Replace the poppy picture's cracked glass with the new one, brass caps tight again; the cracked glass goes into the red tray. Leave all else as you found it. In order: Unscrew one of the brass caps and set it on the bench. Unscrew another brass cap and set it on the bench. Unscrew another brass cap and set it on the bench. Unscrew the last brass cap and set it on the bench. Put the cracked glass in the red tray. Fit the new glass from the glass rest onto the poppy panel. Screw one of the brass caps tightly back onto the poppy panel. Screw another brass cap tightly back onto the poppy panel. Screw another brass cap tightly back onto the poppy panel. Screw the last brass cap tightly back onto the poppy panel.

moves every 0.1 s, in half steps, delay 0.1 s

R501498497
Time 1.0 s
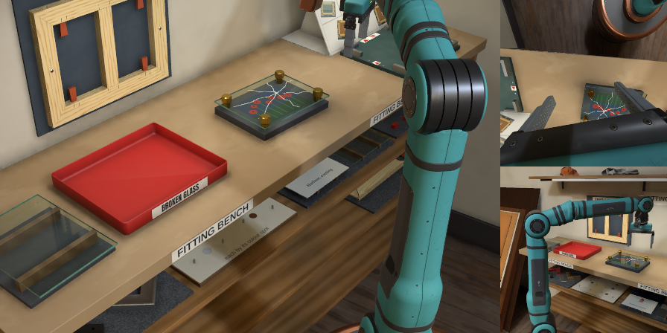C534 R568673636500600500460500408110

B495499500
B483497500
B468495500
B455493500
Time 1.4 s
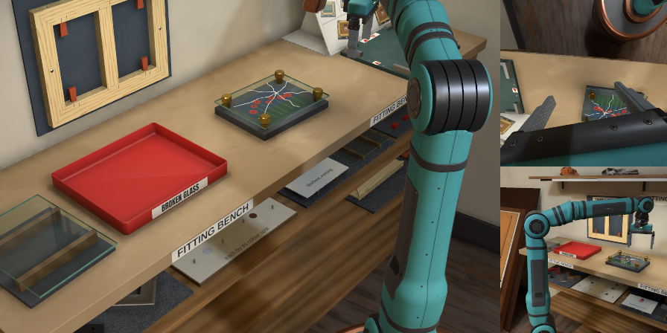C534 R572673635500600500460500408110

B448492500
B447492500
B453493500
B465495500
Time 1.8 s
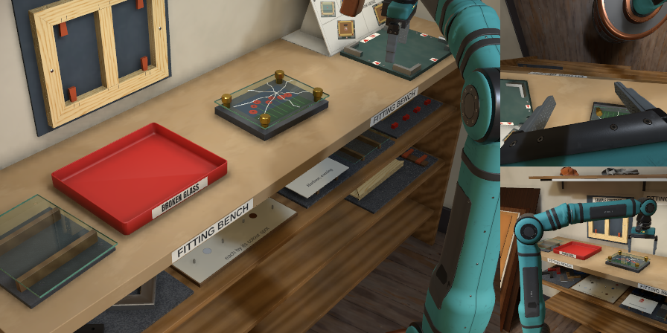C534 R594673629500600500460500408110

B481497500
hold
hold
hold
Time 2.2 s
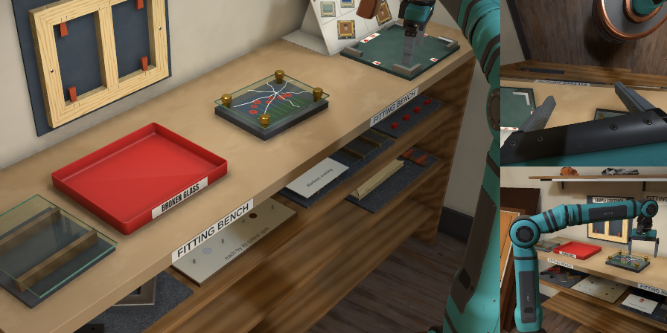C534 R601673628500600500460500408110

hold
hold
R486496493502518504497
R466496491500540506489
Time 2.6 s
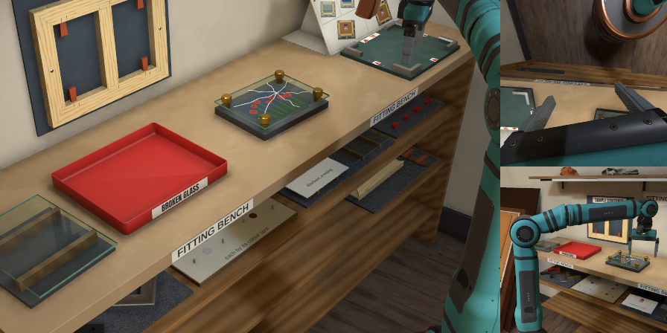C534 R600673628500600500460500409110

R437496483498570512500
R415494479496592517493
R398494474493608520500
R391492472490616522492
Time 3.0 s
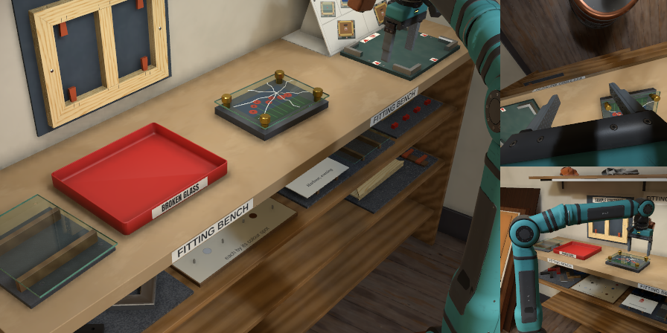C534 R589673626493600500427495432092

R388492471484618524500
R386492472480620524492
R386492472473618522500
R387494469468618522492
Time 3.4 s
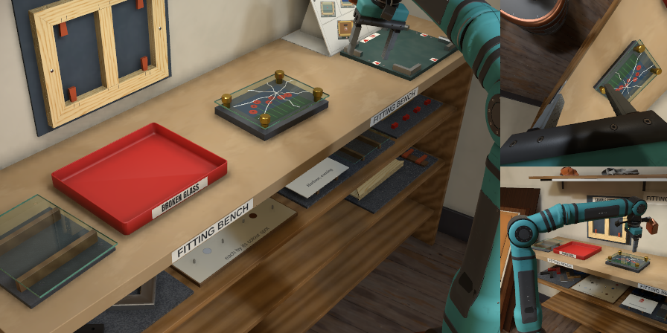C534 R573672622482598500403482486076

R388494471463616520500
R390492470458614520493
R390492470453612518500
R390492470451610517492
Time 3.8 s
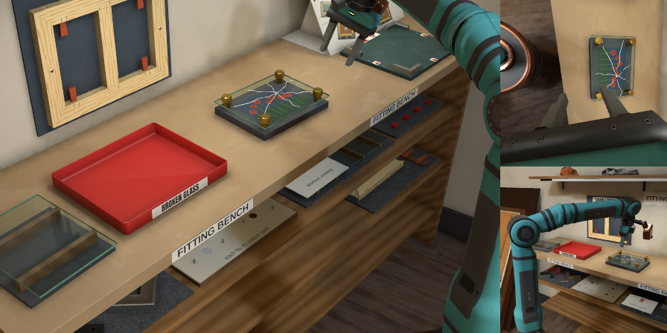C534 R551671617468595497425477562061

R390490470445610514500
R390490470442608511493
R392490470437606509500
R394492471433602506493
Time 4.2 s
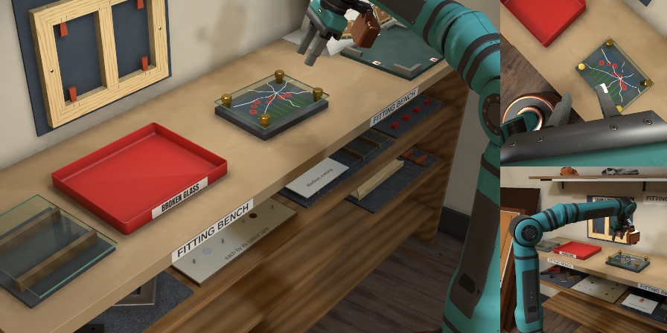C534 R533670612457590492479499598046

R397492472432598505500
R404492473434592502497
R421492477444574502500
R440492482457554501500
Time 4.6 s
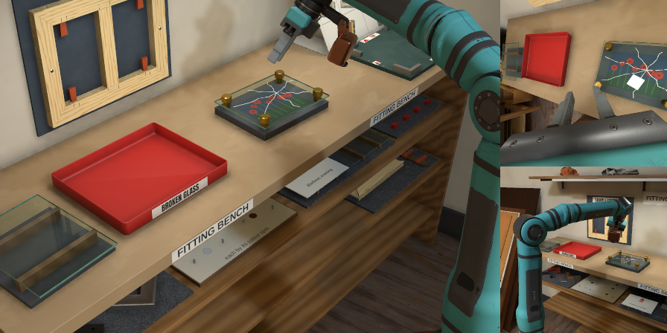C534 R515669608448584485534536587036

R467494490474532500500
R484496494
hold
hold
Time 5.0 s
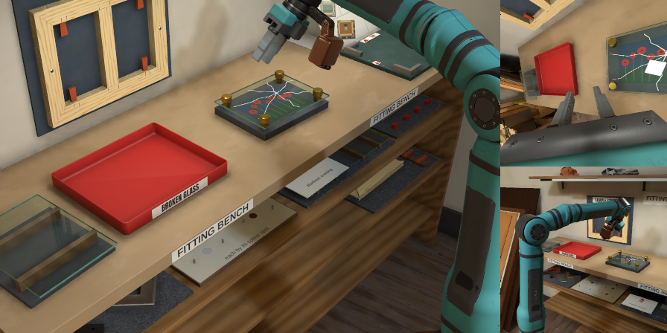C534 R509669606445582483549548573036

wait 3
R503496497
R504494494
hold
hold
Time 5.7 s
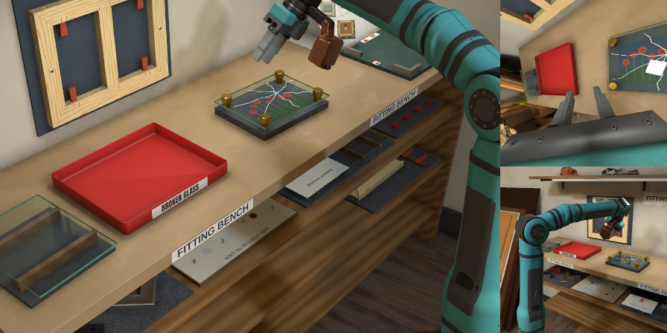C534 R509669606445582483549548573036

hold
hold
R502514499504500494500
R504532498506498484500
R506560500510498472500
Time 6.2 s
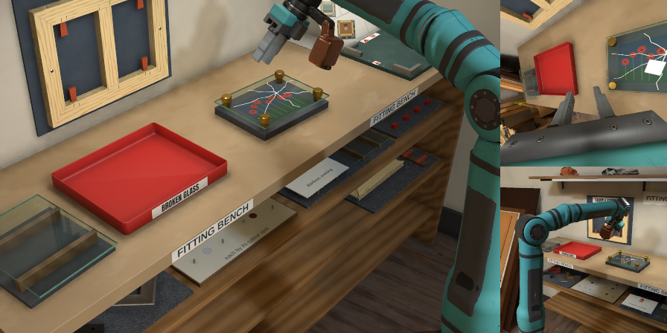C534 R509670606447583483550547573036

R511580500513496460500
R513594501517494452500
R514598503519494447500
R514596503519492447500
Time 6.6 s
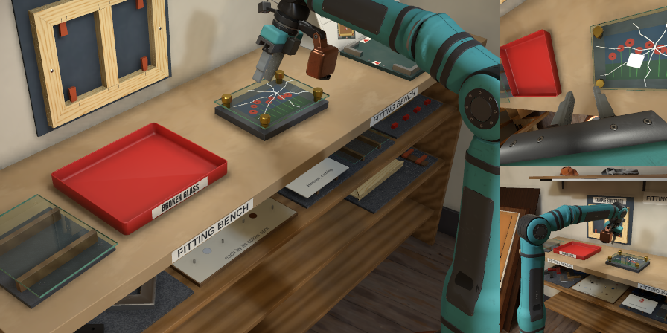C534 R511684607467594489556529577036

R514590503518492451500
R512570502516492461500
R509552501514494470500
R506528500507496482500
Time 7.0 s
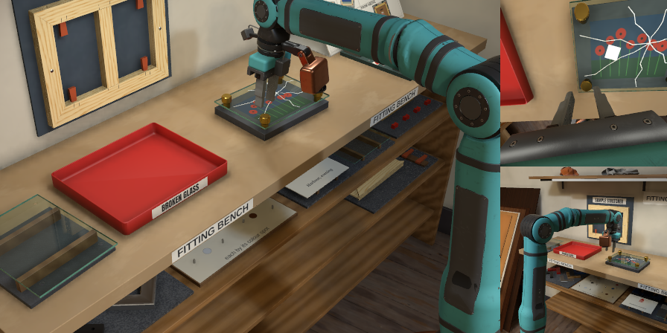C534 R513698607494600498558505582036

R504512498
hold
hold
hold
R501514497
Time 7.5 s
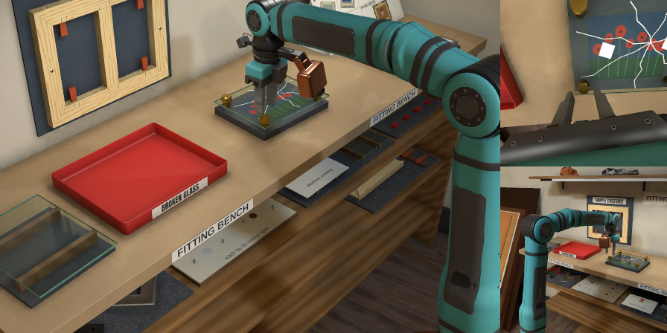C534 R513701608500600500557500582036

R501530497
R501542497
R502542499
R500528500
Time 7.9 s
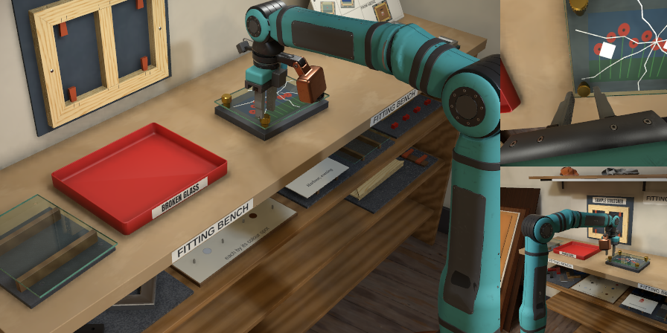C534 R513705608500600500557500582036

R501514497
hold
hold
hold
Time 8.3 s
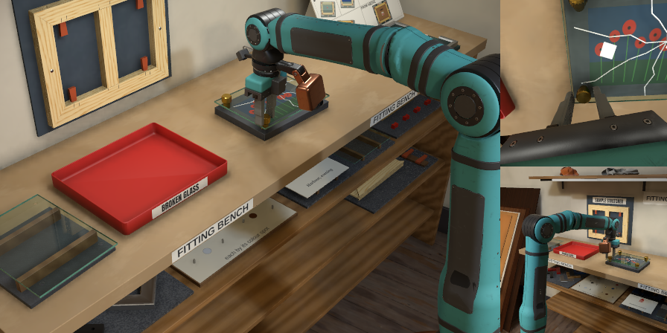C534 R513709608500600500557500582036

R501496497500454500477
R501496497500408500500
R501496497502374499500
R501498497502362499500
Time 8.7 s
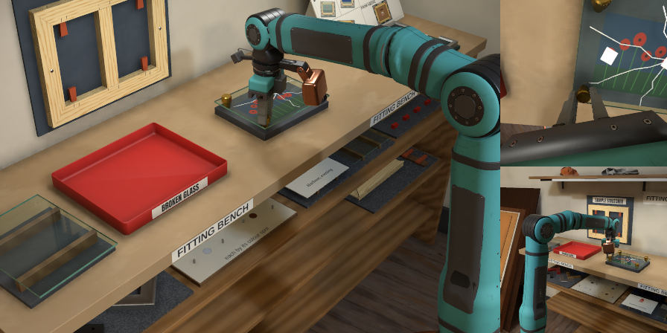C534 R513709608500600500529500596024

R499498498502360499500
R499498498500358500500
R500498500500358500500
R500498500501360502500
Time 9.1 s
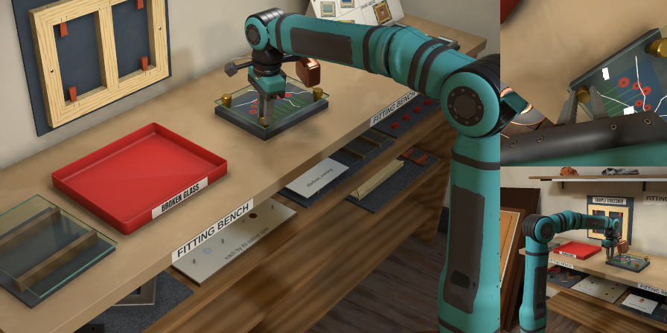C534 R513709608500600500450500587023

R500496500501360502500
R500496500501360502500
R500496500501358502500
R500496500501358502500
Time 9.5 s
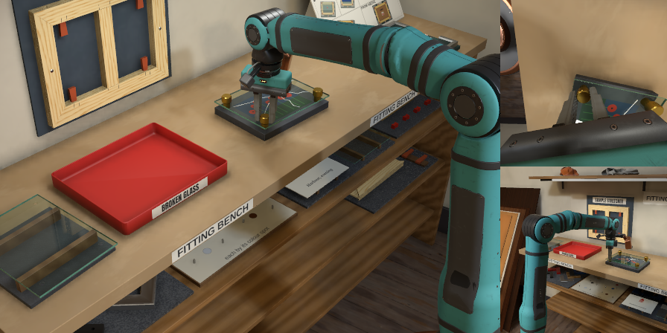C534 R514709607500600500403500522023

R500496500501358502500
R499496498501360502500
R499496498501360502500
R499496498501360502500
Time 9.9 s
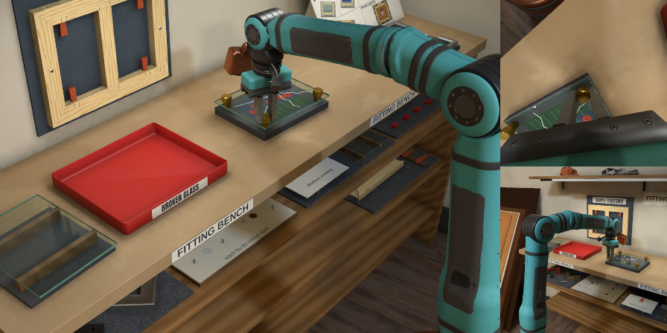C534 R514709608501600500418500443023

R499496498501358502500
R499496498499358503500
R499496498498358501500
R499496498498358501500
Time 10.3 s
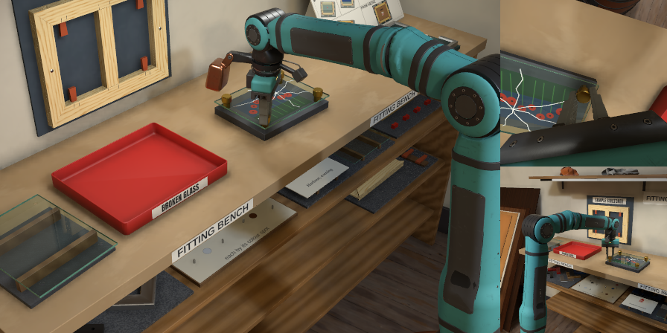C534 R514709608500600500486500401023

R499496498498360501500
R499496498500360500500
R499496498500360500500
R499496498500358500500
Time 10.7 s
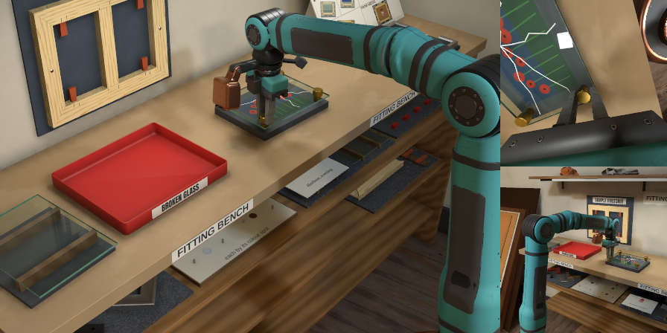C534 R514709608500600501563500422023

R499496498500358500500
R499496498500358500500
R499496498500360500500
R499496498500374500500
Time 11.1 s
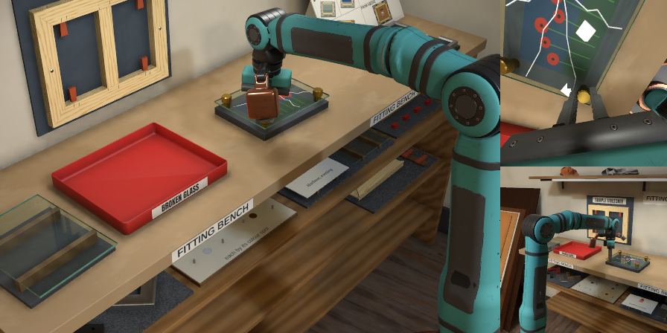C534 R514709608500600500600500494023

R499496498500450500500
R499496498500538500510
R499496498500604500507
R501498497500632500500
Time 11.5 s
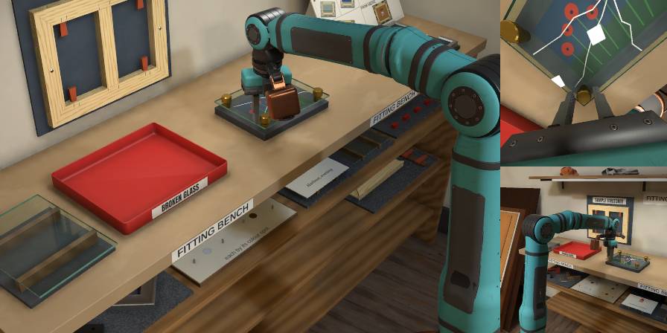C534 R513709608500600500599500515033

R501498497500640500500
R501498497500642500500
R501496497500642500500
R501496497500642500500
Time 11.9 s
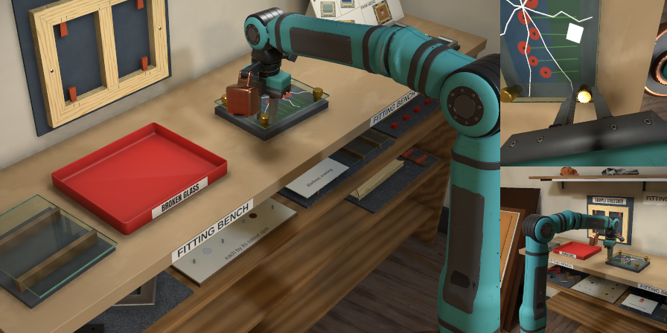C534 R513709608500600500579500439030

R503496497501642502500
R501498497501640502500
R501498497501640502500
R501498497500640500500
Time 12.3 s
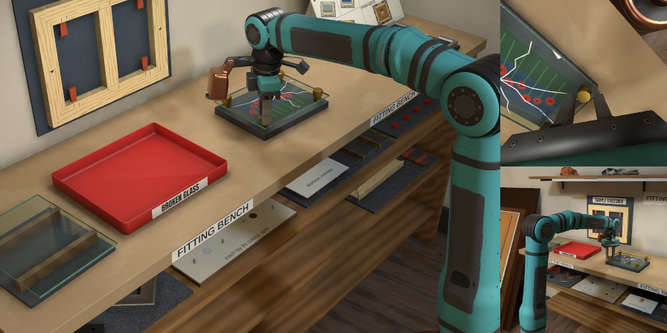C534 R513709608500600500508500400030

R501498497500642500500
R501496497500642500500
R501496497502642499500
R501496497502640499500
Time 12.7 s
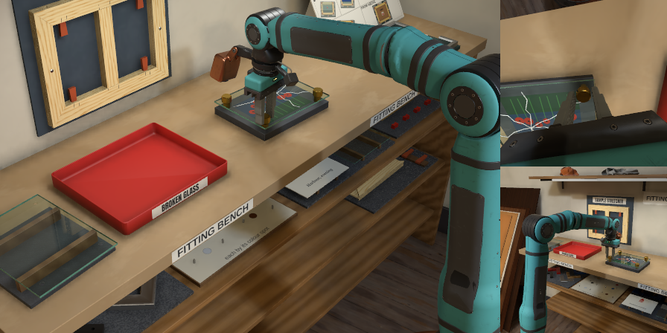C534 R513709608500600499432499427030

R501498497502640499500
R501498497500640500500
R501498497500642500500
R501496497500642500500
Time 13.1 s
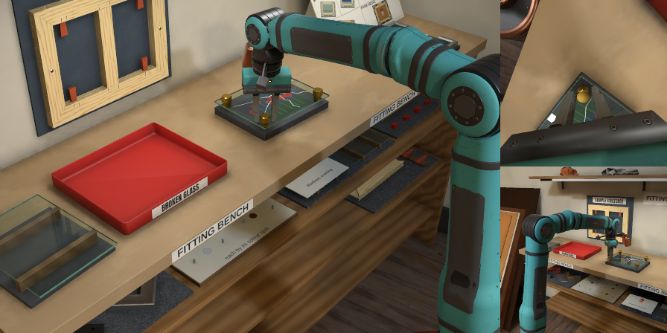C534 R513709608500600500400500500030

R501496497500640500500
R501496497500626500482
R501498497500550500500
R501498497502462499500
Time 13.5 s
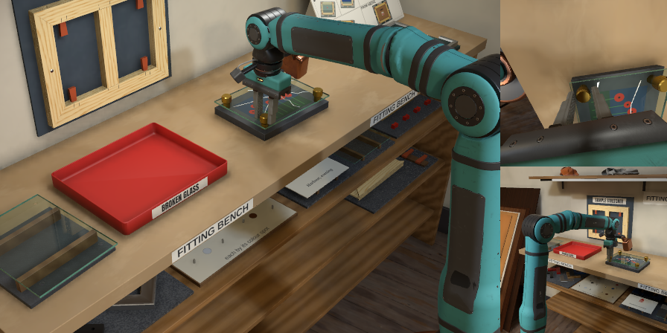C534 R514709608499600500428500570024

R499498498502394499500
R499498498502366499500
R499498498500360500500
R499498498500358500500
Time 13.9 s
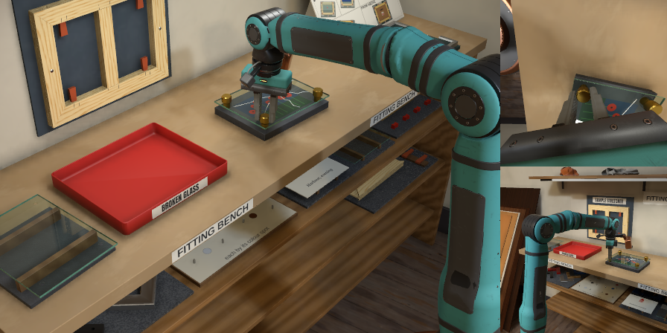C534 R514709608500600500403500522024

R499498498500358500500
R499498498500358500500
R499498498500358500500
R499498498500360500500
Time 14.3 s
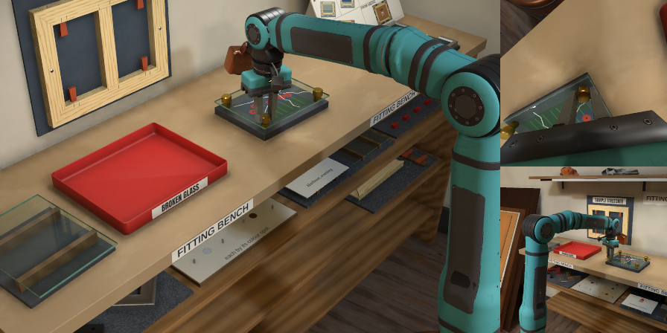C534 R513709608500600500418500443024

R499498498500360500500
R499498498500358500500
R499498498500358500500
R499498498500358500500
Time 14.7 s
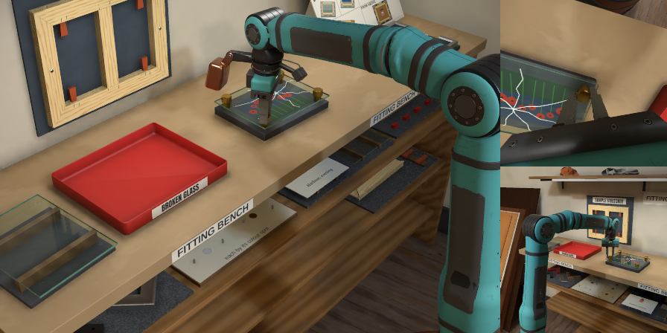C534 R513709608500600500486500401024

R499498498500358500500
R499498498500358500500
R499498498500358500500
R499496498500358500500
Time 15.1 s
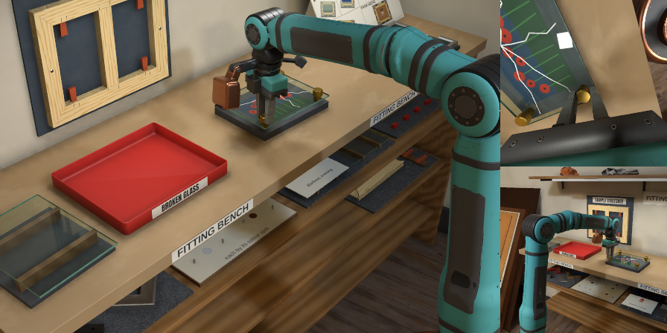C534 R513709608500600500563500422024

R499496498500358500500
R499496498500358500500
R499496498500360500500
R499496498500366500500
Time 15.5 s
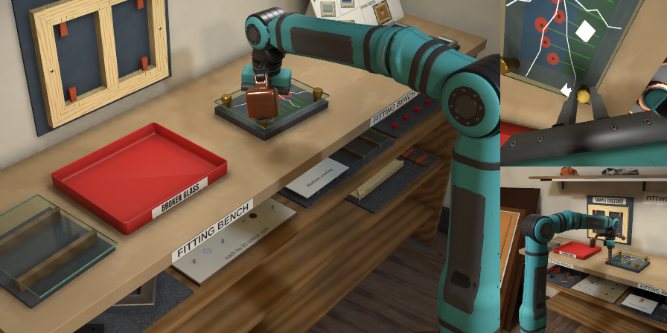C534 R514709608500600500600500494024

R499496498500404500500
R499496498500448500500
hold
hold
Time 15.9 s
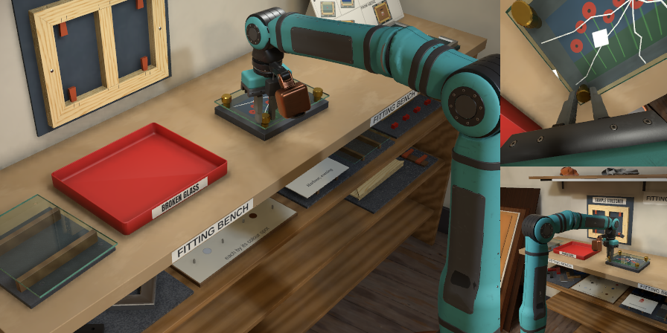C534 R514709608500600500590500543024

hold
hold
R501498497
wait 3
R499498498500546500510
R499498498500592500507
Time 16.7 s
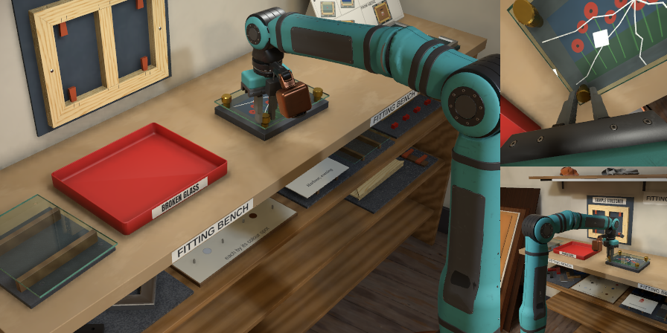C534 R514709608500600500590500544024

R499498498500626500500
R501496497500638500500
R501496497500640500500
R502496499500642500500
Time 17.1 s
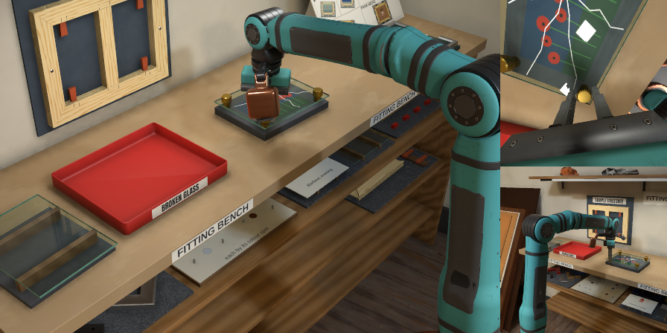C534 R513709608500600500597500475031

R502498499501642502500
R501498497501642502500
R503498497501640502500
R501498497500640500500
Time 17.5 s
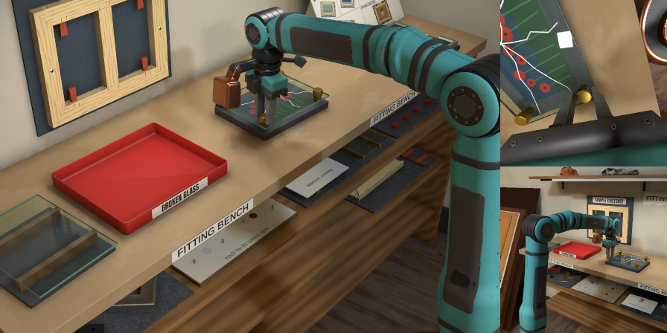C534 R513709608500600500547500412031

R501498497500640500500
R501498497500642500500
R501496497502642499500
R501496497502642499500
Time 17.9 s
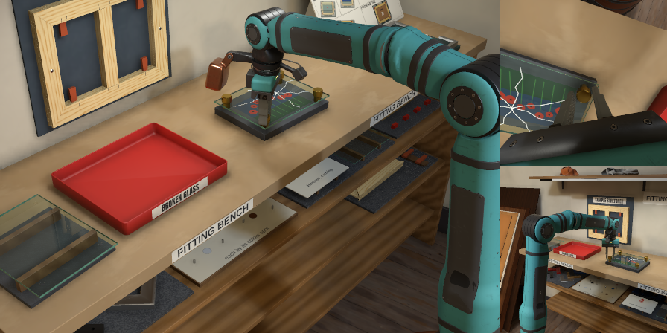C534 R513709608500600499467499405031

R501496497502640499500
R501498497500640500500
R501498497500640500500
R501498497500642500500
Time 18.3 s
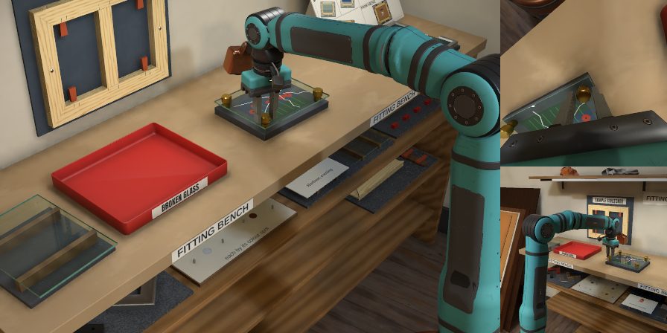C534 R513709608500600500408500460031

R501498497502642499500
R501498497502640499500
R501498497502640499500
R501498497500640500500
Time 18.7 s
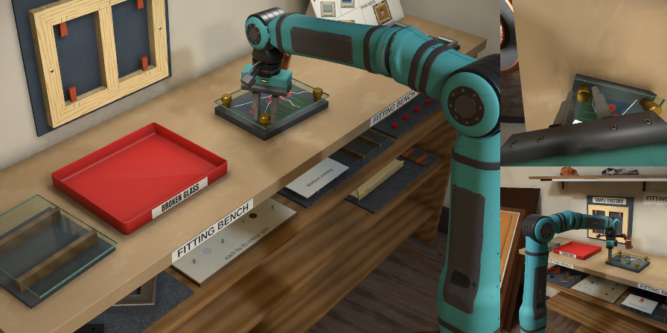C534 R514709608500600500408500540031

R501496497500642500500
R501496497500642500500
R501496497500642500500
R501498497500640500500
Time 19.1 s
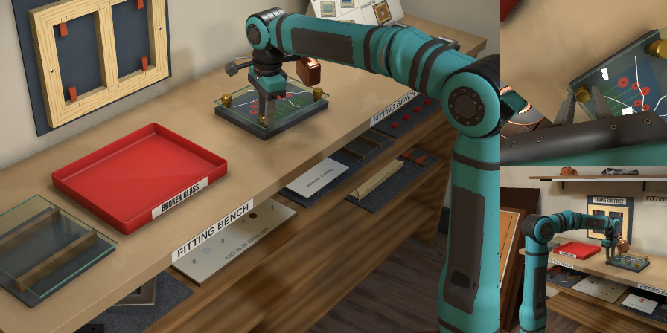C534 R514709608500600500468500595031

R501498497500640500500
R501498497500626500482
R501498497500550500500
R501498497500462500500
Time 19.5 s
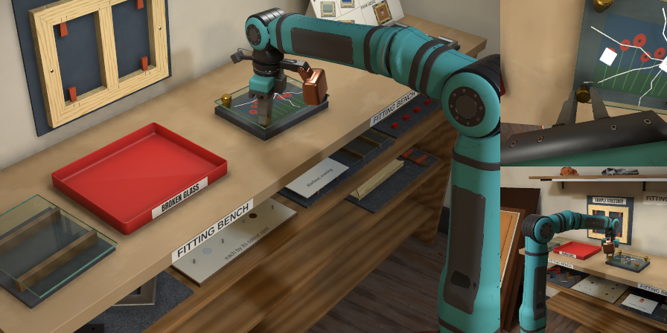C534 R514709608500600501543499590024

R501496497500394500500
R501496497500368500500
R501496497500360500500
R501496497500360500500
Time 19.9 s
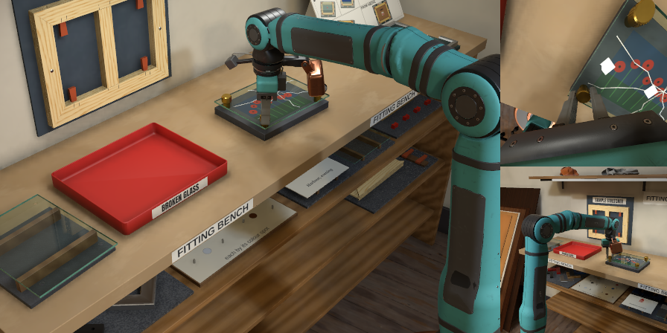C534 R514709608500600500489500599024

R501496497500358500500
R501496497500358500500
R501496497500358500500
R501496497500360500500
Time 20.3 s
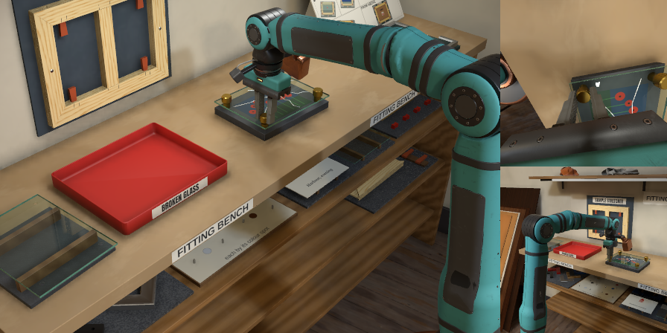C534 R514709608499600500419500559024

R501496497500360500500
R501496497502360499500
R501496497502358499500
R501496497502358499500
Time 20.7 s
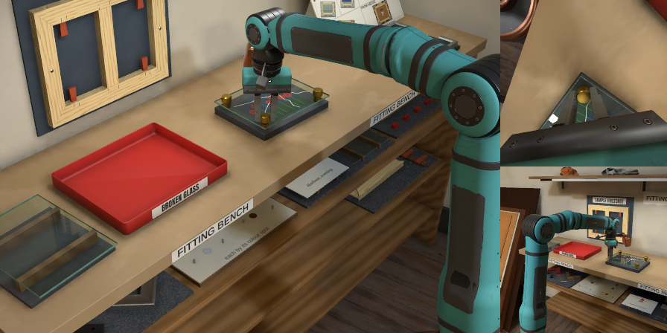C534 R514709608500600500402500481024

R501496497500358500500
R501496497500360500500
R501496497500360500500
R501496497500360500500
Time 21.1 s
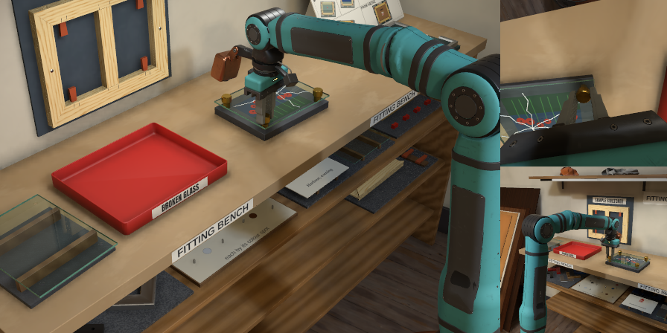C534 R513709608500600500447500415024

R501496497500358500500
R501496497500358500500
R501496497500358500500
R502496499500360500500
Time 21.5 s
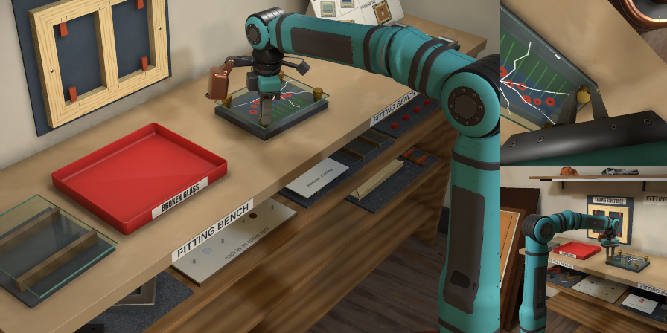C534 R513709608500600500527500404024

R502496499500360500500
R502496499500360500500
R502496499500358500500
R502496499500358500500
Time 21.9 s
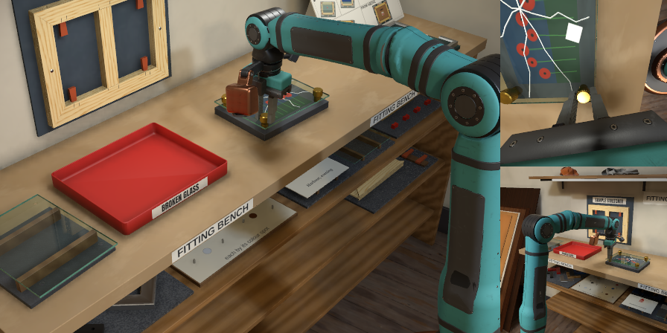C534 R513709608500600500589500454024

R502496499502358499500
R502496499502366499500
R502496499500404500500
hold
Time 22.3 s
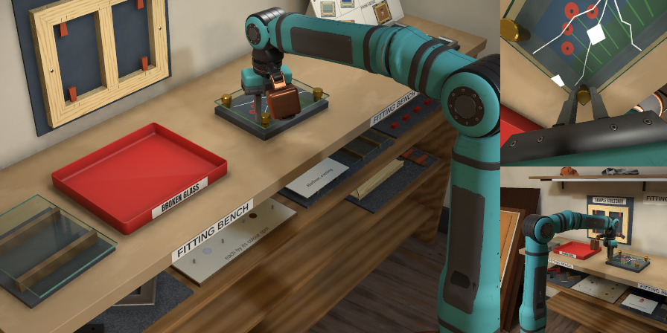C534 R514709608500600500595500532024

hold
hold
hold
hold
R502496499501544502510
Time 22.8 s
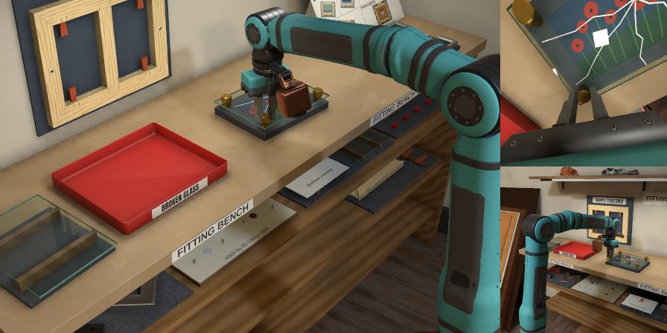C534 R514709608500600500589500545024

R502496499500586500507
R501496497500620500500
R501498497500630500500
R501498497500632500500
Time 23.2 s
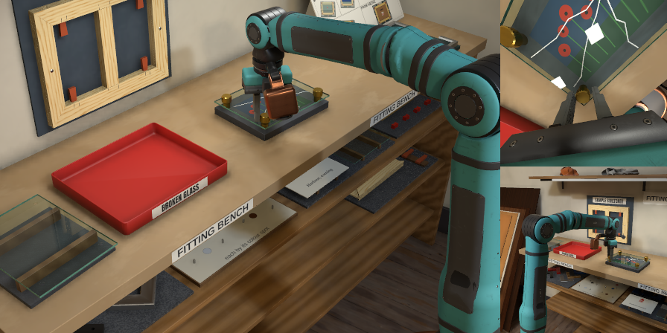C534 R514709608500600500600500508031

R501498497500632500500
R501498497500632500500
R501498497500632500500
R501496497502630499500
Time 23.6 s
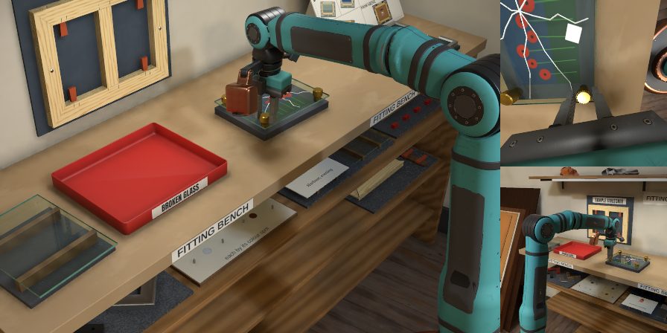C534 R514709608500600500577500436031

R501496497503630501500
R501496497503632501500
R501498497501632502500
R501498497500632500500
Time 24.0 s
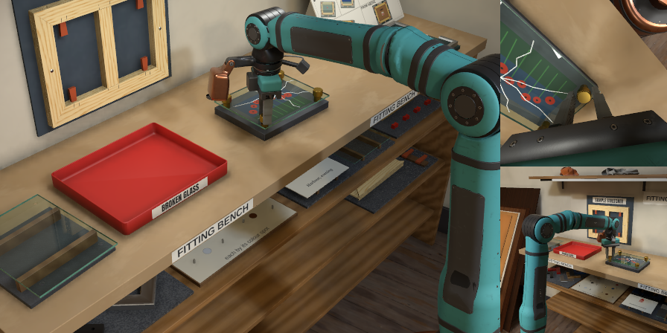C534 R514709608500600500511500401031

R501498497500632500500
R501496497500632500500
R501496497500632500500
R501496497500632500500
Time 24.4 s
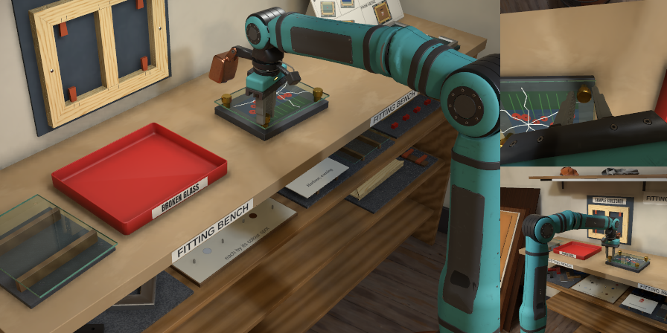C534 R514709608500600500439500421031

R501498497502632499500
R501498497502632499500
R500498496502632499500
R501496497500632500500
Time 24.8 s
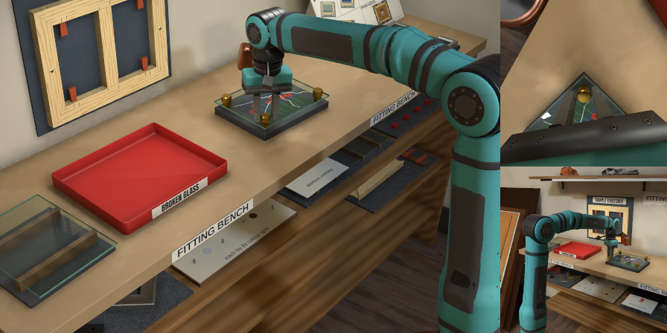C534 R514709608500600500401500487031

R501496497500630500500
R501496497500630500500
R499498498500618500482
R499498498500546500500
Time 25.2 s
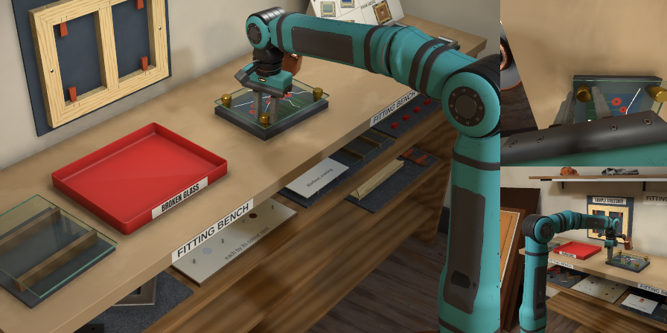C534 R514709608500600500419500559031

R501498497500464500500
R501498497500402500500
R501498497500376500500
R501498497502370499500
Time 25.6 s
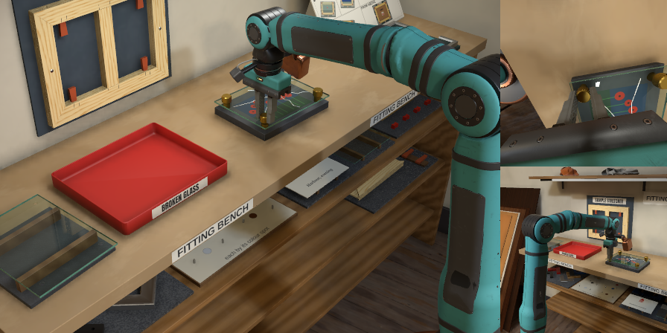C534 R514709608500600500420500560024

R501498497502368499500
R501498497500368500500
R501498497500368500500
R501498497500368500500
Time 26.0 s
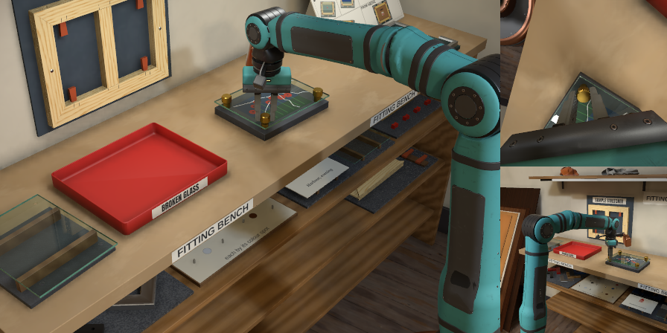C534 R514709608500600500401500488024

R501498497500368500500
R501498497500368500500
R503498497500368500500
R503498497500368500500
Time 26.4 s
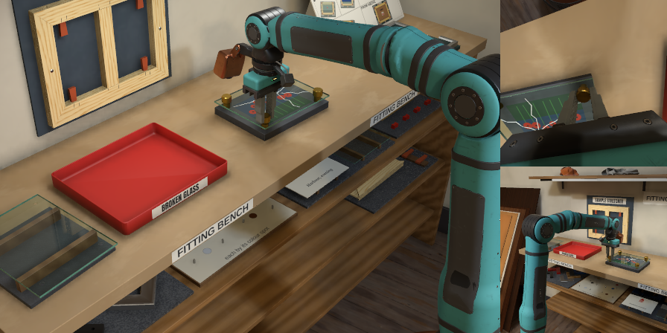C534 R513709608500600500437500422024

R503498497500368500500
R503498497500368500500
R504498498500368500500
R502498499500368500500
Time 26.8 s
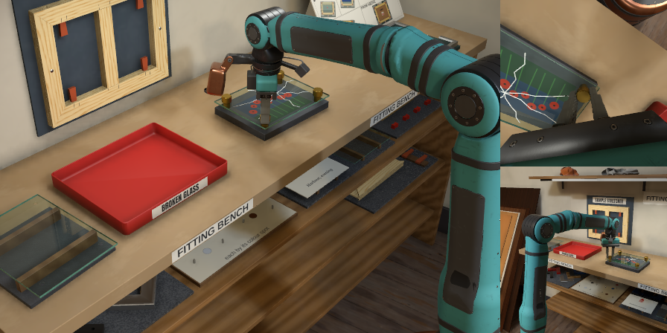C534 R513709608500600500510500400024

R502496499500370500500
R502496499500370500500
R502496499500368500500
R502494499500368500500
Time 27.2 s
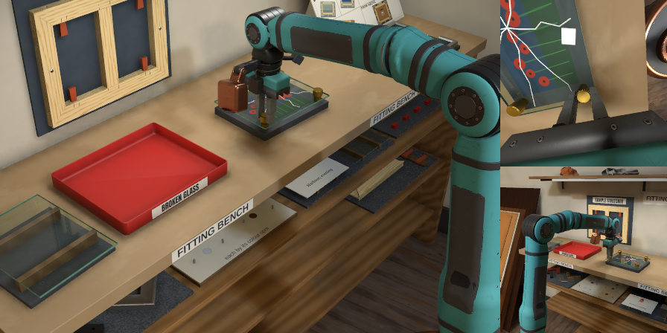C534 R513709607500600500576500435024

R502494499500368500500
R502494499500368500500
R502494499500376500500
R501494497502412499500
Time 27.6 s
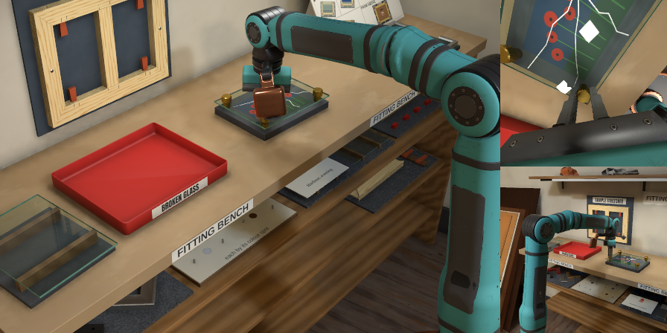C534 R514708608500600500600500507024

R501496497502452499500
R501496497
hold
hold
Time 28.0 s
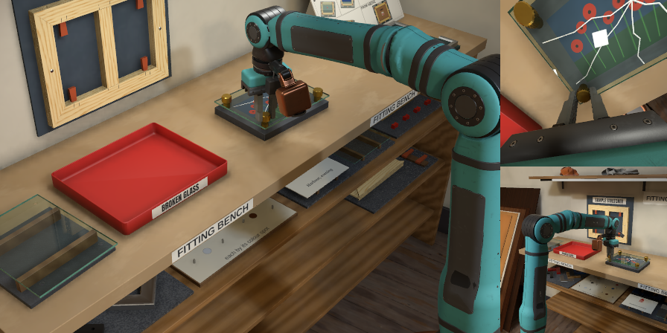C534 R514708608500600500590500544024

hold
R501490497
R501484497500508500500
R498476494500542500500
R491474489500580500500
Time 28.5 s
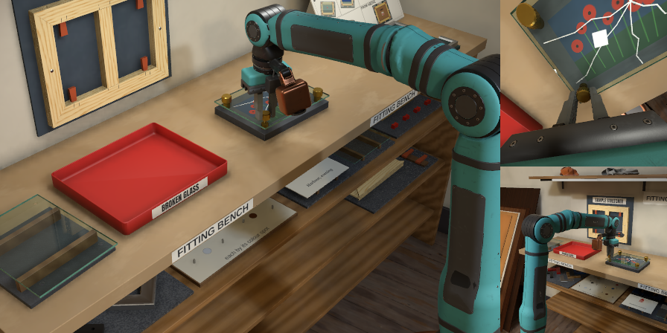C534 R514707608500600500591500542024

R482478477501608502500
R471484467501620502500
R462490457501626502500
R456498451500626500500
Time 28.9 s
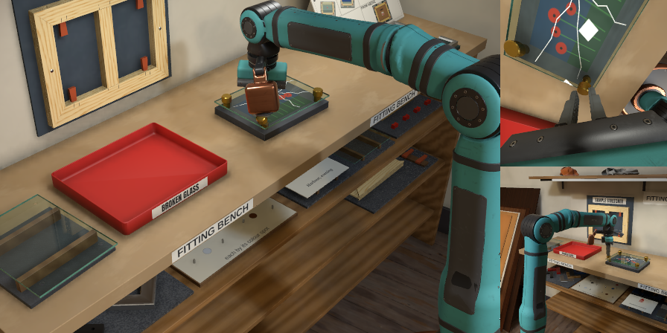C534 R510704604500600500598500483013

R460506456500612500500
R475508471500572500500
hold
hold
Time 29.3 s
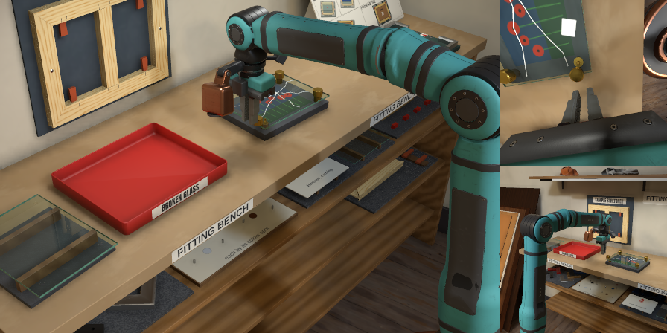C534 R504705598501600500573500432013

hold
hold
R502496499500500500523
R508490508500502500500
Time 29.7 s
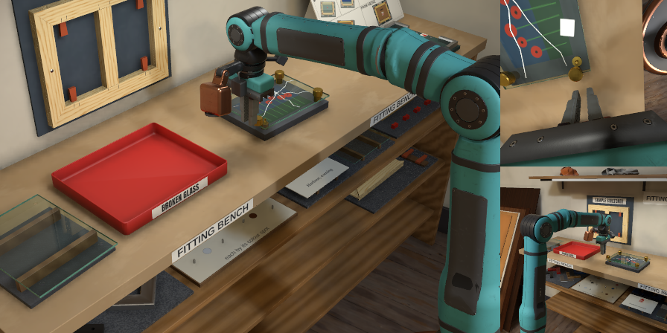C534 R504705598501600500572500430015

R514484518500504500500
R523484529
R528492536500506500500
R526510530500506500500
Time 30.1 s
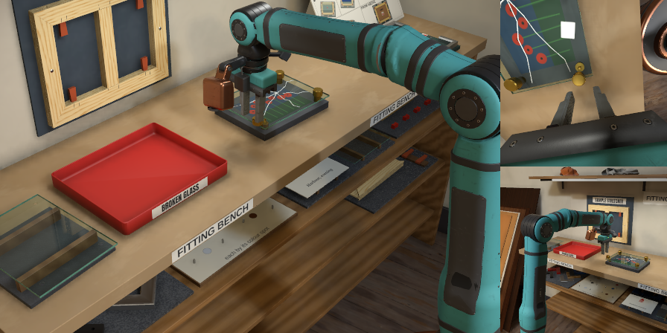C534 R506703601501600500571500429036

R517526521501506502500
R511532511
R506530504501504502500
R502520499
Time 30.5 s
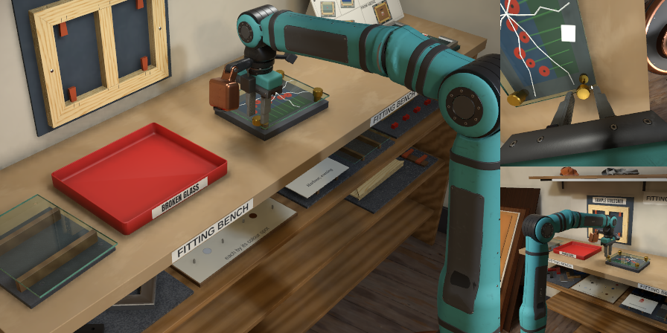C534 R509707605500600500568500427036

hold
hold
hold
hold
R501498497500500500477
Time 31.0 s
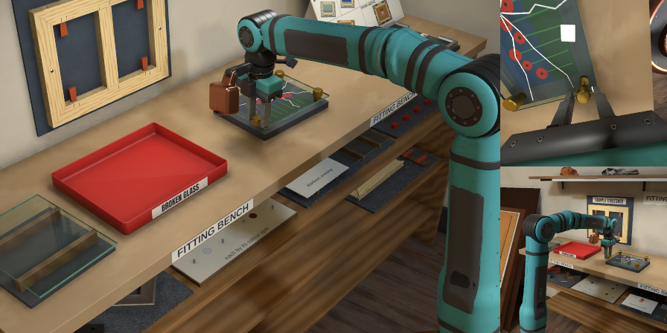C534 R509709605500600500567500426036

hold
hold
hold
R501492497
R501482497
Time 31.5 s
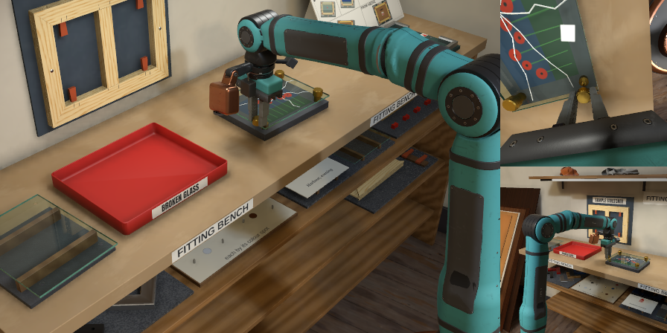C534 R509709605500600500567500426023

R497472493500520500500
R489466483500556500500
R478472468500588500500
R466486449500606500500
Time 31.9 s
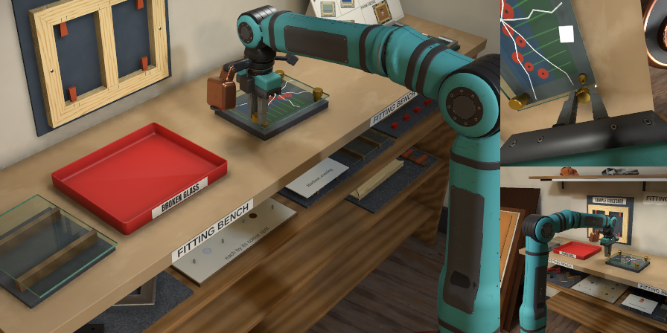C534 R509706604500600500559500419023

R461510445500612500500
R467540453500614500500
R480558469500614500500
R491562484500614500500
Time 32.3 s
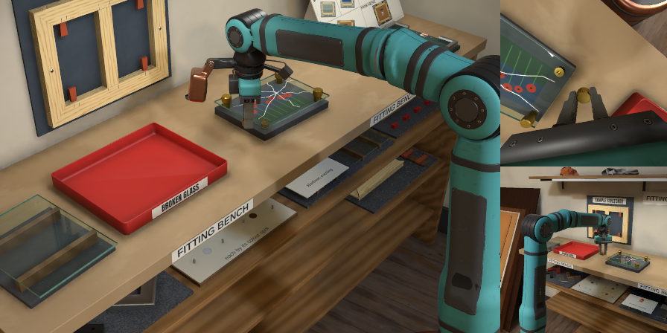C534 R503707597500600500499500400023

R499550492502614499500
R501536497502616499500
R501524497502608499500
R501518497500592500500
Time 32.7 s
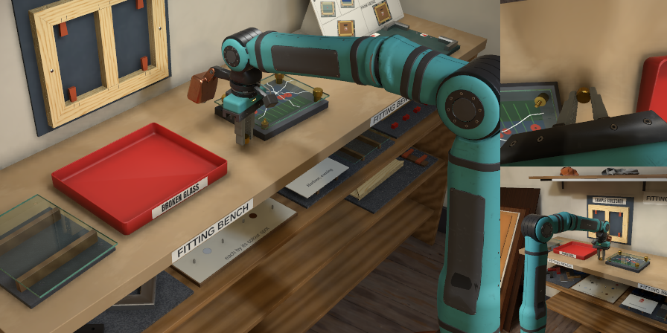C534 R501717595500600500437500422023

R501512497500566500500
R502506499500538500500
hold
hold
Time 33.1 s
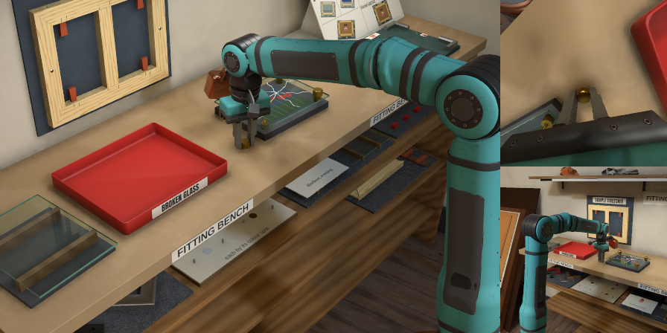C534 R501719595500600500410500456023

hold
hold
R501500497500500500512
hold
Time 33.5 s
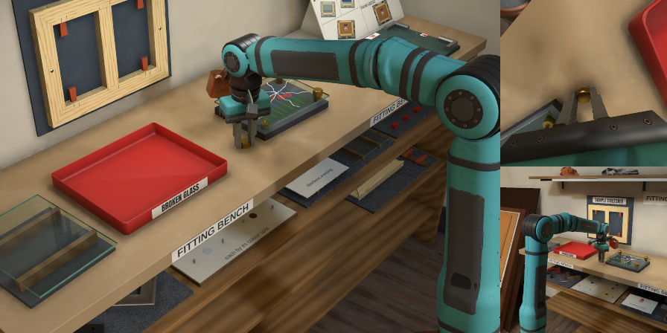C534 R501719595500600500409500458023

hold
hold
R502490499502524499500
R502476499502564499500
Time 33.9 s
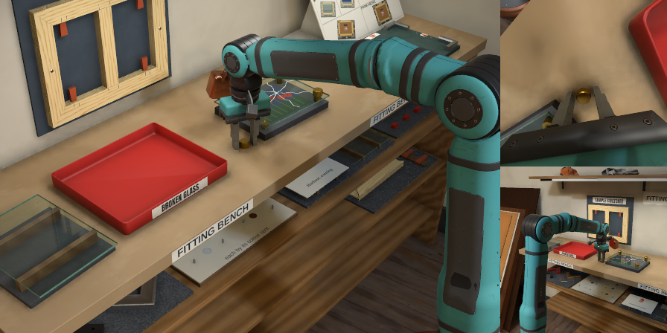C534 R501720595500600500409500459035

R502454499502602499500
R500432500500624500500
R495420513500632500500
R487416540500634500500
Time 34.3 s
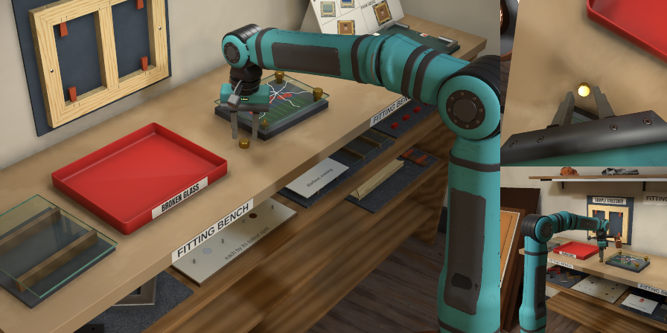C534 R501712595500600500401500515035

R478432570500634500500
R468456594500634500500
R463478607500634500500
R461490614502634499500
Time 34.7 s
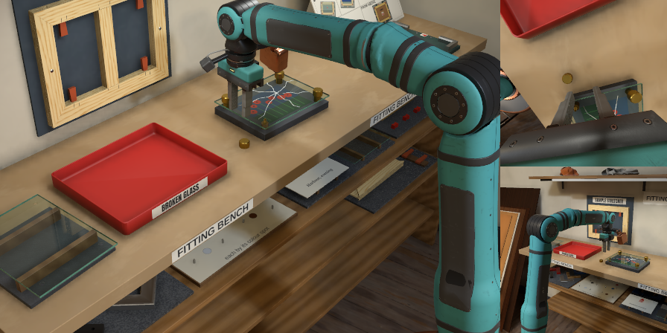C534 R497702607500600500441500580035

R465494608502634499500
R468494598500634500500
R475494580500624500500
R481496558500608500500
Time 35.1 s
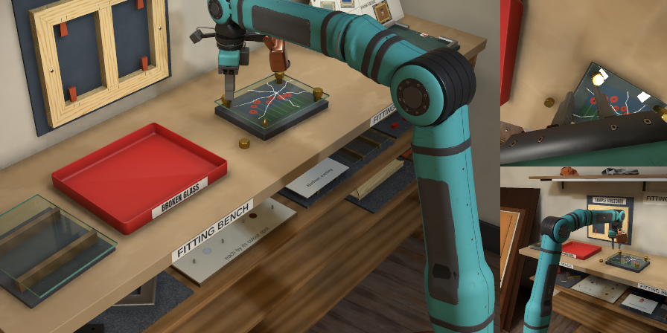C534 R491701625500600500515500599035

R489496535500578500500
R495496515500544500500
R500496504
hold
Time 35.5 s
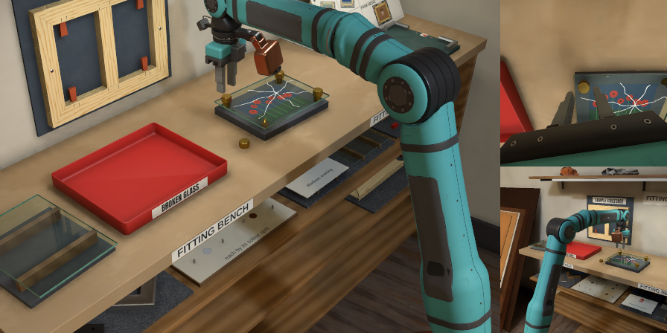C534 R489701632500600500555500584035

hold
hold
R501514497
R501532497
R501544497
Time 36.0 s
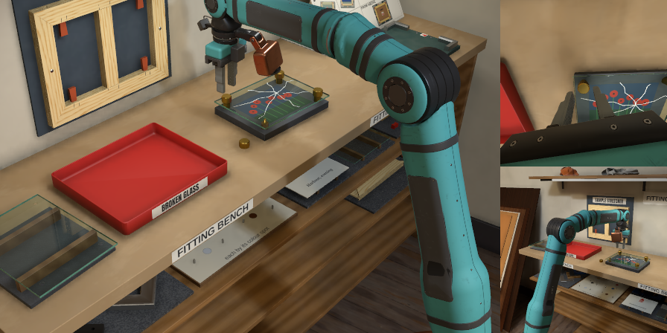C534 R489701632500600500555500583035

R500544496
R502530495
hold
hold
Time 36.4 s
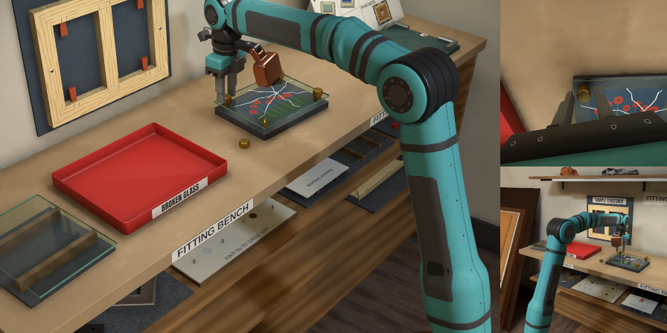C534 R489709631500600500555500583035

hold
hold
R501498497500456500477
R501498497500410500500
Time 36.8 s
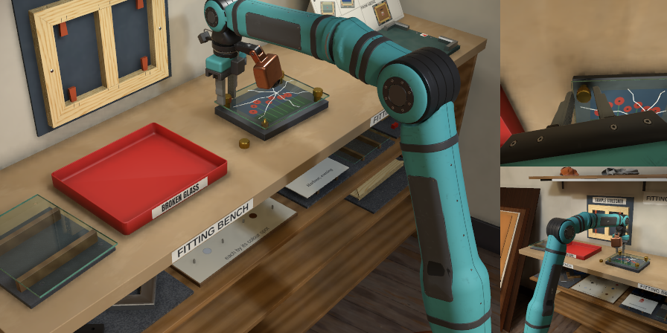C534 R489709631500600500554500584034

R499498498500374500500
R499498498500362500500
R499498498501360502500
R499498498501358502500
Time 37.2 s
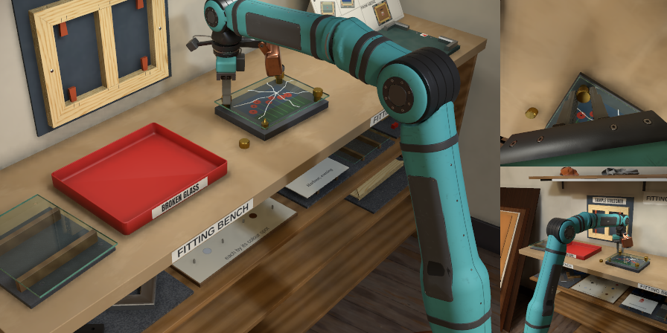C534 R489709631501600500488500599024

R499498498500358500500
R501496497500358500500
R501496497500360500500
R501496497500360500500
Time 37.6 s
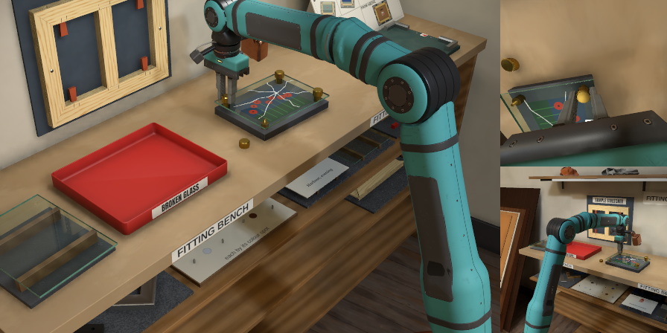C534 R489709632500600500419500558024

R501496497500360500500
R501496497500358500500
R501496497500358500500
R501496497500360500500
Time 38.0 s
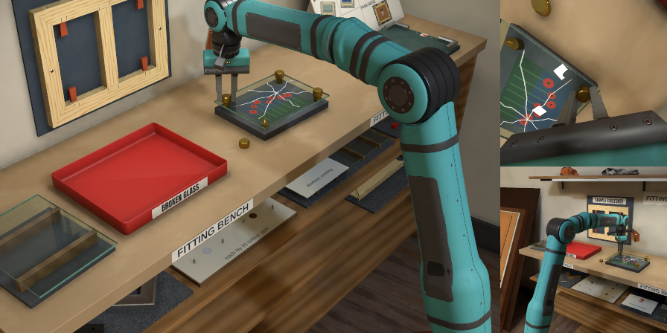C534 R489709632500600501402500480024

R501496497500360500500
R501496497500360500500
R501496497499358498500
R501496497499358498500
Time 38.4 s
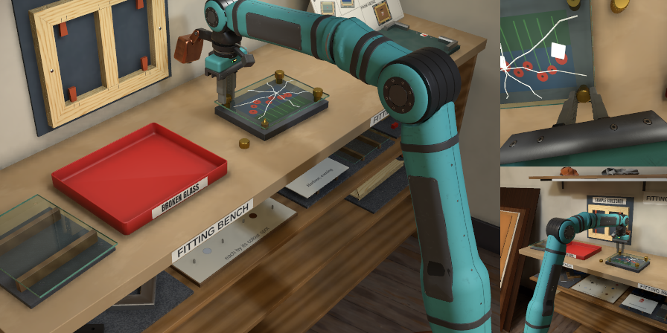C534 R489709632500600501448500415024

R501496497499358498500
R501496497500360500500
R501496497500360500500
R501496497500360500500
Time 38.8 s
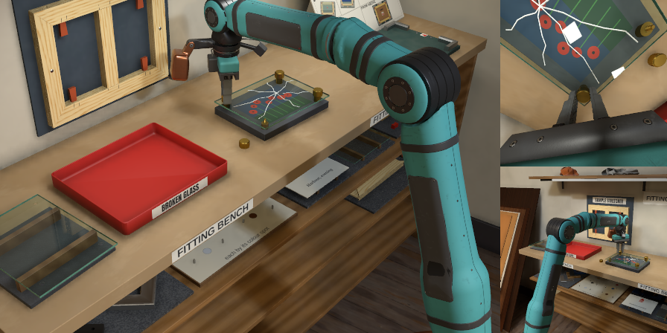C534 R489709631500600501528501404024

R501496497500358500500
R501496497499358498500
R501496497499358498500
R501496497499360498500
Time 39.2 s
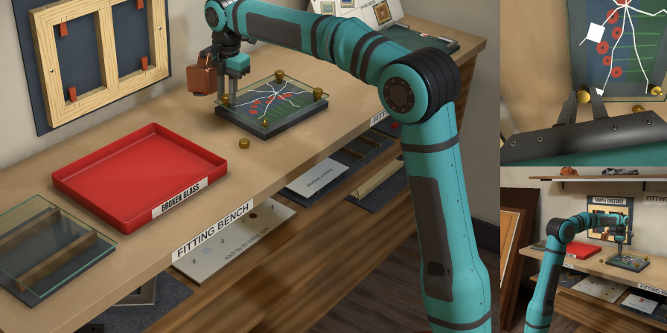C534 R489709631500600500590500455024

R501496497499360498500
R501496497499374498500
R501496497499450498500
R501496497500538500510
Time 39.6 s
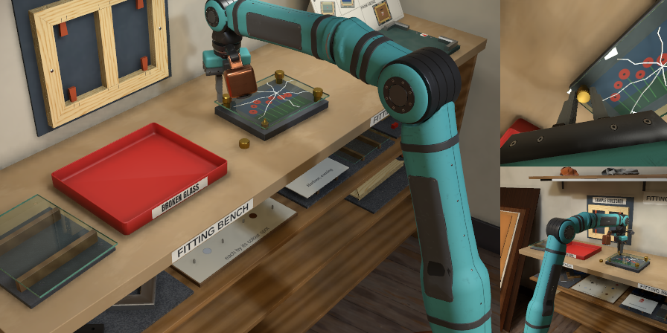C534 R489709631500600500595500530024

R501496497502604499507
R501496497502632499500
R501498497500640500500
R502498499500642500500
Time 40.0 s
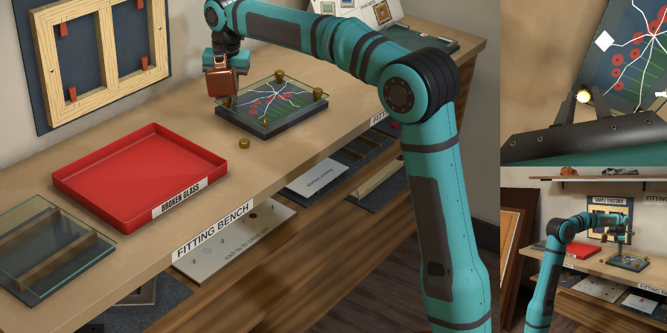C534 R489709631500600500597500477031

R502498499500642500500
R501496497500642500500
R501496497501640502500
R501496497501640502500
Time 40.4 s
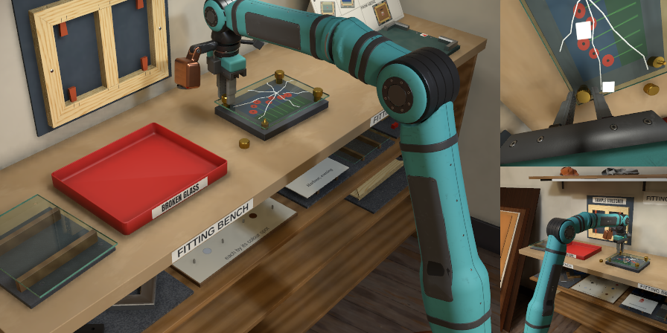C534 R489709631501600500548499412031

R501498497503640501500
R501498497502642499500
R501498497502642499500
R501496497500642500500
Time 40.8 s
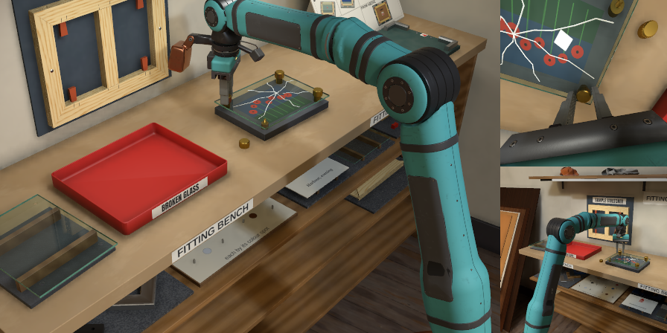C534 R489709631500600500469500405031

R501496497501640502500
R501496497501640502500
R501498497502640499500
R501498497502642499500
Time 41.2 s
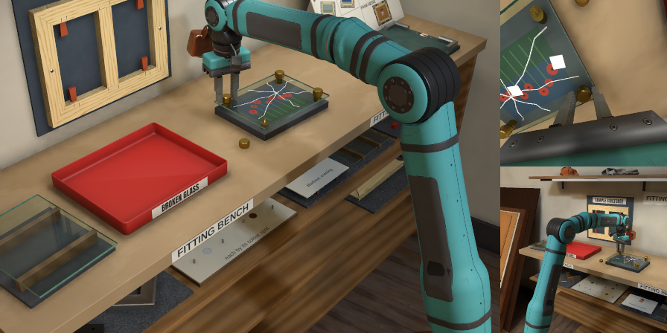C534 R489709631500600500409500459031

R499498498502642499500
R501496497500640500500
R501496497500640500500
R501496497500626500482
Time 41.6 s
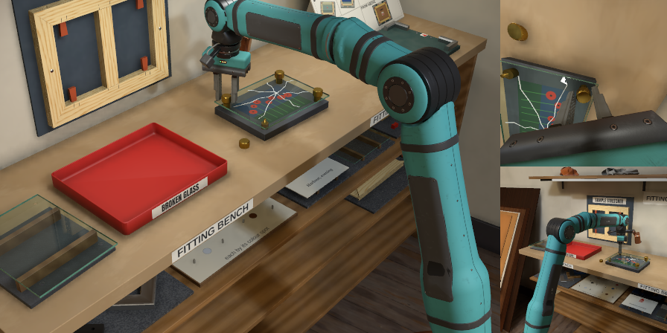C534 R489709631500600500408500539031

R501496497500550500500
R501496497500462500500
R501496497500394500500
R501496497500368500500
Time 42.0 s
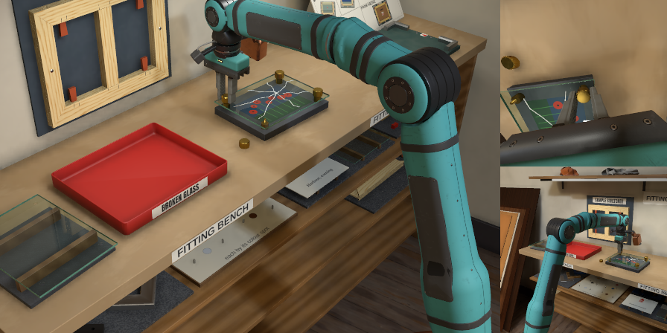C534 R489709631500600500418500557024

R501496497500360500500
R501496497500358500500
R501496497500358500500
R501496497500360500500
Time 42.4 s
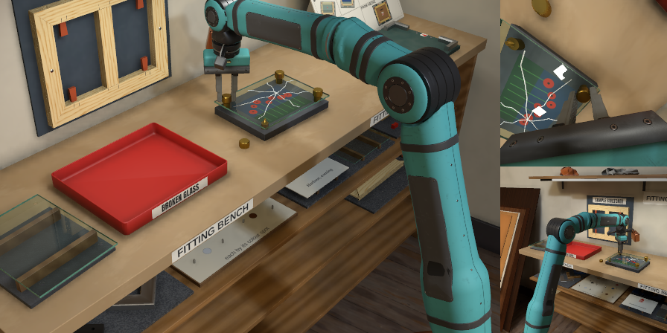C534 R489709631500600500402500480024

R501496497500360500500
R501496497500360500500
R501496497500358500500
R501496497500358500500
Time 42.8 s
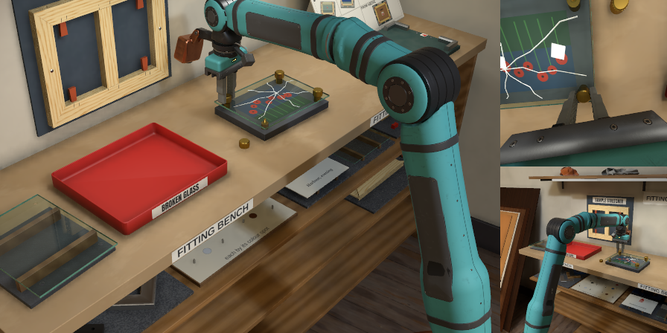C534 R489709631500600500448500415024

R501496497500358500500
R501496497500360500500
R501496497500360500500
R501496497500360500500
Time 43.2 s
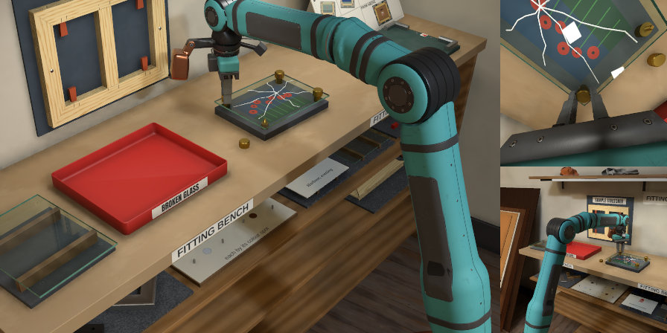C534 R489709631500600500528500404024

R501496497500358500500
R501496497500358500500
R501496497500358500500
R501496497500360500500
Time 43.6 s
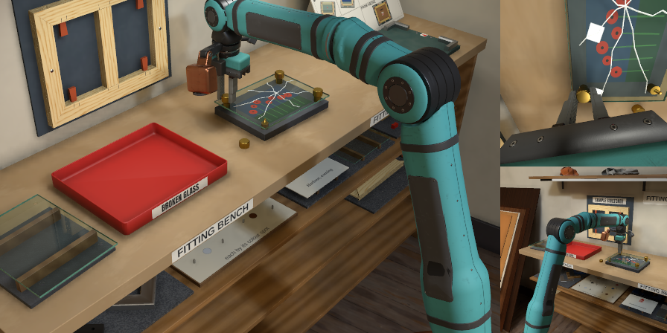C534 R489709631500600500589500455024

R501496497500360500500
R501496497500366500500
R501496497500404500500
R501496497500448500500
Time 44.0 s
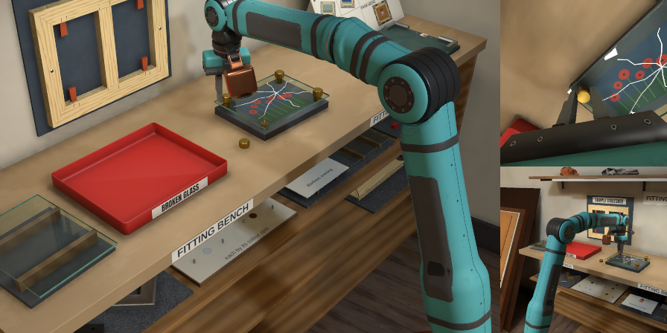C534 R489709631500600500594500533024

hold
hold
hold
hold
R501496497500546500510
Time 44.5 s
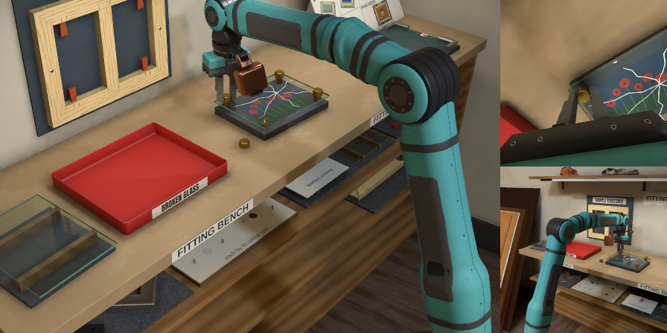C534 R489709631500600500589500546024

R501496497500592500507
R501496497500626500500
R501498497500638500500
R501498497500640500500
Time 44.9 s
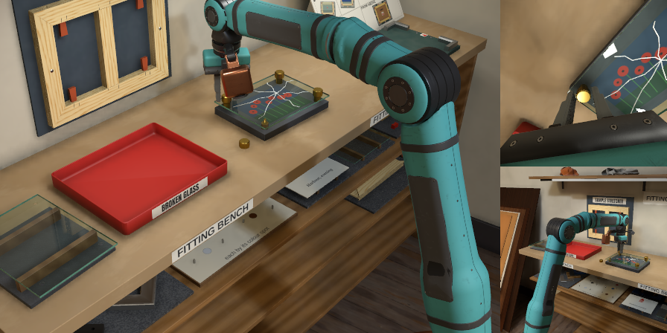C534 R489709631500600500600500507031

R501498497500642500500
R501496497501642502500
R501496497501642502500
R501496497501640502500
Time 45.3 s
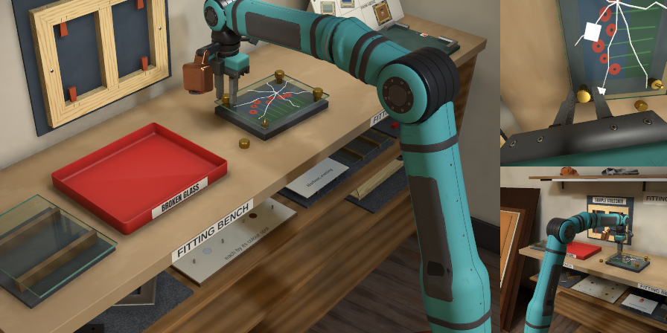C534 R489709631500600500573500431031

R501496497500640500500
R501498497500640500500
R501498497502642499500
R501498497502642499500
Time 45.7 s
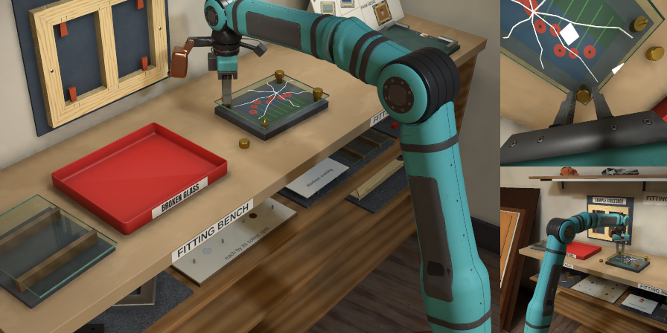C534 R489709631500600500499500400031

R501496497502640499500
R501496497502640499500
R501496497503640501500
R501496497501642502500
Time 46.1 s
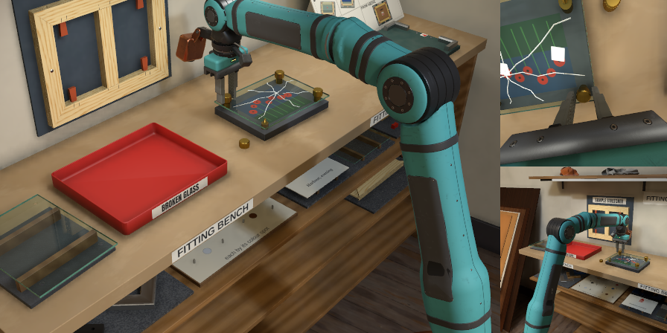C534 R489709631500600500426500433031

R501496497501642502500
R501498497500642500500
R499498498500640500500
R499498498499640498500
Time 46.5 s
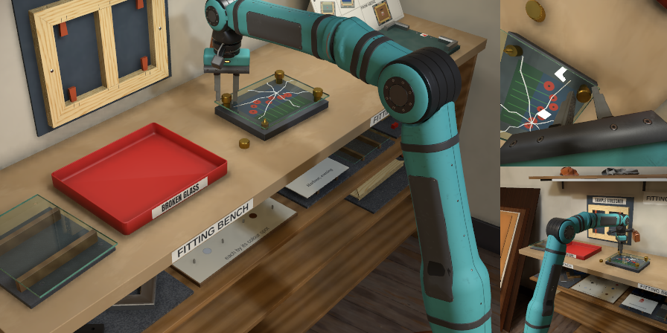C534 R489709631500600500400500509031

R501496497500640500500
R501496497500642500500
R501496497502642499500
R501496497499642498500
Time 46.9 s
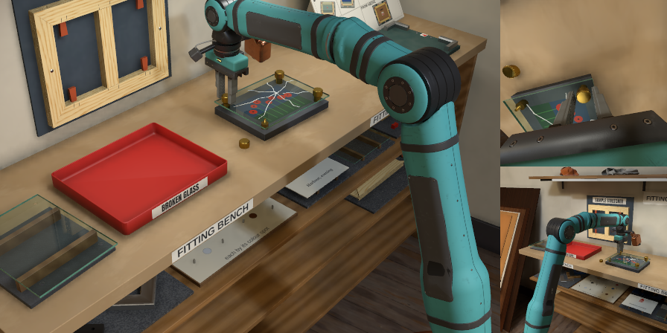C534 R489709631499600500439500579031

R501498497499640498500
R501498497500640500500
R501498497500626500482
R501496497500550500500
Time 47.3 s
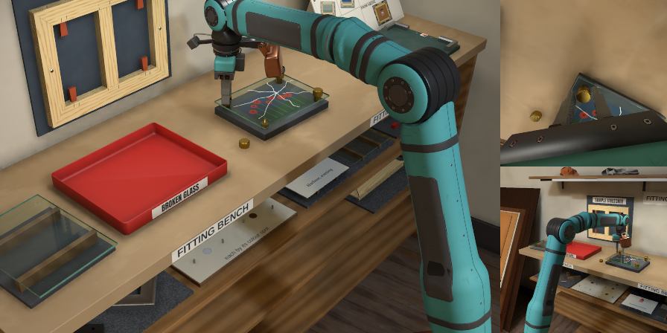C534 R489709631500600500517500599031

R501496497500462500500
R501496497500394500500
R501496497500368500500
R501496497500360500500
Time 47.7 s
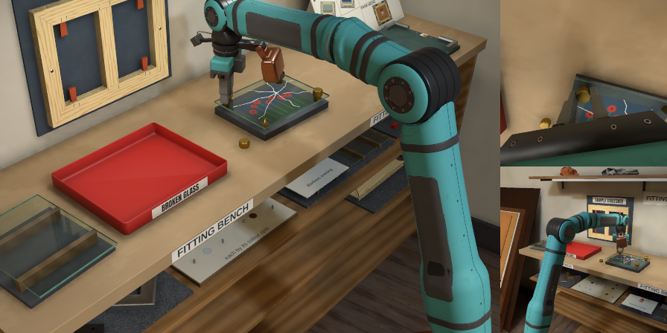C534 R489709631500600500519500598024

R501496497500360500500
R501496497500358500500
R501496497499358498500
R501496497499358498500
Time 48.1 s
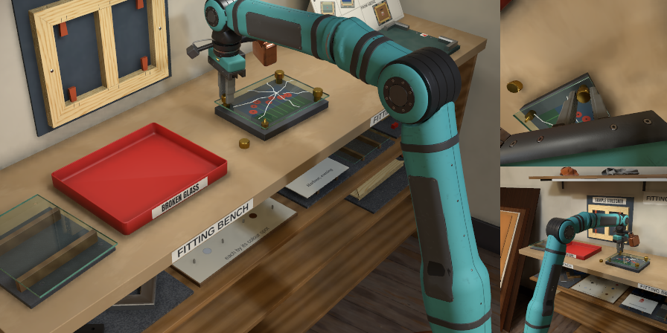C534 R489709631500600500441500581024

R501496497500360500500
R501496497500360500500
R501496497500360500500
R501496497500358500500
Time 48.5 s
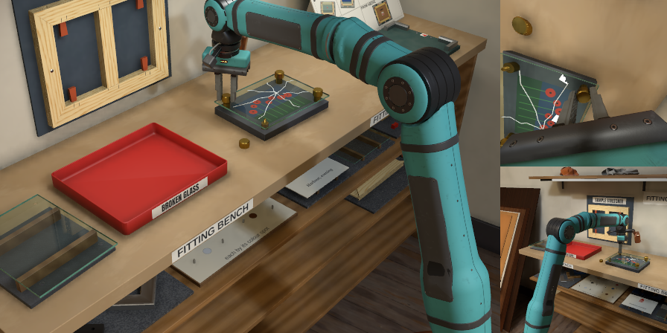C534 R489709631500600500401500511024

R501496497500358500500
R501496497500358500500
R501496497500360500500
R501496497500360500500
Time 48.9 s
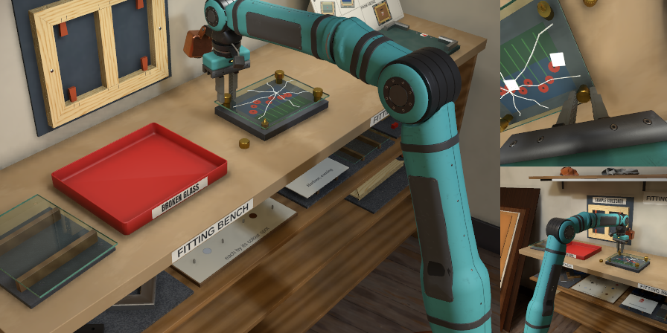C534 R489709631500600500425500434024

R501496497499360498500
R499496498499358498500
R499496498500358500500
R499496498500358500500
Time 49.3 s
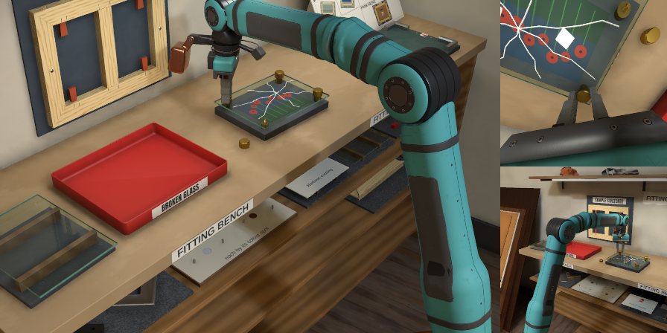C534 R489709631500600500497500400024

R501496497500358500500
R501496497500360500500
R501496497500360500500
R501496497499360498500
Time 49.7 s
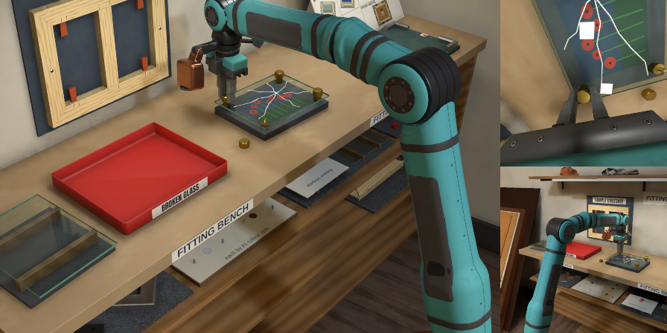C534 R489709631500600501572500430024

R501496497499358498500
R501496497499358498500
R501496497499366498500
R501496497499404498500
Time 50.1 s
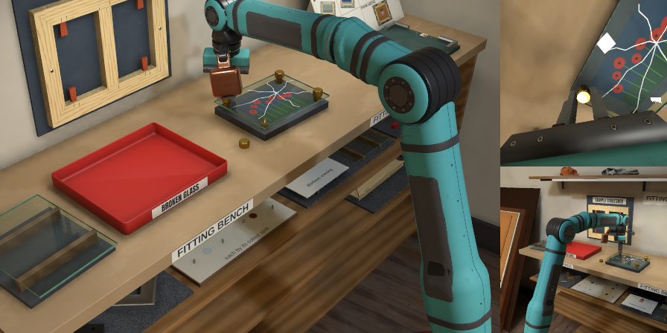C534 R489709631500600500600500505024

hold
hold
R501496497500496500500
hold
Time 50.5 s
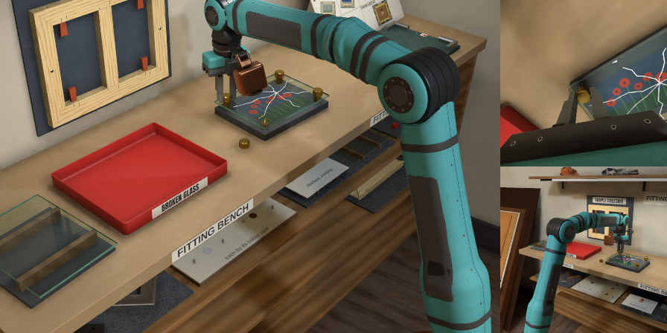C534 R489709631500600500589500545024

hold
hold
R501496497500542500510
R501496497500586500507
R501496497500618500500
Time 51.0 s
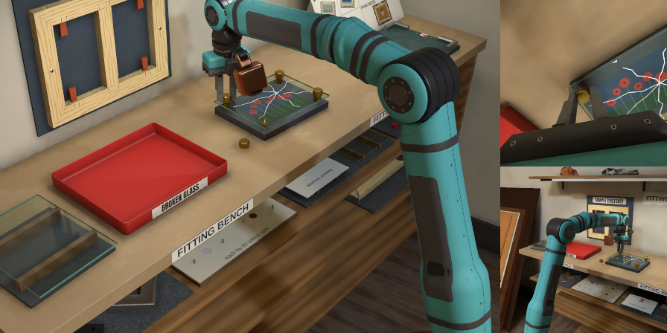C534 R489709631500600500591500541027

R501496497500628500500
R501496497500632500500
R501496497500632500500
R501498497500632500500
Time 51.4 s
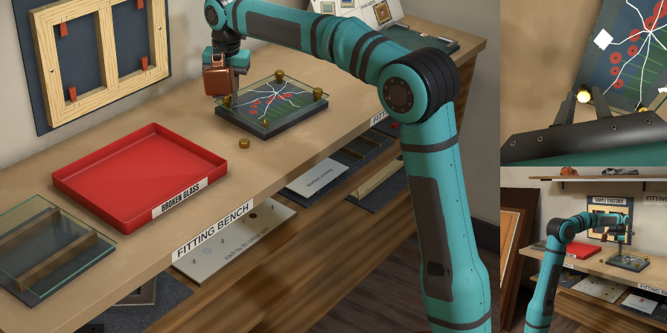C534 R489708631500600500596500472031

R501498497500632500500
R501498497502632499500
R501496497503632501500
R501496497503632501500
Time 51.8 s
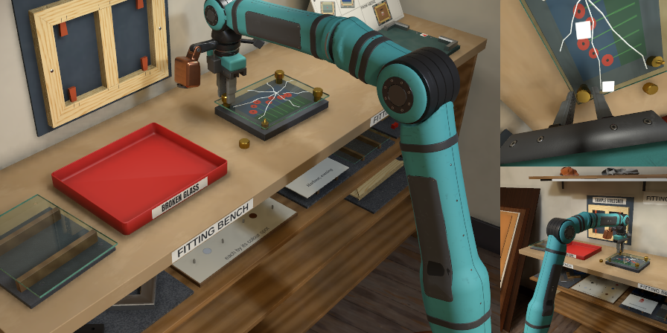C534 R489709631501600500549499413031

R501496497501632502500
R501498497500632500500
R501498497500632500500
R501496497502632499500
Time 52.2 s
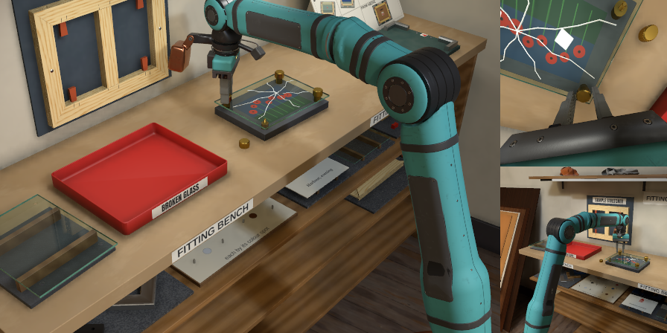C534 R489708631500600500474500403031

R501496497502632499500
R501496497502632499500
R501498497500632500500
R501498497500632500500
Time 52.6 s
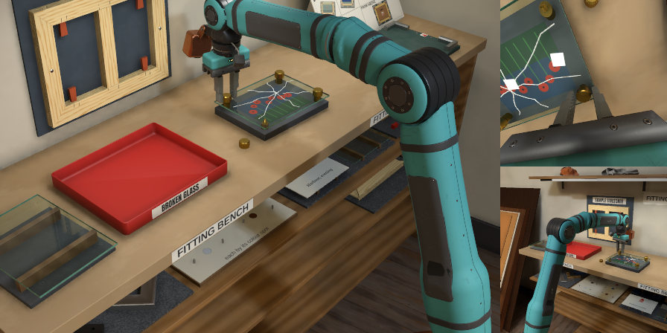C534 R489708631500600500414500449031

R501496497502632499500
R501496497502632499500
R501496497502630499500
R501498497500630500500
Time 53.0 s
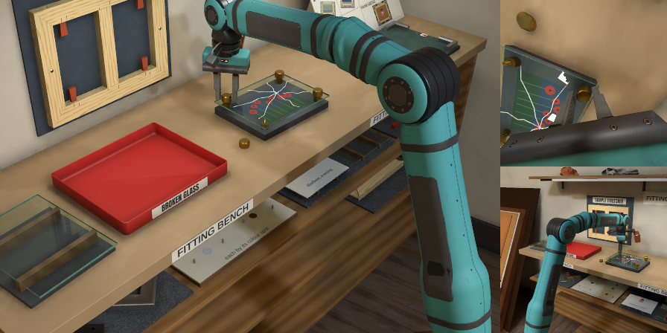C534 R489708631500600500403500524031

R501498497500618500482
R499496498500546500500
R499496498500464500500
R501496497500402500500
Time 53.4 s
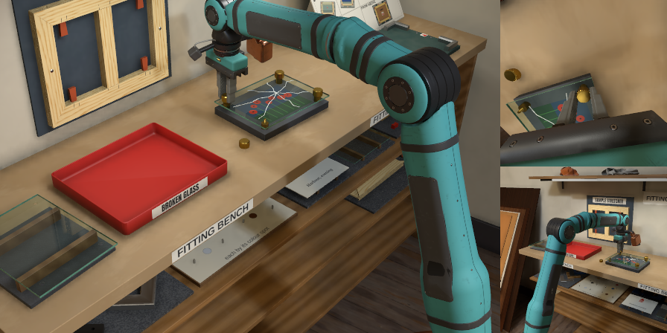C534 R489709631500600500436500577024

R501496497500376500500
R501496497500368500500
R501496497500366500500
R501496497500368500500
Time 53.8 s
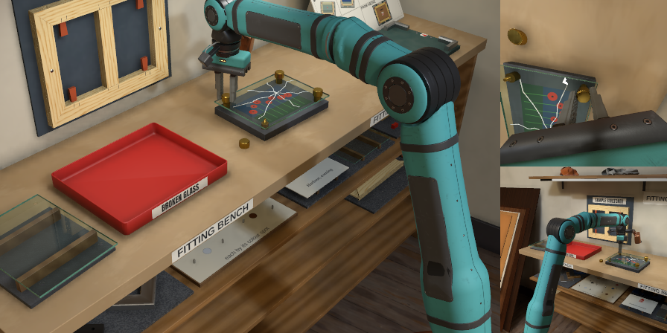C534 R489709631500600500403500525023

R501496497500368500500
R501496497500368500500
R501496497500368500500
R501496497500368500500
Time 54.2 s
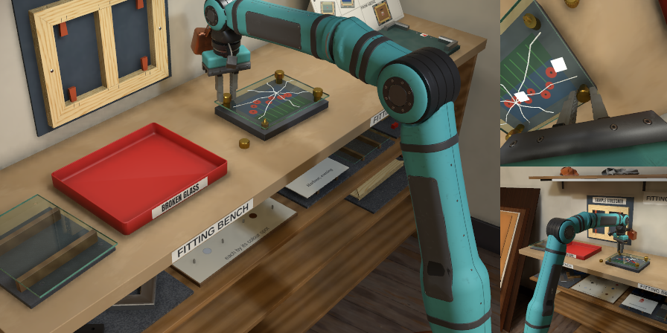C534 R489709631500600500413500451023

R501496497500368500500
R501496497500368500500
R501496497500368500500
R501496497500368500500
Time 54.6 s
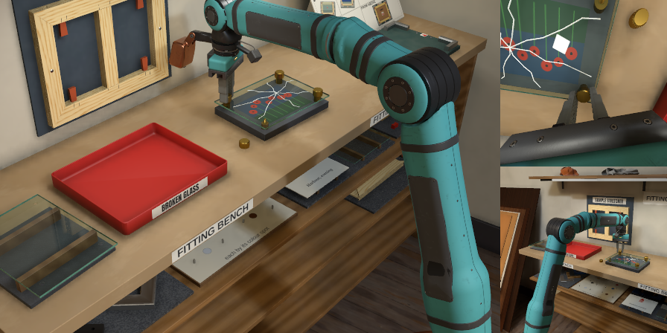C534 R489708631500600500472500404023

R501496497500368500500
R501496497500368500500
R501496497500368500500
R501494497500368500500
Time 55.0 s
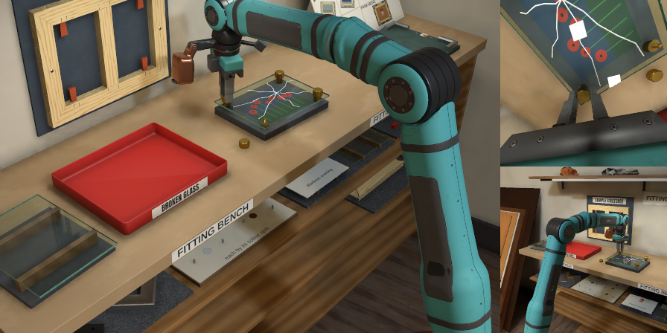C534 R489708631500600501547500412023

R501494497499368498500
R501492497499368498500
R501492497499368498500
R501492497500368500500
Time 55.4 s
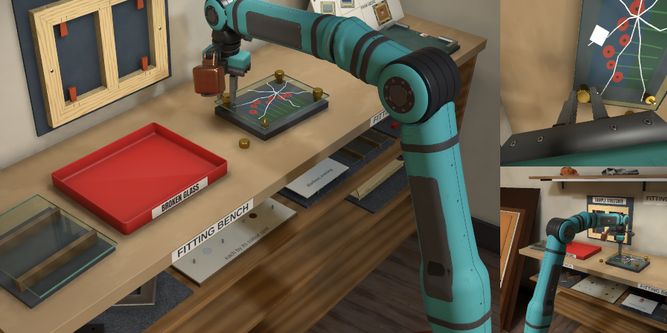C534 R489708631500600500595500470023

R499496498500376500500
R501496497500412500500
R501496497500452500500
hold
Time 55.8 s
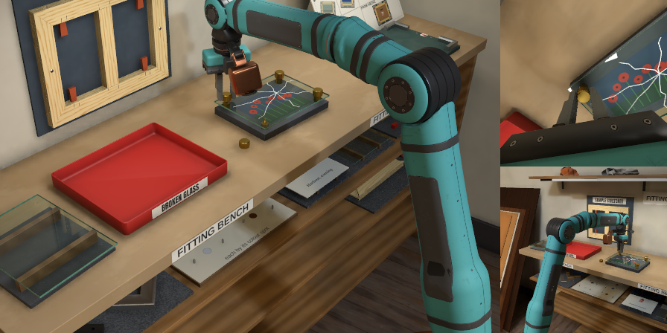C534 R489708631500600500592500539023

hold
hold
hold
R501490497
R501484497500508500500
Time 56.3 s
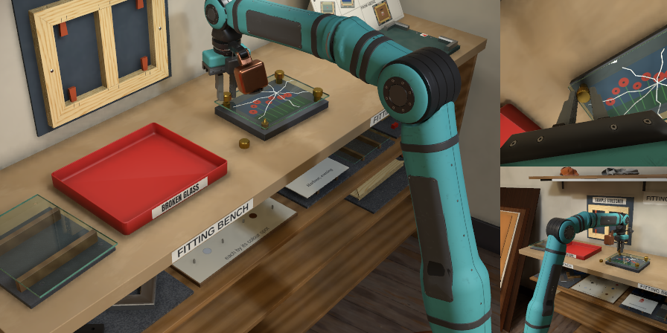C534 R489708631500600500589500546023

R497476493500542500500
R494472485500580500500
R486476473502610499500
R479482461500622500500
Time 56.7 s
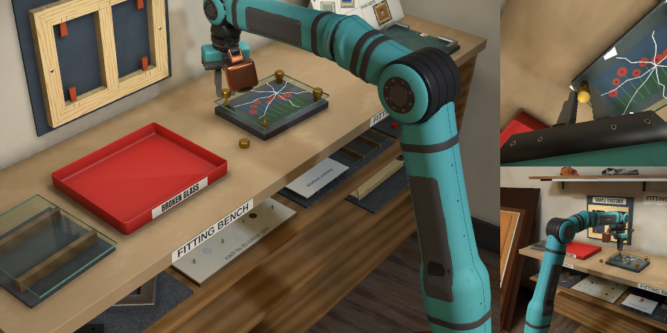C534 R489704630500600500598500519023

R471490447500626500500
R466496440501626502500
R468510440501626502500
R471526447501626502500
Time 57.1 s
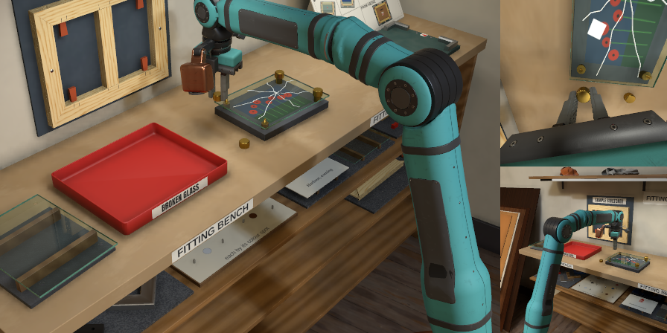C534 R484703622501600500586500449023

R479542461501628502500
R488550477500628500500
R495548487500626500500
R500544494501626502500
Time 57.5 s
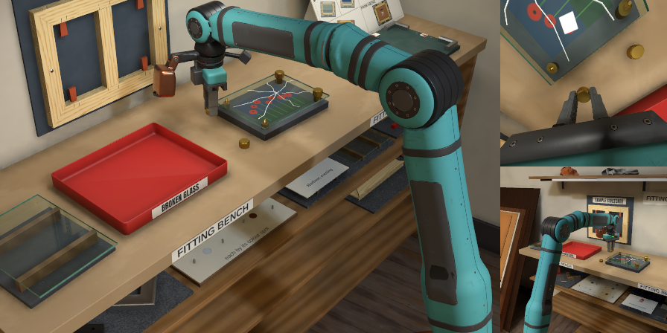C534 R480711616501600500528500404023

R501534497501626502500
R501526497503628501500
R501518497500628500500
R501514497500624500500
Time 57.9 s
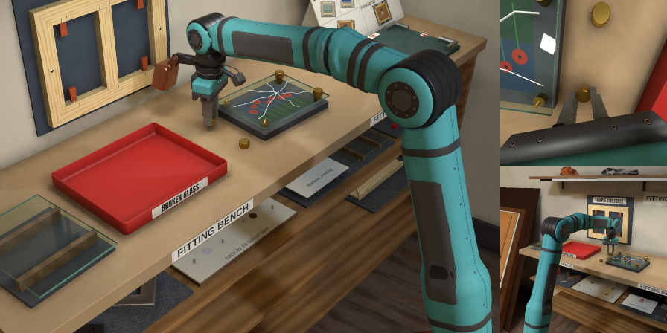C534 R480717616500600500456500410023

R501510497500610500500
R501506497502590499500
R501504497502558499500
R501500497
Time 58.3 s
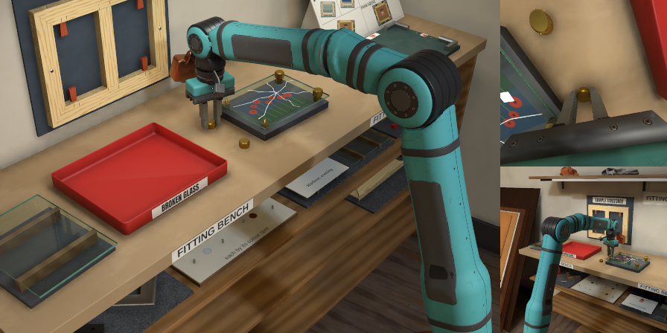C534 R480719616500600500412500452023

hold
hold
hold
R501498497500500500512
hold
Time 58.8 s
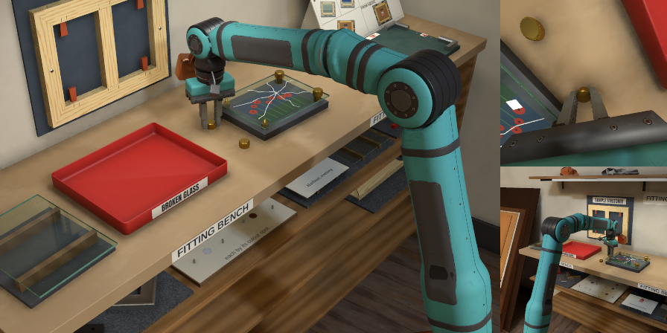C534 R480719616500600500409500459023

hold
hold
R501494497500508500500
R501478497500542500500
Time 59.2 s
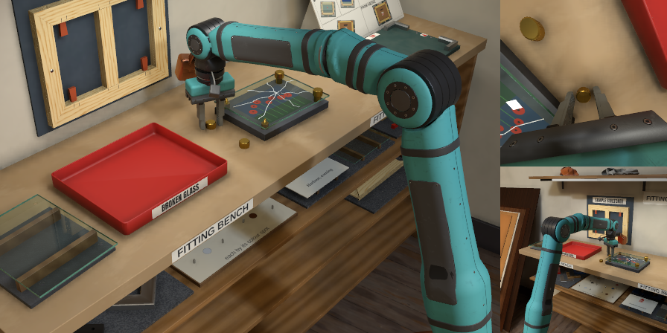C534 R480719616500600500409500459035

R502458499500582500500
R507426506501610502500
R518406516503622501500
R543412545502626499500
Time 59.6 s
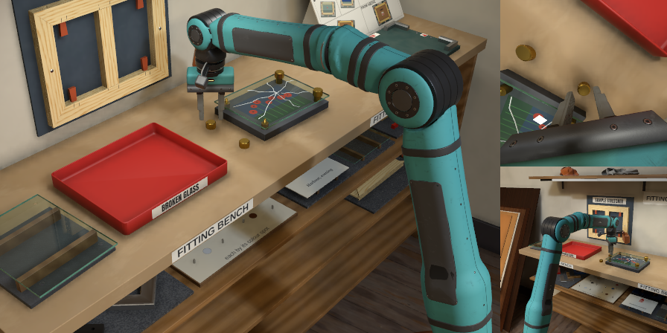C534 R481712617500600500400500504035

R568436573500628500500
R587466598500628500500
R595482607500626500500
R598492608500626500500
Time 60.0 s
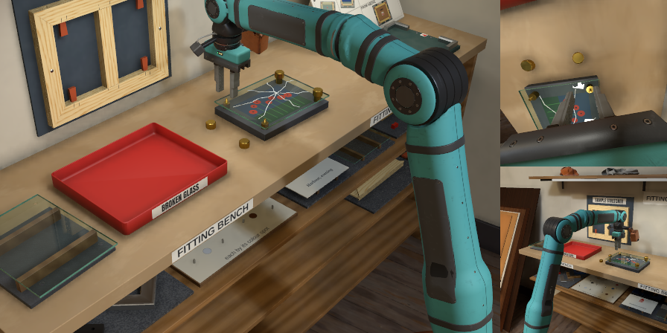C534 R492702629500600500429499571035

R599494610500626500500
R600494610500628500500
R600492608499628498500
R595494601499626498500
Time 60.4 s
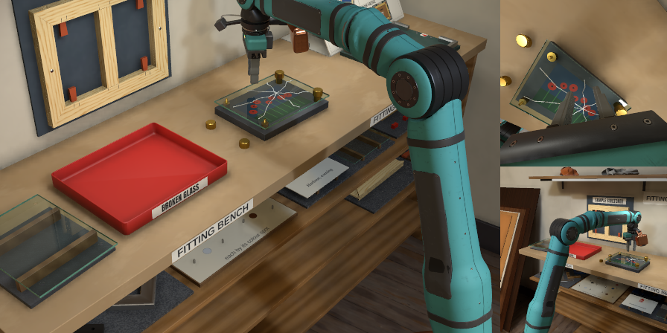C534 R508701648499600500496500600035

R585496594499624498500
R568494573502610499500
R549494553502590499500
R529496527502558499500
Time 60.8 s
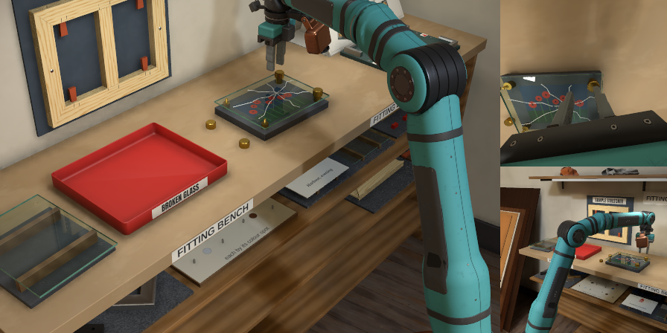C534 R522701663500600500561500579035

hold
hold
R502496499
hold
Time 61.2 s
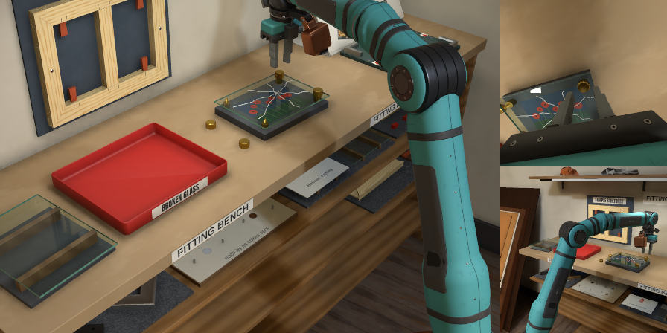C534 R524701666500600500575500566035

hold
hold
R501514497
R500532496
R498546496
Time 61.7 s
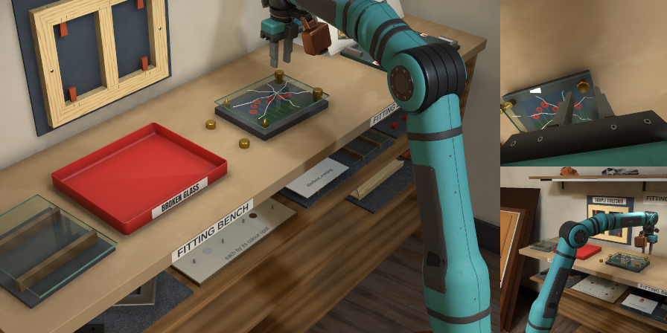C534 R524701666500600501575500567035

R498544496
R499530498
R501514497
hold
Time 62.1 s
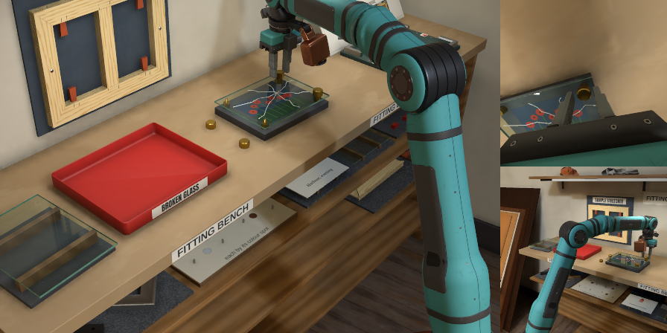C534 R524708666500600500575500567035

hold
hold
R501496497500454500477
R501496497500408500500
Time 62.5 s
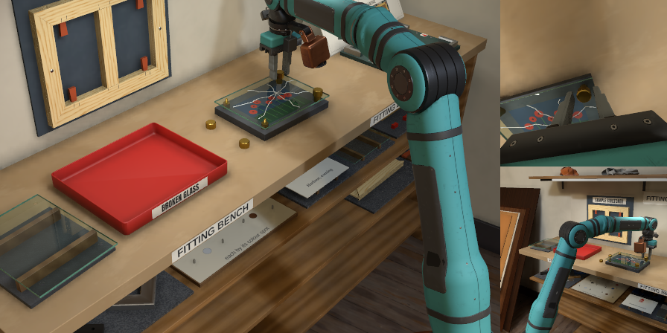C534 R524709666500600500575500567035

R501496497500372500500
R499496498500362500500
R499496498500360500500
R500496496500358500500
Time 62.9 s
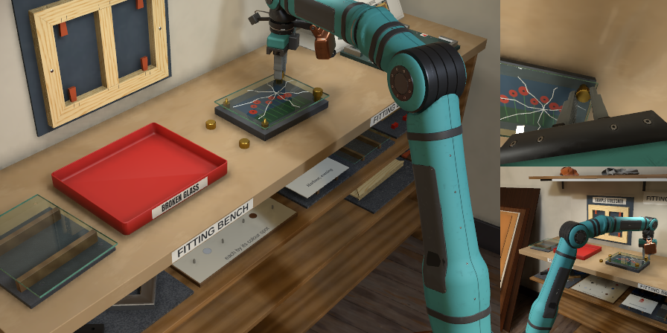C534 R524709666500600500523500597024

R500496496500358500500
R500496496500358500500
R500496496500358500500
R500496496500360500500
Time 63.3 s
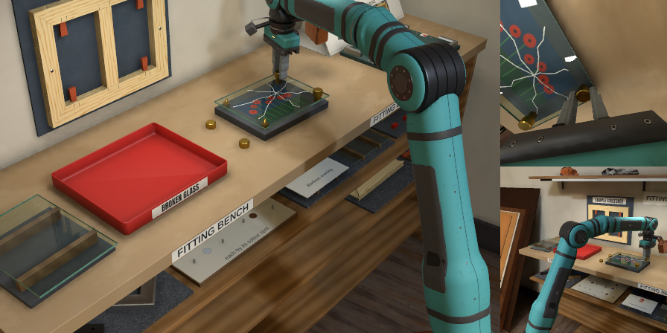C534 R524709666500600500444500583024

R500496494500360500500
R500496494500360500500
R500496494500358500500
R501496493500358500500
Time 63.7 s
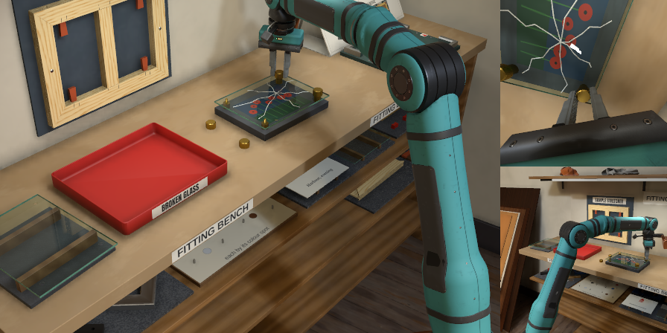C534 R524709667500600501401500515024

R501496493497358499500
R501496493497358499500
R502496495497358499500
R502496495499358498500
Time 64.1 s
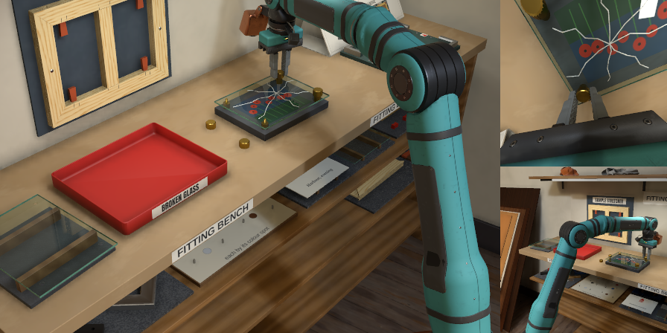C534 R524709667500600501422500437024

R502496495499360498500
R502496495499360498500
R502496495499360498500
R502496495500358500500
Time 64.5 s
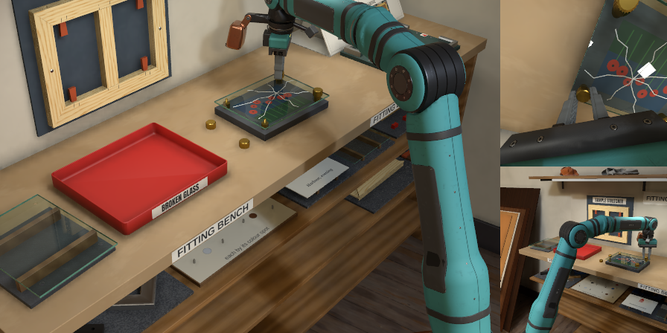C534 R523709666500600501493501400024

R503496497500358500500
R503496497499358498500
R503496497499358498500
R503496497499360498500
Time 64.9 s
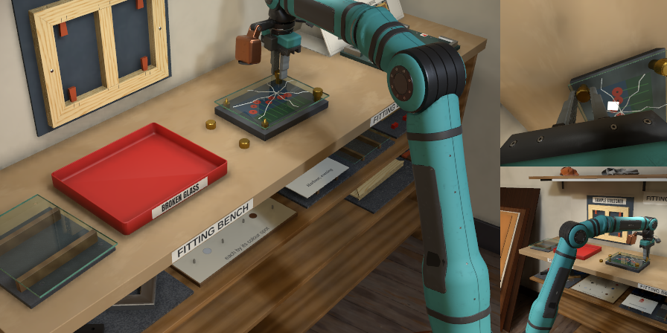C534 R524709666500600501569501428024

R503496497499360498500
R503496497499374498500
R501496497499450498500
R501496497499538498510
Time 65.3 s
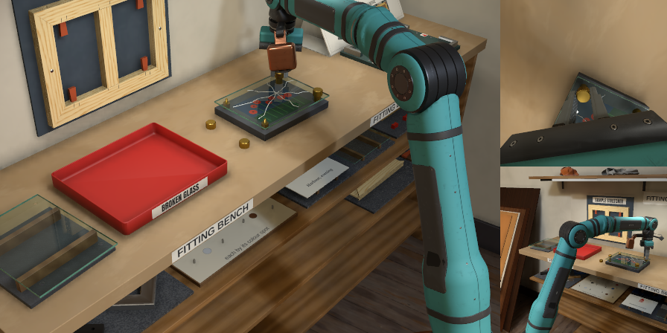C534 R524709666499600500600501500024

R501496497499604498507
R501496497500632500500
R501496497500640500500
R501496497500642500500
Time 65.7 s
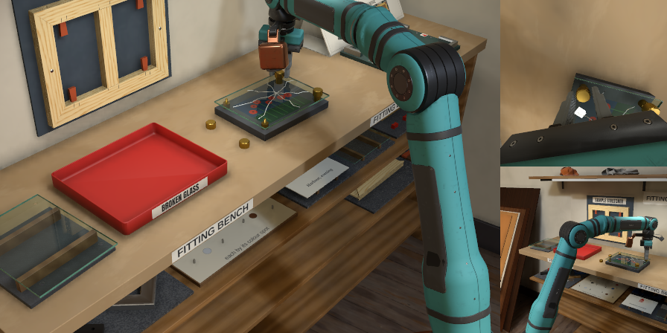C534 R524709666500600500593500463031

R501496497500642500500
R501498497502640499500
R501498497502640499500
R501498497502640499500
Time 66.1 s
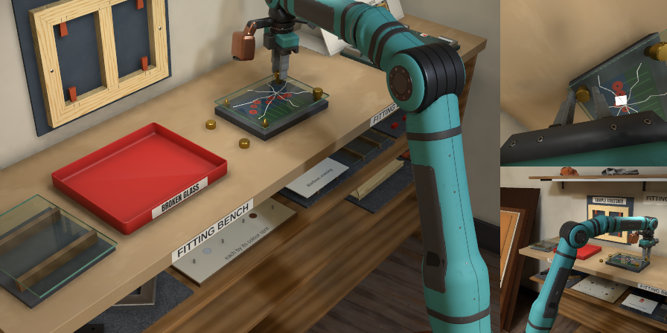C534 R524709666500600500536500407031

R501496497501642502500
R501496497501642502500
R501496497501642502500
R501496497502640499500
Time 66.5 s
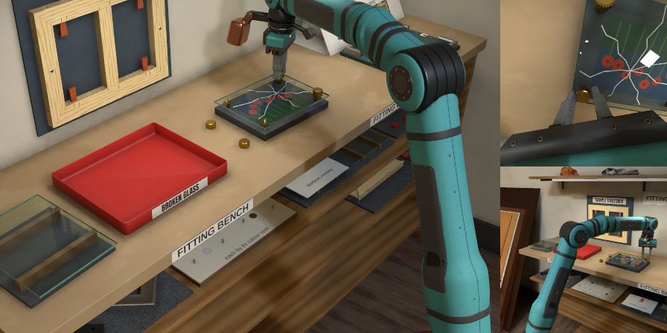C534 R524709666500600500456500410031

R501498497502640499500
R501496497502640499500
R501496497500642500500
R501496497500642500500
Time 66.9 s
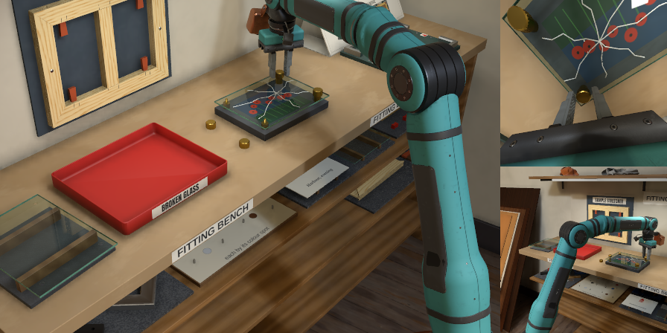C534 R524709666500600500404500471031

R501498497500642500500
R501498497500640500500
R501496497500640500500
R501496497500626500482
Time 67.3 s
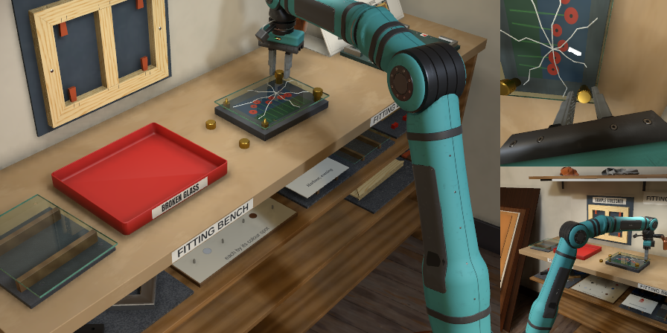C534 R524709666500600500414500551031

R501496497499550498500
R501496497499462498500
R501496497499394498500
R501496497500368500500
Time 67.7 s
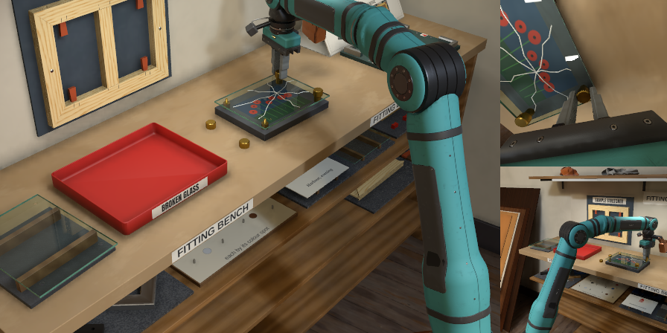C534 R524709666500600500441500580024

R501496497500360500500
R501496497500360500500
R501496497500358500500
R501496497500358500500
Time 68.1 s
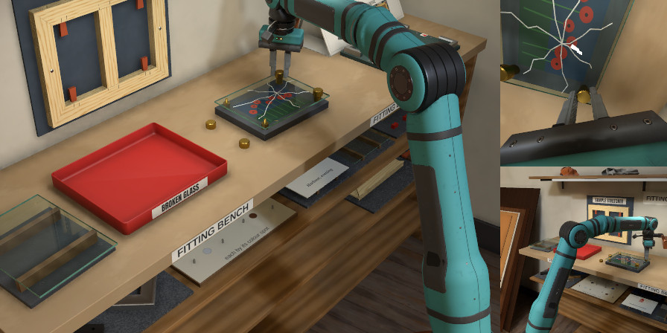C534 R524709666500600500401500515024

R499496498500358500500
R499496498500360500500
R499496498500360500500
R499496498500360500500
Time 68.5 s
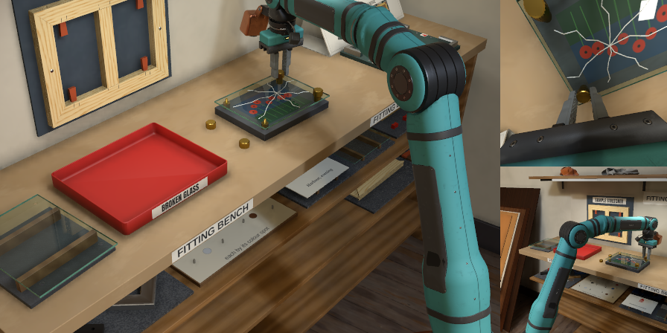C534 R524709666500600500422500437024

R499496498500358500500
R499496498500358500500
R498496496498358501500
R498496496498358501500
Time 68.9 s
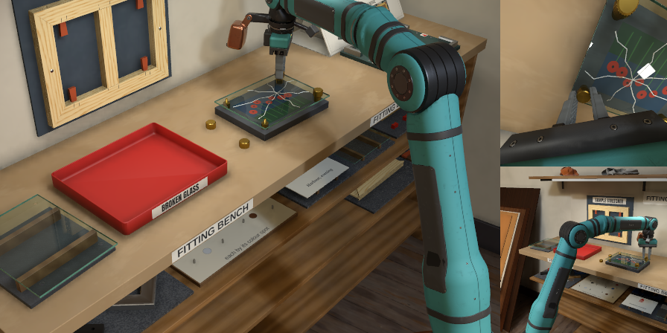C534 R524709666501600500494500400024

R498496496498360501500
R498496496498360501500
R498496496498360501500
R498496496498358501500
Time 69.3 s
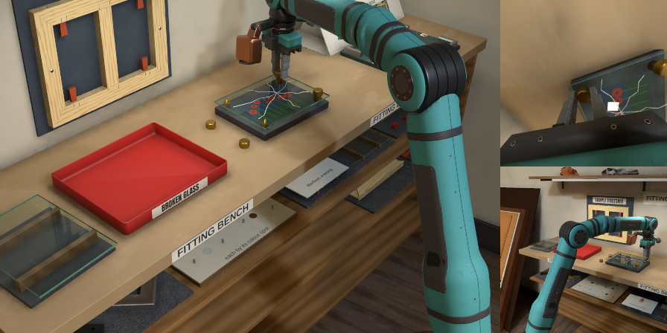C534 R524709666500600501569500427024

R500496494498358501500
R500496494499366498500
R500496494499404498500
hold
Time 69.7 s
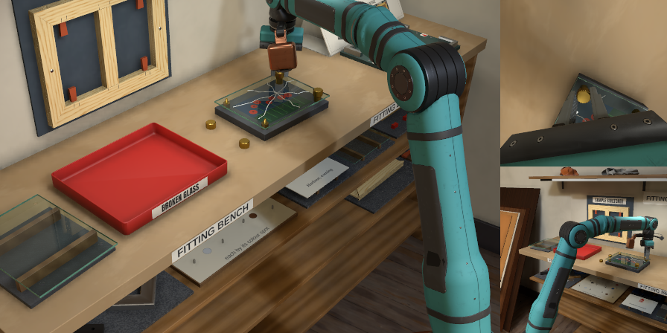C534 R524709666500600500600500501024

hold
hold
hold
R500496496500500500500
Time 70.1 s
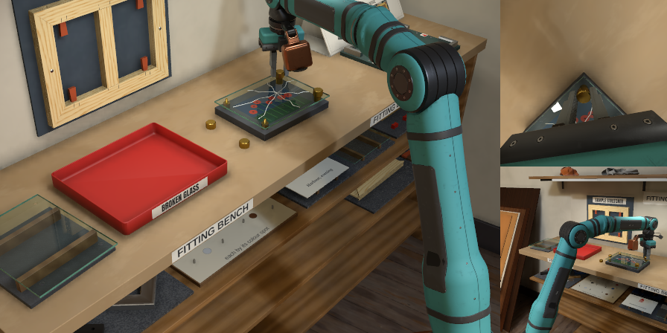C534 R524709666500600501597500523024

hold
hold
R501496497
hold
hold
hold
R501496497500500500500
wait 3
R500496496500542500510
R500496496500586500507
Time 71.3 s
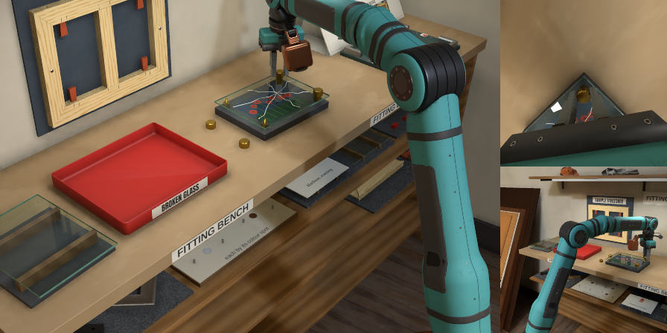C534 R524709666500600500597500523024

R500496496500620500500
R501498497500632500500
R501498497500638500500
R501498497500640500500
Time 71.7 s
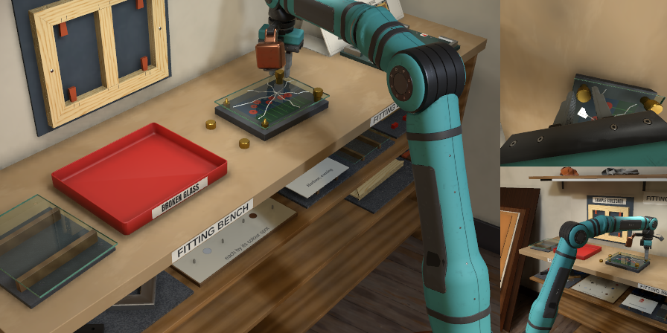C534 R524709666500600500591500458031

R501496497501642502500
R501496497501642502500
R501496497501642502500
R501498497500640500500
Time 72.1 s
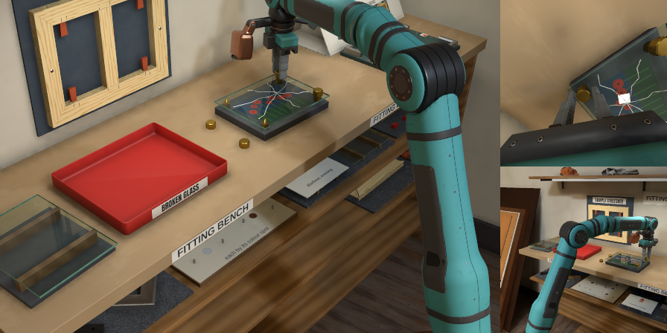C534 R524709666500600500530500405031

R501498497500640500500
R501498497500640500500
R501496497502642499500
R501496497502642499500
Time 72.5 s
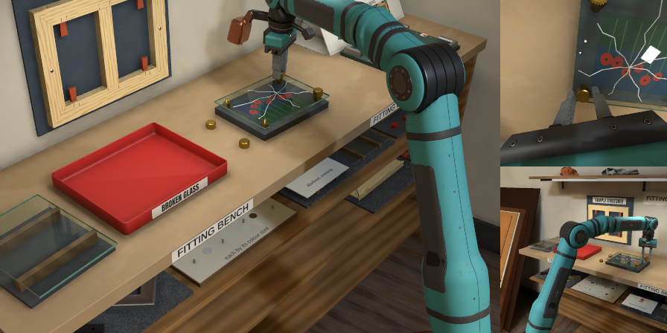C534 R524709666500600499450500413031

R501496497502642499500
R501496497502640499500
R502498499502640499500
R502498499502640499500
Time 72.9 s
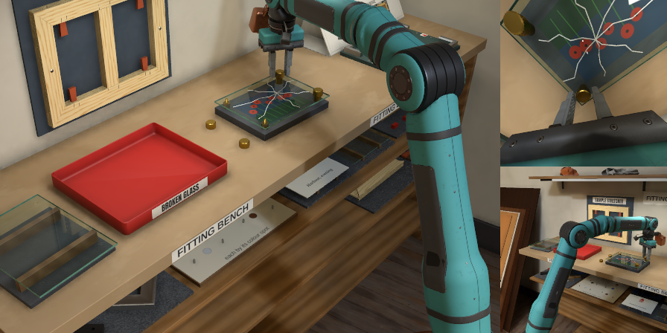C534 R524709666500600500402500478031

R501498497500640500500
R501496497500642500500
R501496497500642500500
R501496497502642499500
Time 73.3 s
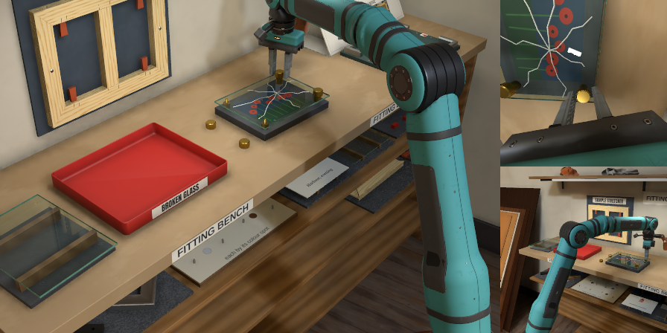C534 R524709666500600500418500557031

R501498497502640499500
R501498497500640500500
R501498497500640500500
R502496499500642500500
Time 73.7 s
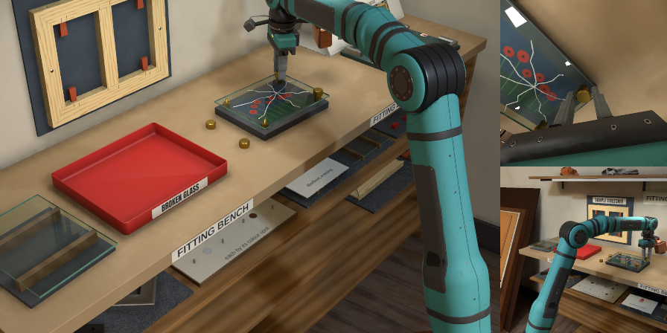C534 R524709666500600500486500599031

R501496497500642500500
R501496497500636500482
R501496497500566500500
R502496499500478500500
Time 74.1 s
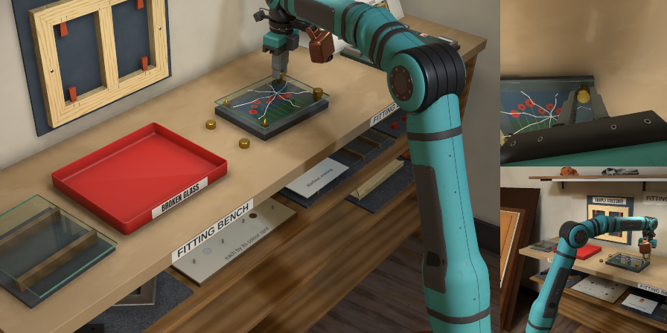C534 R524709666500600500561500579024

R502496499500404500500
R502496499500370500500
R502496499500358500500
R502496499500358500500
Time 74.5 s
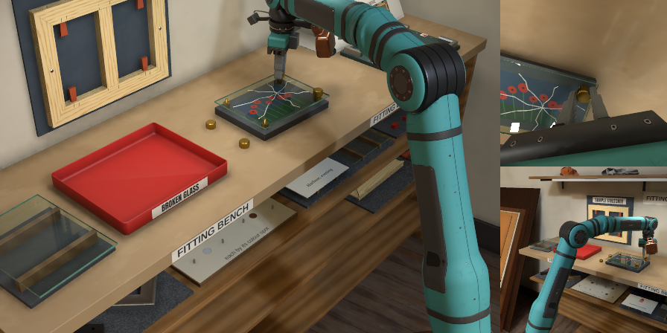C534 R524709666500600500517500599024

R502496499500356500500
R502496499500356500500
R502496499500356500500
R502496499500358500500
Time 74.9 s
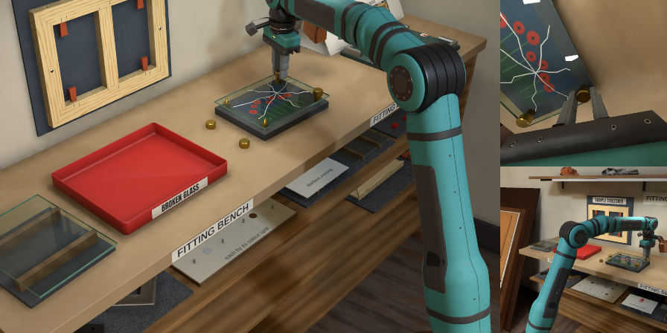C534 R524709666500600500439500579024

R502496499500358500500
R502496499500356500500
R502496499500356500500
R502496499500356500500
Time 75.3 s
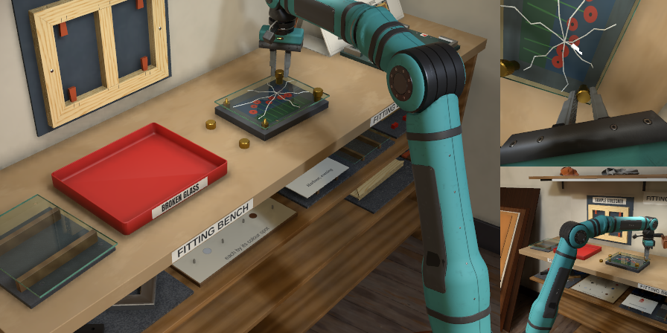C534 R524709666500600500400500509024

R502496499500356500500
R502496499500356500500
R502496499500358500500
R502496499500358500500
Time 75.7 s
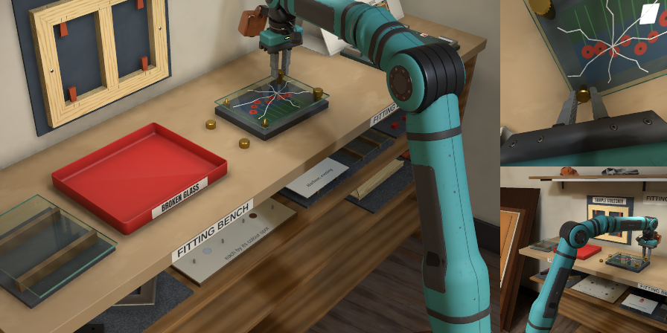C534 R524709666500600500426500433024

R502496499500356500500
R502496499500356500500
R502496499500356500500
R502496499500356500500
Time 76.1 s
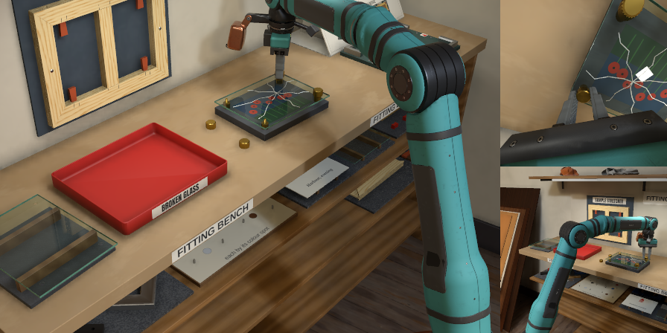C534 R524709666500600500499500400024

R502496499500356500500
R502496499500358500500
R502496499500358500500
R502496499500356500500
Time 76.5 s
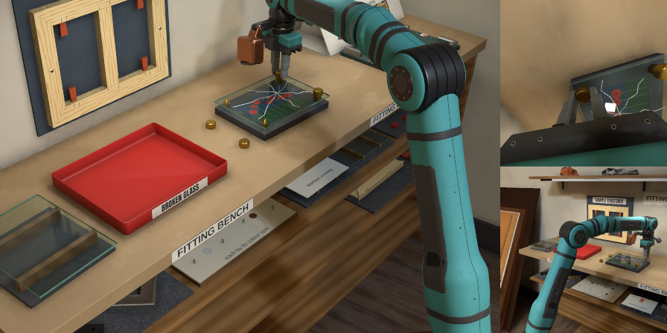C534 R524709666500600500573500431024

R502496499500356500500
R502496499500360500500
R502496499500394500500
R502496499500438500500
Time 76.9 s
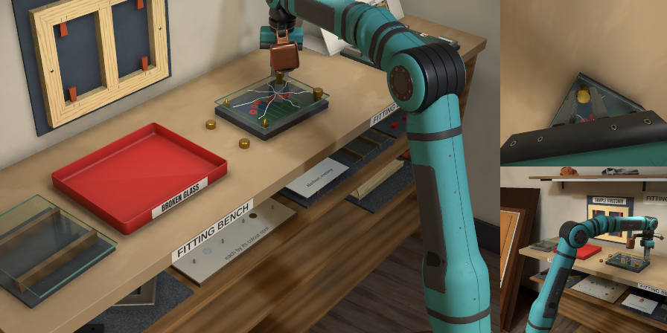C534 R524709666500600500600500505024

hold
hold
hold
hold
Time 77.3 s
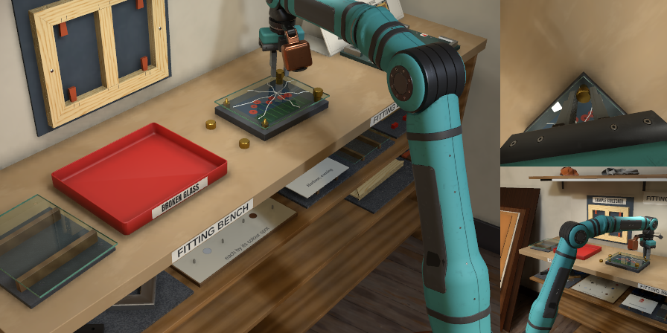C534 R524709666500600500597500523024

R501496497500500500500
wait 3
R502496499500542500510
R502496499500584500507
R502496499500616500500
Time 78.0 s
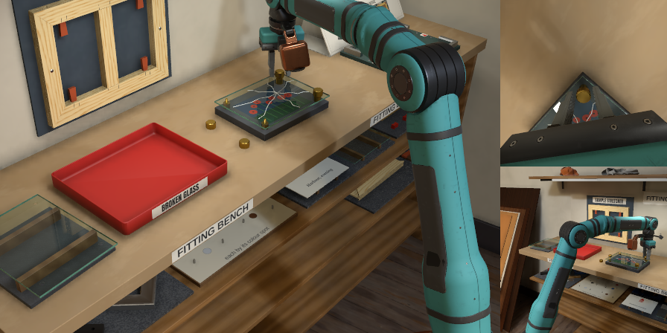C534 R524709666500600500599500511033

R499496498500628500500
R501496497500630500500
R501498497500632500500
R501498497501632502500
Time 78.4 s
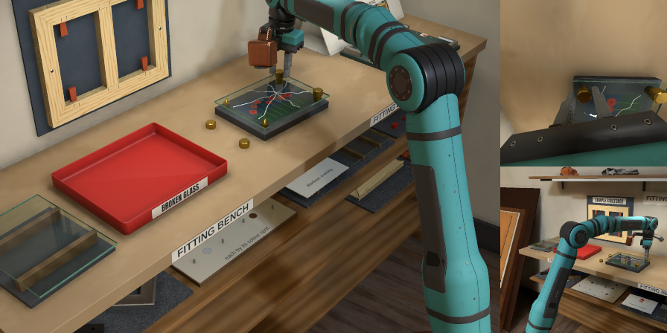C534 R524709666500600500581500442031

R501498497501632502500
R501496497502632499500
R501496497500632500500
R501496497500632500500
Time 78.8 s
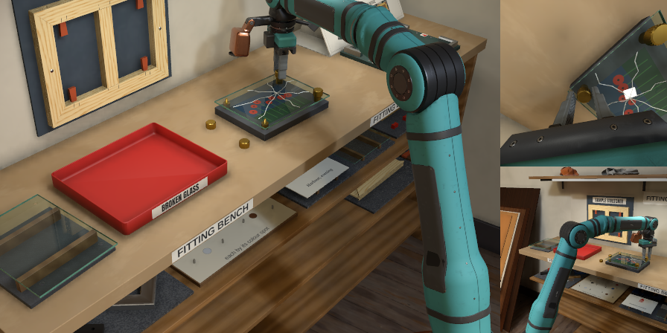C534 R524709666500600500517500401031

R501496497501632502500
R501496497502632499500
R501496497502632499500
R501498497502632499500
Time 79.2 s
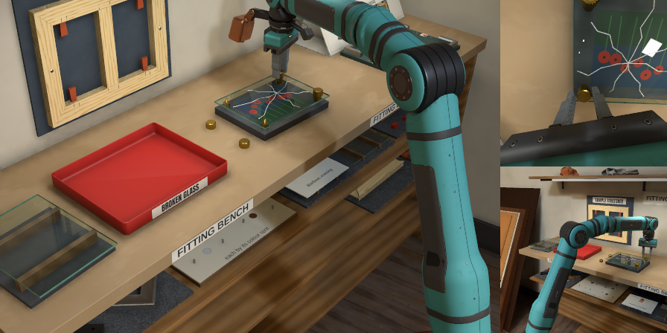C534 R524709666500600500443500418031

R501498497500632500500
R501496497500632500500
R501496497500630500500
R501496497502630499500
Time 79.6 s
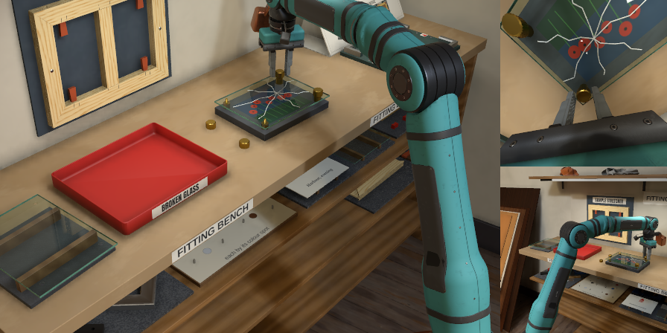C534 R524709667500600499402500481031

R501496497502632499500
R501496497502632499500
R501498497500632500500
R501498497500632500500
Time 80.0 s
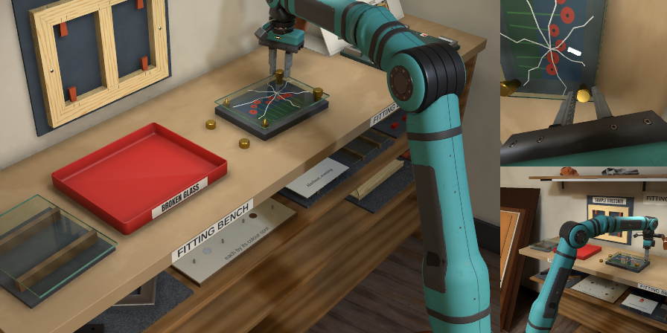C534 R524709666500600500416500554031

R501498497500618500482
R499496498500546500500
R499496498500464500500
R499496498500402500500
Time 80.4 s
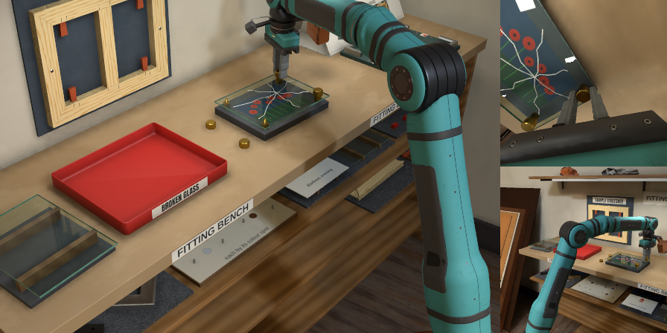C534 R524709666500600500454500589024

R499496498500376500500
R499496498500366500500
R499496498500366500500
R501496497500366500500
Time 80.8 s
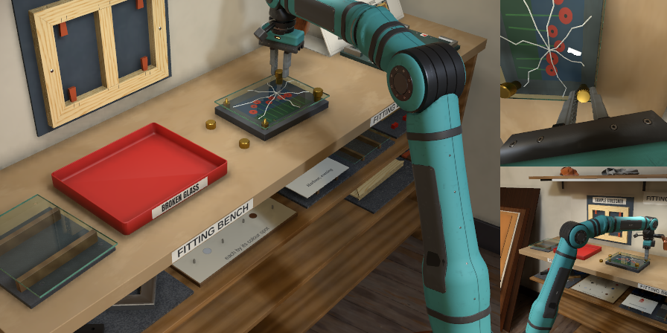C534 R524709666500600500408500539024

R501496497500368500500
R501496497500368500500
R501496497500368500500
R501496497500368500500
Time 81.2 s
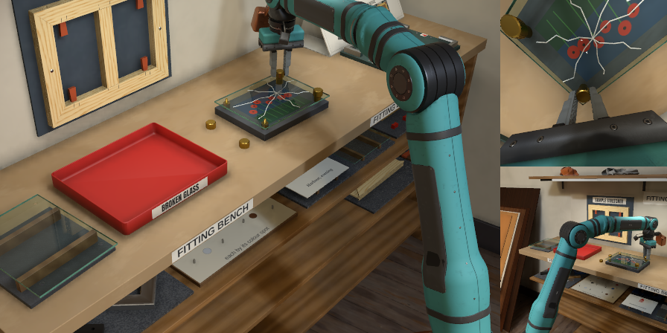C534 R524709666500600500407500463024

R501496497500368500500
R501496497500368500500
R501496497500368500500
R502496499500368500500
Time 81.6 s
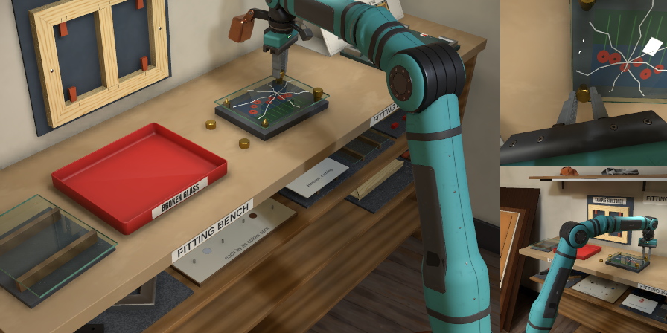C534 R524709666500600500459500409024

R502494499500368500500
R502494499500370500500
R502494499500370500500
R502494499500368500500
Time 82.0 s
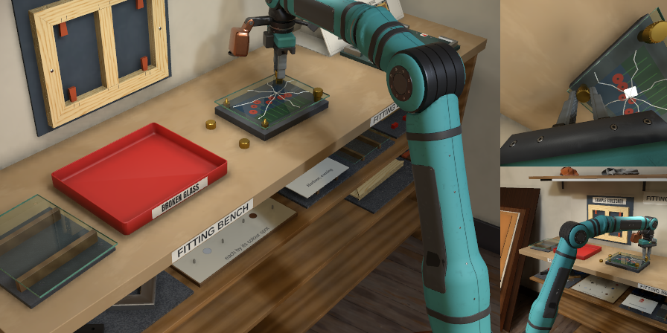C534 R524709666500600500534500406024

R502494499500368500500
R502492499500368500500
R503492501500368500500
R503490501500368500500
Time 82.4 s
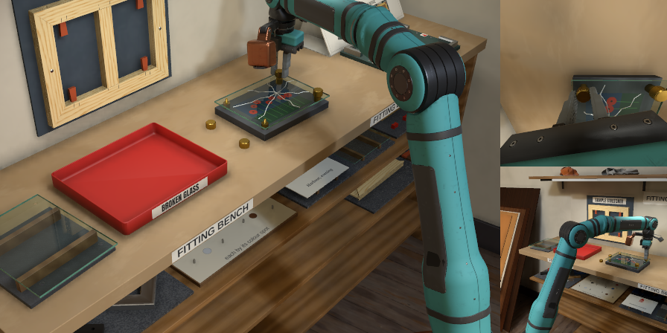C534 R524708666500600500590500456024

R502492499502376499500
R502494499502412499500
R502494499502452499500
hold
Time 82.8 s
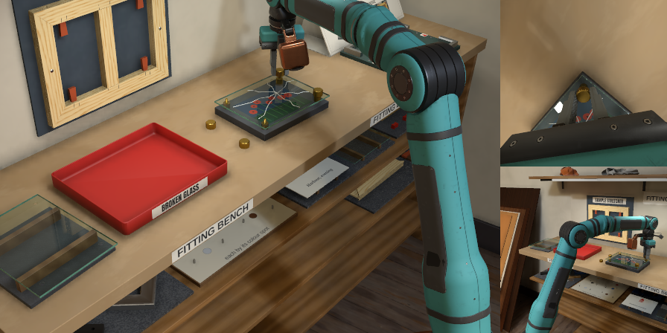C534 R524708666500600500598500519024

hold
hold
hold
R500490500
R502484499500508500500
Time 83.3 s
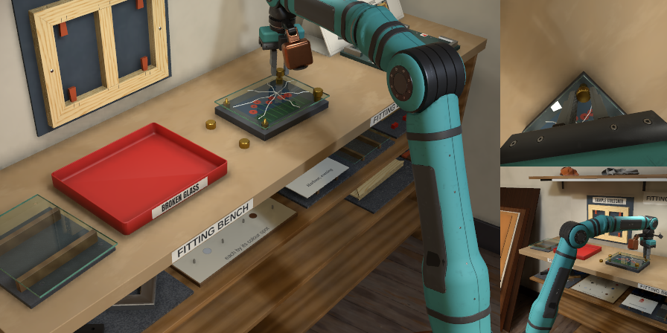C534 R524708666500600500597500524024

R507474501502546499500
R517470504502588499500
R531474506500618500500
R546482511501630502500
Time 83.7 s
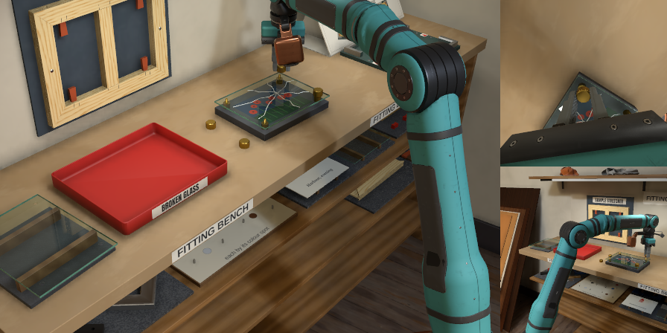C534 R525704667501600500600499493024

R558490515501632502500
R566496518501632502500
R568508517500634500500
R562520517500634500500
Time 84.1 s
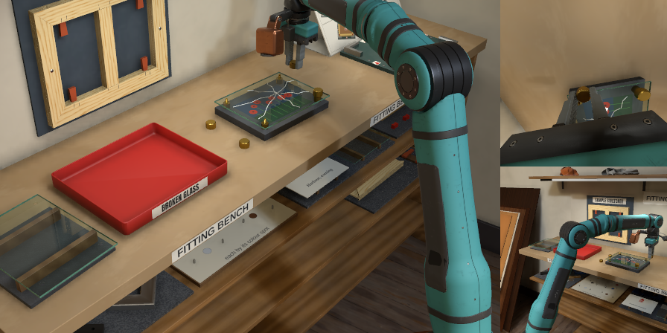C534 R535703670500600500567500426024

R546536511502634499500
R529548507502634499500
R515550500502634499500
R506546500500634500500
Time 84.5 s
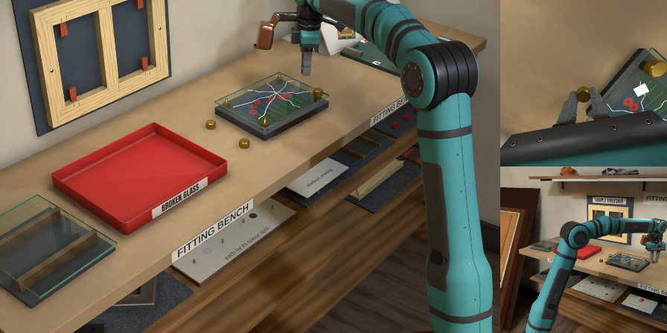C534 R542710672500600500494500400024

R503536497500634500500
R501526497500634500500
R501518497502634499500
R501514497502632499500
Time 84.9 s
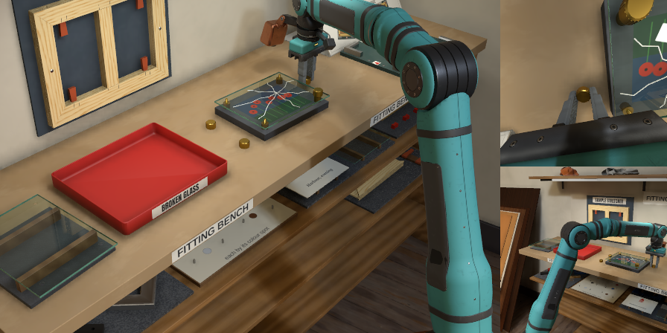C534 R543717672500600499425499433024

R501510497502618499500
R501508497500596500500
R501504497500560500500
R501500497500530500500
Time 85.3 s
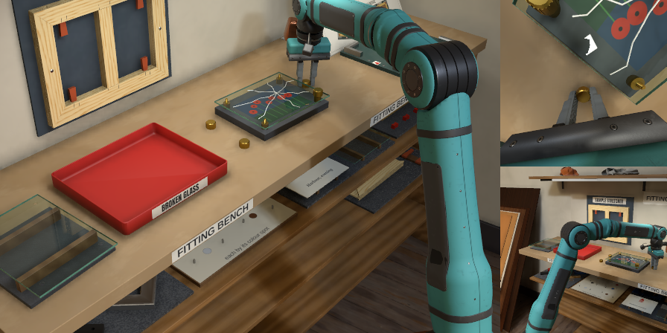C534 R543719672500600500400500493024

hold
hold
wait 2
R501498497500502500512
hold
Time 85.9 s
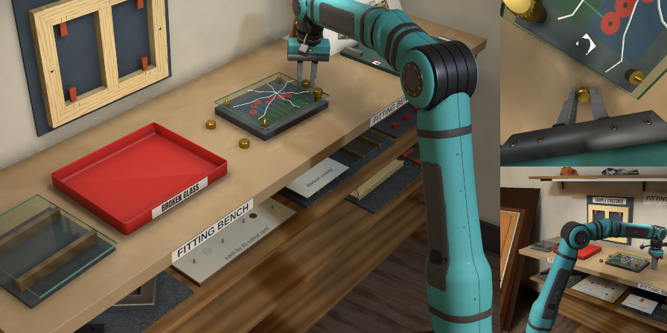C534 R543719672500600500400500501024

hold
hold
R501490497500522500500
R501480497500560500500
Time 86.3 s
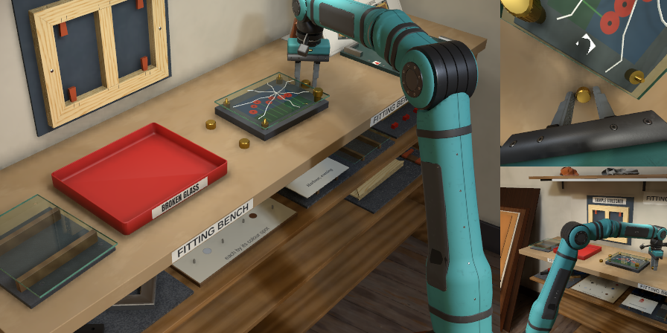C534 R543720672500600500400500502036

R501462497502598499500
R501444497502618499500
R502428488502624499500
R505418472500626500500
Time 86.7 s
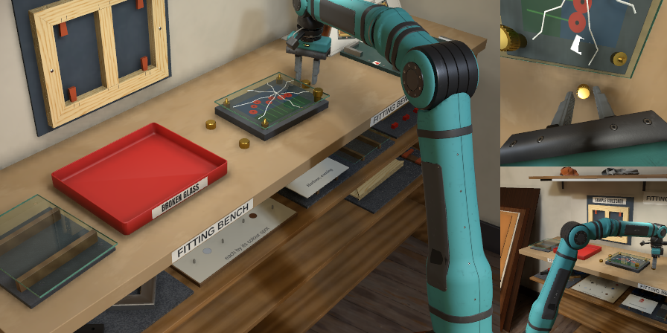C534 R543715672500600500411500546036

R511426448500626500500
R515444422500628500500
R517464406500628500500
R517480397500628500500
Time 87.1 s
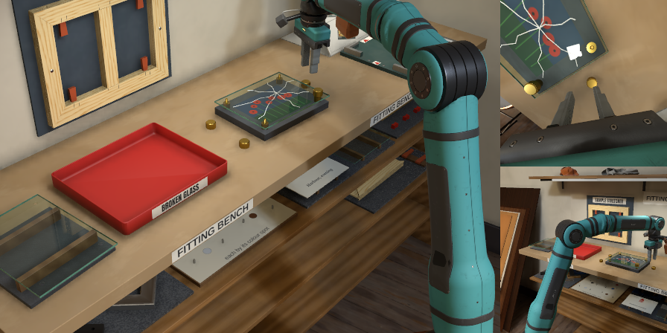C534 R544703665500600500465500594036

R517488402498626501500
R517494411498626501500
R514494429498618501500
R510496446497602499500
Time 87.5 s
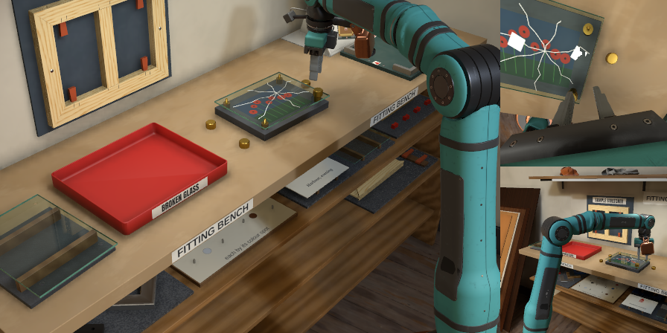C534 R547701649500600501538500593036

R508496466497574499500
R503498481500542500500
R501498493500518500500
R500496496
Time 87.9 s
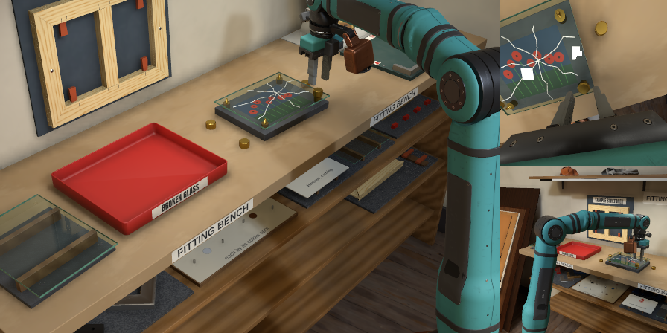C534 R548701642500600500577500564036

hold
hold
R501514497
R501534497
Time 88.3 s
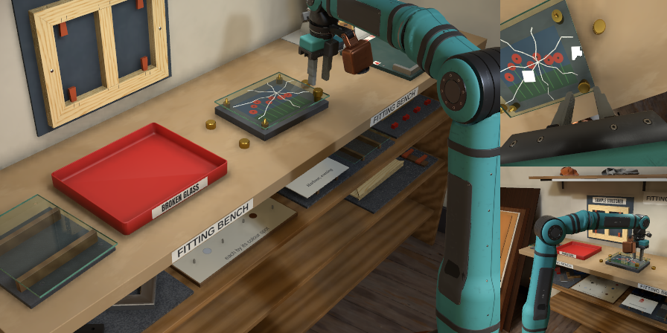C534 R548701642500600500578500562036

R502546499500498500500
R502546499
R501530497
hold
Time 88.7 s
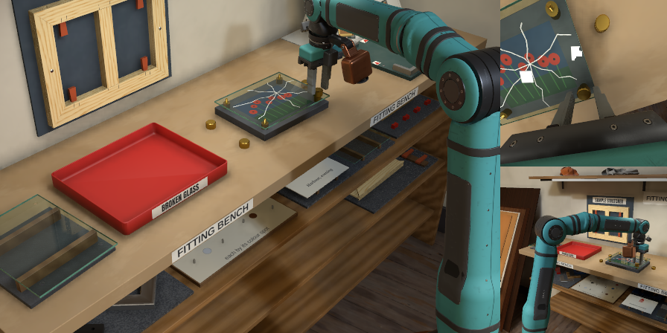C534 R548708642500600500578500563036

hold
hold
R501496497500454500477
R501496497500408500500
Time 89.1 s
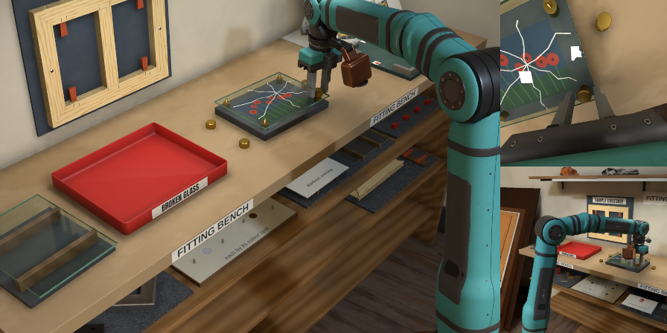C534 R548709642500600500577500563036

R501496497500374500500
R501496497500362500500
R501496497500360500500
R501496497500358500500
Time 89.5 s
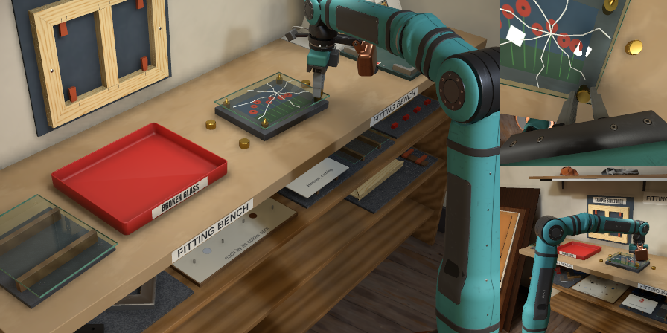C534 R548709642500600500518500598024

R501496497500360500500
R501496497500360500500
R501496497498360501500
R501496497498358501500
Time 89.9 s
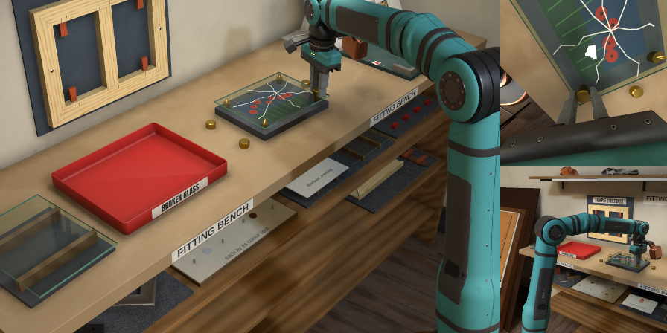C534 R548709642500600500440500580024

R499496498498358501500
R499496498501358502500
R499496498501358502500
R499496498501360502500
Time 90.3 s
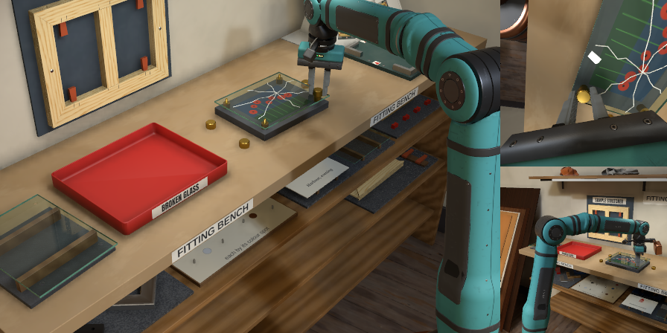C534 R548709642500600500400500510024

R499496498501360502500
R499496498501360502500
R499496498501358502500
R499496498499358503500
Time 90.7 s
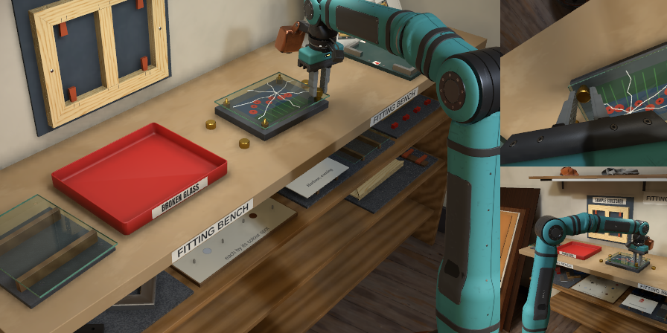C534 R548709642501600500425500434024

R499496498498358501500
R499496498498360501500
R499496498498360501500
R499496498498360501500
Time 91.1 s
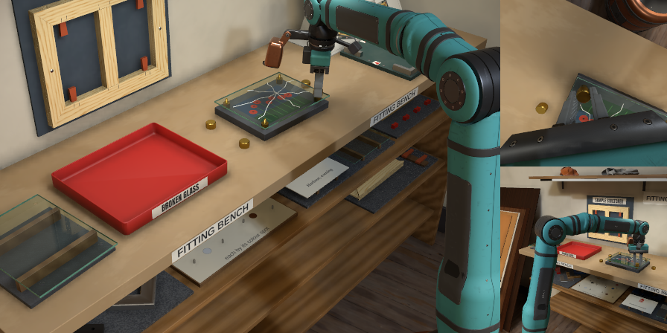C534 R548709642501600500498500400024

R499496498498358501500
R499496498498358501500
R499496498498358501500
R499496498498360501500
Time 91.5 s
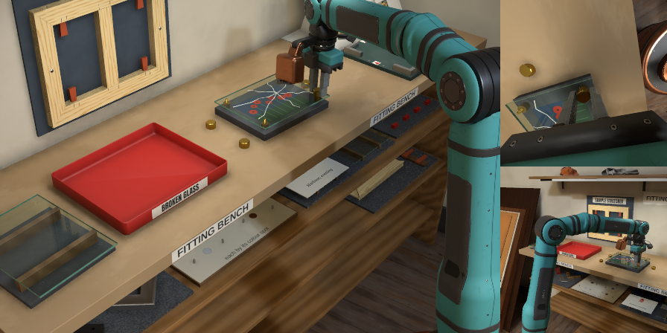C534 R548709642500600500572500431024

R499496498500360500500
R499496498500374500500
R501496497500450500500
R501496497500538500510
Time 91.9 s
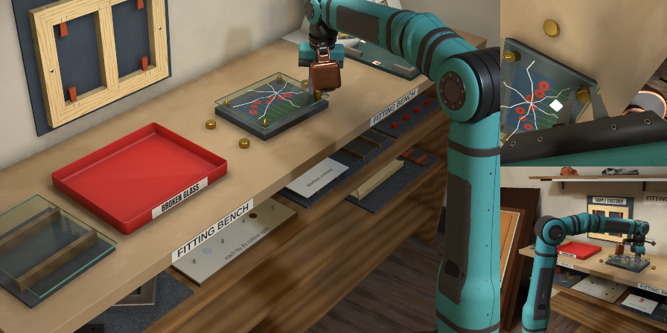C534 R548709642500600500600500501024

R501496497500604500507
R501496497500632500500
R501498497500640500500
R501498497500642500500
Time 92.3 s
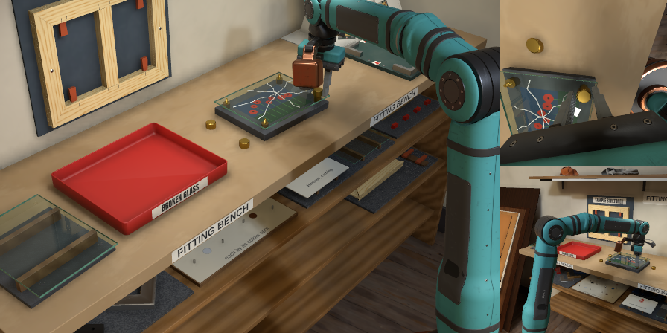C534 R548709642500600500586500449031

R501498497500642500500
R501496497500642500500
R501496497500640500500
R501496497502640499500
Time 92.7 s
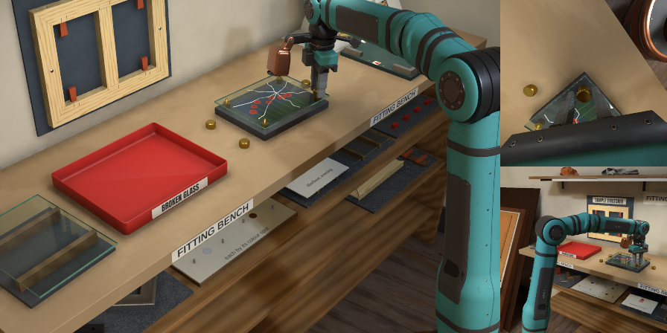C534 R548709642500600499520499402031

R501498497502640499500
R501498497502642499500
R501496497502642499500
R501496497500642500500
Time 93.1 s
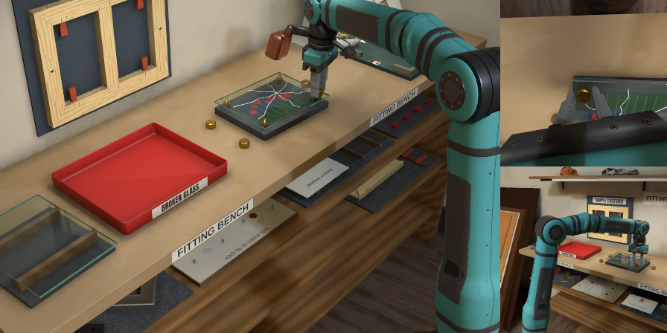C534 R548709642500600500442500419031

R501496497500640500500
R501498497502640499500
R501498497502640499500
R499496498502640499500
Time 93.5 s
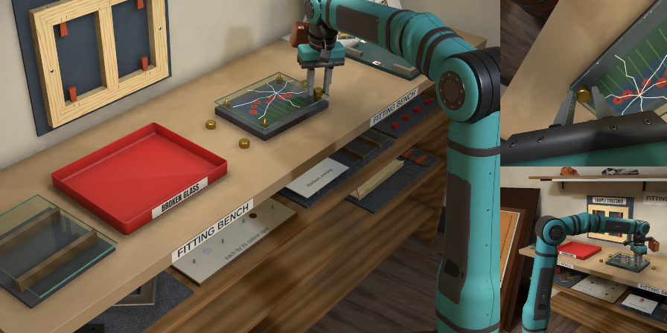C534 R548709642500600499401500488031

R501496497500642500500
R501496497500642500500
R501498497500642500500
R501498497499626498482
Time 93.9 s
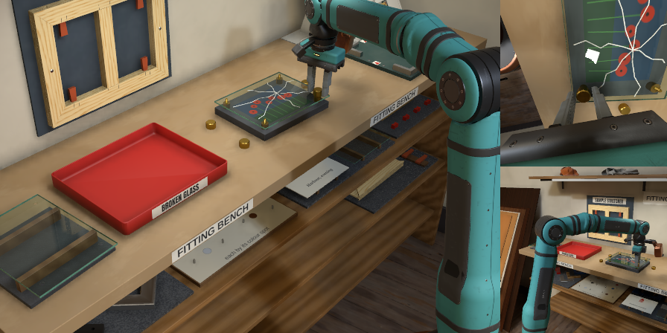C534 R548709642499600500424500565031

R501498497499548498500
R501496497500460500500
R501496497500394500500
R501496497500368500500
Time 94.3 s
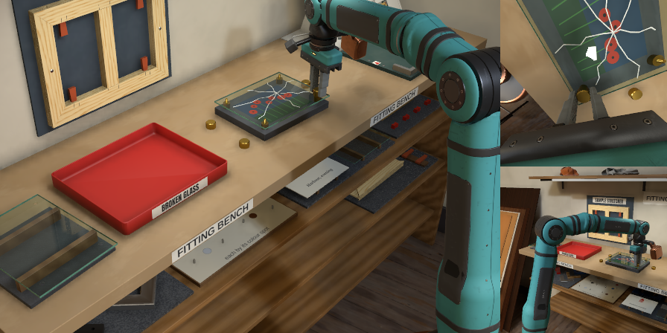C534 R548709642500600500439500579024

R501496497500360500500
R499496498500360500500
R499496498500360500500
R499496498501360502500
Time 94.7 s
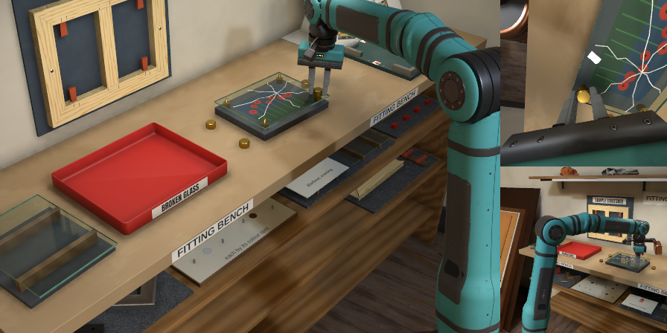C534 R548709642500600500401500510024

R499496498501358502500
R499496498501358502500
R499496498501358502500
R499496498501360502500
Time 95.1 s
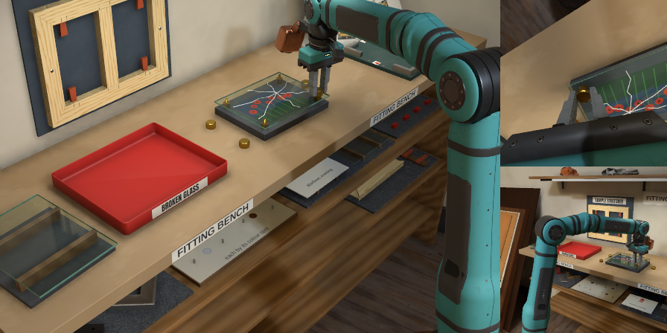C534 R548709642501600500425500434024

R499496498501360502500
R499496498499358503500
R499496498498358501500
R499496498498358501500
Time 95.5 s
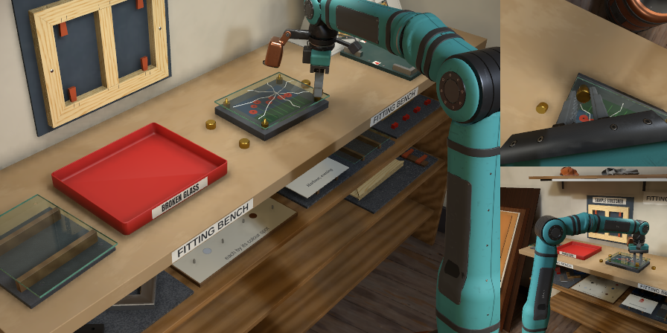C534 R548709642500600500498500400024

R499496498498360501500
R499496498498360501500
R499496498498360501500
R499496498500358500500
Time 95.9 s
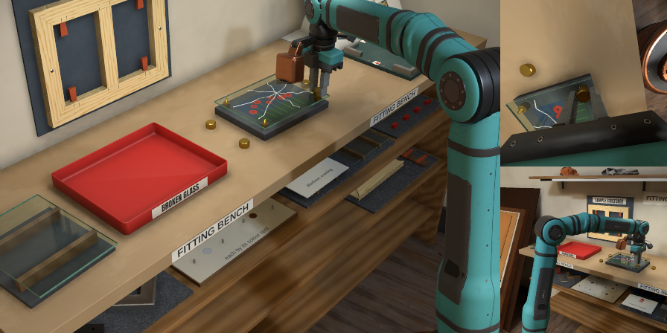C534 R548709642500600500572500431024

R499496498500358500500
R499496498500366500500
R499496498500404500500
hold
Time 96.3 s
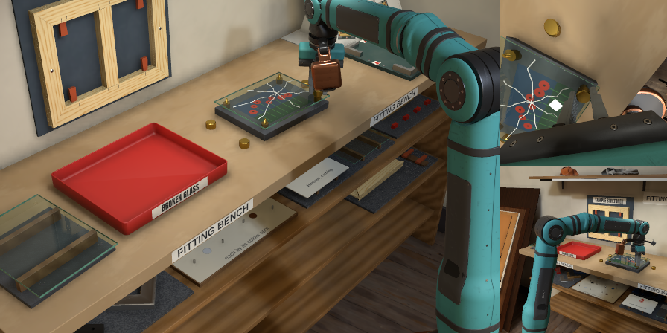C534 R548709642500600500600500504024

hold
hold
hold
hold
R501496497500500500500
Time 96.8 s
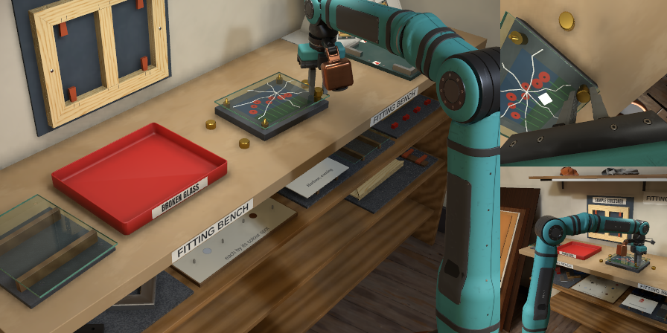C534 R548709642500600500598500518024

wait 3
R501496497500544500510
R501496497500588500507
R501496497500624500500
R501498497500636500500
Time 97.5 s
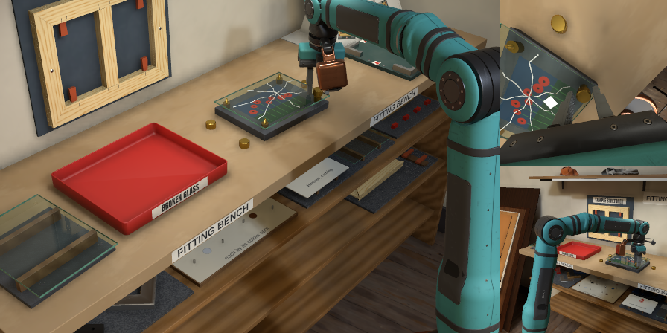C534 R548709642500600500600500498030

R501498497500640500500
R501498497500640500500
R501498497500642500500
R501496497500642500500
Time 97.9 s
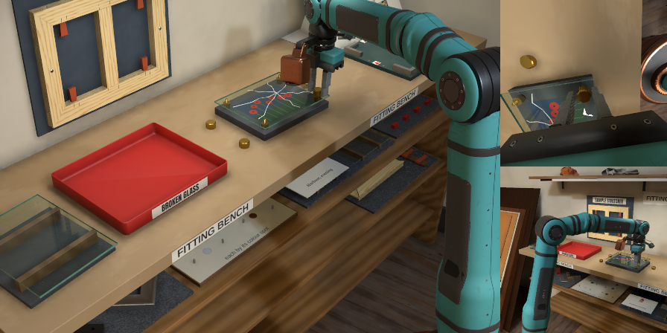C534 R548709642500600500568499426031

R501496497502642499500
R501496497502640499500
R501498497502640499500
R501498497503640501500
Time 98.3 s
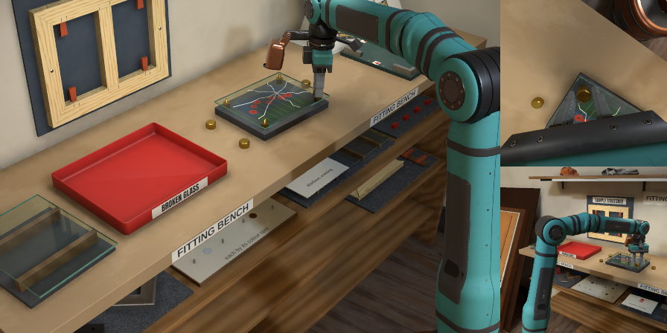C534 R548709642500600499492500400031

R501498497501642502500
R501496497500642500500
R501498497500642500500
R501498497502640499500
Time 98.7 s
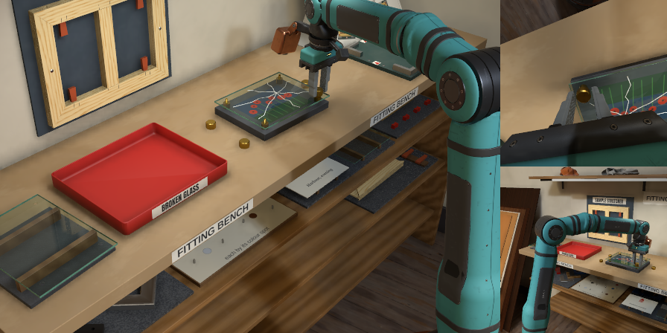C534 R548709642500600499421499439031

R501498497502640499500
R501496497500640500500
R501496497500642500500
R501498497499642498500
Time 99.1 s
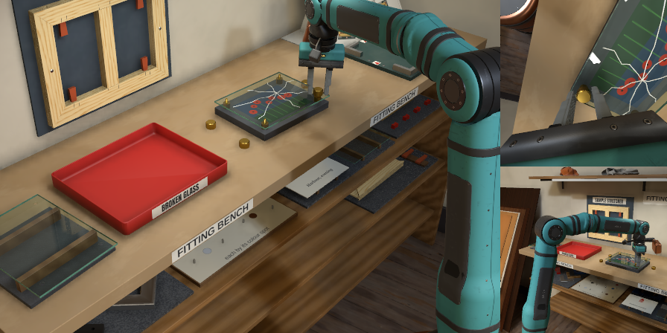C534 R548709642500600500401500516031

R501498497499640498500
R501498497499640498500
R501496497500640500500
R501496497500642500500
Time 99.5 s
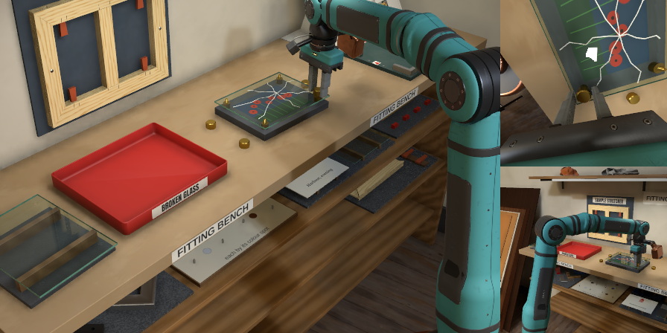C534 R548709642500600500445500584031

R501496497500642500500
R501498497499642498500
R501498497499640498500
R501498497500630500482
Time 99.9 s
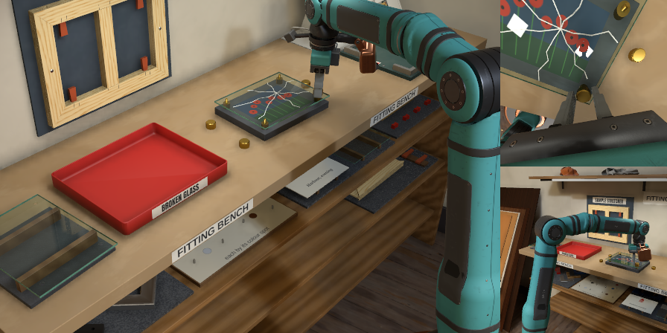C534 R548709642500600500525500597031

R501498497500558500500
R501496497500470500500
R501496497500400500500
R501496497500368500500
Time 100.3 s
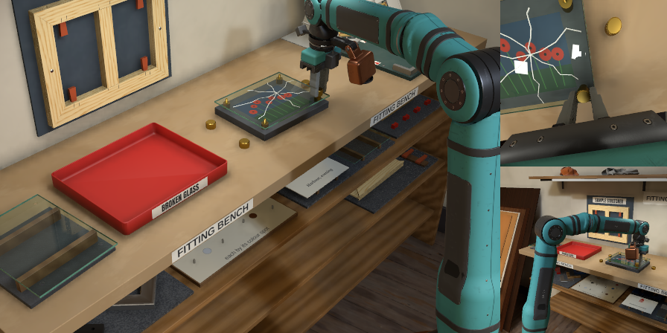C534 R548709642500600500562500578024

R501496497500360500500
R501496497500358500500
R501496497500360500500
R501496497500360500500
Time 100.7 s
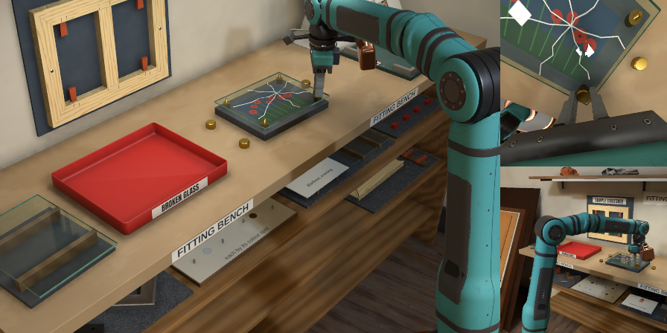C534 R548709642500600500489500599024

R501496497500360500500
R501496497500358500500
R500496496500358500500
R500496496500358500500
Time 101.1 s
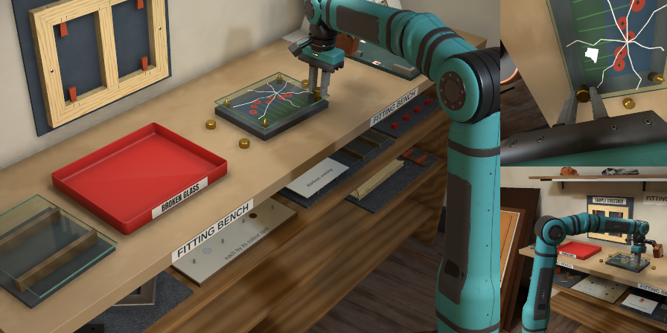C534 R548709642500600500420500560024

R502496495500360500500
R502496495500360500500
R502496495500360500500
R503496497500358500500
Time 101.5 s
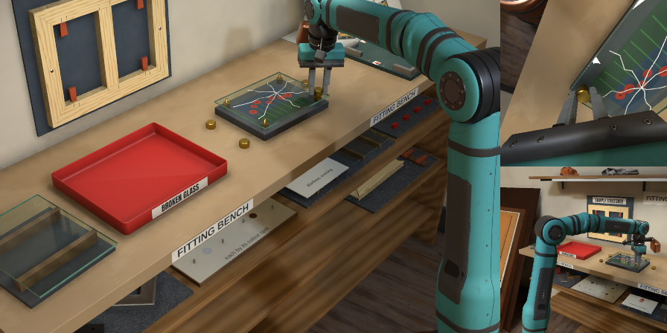C534 R548709642500600500402500482024

R503496497500358500500
R503496497500358500500
R503496497500360500500
R503496497500360500500
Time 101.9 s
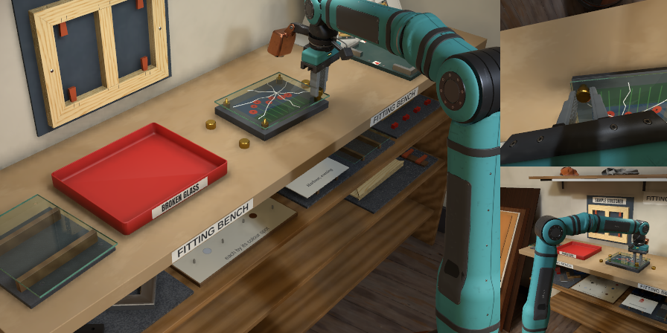C534 R548709642500600500447500415024

R503496497500358500500
R503496497500358500500
R503496497500358500500
R503496497500360500500
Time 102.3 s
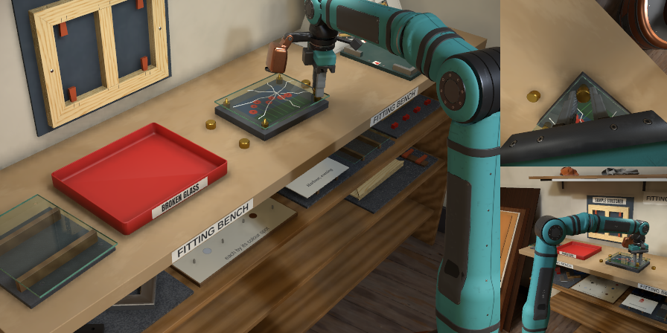C534 R548709642500600500527500404024

R503496497500360500500
R503496497500360500500
R503496497500358500500
R503496497500364500500
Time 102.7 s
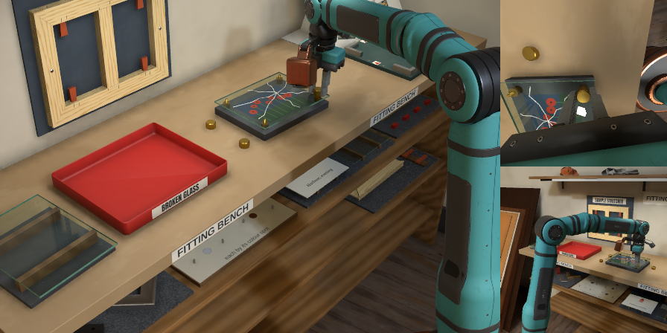C534 R548709642500600500589500454024

R503496497500400500500
R501496497500444500500
hold
hold
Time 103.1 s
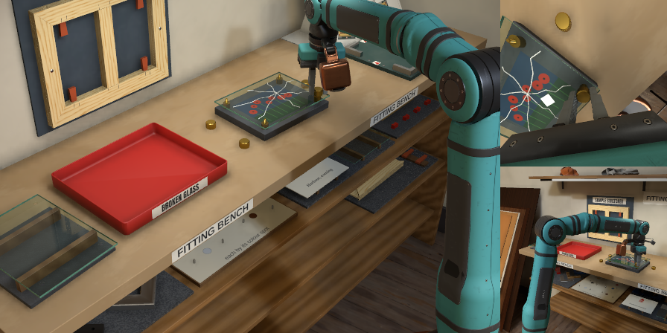C534 R548709642500600500599500515024

hold
hold
R501496497500544500510
R501496497500586500507
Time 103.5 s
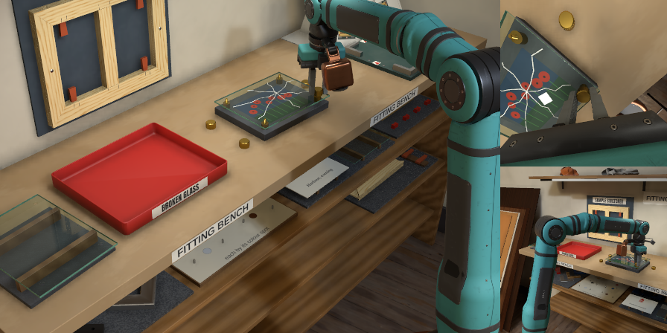C534 R548709642500600500599500517024

R501496497500618500500
R501496497500628500500
R503496497500632500500
R503496497500632500500
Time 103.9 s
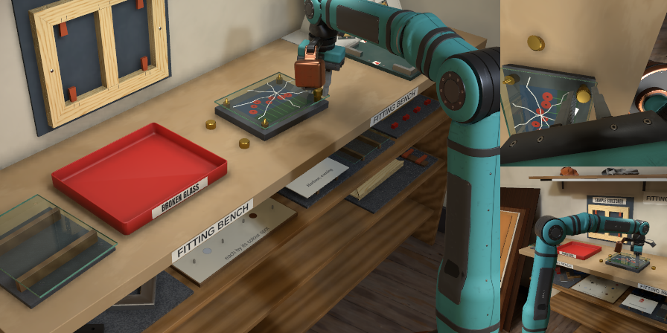C534 R548709642500600500588500453031

R502496499500632500500
R502498499500632500500
R501498497500632500500
R501498497502632499500
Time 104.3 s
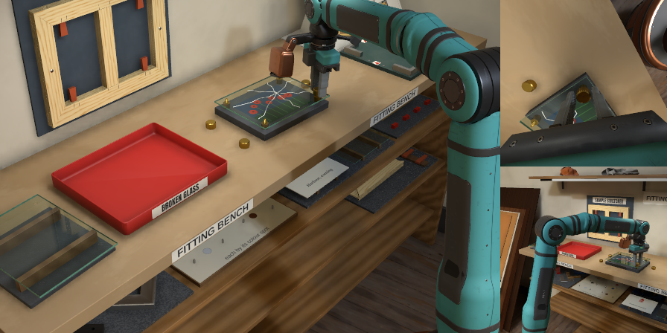C534 R548709642500600499530499405031

R501496497502632499500
R501496497502632499500
R501496497500632500500
R501496497500632500500
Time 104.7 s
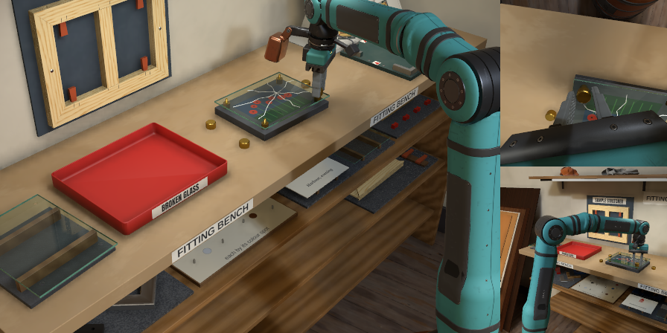C534 R548709642500600500455500411031

R501498497500632500500
R501498497502632499500
R501498497502632499500
R501496497502632499500
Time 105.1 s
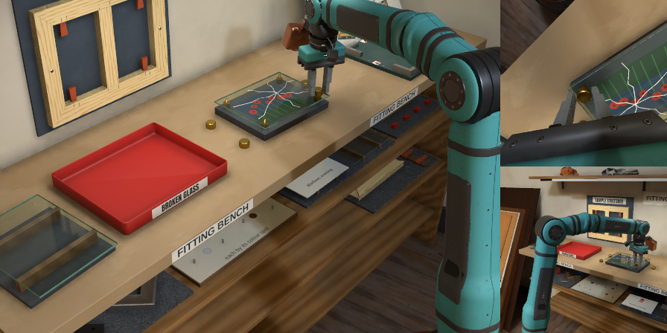C534 R548709642500600499405500468031

R501496497500632500500
R499496498500632500500
R499498498500632500500
R501498497499632498500
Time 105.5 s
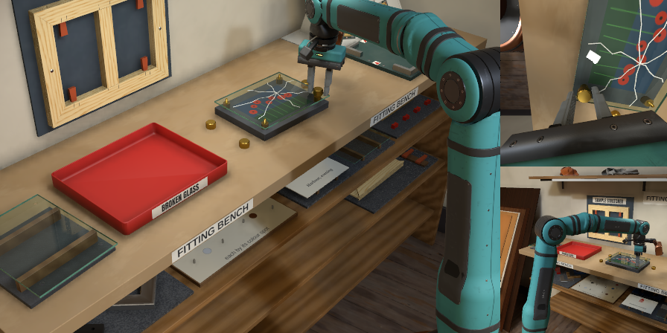C534 R548709642499600500410500543031

R501498497499632498500
R501496497499616498482
R501496497502546499500
R501496497500464500500
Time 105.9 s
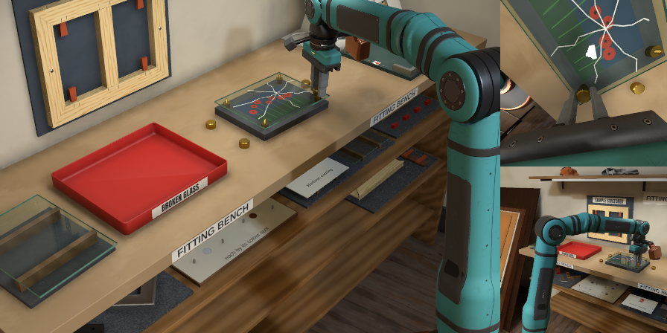C534 R548709642500600500460500592024

R501496497500402500500
R501496497500376500500
R501496497500368500500
R501496497500368500500
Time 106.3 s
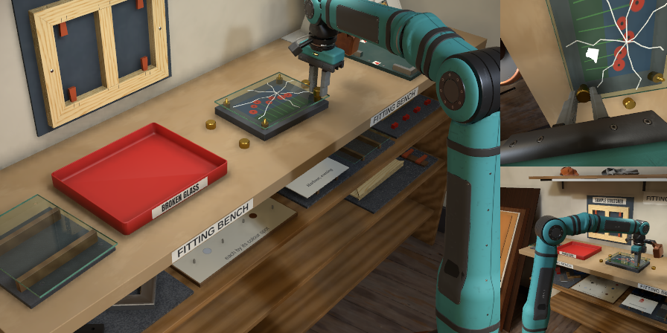C534 R548709642500600500421500561024

R501496497501368502500
R501496497501368502500
R501496497501368502500
R503496497500368500500
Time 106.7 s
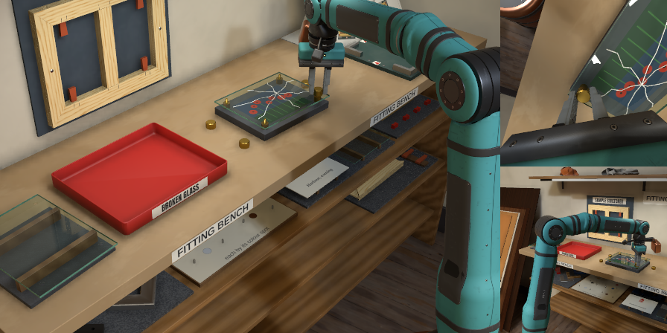C534 R548709642500600500401500488024

R503496497500368500500
R503496497500368500500
R503496497498368501500
R503496497498368501500
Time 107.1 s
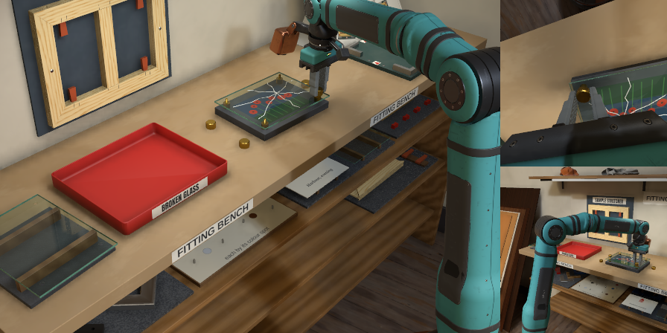C534 R548709642500600500437500422024

R503496497498368501500
R503496497498368501500
R503496497500368500500
R503496497500368500500
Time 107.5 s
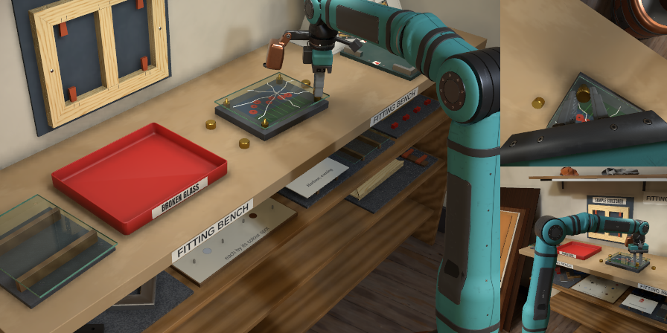C534 R548709642500600500510500400024

R503494497500368500500
R503494497500368500500
R503494497500368500500
R503492497500370500500
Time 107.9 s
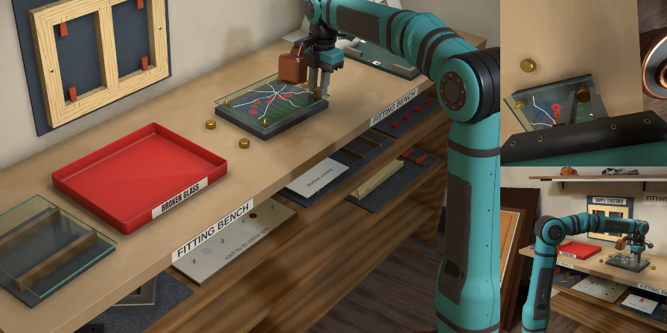C534 R548709642500600500577500436024

R503492497500370500500
R502490499500376500500
R502490499500410500500
R501494497
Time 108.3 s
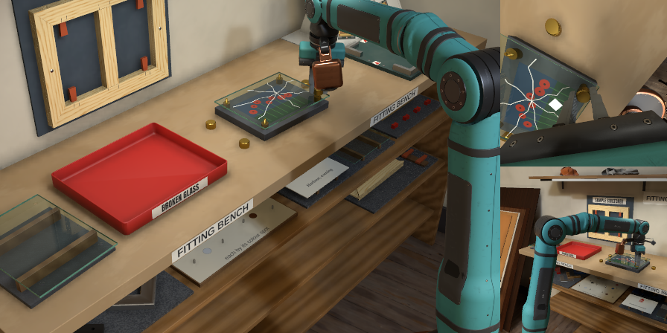C534 R548708642499600500600501504024

hold
hold
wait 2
R501490497
R502484499500506500500
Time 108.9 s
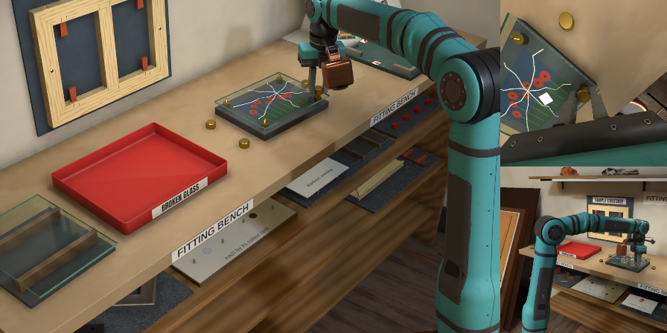C534 R548708642500600500599500517024

R505476502500542500500
R512474508500584500500
R520478517500616500500
R531484528500630500500
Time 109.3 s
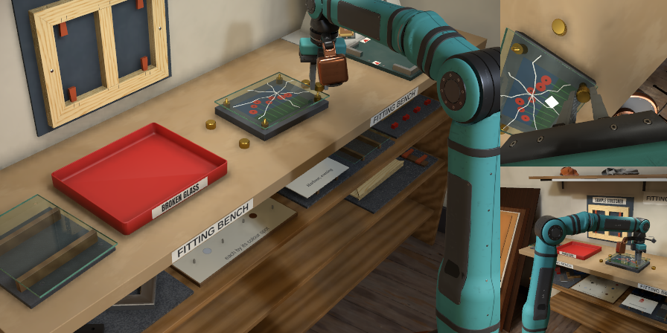C534 R549705643500600500600500497024

R542490537500632500500
R548496543500634500500
R548512543500634500500
R542526537502634499500
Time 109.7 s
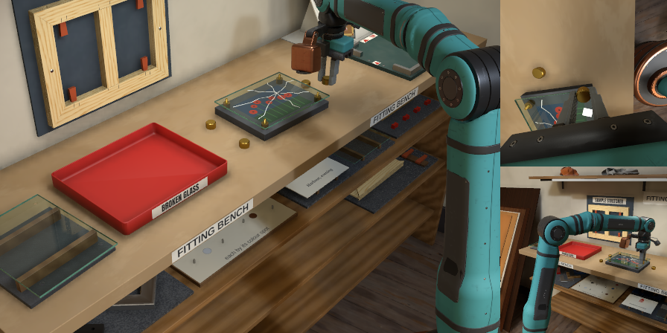C534 R555703649500600499570500428024

R531540526502634499500
R517548515502634499500
R509548505500634500500
R504544498500634500500
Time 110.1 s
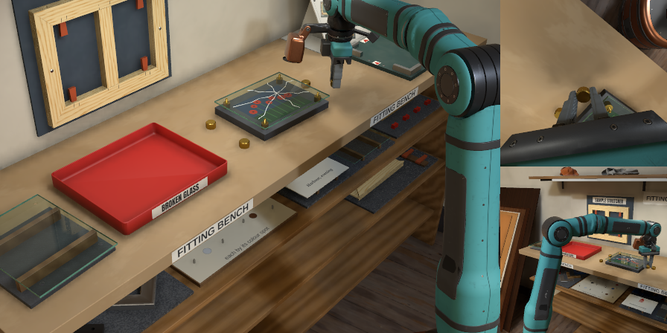C534 R560710654500600500499500400024

R501534497502634499500
R501524497502634499500
R501516497502634499500
R501512497500632500500
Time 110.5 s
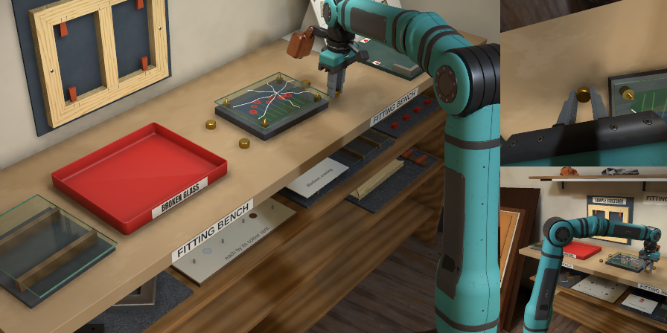C534 R561717654500600500428500430024

R501508497500616500500
R501508497500596500500
R501504497502562499500
hold
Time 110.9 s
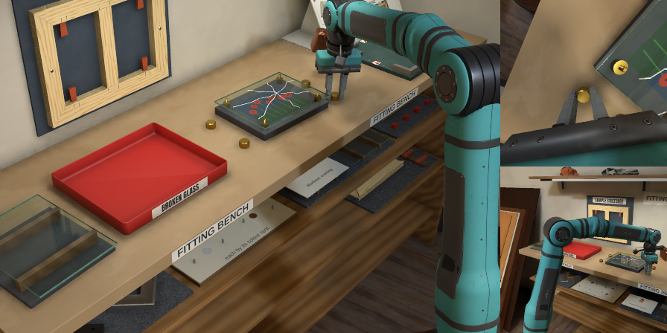C534 R561719654499600499400499493024

hold
hold
hold
R501498497500500500512
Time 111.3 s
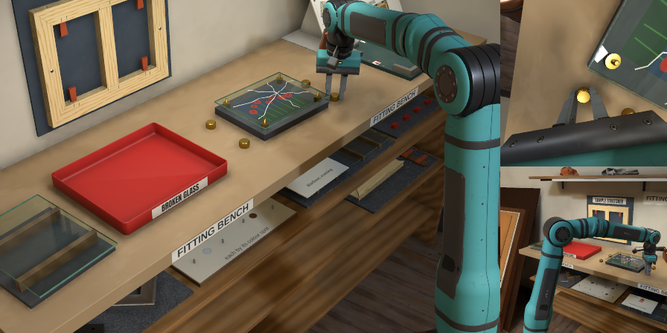C534 R561719654500600500400500506024

hold
hold
hold
R501494497
R501478497
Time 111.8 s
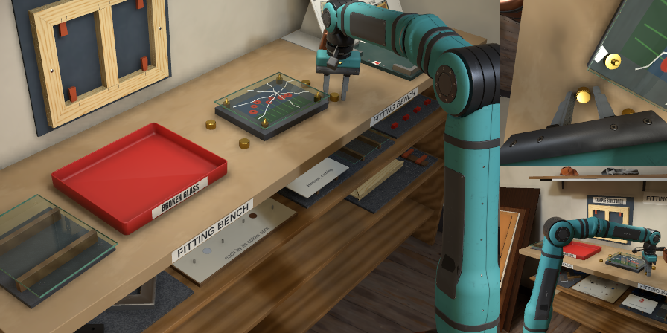C534 R561719654500600500400500506036

R501458497503502501500
R500438500514510503500
R499426503532520504500
R496422502551530509500
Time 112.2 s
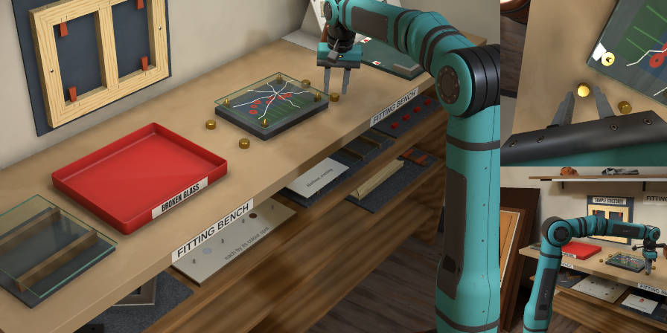C534 R561713655499600504400499510036

R491424495565538516504
R485432480574540525500
R477440466575538534508
R471454452573532543500
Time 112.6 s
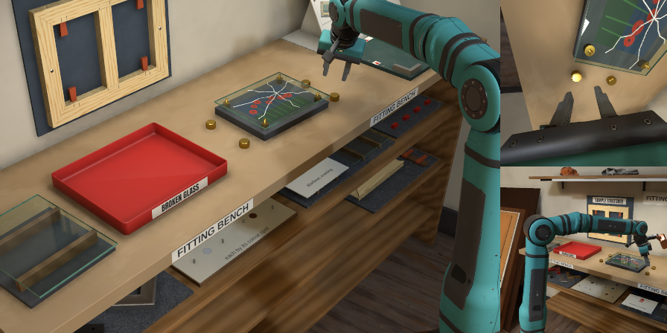C534 R559701654495591540405483527047

R467466442567526550505
R466476434562518559500
R465482432554512562505
R468484435544504562500
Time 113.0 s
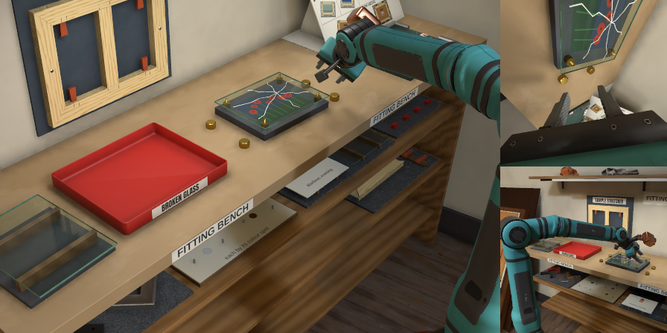C534 R554696645481566573420446528057

R471486441535498557500
R475488445528494556505
R471488441525488559500
R466488430520482568505
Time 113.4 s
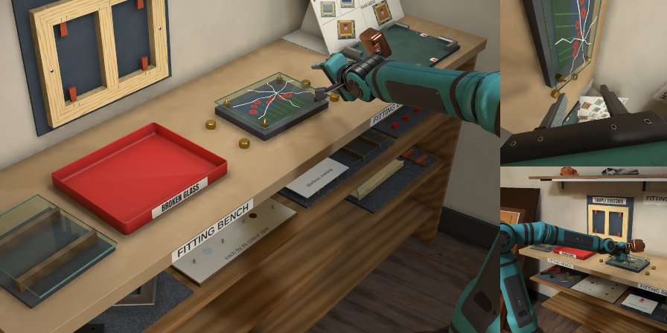C534 R549694635463540584444419513062

R458488420514472574500
R457490414509464577503
R462492425502464566500
R472492438498468553500
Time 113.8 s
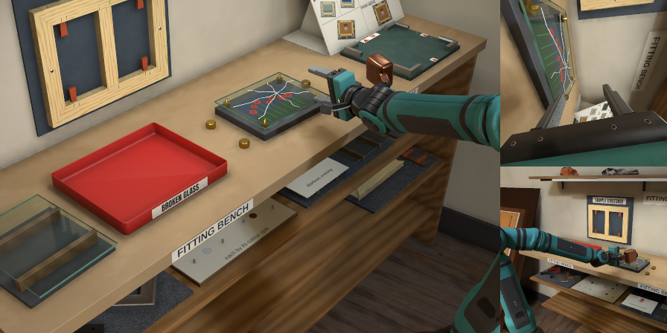C534 R542692623439512579481402500070

R484494461499478533500
hold
hold
hold
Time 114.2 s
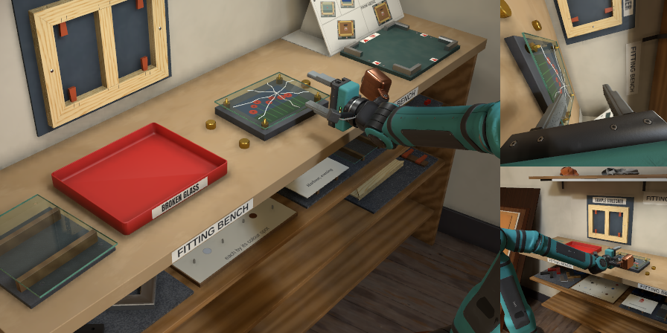C534 R539692616429500571500400500070

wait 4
R503498501
hold
hold
hold
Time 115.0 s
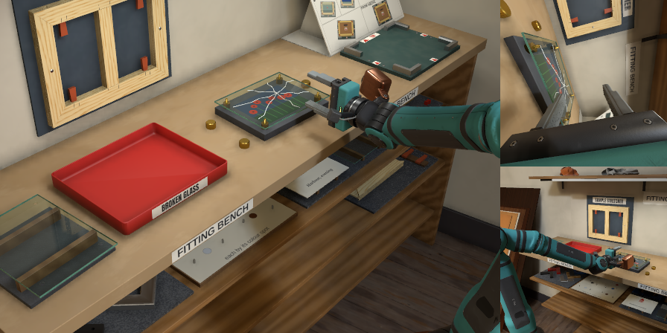C534 R539692617429500571500400500070

hold
R499510498
R499526498
R494546502
R492556506
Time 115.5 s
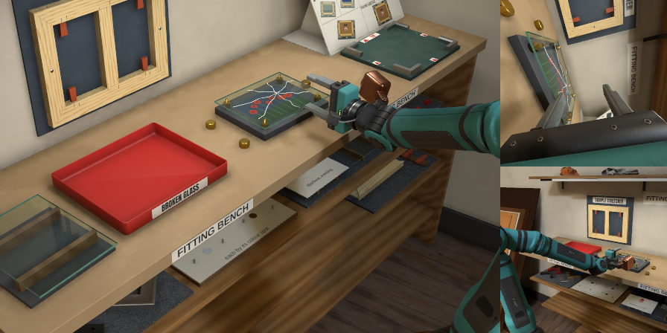C534 R539694617429500571500400500070

R482550514
R475536523
R468516531
R466506534
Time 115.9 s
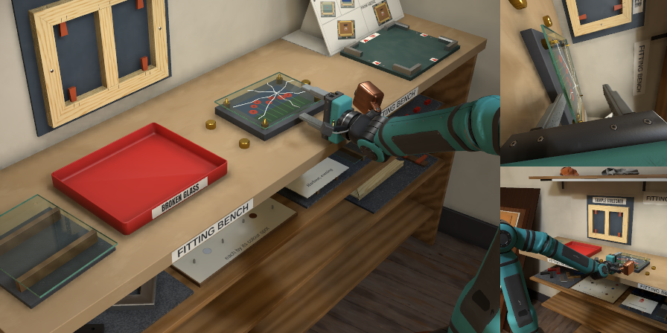C534 R536702620429500571500400500070

R469500530
R473498524
R483496516
hold
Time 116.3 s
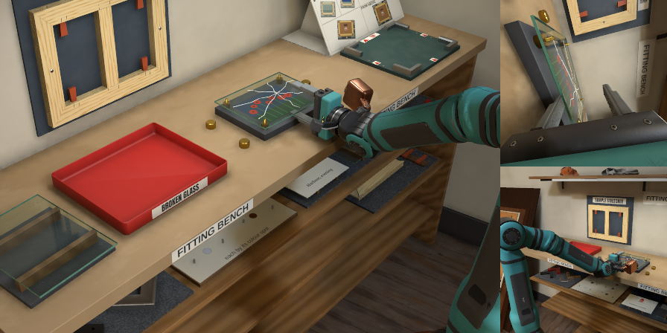C534 R530703625429500571500400500070

hold
hold
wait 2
R501504497497500497482
R501508497493500494463
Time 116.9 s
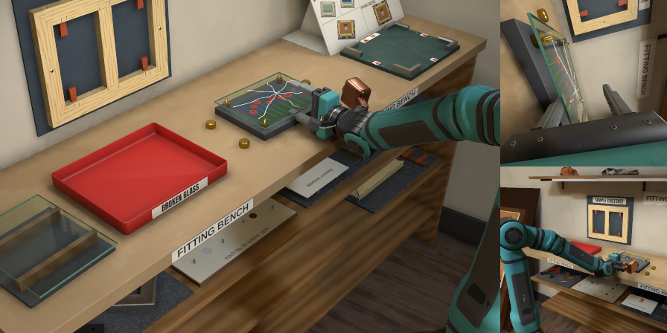C534 R530703626429500571500400500070

R502510499492500492500
R502510499492500492480
R502512499492500492500
R501512497492500492500
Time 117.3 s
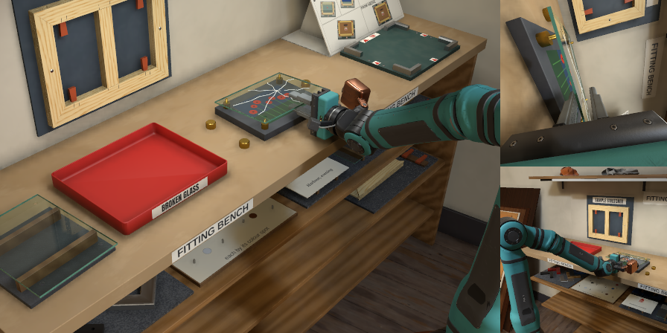C534 R530705626429505570496400504014

hold
hold
hold
R501496497500500500486
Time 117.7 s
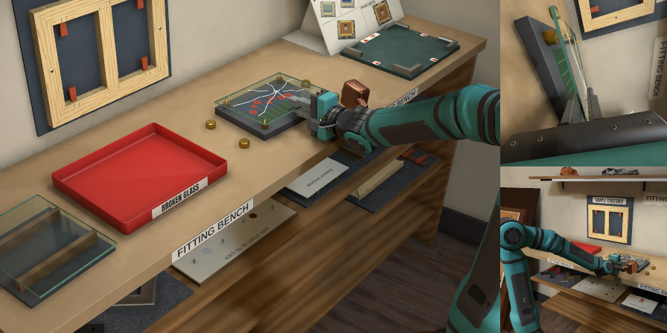C534 R530707626430510570493401507014

hold
hold
hold
R501494497
R501482497
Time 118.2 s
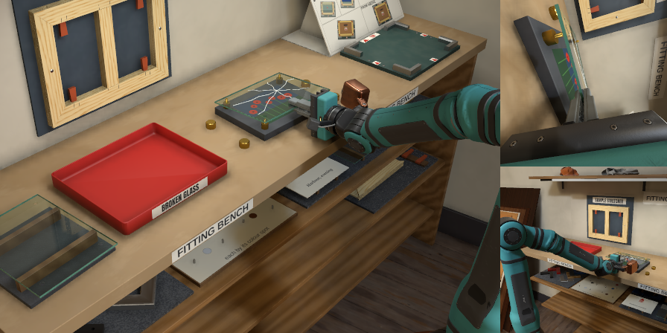C534 R530707626430510570493401507004

R501466497
R498446494
R491432489
R471424467
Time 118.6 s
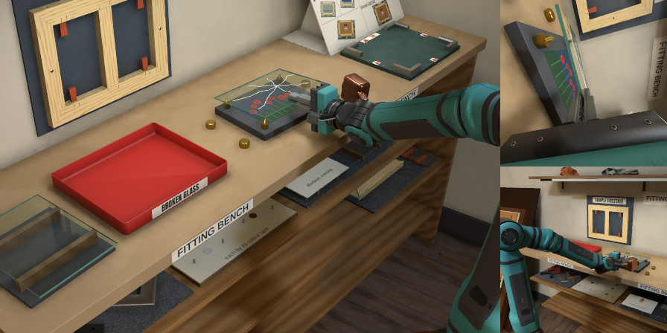C534 R529702625430512570492401509004

R450426443503500503500
R428442417503498503500
R414460404504496505500
R406474396
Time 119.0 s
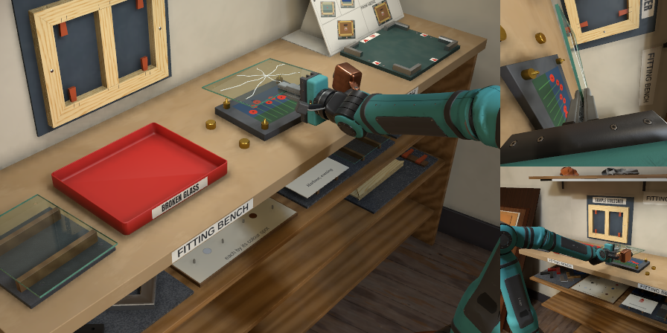C534 R521691616430511570492401508004

R403482393504496505500
R402486392503496503500
R402488392503494503500
R402488392
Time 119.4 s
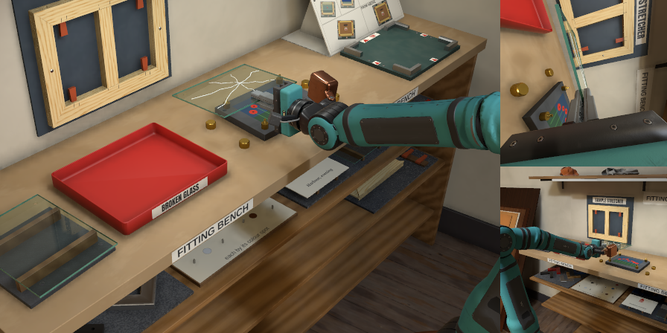C534 R504689599429509570493400507004

R402486392
R400486392503496503500
R401486394
R401486394503496503500
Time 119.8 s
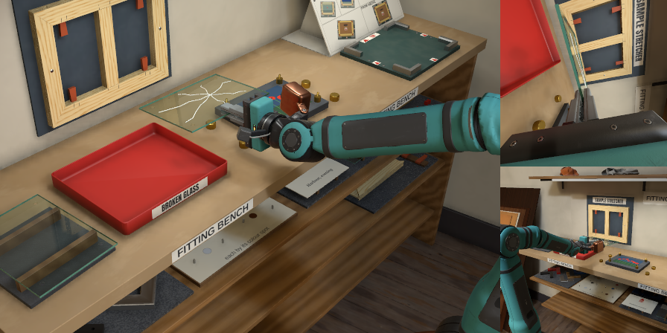C534 R487687581428509568494400506004

R403486393503496503500
R403484393
R404484395502494504500
R412486405
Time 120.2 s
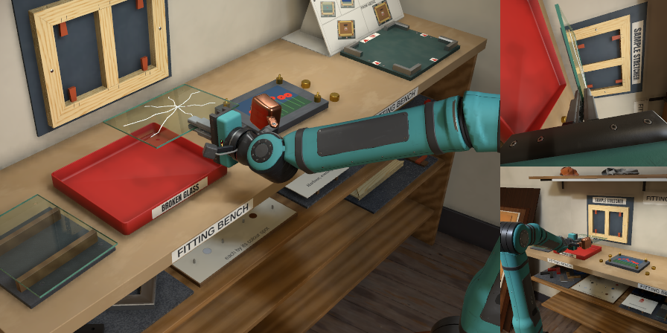C534 R471686563427508567494400505004

R424486417
R443490437503498503500
R460490456503498503500
R478494474
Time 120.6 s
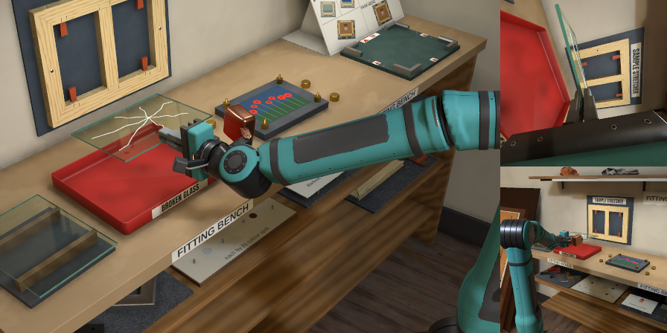C534 R458684550425508566494400505004

hold
hold
hold
R497506503499500498500
R494518507495500493500
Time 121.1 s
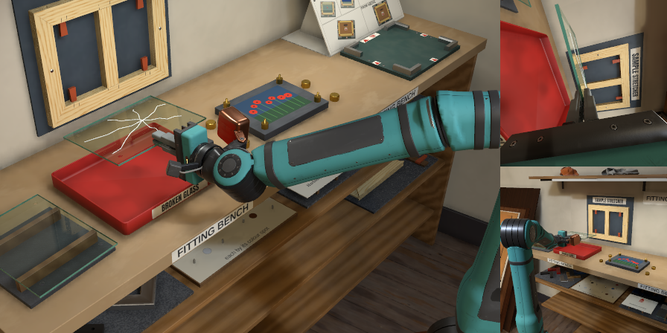C534 R456684548425508566494400505004

R488538512488500488500
R483552516484500483500
R481562517480500478500
R481562517479500476500
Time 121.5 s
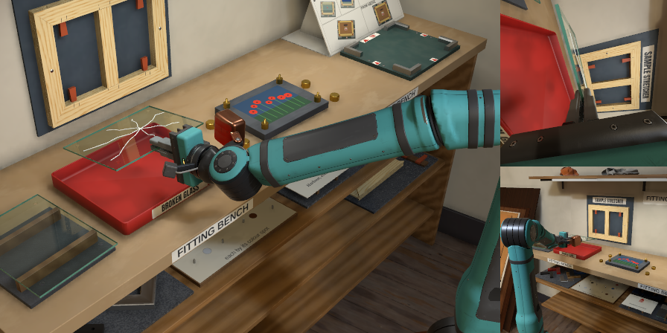C534 R454690549426517565487401511004

R484554513483500481500
R487544510488500488500
R494534507
R499526503497500497510
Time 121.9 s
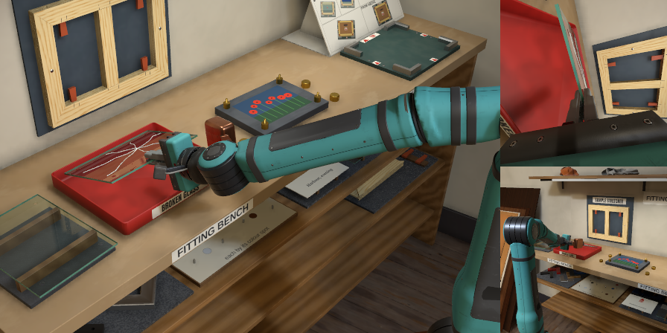C534 R451701552429534562474406522004

R504520500496500495506
R506514498494500492512
R507512495490500487500
R507514495487500484514
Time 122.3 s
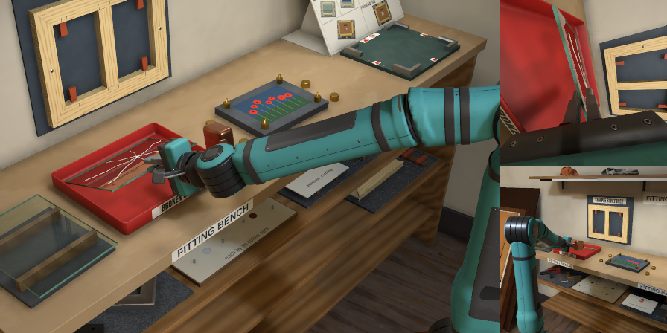C534 R451705552430538561471408525013

R507516495481500480500
R507516495480500478508
R505518496479500476500
R505518496479500476500
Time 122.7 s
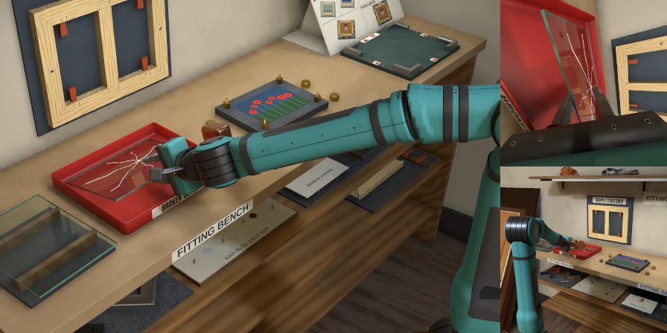C534 R452708552435551557462414534036

R505520496480500478500
R507520495481500482500
R508514492484500483500
R511508491487500484500
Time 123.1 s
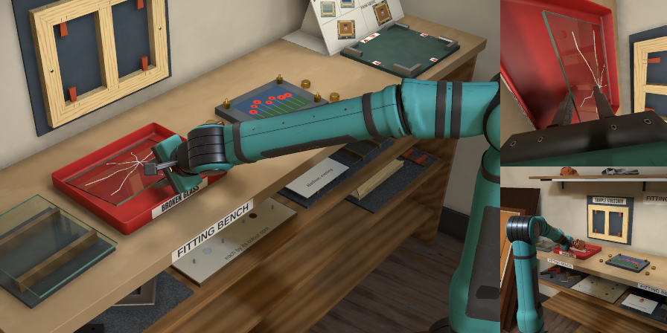C534 R452712551443565550451424543036

R513502490487500486500
R512500488488500488500
R512500488489500489500
R512500488491500489500
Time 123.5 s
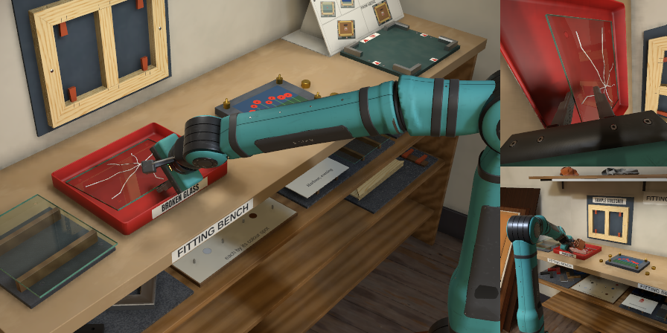C534 R454714550449573545445432548036

hold
hold
hold
hold
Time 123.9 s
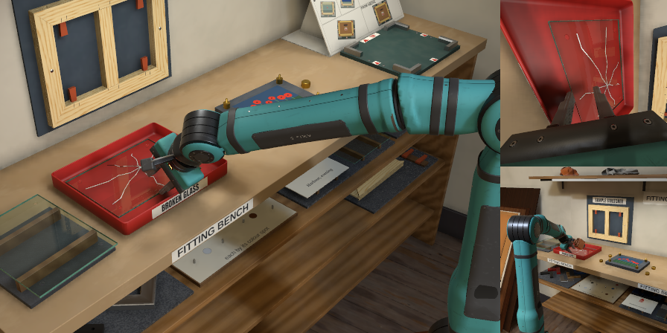C534 R455714548453577542442437551035

hold
hold
hold
R504498500
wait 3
R507480495504500505500
R514458487509500511500
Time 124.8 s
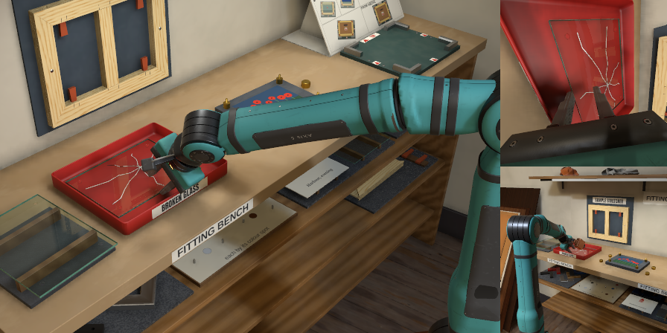C534 R455714548453578542442437551035

R524426475517500521500
R530404463522500527503
R524404449526500530500
R511420439526498530508
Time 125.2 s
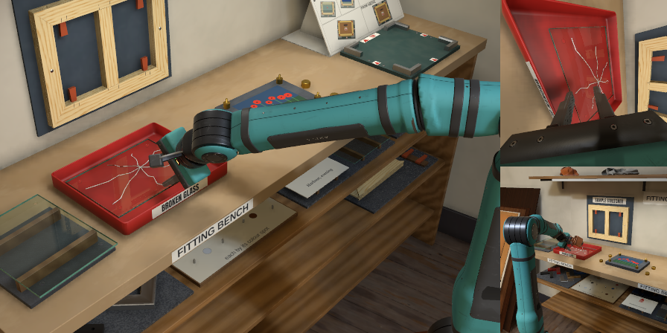C534 R458704545446569548448428546039

R494442435527498532500
R485458433529498533509
R476466428531498537500
R471472421532498539508
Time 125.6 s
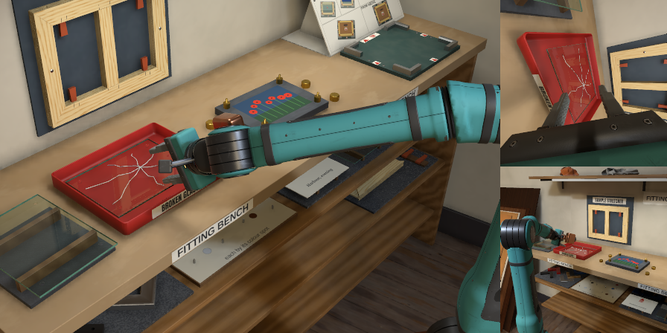C534 R459693535435550557462413533056

R465476413532496539500
R461482408532496539509
R460484404532496539500
R458488400531496537500
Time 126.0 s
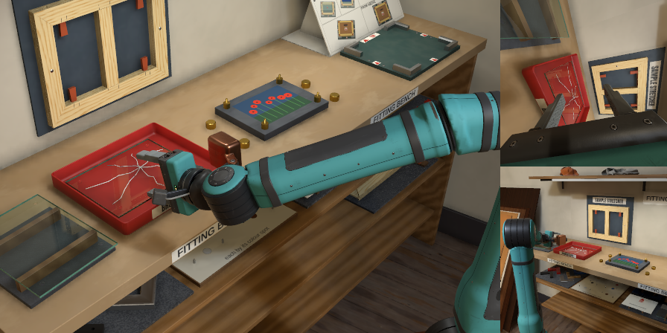C534 R453689521426524563482403515073

R457492392523496529500
R455500384515496520500
R451506373507496510500
R448512366
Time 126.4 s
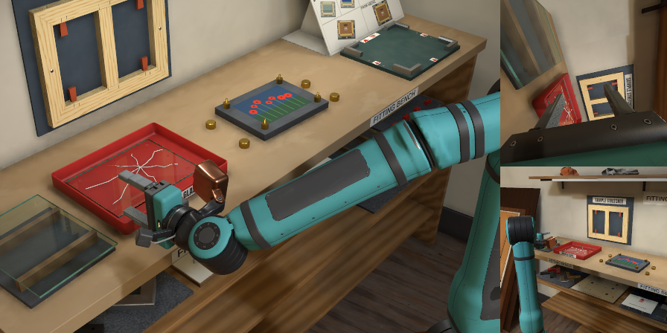C534 R446689503423502564499400501073

R448514368501496502500
R452514377500496500500
R463510403
R473506431
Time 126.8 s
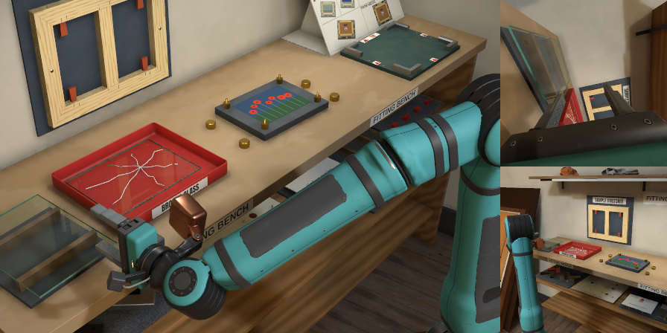C534 R437691481422500562500400500073

R486502462500498500500
hold
R500498496
hold
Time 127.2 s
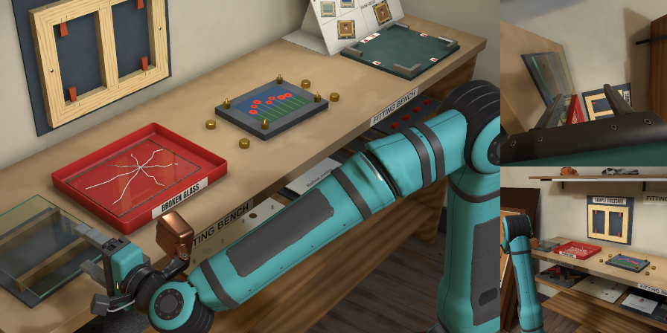C534 R433692472421500562500400500073

hold
hold
R503510503
R503524507
R501544513
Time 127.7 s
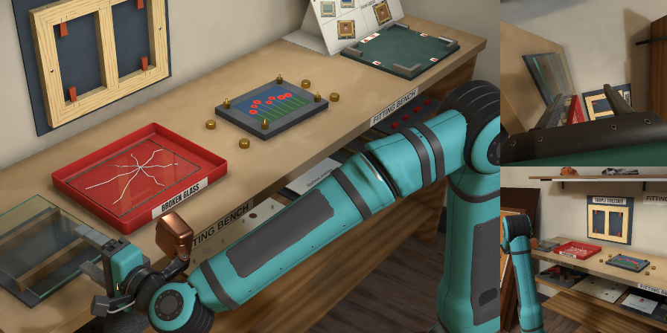C534 R433693472421500561500400500073

R497554519
R489548524500502500500
R478532531
R468514533
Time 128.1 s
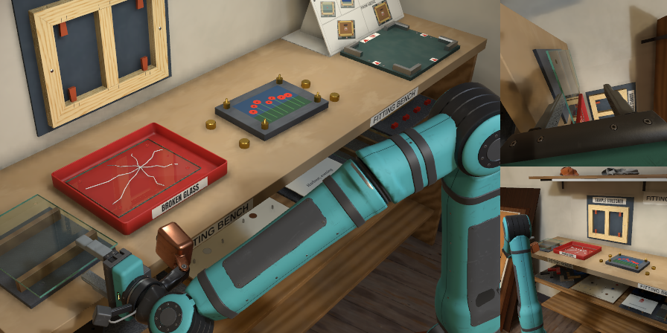C534 R432701474421500561500400500073

R464504533500500500500
R467498529
R473498524
R485498515
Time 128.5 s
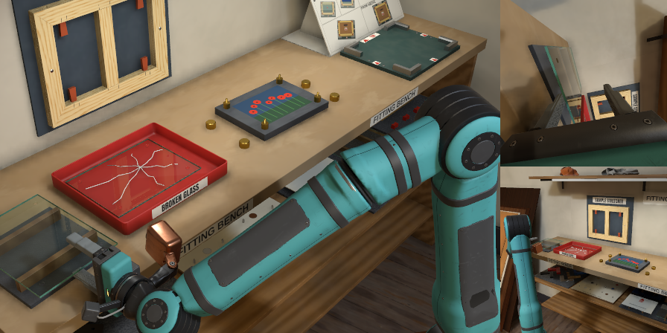C534 R426703480421500562500400500073

R493498509
R500496504
hold
hold
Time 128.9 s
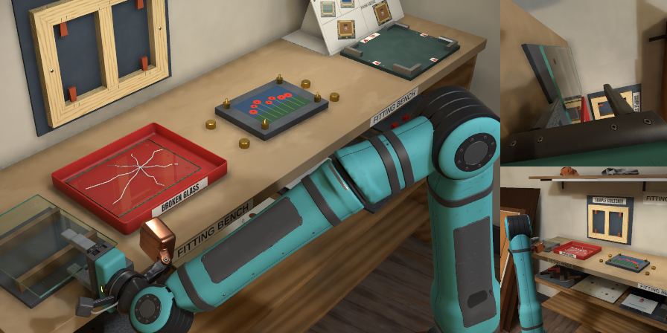C534 R424703481421500562500400500073

hold
R503502501497500497481
R503506501495500493461
R501508502492500490500
R501508502491500489464
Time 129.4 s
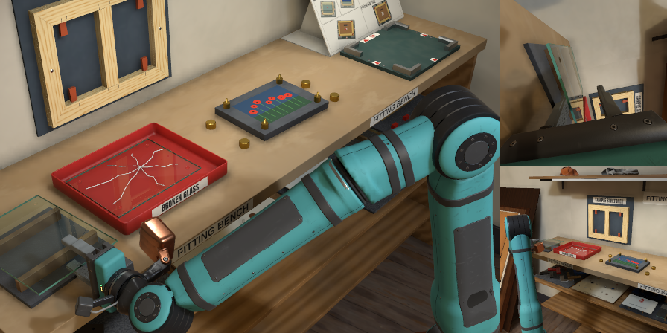C534 R424704482421503562498400502039

R503510501491500489500
R503510501492500490500
R503506501495500493500
hold
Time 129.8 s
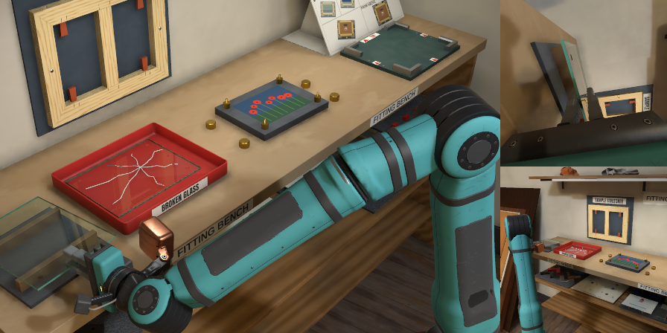C534 R424707482422511561492401507014

hold
R503496501500500500486
hold
hold
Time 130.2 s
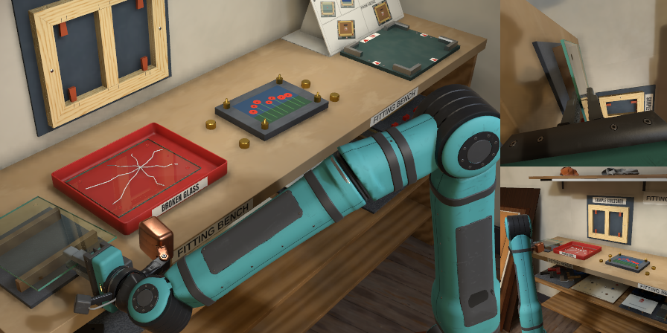C534 R424707482422512561491401507005

hold
R503494501
R503482501
R503464501
R504442505
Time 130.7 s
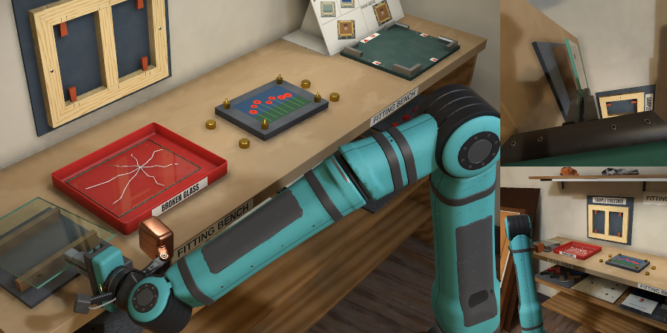C534 R424706482422512561490401508004

R512426512502502504500
R532424539502510504500
R553430564502518504500
R568450584502530504500
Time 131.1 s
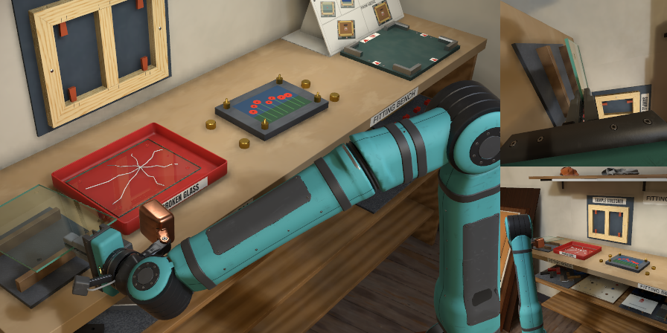C534 R425697484423514563489401509004

R570470590502536504500
R560486585501542502500
R552492578503542501500
R552494578503540501500
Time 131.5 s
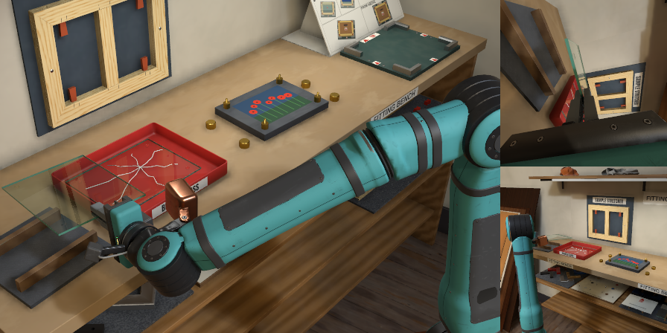C534 R436691498437514576491401511004

R557494584501538502500
R564494601501540502500
R572494613501542502500
R575496622501544502500
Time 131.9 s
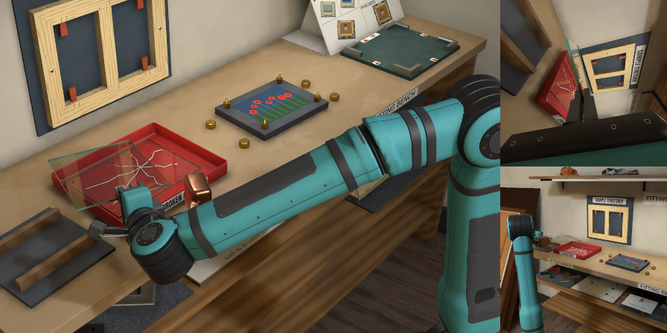C534 R445691512457516589493401514004

R577494626501546502500
R576494629501546502500
R575494631503546501500
R574494634502546499500
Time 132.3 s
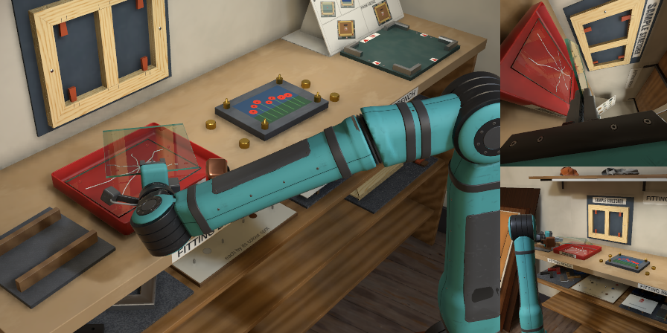C534 R457691532482517597497401517004

R575496636502546499500
R572494635501544502500
R572496635501542502500
R570494635503542501500
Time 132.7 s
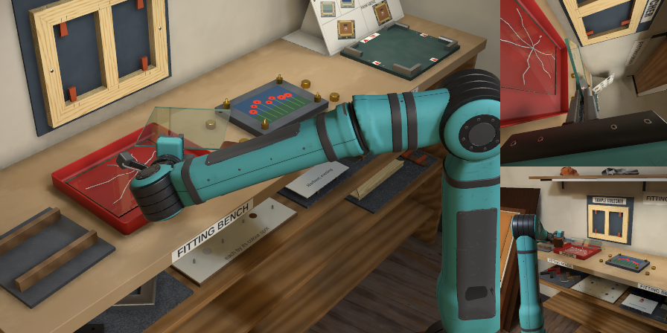C534 R469690555508518598502402518004

R570496635502542499500
R569496634502542499500
R569496632503540501500
R569494632503540501500
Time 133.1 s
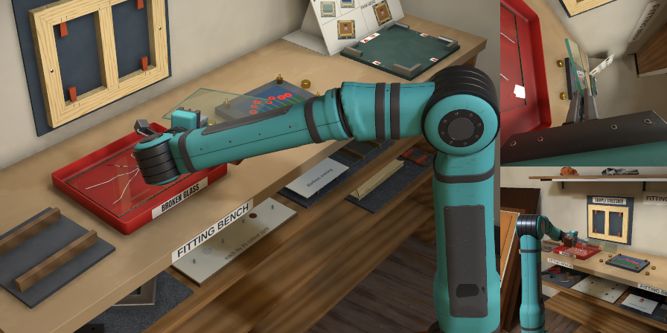C534 R480690577532520593507402519004

R567494632503538501500
R567494632502538499500
R565496629502538499500
R561496620502534499500
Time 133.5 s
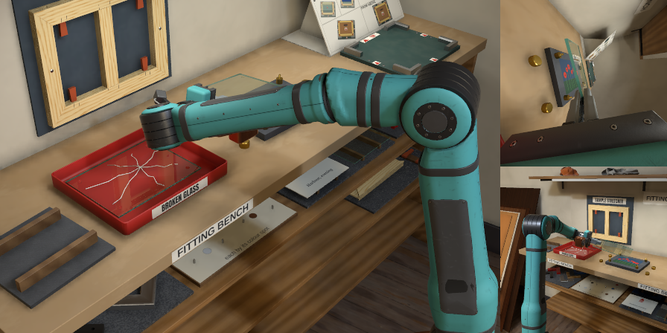C534 R491690599552521583512402518004

R554496603502530499500
R542494578504522498500
R530494555504514498500
R517496530504508498500
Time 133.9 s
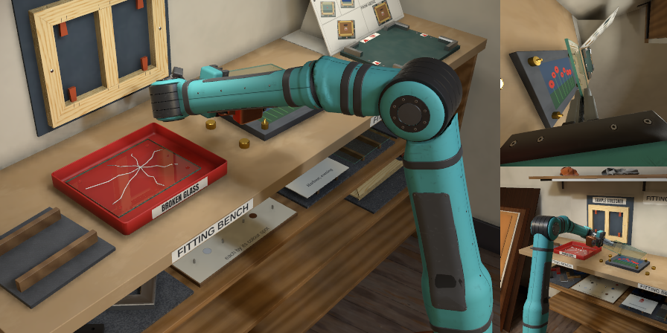C534 R501690617566522571516403516004

hold
R503496503
R502494499503500497500
hold
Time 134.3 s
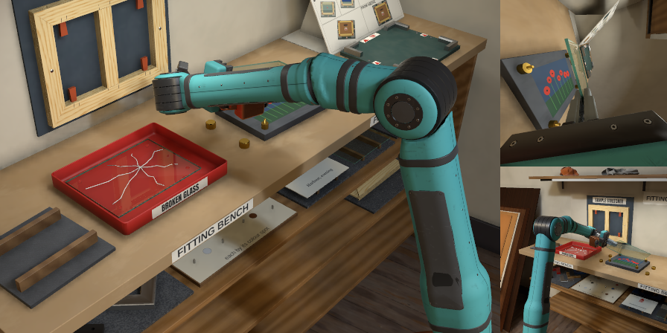C534 R503690621569522569517403515004

R501494497504500494500
hold
hold
hold
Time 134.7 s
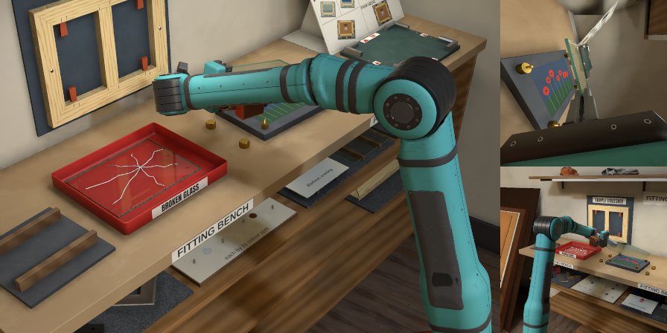C534 R503690621569521569515402515004

R502498499
R501502497
R501508497
R501510497
R501510497
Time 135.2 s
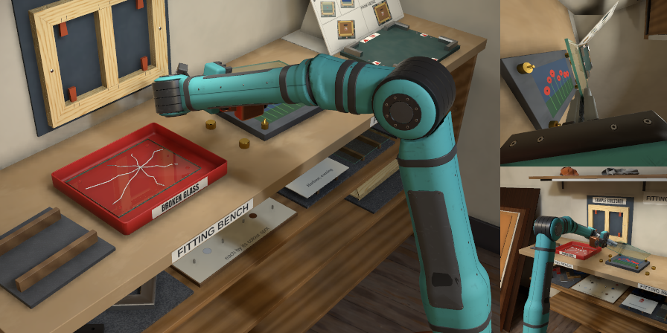C534 R503691621569521569515402515004

R501510497
R500510496
R500510496
R501508497
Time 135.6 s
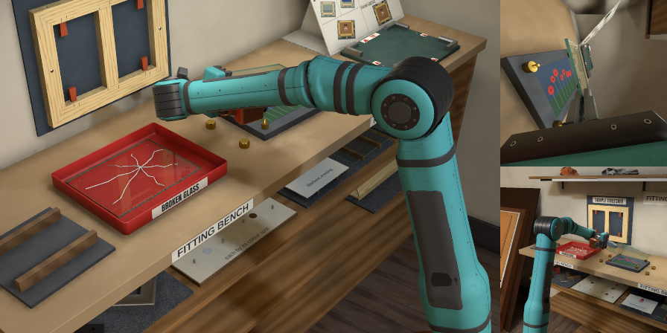C534 R503694621569521569515402515004

R501508497
R502510499
R501510497
R501510497
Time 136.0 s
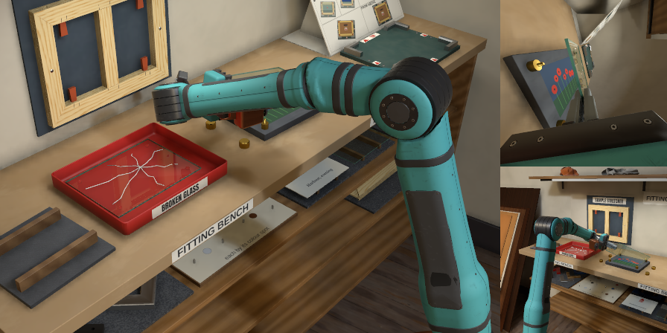C534 R502696621569521569515402515004

R501510497
R500510500
R500510500
R501508497
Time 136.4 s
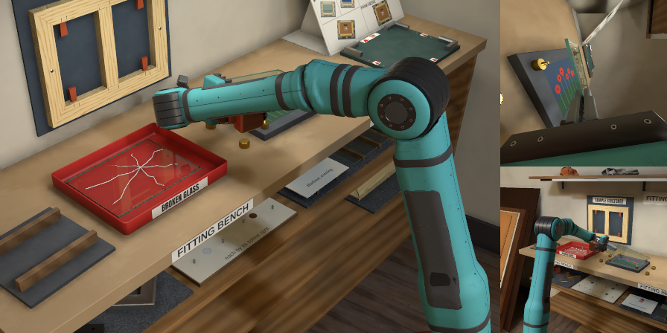C534 R502698621569520569514402513004

hold
R501498497
hold
hold
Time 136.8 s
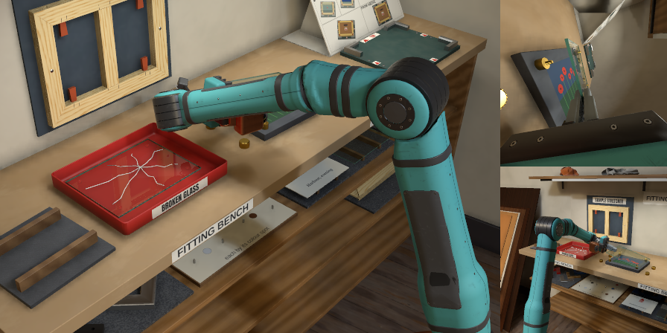C534 R503700621569521569515402514004

hold
hold
R500494496
R500494494
hold
hold
R500496496
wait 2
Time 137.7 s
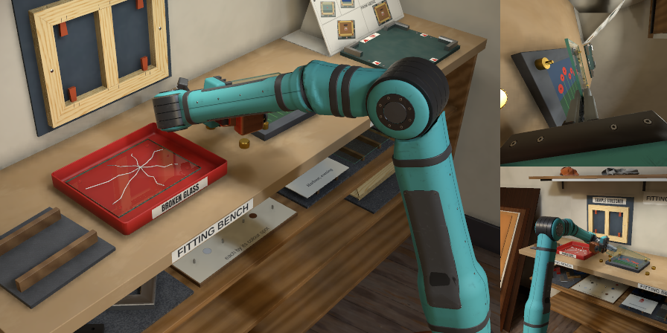C534 R503700621569521569515402514004

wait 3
R498496494498502501530
R498494494498502501540
R500494496498502501540
R502496499498502501530
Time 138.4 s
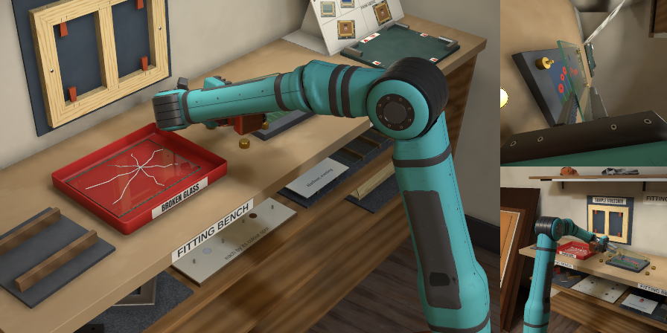C534 R502700621570521569515402515034

R504504500494500507500
R505514502489500511500
R505520502487500514500
R502520499487500514500
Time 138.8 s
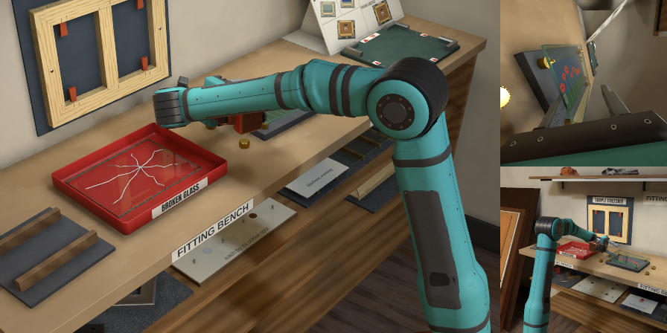C534 R503701621569525568518403518064

R491512489489500511500
R479502476
R468496466
R461488460
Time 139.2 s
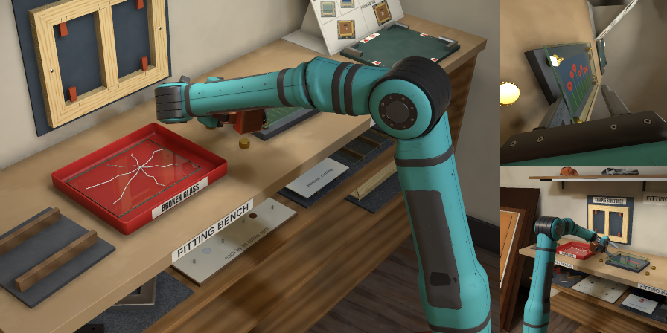C534 R502704620567534566524406524064

R461468460
R464446461
R474438470
R483446481
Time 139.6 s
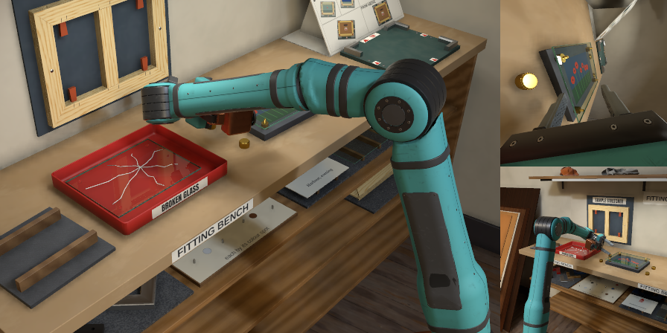C534 R495700614567535566525406524064

R492464490
hold
hold
hold
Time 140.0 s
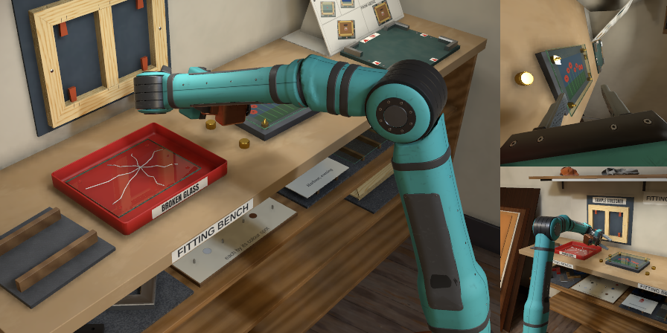C534 R492693611567535565525406524064

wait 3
R504498498
hold
hold
R502498499
hold
hold
R500498500500482496500
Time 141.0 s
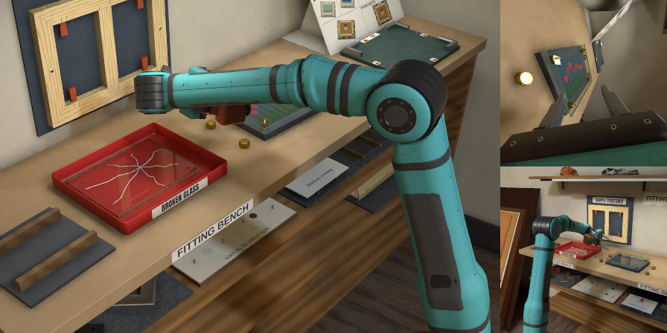C534 R493693611567535566525406524064

R500496500500462489497
R500494500501440482500
R500492500501426476500
R499494498503418471500
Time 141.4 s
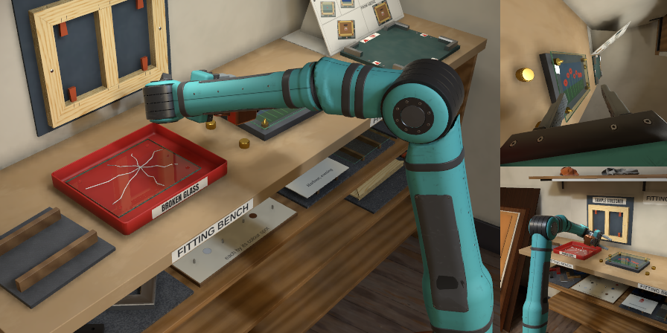C534 R492693612553530579512405528064

R498494494503414466500
R496494491503414462495
R495496489504416459493
R495498487505418455500
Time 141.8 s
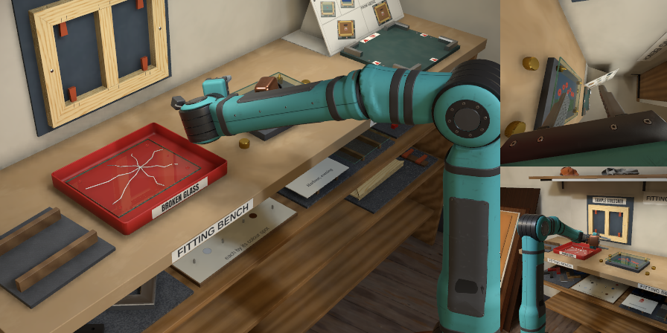C534 R492692611515522596479405525053

R496498486506420452497
R499498483509422450500
R500500480511424448497
R502502480514424446500
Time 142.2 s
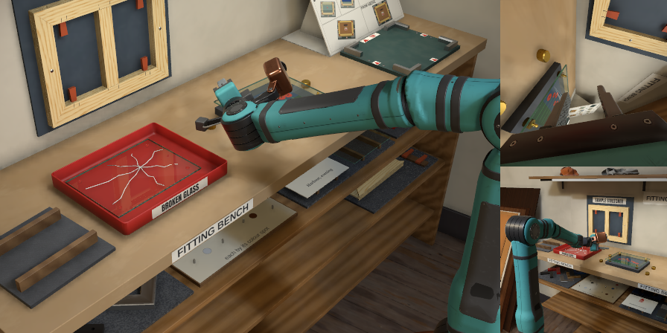C534 R491692609476519595447415504047

R502504480515426444496
R503504477516428441500
R503504477518430440497
R505506476518432440500
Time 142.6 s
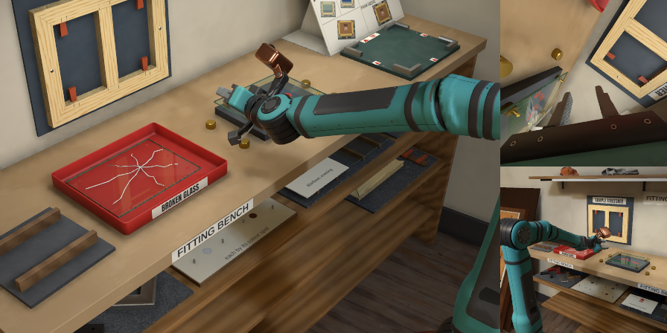C534 R491693606446525580427438470040

R508508477517434438496
R512510477517434438500
R515512479517436437500
R517512478516436435500
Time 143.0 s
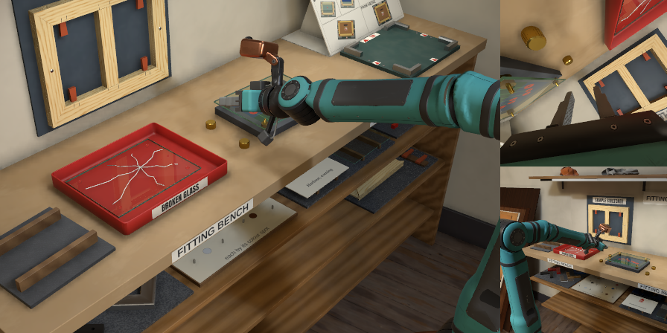C534 R492695603430540559429470436037

R517514480516438435500
R518518481513438434500
R518520481511438434500
R519520483509436433500
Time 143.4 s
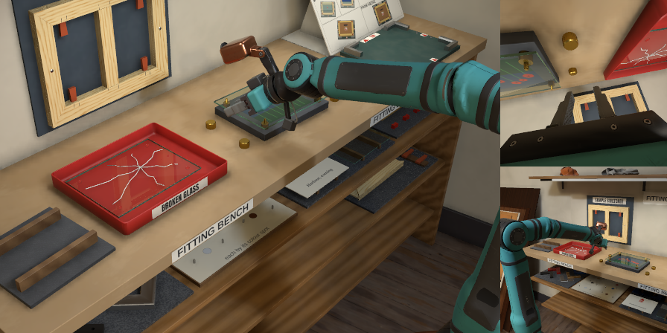C534 R494697599432563538452501413037

R519520483507436434500
R520518485502436434500
R518520486500438433500
R519518488497440432500
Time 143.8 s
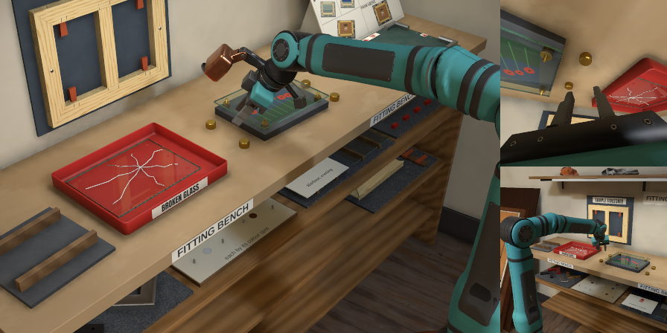C534 R497701597451585519491516402037

R517518489496440430500
R518520490493444431500
R515524494491450437500
R511532495489466455500
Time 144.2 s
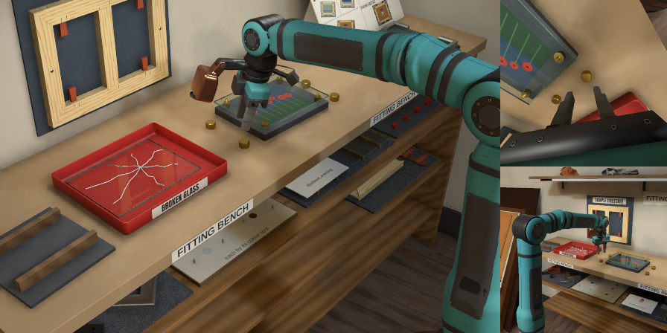C534 R500705595484599506530510405037

R507534495491482473500
R504526494
R500514496
hold
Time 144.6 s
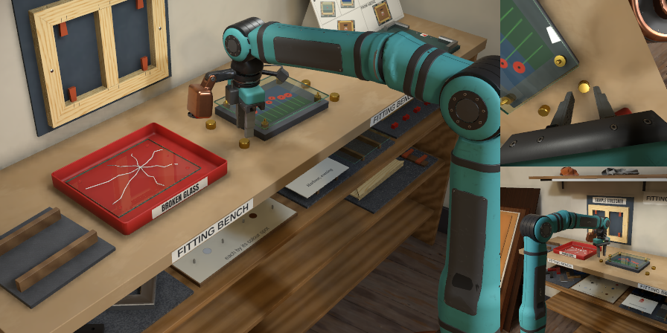C534 R502710595500600500542500409037

hold
R501498497
hold
R501506497
R501524497
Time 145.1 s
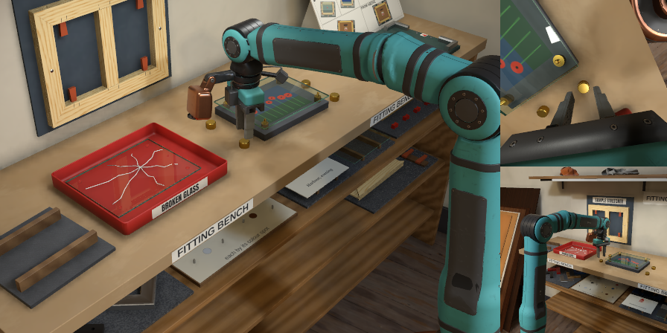C534 R501711595500600500541500409037

R502540499
R502546499
R502538499
hold
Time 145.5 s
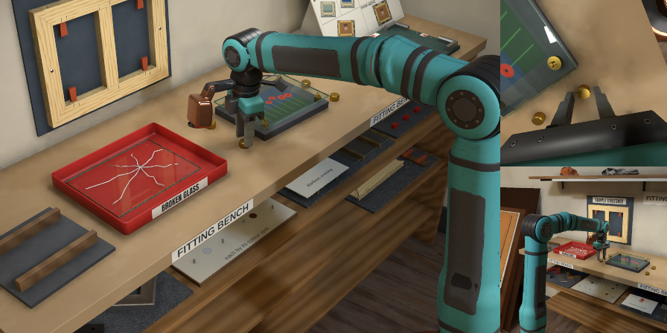C534 R501717595500600500541500409037

hold
hold
R501498497499500498500
hold
hold
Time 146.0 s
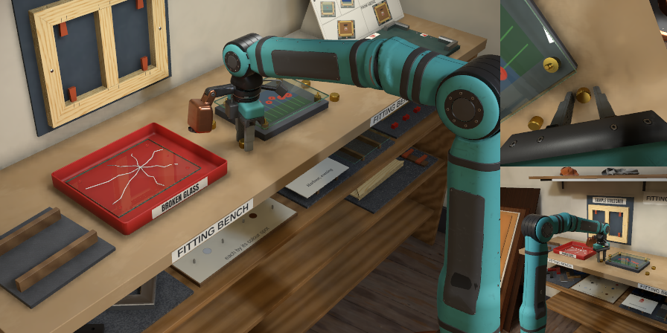C534 R502719595500600500541500409037

R501498497500500500476
hold
hold
hold
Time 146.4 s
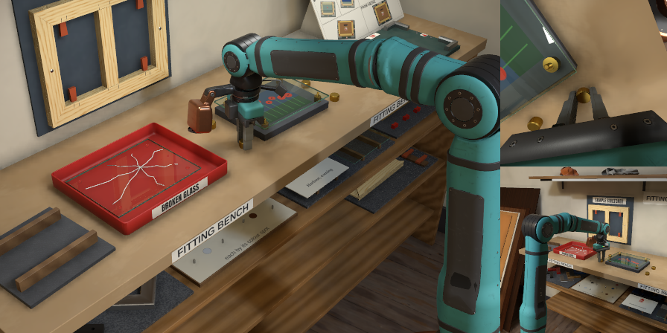C534 R502719595500600499541499409024

R500496500
R500486500
R501474497500494500500
R501456497500462500500
R502440499501424502500
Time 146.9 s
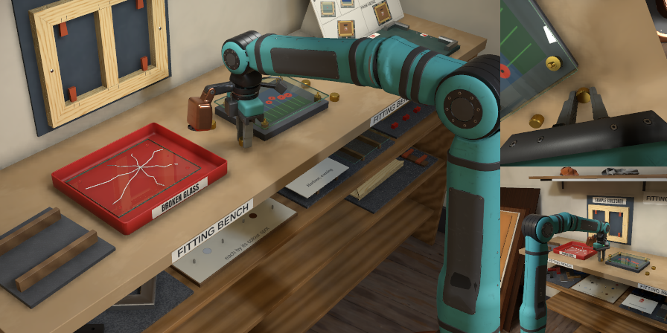C534 R501717595500600499543499410023

R506424504500396500500
R514414513500386500500
R532428530500382500500
R547448545500382500500
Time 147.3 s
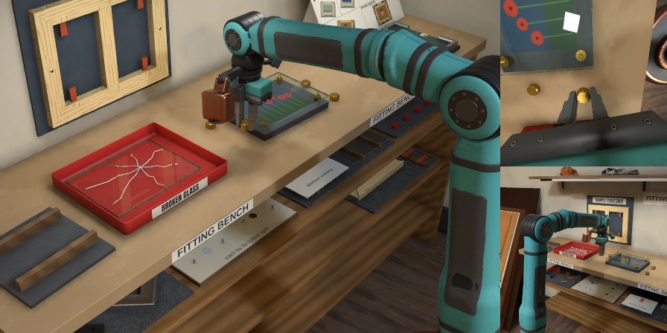C534 R503705597500600500586500448023

R552472552500380500500
R551486548502384499500
R537494536502396499500
R528496525502416499500
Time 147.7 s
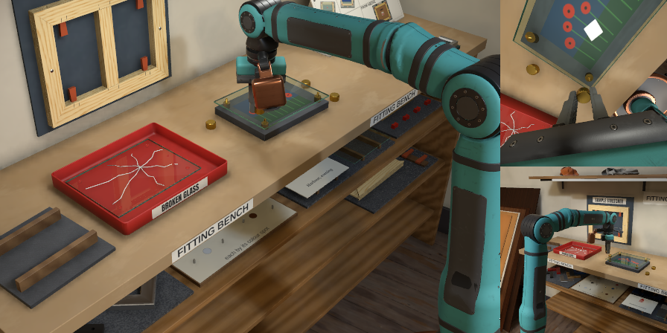C534 R511701605500600500599500515023

R516498513501446497500
hold
R502498499500490500500
hold
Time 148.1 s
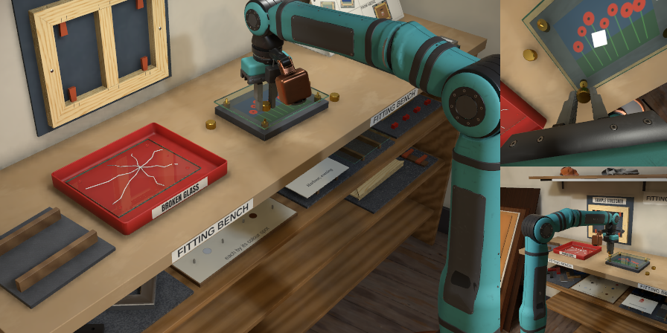C534 R513701608501600500590499544023

hold
hold
R501508497
R501520497
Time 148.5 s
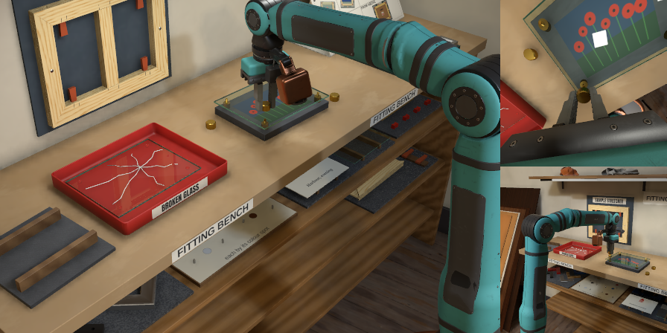C534 R513701608500600500589500545023

R501530497
R501532497500508500500
R501524497502546499500
R502514499502590499500
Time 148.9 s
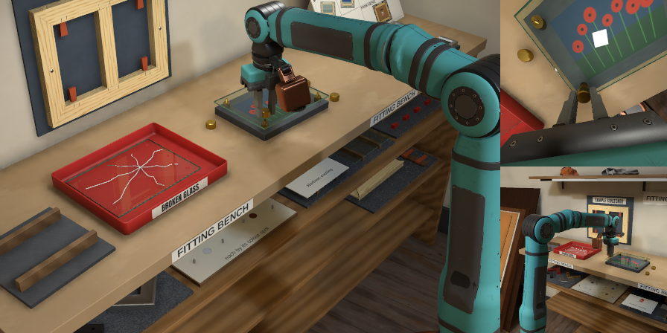C534 R513706608500600500591500542023

R501508497500622500500
R503506497501634502500
R501506497501638502500
R501506497501640502500
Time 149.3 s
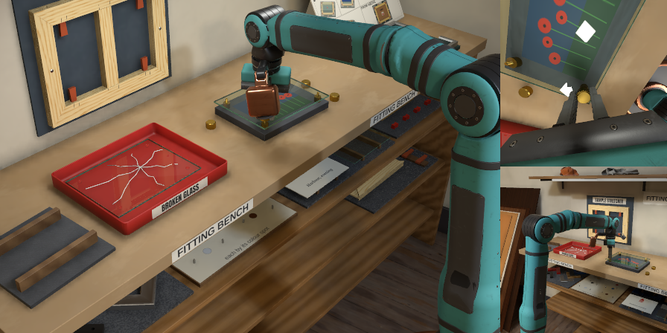C534 R513708608500600500597500475023

R501504497500642500500
R501500497501642502500
R501498497501640502500
R499498498501640502500
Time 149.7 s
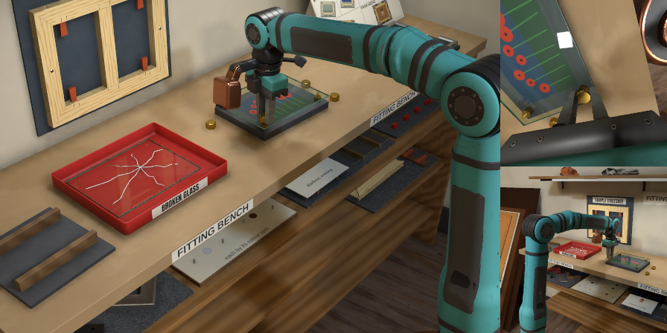C534 R514709608500600500548500412023

R500498500500640500500
R500498500500642500500
R500498500502642499500
R500498500502642499500
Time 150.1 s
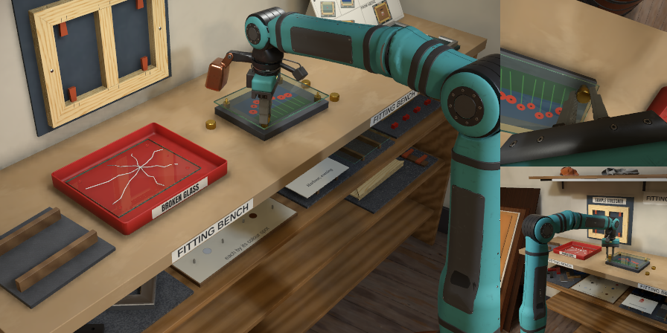C534 R514709607500600500468500405023

R500498500502640499500
R500498500502640499500
R500498500502640499500
R500498500502642499500
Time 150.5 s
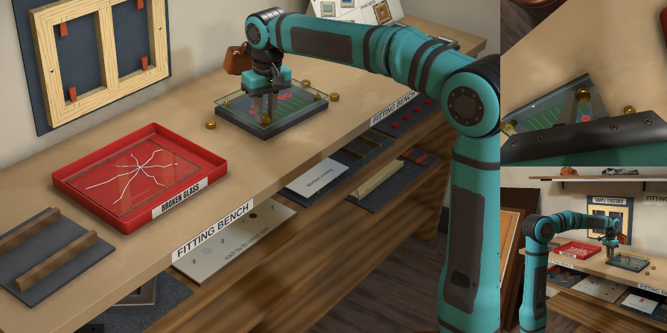C534 R513709607500600499409500459023

R500498500502642499500
R502498499502642499500
R502498499502640499500
R502498499502640499500
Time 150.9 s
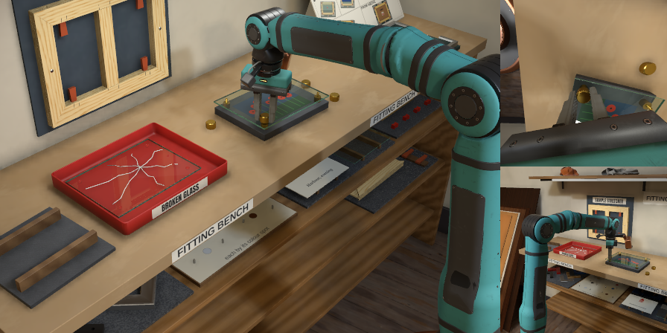C534 R513709607499600500408500540023

R502498499500642500500
R502498499500642500500
R502498499499642498500
R502498499499640498500
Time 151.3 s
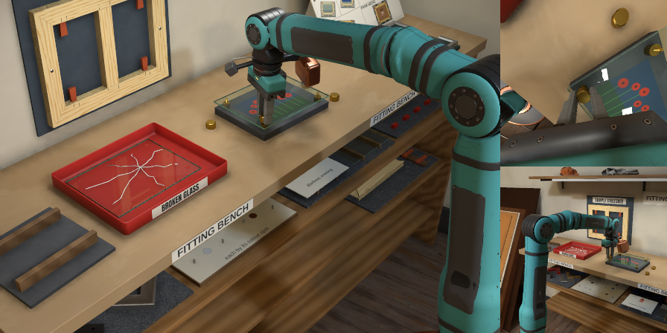C534 R513709607499600500467500594023

R502498499500640500500
R502498499500634500500
R502498499500596500500
hold
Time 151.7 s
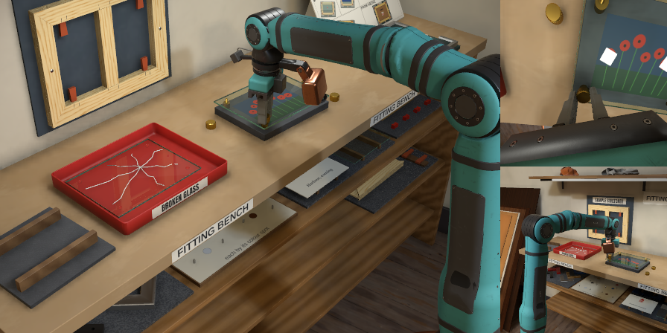C534 R513709608500600500545500589023

R502498499500518500500
hold
hold
hold
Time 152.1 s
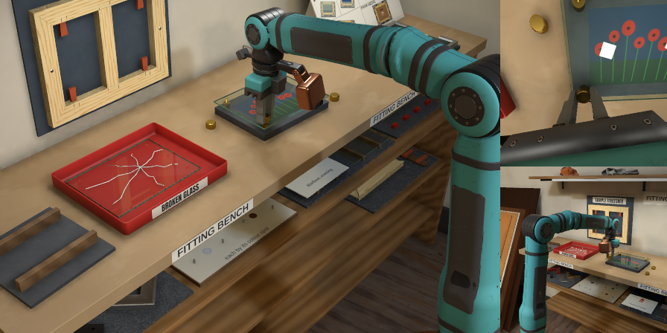C534 R513709608500600500557500582023

R502498499500454500510
R502498499500408500507
R502498499500372500500
R501496497500362500500
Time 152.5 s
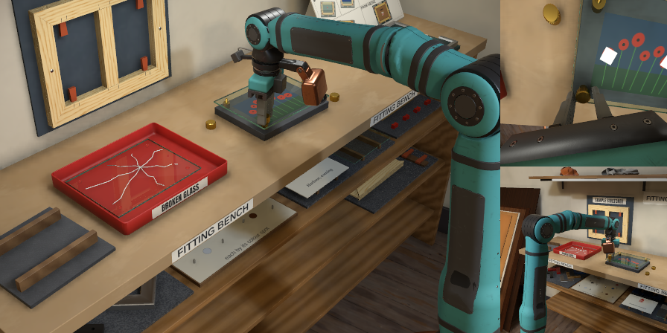C534 R513709608500600500530500595030

R501496497500360500500
R501496497500358500500
R501498497502358499500
R501498497502358499500
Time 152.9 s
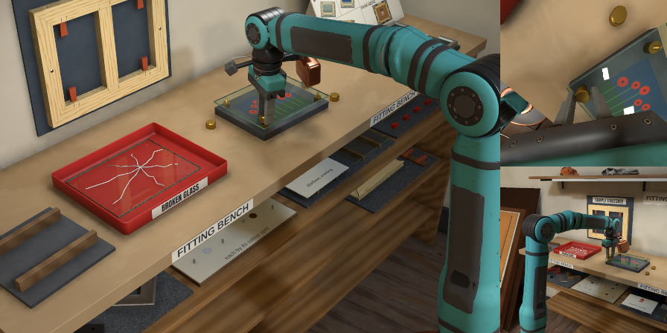C534 R513709608500600500450500587030

R500498496500360500500
R501496497500360500500
R501496497500360500500
R501496497501358502500
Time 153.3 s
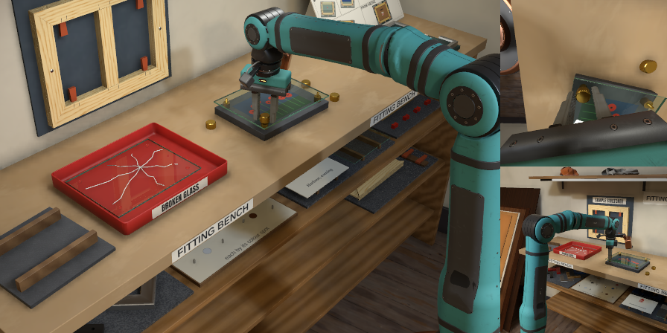C534 R513709608501600500403501522030

R501498497501358502500
R501498497500358500500
R501498497500360500500
R501496497500360500500
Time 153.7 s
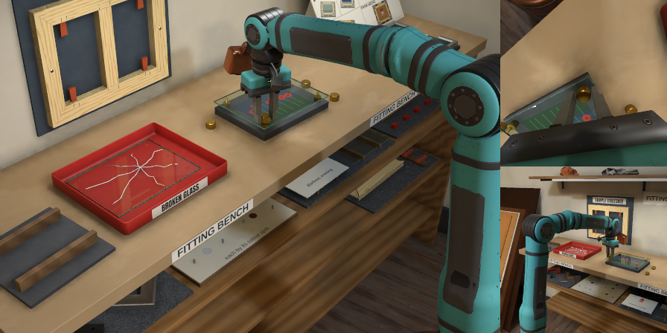C534 R513709608501600500418501443030

R501496497498360501500
R501496497498358501500
R502498499498358501500
R502498499500360500500
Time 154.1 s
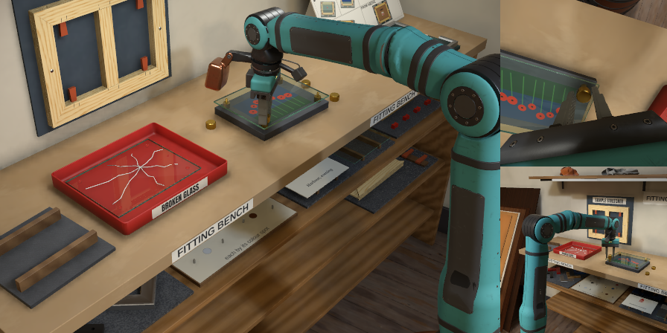C534 R513709608500600500486500401030

R501498497500360500500
R501496497500360500500
R501496497500358500500
R501498497500358500500
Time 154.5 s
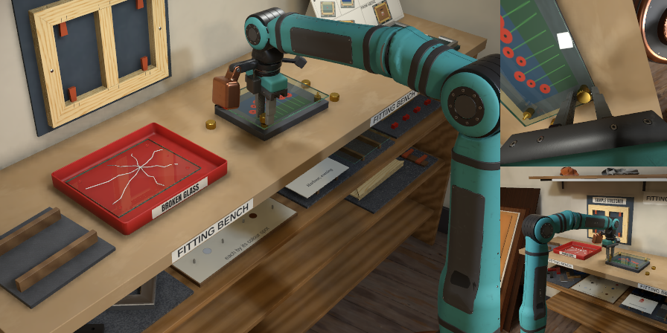C534 R513709608500600500563500422030

R501498497500358500500
R501498497499360498500
R501496497499360498500
R501496497499374498482
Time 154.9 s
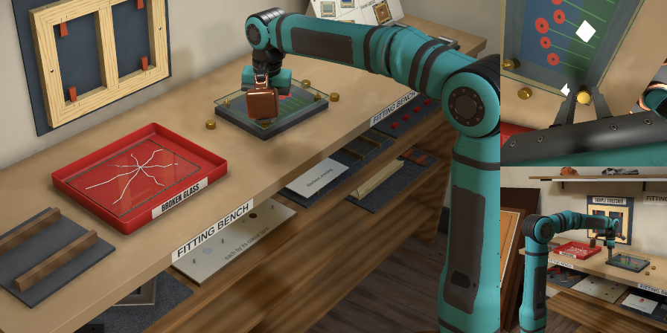C534 R514709608500600500600500494030

R501498497500450500500
R501498497500538500500
R501498497500606500500
R501498497500634500500
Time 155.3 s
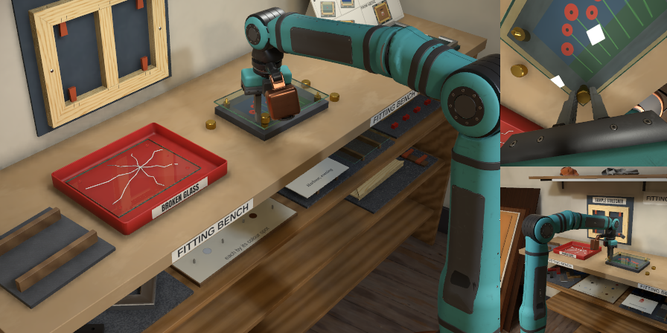C534 R513709608500600500599500515024

R501498497500640500500
R501498497500640500500
R501498497500640500500
R501498497500642500500
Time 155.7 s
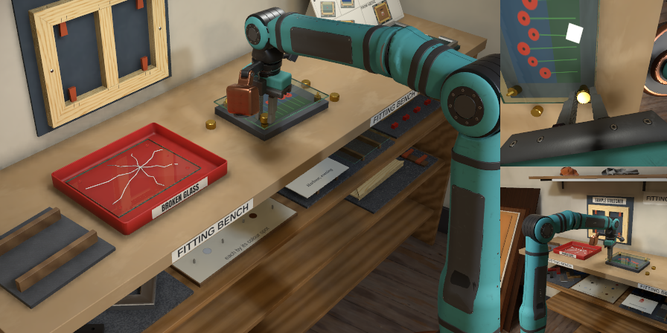C534 R514709608500600500579500438024

R499498498500642500500
R499498498500642500500
R499498498502640499500
R500498500502640499500
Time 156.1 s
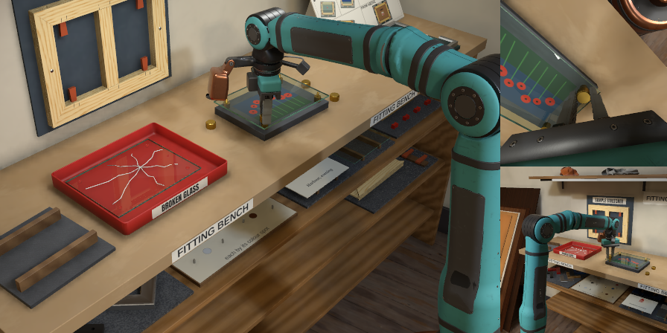C534 R514709608500600500508500400024

R500498500502640499500
R500498500503642501500
R500498500503642501500
R500498500502642499500
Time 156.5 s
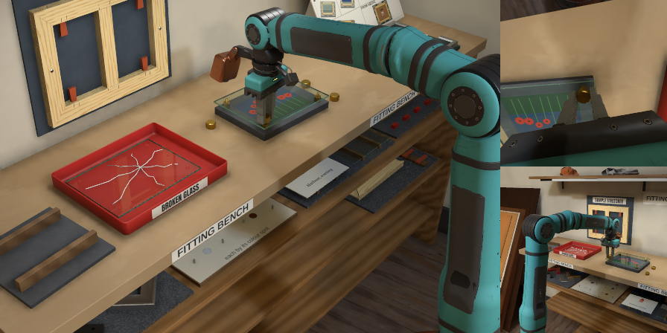C534 R514709607500600499432500426024

R500498500502640499500
R500498500502640499500
R500498500502640499500
R500498500502642499500
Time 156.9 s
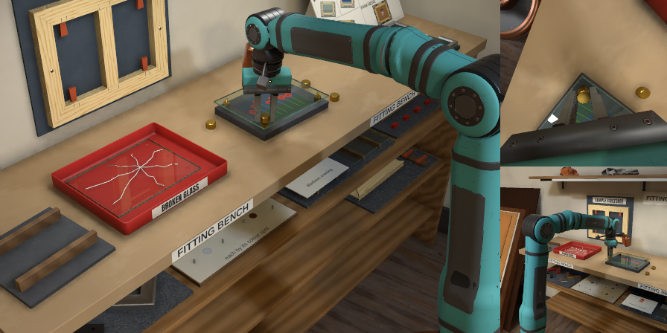C534 R513709607500600499400500500024

R500498500502642499500
R503498501501642497500
R503498501501640497500
R503498501501640497500
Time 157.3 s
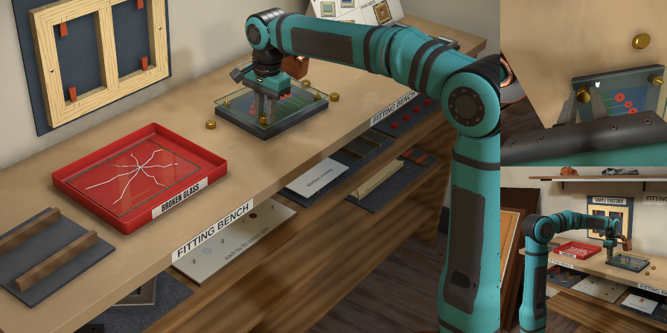C534 R513709607499600500432500574024

R502498499499640498500
R502498499500642500500
R502498499500642500500
R502498499500634500500
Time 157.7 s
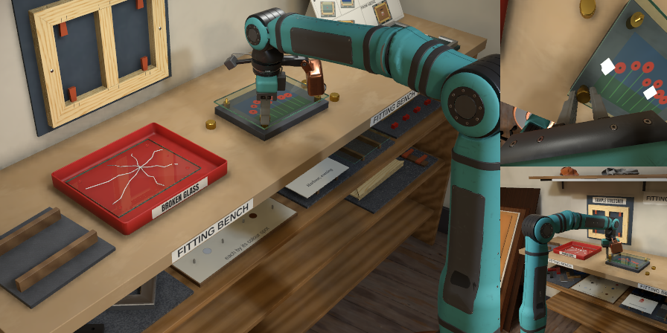C534 R513709608500600500508500600024

R502498499500596500500
hold
hold
hold
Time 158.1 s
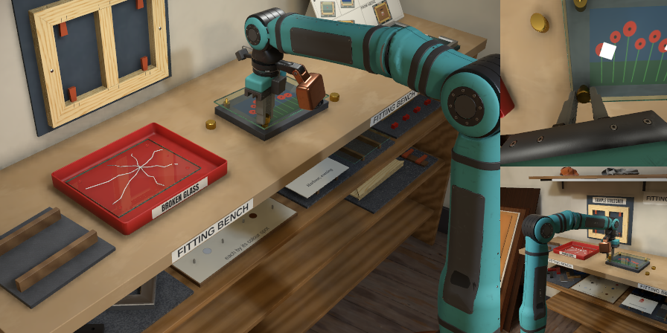C534 R513709608500600500556500583024

hold
hold
R502498499500454500510
R502498499500408500507
R501498497500372500500
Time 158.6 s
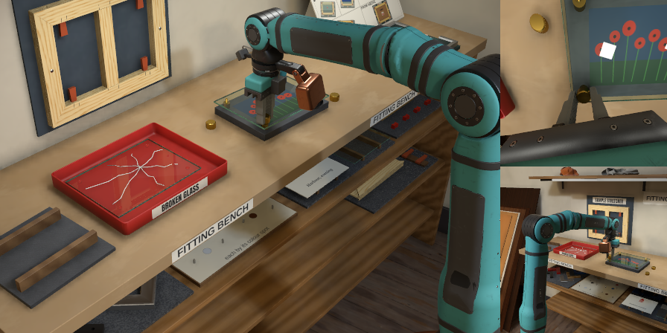C534 R513709608500600500553500585033

R501498497500362500500
R501498497500360500500
R501498497500360500500
R501496497500358500500
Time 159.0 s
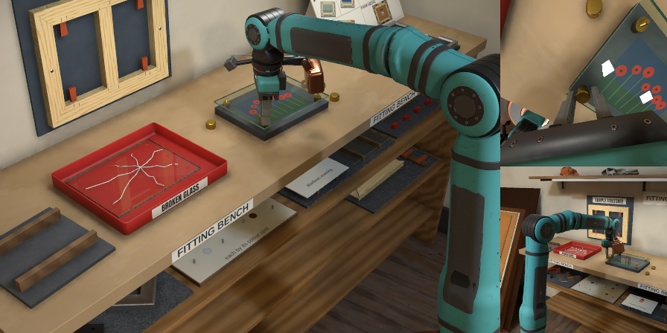C534 R513709608500600500479500598031

R501496497500358500500
R501496497500358500500
R501498497501360502500
R501498497501360502500
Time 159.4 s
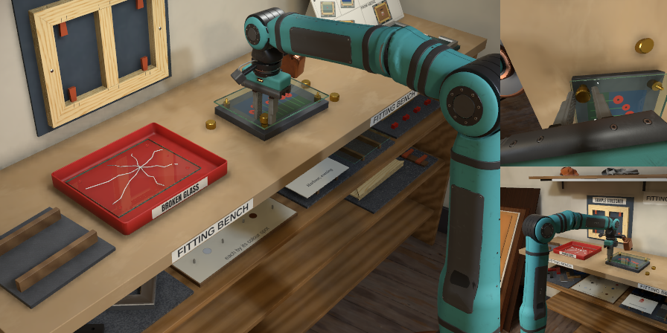C534 R513709608501600499414501551031

R501498497501360502500
R501496497501358502500
R501496497500358500500
R501496497500358500500
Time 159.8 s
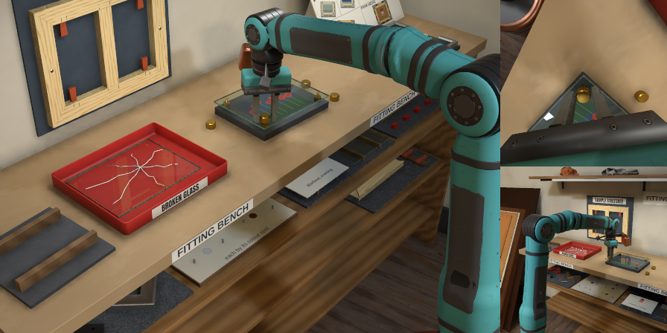C534 R513709608500600500404500471031

R501498497500360500500
R501498497500360500500
R501498497500360500500
R501496497500358500500
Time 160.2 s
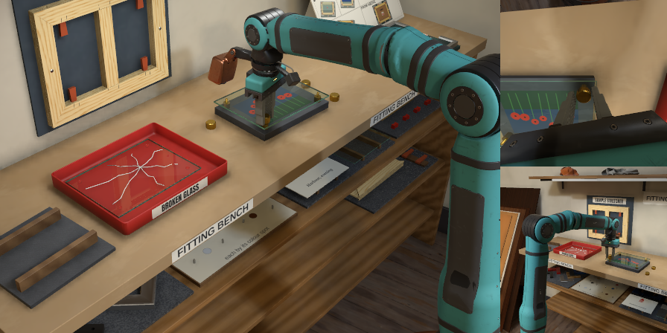C534 R513709608501600500456500410031

R501496497498358501500
R502496499498360501500
R502498499498360501500
R501498497500360500500
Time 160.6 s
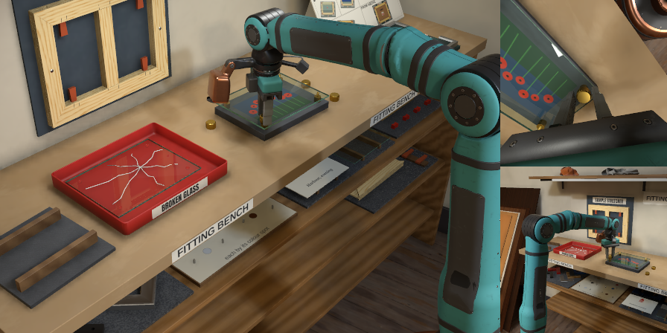C534 R513709608500600500537500407031

R501498497500358500500
R501496497500358500500
R501496497500358500500
R501498497500360500500
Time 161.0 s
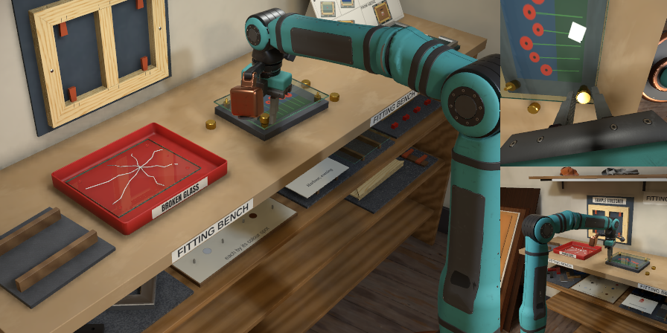C534 R514709608500600500593500464031

R501498497499374498482
R501498497499450498500
R501498497499538498500
R501498497502606499500
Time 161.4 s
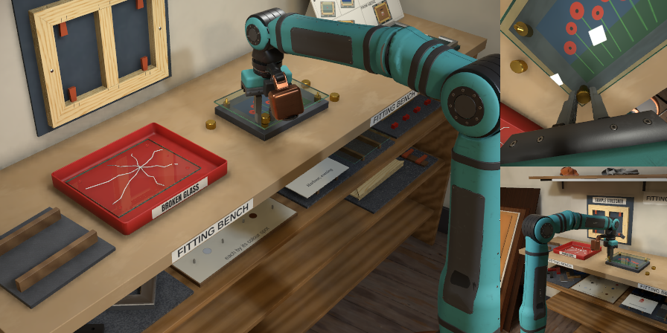C534 R513709608500600500595500531024

R501498497502634499500
R501498497500640500500
R501498497500640500500
R499498498500640500500
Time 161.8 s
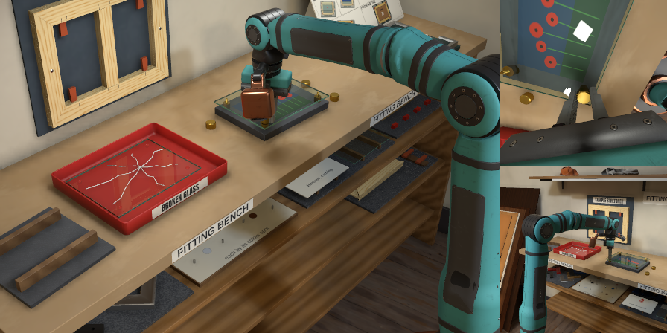C534 R514709608500600500594500465024

R499498498500642500500
R499498498500642500500
R499498498500642500500
R499498498500640500500
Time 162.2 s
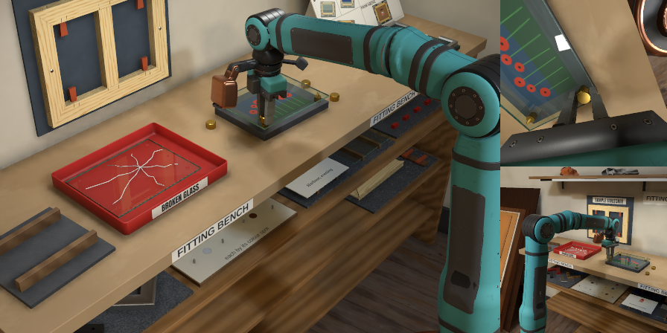C534 R514709608500600500538500407024

R499498498500640500500
R500498500500640500500
R500498500500642500500
R500498500500642500500
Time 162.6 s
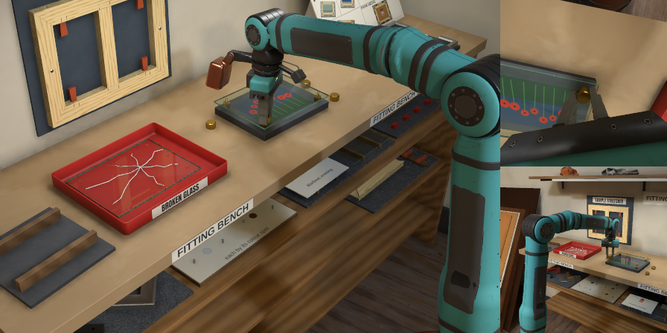C534 R514709607500600500458500409024

R500498500503642501500
R500498500502640499500
R500498500502640499500
R500498500502642499500
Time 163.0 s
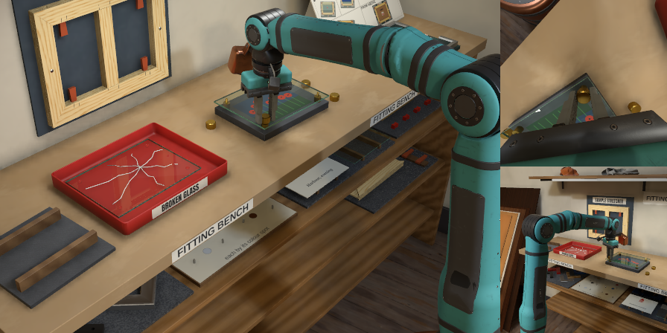C534 R514709607500600499405500469024

R500498500502642499500
R500498500502642499500
R500498500502640499500
R501498502502640499500
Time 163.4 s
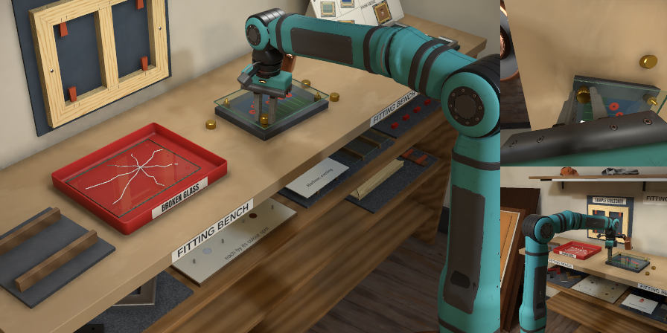C534 R513709607500600500413500549024

R502498499502640499500
R502498499500642500500
R502498499500642500500
R502498499500642500500
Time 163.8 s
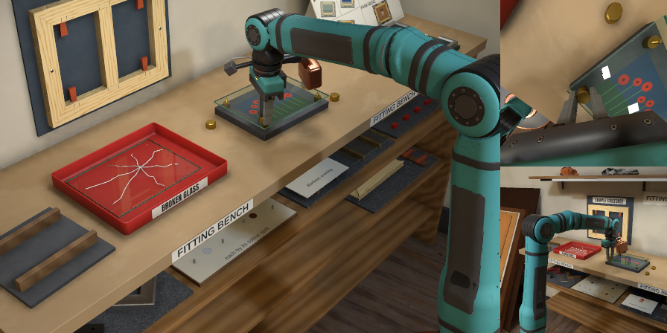C534 R513709607500600500477500597024

R502498499500634500500
R502498499500596500500
hold
hold
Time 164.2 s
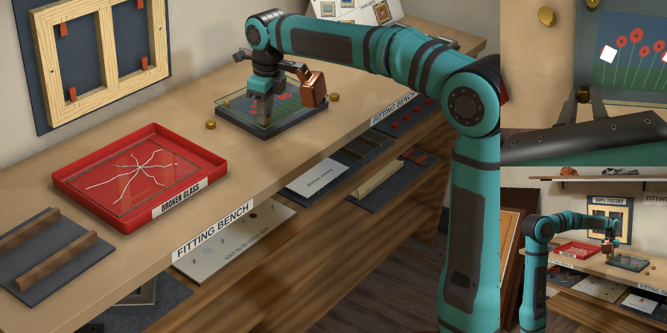C534 R513709608500600500550500586024

hold
hold
hold
R502498499500456500510
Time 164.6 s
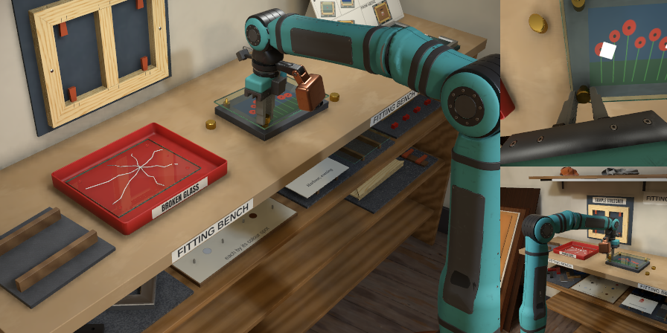C534 R513710608500600500557500582024

R502498499500412500507
R502498499500380500500
R501496497500370500500
R500496496500366500500
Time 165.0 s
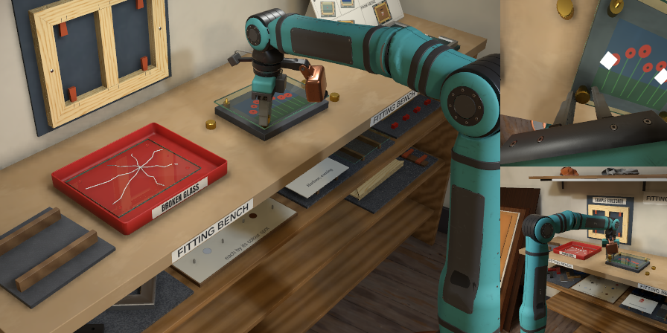C534 R514710608500600500512500599031

R501496497502366499500
R501498497502366499500
R501498497502366499500
R501498497500366500500
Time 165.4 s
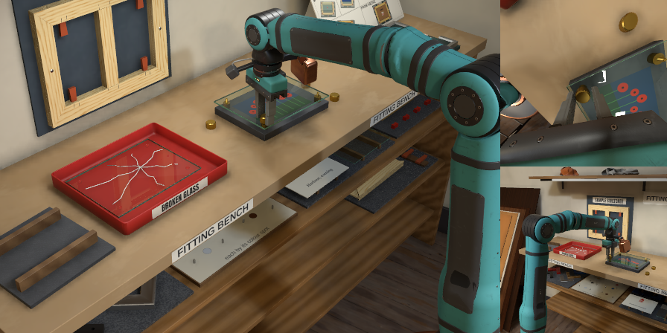C534 R514710608500600500439500579031

R501496497500366500500
R501496497500366500500
R501496497500366500500
R501496497500366500500
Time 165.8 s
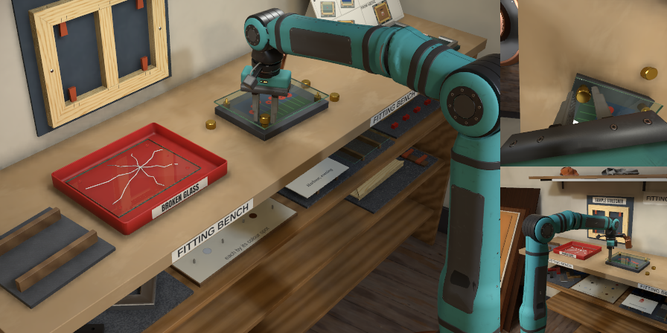C534 R513709608501600500401501513031

R501498497501366502500
R501498497499366503500
R501496497498366501500
R501496497500366500500
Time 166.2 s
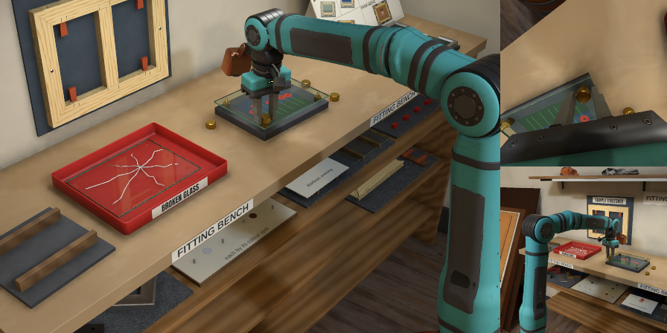C534 R513710608500600500421500439031

R501496497500366500500
R501498497500366500500
R501498497500366500500
R501498497500366500500
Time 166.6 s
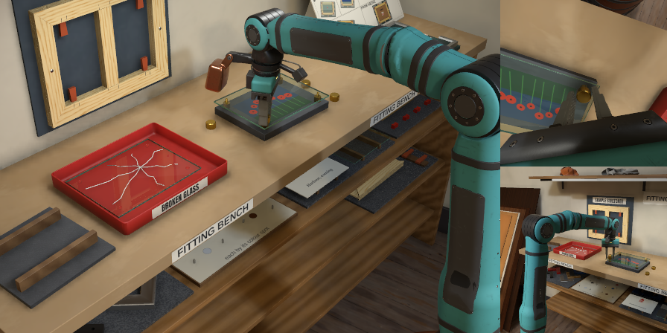C534 R513709608500600500488500401031

R501496497498380501482
R502496499498452501500
R502496499500534500500
R500498500500596500500
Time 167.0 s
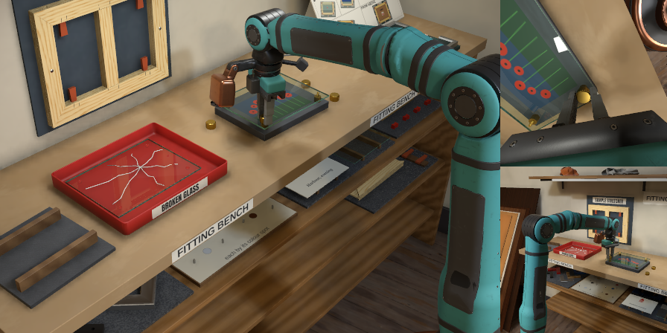C534 R513709607500600500540500408024

R500498500500622500500
R500498500500630500500
R500498500500632500500
R500498500500632500500
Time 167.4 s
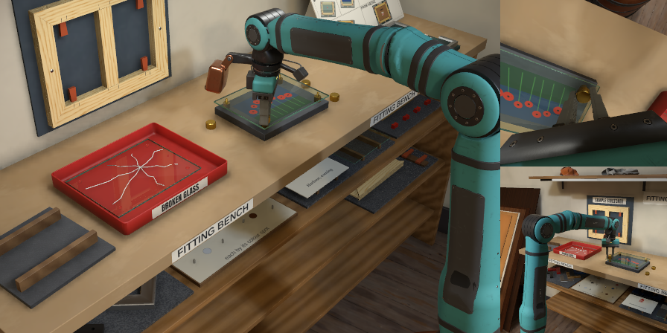C534 R514709607500600500474500403024

R500498500502632499500
R500498500502632499500
R502498499502632499500
R502498499502632499500
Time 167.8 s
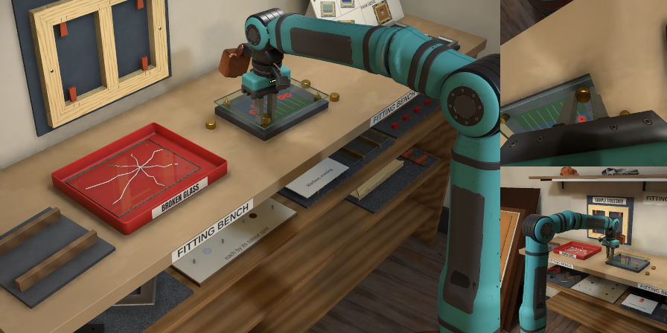C534 R514709607500600500415500448024

R502498499502632499500
R500498500502632499500
R500498500502632499500
R500498500502632499500
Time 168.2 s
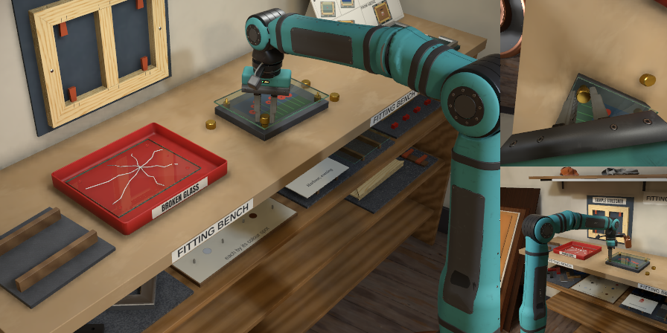C534 R514709607500600500402500521024

R500498500502632499500
R500498500502632499500
R500498500500624500500
R500498500500590500500
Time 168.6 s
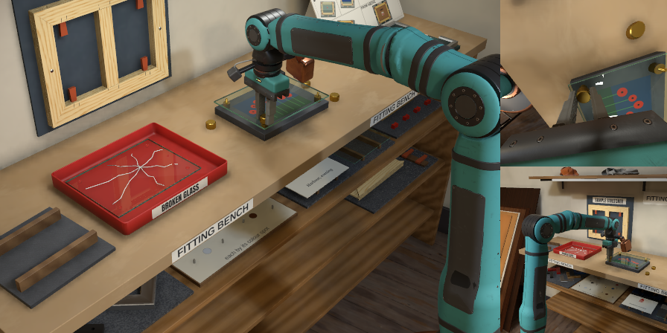C534 R514710608500600500444500583024

hold
hold
hold
hold
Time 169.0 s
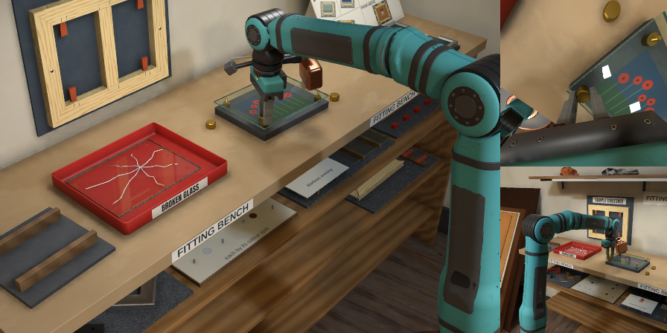C534 R514710608500600500470500595024

hold
R500498500500518500500
R500498500500532500500
R500498500500530500500
hold
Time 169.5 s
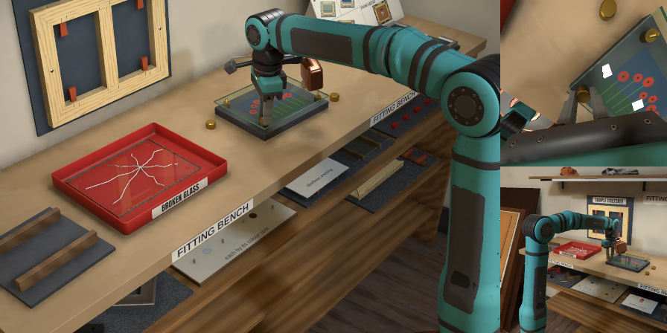C534 R514710608500600500477500597024

hold
hold
R500498500502504499500
hold
hold
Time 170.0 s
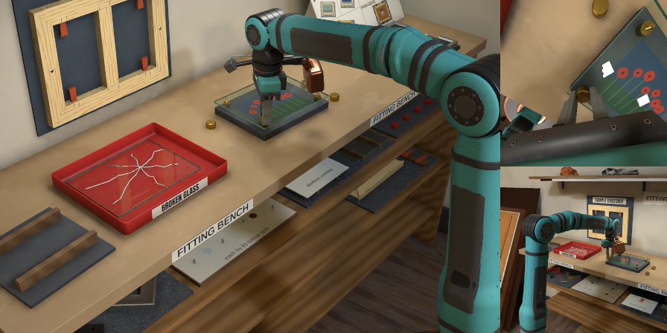C534 R514710608500600500483500599024

hold
R500498500501512502500
R500498500501522502500
hold
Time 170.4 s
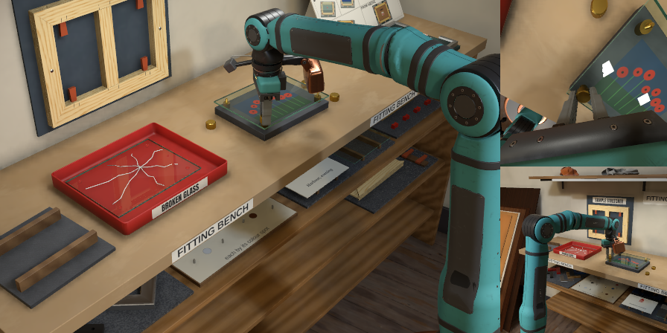C534 R514710608500600500486500599024

hold
hold
hold
R501498497500500500500
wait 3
R501498497500500500512
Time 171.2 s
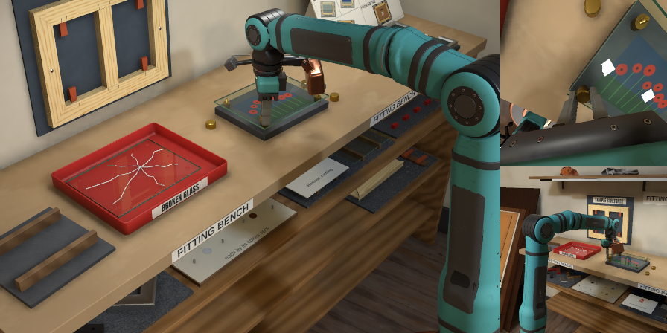C534 R514710607500600500492500600023

hold
hold
hold
R501496497500498500500
R500490500502468499500
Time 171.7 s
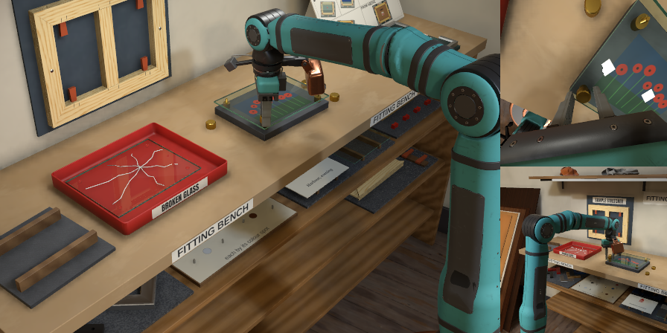C534 R514710607500600500492500600035

R500482500502424499500
R497472499500386500500
R493462499500368500500
R477462503500362500500
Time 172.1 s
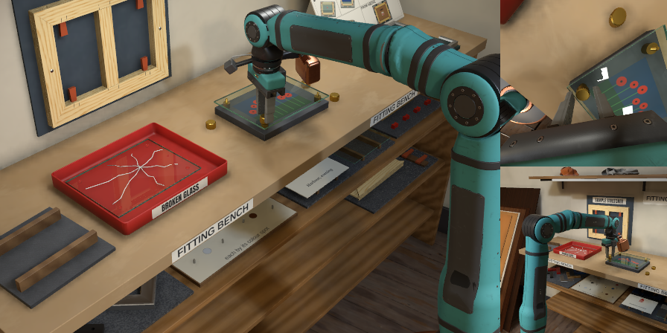C534 R513707608501600500450500587035

R456466510501362502500
R436478514500362500500
R425488517500362500500
R420494516500360500500
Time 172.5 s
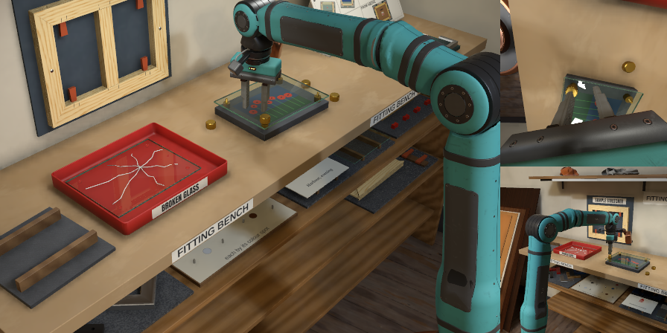C534 R506702610501600500403501524035

R418496517498360501500
R419498519499360503500
R417502520499362503500
R425512517501362502500
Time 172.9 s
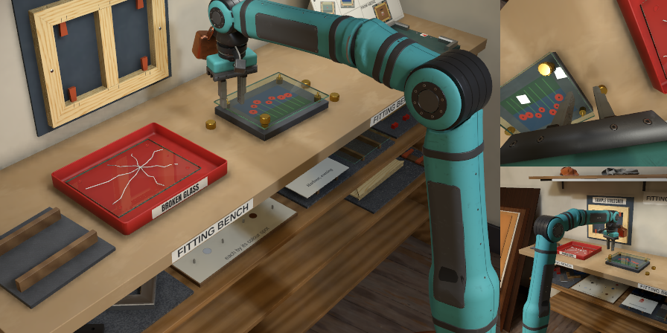C534 R492702613501600500416500445035

R436522514500362500500
R454532509500362500500
R472536505498362501500
R487532501498376501500
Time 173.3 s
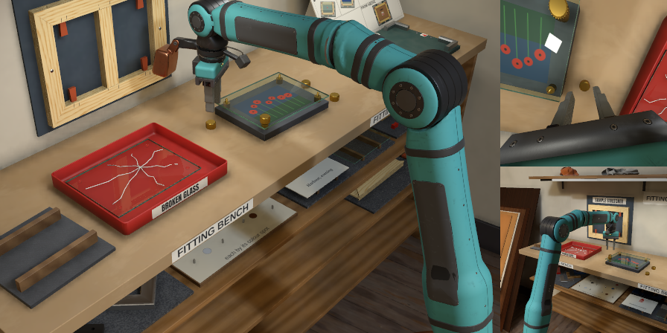C534 R481706616501600500482500402035

R497524499498394501500
R499514498501430502500
R501506497501462502500
hold
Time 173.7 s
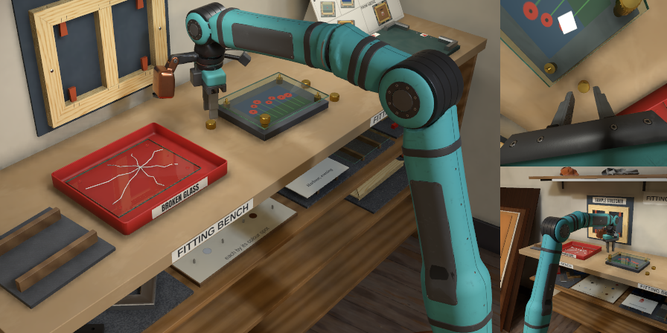C534 R480710616500600500538500408035

hold
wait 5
R500496496
hold
hold
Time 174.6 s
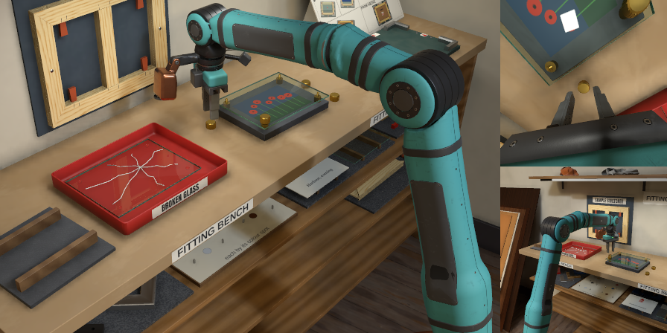C534 R480711616500600500541500409035

hold
R502516499
R502534499
R502546499
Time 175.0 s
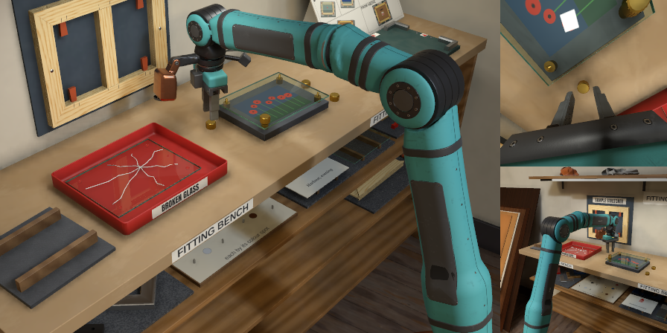C534 R480712616500600500541500409035

R499544498
R501530497
hold
hold
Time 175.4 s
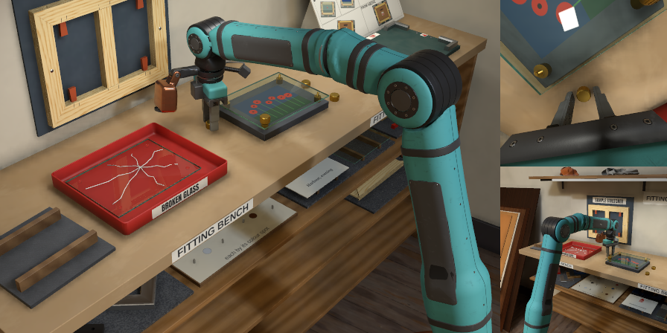C534 R480719616500600500541500409035

hold
R499496498500500500477
hold
hold
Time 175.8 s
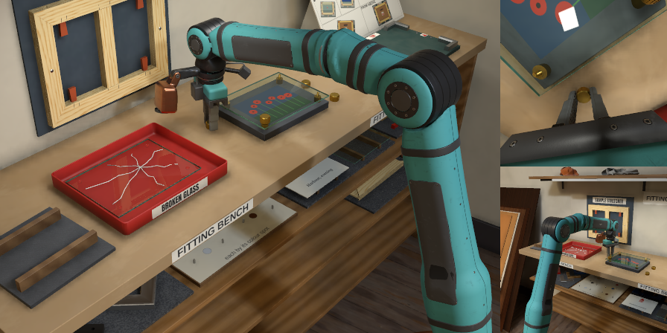C534 R480719616500600500541500409024

hold
hold
R501486497
R501474497500494500500
R501454497500462500500
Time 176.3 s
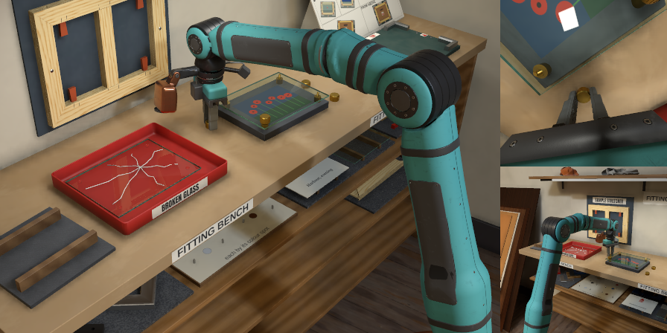C534 R480719616500600500541500409023

R502438499500424500500
R507422506500396500500
R514414518500384500500
R525428539499380498500
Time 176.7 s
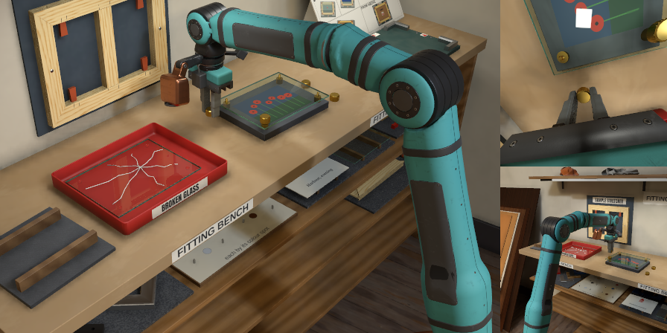C534 R480709617500600500575500434023

R536450559499380498500
R541474565499380498500
R538488560500382500500
R529494544500396500500
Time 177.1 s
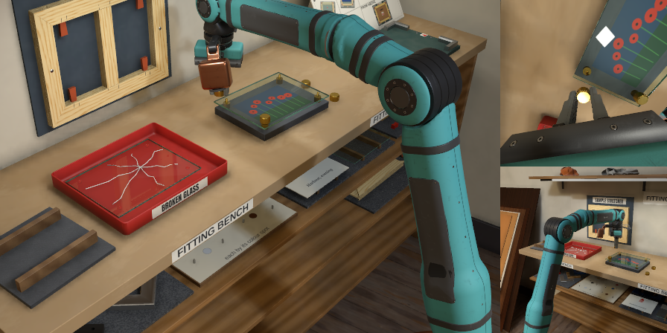C534 R486701626500600499600500499023

R521496530502414499500
R511496517502444499500
hold
hold
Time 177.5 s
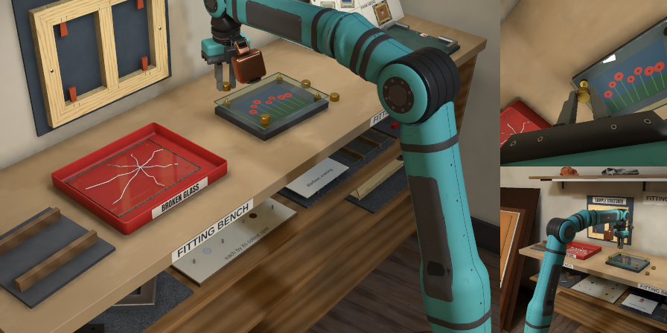C534 R489701632500600500590500544023

hold
hold
R503510497
R503520497
R503530497
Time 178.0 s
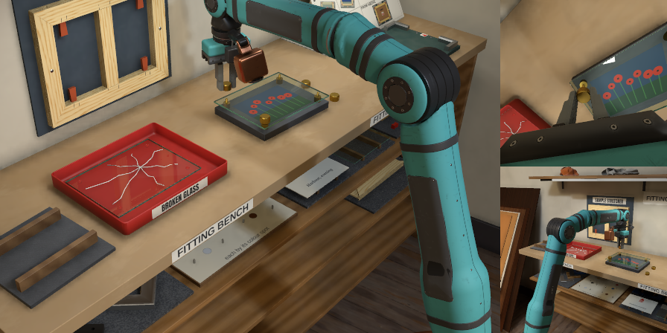C534 R489701632500600500589500546023

R501530497500508500500
R500524496500546500500
R500516496500590500500
R501508497501622502500
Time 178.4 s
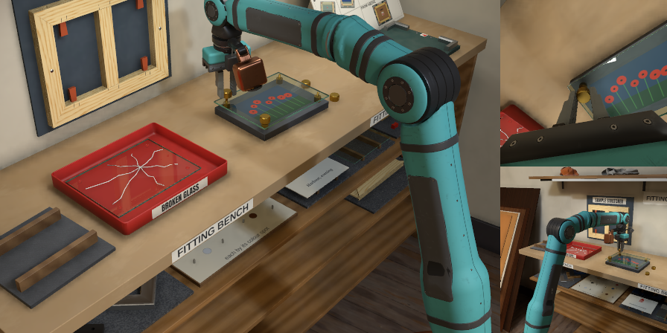C534 R490706632501600500592500539023

R501506497501634502500
R501504497500638500500
R501504497500640500500
R501502497500642500500
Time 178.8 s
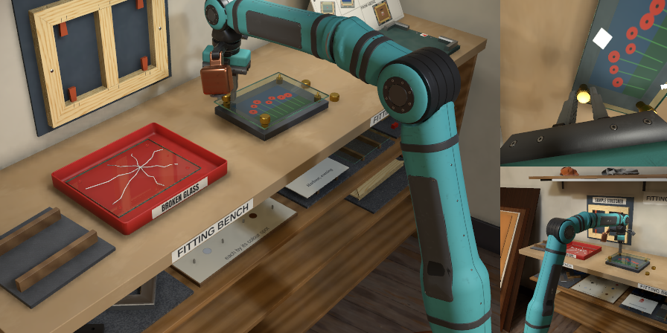C534 R489708631500600500594500467023

R501500497502642499500
R501500497502642499500
R501500497502640499500
R501500497500640500500
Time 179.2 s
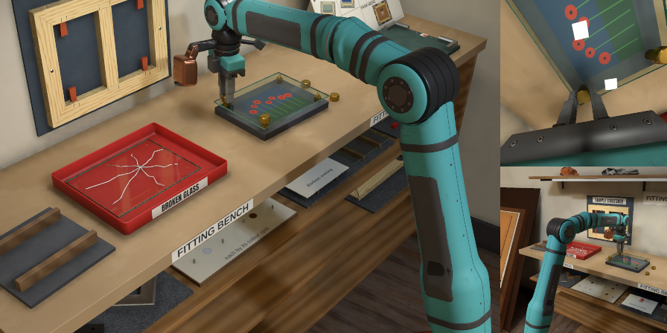C534 R489709631500600500539499408023

R501500497502640499500
R501500497502642499500
R501500497502642499500
R501500497502642499500
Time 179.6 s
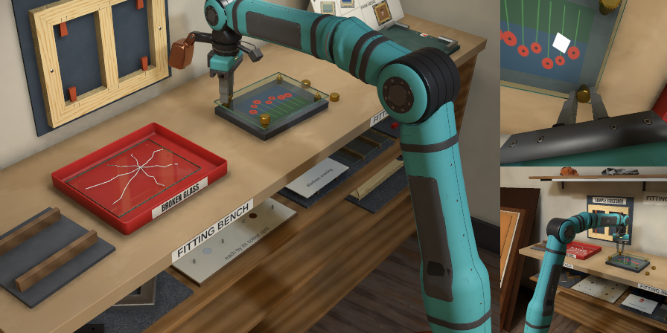C534 R489709631500600499459500409023

R501500497502640499500
R501498497502640499500
R501498497502640499500
R501498497501642497500
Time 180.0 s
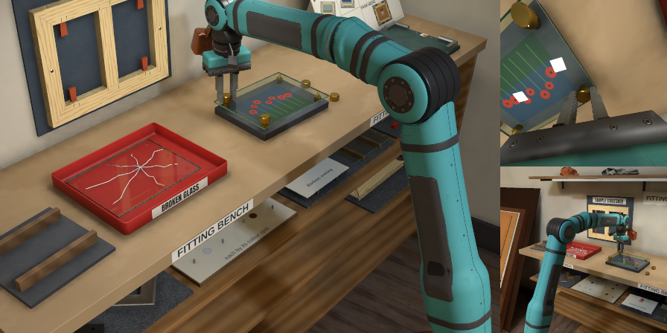C534 R489709631500600500405499468023

R501498497499642498500
R501498497499642498500
R501498497499640498500
R501498497499640498500
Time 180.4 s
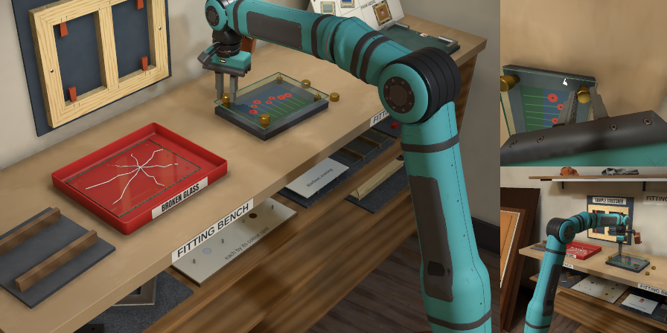C534 R489709631499600500412499548023

R501498497499640498500
R503498497499642498500
R503498497499642498500
R503498497499642498500
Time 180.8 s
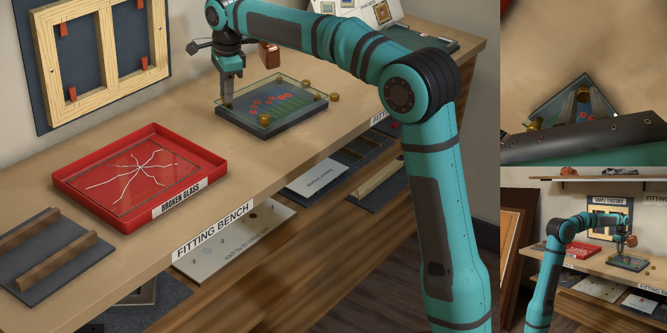C534 R489709631500600500476499597023

R501498497498634501500
R501498497498596501500
hold
hold
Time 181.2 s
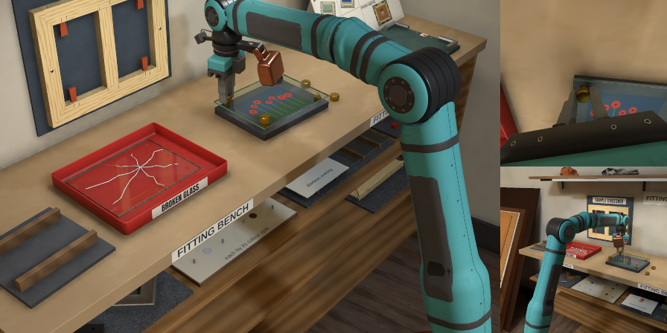C534 R489709632500600501549500587023

hold
hold
hold
R501498497500454500510
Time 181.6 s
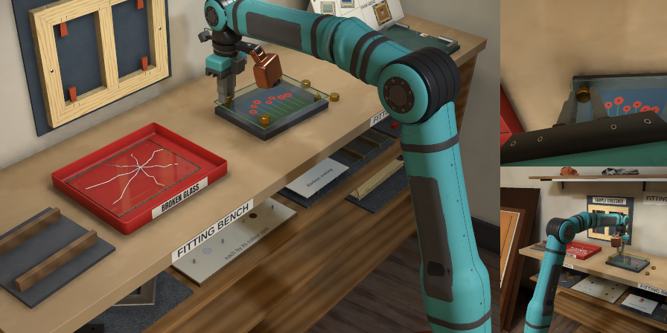C534 R489709632500600500556500583023

R501498497500408500507
R501498497498374501500
R501498497500364500500
R503498497500360500500
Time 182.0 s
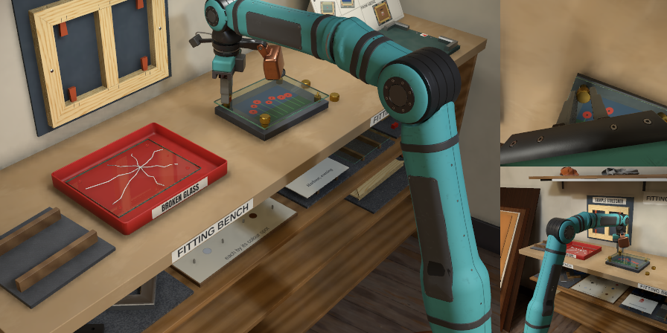C534 R489709631500600500508500600023

R501498497500358500500
R501498497500358500500
R501496497500360500500
R501496497500360500500
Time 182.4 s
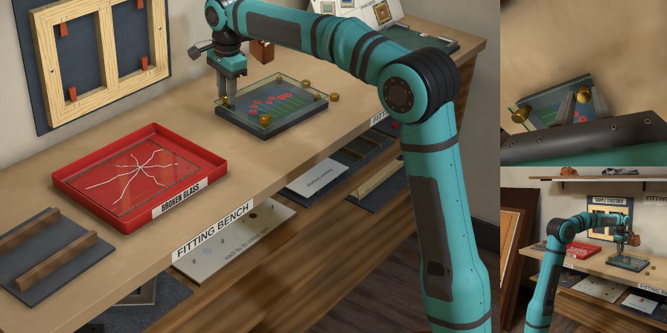C534 R489709632500600500432500574030

R501496497500360500500
R501498497500358500500
R501498497501358502500
R501498497501358502500
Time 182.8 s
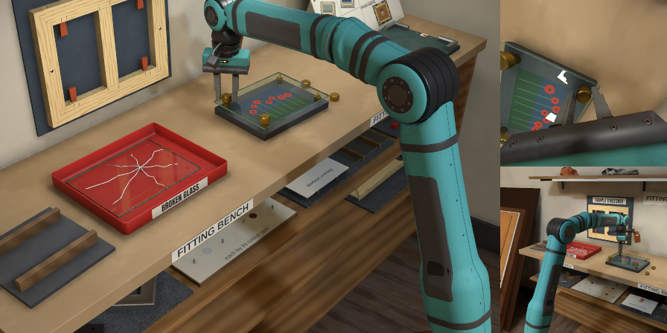C534 R489709631501600500400501501030

R501496497501360502500
R501496497500360500500
R501496497500360500500
R502498499500358500500
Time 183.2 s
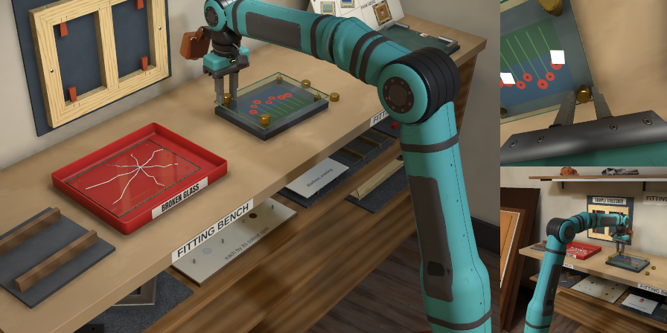C534 R489709631500600500432500427030

R502498499498358501500
R501496497498358501500
R501496497498360501500
R501496497500360500500
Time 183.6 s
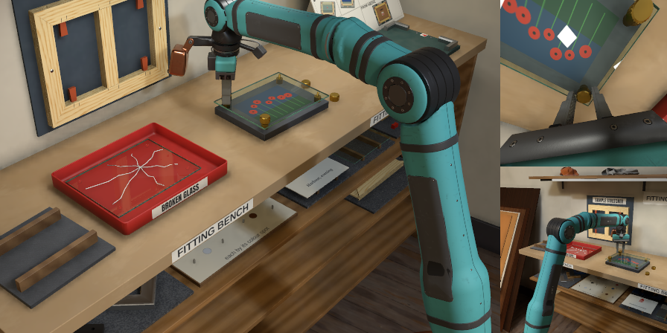C534 R489709632500600500508500400030

R501498497500360500500
R501498497500358500500
R501498497500358500500
R501496497500360500500
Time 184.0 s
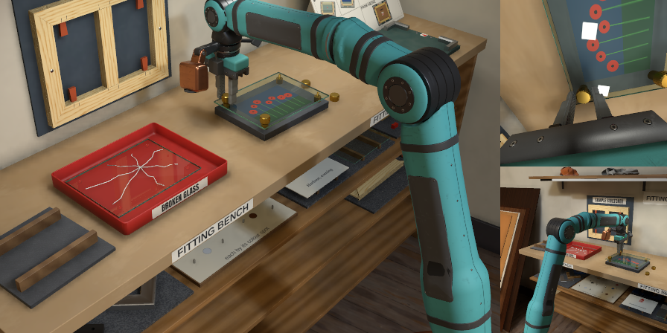C534 R489709631500600500579500438030

R501496497500360500500
R501496497500360500500
R501496497500374500482
R501496497500450500500
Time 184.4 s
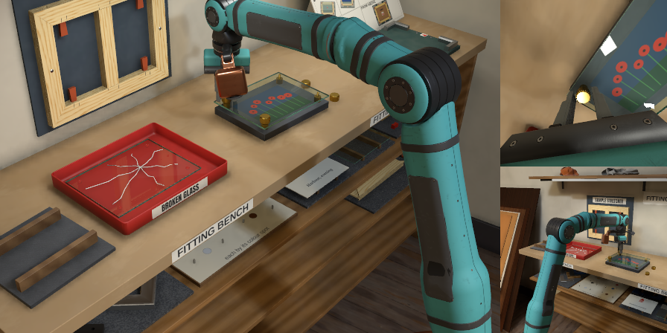C534 R489709631500600500599500515030

R501498497499538498500
R501498497499604498500
R501498497500632500500
R502498499500640500500
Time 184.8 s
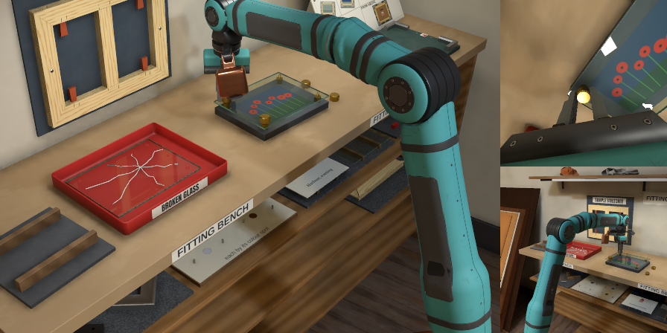C534 R489709631500600500600500497024

R502498499500642500500
R502498499500642500500
R501498497500640500500
R501498497500640500500
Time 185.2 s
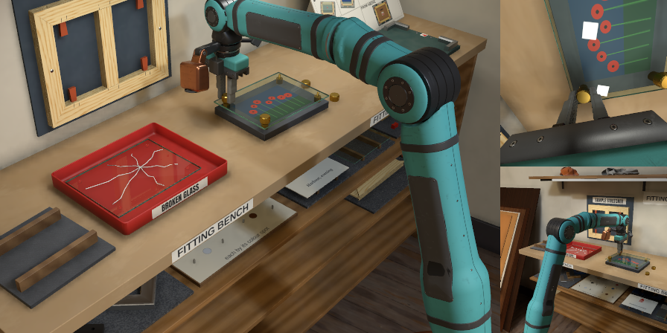C534 R489709631500600500565500424024

R501498497500640500500
R503498497500642500500
R503498497500642500500
R503498497500642500500
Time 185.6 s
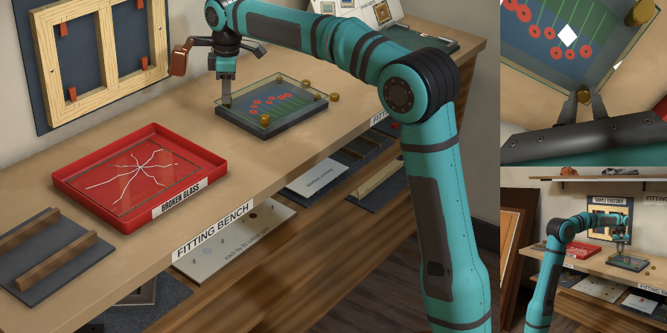C534 R489709631500600500489500401024

R503498497500640500500
R503498497500640500500
R503498497500642500500
R503498497500642500500
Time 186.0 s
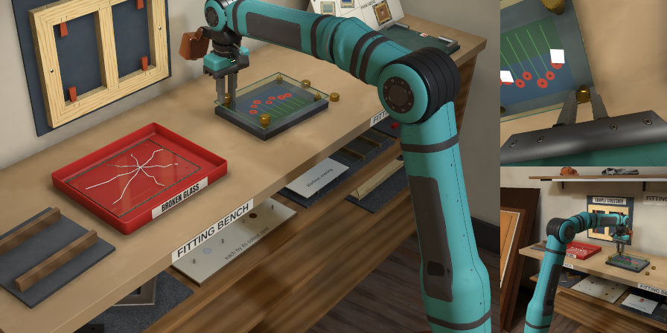C534 R489709632500600500420500441024

R503498497500642500500
R501498497500640500500
R501498497500640500500
R501498497500640500500
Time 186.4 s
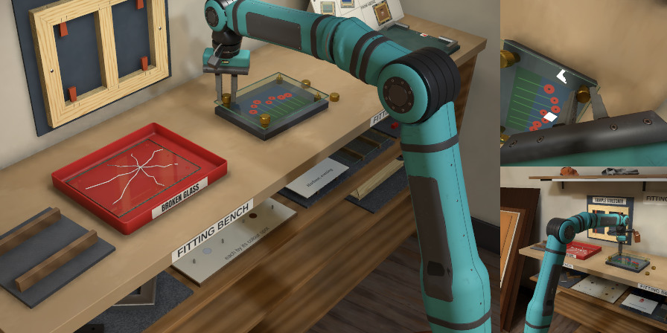C534 R489709632500600500402500519024

R501498497500642500500
R501498497500642500500
R501498497500642500500
R501498497500640500500
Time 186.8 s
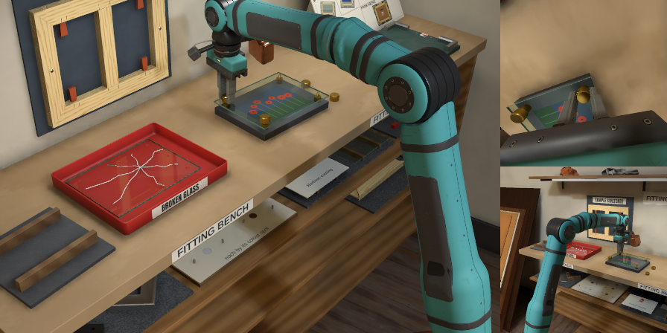C534 R489709632500600500448500585024

R501498497500640500500
R501498497500642500500
R501498497500634500500
R501498497500596500500
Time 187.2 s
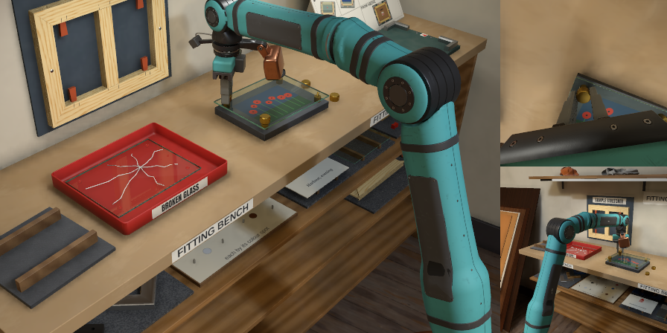C534 R489709631500600500527500596024

hold
R501498497500518500500
hold
hold
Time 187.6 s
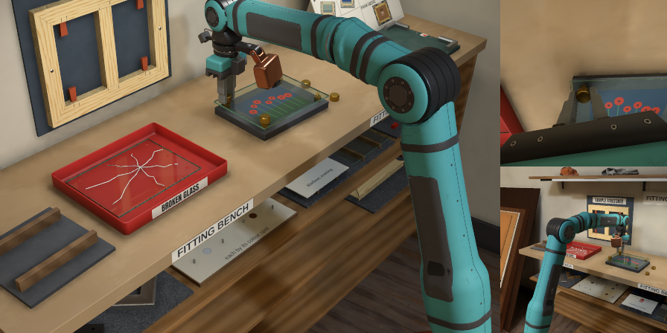C534 R489709631500600500556500583024

hold
R501498497500454500510
R501498497500408500507
R501498497500374500500
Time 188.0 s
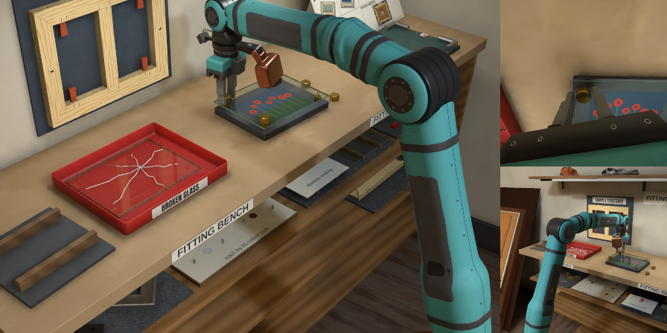C534 R489709631500600500545500589032

R501496497500362500500
R501496497500360500500
R501496497500358500500
R501496497501360502500
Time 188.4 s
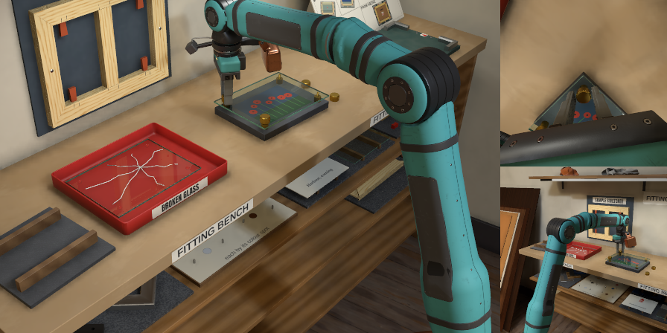C534 R489709631500600499468501595031

R501496497501360502500
R501496497501360502500
R501496497500358500500
R501496497500358500500
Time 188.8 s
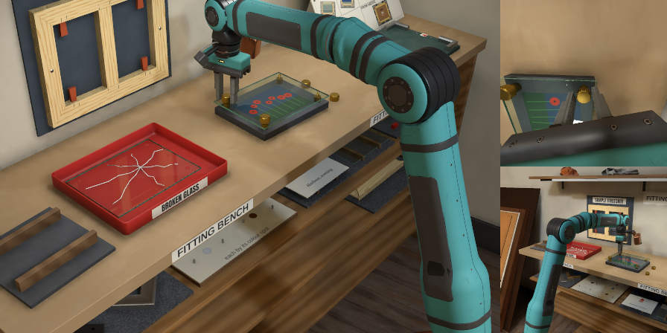C534 R489709631500600499409500541031

R501498497501358502500
R501498497501360502500
R504496498501360502500
R502496499501360502500
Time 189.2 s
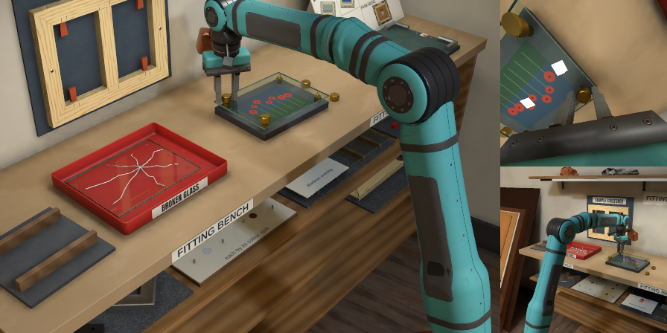C534 R489709631500600500408500460031

R501496497500358500500
R501496497500358500500
R501496497500358500500
R501496497500360500500
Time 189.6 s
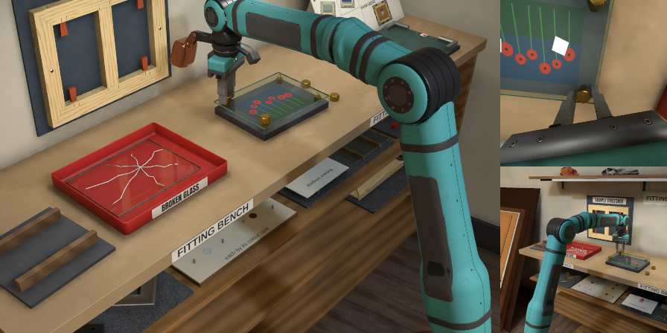C534 R489709631500600500467500406031

R501496497498360501500
R501498497498360501500
R502498499498358501500
R501498497500358500500
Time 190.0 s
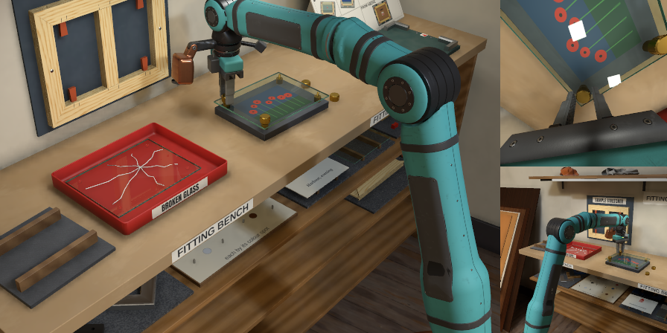C534 R490709631500600500547500412031

R501496497500358500500
R501496497500360500500
R501496497500360500500
R501496497500360500500
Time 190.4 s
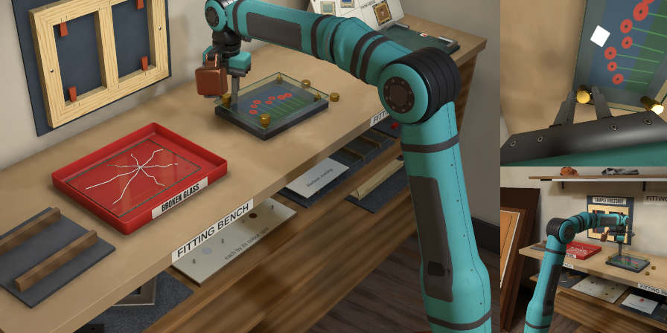C534 R490709631500600500597500475031

R501496497500374500482
R501496497500450500500
R502498499500538500500
R502498499500606500500
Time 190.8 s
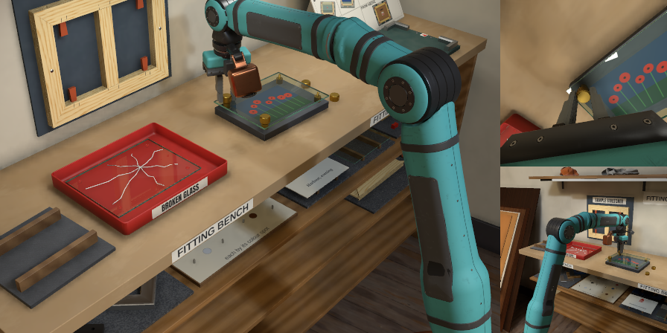C534 R489709631500600500595500530024

R502498499500632500500
R502498499500642500500
R502498499500642500500
R502498499500642500500
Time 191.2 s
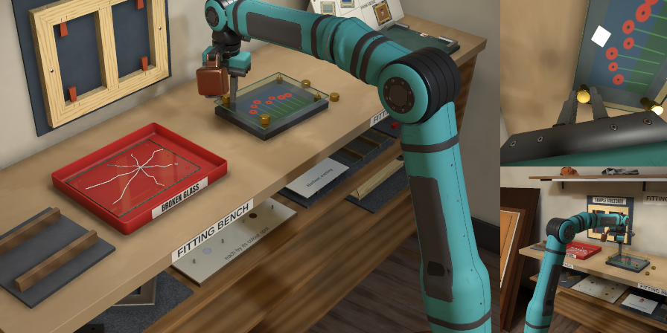C534 R489709631500600500591500458024

R502498499500642500500
R502498499500644500500
R503498497500644500500
R503498497500644500500
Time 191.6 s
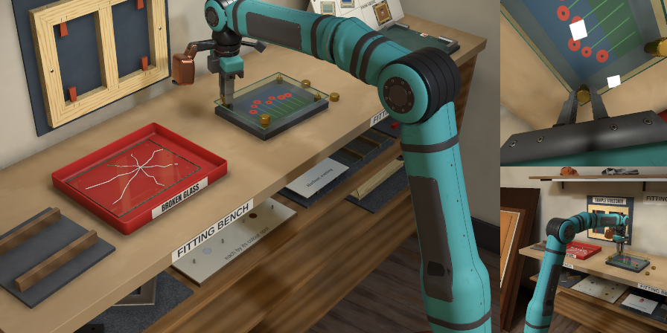C534 R489709631500600500531500405024

R503498497500642500500
R503498497500642500500
R503498497500642500500
R503498497500644500500
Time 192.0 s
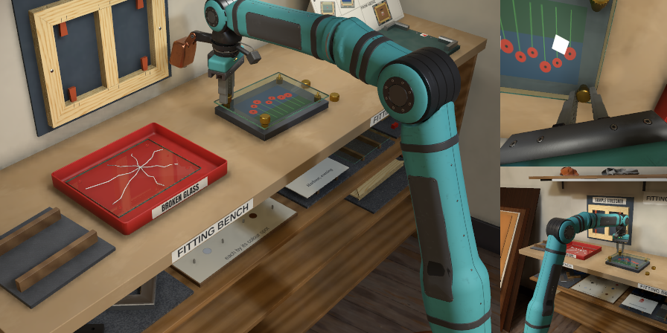C534 R489709632500600500451500413024

R503498497500644500500
R503498497500644500500
R503498497500642500500
R503498497500642500500
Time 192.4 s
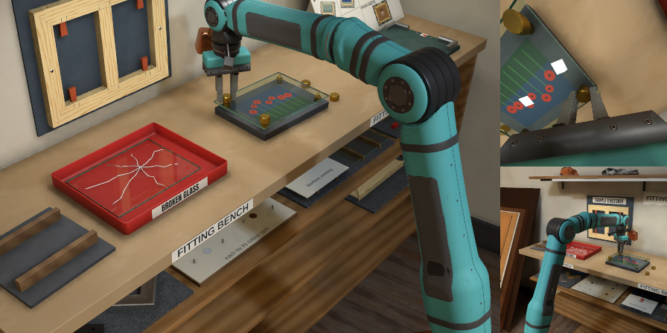C534 R489709632500600500403500478024

R503498497500642500500
R501498497500644500500
R501498497500644500500
R501498497500644500500
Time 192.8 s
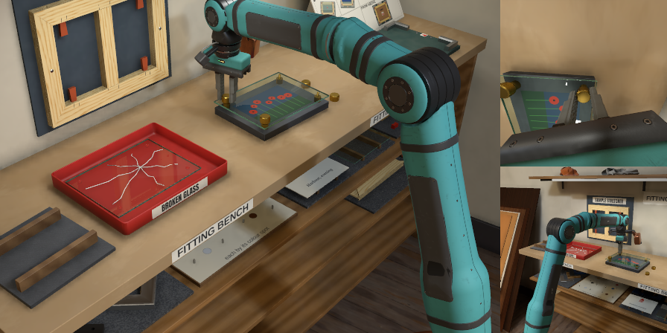C534 R489709632500600500418500557024

R501498497500642500500
R501498497500640500500
R501498497500640500500
R501498497500640500500
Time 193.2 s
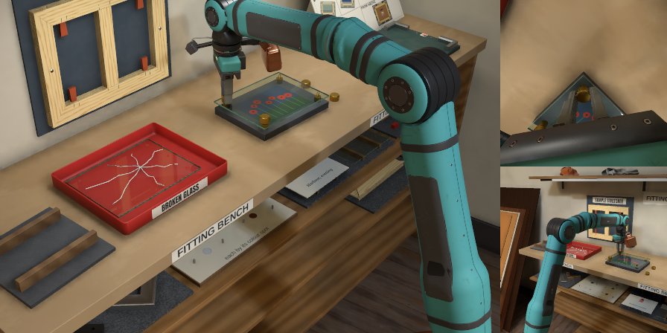C534 R490709631500600500486500599024

R501498497500634500500
R501498497500596500500
hold
R501498497500518500500
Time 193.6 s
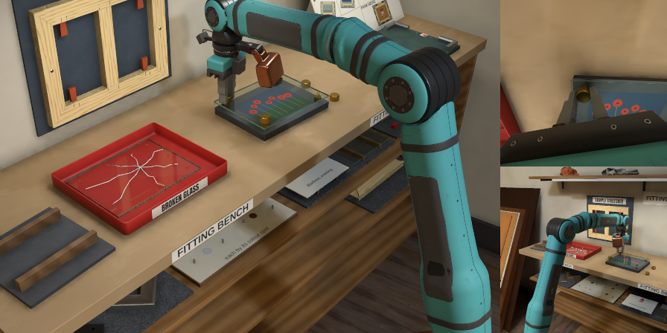C534 R490709631500600500552500585024

hold
hold
hold
R501498497500456500510
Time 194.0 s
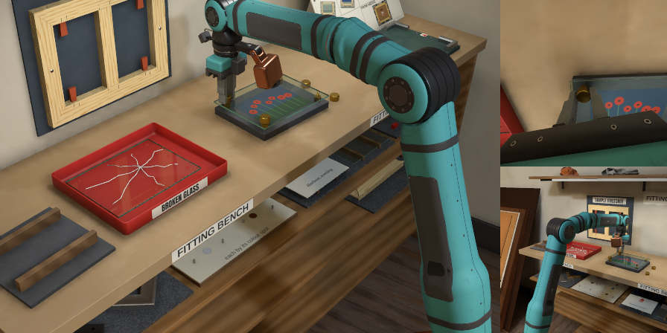C534 R489709631500600500556500583024

R501498497500412500507
R501498497500380500500
R501496497500370500500
R501496497500368500500
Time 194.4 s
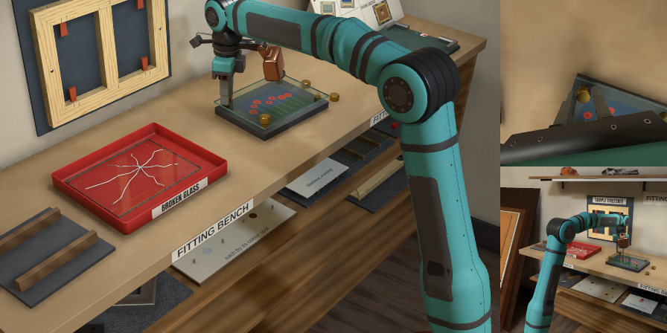C534 R490709631500600499511501599031

R501496497501366502500
R501498497501366502500
R501496497501366502500
R501496497502366499500
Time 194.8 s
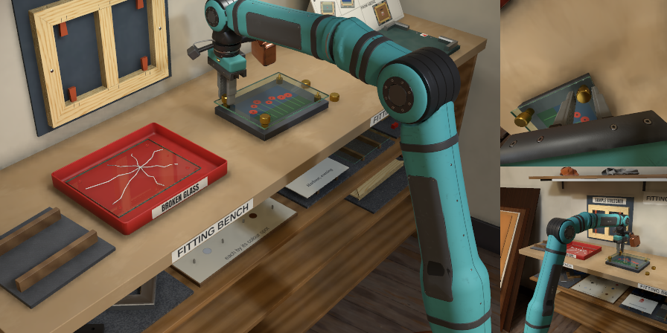C534 R490709631500600499438501578031

R501496497502366499500
R501498497501366502500
R501498497501366502500
R502498499501366502500
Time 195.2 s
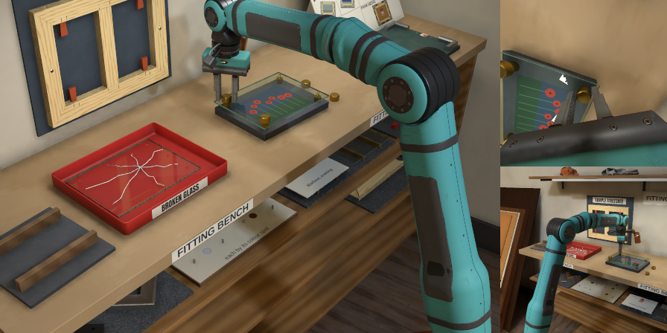C534 R489709631500600500401500511031

R501496497500366500500
R501496497500366500500
R501496497500366500500
R501496497500366500500
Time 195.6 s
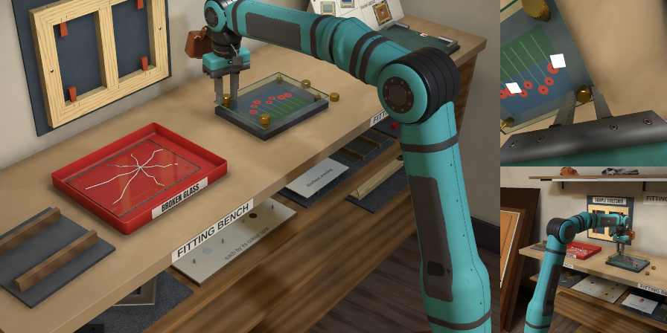C534 R489709631500600500422500438031

R501496497500366500500
R501498497498366501500
R502498499498366501500
R502498499498366501500
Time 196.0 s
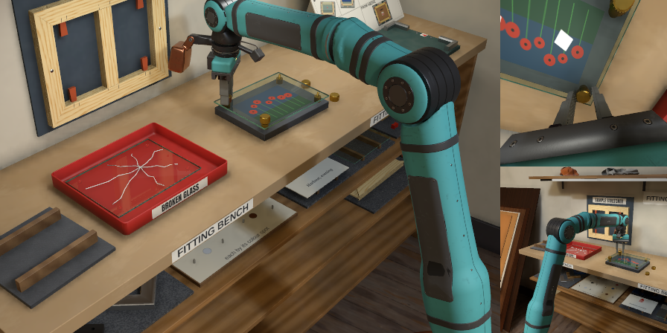C534 R489709631500600500489500401031

R501496497500380500482
R501496497500452500500
R501496497500534500500
R501496497500596500500
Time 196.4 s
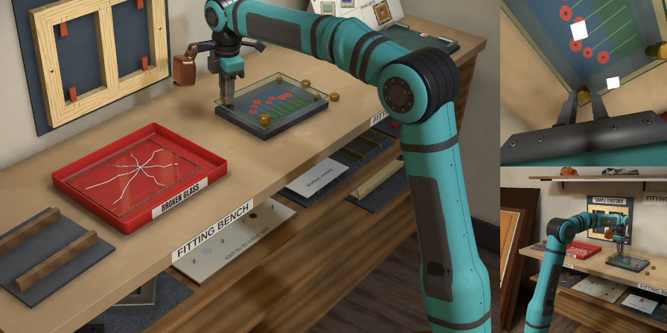C534 R490709632500600500541500409024

R501496497500622500500
R501496497500628500500
R501496497500630500500
R501496497500630500500
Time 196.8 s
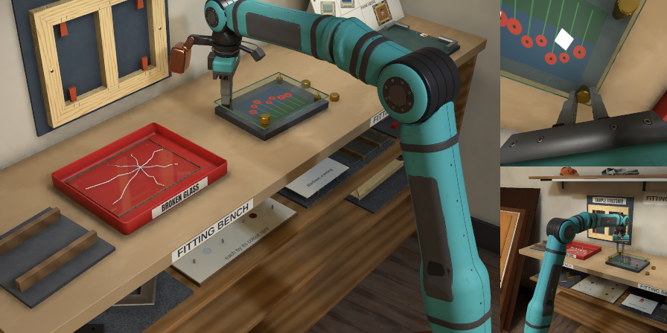C534 R490709631500600500474500403024

R501496497500630500500
R501496497500630500500
R501498497500630500500
R502498499500630500500
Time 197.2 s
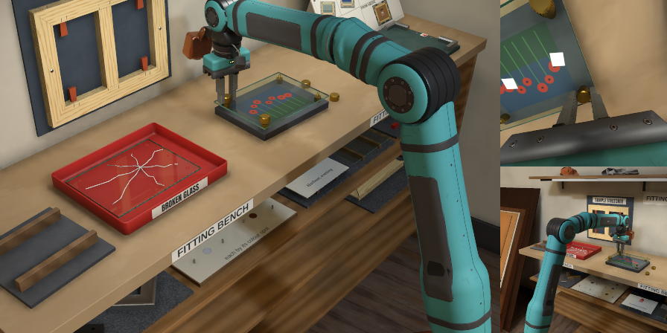C534 R489709631500600500415500448024

R502498499500630500500
R502498499500630500500
R502498499502630499500
R502498499502630499500
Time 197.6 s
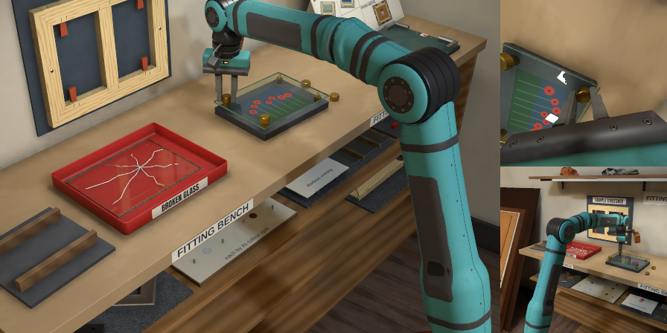C534 R489709631500600500402500521024

R502498499500628500500
R502498499499628498500
R502498499499622498500
R504498498499588498500
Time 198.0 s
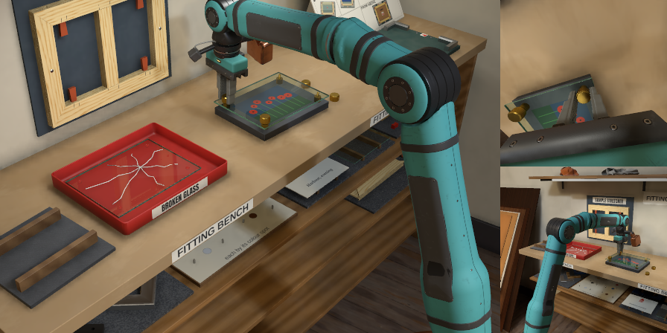C534 R489710631499600500443500582024

R504498498499548498500
hold
hold
hold
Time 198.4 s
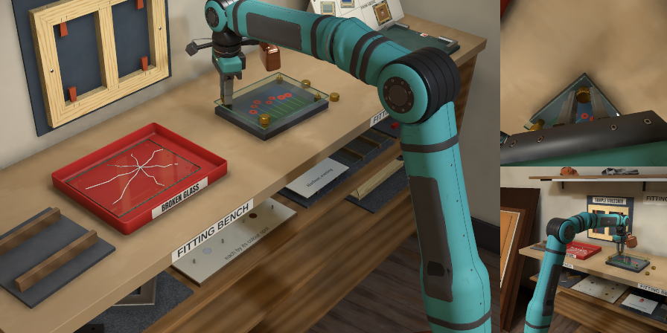C534 R489710631499600500470500595024

hold
R504498498499538498500
R504498498499570498500
R504498498499568498500
hold
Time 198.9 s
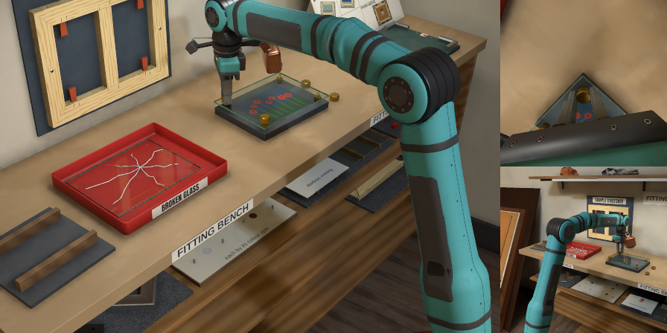C534 R489710631499600500487500599024

hold
hold
hold
hold
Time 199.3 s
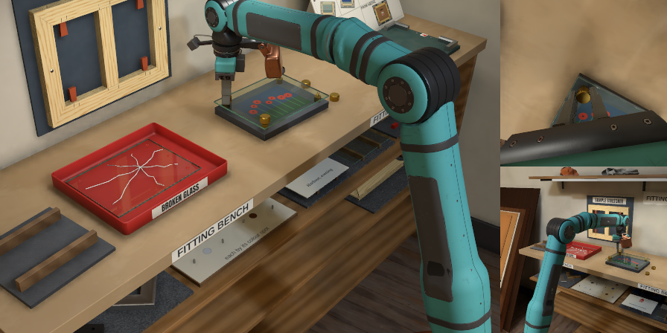C534 R489710631500600500504500600024

R503498497500538500500
R503498497500570500500
R503498497499568498500
R504498498499540498500
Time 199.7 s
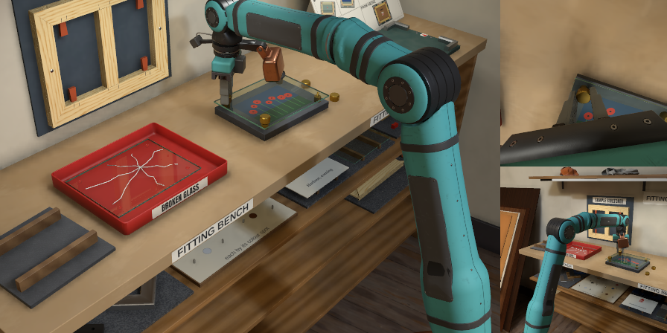C534 R489710632499600500528500596024

hold
hold
hold
hold
R501498497500516500500
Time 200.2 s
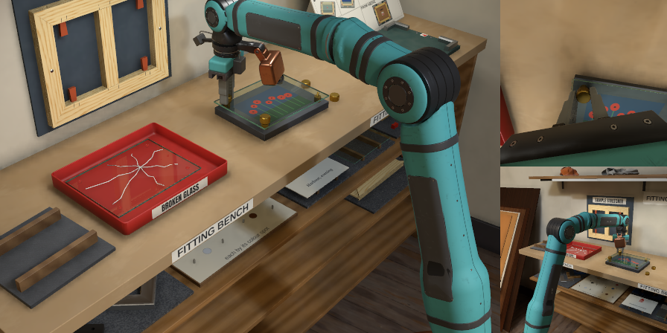C534 R489710631500600500538500593024

R501498497500528500500
R501498497500528500500
hold
hold
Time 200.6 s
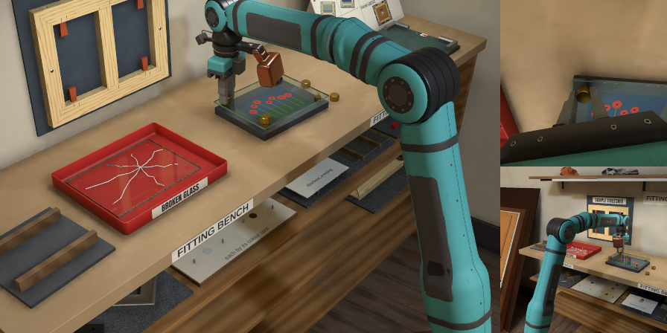C534 R490710631500600500548500588024

hold
hold
R502498499502508499500
R502498499502514499500
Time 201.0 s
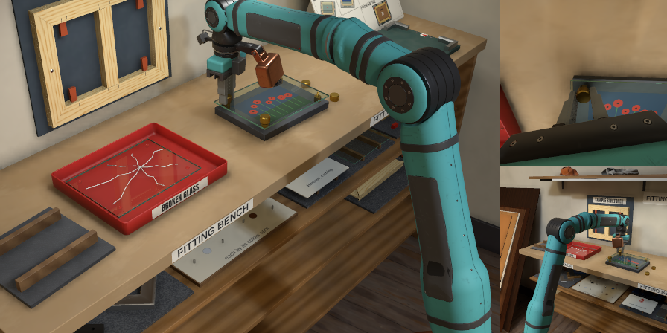C534 R490710631500600500550500587023

R501498497500514500500
R501498497500510500500
hold
hold
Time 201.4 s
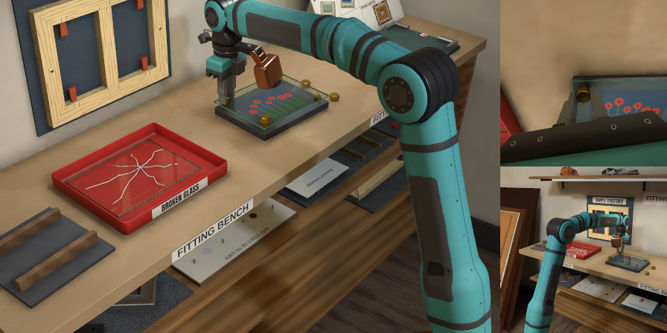C534 R490710631500600500555500584023

hold
R501498497500504500512
hold
hold
hold
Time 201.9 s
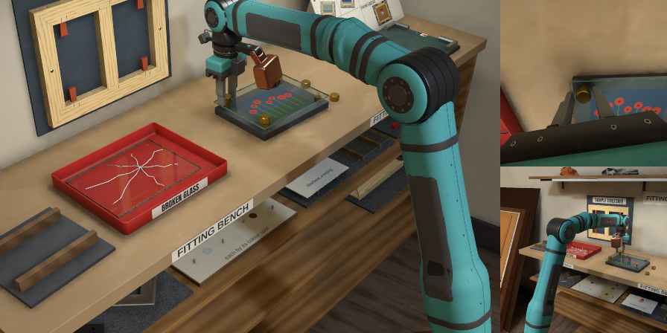C534 R490710631500600500556500583035

R501490497501478502500
R501480497501442502500
R505466502500408500500
R515456509500388500500
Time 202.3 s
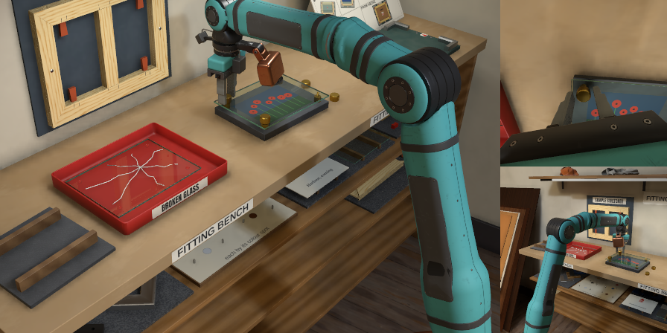C534 R490708631500600500540500592035

R533458523500382500500
R555466538501380502500
R571480550500380500500
R581488559502380499500
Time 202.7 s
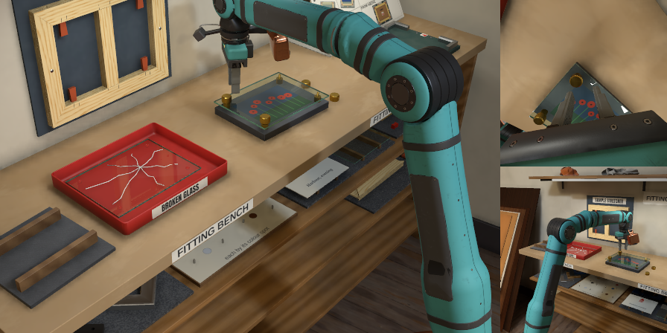C534 R495702636500600499473501596035

R582494561502380499500
R585496562503380501500
R585496562501380502500
R587498561501380502500
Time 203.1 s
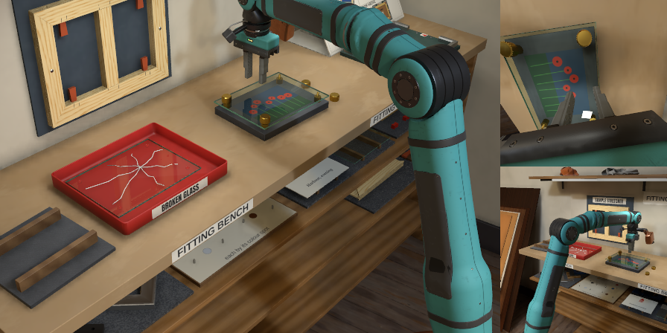C534 R509702647500600500417500556035

R587498561500382500500
R587498561502382499500
R585496562502380499500
R585496562502380499500
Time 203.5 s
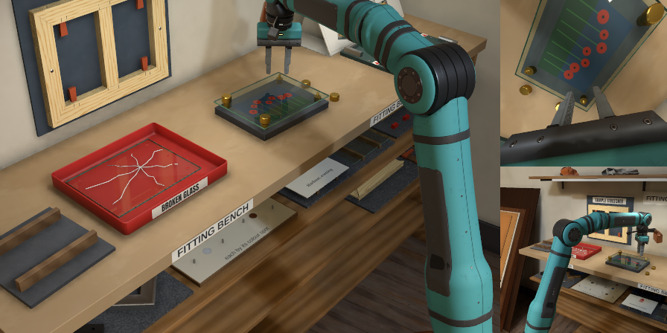C534 R524702657500600500401500490035

R585500562500380500500
R581508559500380500500
R569520549500380500500
R552536535500380500500
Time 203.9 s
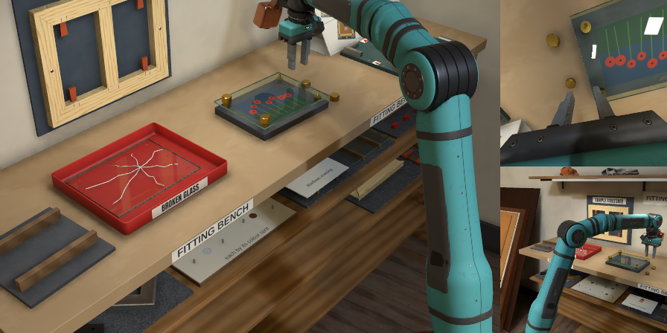C534 R537703668500600500431500428035

R533542521500388500500
R516538508500404500500
R505524502500430500500
R502510499500460500500
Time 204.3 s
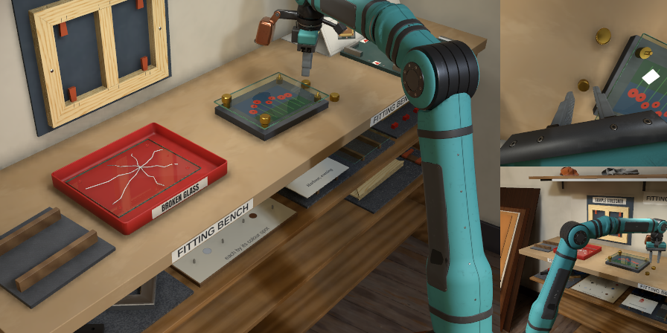C534 R543709672500600500486500401035

R501502497
hold
hold
hold
R501514497
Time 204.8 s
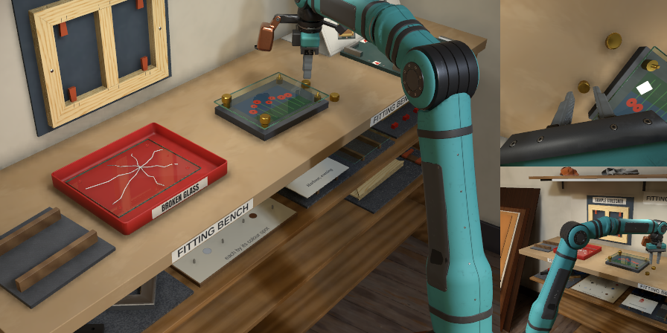C534 R543711672500600500498500400035

R501532497
R501546497
R501544497501500502500
R500530496
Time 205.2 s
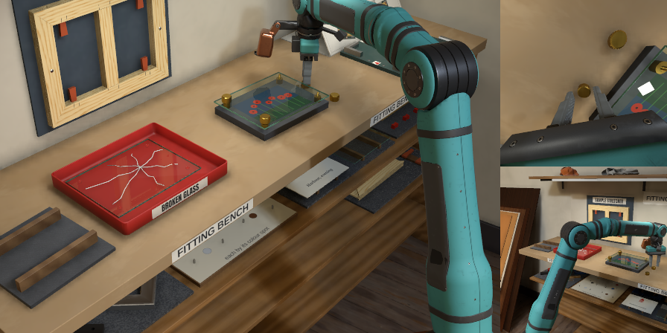C534 R543716672500600500498500400035

R501512497
hold
hold
R501498497500500500477
hold
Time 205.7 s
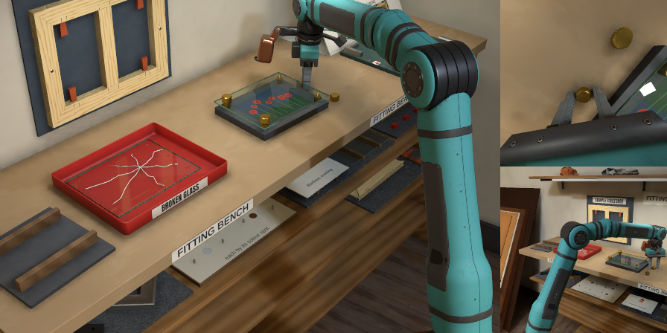C534 R543719672500600500498500400035

hold
hold
R501494497
R501486497
R501472497500492500500
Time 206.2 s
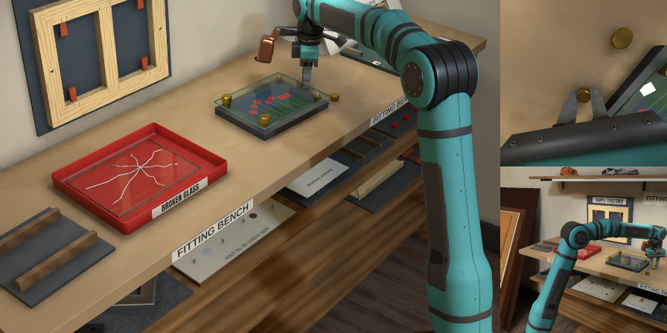C534 R543719672500600500498500400024

R501454497500456500500
R498436496500414500500
R490418496500384500500
R476412490500370500500
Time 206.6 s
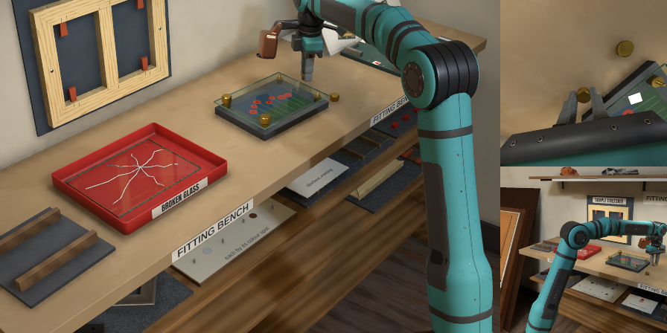C534 R542712672500600500528500404024

R451428482500366500500
R431454475500366500500
R421476473500366500500
R429488476500368500500
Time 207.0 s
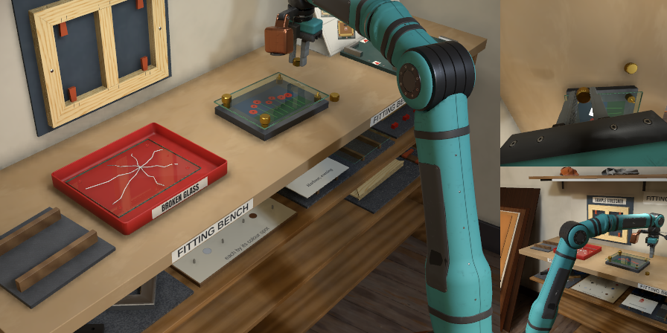C534 R534701669500600500587500451024

R446494479500382500500
R463496485500404500500
R478496490500440500500
R491496495500470500500
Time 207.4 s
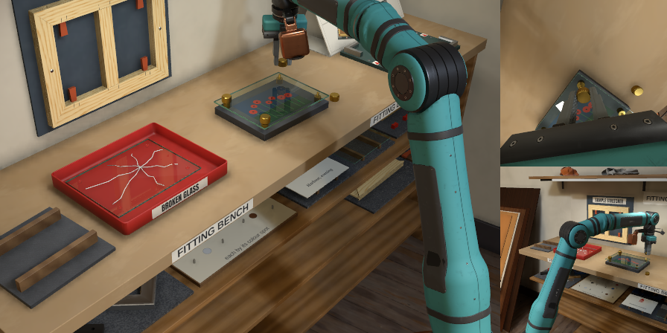C534 R525701666500600500599500515024

R498498496
R501498497
hold
hold
R501508497
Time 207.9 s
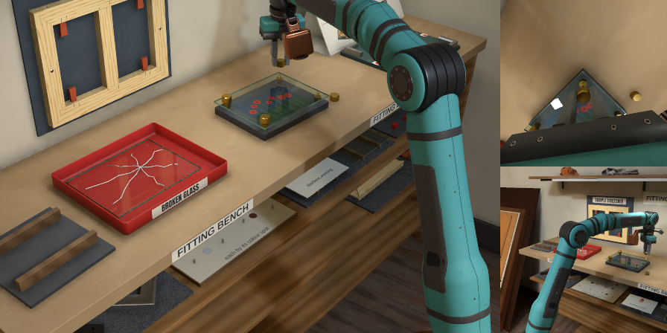C534 R524701666500600500597500523024

R499520498
R499528498
R499530498501506502500
R501524497501544502500
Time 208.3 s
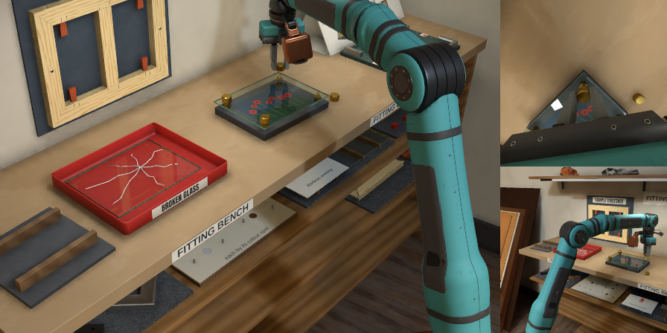C534 R524704666500600500597500522024

R501516497500588500500
R501508497500622500500
R501506497500636500500
R501504497500640500500
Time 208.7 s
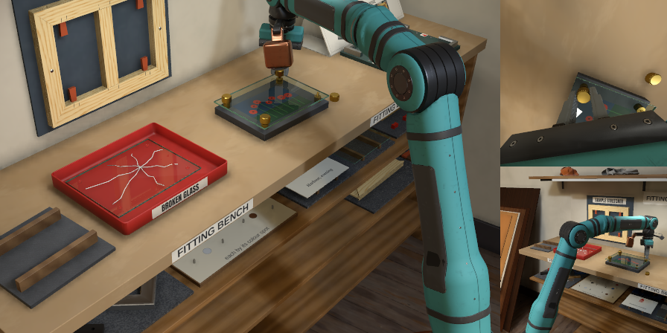C534 R524708666500600500596500473024

R501504497500640500500
R501502497501640502500
R501498497501640502500
R501498497501640502500
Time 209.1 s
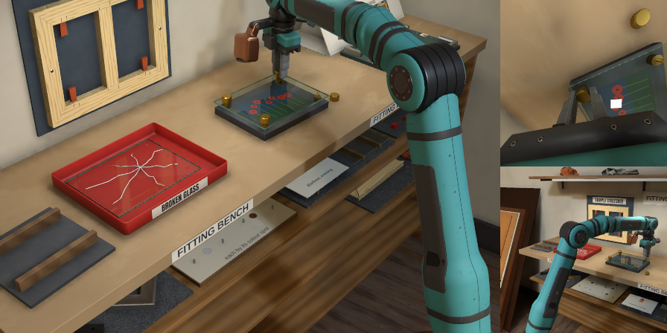C534 R524709666500600500546500411024

R501498497500642500500
R501498497502642499500
R501498497502642499500
R501498497502640499500
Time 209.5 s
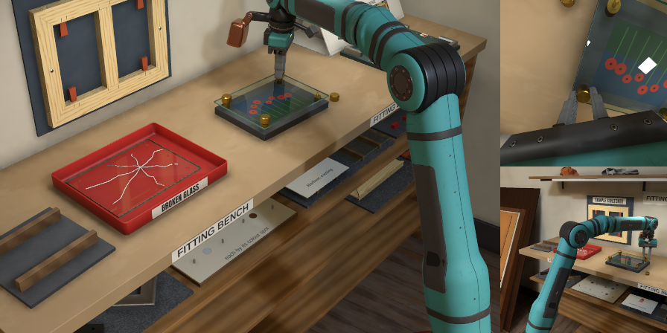C534 R524709666500600500465500406024

R501498497500640500500
R502498499500640500500
R502498499500642500500
R502498499500642500500
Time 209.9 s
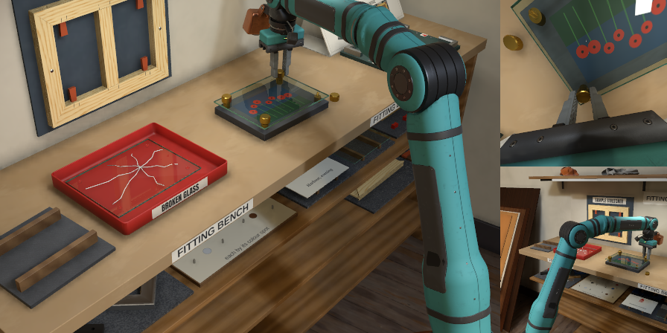C534 R524709666499600500408499461024

R502498499500642500500
R501498497500640500500
R501498497500640500500
R501498497500640500500
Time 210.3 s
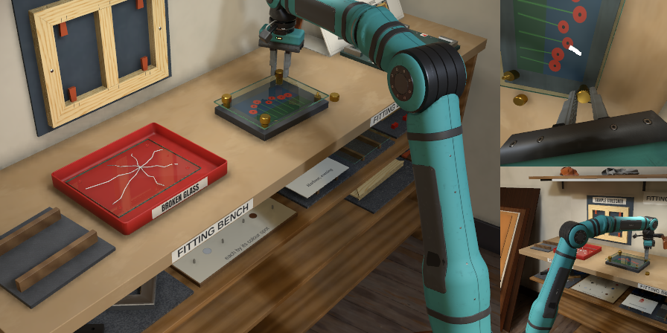C534 R524709666499600500409499542024

R502498499500642500500
R502498499500642500500
R502498499500642500500
R502498499500642500500
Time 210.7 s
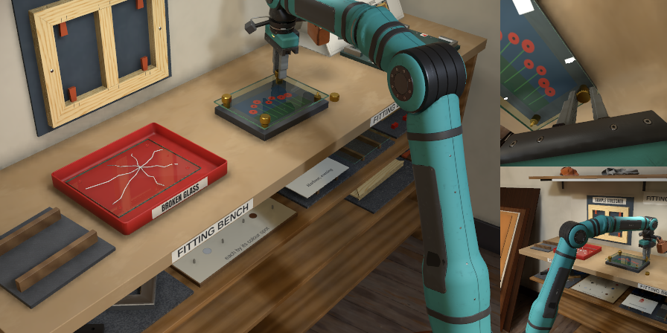C534 R524709666500600501469499595024

R501498497498640501500
R501498497498640501500
R501498497498634501500
R501498497500596500500
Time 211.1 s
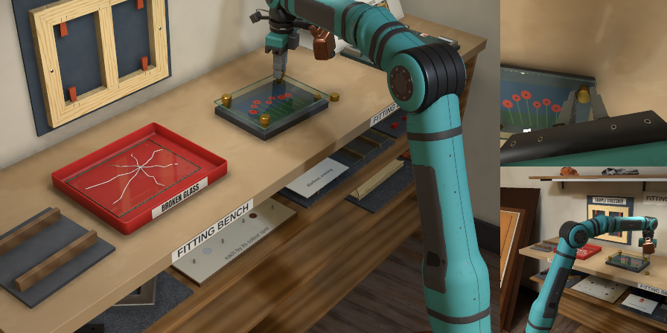C534 R524709666500600501549500587024

hold
R501498497500518500500
hold
hold
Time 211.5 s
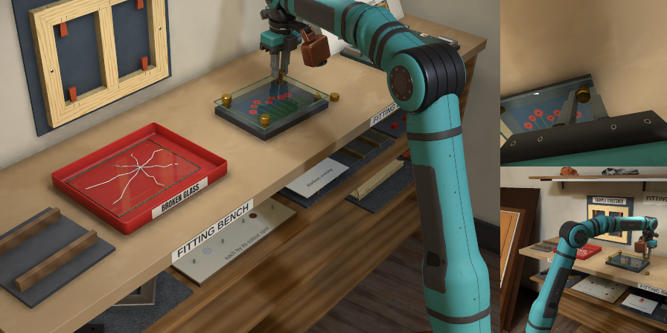C534 R524709666500600501574500568024

hold
R501498497500456500510
R501498497500410500507
R501498497500374500500
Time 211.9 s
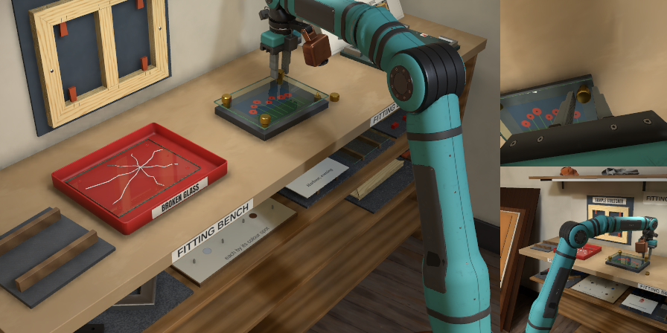C534 R524709666500600500565500576033

R501496497500362500500
R501496497500358500500
R501496497500358500500
R501496497500358500500
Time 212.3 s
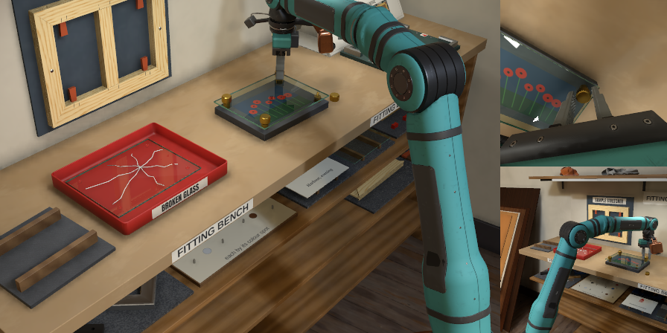C534 R524709666500600500491500600031

R501496497502360499500
R501496497503360501500
R501496497501360502500
R501496497500358500500
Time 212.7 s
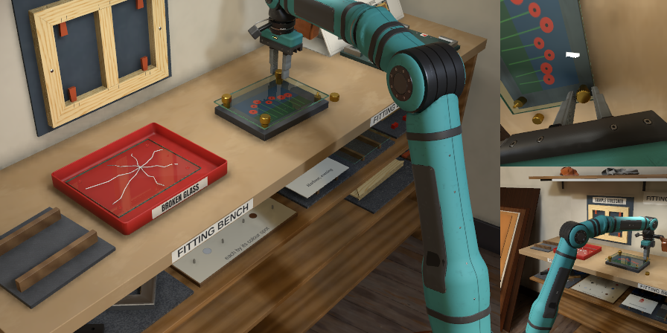C534 R524709666500600500421500561031

R501498497500358500500
R501498497500358500500
R501496497501360502500
R501496497501360502500
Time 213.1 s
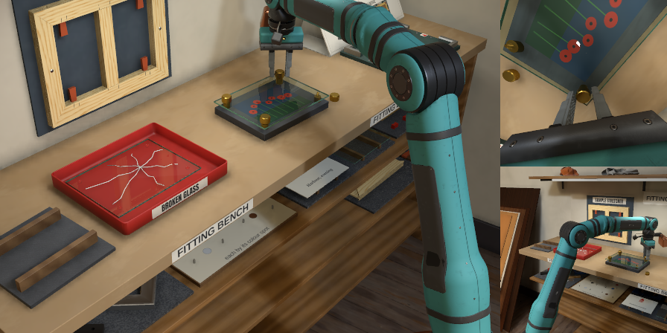C534 R524709666500600500401500483031

R501496497501360502500
R501496497500360500500
R502496499500358500500
R502498499500358500500
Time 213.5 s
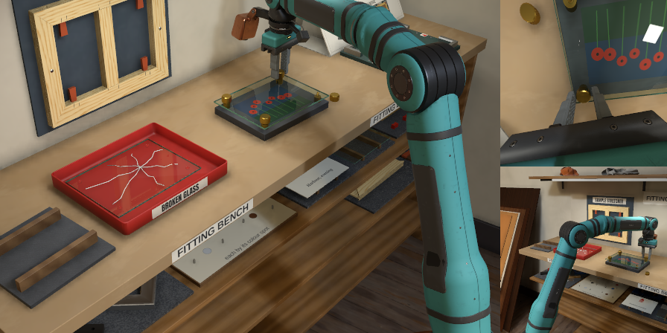C534 R524709666500600500445500416031

R501498497500358500500
R501498497500360500500
R501496497500360500500
R501496497500360500500
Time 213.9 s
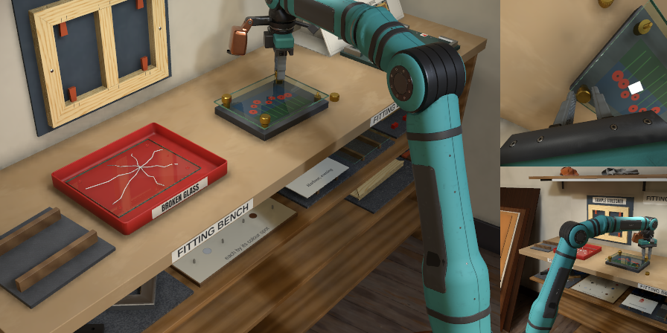C534 R524709666500600500524500403031

R501496497500358500500
R501496497500358500500
R501496497500360500500
R501496497500360500500
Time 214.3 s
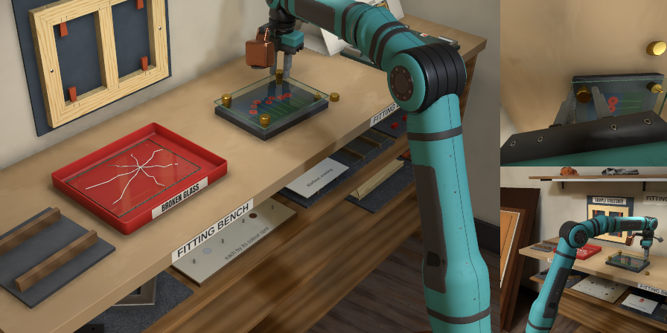C534 R524709666500600501588501452031

R501496497499374498482
R501496497499450498500
R501498497500538500500
R501498497500606500500
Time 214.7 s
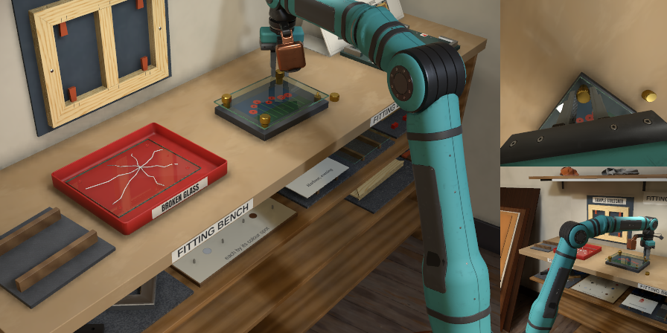C534 R524709666500600500600500506024

R501498497500632500500
R501498497500640500500
R501498497500640500500
R501498497500642500500
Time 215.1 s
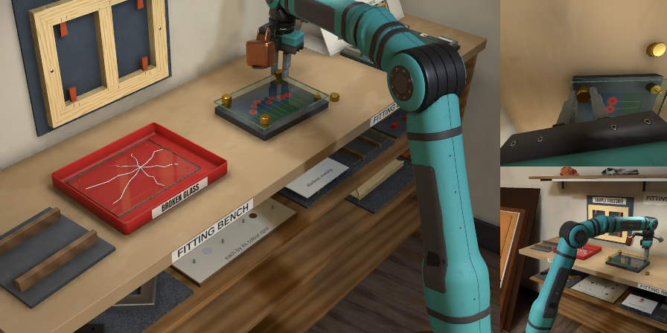C534 R524709666500600500577500437024

R501498497500642500500
R501498497500642500500
R501498497500640500500
R501498497500640500500
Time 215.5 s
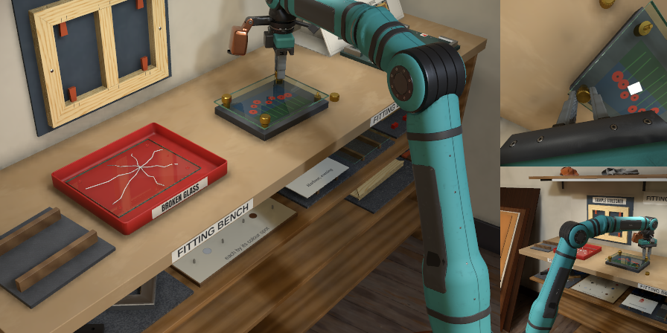C534 R524709666500600500506500400024

R501498497500640500500
R501498497500642500500
R501498497500642500500
R501498497500642500500
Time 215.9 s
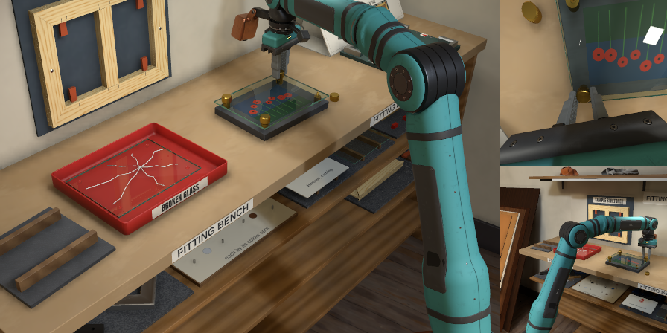C534 R524709666500600500431500428024

R501498497500640500500
R501498497500640500500
R501498497500640500500
R501498497500642500500
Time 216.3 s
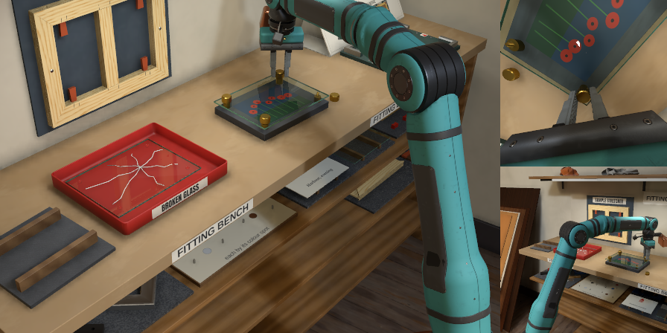C534 R524709666500600500400500502024

R501498497500642500500
R501498497500642500500
R502498499500640500500
R502498499500640500500
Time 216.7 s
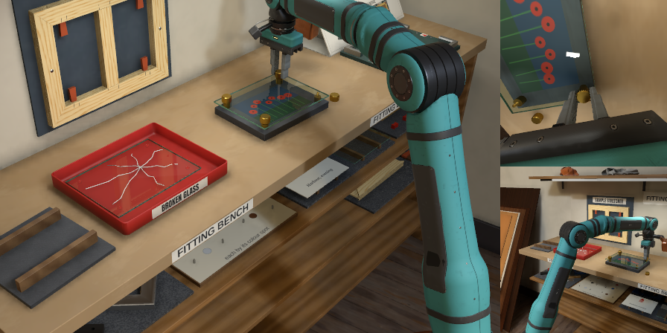C534 R524709666500600500434500575024

R502498499500640500500
R501498497500642500500
R501498497500642500500
R501498497500642500500
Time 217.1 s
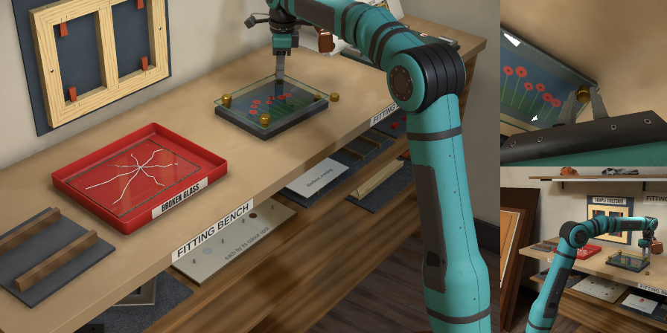C534 R524709666500600500510500599024

R501498497500634500500
R501498497500596500500
hold
hold
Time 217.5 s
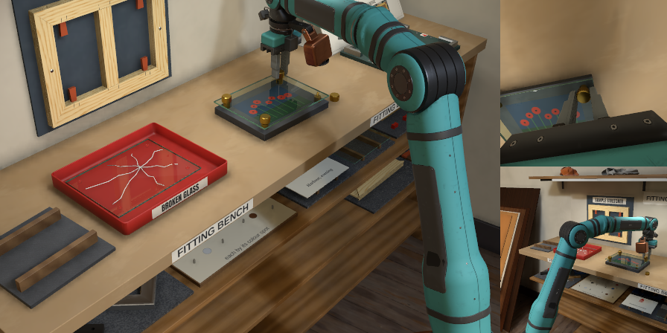C534 R524709666500600500572500570024

hold
hold
hold
R501498497500454500510
R501498497500408500507
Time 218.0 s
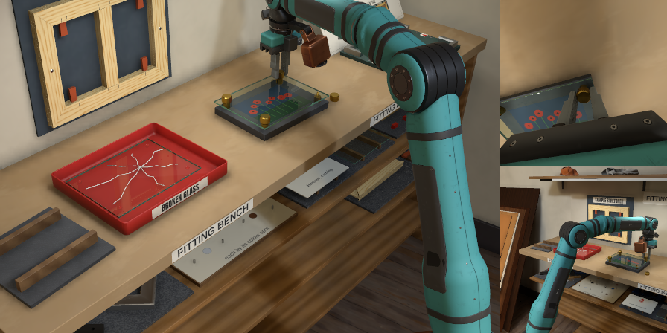C534 R524709666500600500574500567024

R501498497500374500500
R501496497502364499500
R501496497502360499500
R501496497502358499500
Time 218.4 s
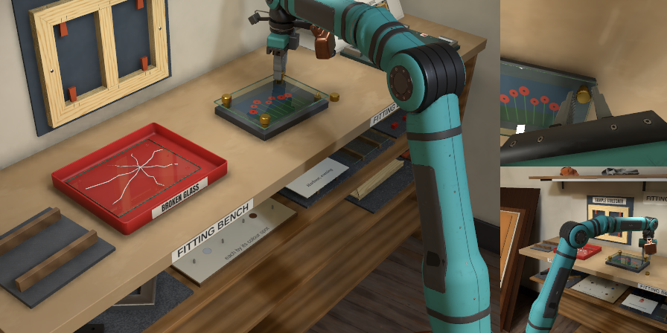C534 R524709666500600500523500597031

R501498497500358500500
R501498497500360500500
R501496497500360500500
R501496497501360502500
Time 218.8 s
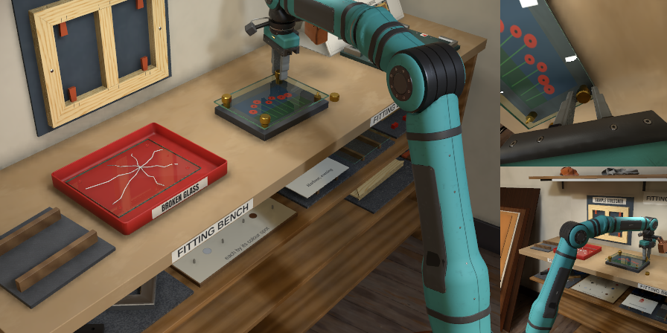C534 R524709666500600500443500582031

R501496497501358502500
R501496497501358502500
R501496497503358501500
R501496497500360500500
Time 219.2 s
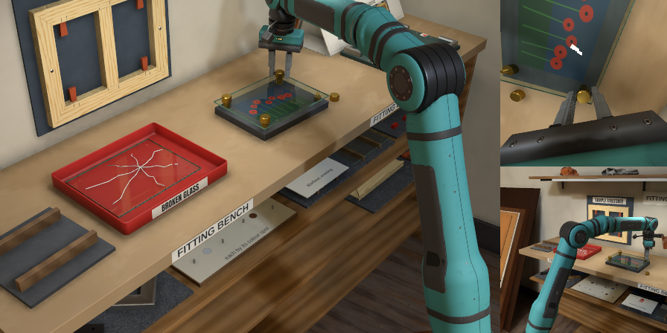C534 R524709666500600500401500514031

R501498497500360500500
R502498499500360500500
R502498499501358502500
R501496497501358502500
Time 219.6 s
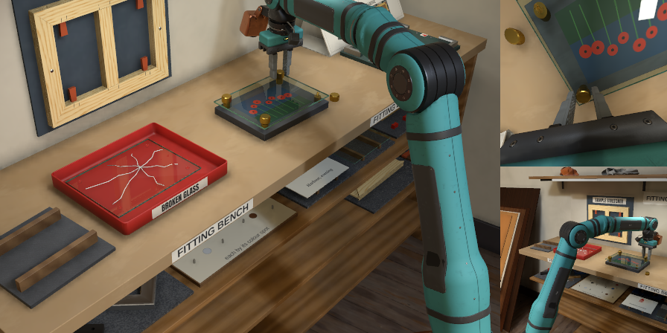C534 R524709666500600500422500437031

R501496497500358500500
R501496497500360500500
R501496497500360500500
R501496497500360500500
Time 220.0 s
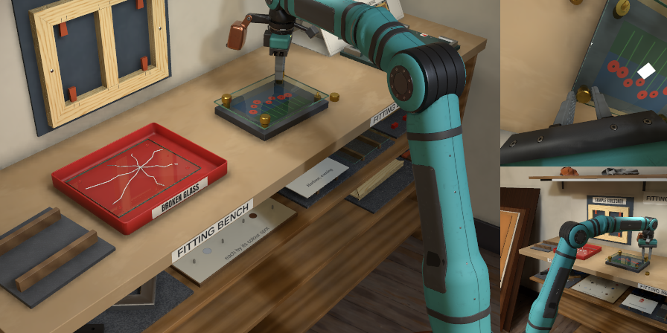C534 R524709666500600500494500400031

R501496497500358500500
R501496497500358500500
R501496497500360500500
R501496497500360500500
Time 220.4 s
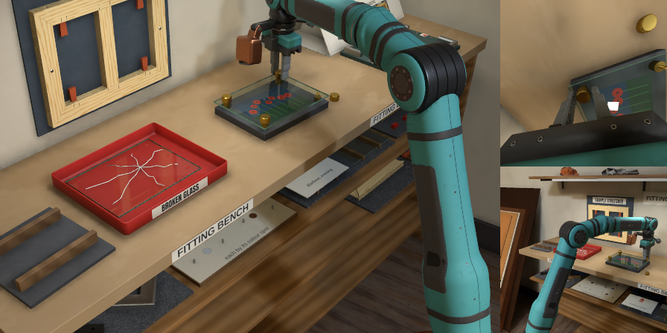C534 R524709666500600500569501428031

R501498497499360498500
R501498497499374498482
R501498497500450500500
R501496497500538500500
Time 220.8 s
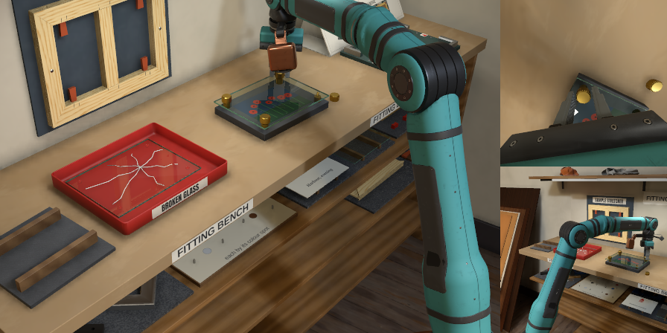C534 R524709666500600500600500500030

R501496497500604500500
R501496497500632500500
R501496497500640500500
R501496497500642500500
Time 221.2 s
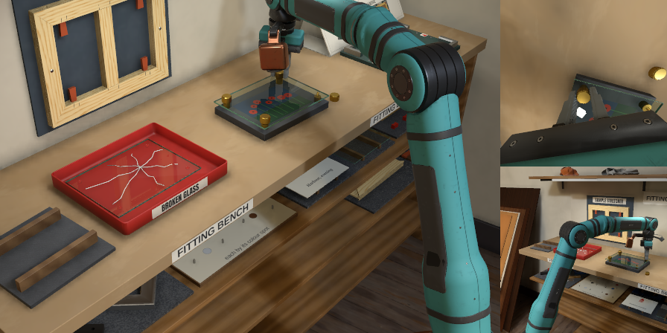C534 R524709666500600500593500464024

R501496497500642500500
R501496497500642500500
R501496497500640500500
R501496497500640500500
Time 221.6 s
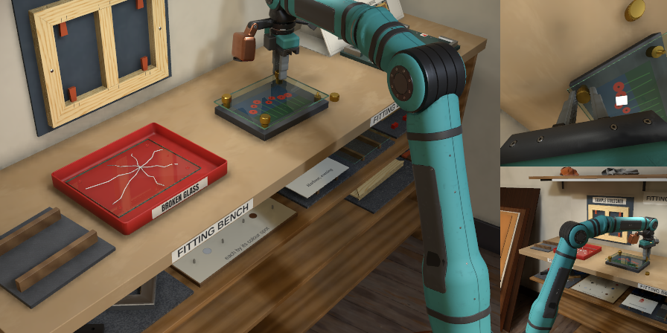C534 R524709666500600500536500407024

R501496497500640500500
R501496497500642500500
R501496497500642500500
R501496497500642500500
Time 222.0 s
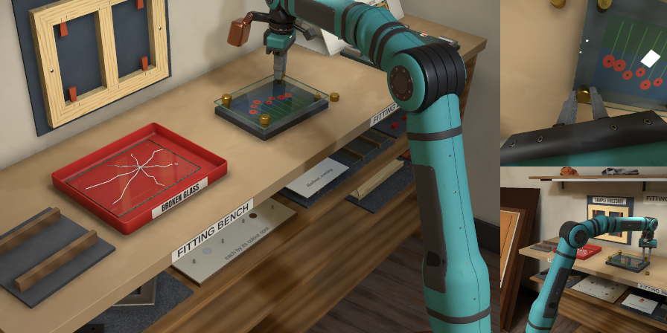C534 R524709666500600500456500410024

R501496497500640500500
R501498497500640500500
R501498497500640500500
R501498497500642500500
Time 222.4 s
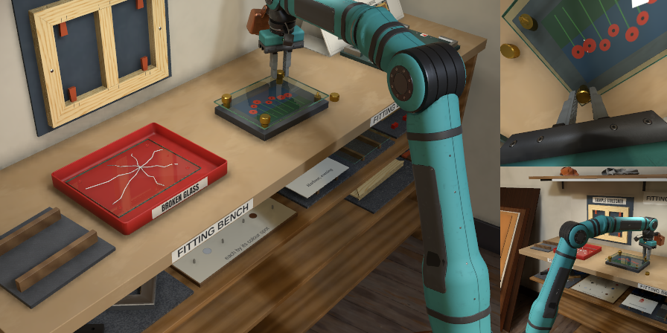C534 R524709666500600500404500471024

R501498497500642500500
R501498497500642500500
R501498497500642500500
R501498497500640500500
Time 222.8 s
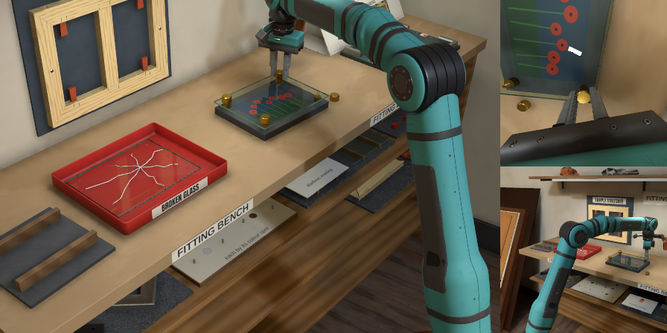C534 R524709666500600500414500551024

R501498497500640500500
R501498497500640500500
R501498497500642500500
R501498497500642500500
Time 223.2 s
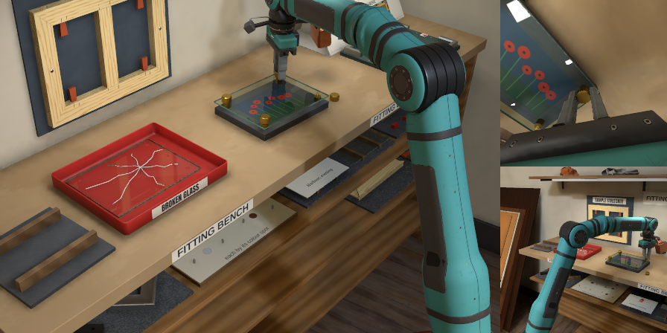C534 R524710666500600500479500598024

R501498497500642500500
R501498497500634500500
R501498497500596500500
hold
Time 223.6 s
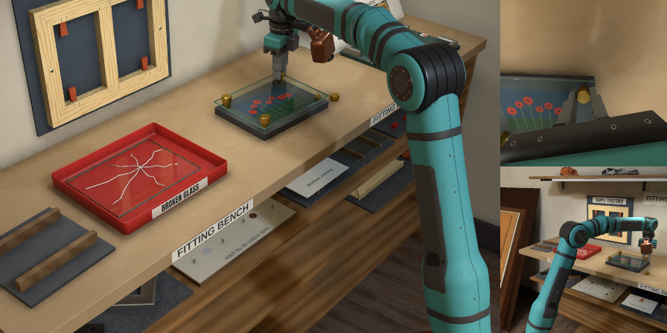C534 R524710666500600500558500582024

hold
hold
hold
hold
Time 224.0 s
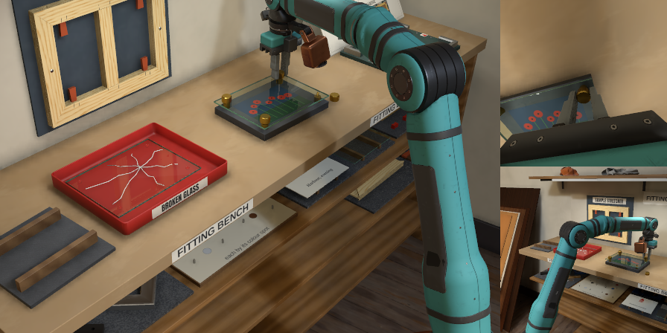C534 R524710666500600500574500567024

R501498497500454500510
R501498497500408500507
R501496497500374500500
R501496497502362499500
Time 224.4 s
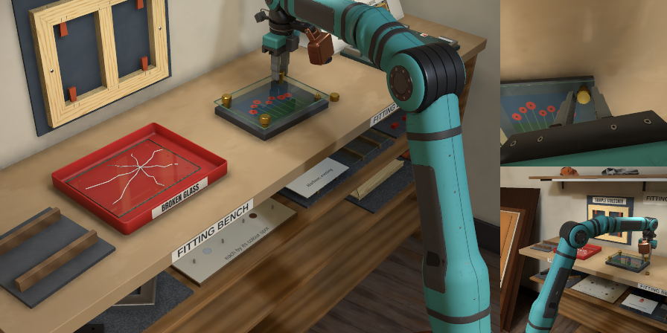C534 R524710666500600500550500587031

R501496497503360501500
R501496497501358502500
R501496497500358500500
R502496499502358499500
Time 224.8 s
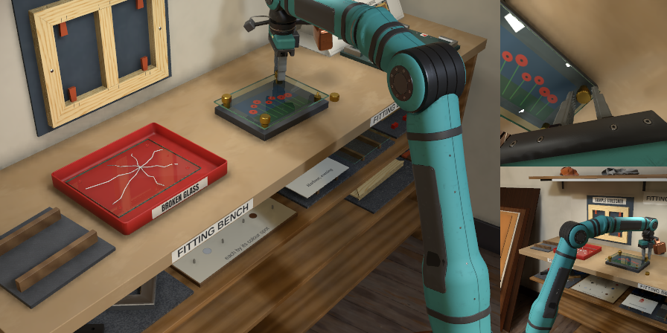C534 R524710666500600500471500596031

R501496497502360499500
R501496497500360500500
R501496497500360500500
R501496497501358502500
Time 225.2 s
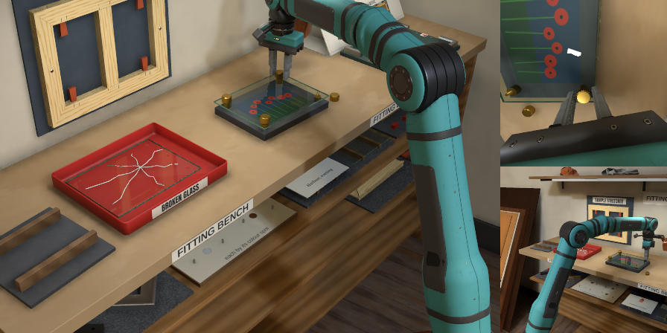C534 R524709666500600500410500544031

R501496497501358502500
R501496497501358502500
R501496497500360500500
R501496497500360500500
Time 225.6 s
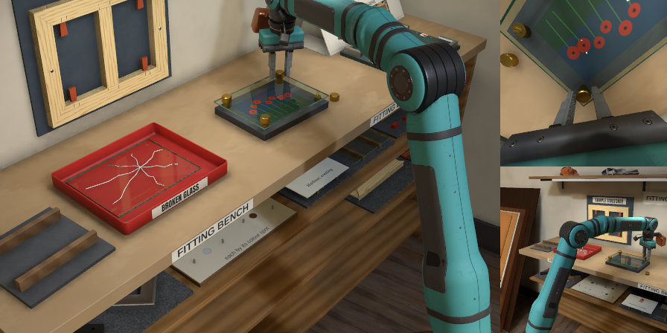C534 R524709666500600500407500463031

R501496497500358500500
R501496497500358500500
R501496497500358500500
R501496497500360500500
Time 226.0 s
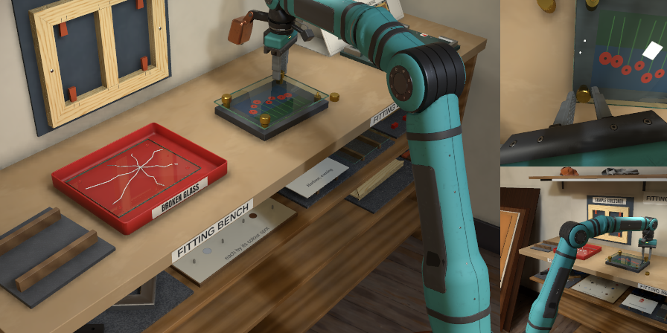C534 R524709666500600500464500407031

R501496497500360500500
R502498499500374500482
R502498499498450501500
R501498497498536501500
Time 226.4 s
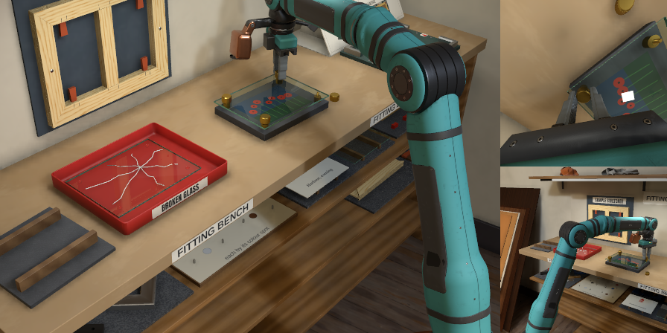C534 R524709666500600501540501408024

R501498497500602500500
R501498497500630500500
R501498497500638500500
R501498497500638500500
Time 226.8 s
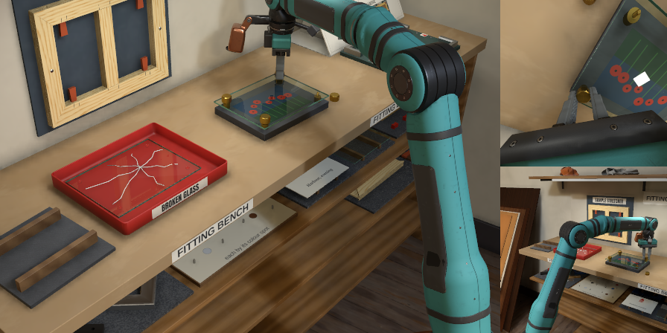C534 R524709666500600500487500401024

R501498497500638500500
R501498497500638500500
R501498497500640500500
R501498497500640500500
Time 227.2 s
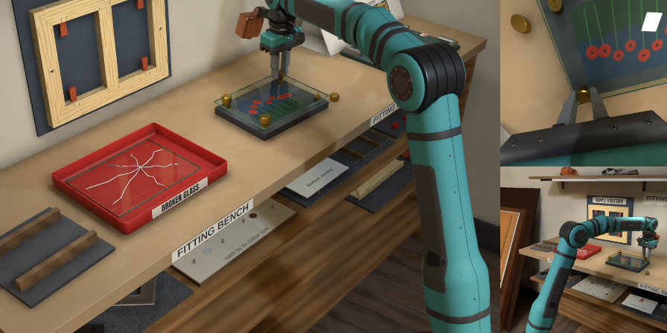C534 R524709666500600500420500441024

R501498497500638500500
R501498497500638500500
R501498497500638500500
R501498497500638500500
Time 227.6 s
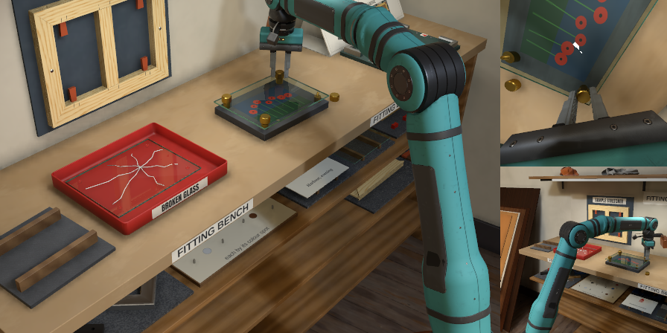C534 R524709666500600500402500518024

R501498497500638500500
R501498497500638500500
R501498497500640500500
R501498497500632500500
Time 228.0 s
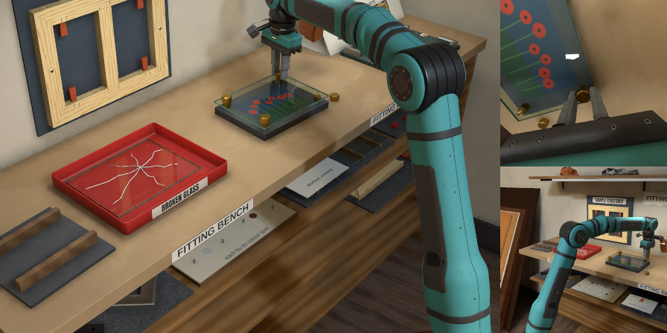C534 R524709666500600500445500583024

R501498497500594500500
R501498497500552500500
hold
hold
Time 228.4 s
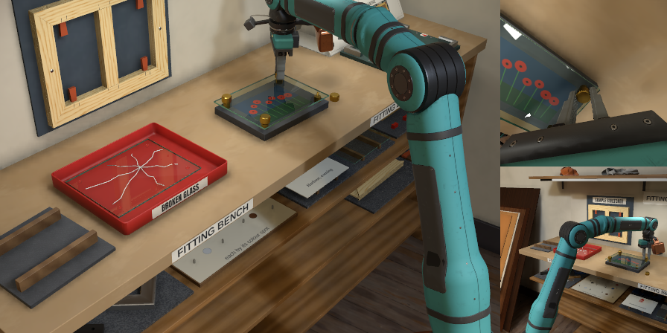C534 R524709666500600500492500600024

hold
hold
R501498497500502500512
hold
hold
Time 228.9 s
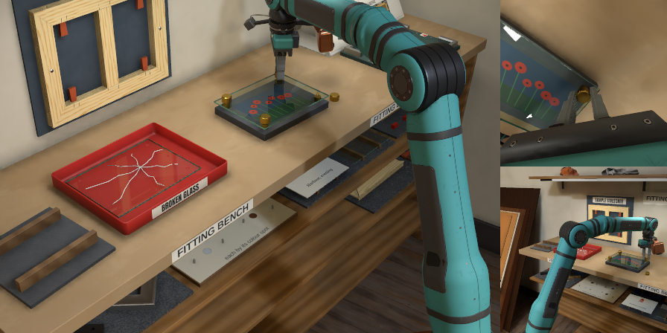C534 R524710666500600500493500600035

hold
R501490497500480500500
R501484497500442500500
R504472498500408500500
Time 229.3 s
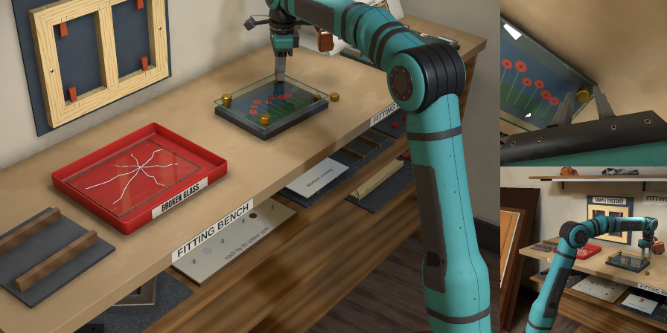C534 R524709666500600500487500599035

R509462496500390500500
R524458490500384500500
R547464482503382501500
R568474476503380501500
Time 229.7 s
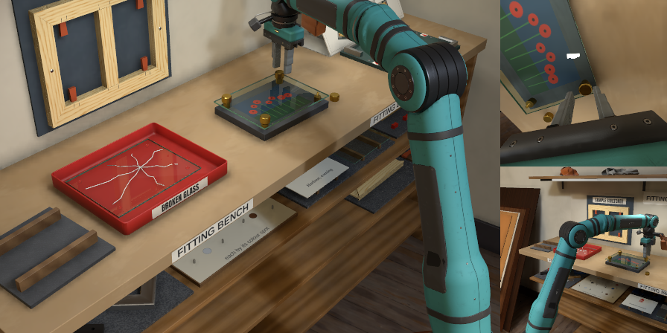C534 R526704666500600500432501573035

R581484470501380502500
R584492469500380500500
R587496470500380500500
R589498469500380500500
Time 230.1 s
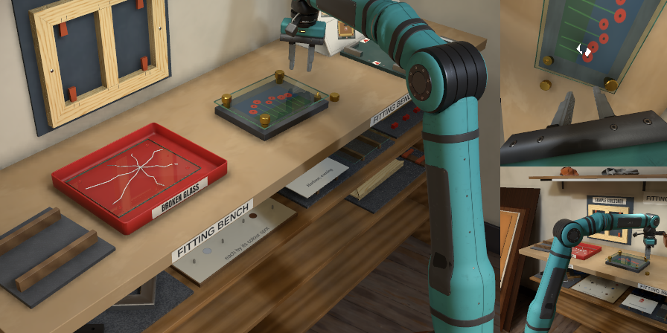C534 R539702661500600500401500512035

R589498469500382500500
R585504471500382500500
R578516474502380499500
R562526478502380499500
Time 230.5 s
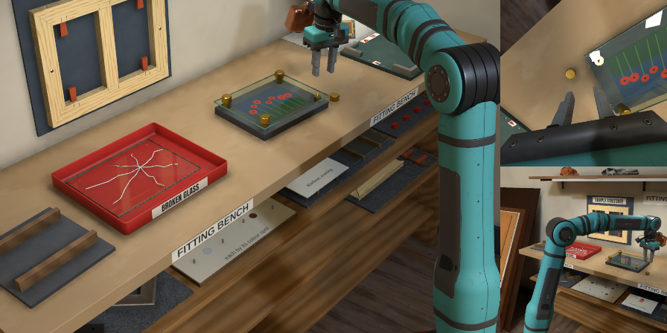C534 R554702657500600500416500445035

R543536484500380500500
R522536491500390500500
R510532493500404500500
R503520497500430500500
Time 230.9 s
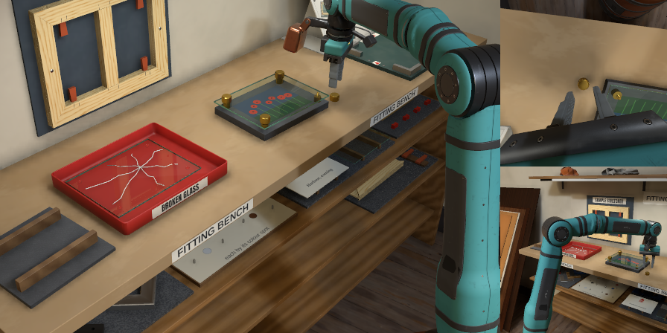C534 R560709655500600500469500405035

R503508497500460500500
hold
hold
hold
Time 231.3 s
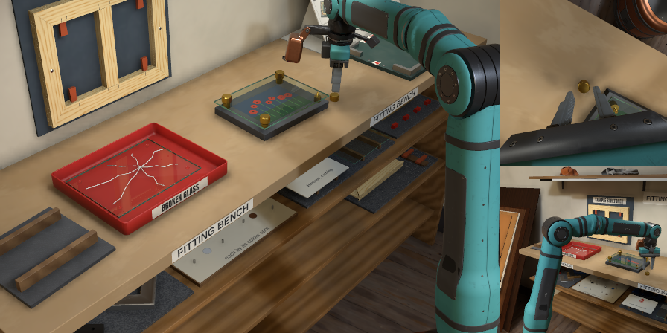C534 R561711654500600500493500400035

hold
R501516497
R501534497
R501546497
R501544497
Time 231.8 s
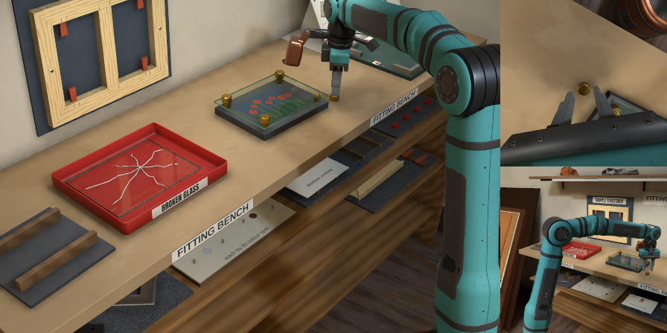C534 R561714654500600500493500400035

R501528497
R501512497500500500500
hold
hold
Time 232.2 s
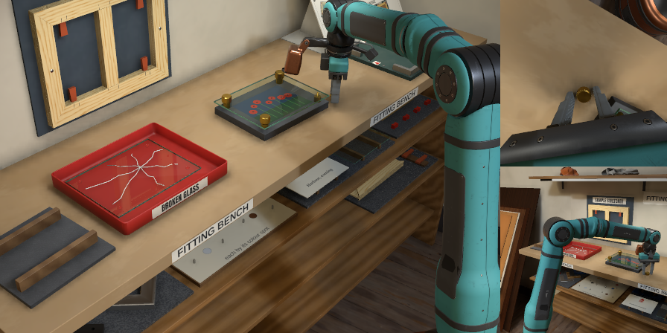C534 R561719654500600500493500400035

hold
R501498497500500500477
hold
hold
hold
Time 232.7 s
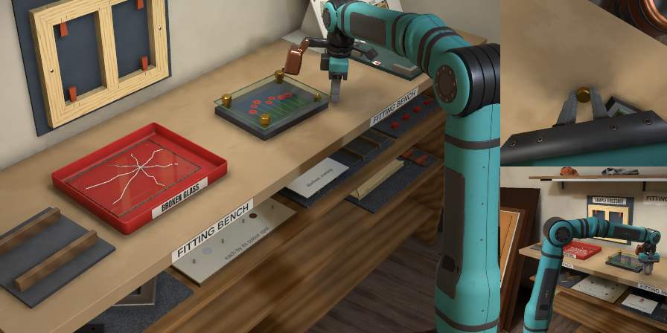C534 R561719654500600500493500400024

R501492497
R501482497
R501464497500476500500
R501446497500434500500
R498430494500396500500
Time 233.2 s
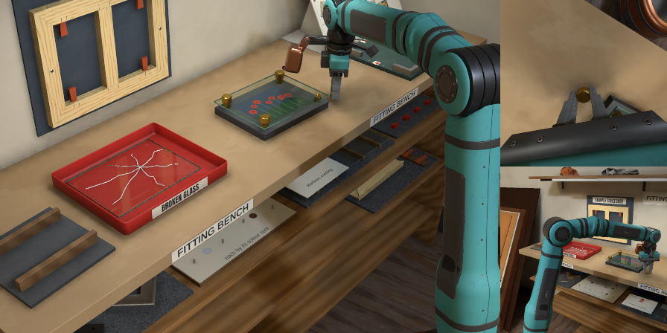C534 R561716654500600500500500400024

R491416489500376500500
R477420475500368500500
R459438459500366500500
R448462448500366500500
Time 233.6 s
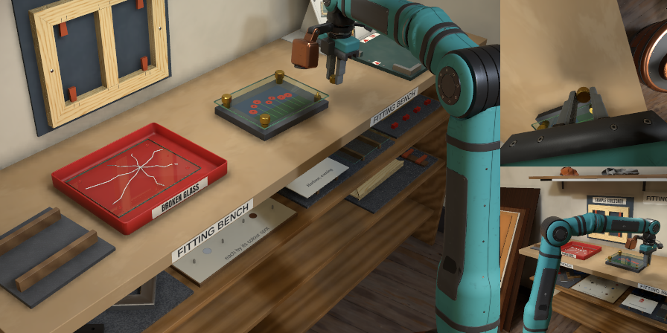C534 R558704652500600500565500424024

R447480446500366500500
R456490453500374500500
R468496466500392500500
R480498478500422500500
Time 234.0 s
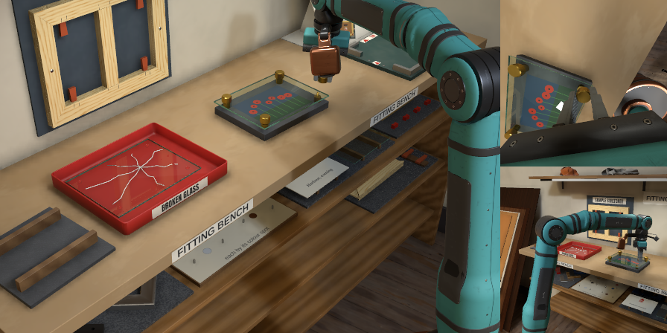C534 R550701644500600500600500490024

R490498487500456500500
hold
hold
hold
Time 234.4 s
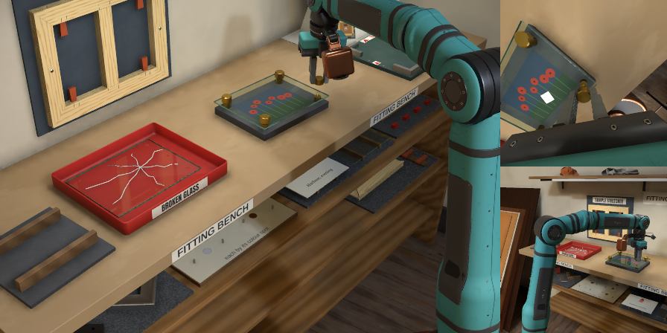C534 R548701642500600500599500517024

hold
R501508497
R499518498
R499528498500498500500
R500530500500506500500
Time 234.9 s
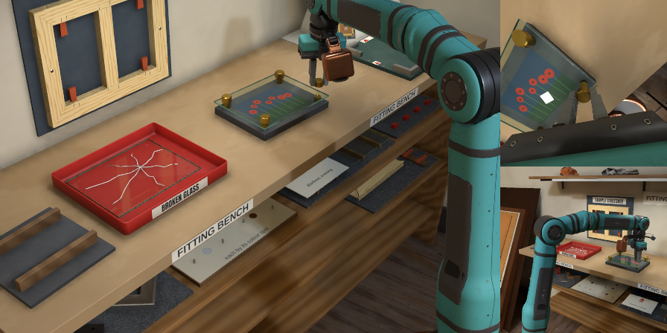C534 R548703642500600500599500517024

R502524499500544500500
R501516497500590500500
R501508497500622500500
R501506497500636500500
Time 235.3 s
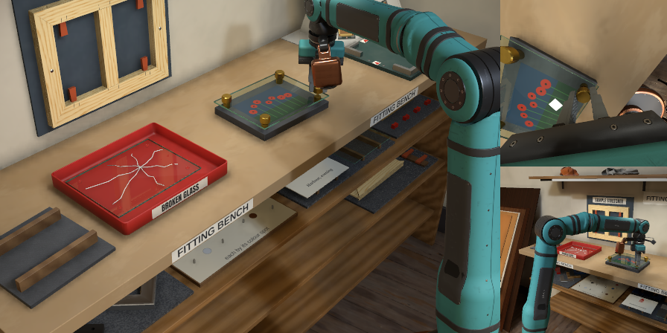C534 R548707642500600500599500486024

R501506497500640500500
R501506497500640500500
R501502497501640502500
R501500497503640501500
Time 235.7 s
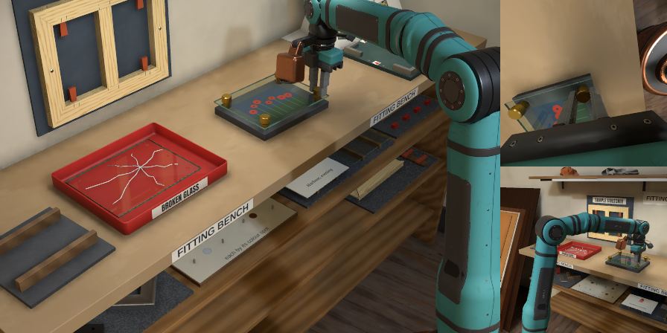C534 R548709642500600500558499419024

R501500497502640499500
R501500497502640499500
R501498497502642499500
R501498497502642499500
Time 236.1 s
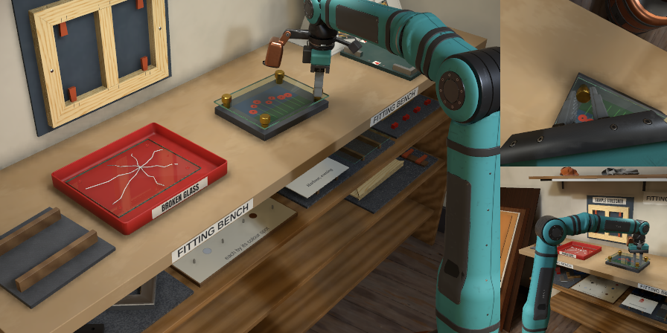C534 R548709642500600500480500402024

R501498497502642499500
R501498497502640499500
R501498497502640499500
R501498497502640499500
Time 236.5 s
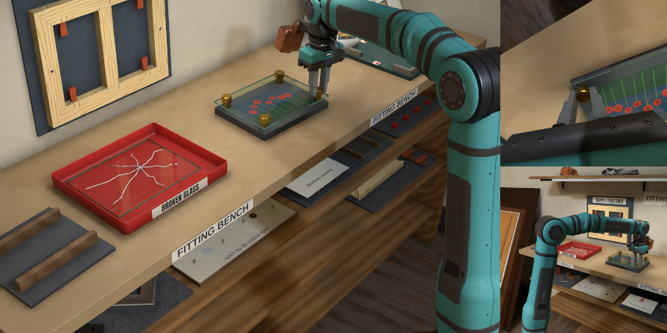C534 R548709642500600500414500448024

R501498497502642499500
R501498497502642499500
R501498497499642498500
R501498497499642498500
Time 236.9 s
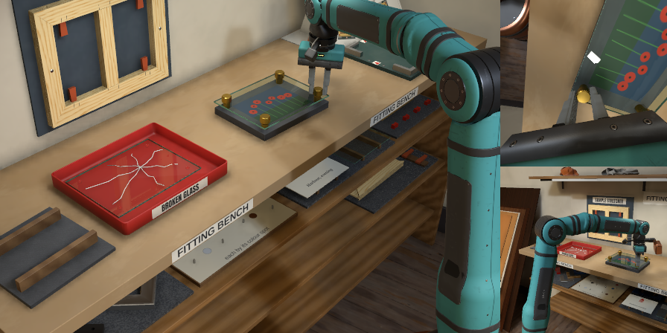C534 R548709642500600500404500528024

R501498497499640498500
R501498497499640498500
R501498497499640498500
R501498497499642498500
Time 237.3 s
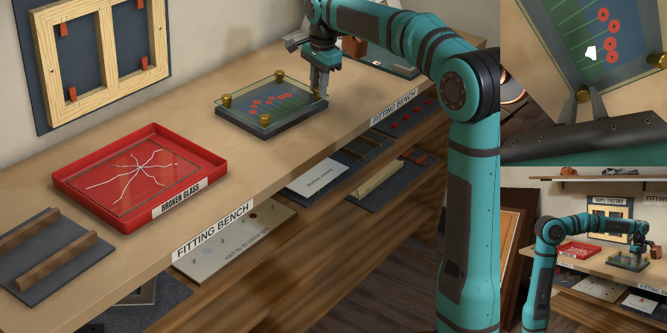C534 R548709642500600500455500589024

R499498498500642500500
R499498498500642500500
R499498498500640500500
R499498498498634501500
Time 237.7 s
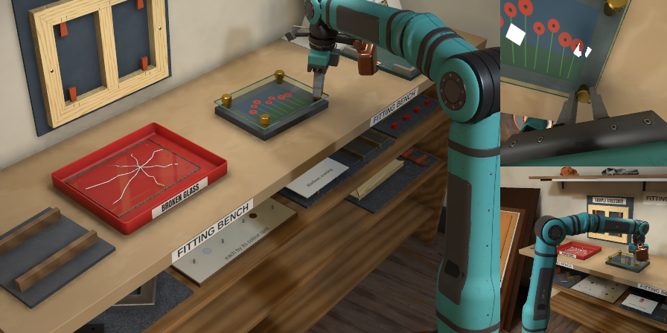C534 R548709642500600500536500593024

R499498498500596500500
hold
hold
hold
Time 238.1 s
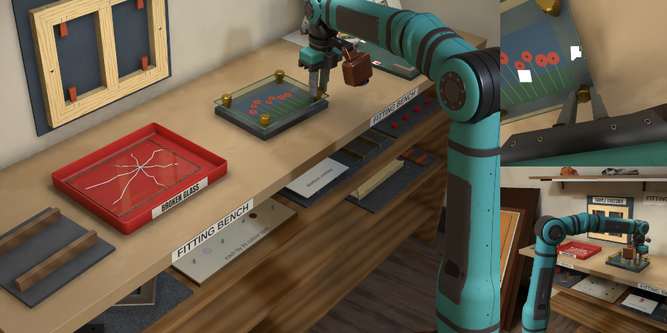C534 R548709642500600500577500564024

hold
hold
R501496497
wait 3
R501498497500456500510
R499498498500410500507
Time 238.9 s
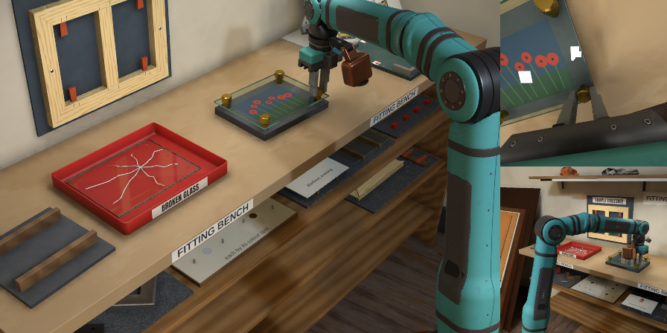C534 R548709642500600500577500564024

R499498498498374501500
R499498498500362500500
R499498498500358500500
R501498497500358500500
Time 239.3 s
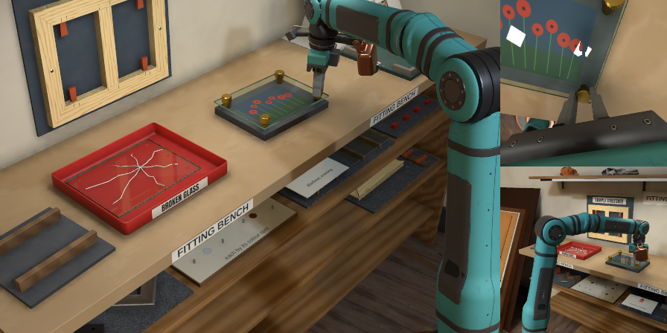C534 R548709642500600500518500598027

R501498497500358500500
R503496497500360500500
R501496497500360500500
R501496497500360500500
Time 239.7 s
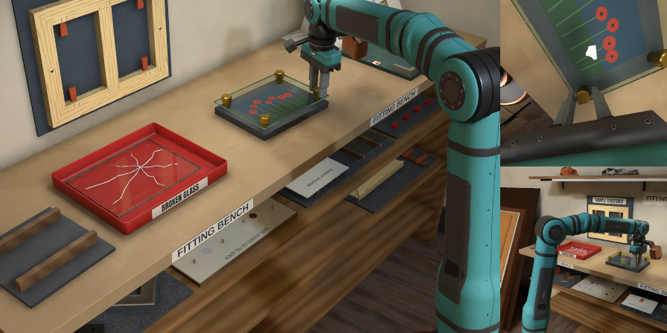C534 R548709642500600500440500580031

R501498497501358502500
R501498497501358502500
R501498497501358502500
R501496497500360500500
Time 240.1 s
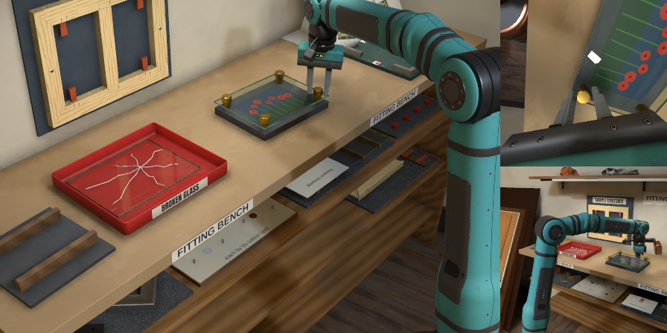C534 R548709642500600500400500510031

R501496497500360500500
R501496497500360500500
R501498497500358500500
R501498497498358501500
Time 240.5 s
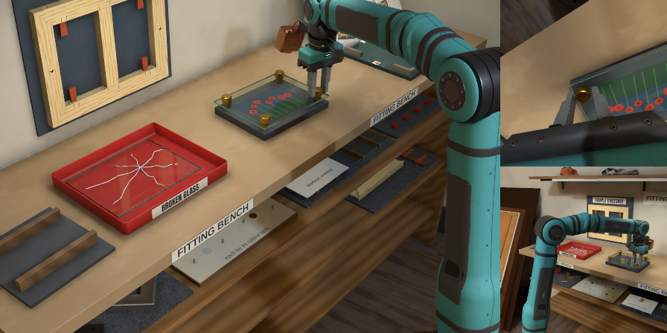C534 R548709642501600500425501434031

R501498497498358501500
R501496497498360501500
R503496497500360500500
R503496497500360500500
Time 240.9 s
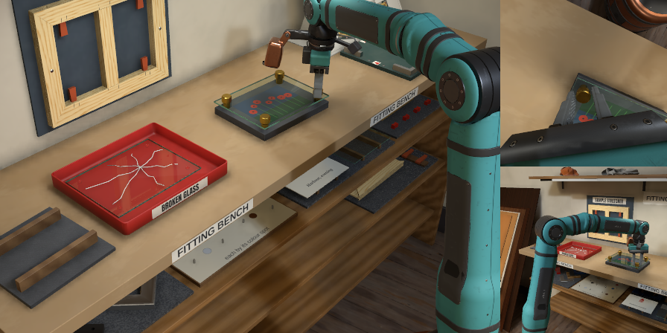C534 R548709642500600500498500400031

R501496497500358500500
R501498497498358501500
R501498497498358501500
R501498497498360501500
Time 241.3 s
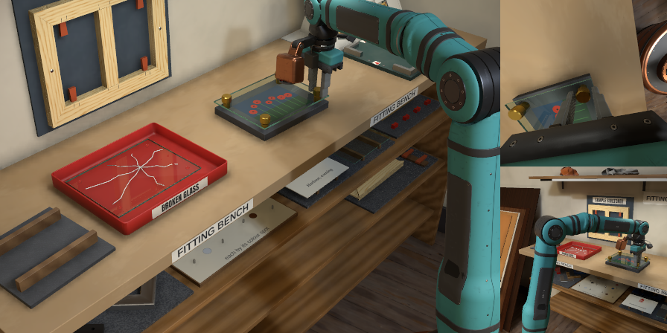C534 R548709642500600500572500431031

R501496497500360500500
R501496497500374500482
R501496497500450500500
R501498497500538500500
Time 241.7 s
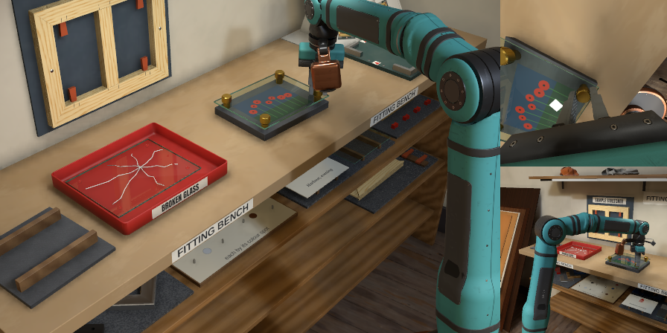C534 R548709642500600500600500501024

R501498497500606500500
R501498497500632500500
R502498499500640500500
R504498498500640500500
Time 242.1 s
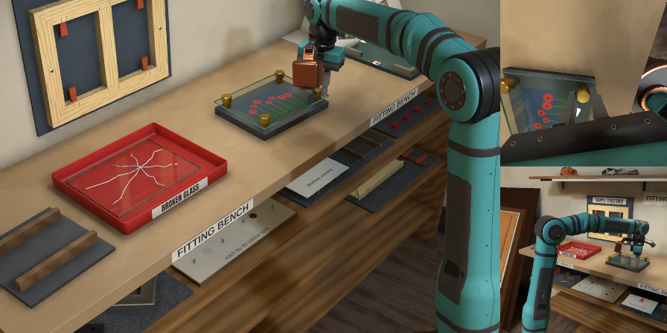C534 R548709642500600500586500449024

R503498497500642500500
R503498497500642500500
R503498497500642500500
R503498497499640498500
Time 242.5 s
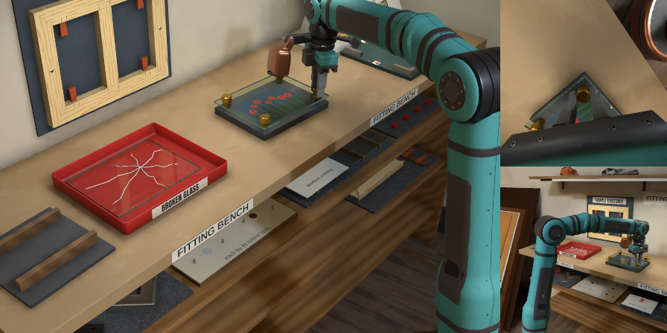C534 R548709642500600500520500402024

R503498497499640498500
R503498497499640498500
R503498497500642500500
R503498497500642500500
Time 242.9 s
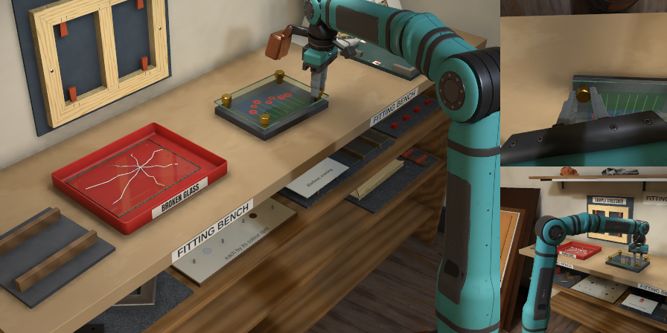C534 R548709642500600500442500418024

R502498495500642500500
R502498495500642500500
R502498495500640500500
R502498495499640498500
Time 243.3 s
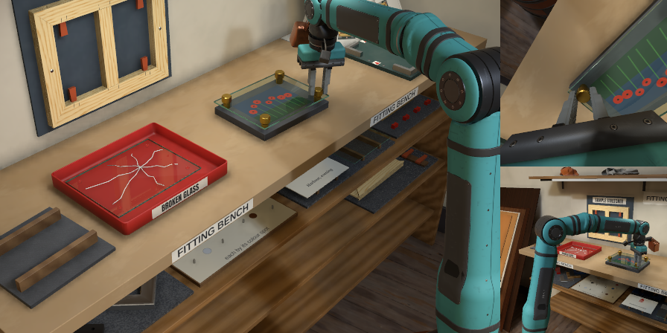C534 R548709643500600500401500488024

R502498495499640498500
R502498495499642498500
R502498495500642500500
R502498495500642500500
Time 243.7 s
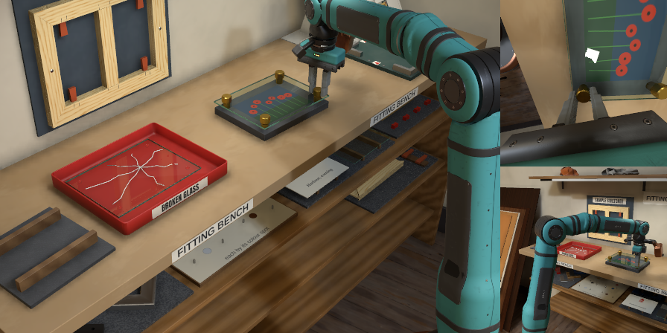C534 R548709642500600500424500564024

R500498496500640500500
R500498496500640500500
R500498496500640500500
R500498496500642500500
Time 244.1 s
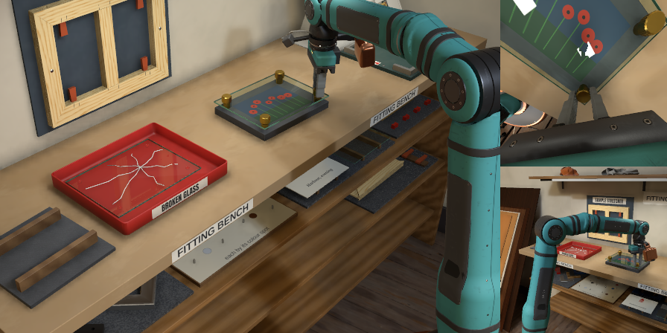C534 R548709642500600501495499600024

R500498496500642500500
R501498497500634500500
R501498497500596500500
hold
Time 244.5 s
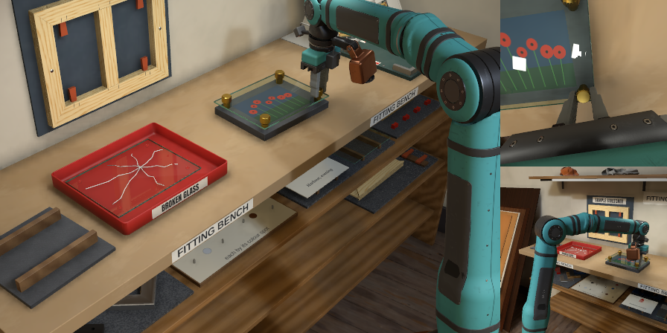C534 R548709642500600500569500573024

hold
hold
hold
hold
R501498497500454500510
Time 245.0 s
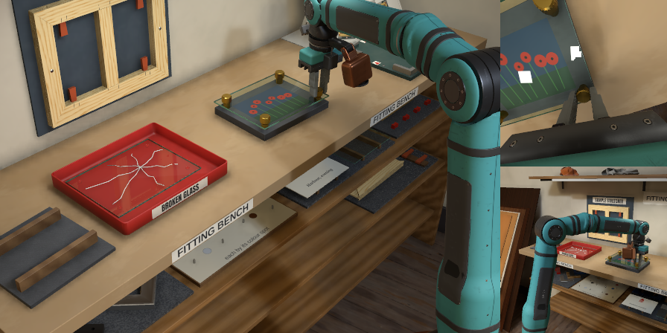C534 R548709642500600500578500563024

R501498497500408500507
R501498497500374500500
R501496497500364500500
R501496497500360500500
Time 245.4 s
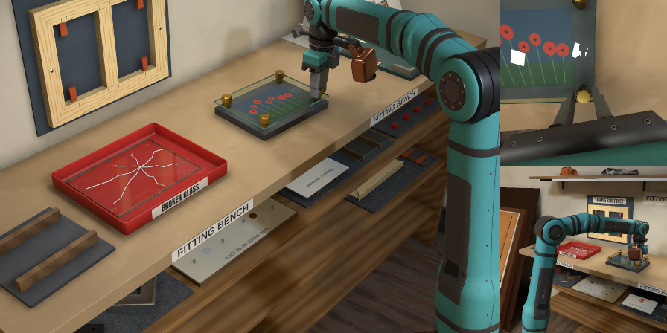C534 R548709642500600500547500588031

R501496497500358500500
R501496497500358500500
R501496497500360500500
R501496497500360500500
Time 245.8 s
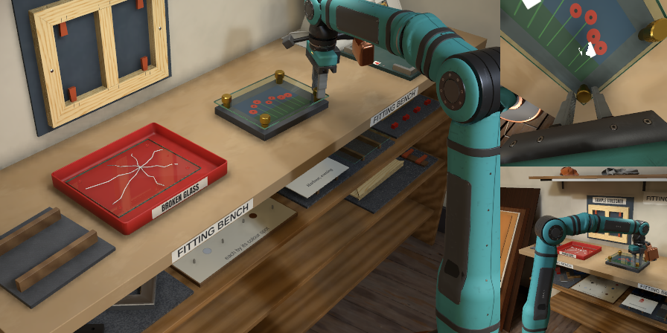C534 R548709642500600500467500594031

R501498497500360500500
R501498497501358502500
R501498497501358502500
R501496497501358502500
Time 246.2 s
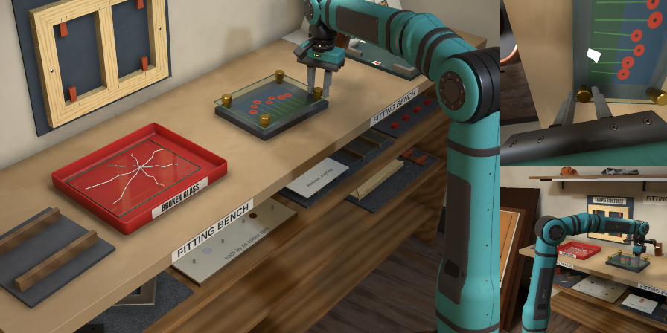C534 R548709642501600500408501540031

R501496497500360500500
R501496497500360500500
R501496497500360500500
R501496497500358500500
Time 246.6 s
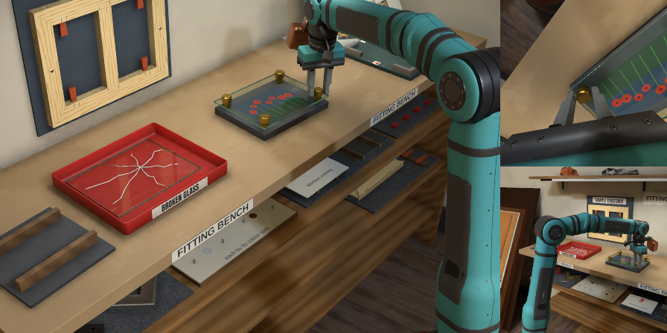C534 R548709642501600500409501460031

R501496497498358501500
R501496497498358501500
R501498497498360501500
R501498497500360500500
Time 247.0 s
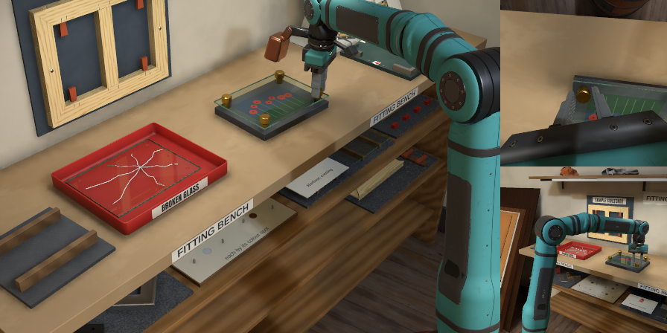C534 R548709642501600500468500405031

R501496497500360500500
R501496497498358501500
R501496497498358501500
R502498499498360501500
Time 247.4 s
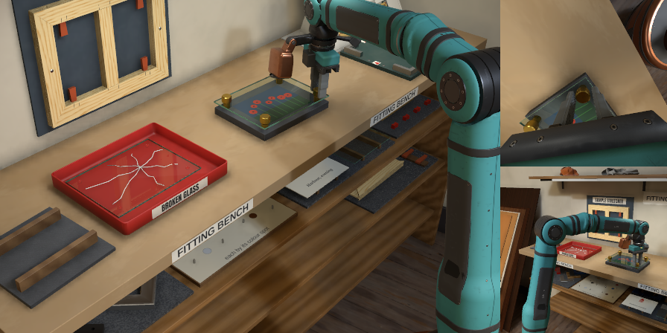C534 R548709642500600500548500412031

R501498497500360500500
R501496497500360500500
R499496498500374500482
R499496498500450500500
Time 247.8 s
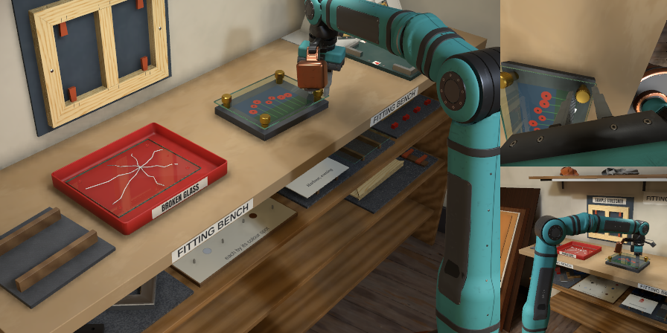C534 R548709642500600500597500475031

R501498497500538500500
R502498499500604500500
R502498499500632500500
R502498499500640500500
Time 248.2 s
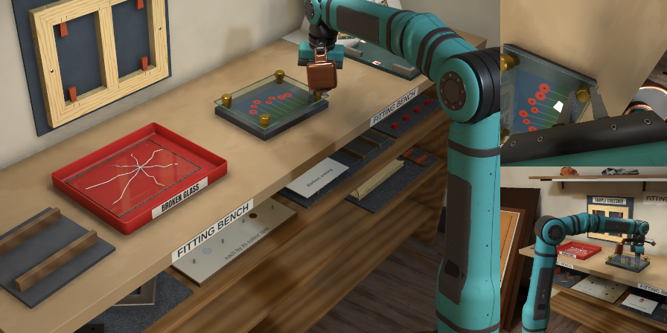C534 R548709642500600500597500477024

R502498499500642500500
R503498497500642500500
R503498497500642500500
R503498497500642500500
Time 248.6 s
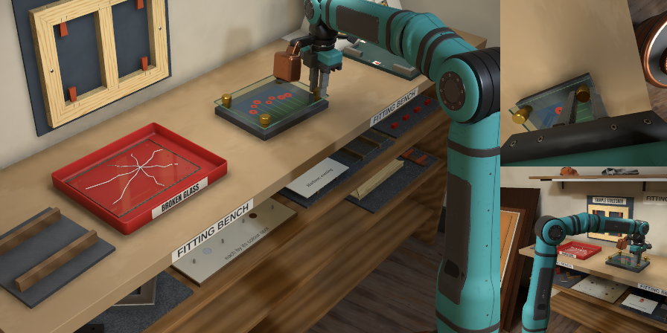C534 R548709642500600500550500413024

R503498497499642498500
R503498497499642498500
R503498497500642500500
R503498497500642500500
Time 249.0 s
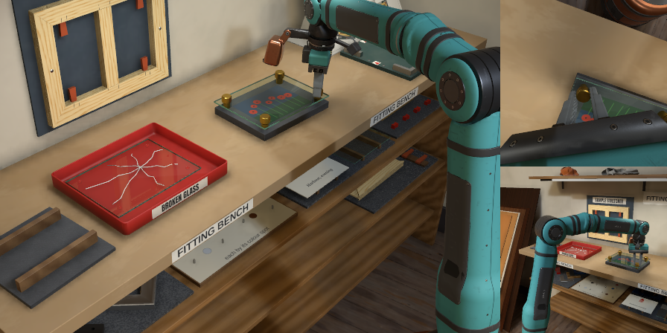C534 R548709642500600500470500405024

R503498497500642500500
R503498497500642500500
R502498495500642500500
R502498495500642500500
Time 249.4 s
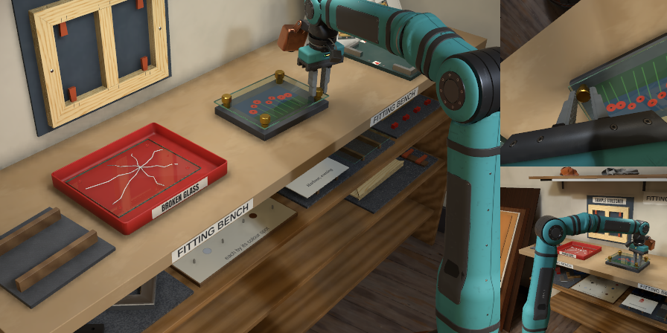C534 R548709643500600500409500458024

R502498495500642500500
R502498495500642500500
R502498495500642500500
R502498495500642500500
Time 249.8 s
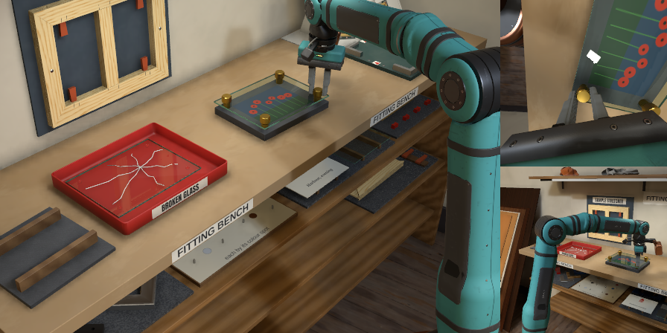C534 R548709643500600500407500538024

R500498496500642500500
R500498496500642500500
R500498496500642500500
R500498496500642500500
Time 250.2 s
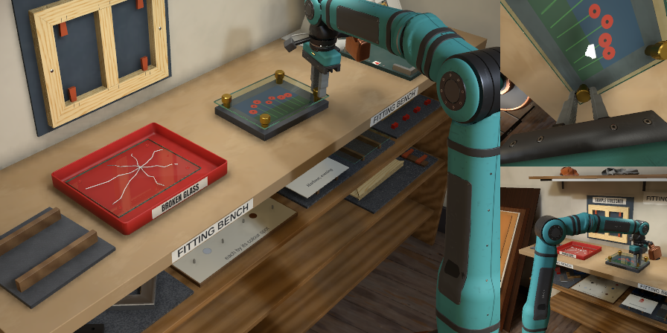C534 R548709642500600501465500594024

R500498496500642500500
R500498496500640500500
R501498497500632500500
R501498497500594500500
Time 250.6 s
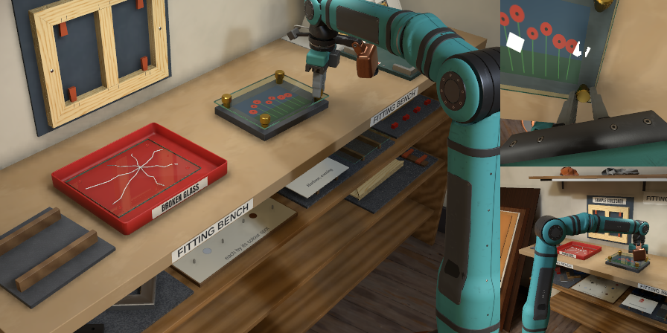C534 R548709642500600500546500589024

R501498497500552500500
hold
hold
hold
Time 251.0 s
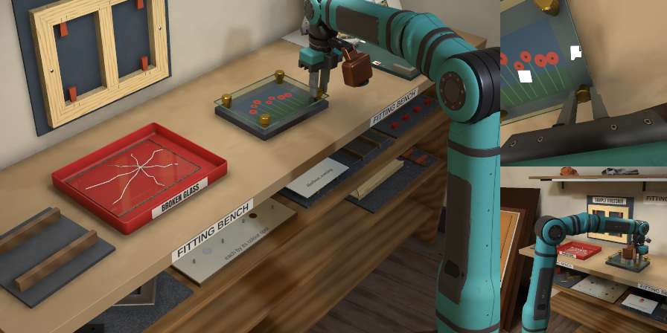C534 R548709642500600500578500563024

hold
R501498497500456500510
R501498497500410500507
R501498497500376500500
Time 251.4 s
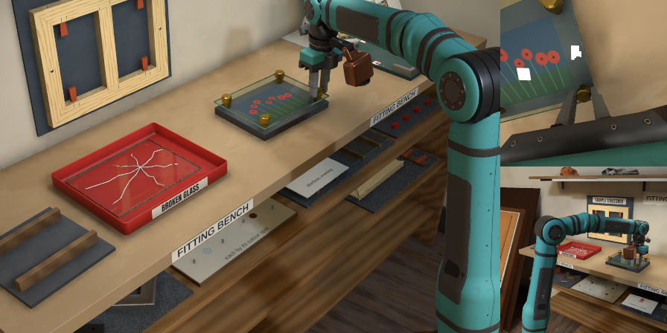C534 R548709642500600500570500572034

R501498497500364500500
R501496497500362500500
R501496497500362500500
R501496497500362500500
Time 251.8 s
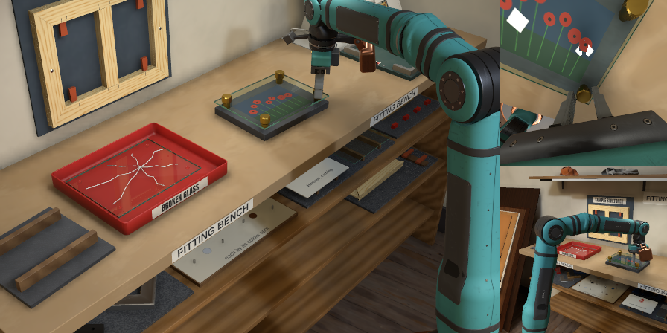C534 R548709642500600500499500600031

R501498497500362500500
R501498497501362502500
R501498497501362502500
R501496497501362502500
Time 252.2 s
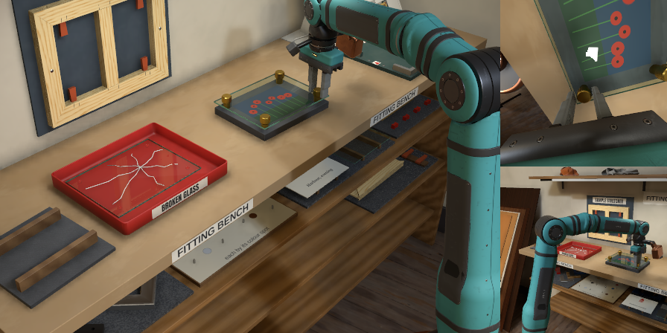C534 R548709642500600500427500568031

R501496497500362500500
R501496497500362500500
R501498497500362500500
R501498497501362502500
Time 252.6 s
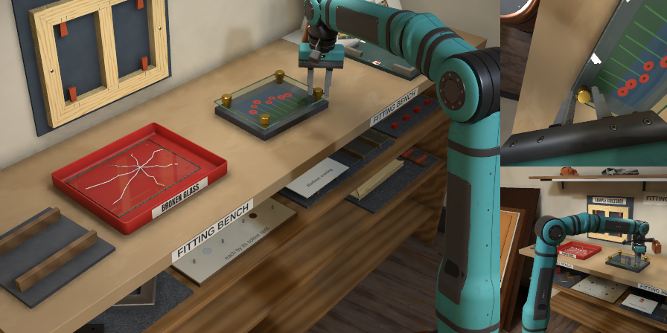C534 R548709642501600500400501495031

R501496497501362502500
R501496497500362500500
R501496497500362500500
R501498497500362500500
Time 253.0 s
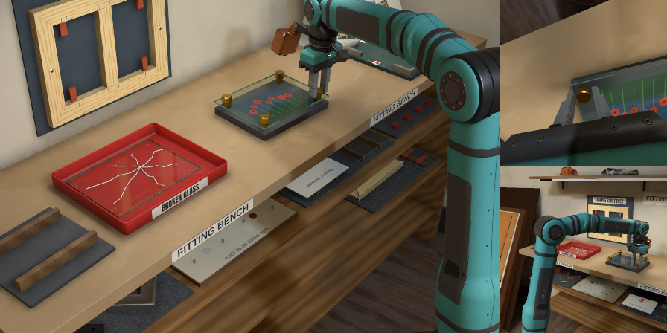C534 R548709642500600500435501424031

R501498497498362501500
R501498497498362501500
R502496499498376501482
R502496499500450500500
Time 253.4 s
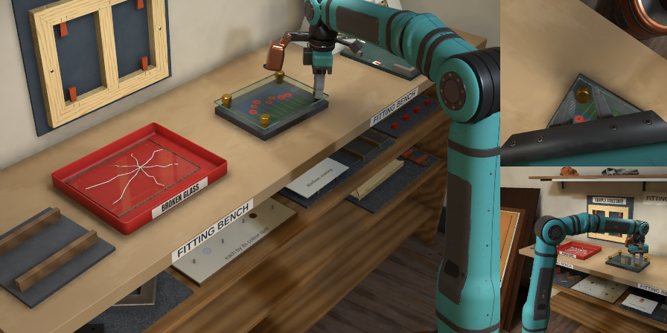C534 R548709642500600500510500400029

R501496497500536500500
R501496497500600500500
R501496497500626500500
R501496497500634500500
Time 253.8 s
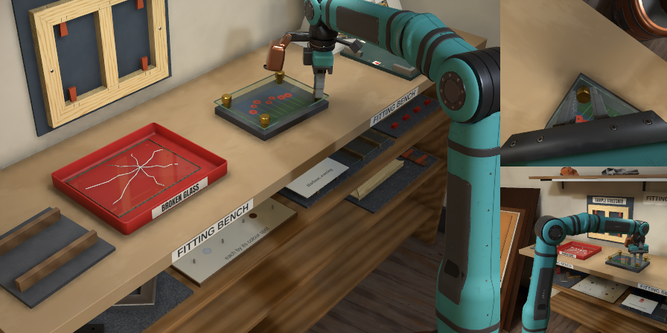C534 R548709642500600500493500400024

R501496497500634500500
R501496497500634500500
R501496497500634500500
R501496497502636499500
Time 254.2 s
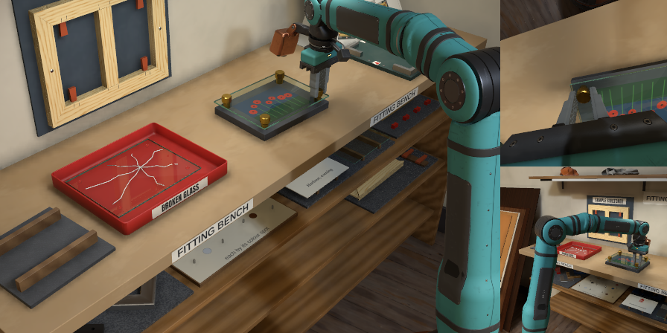C534 R548709642500600500425500434024

R501498497502636499500
R501498497502636499500
R502498499502634499500
R502498499500634500500
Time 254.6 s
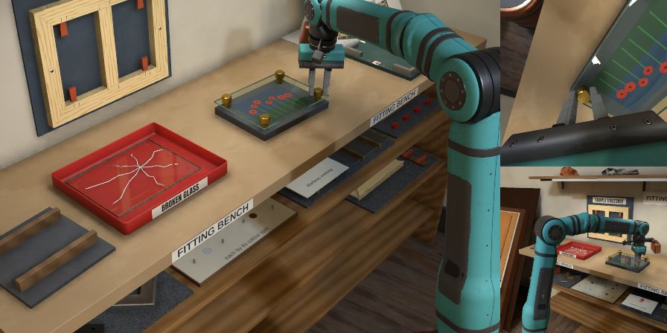C534 R548709642500600500400500508024

R502498499500634500500
R502498499499634498500
R502498499499634498500
R502498499499634498500
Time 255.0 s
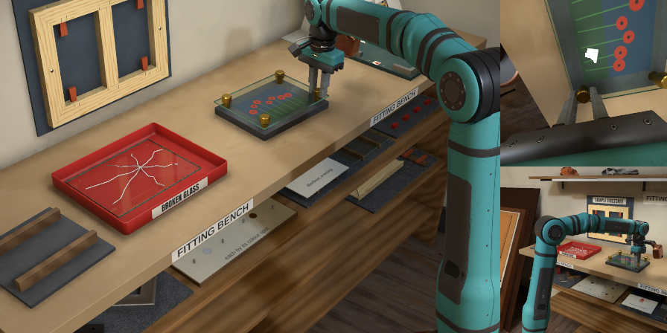C534 R548709642500600500435500576024

R501498497499628498500
R503498497499592498500
hold
hold
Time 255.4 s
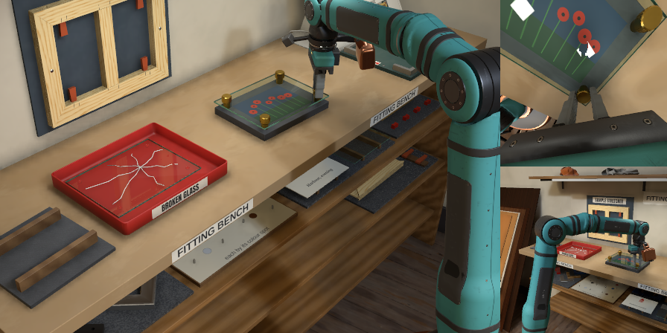C534 R548710642500600500495500600024

hold
hold
R503498497500500500500
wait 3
R503498497500538500500
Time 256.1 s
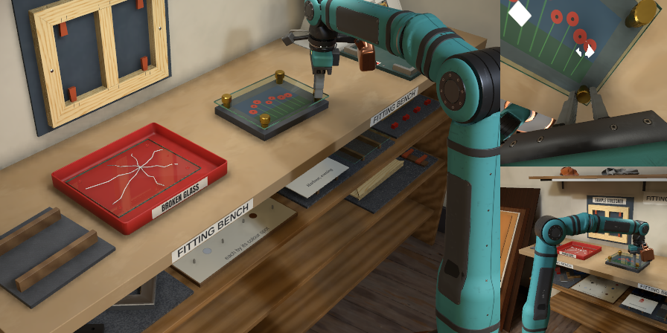C534 R548710642500600500500500600024

R503498497500570500500
R503498497500568500500
hold
hold
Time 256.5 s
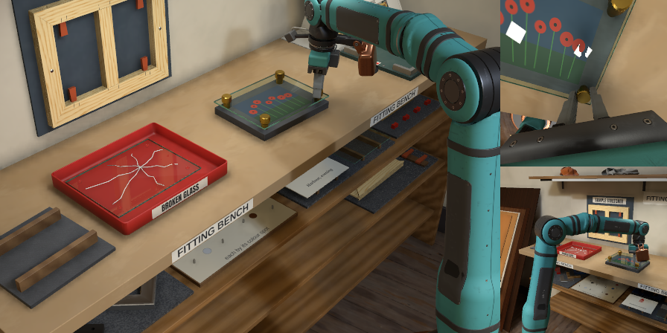C534 R548710642500600500528500596024

hold
hold
hold
R503498497499538498500
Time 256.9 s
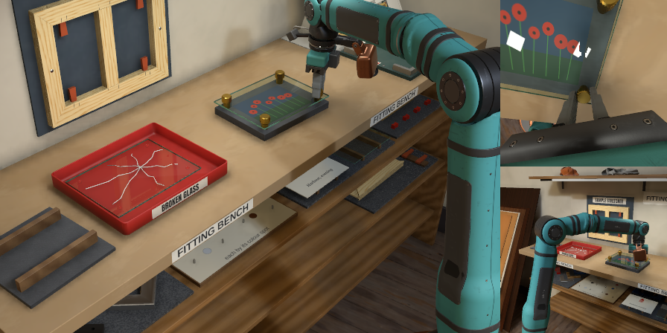C534 R548710642500600500534500594024

R503498497499572498500
R503498497500568500500
R503498497500540500500
hold
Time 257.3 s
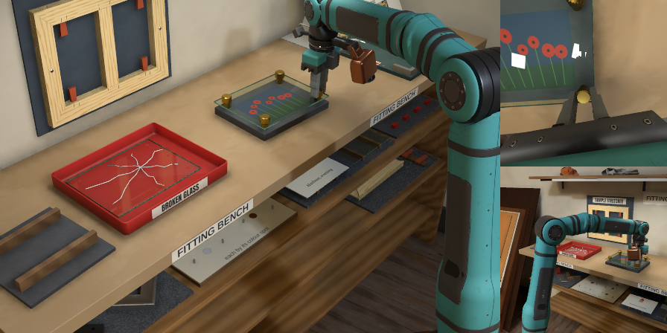C534 R548710642500600500561500579024

hold
hold
hold
R501498497500512500500
R501498497500520500500
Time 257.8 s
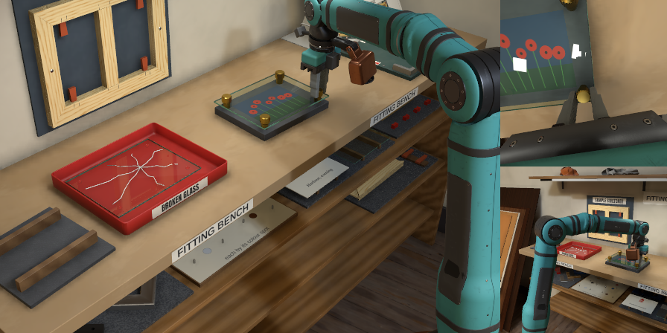C534 R548710642500600500564500577024

R501498497500520500500
hold
hold
hold
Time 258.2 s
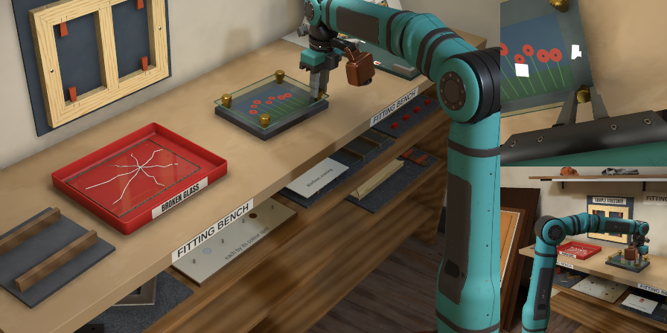C534 R548710642500600500570500571024

hold
R501498497500456500510
R499498498500408500507
R499498498500372500500
R501496497500362500500
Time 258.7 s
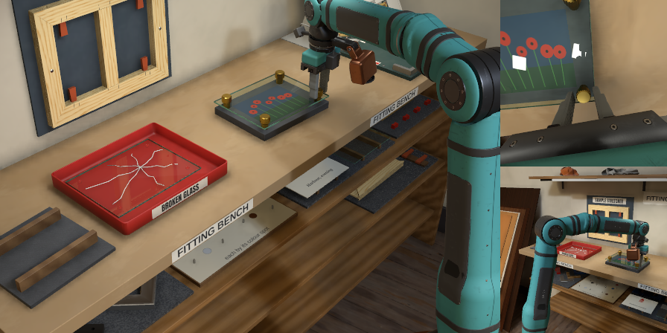C534 R548710642500600500554500584031

R501496497500360500500
R501496497500360500500
R501496497500360500500
R501496497501358502500
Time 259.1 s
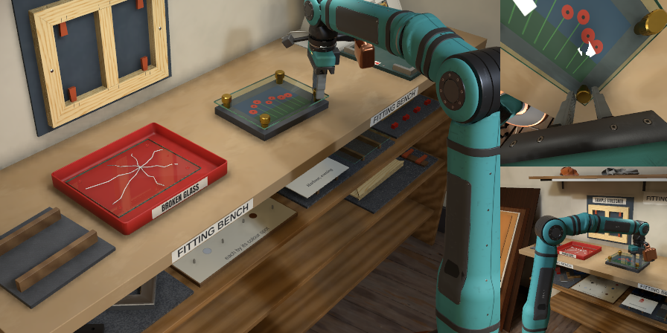C534 R548710642500600500476500597031

R501496497501358502500
R501498497501358502500
R501498497500360500500
R501498497500374500482
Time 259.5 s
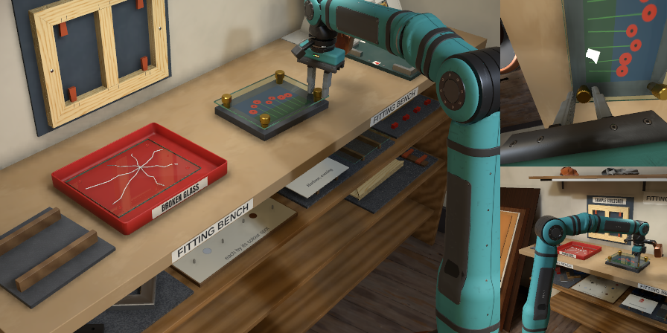C534 R548710642500600500412500548031

R501496497500448500500
R502496499501534502500
R502496499503598501500
R501498497502618499500
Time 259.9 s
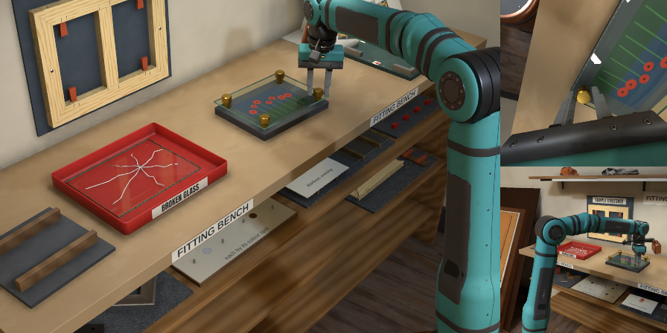C534 R548710642500600500401500510031

R501498497500588500500
R501498497500550500500
hold
hold
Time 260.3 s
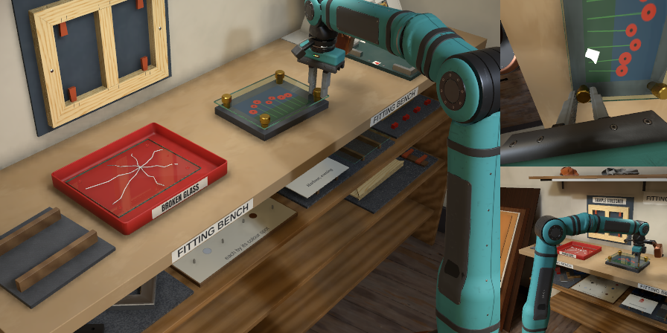C534 R548710642500600500419500559024

hold
hold
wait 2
R501498497500502500512
hold
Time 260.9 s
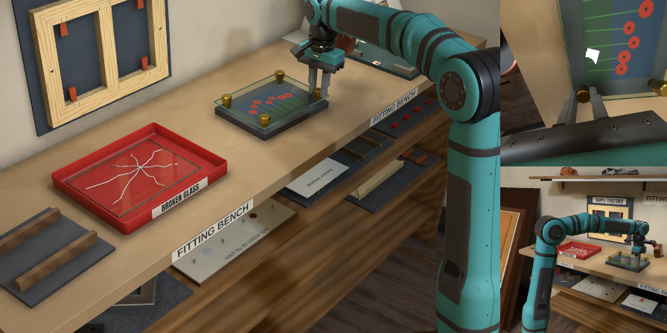C534 R548710642500600500420500561024

hold
R501496497500500500500
R501486497500500500503
R501472497500502500500
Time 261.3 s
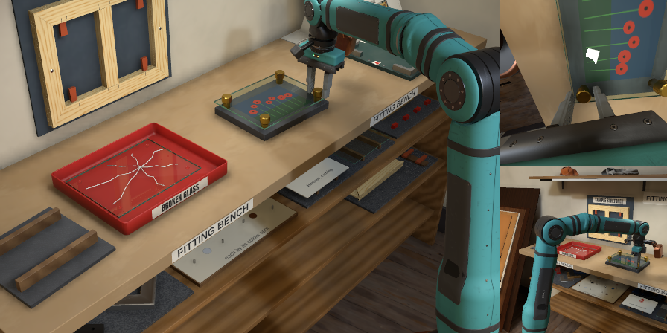C534 R548710642500600500421500561039

R504446494500504500509
R509418490
R522400475500504500521
R544398455
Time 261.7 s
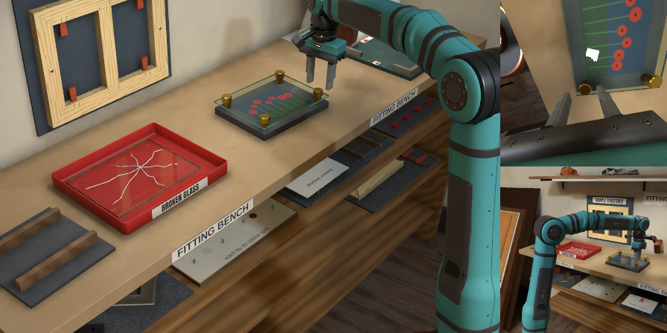C534 R549701641500600500422500562058

R560410438500504500516
R572430428500504500500
R565450433500504500506
R552466448
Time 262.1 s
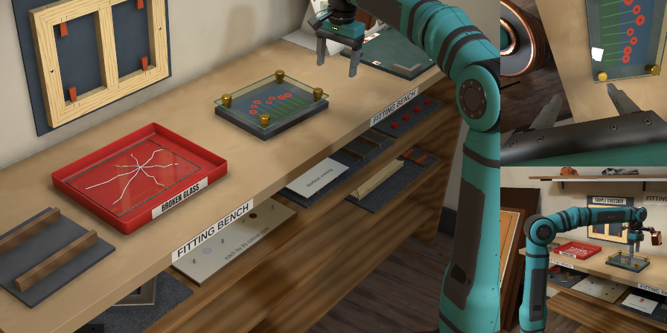C534 R559686632500600500423500564090

R533478464500502500500
hold
R507494491
hold
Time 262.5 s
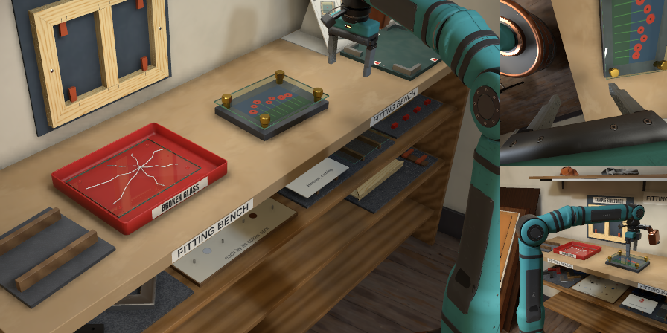C534 R564683626500600500424500565090

hold
hold
hold
hold
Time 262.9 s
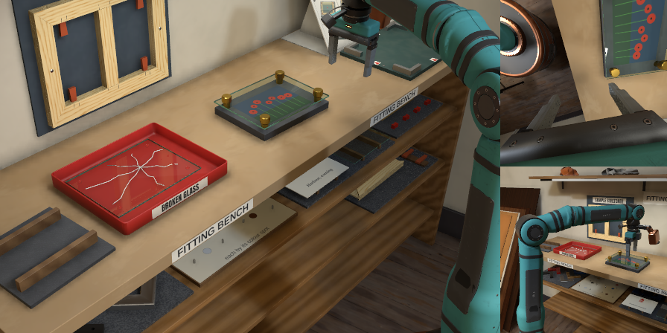C534 R564683626500600500424500565090

hold
hold
hold
hold
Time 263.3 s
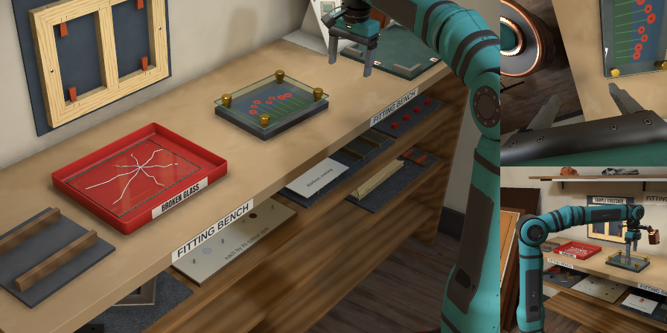C534 R564683626500600500424500565090

done
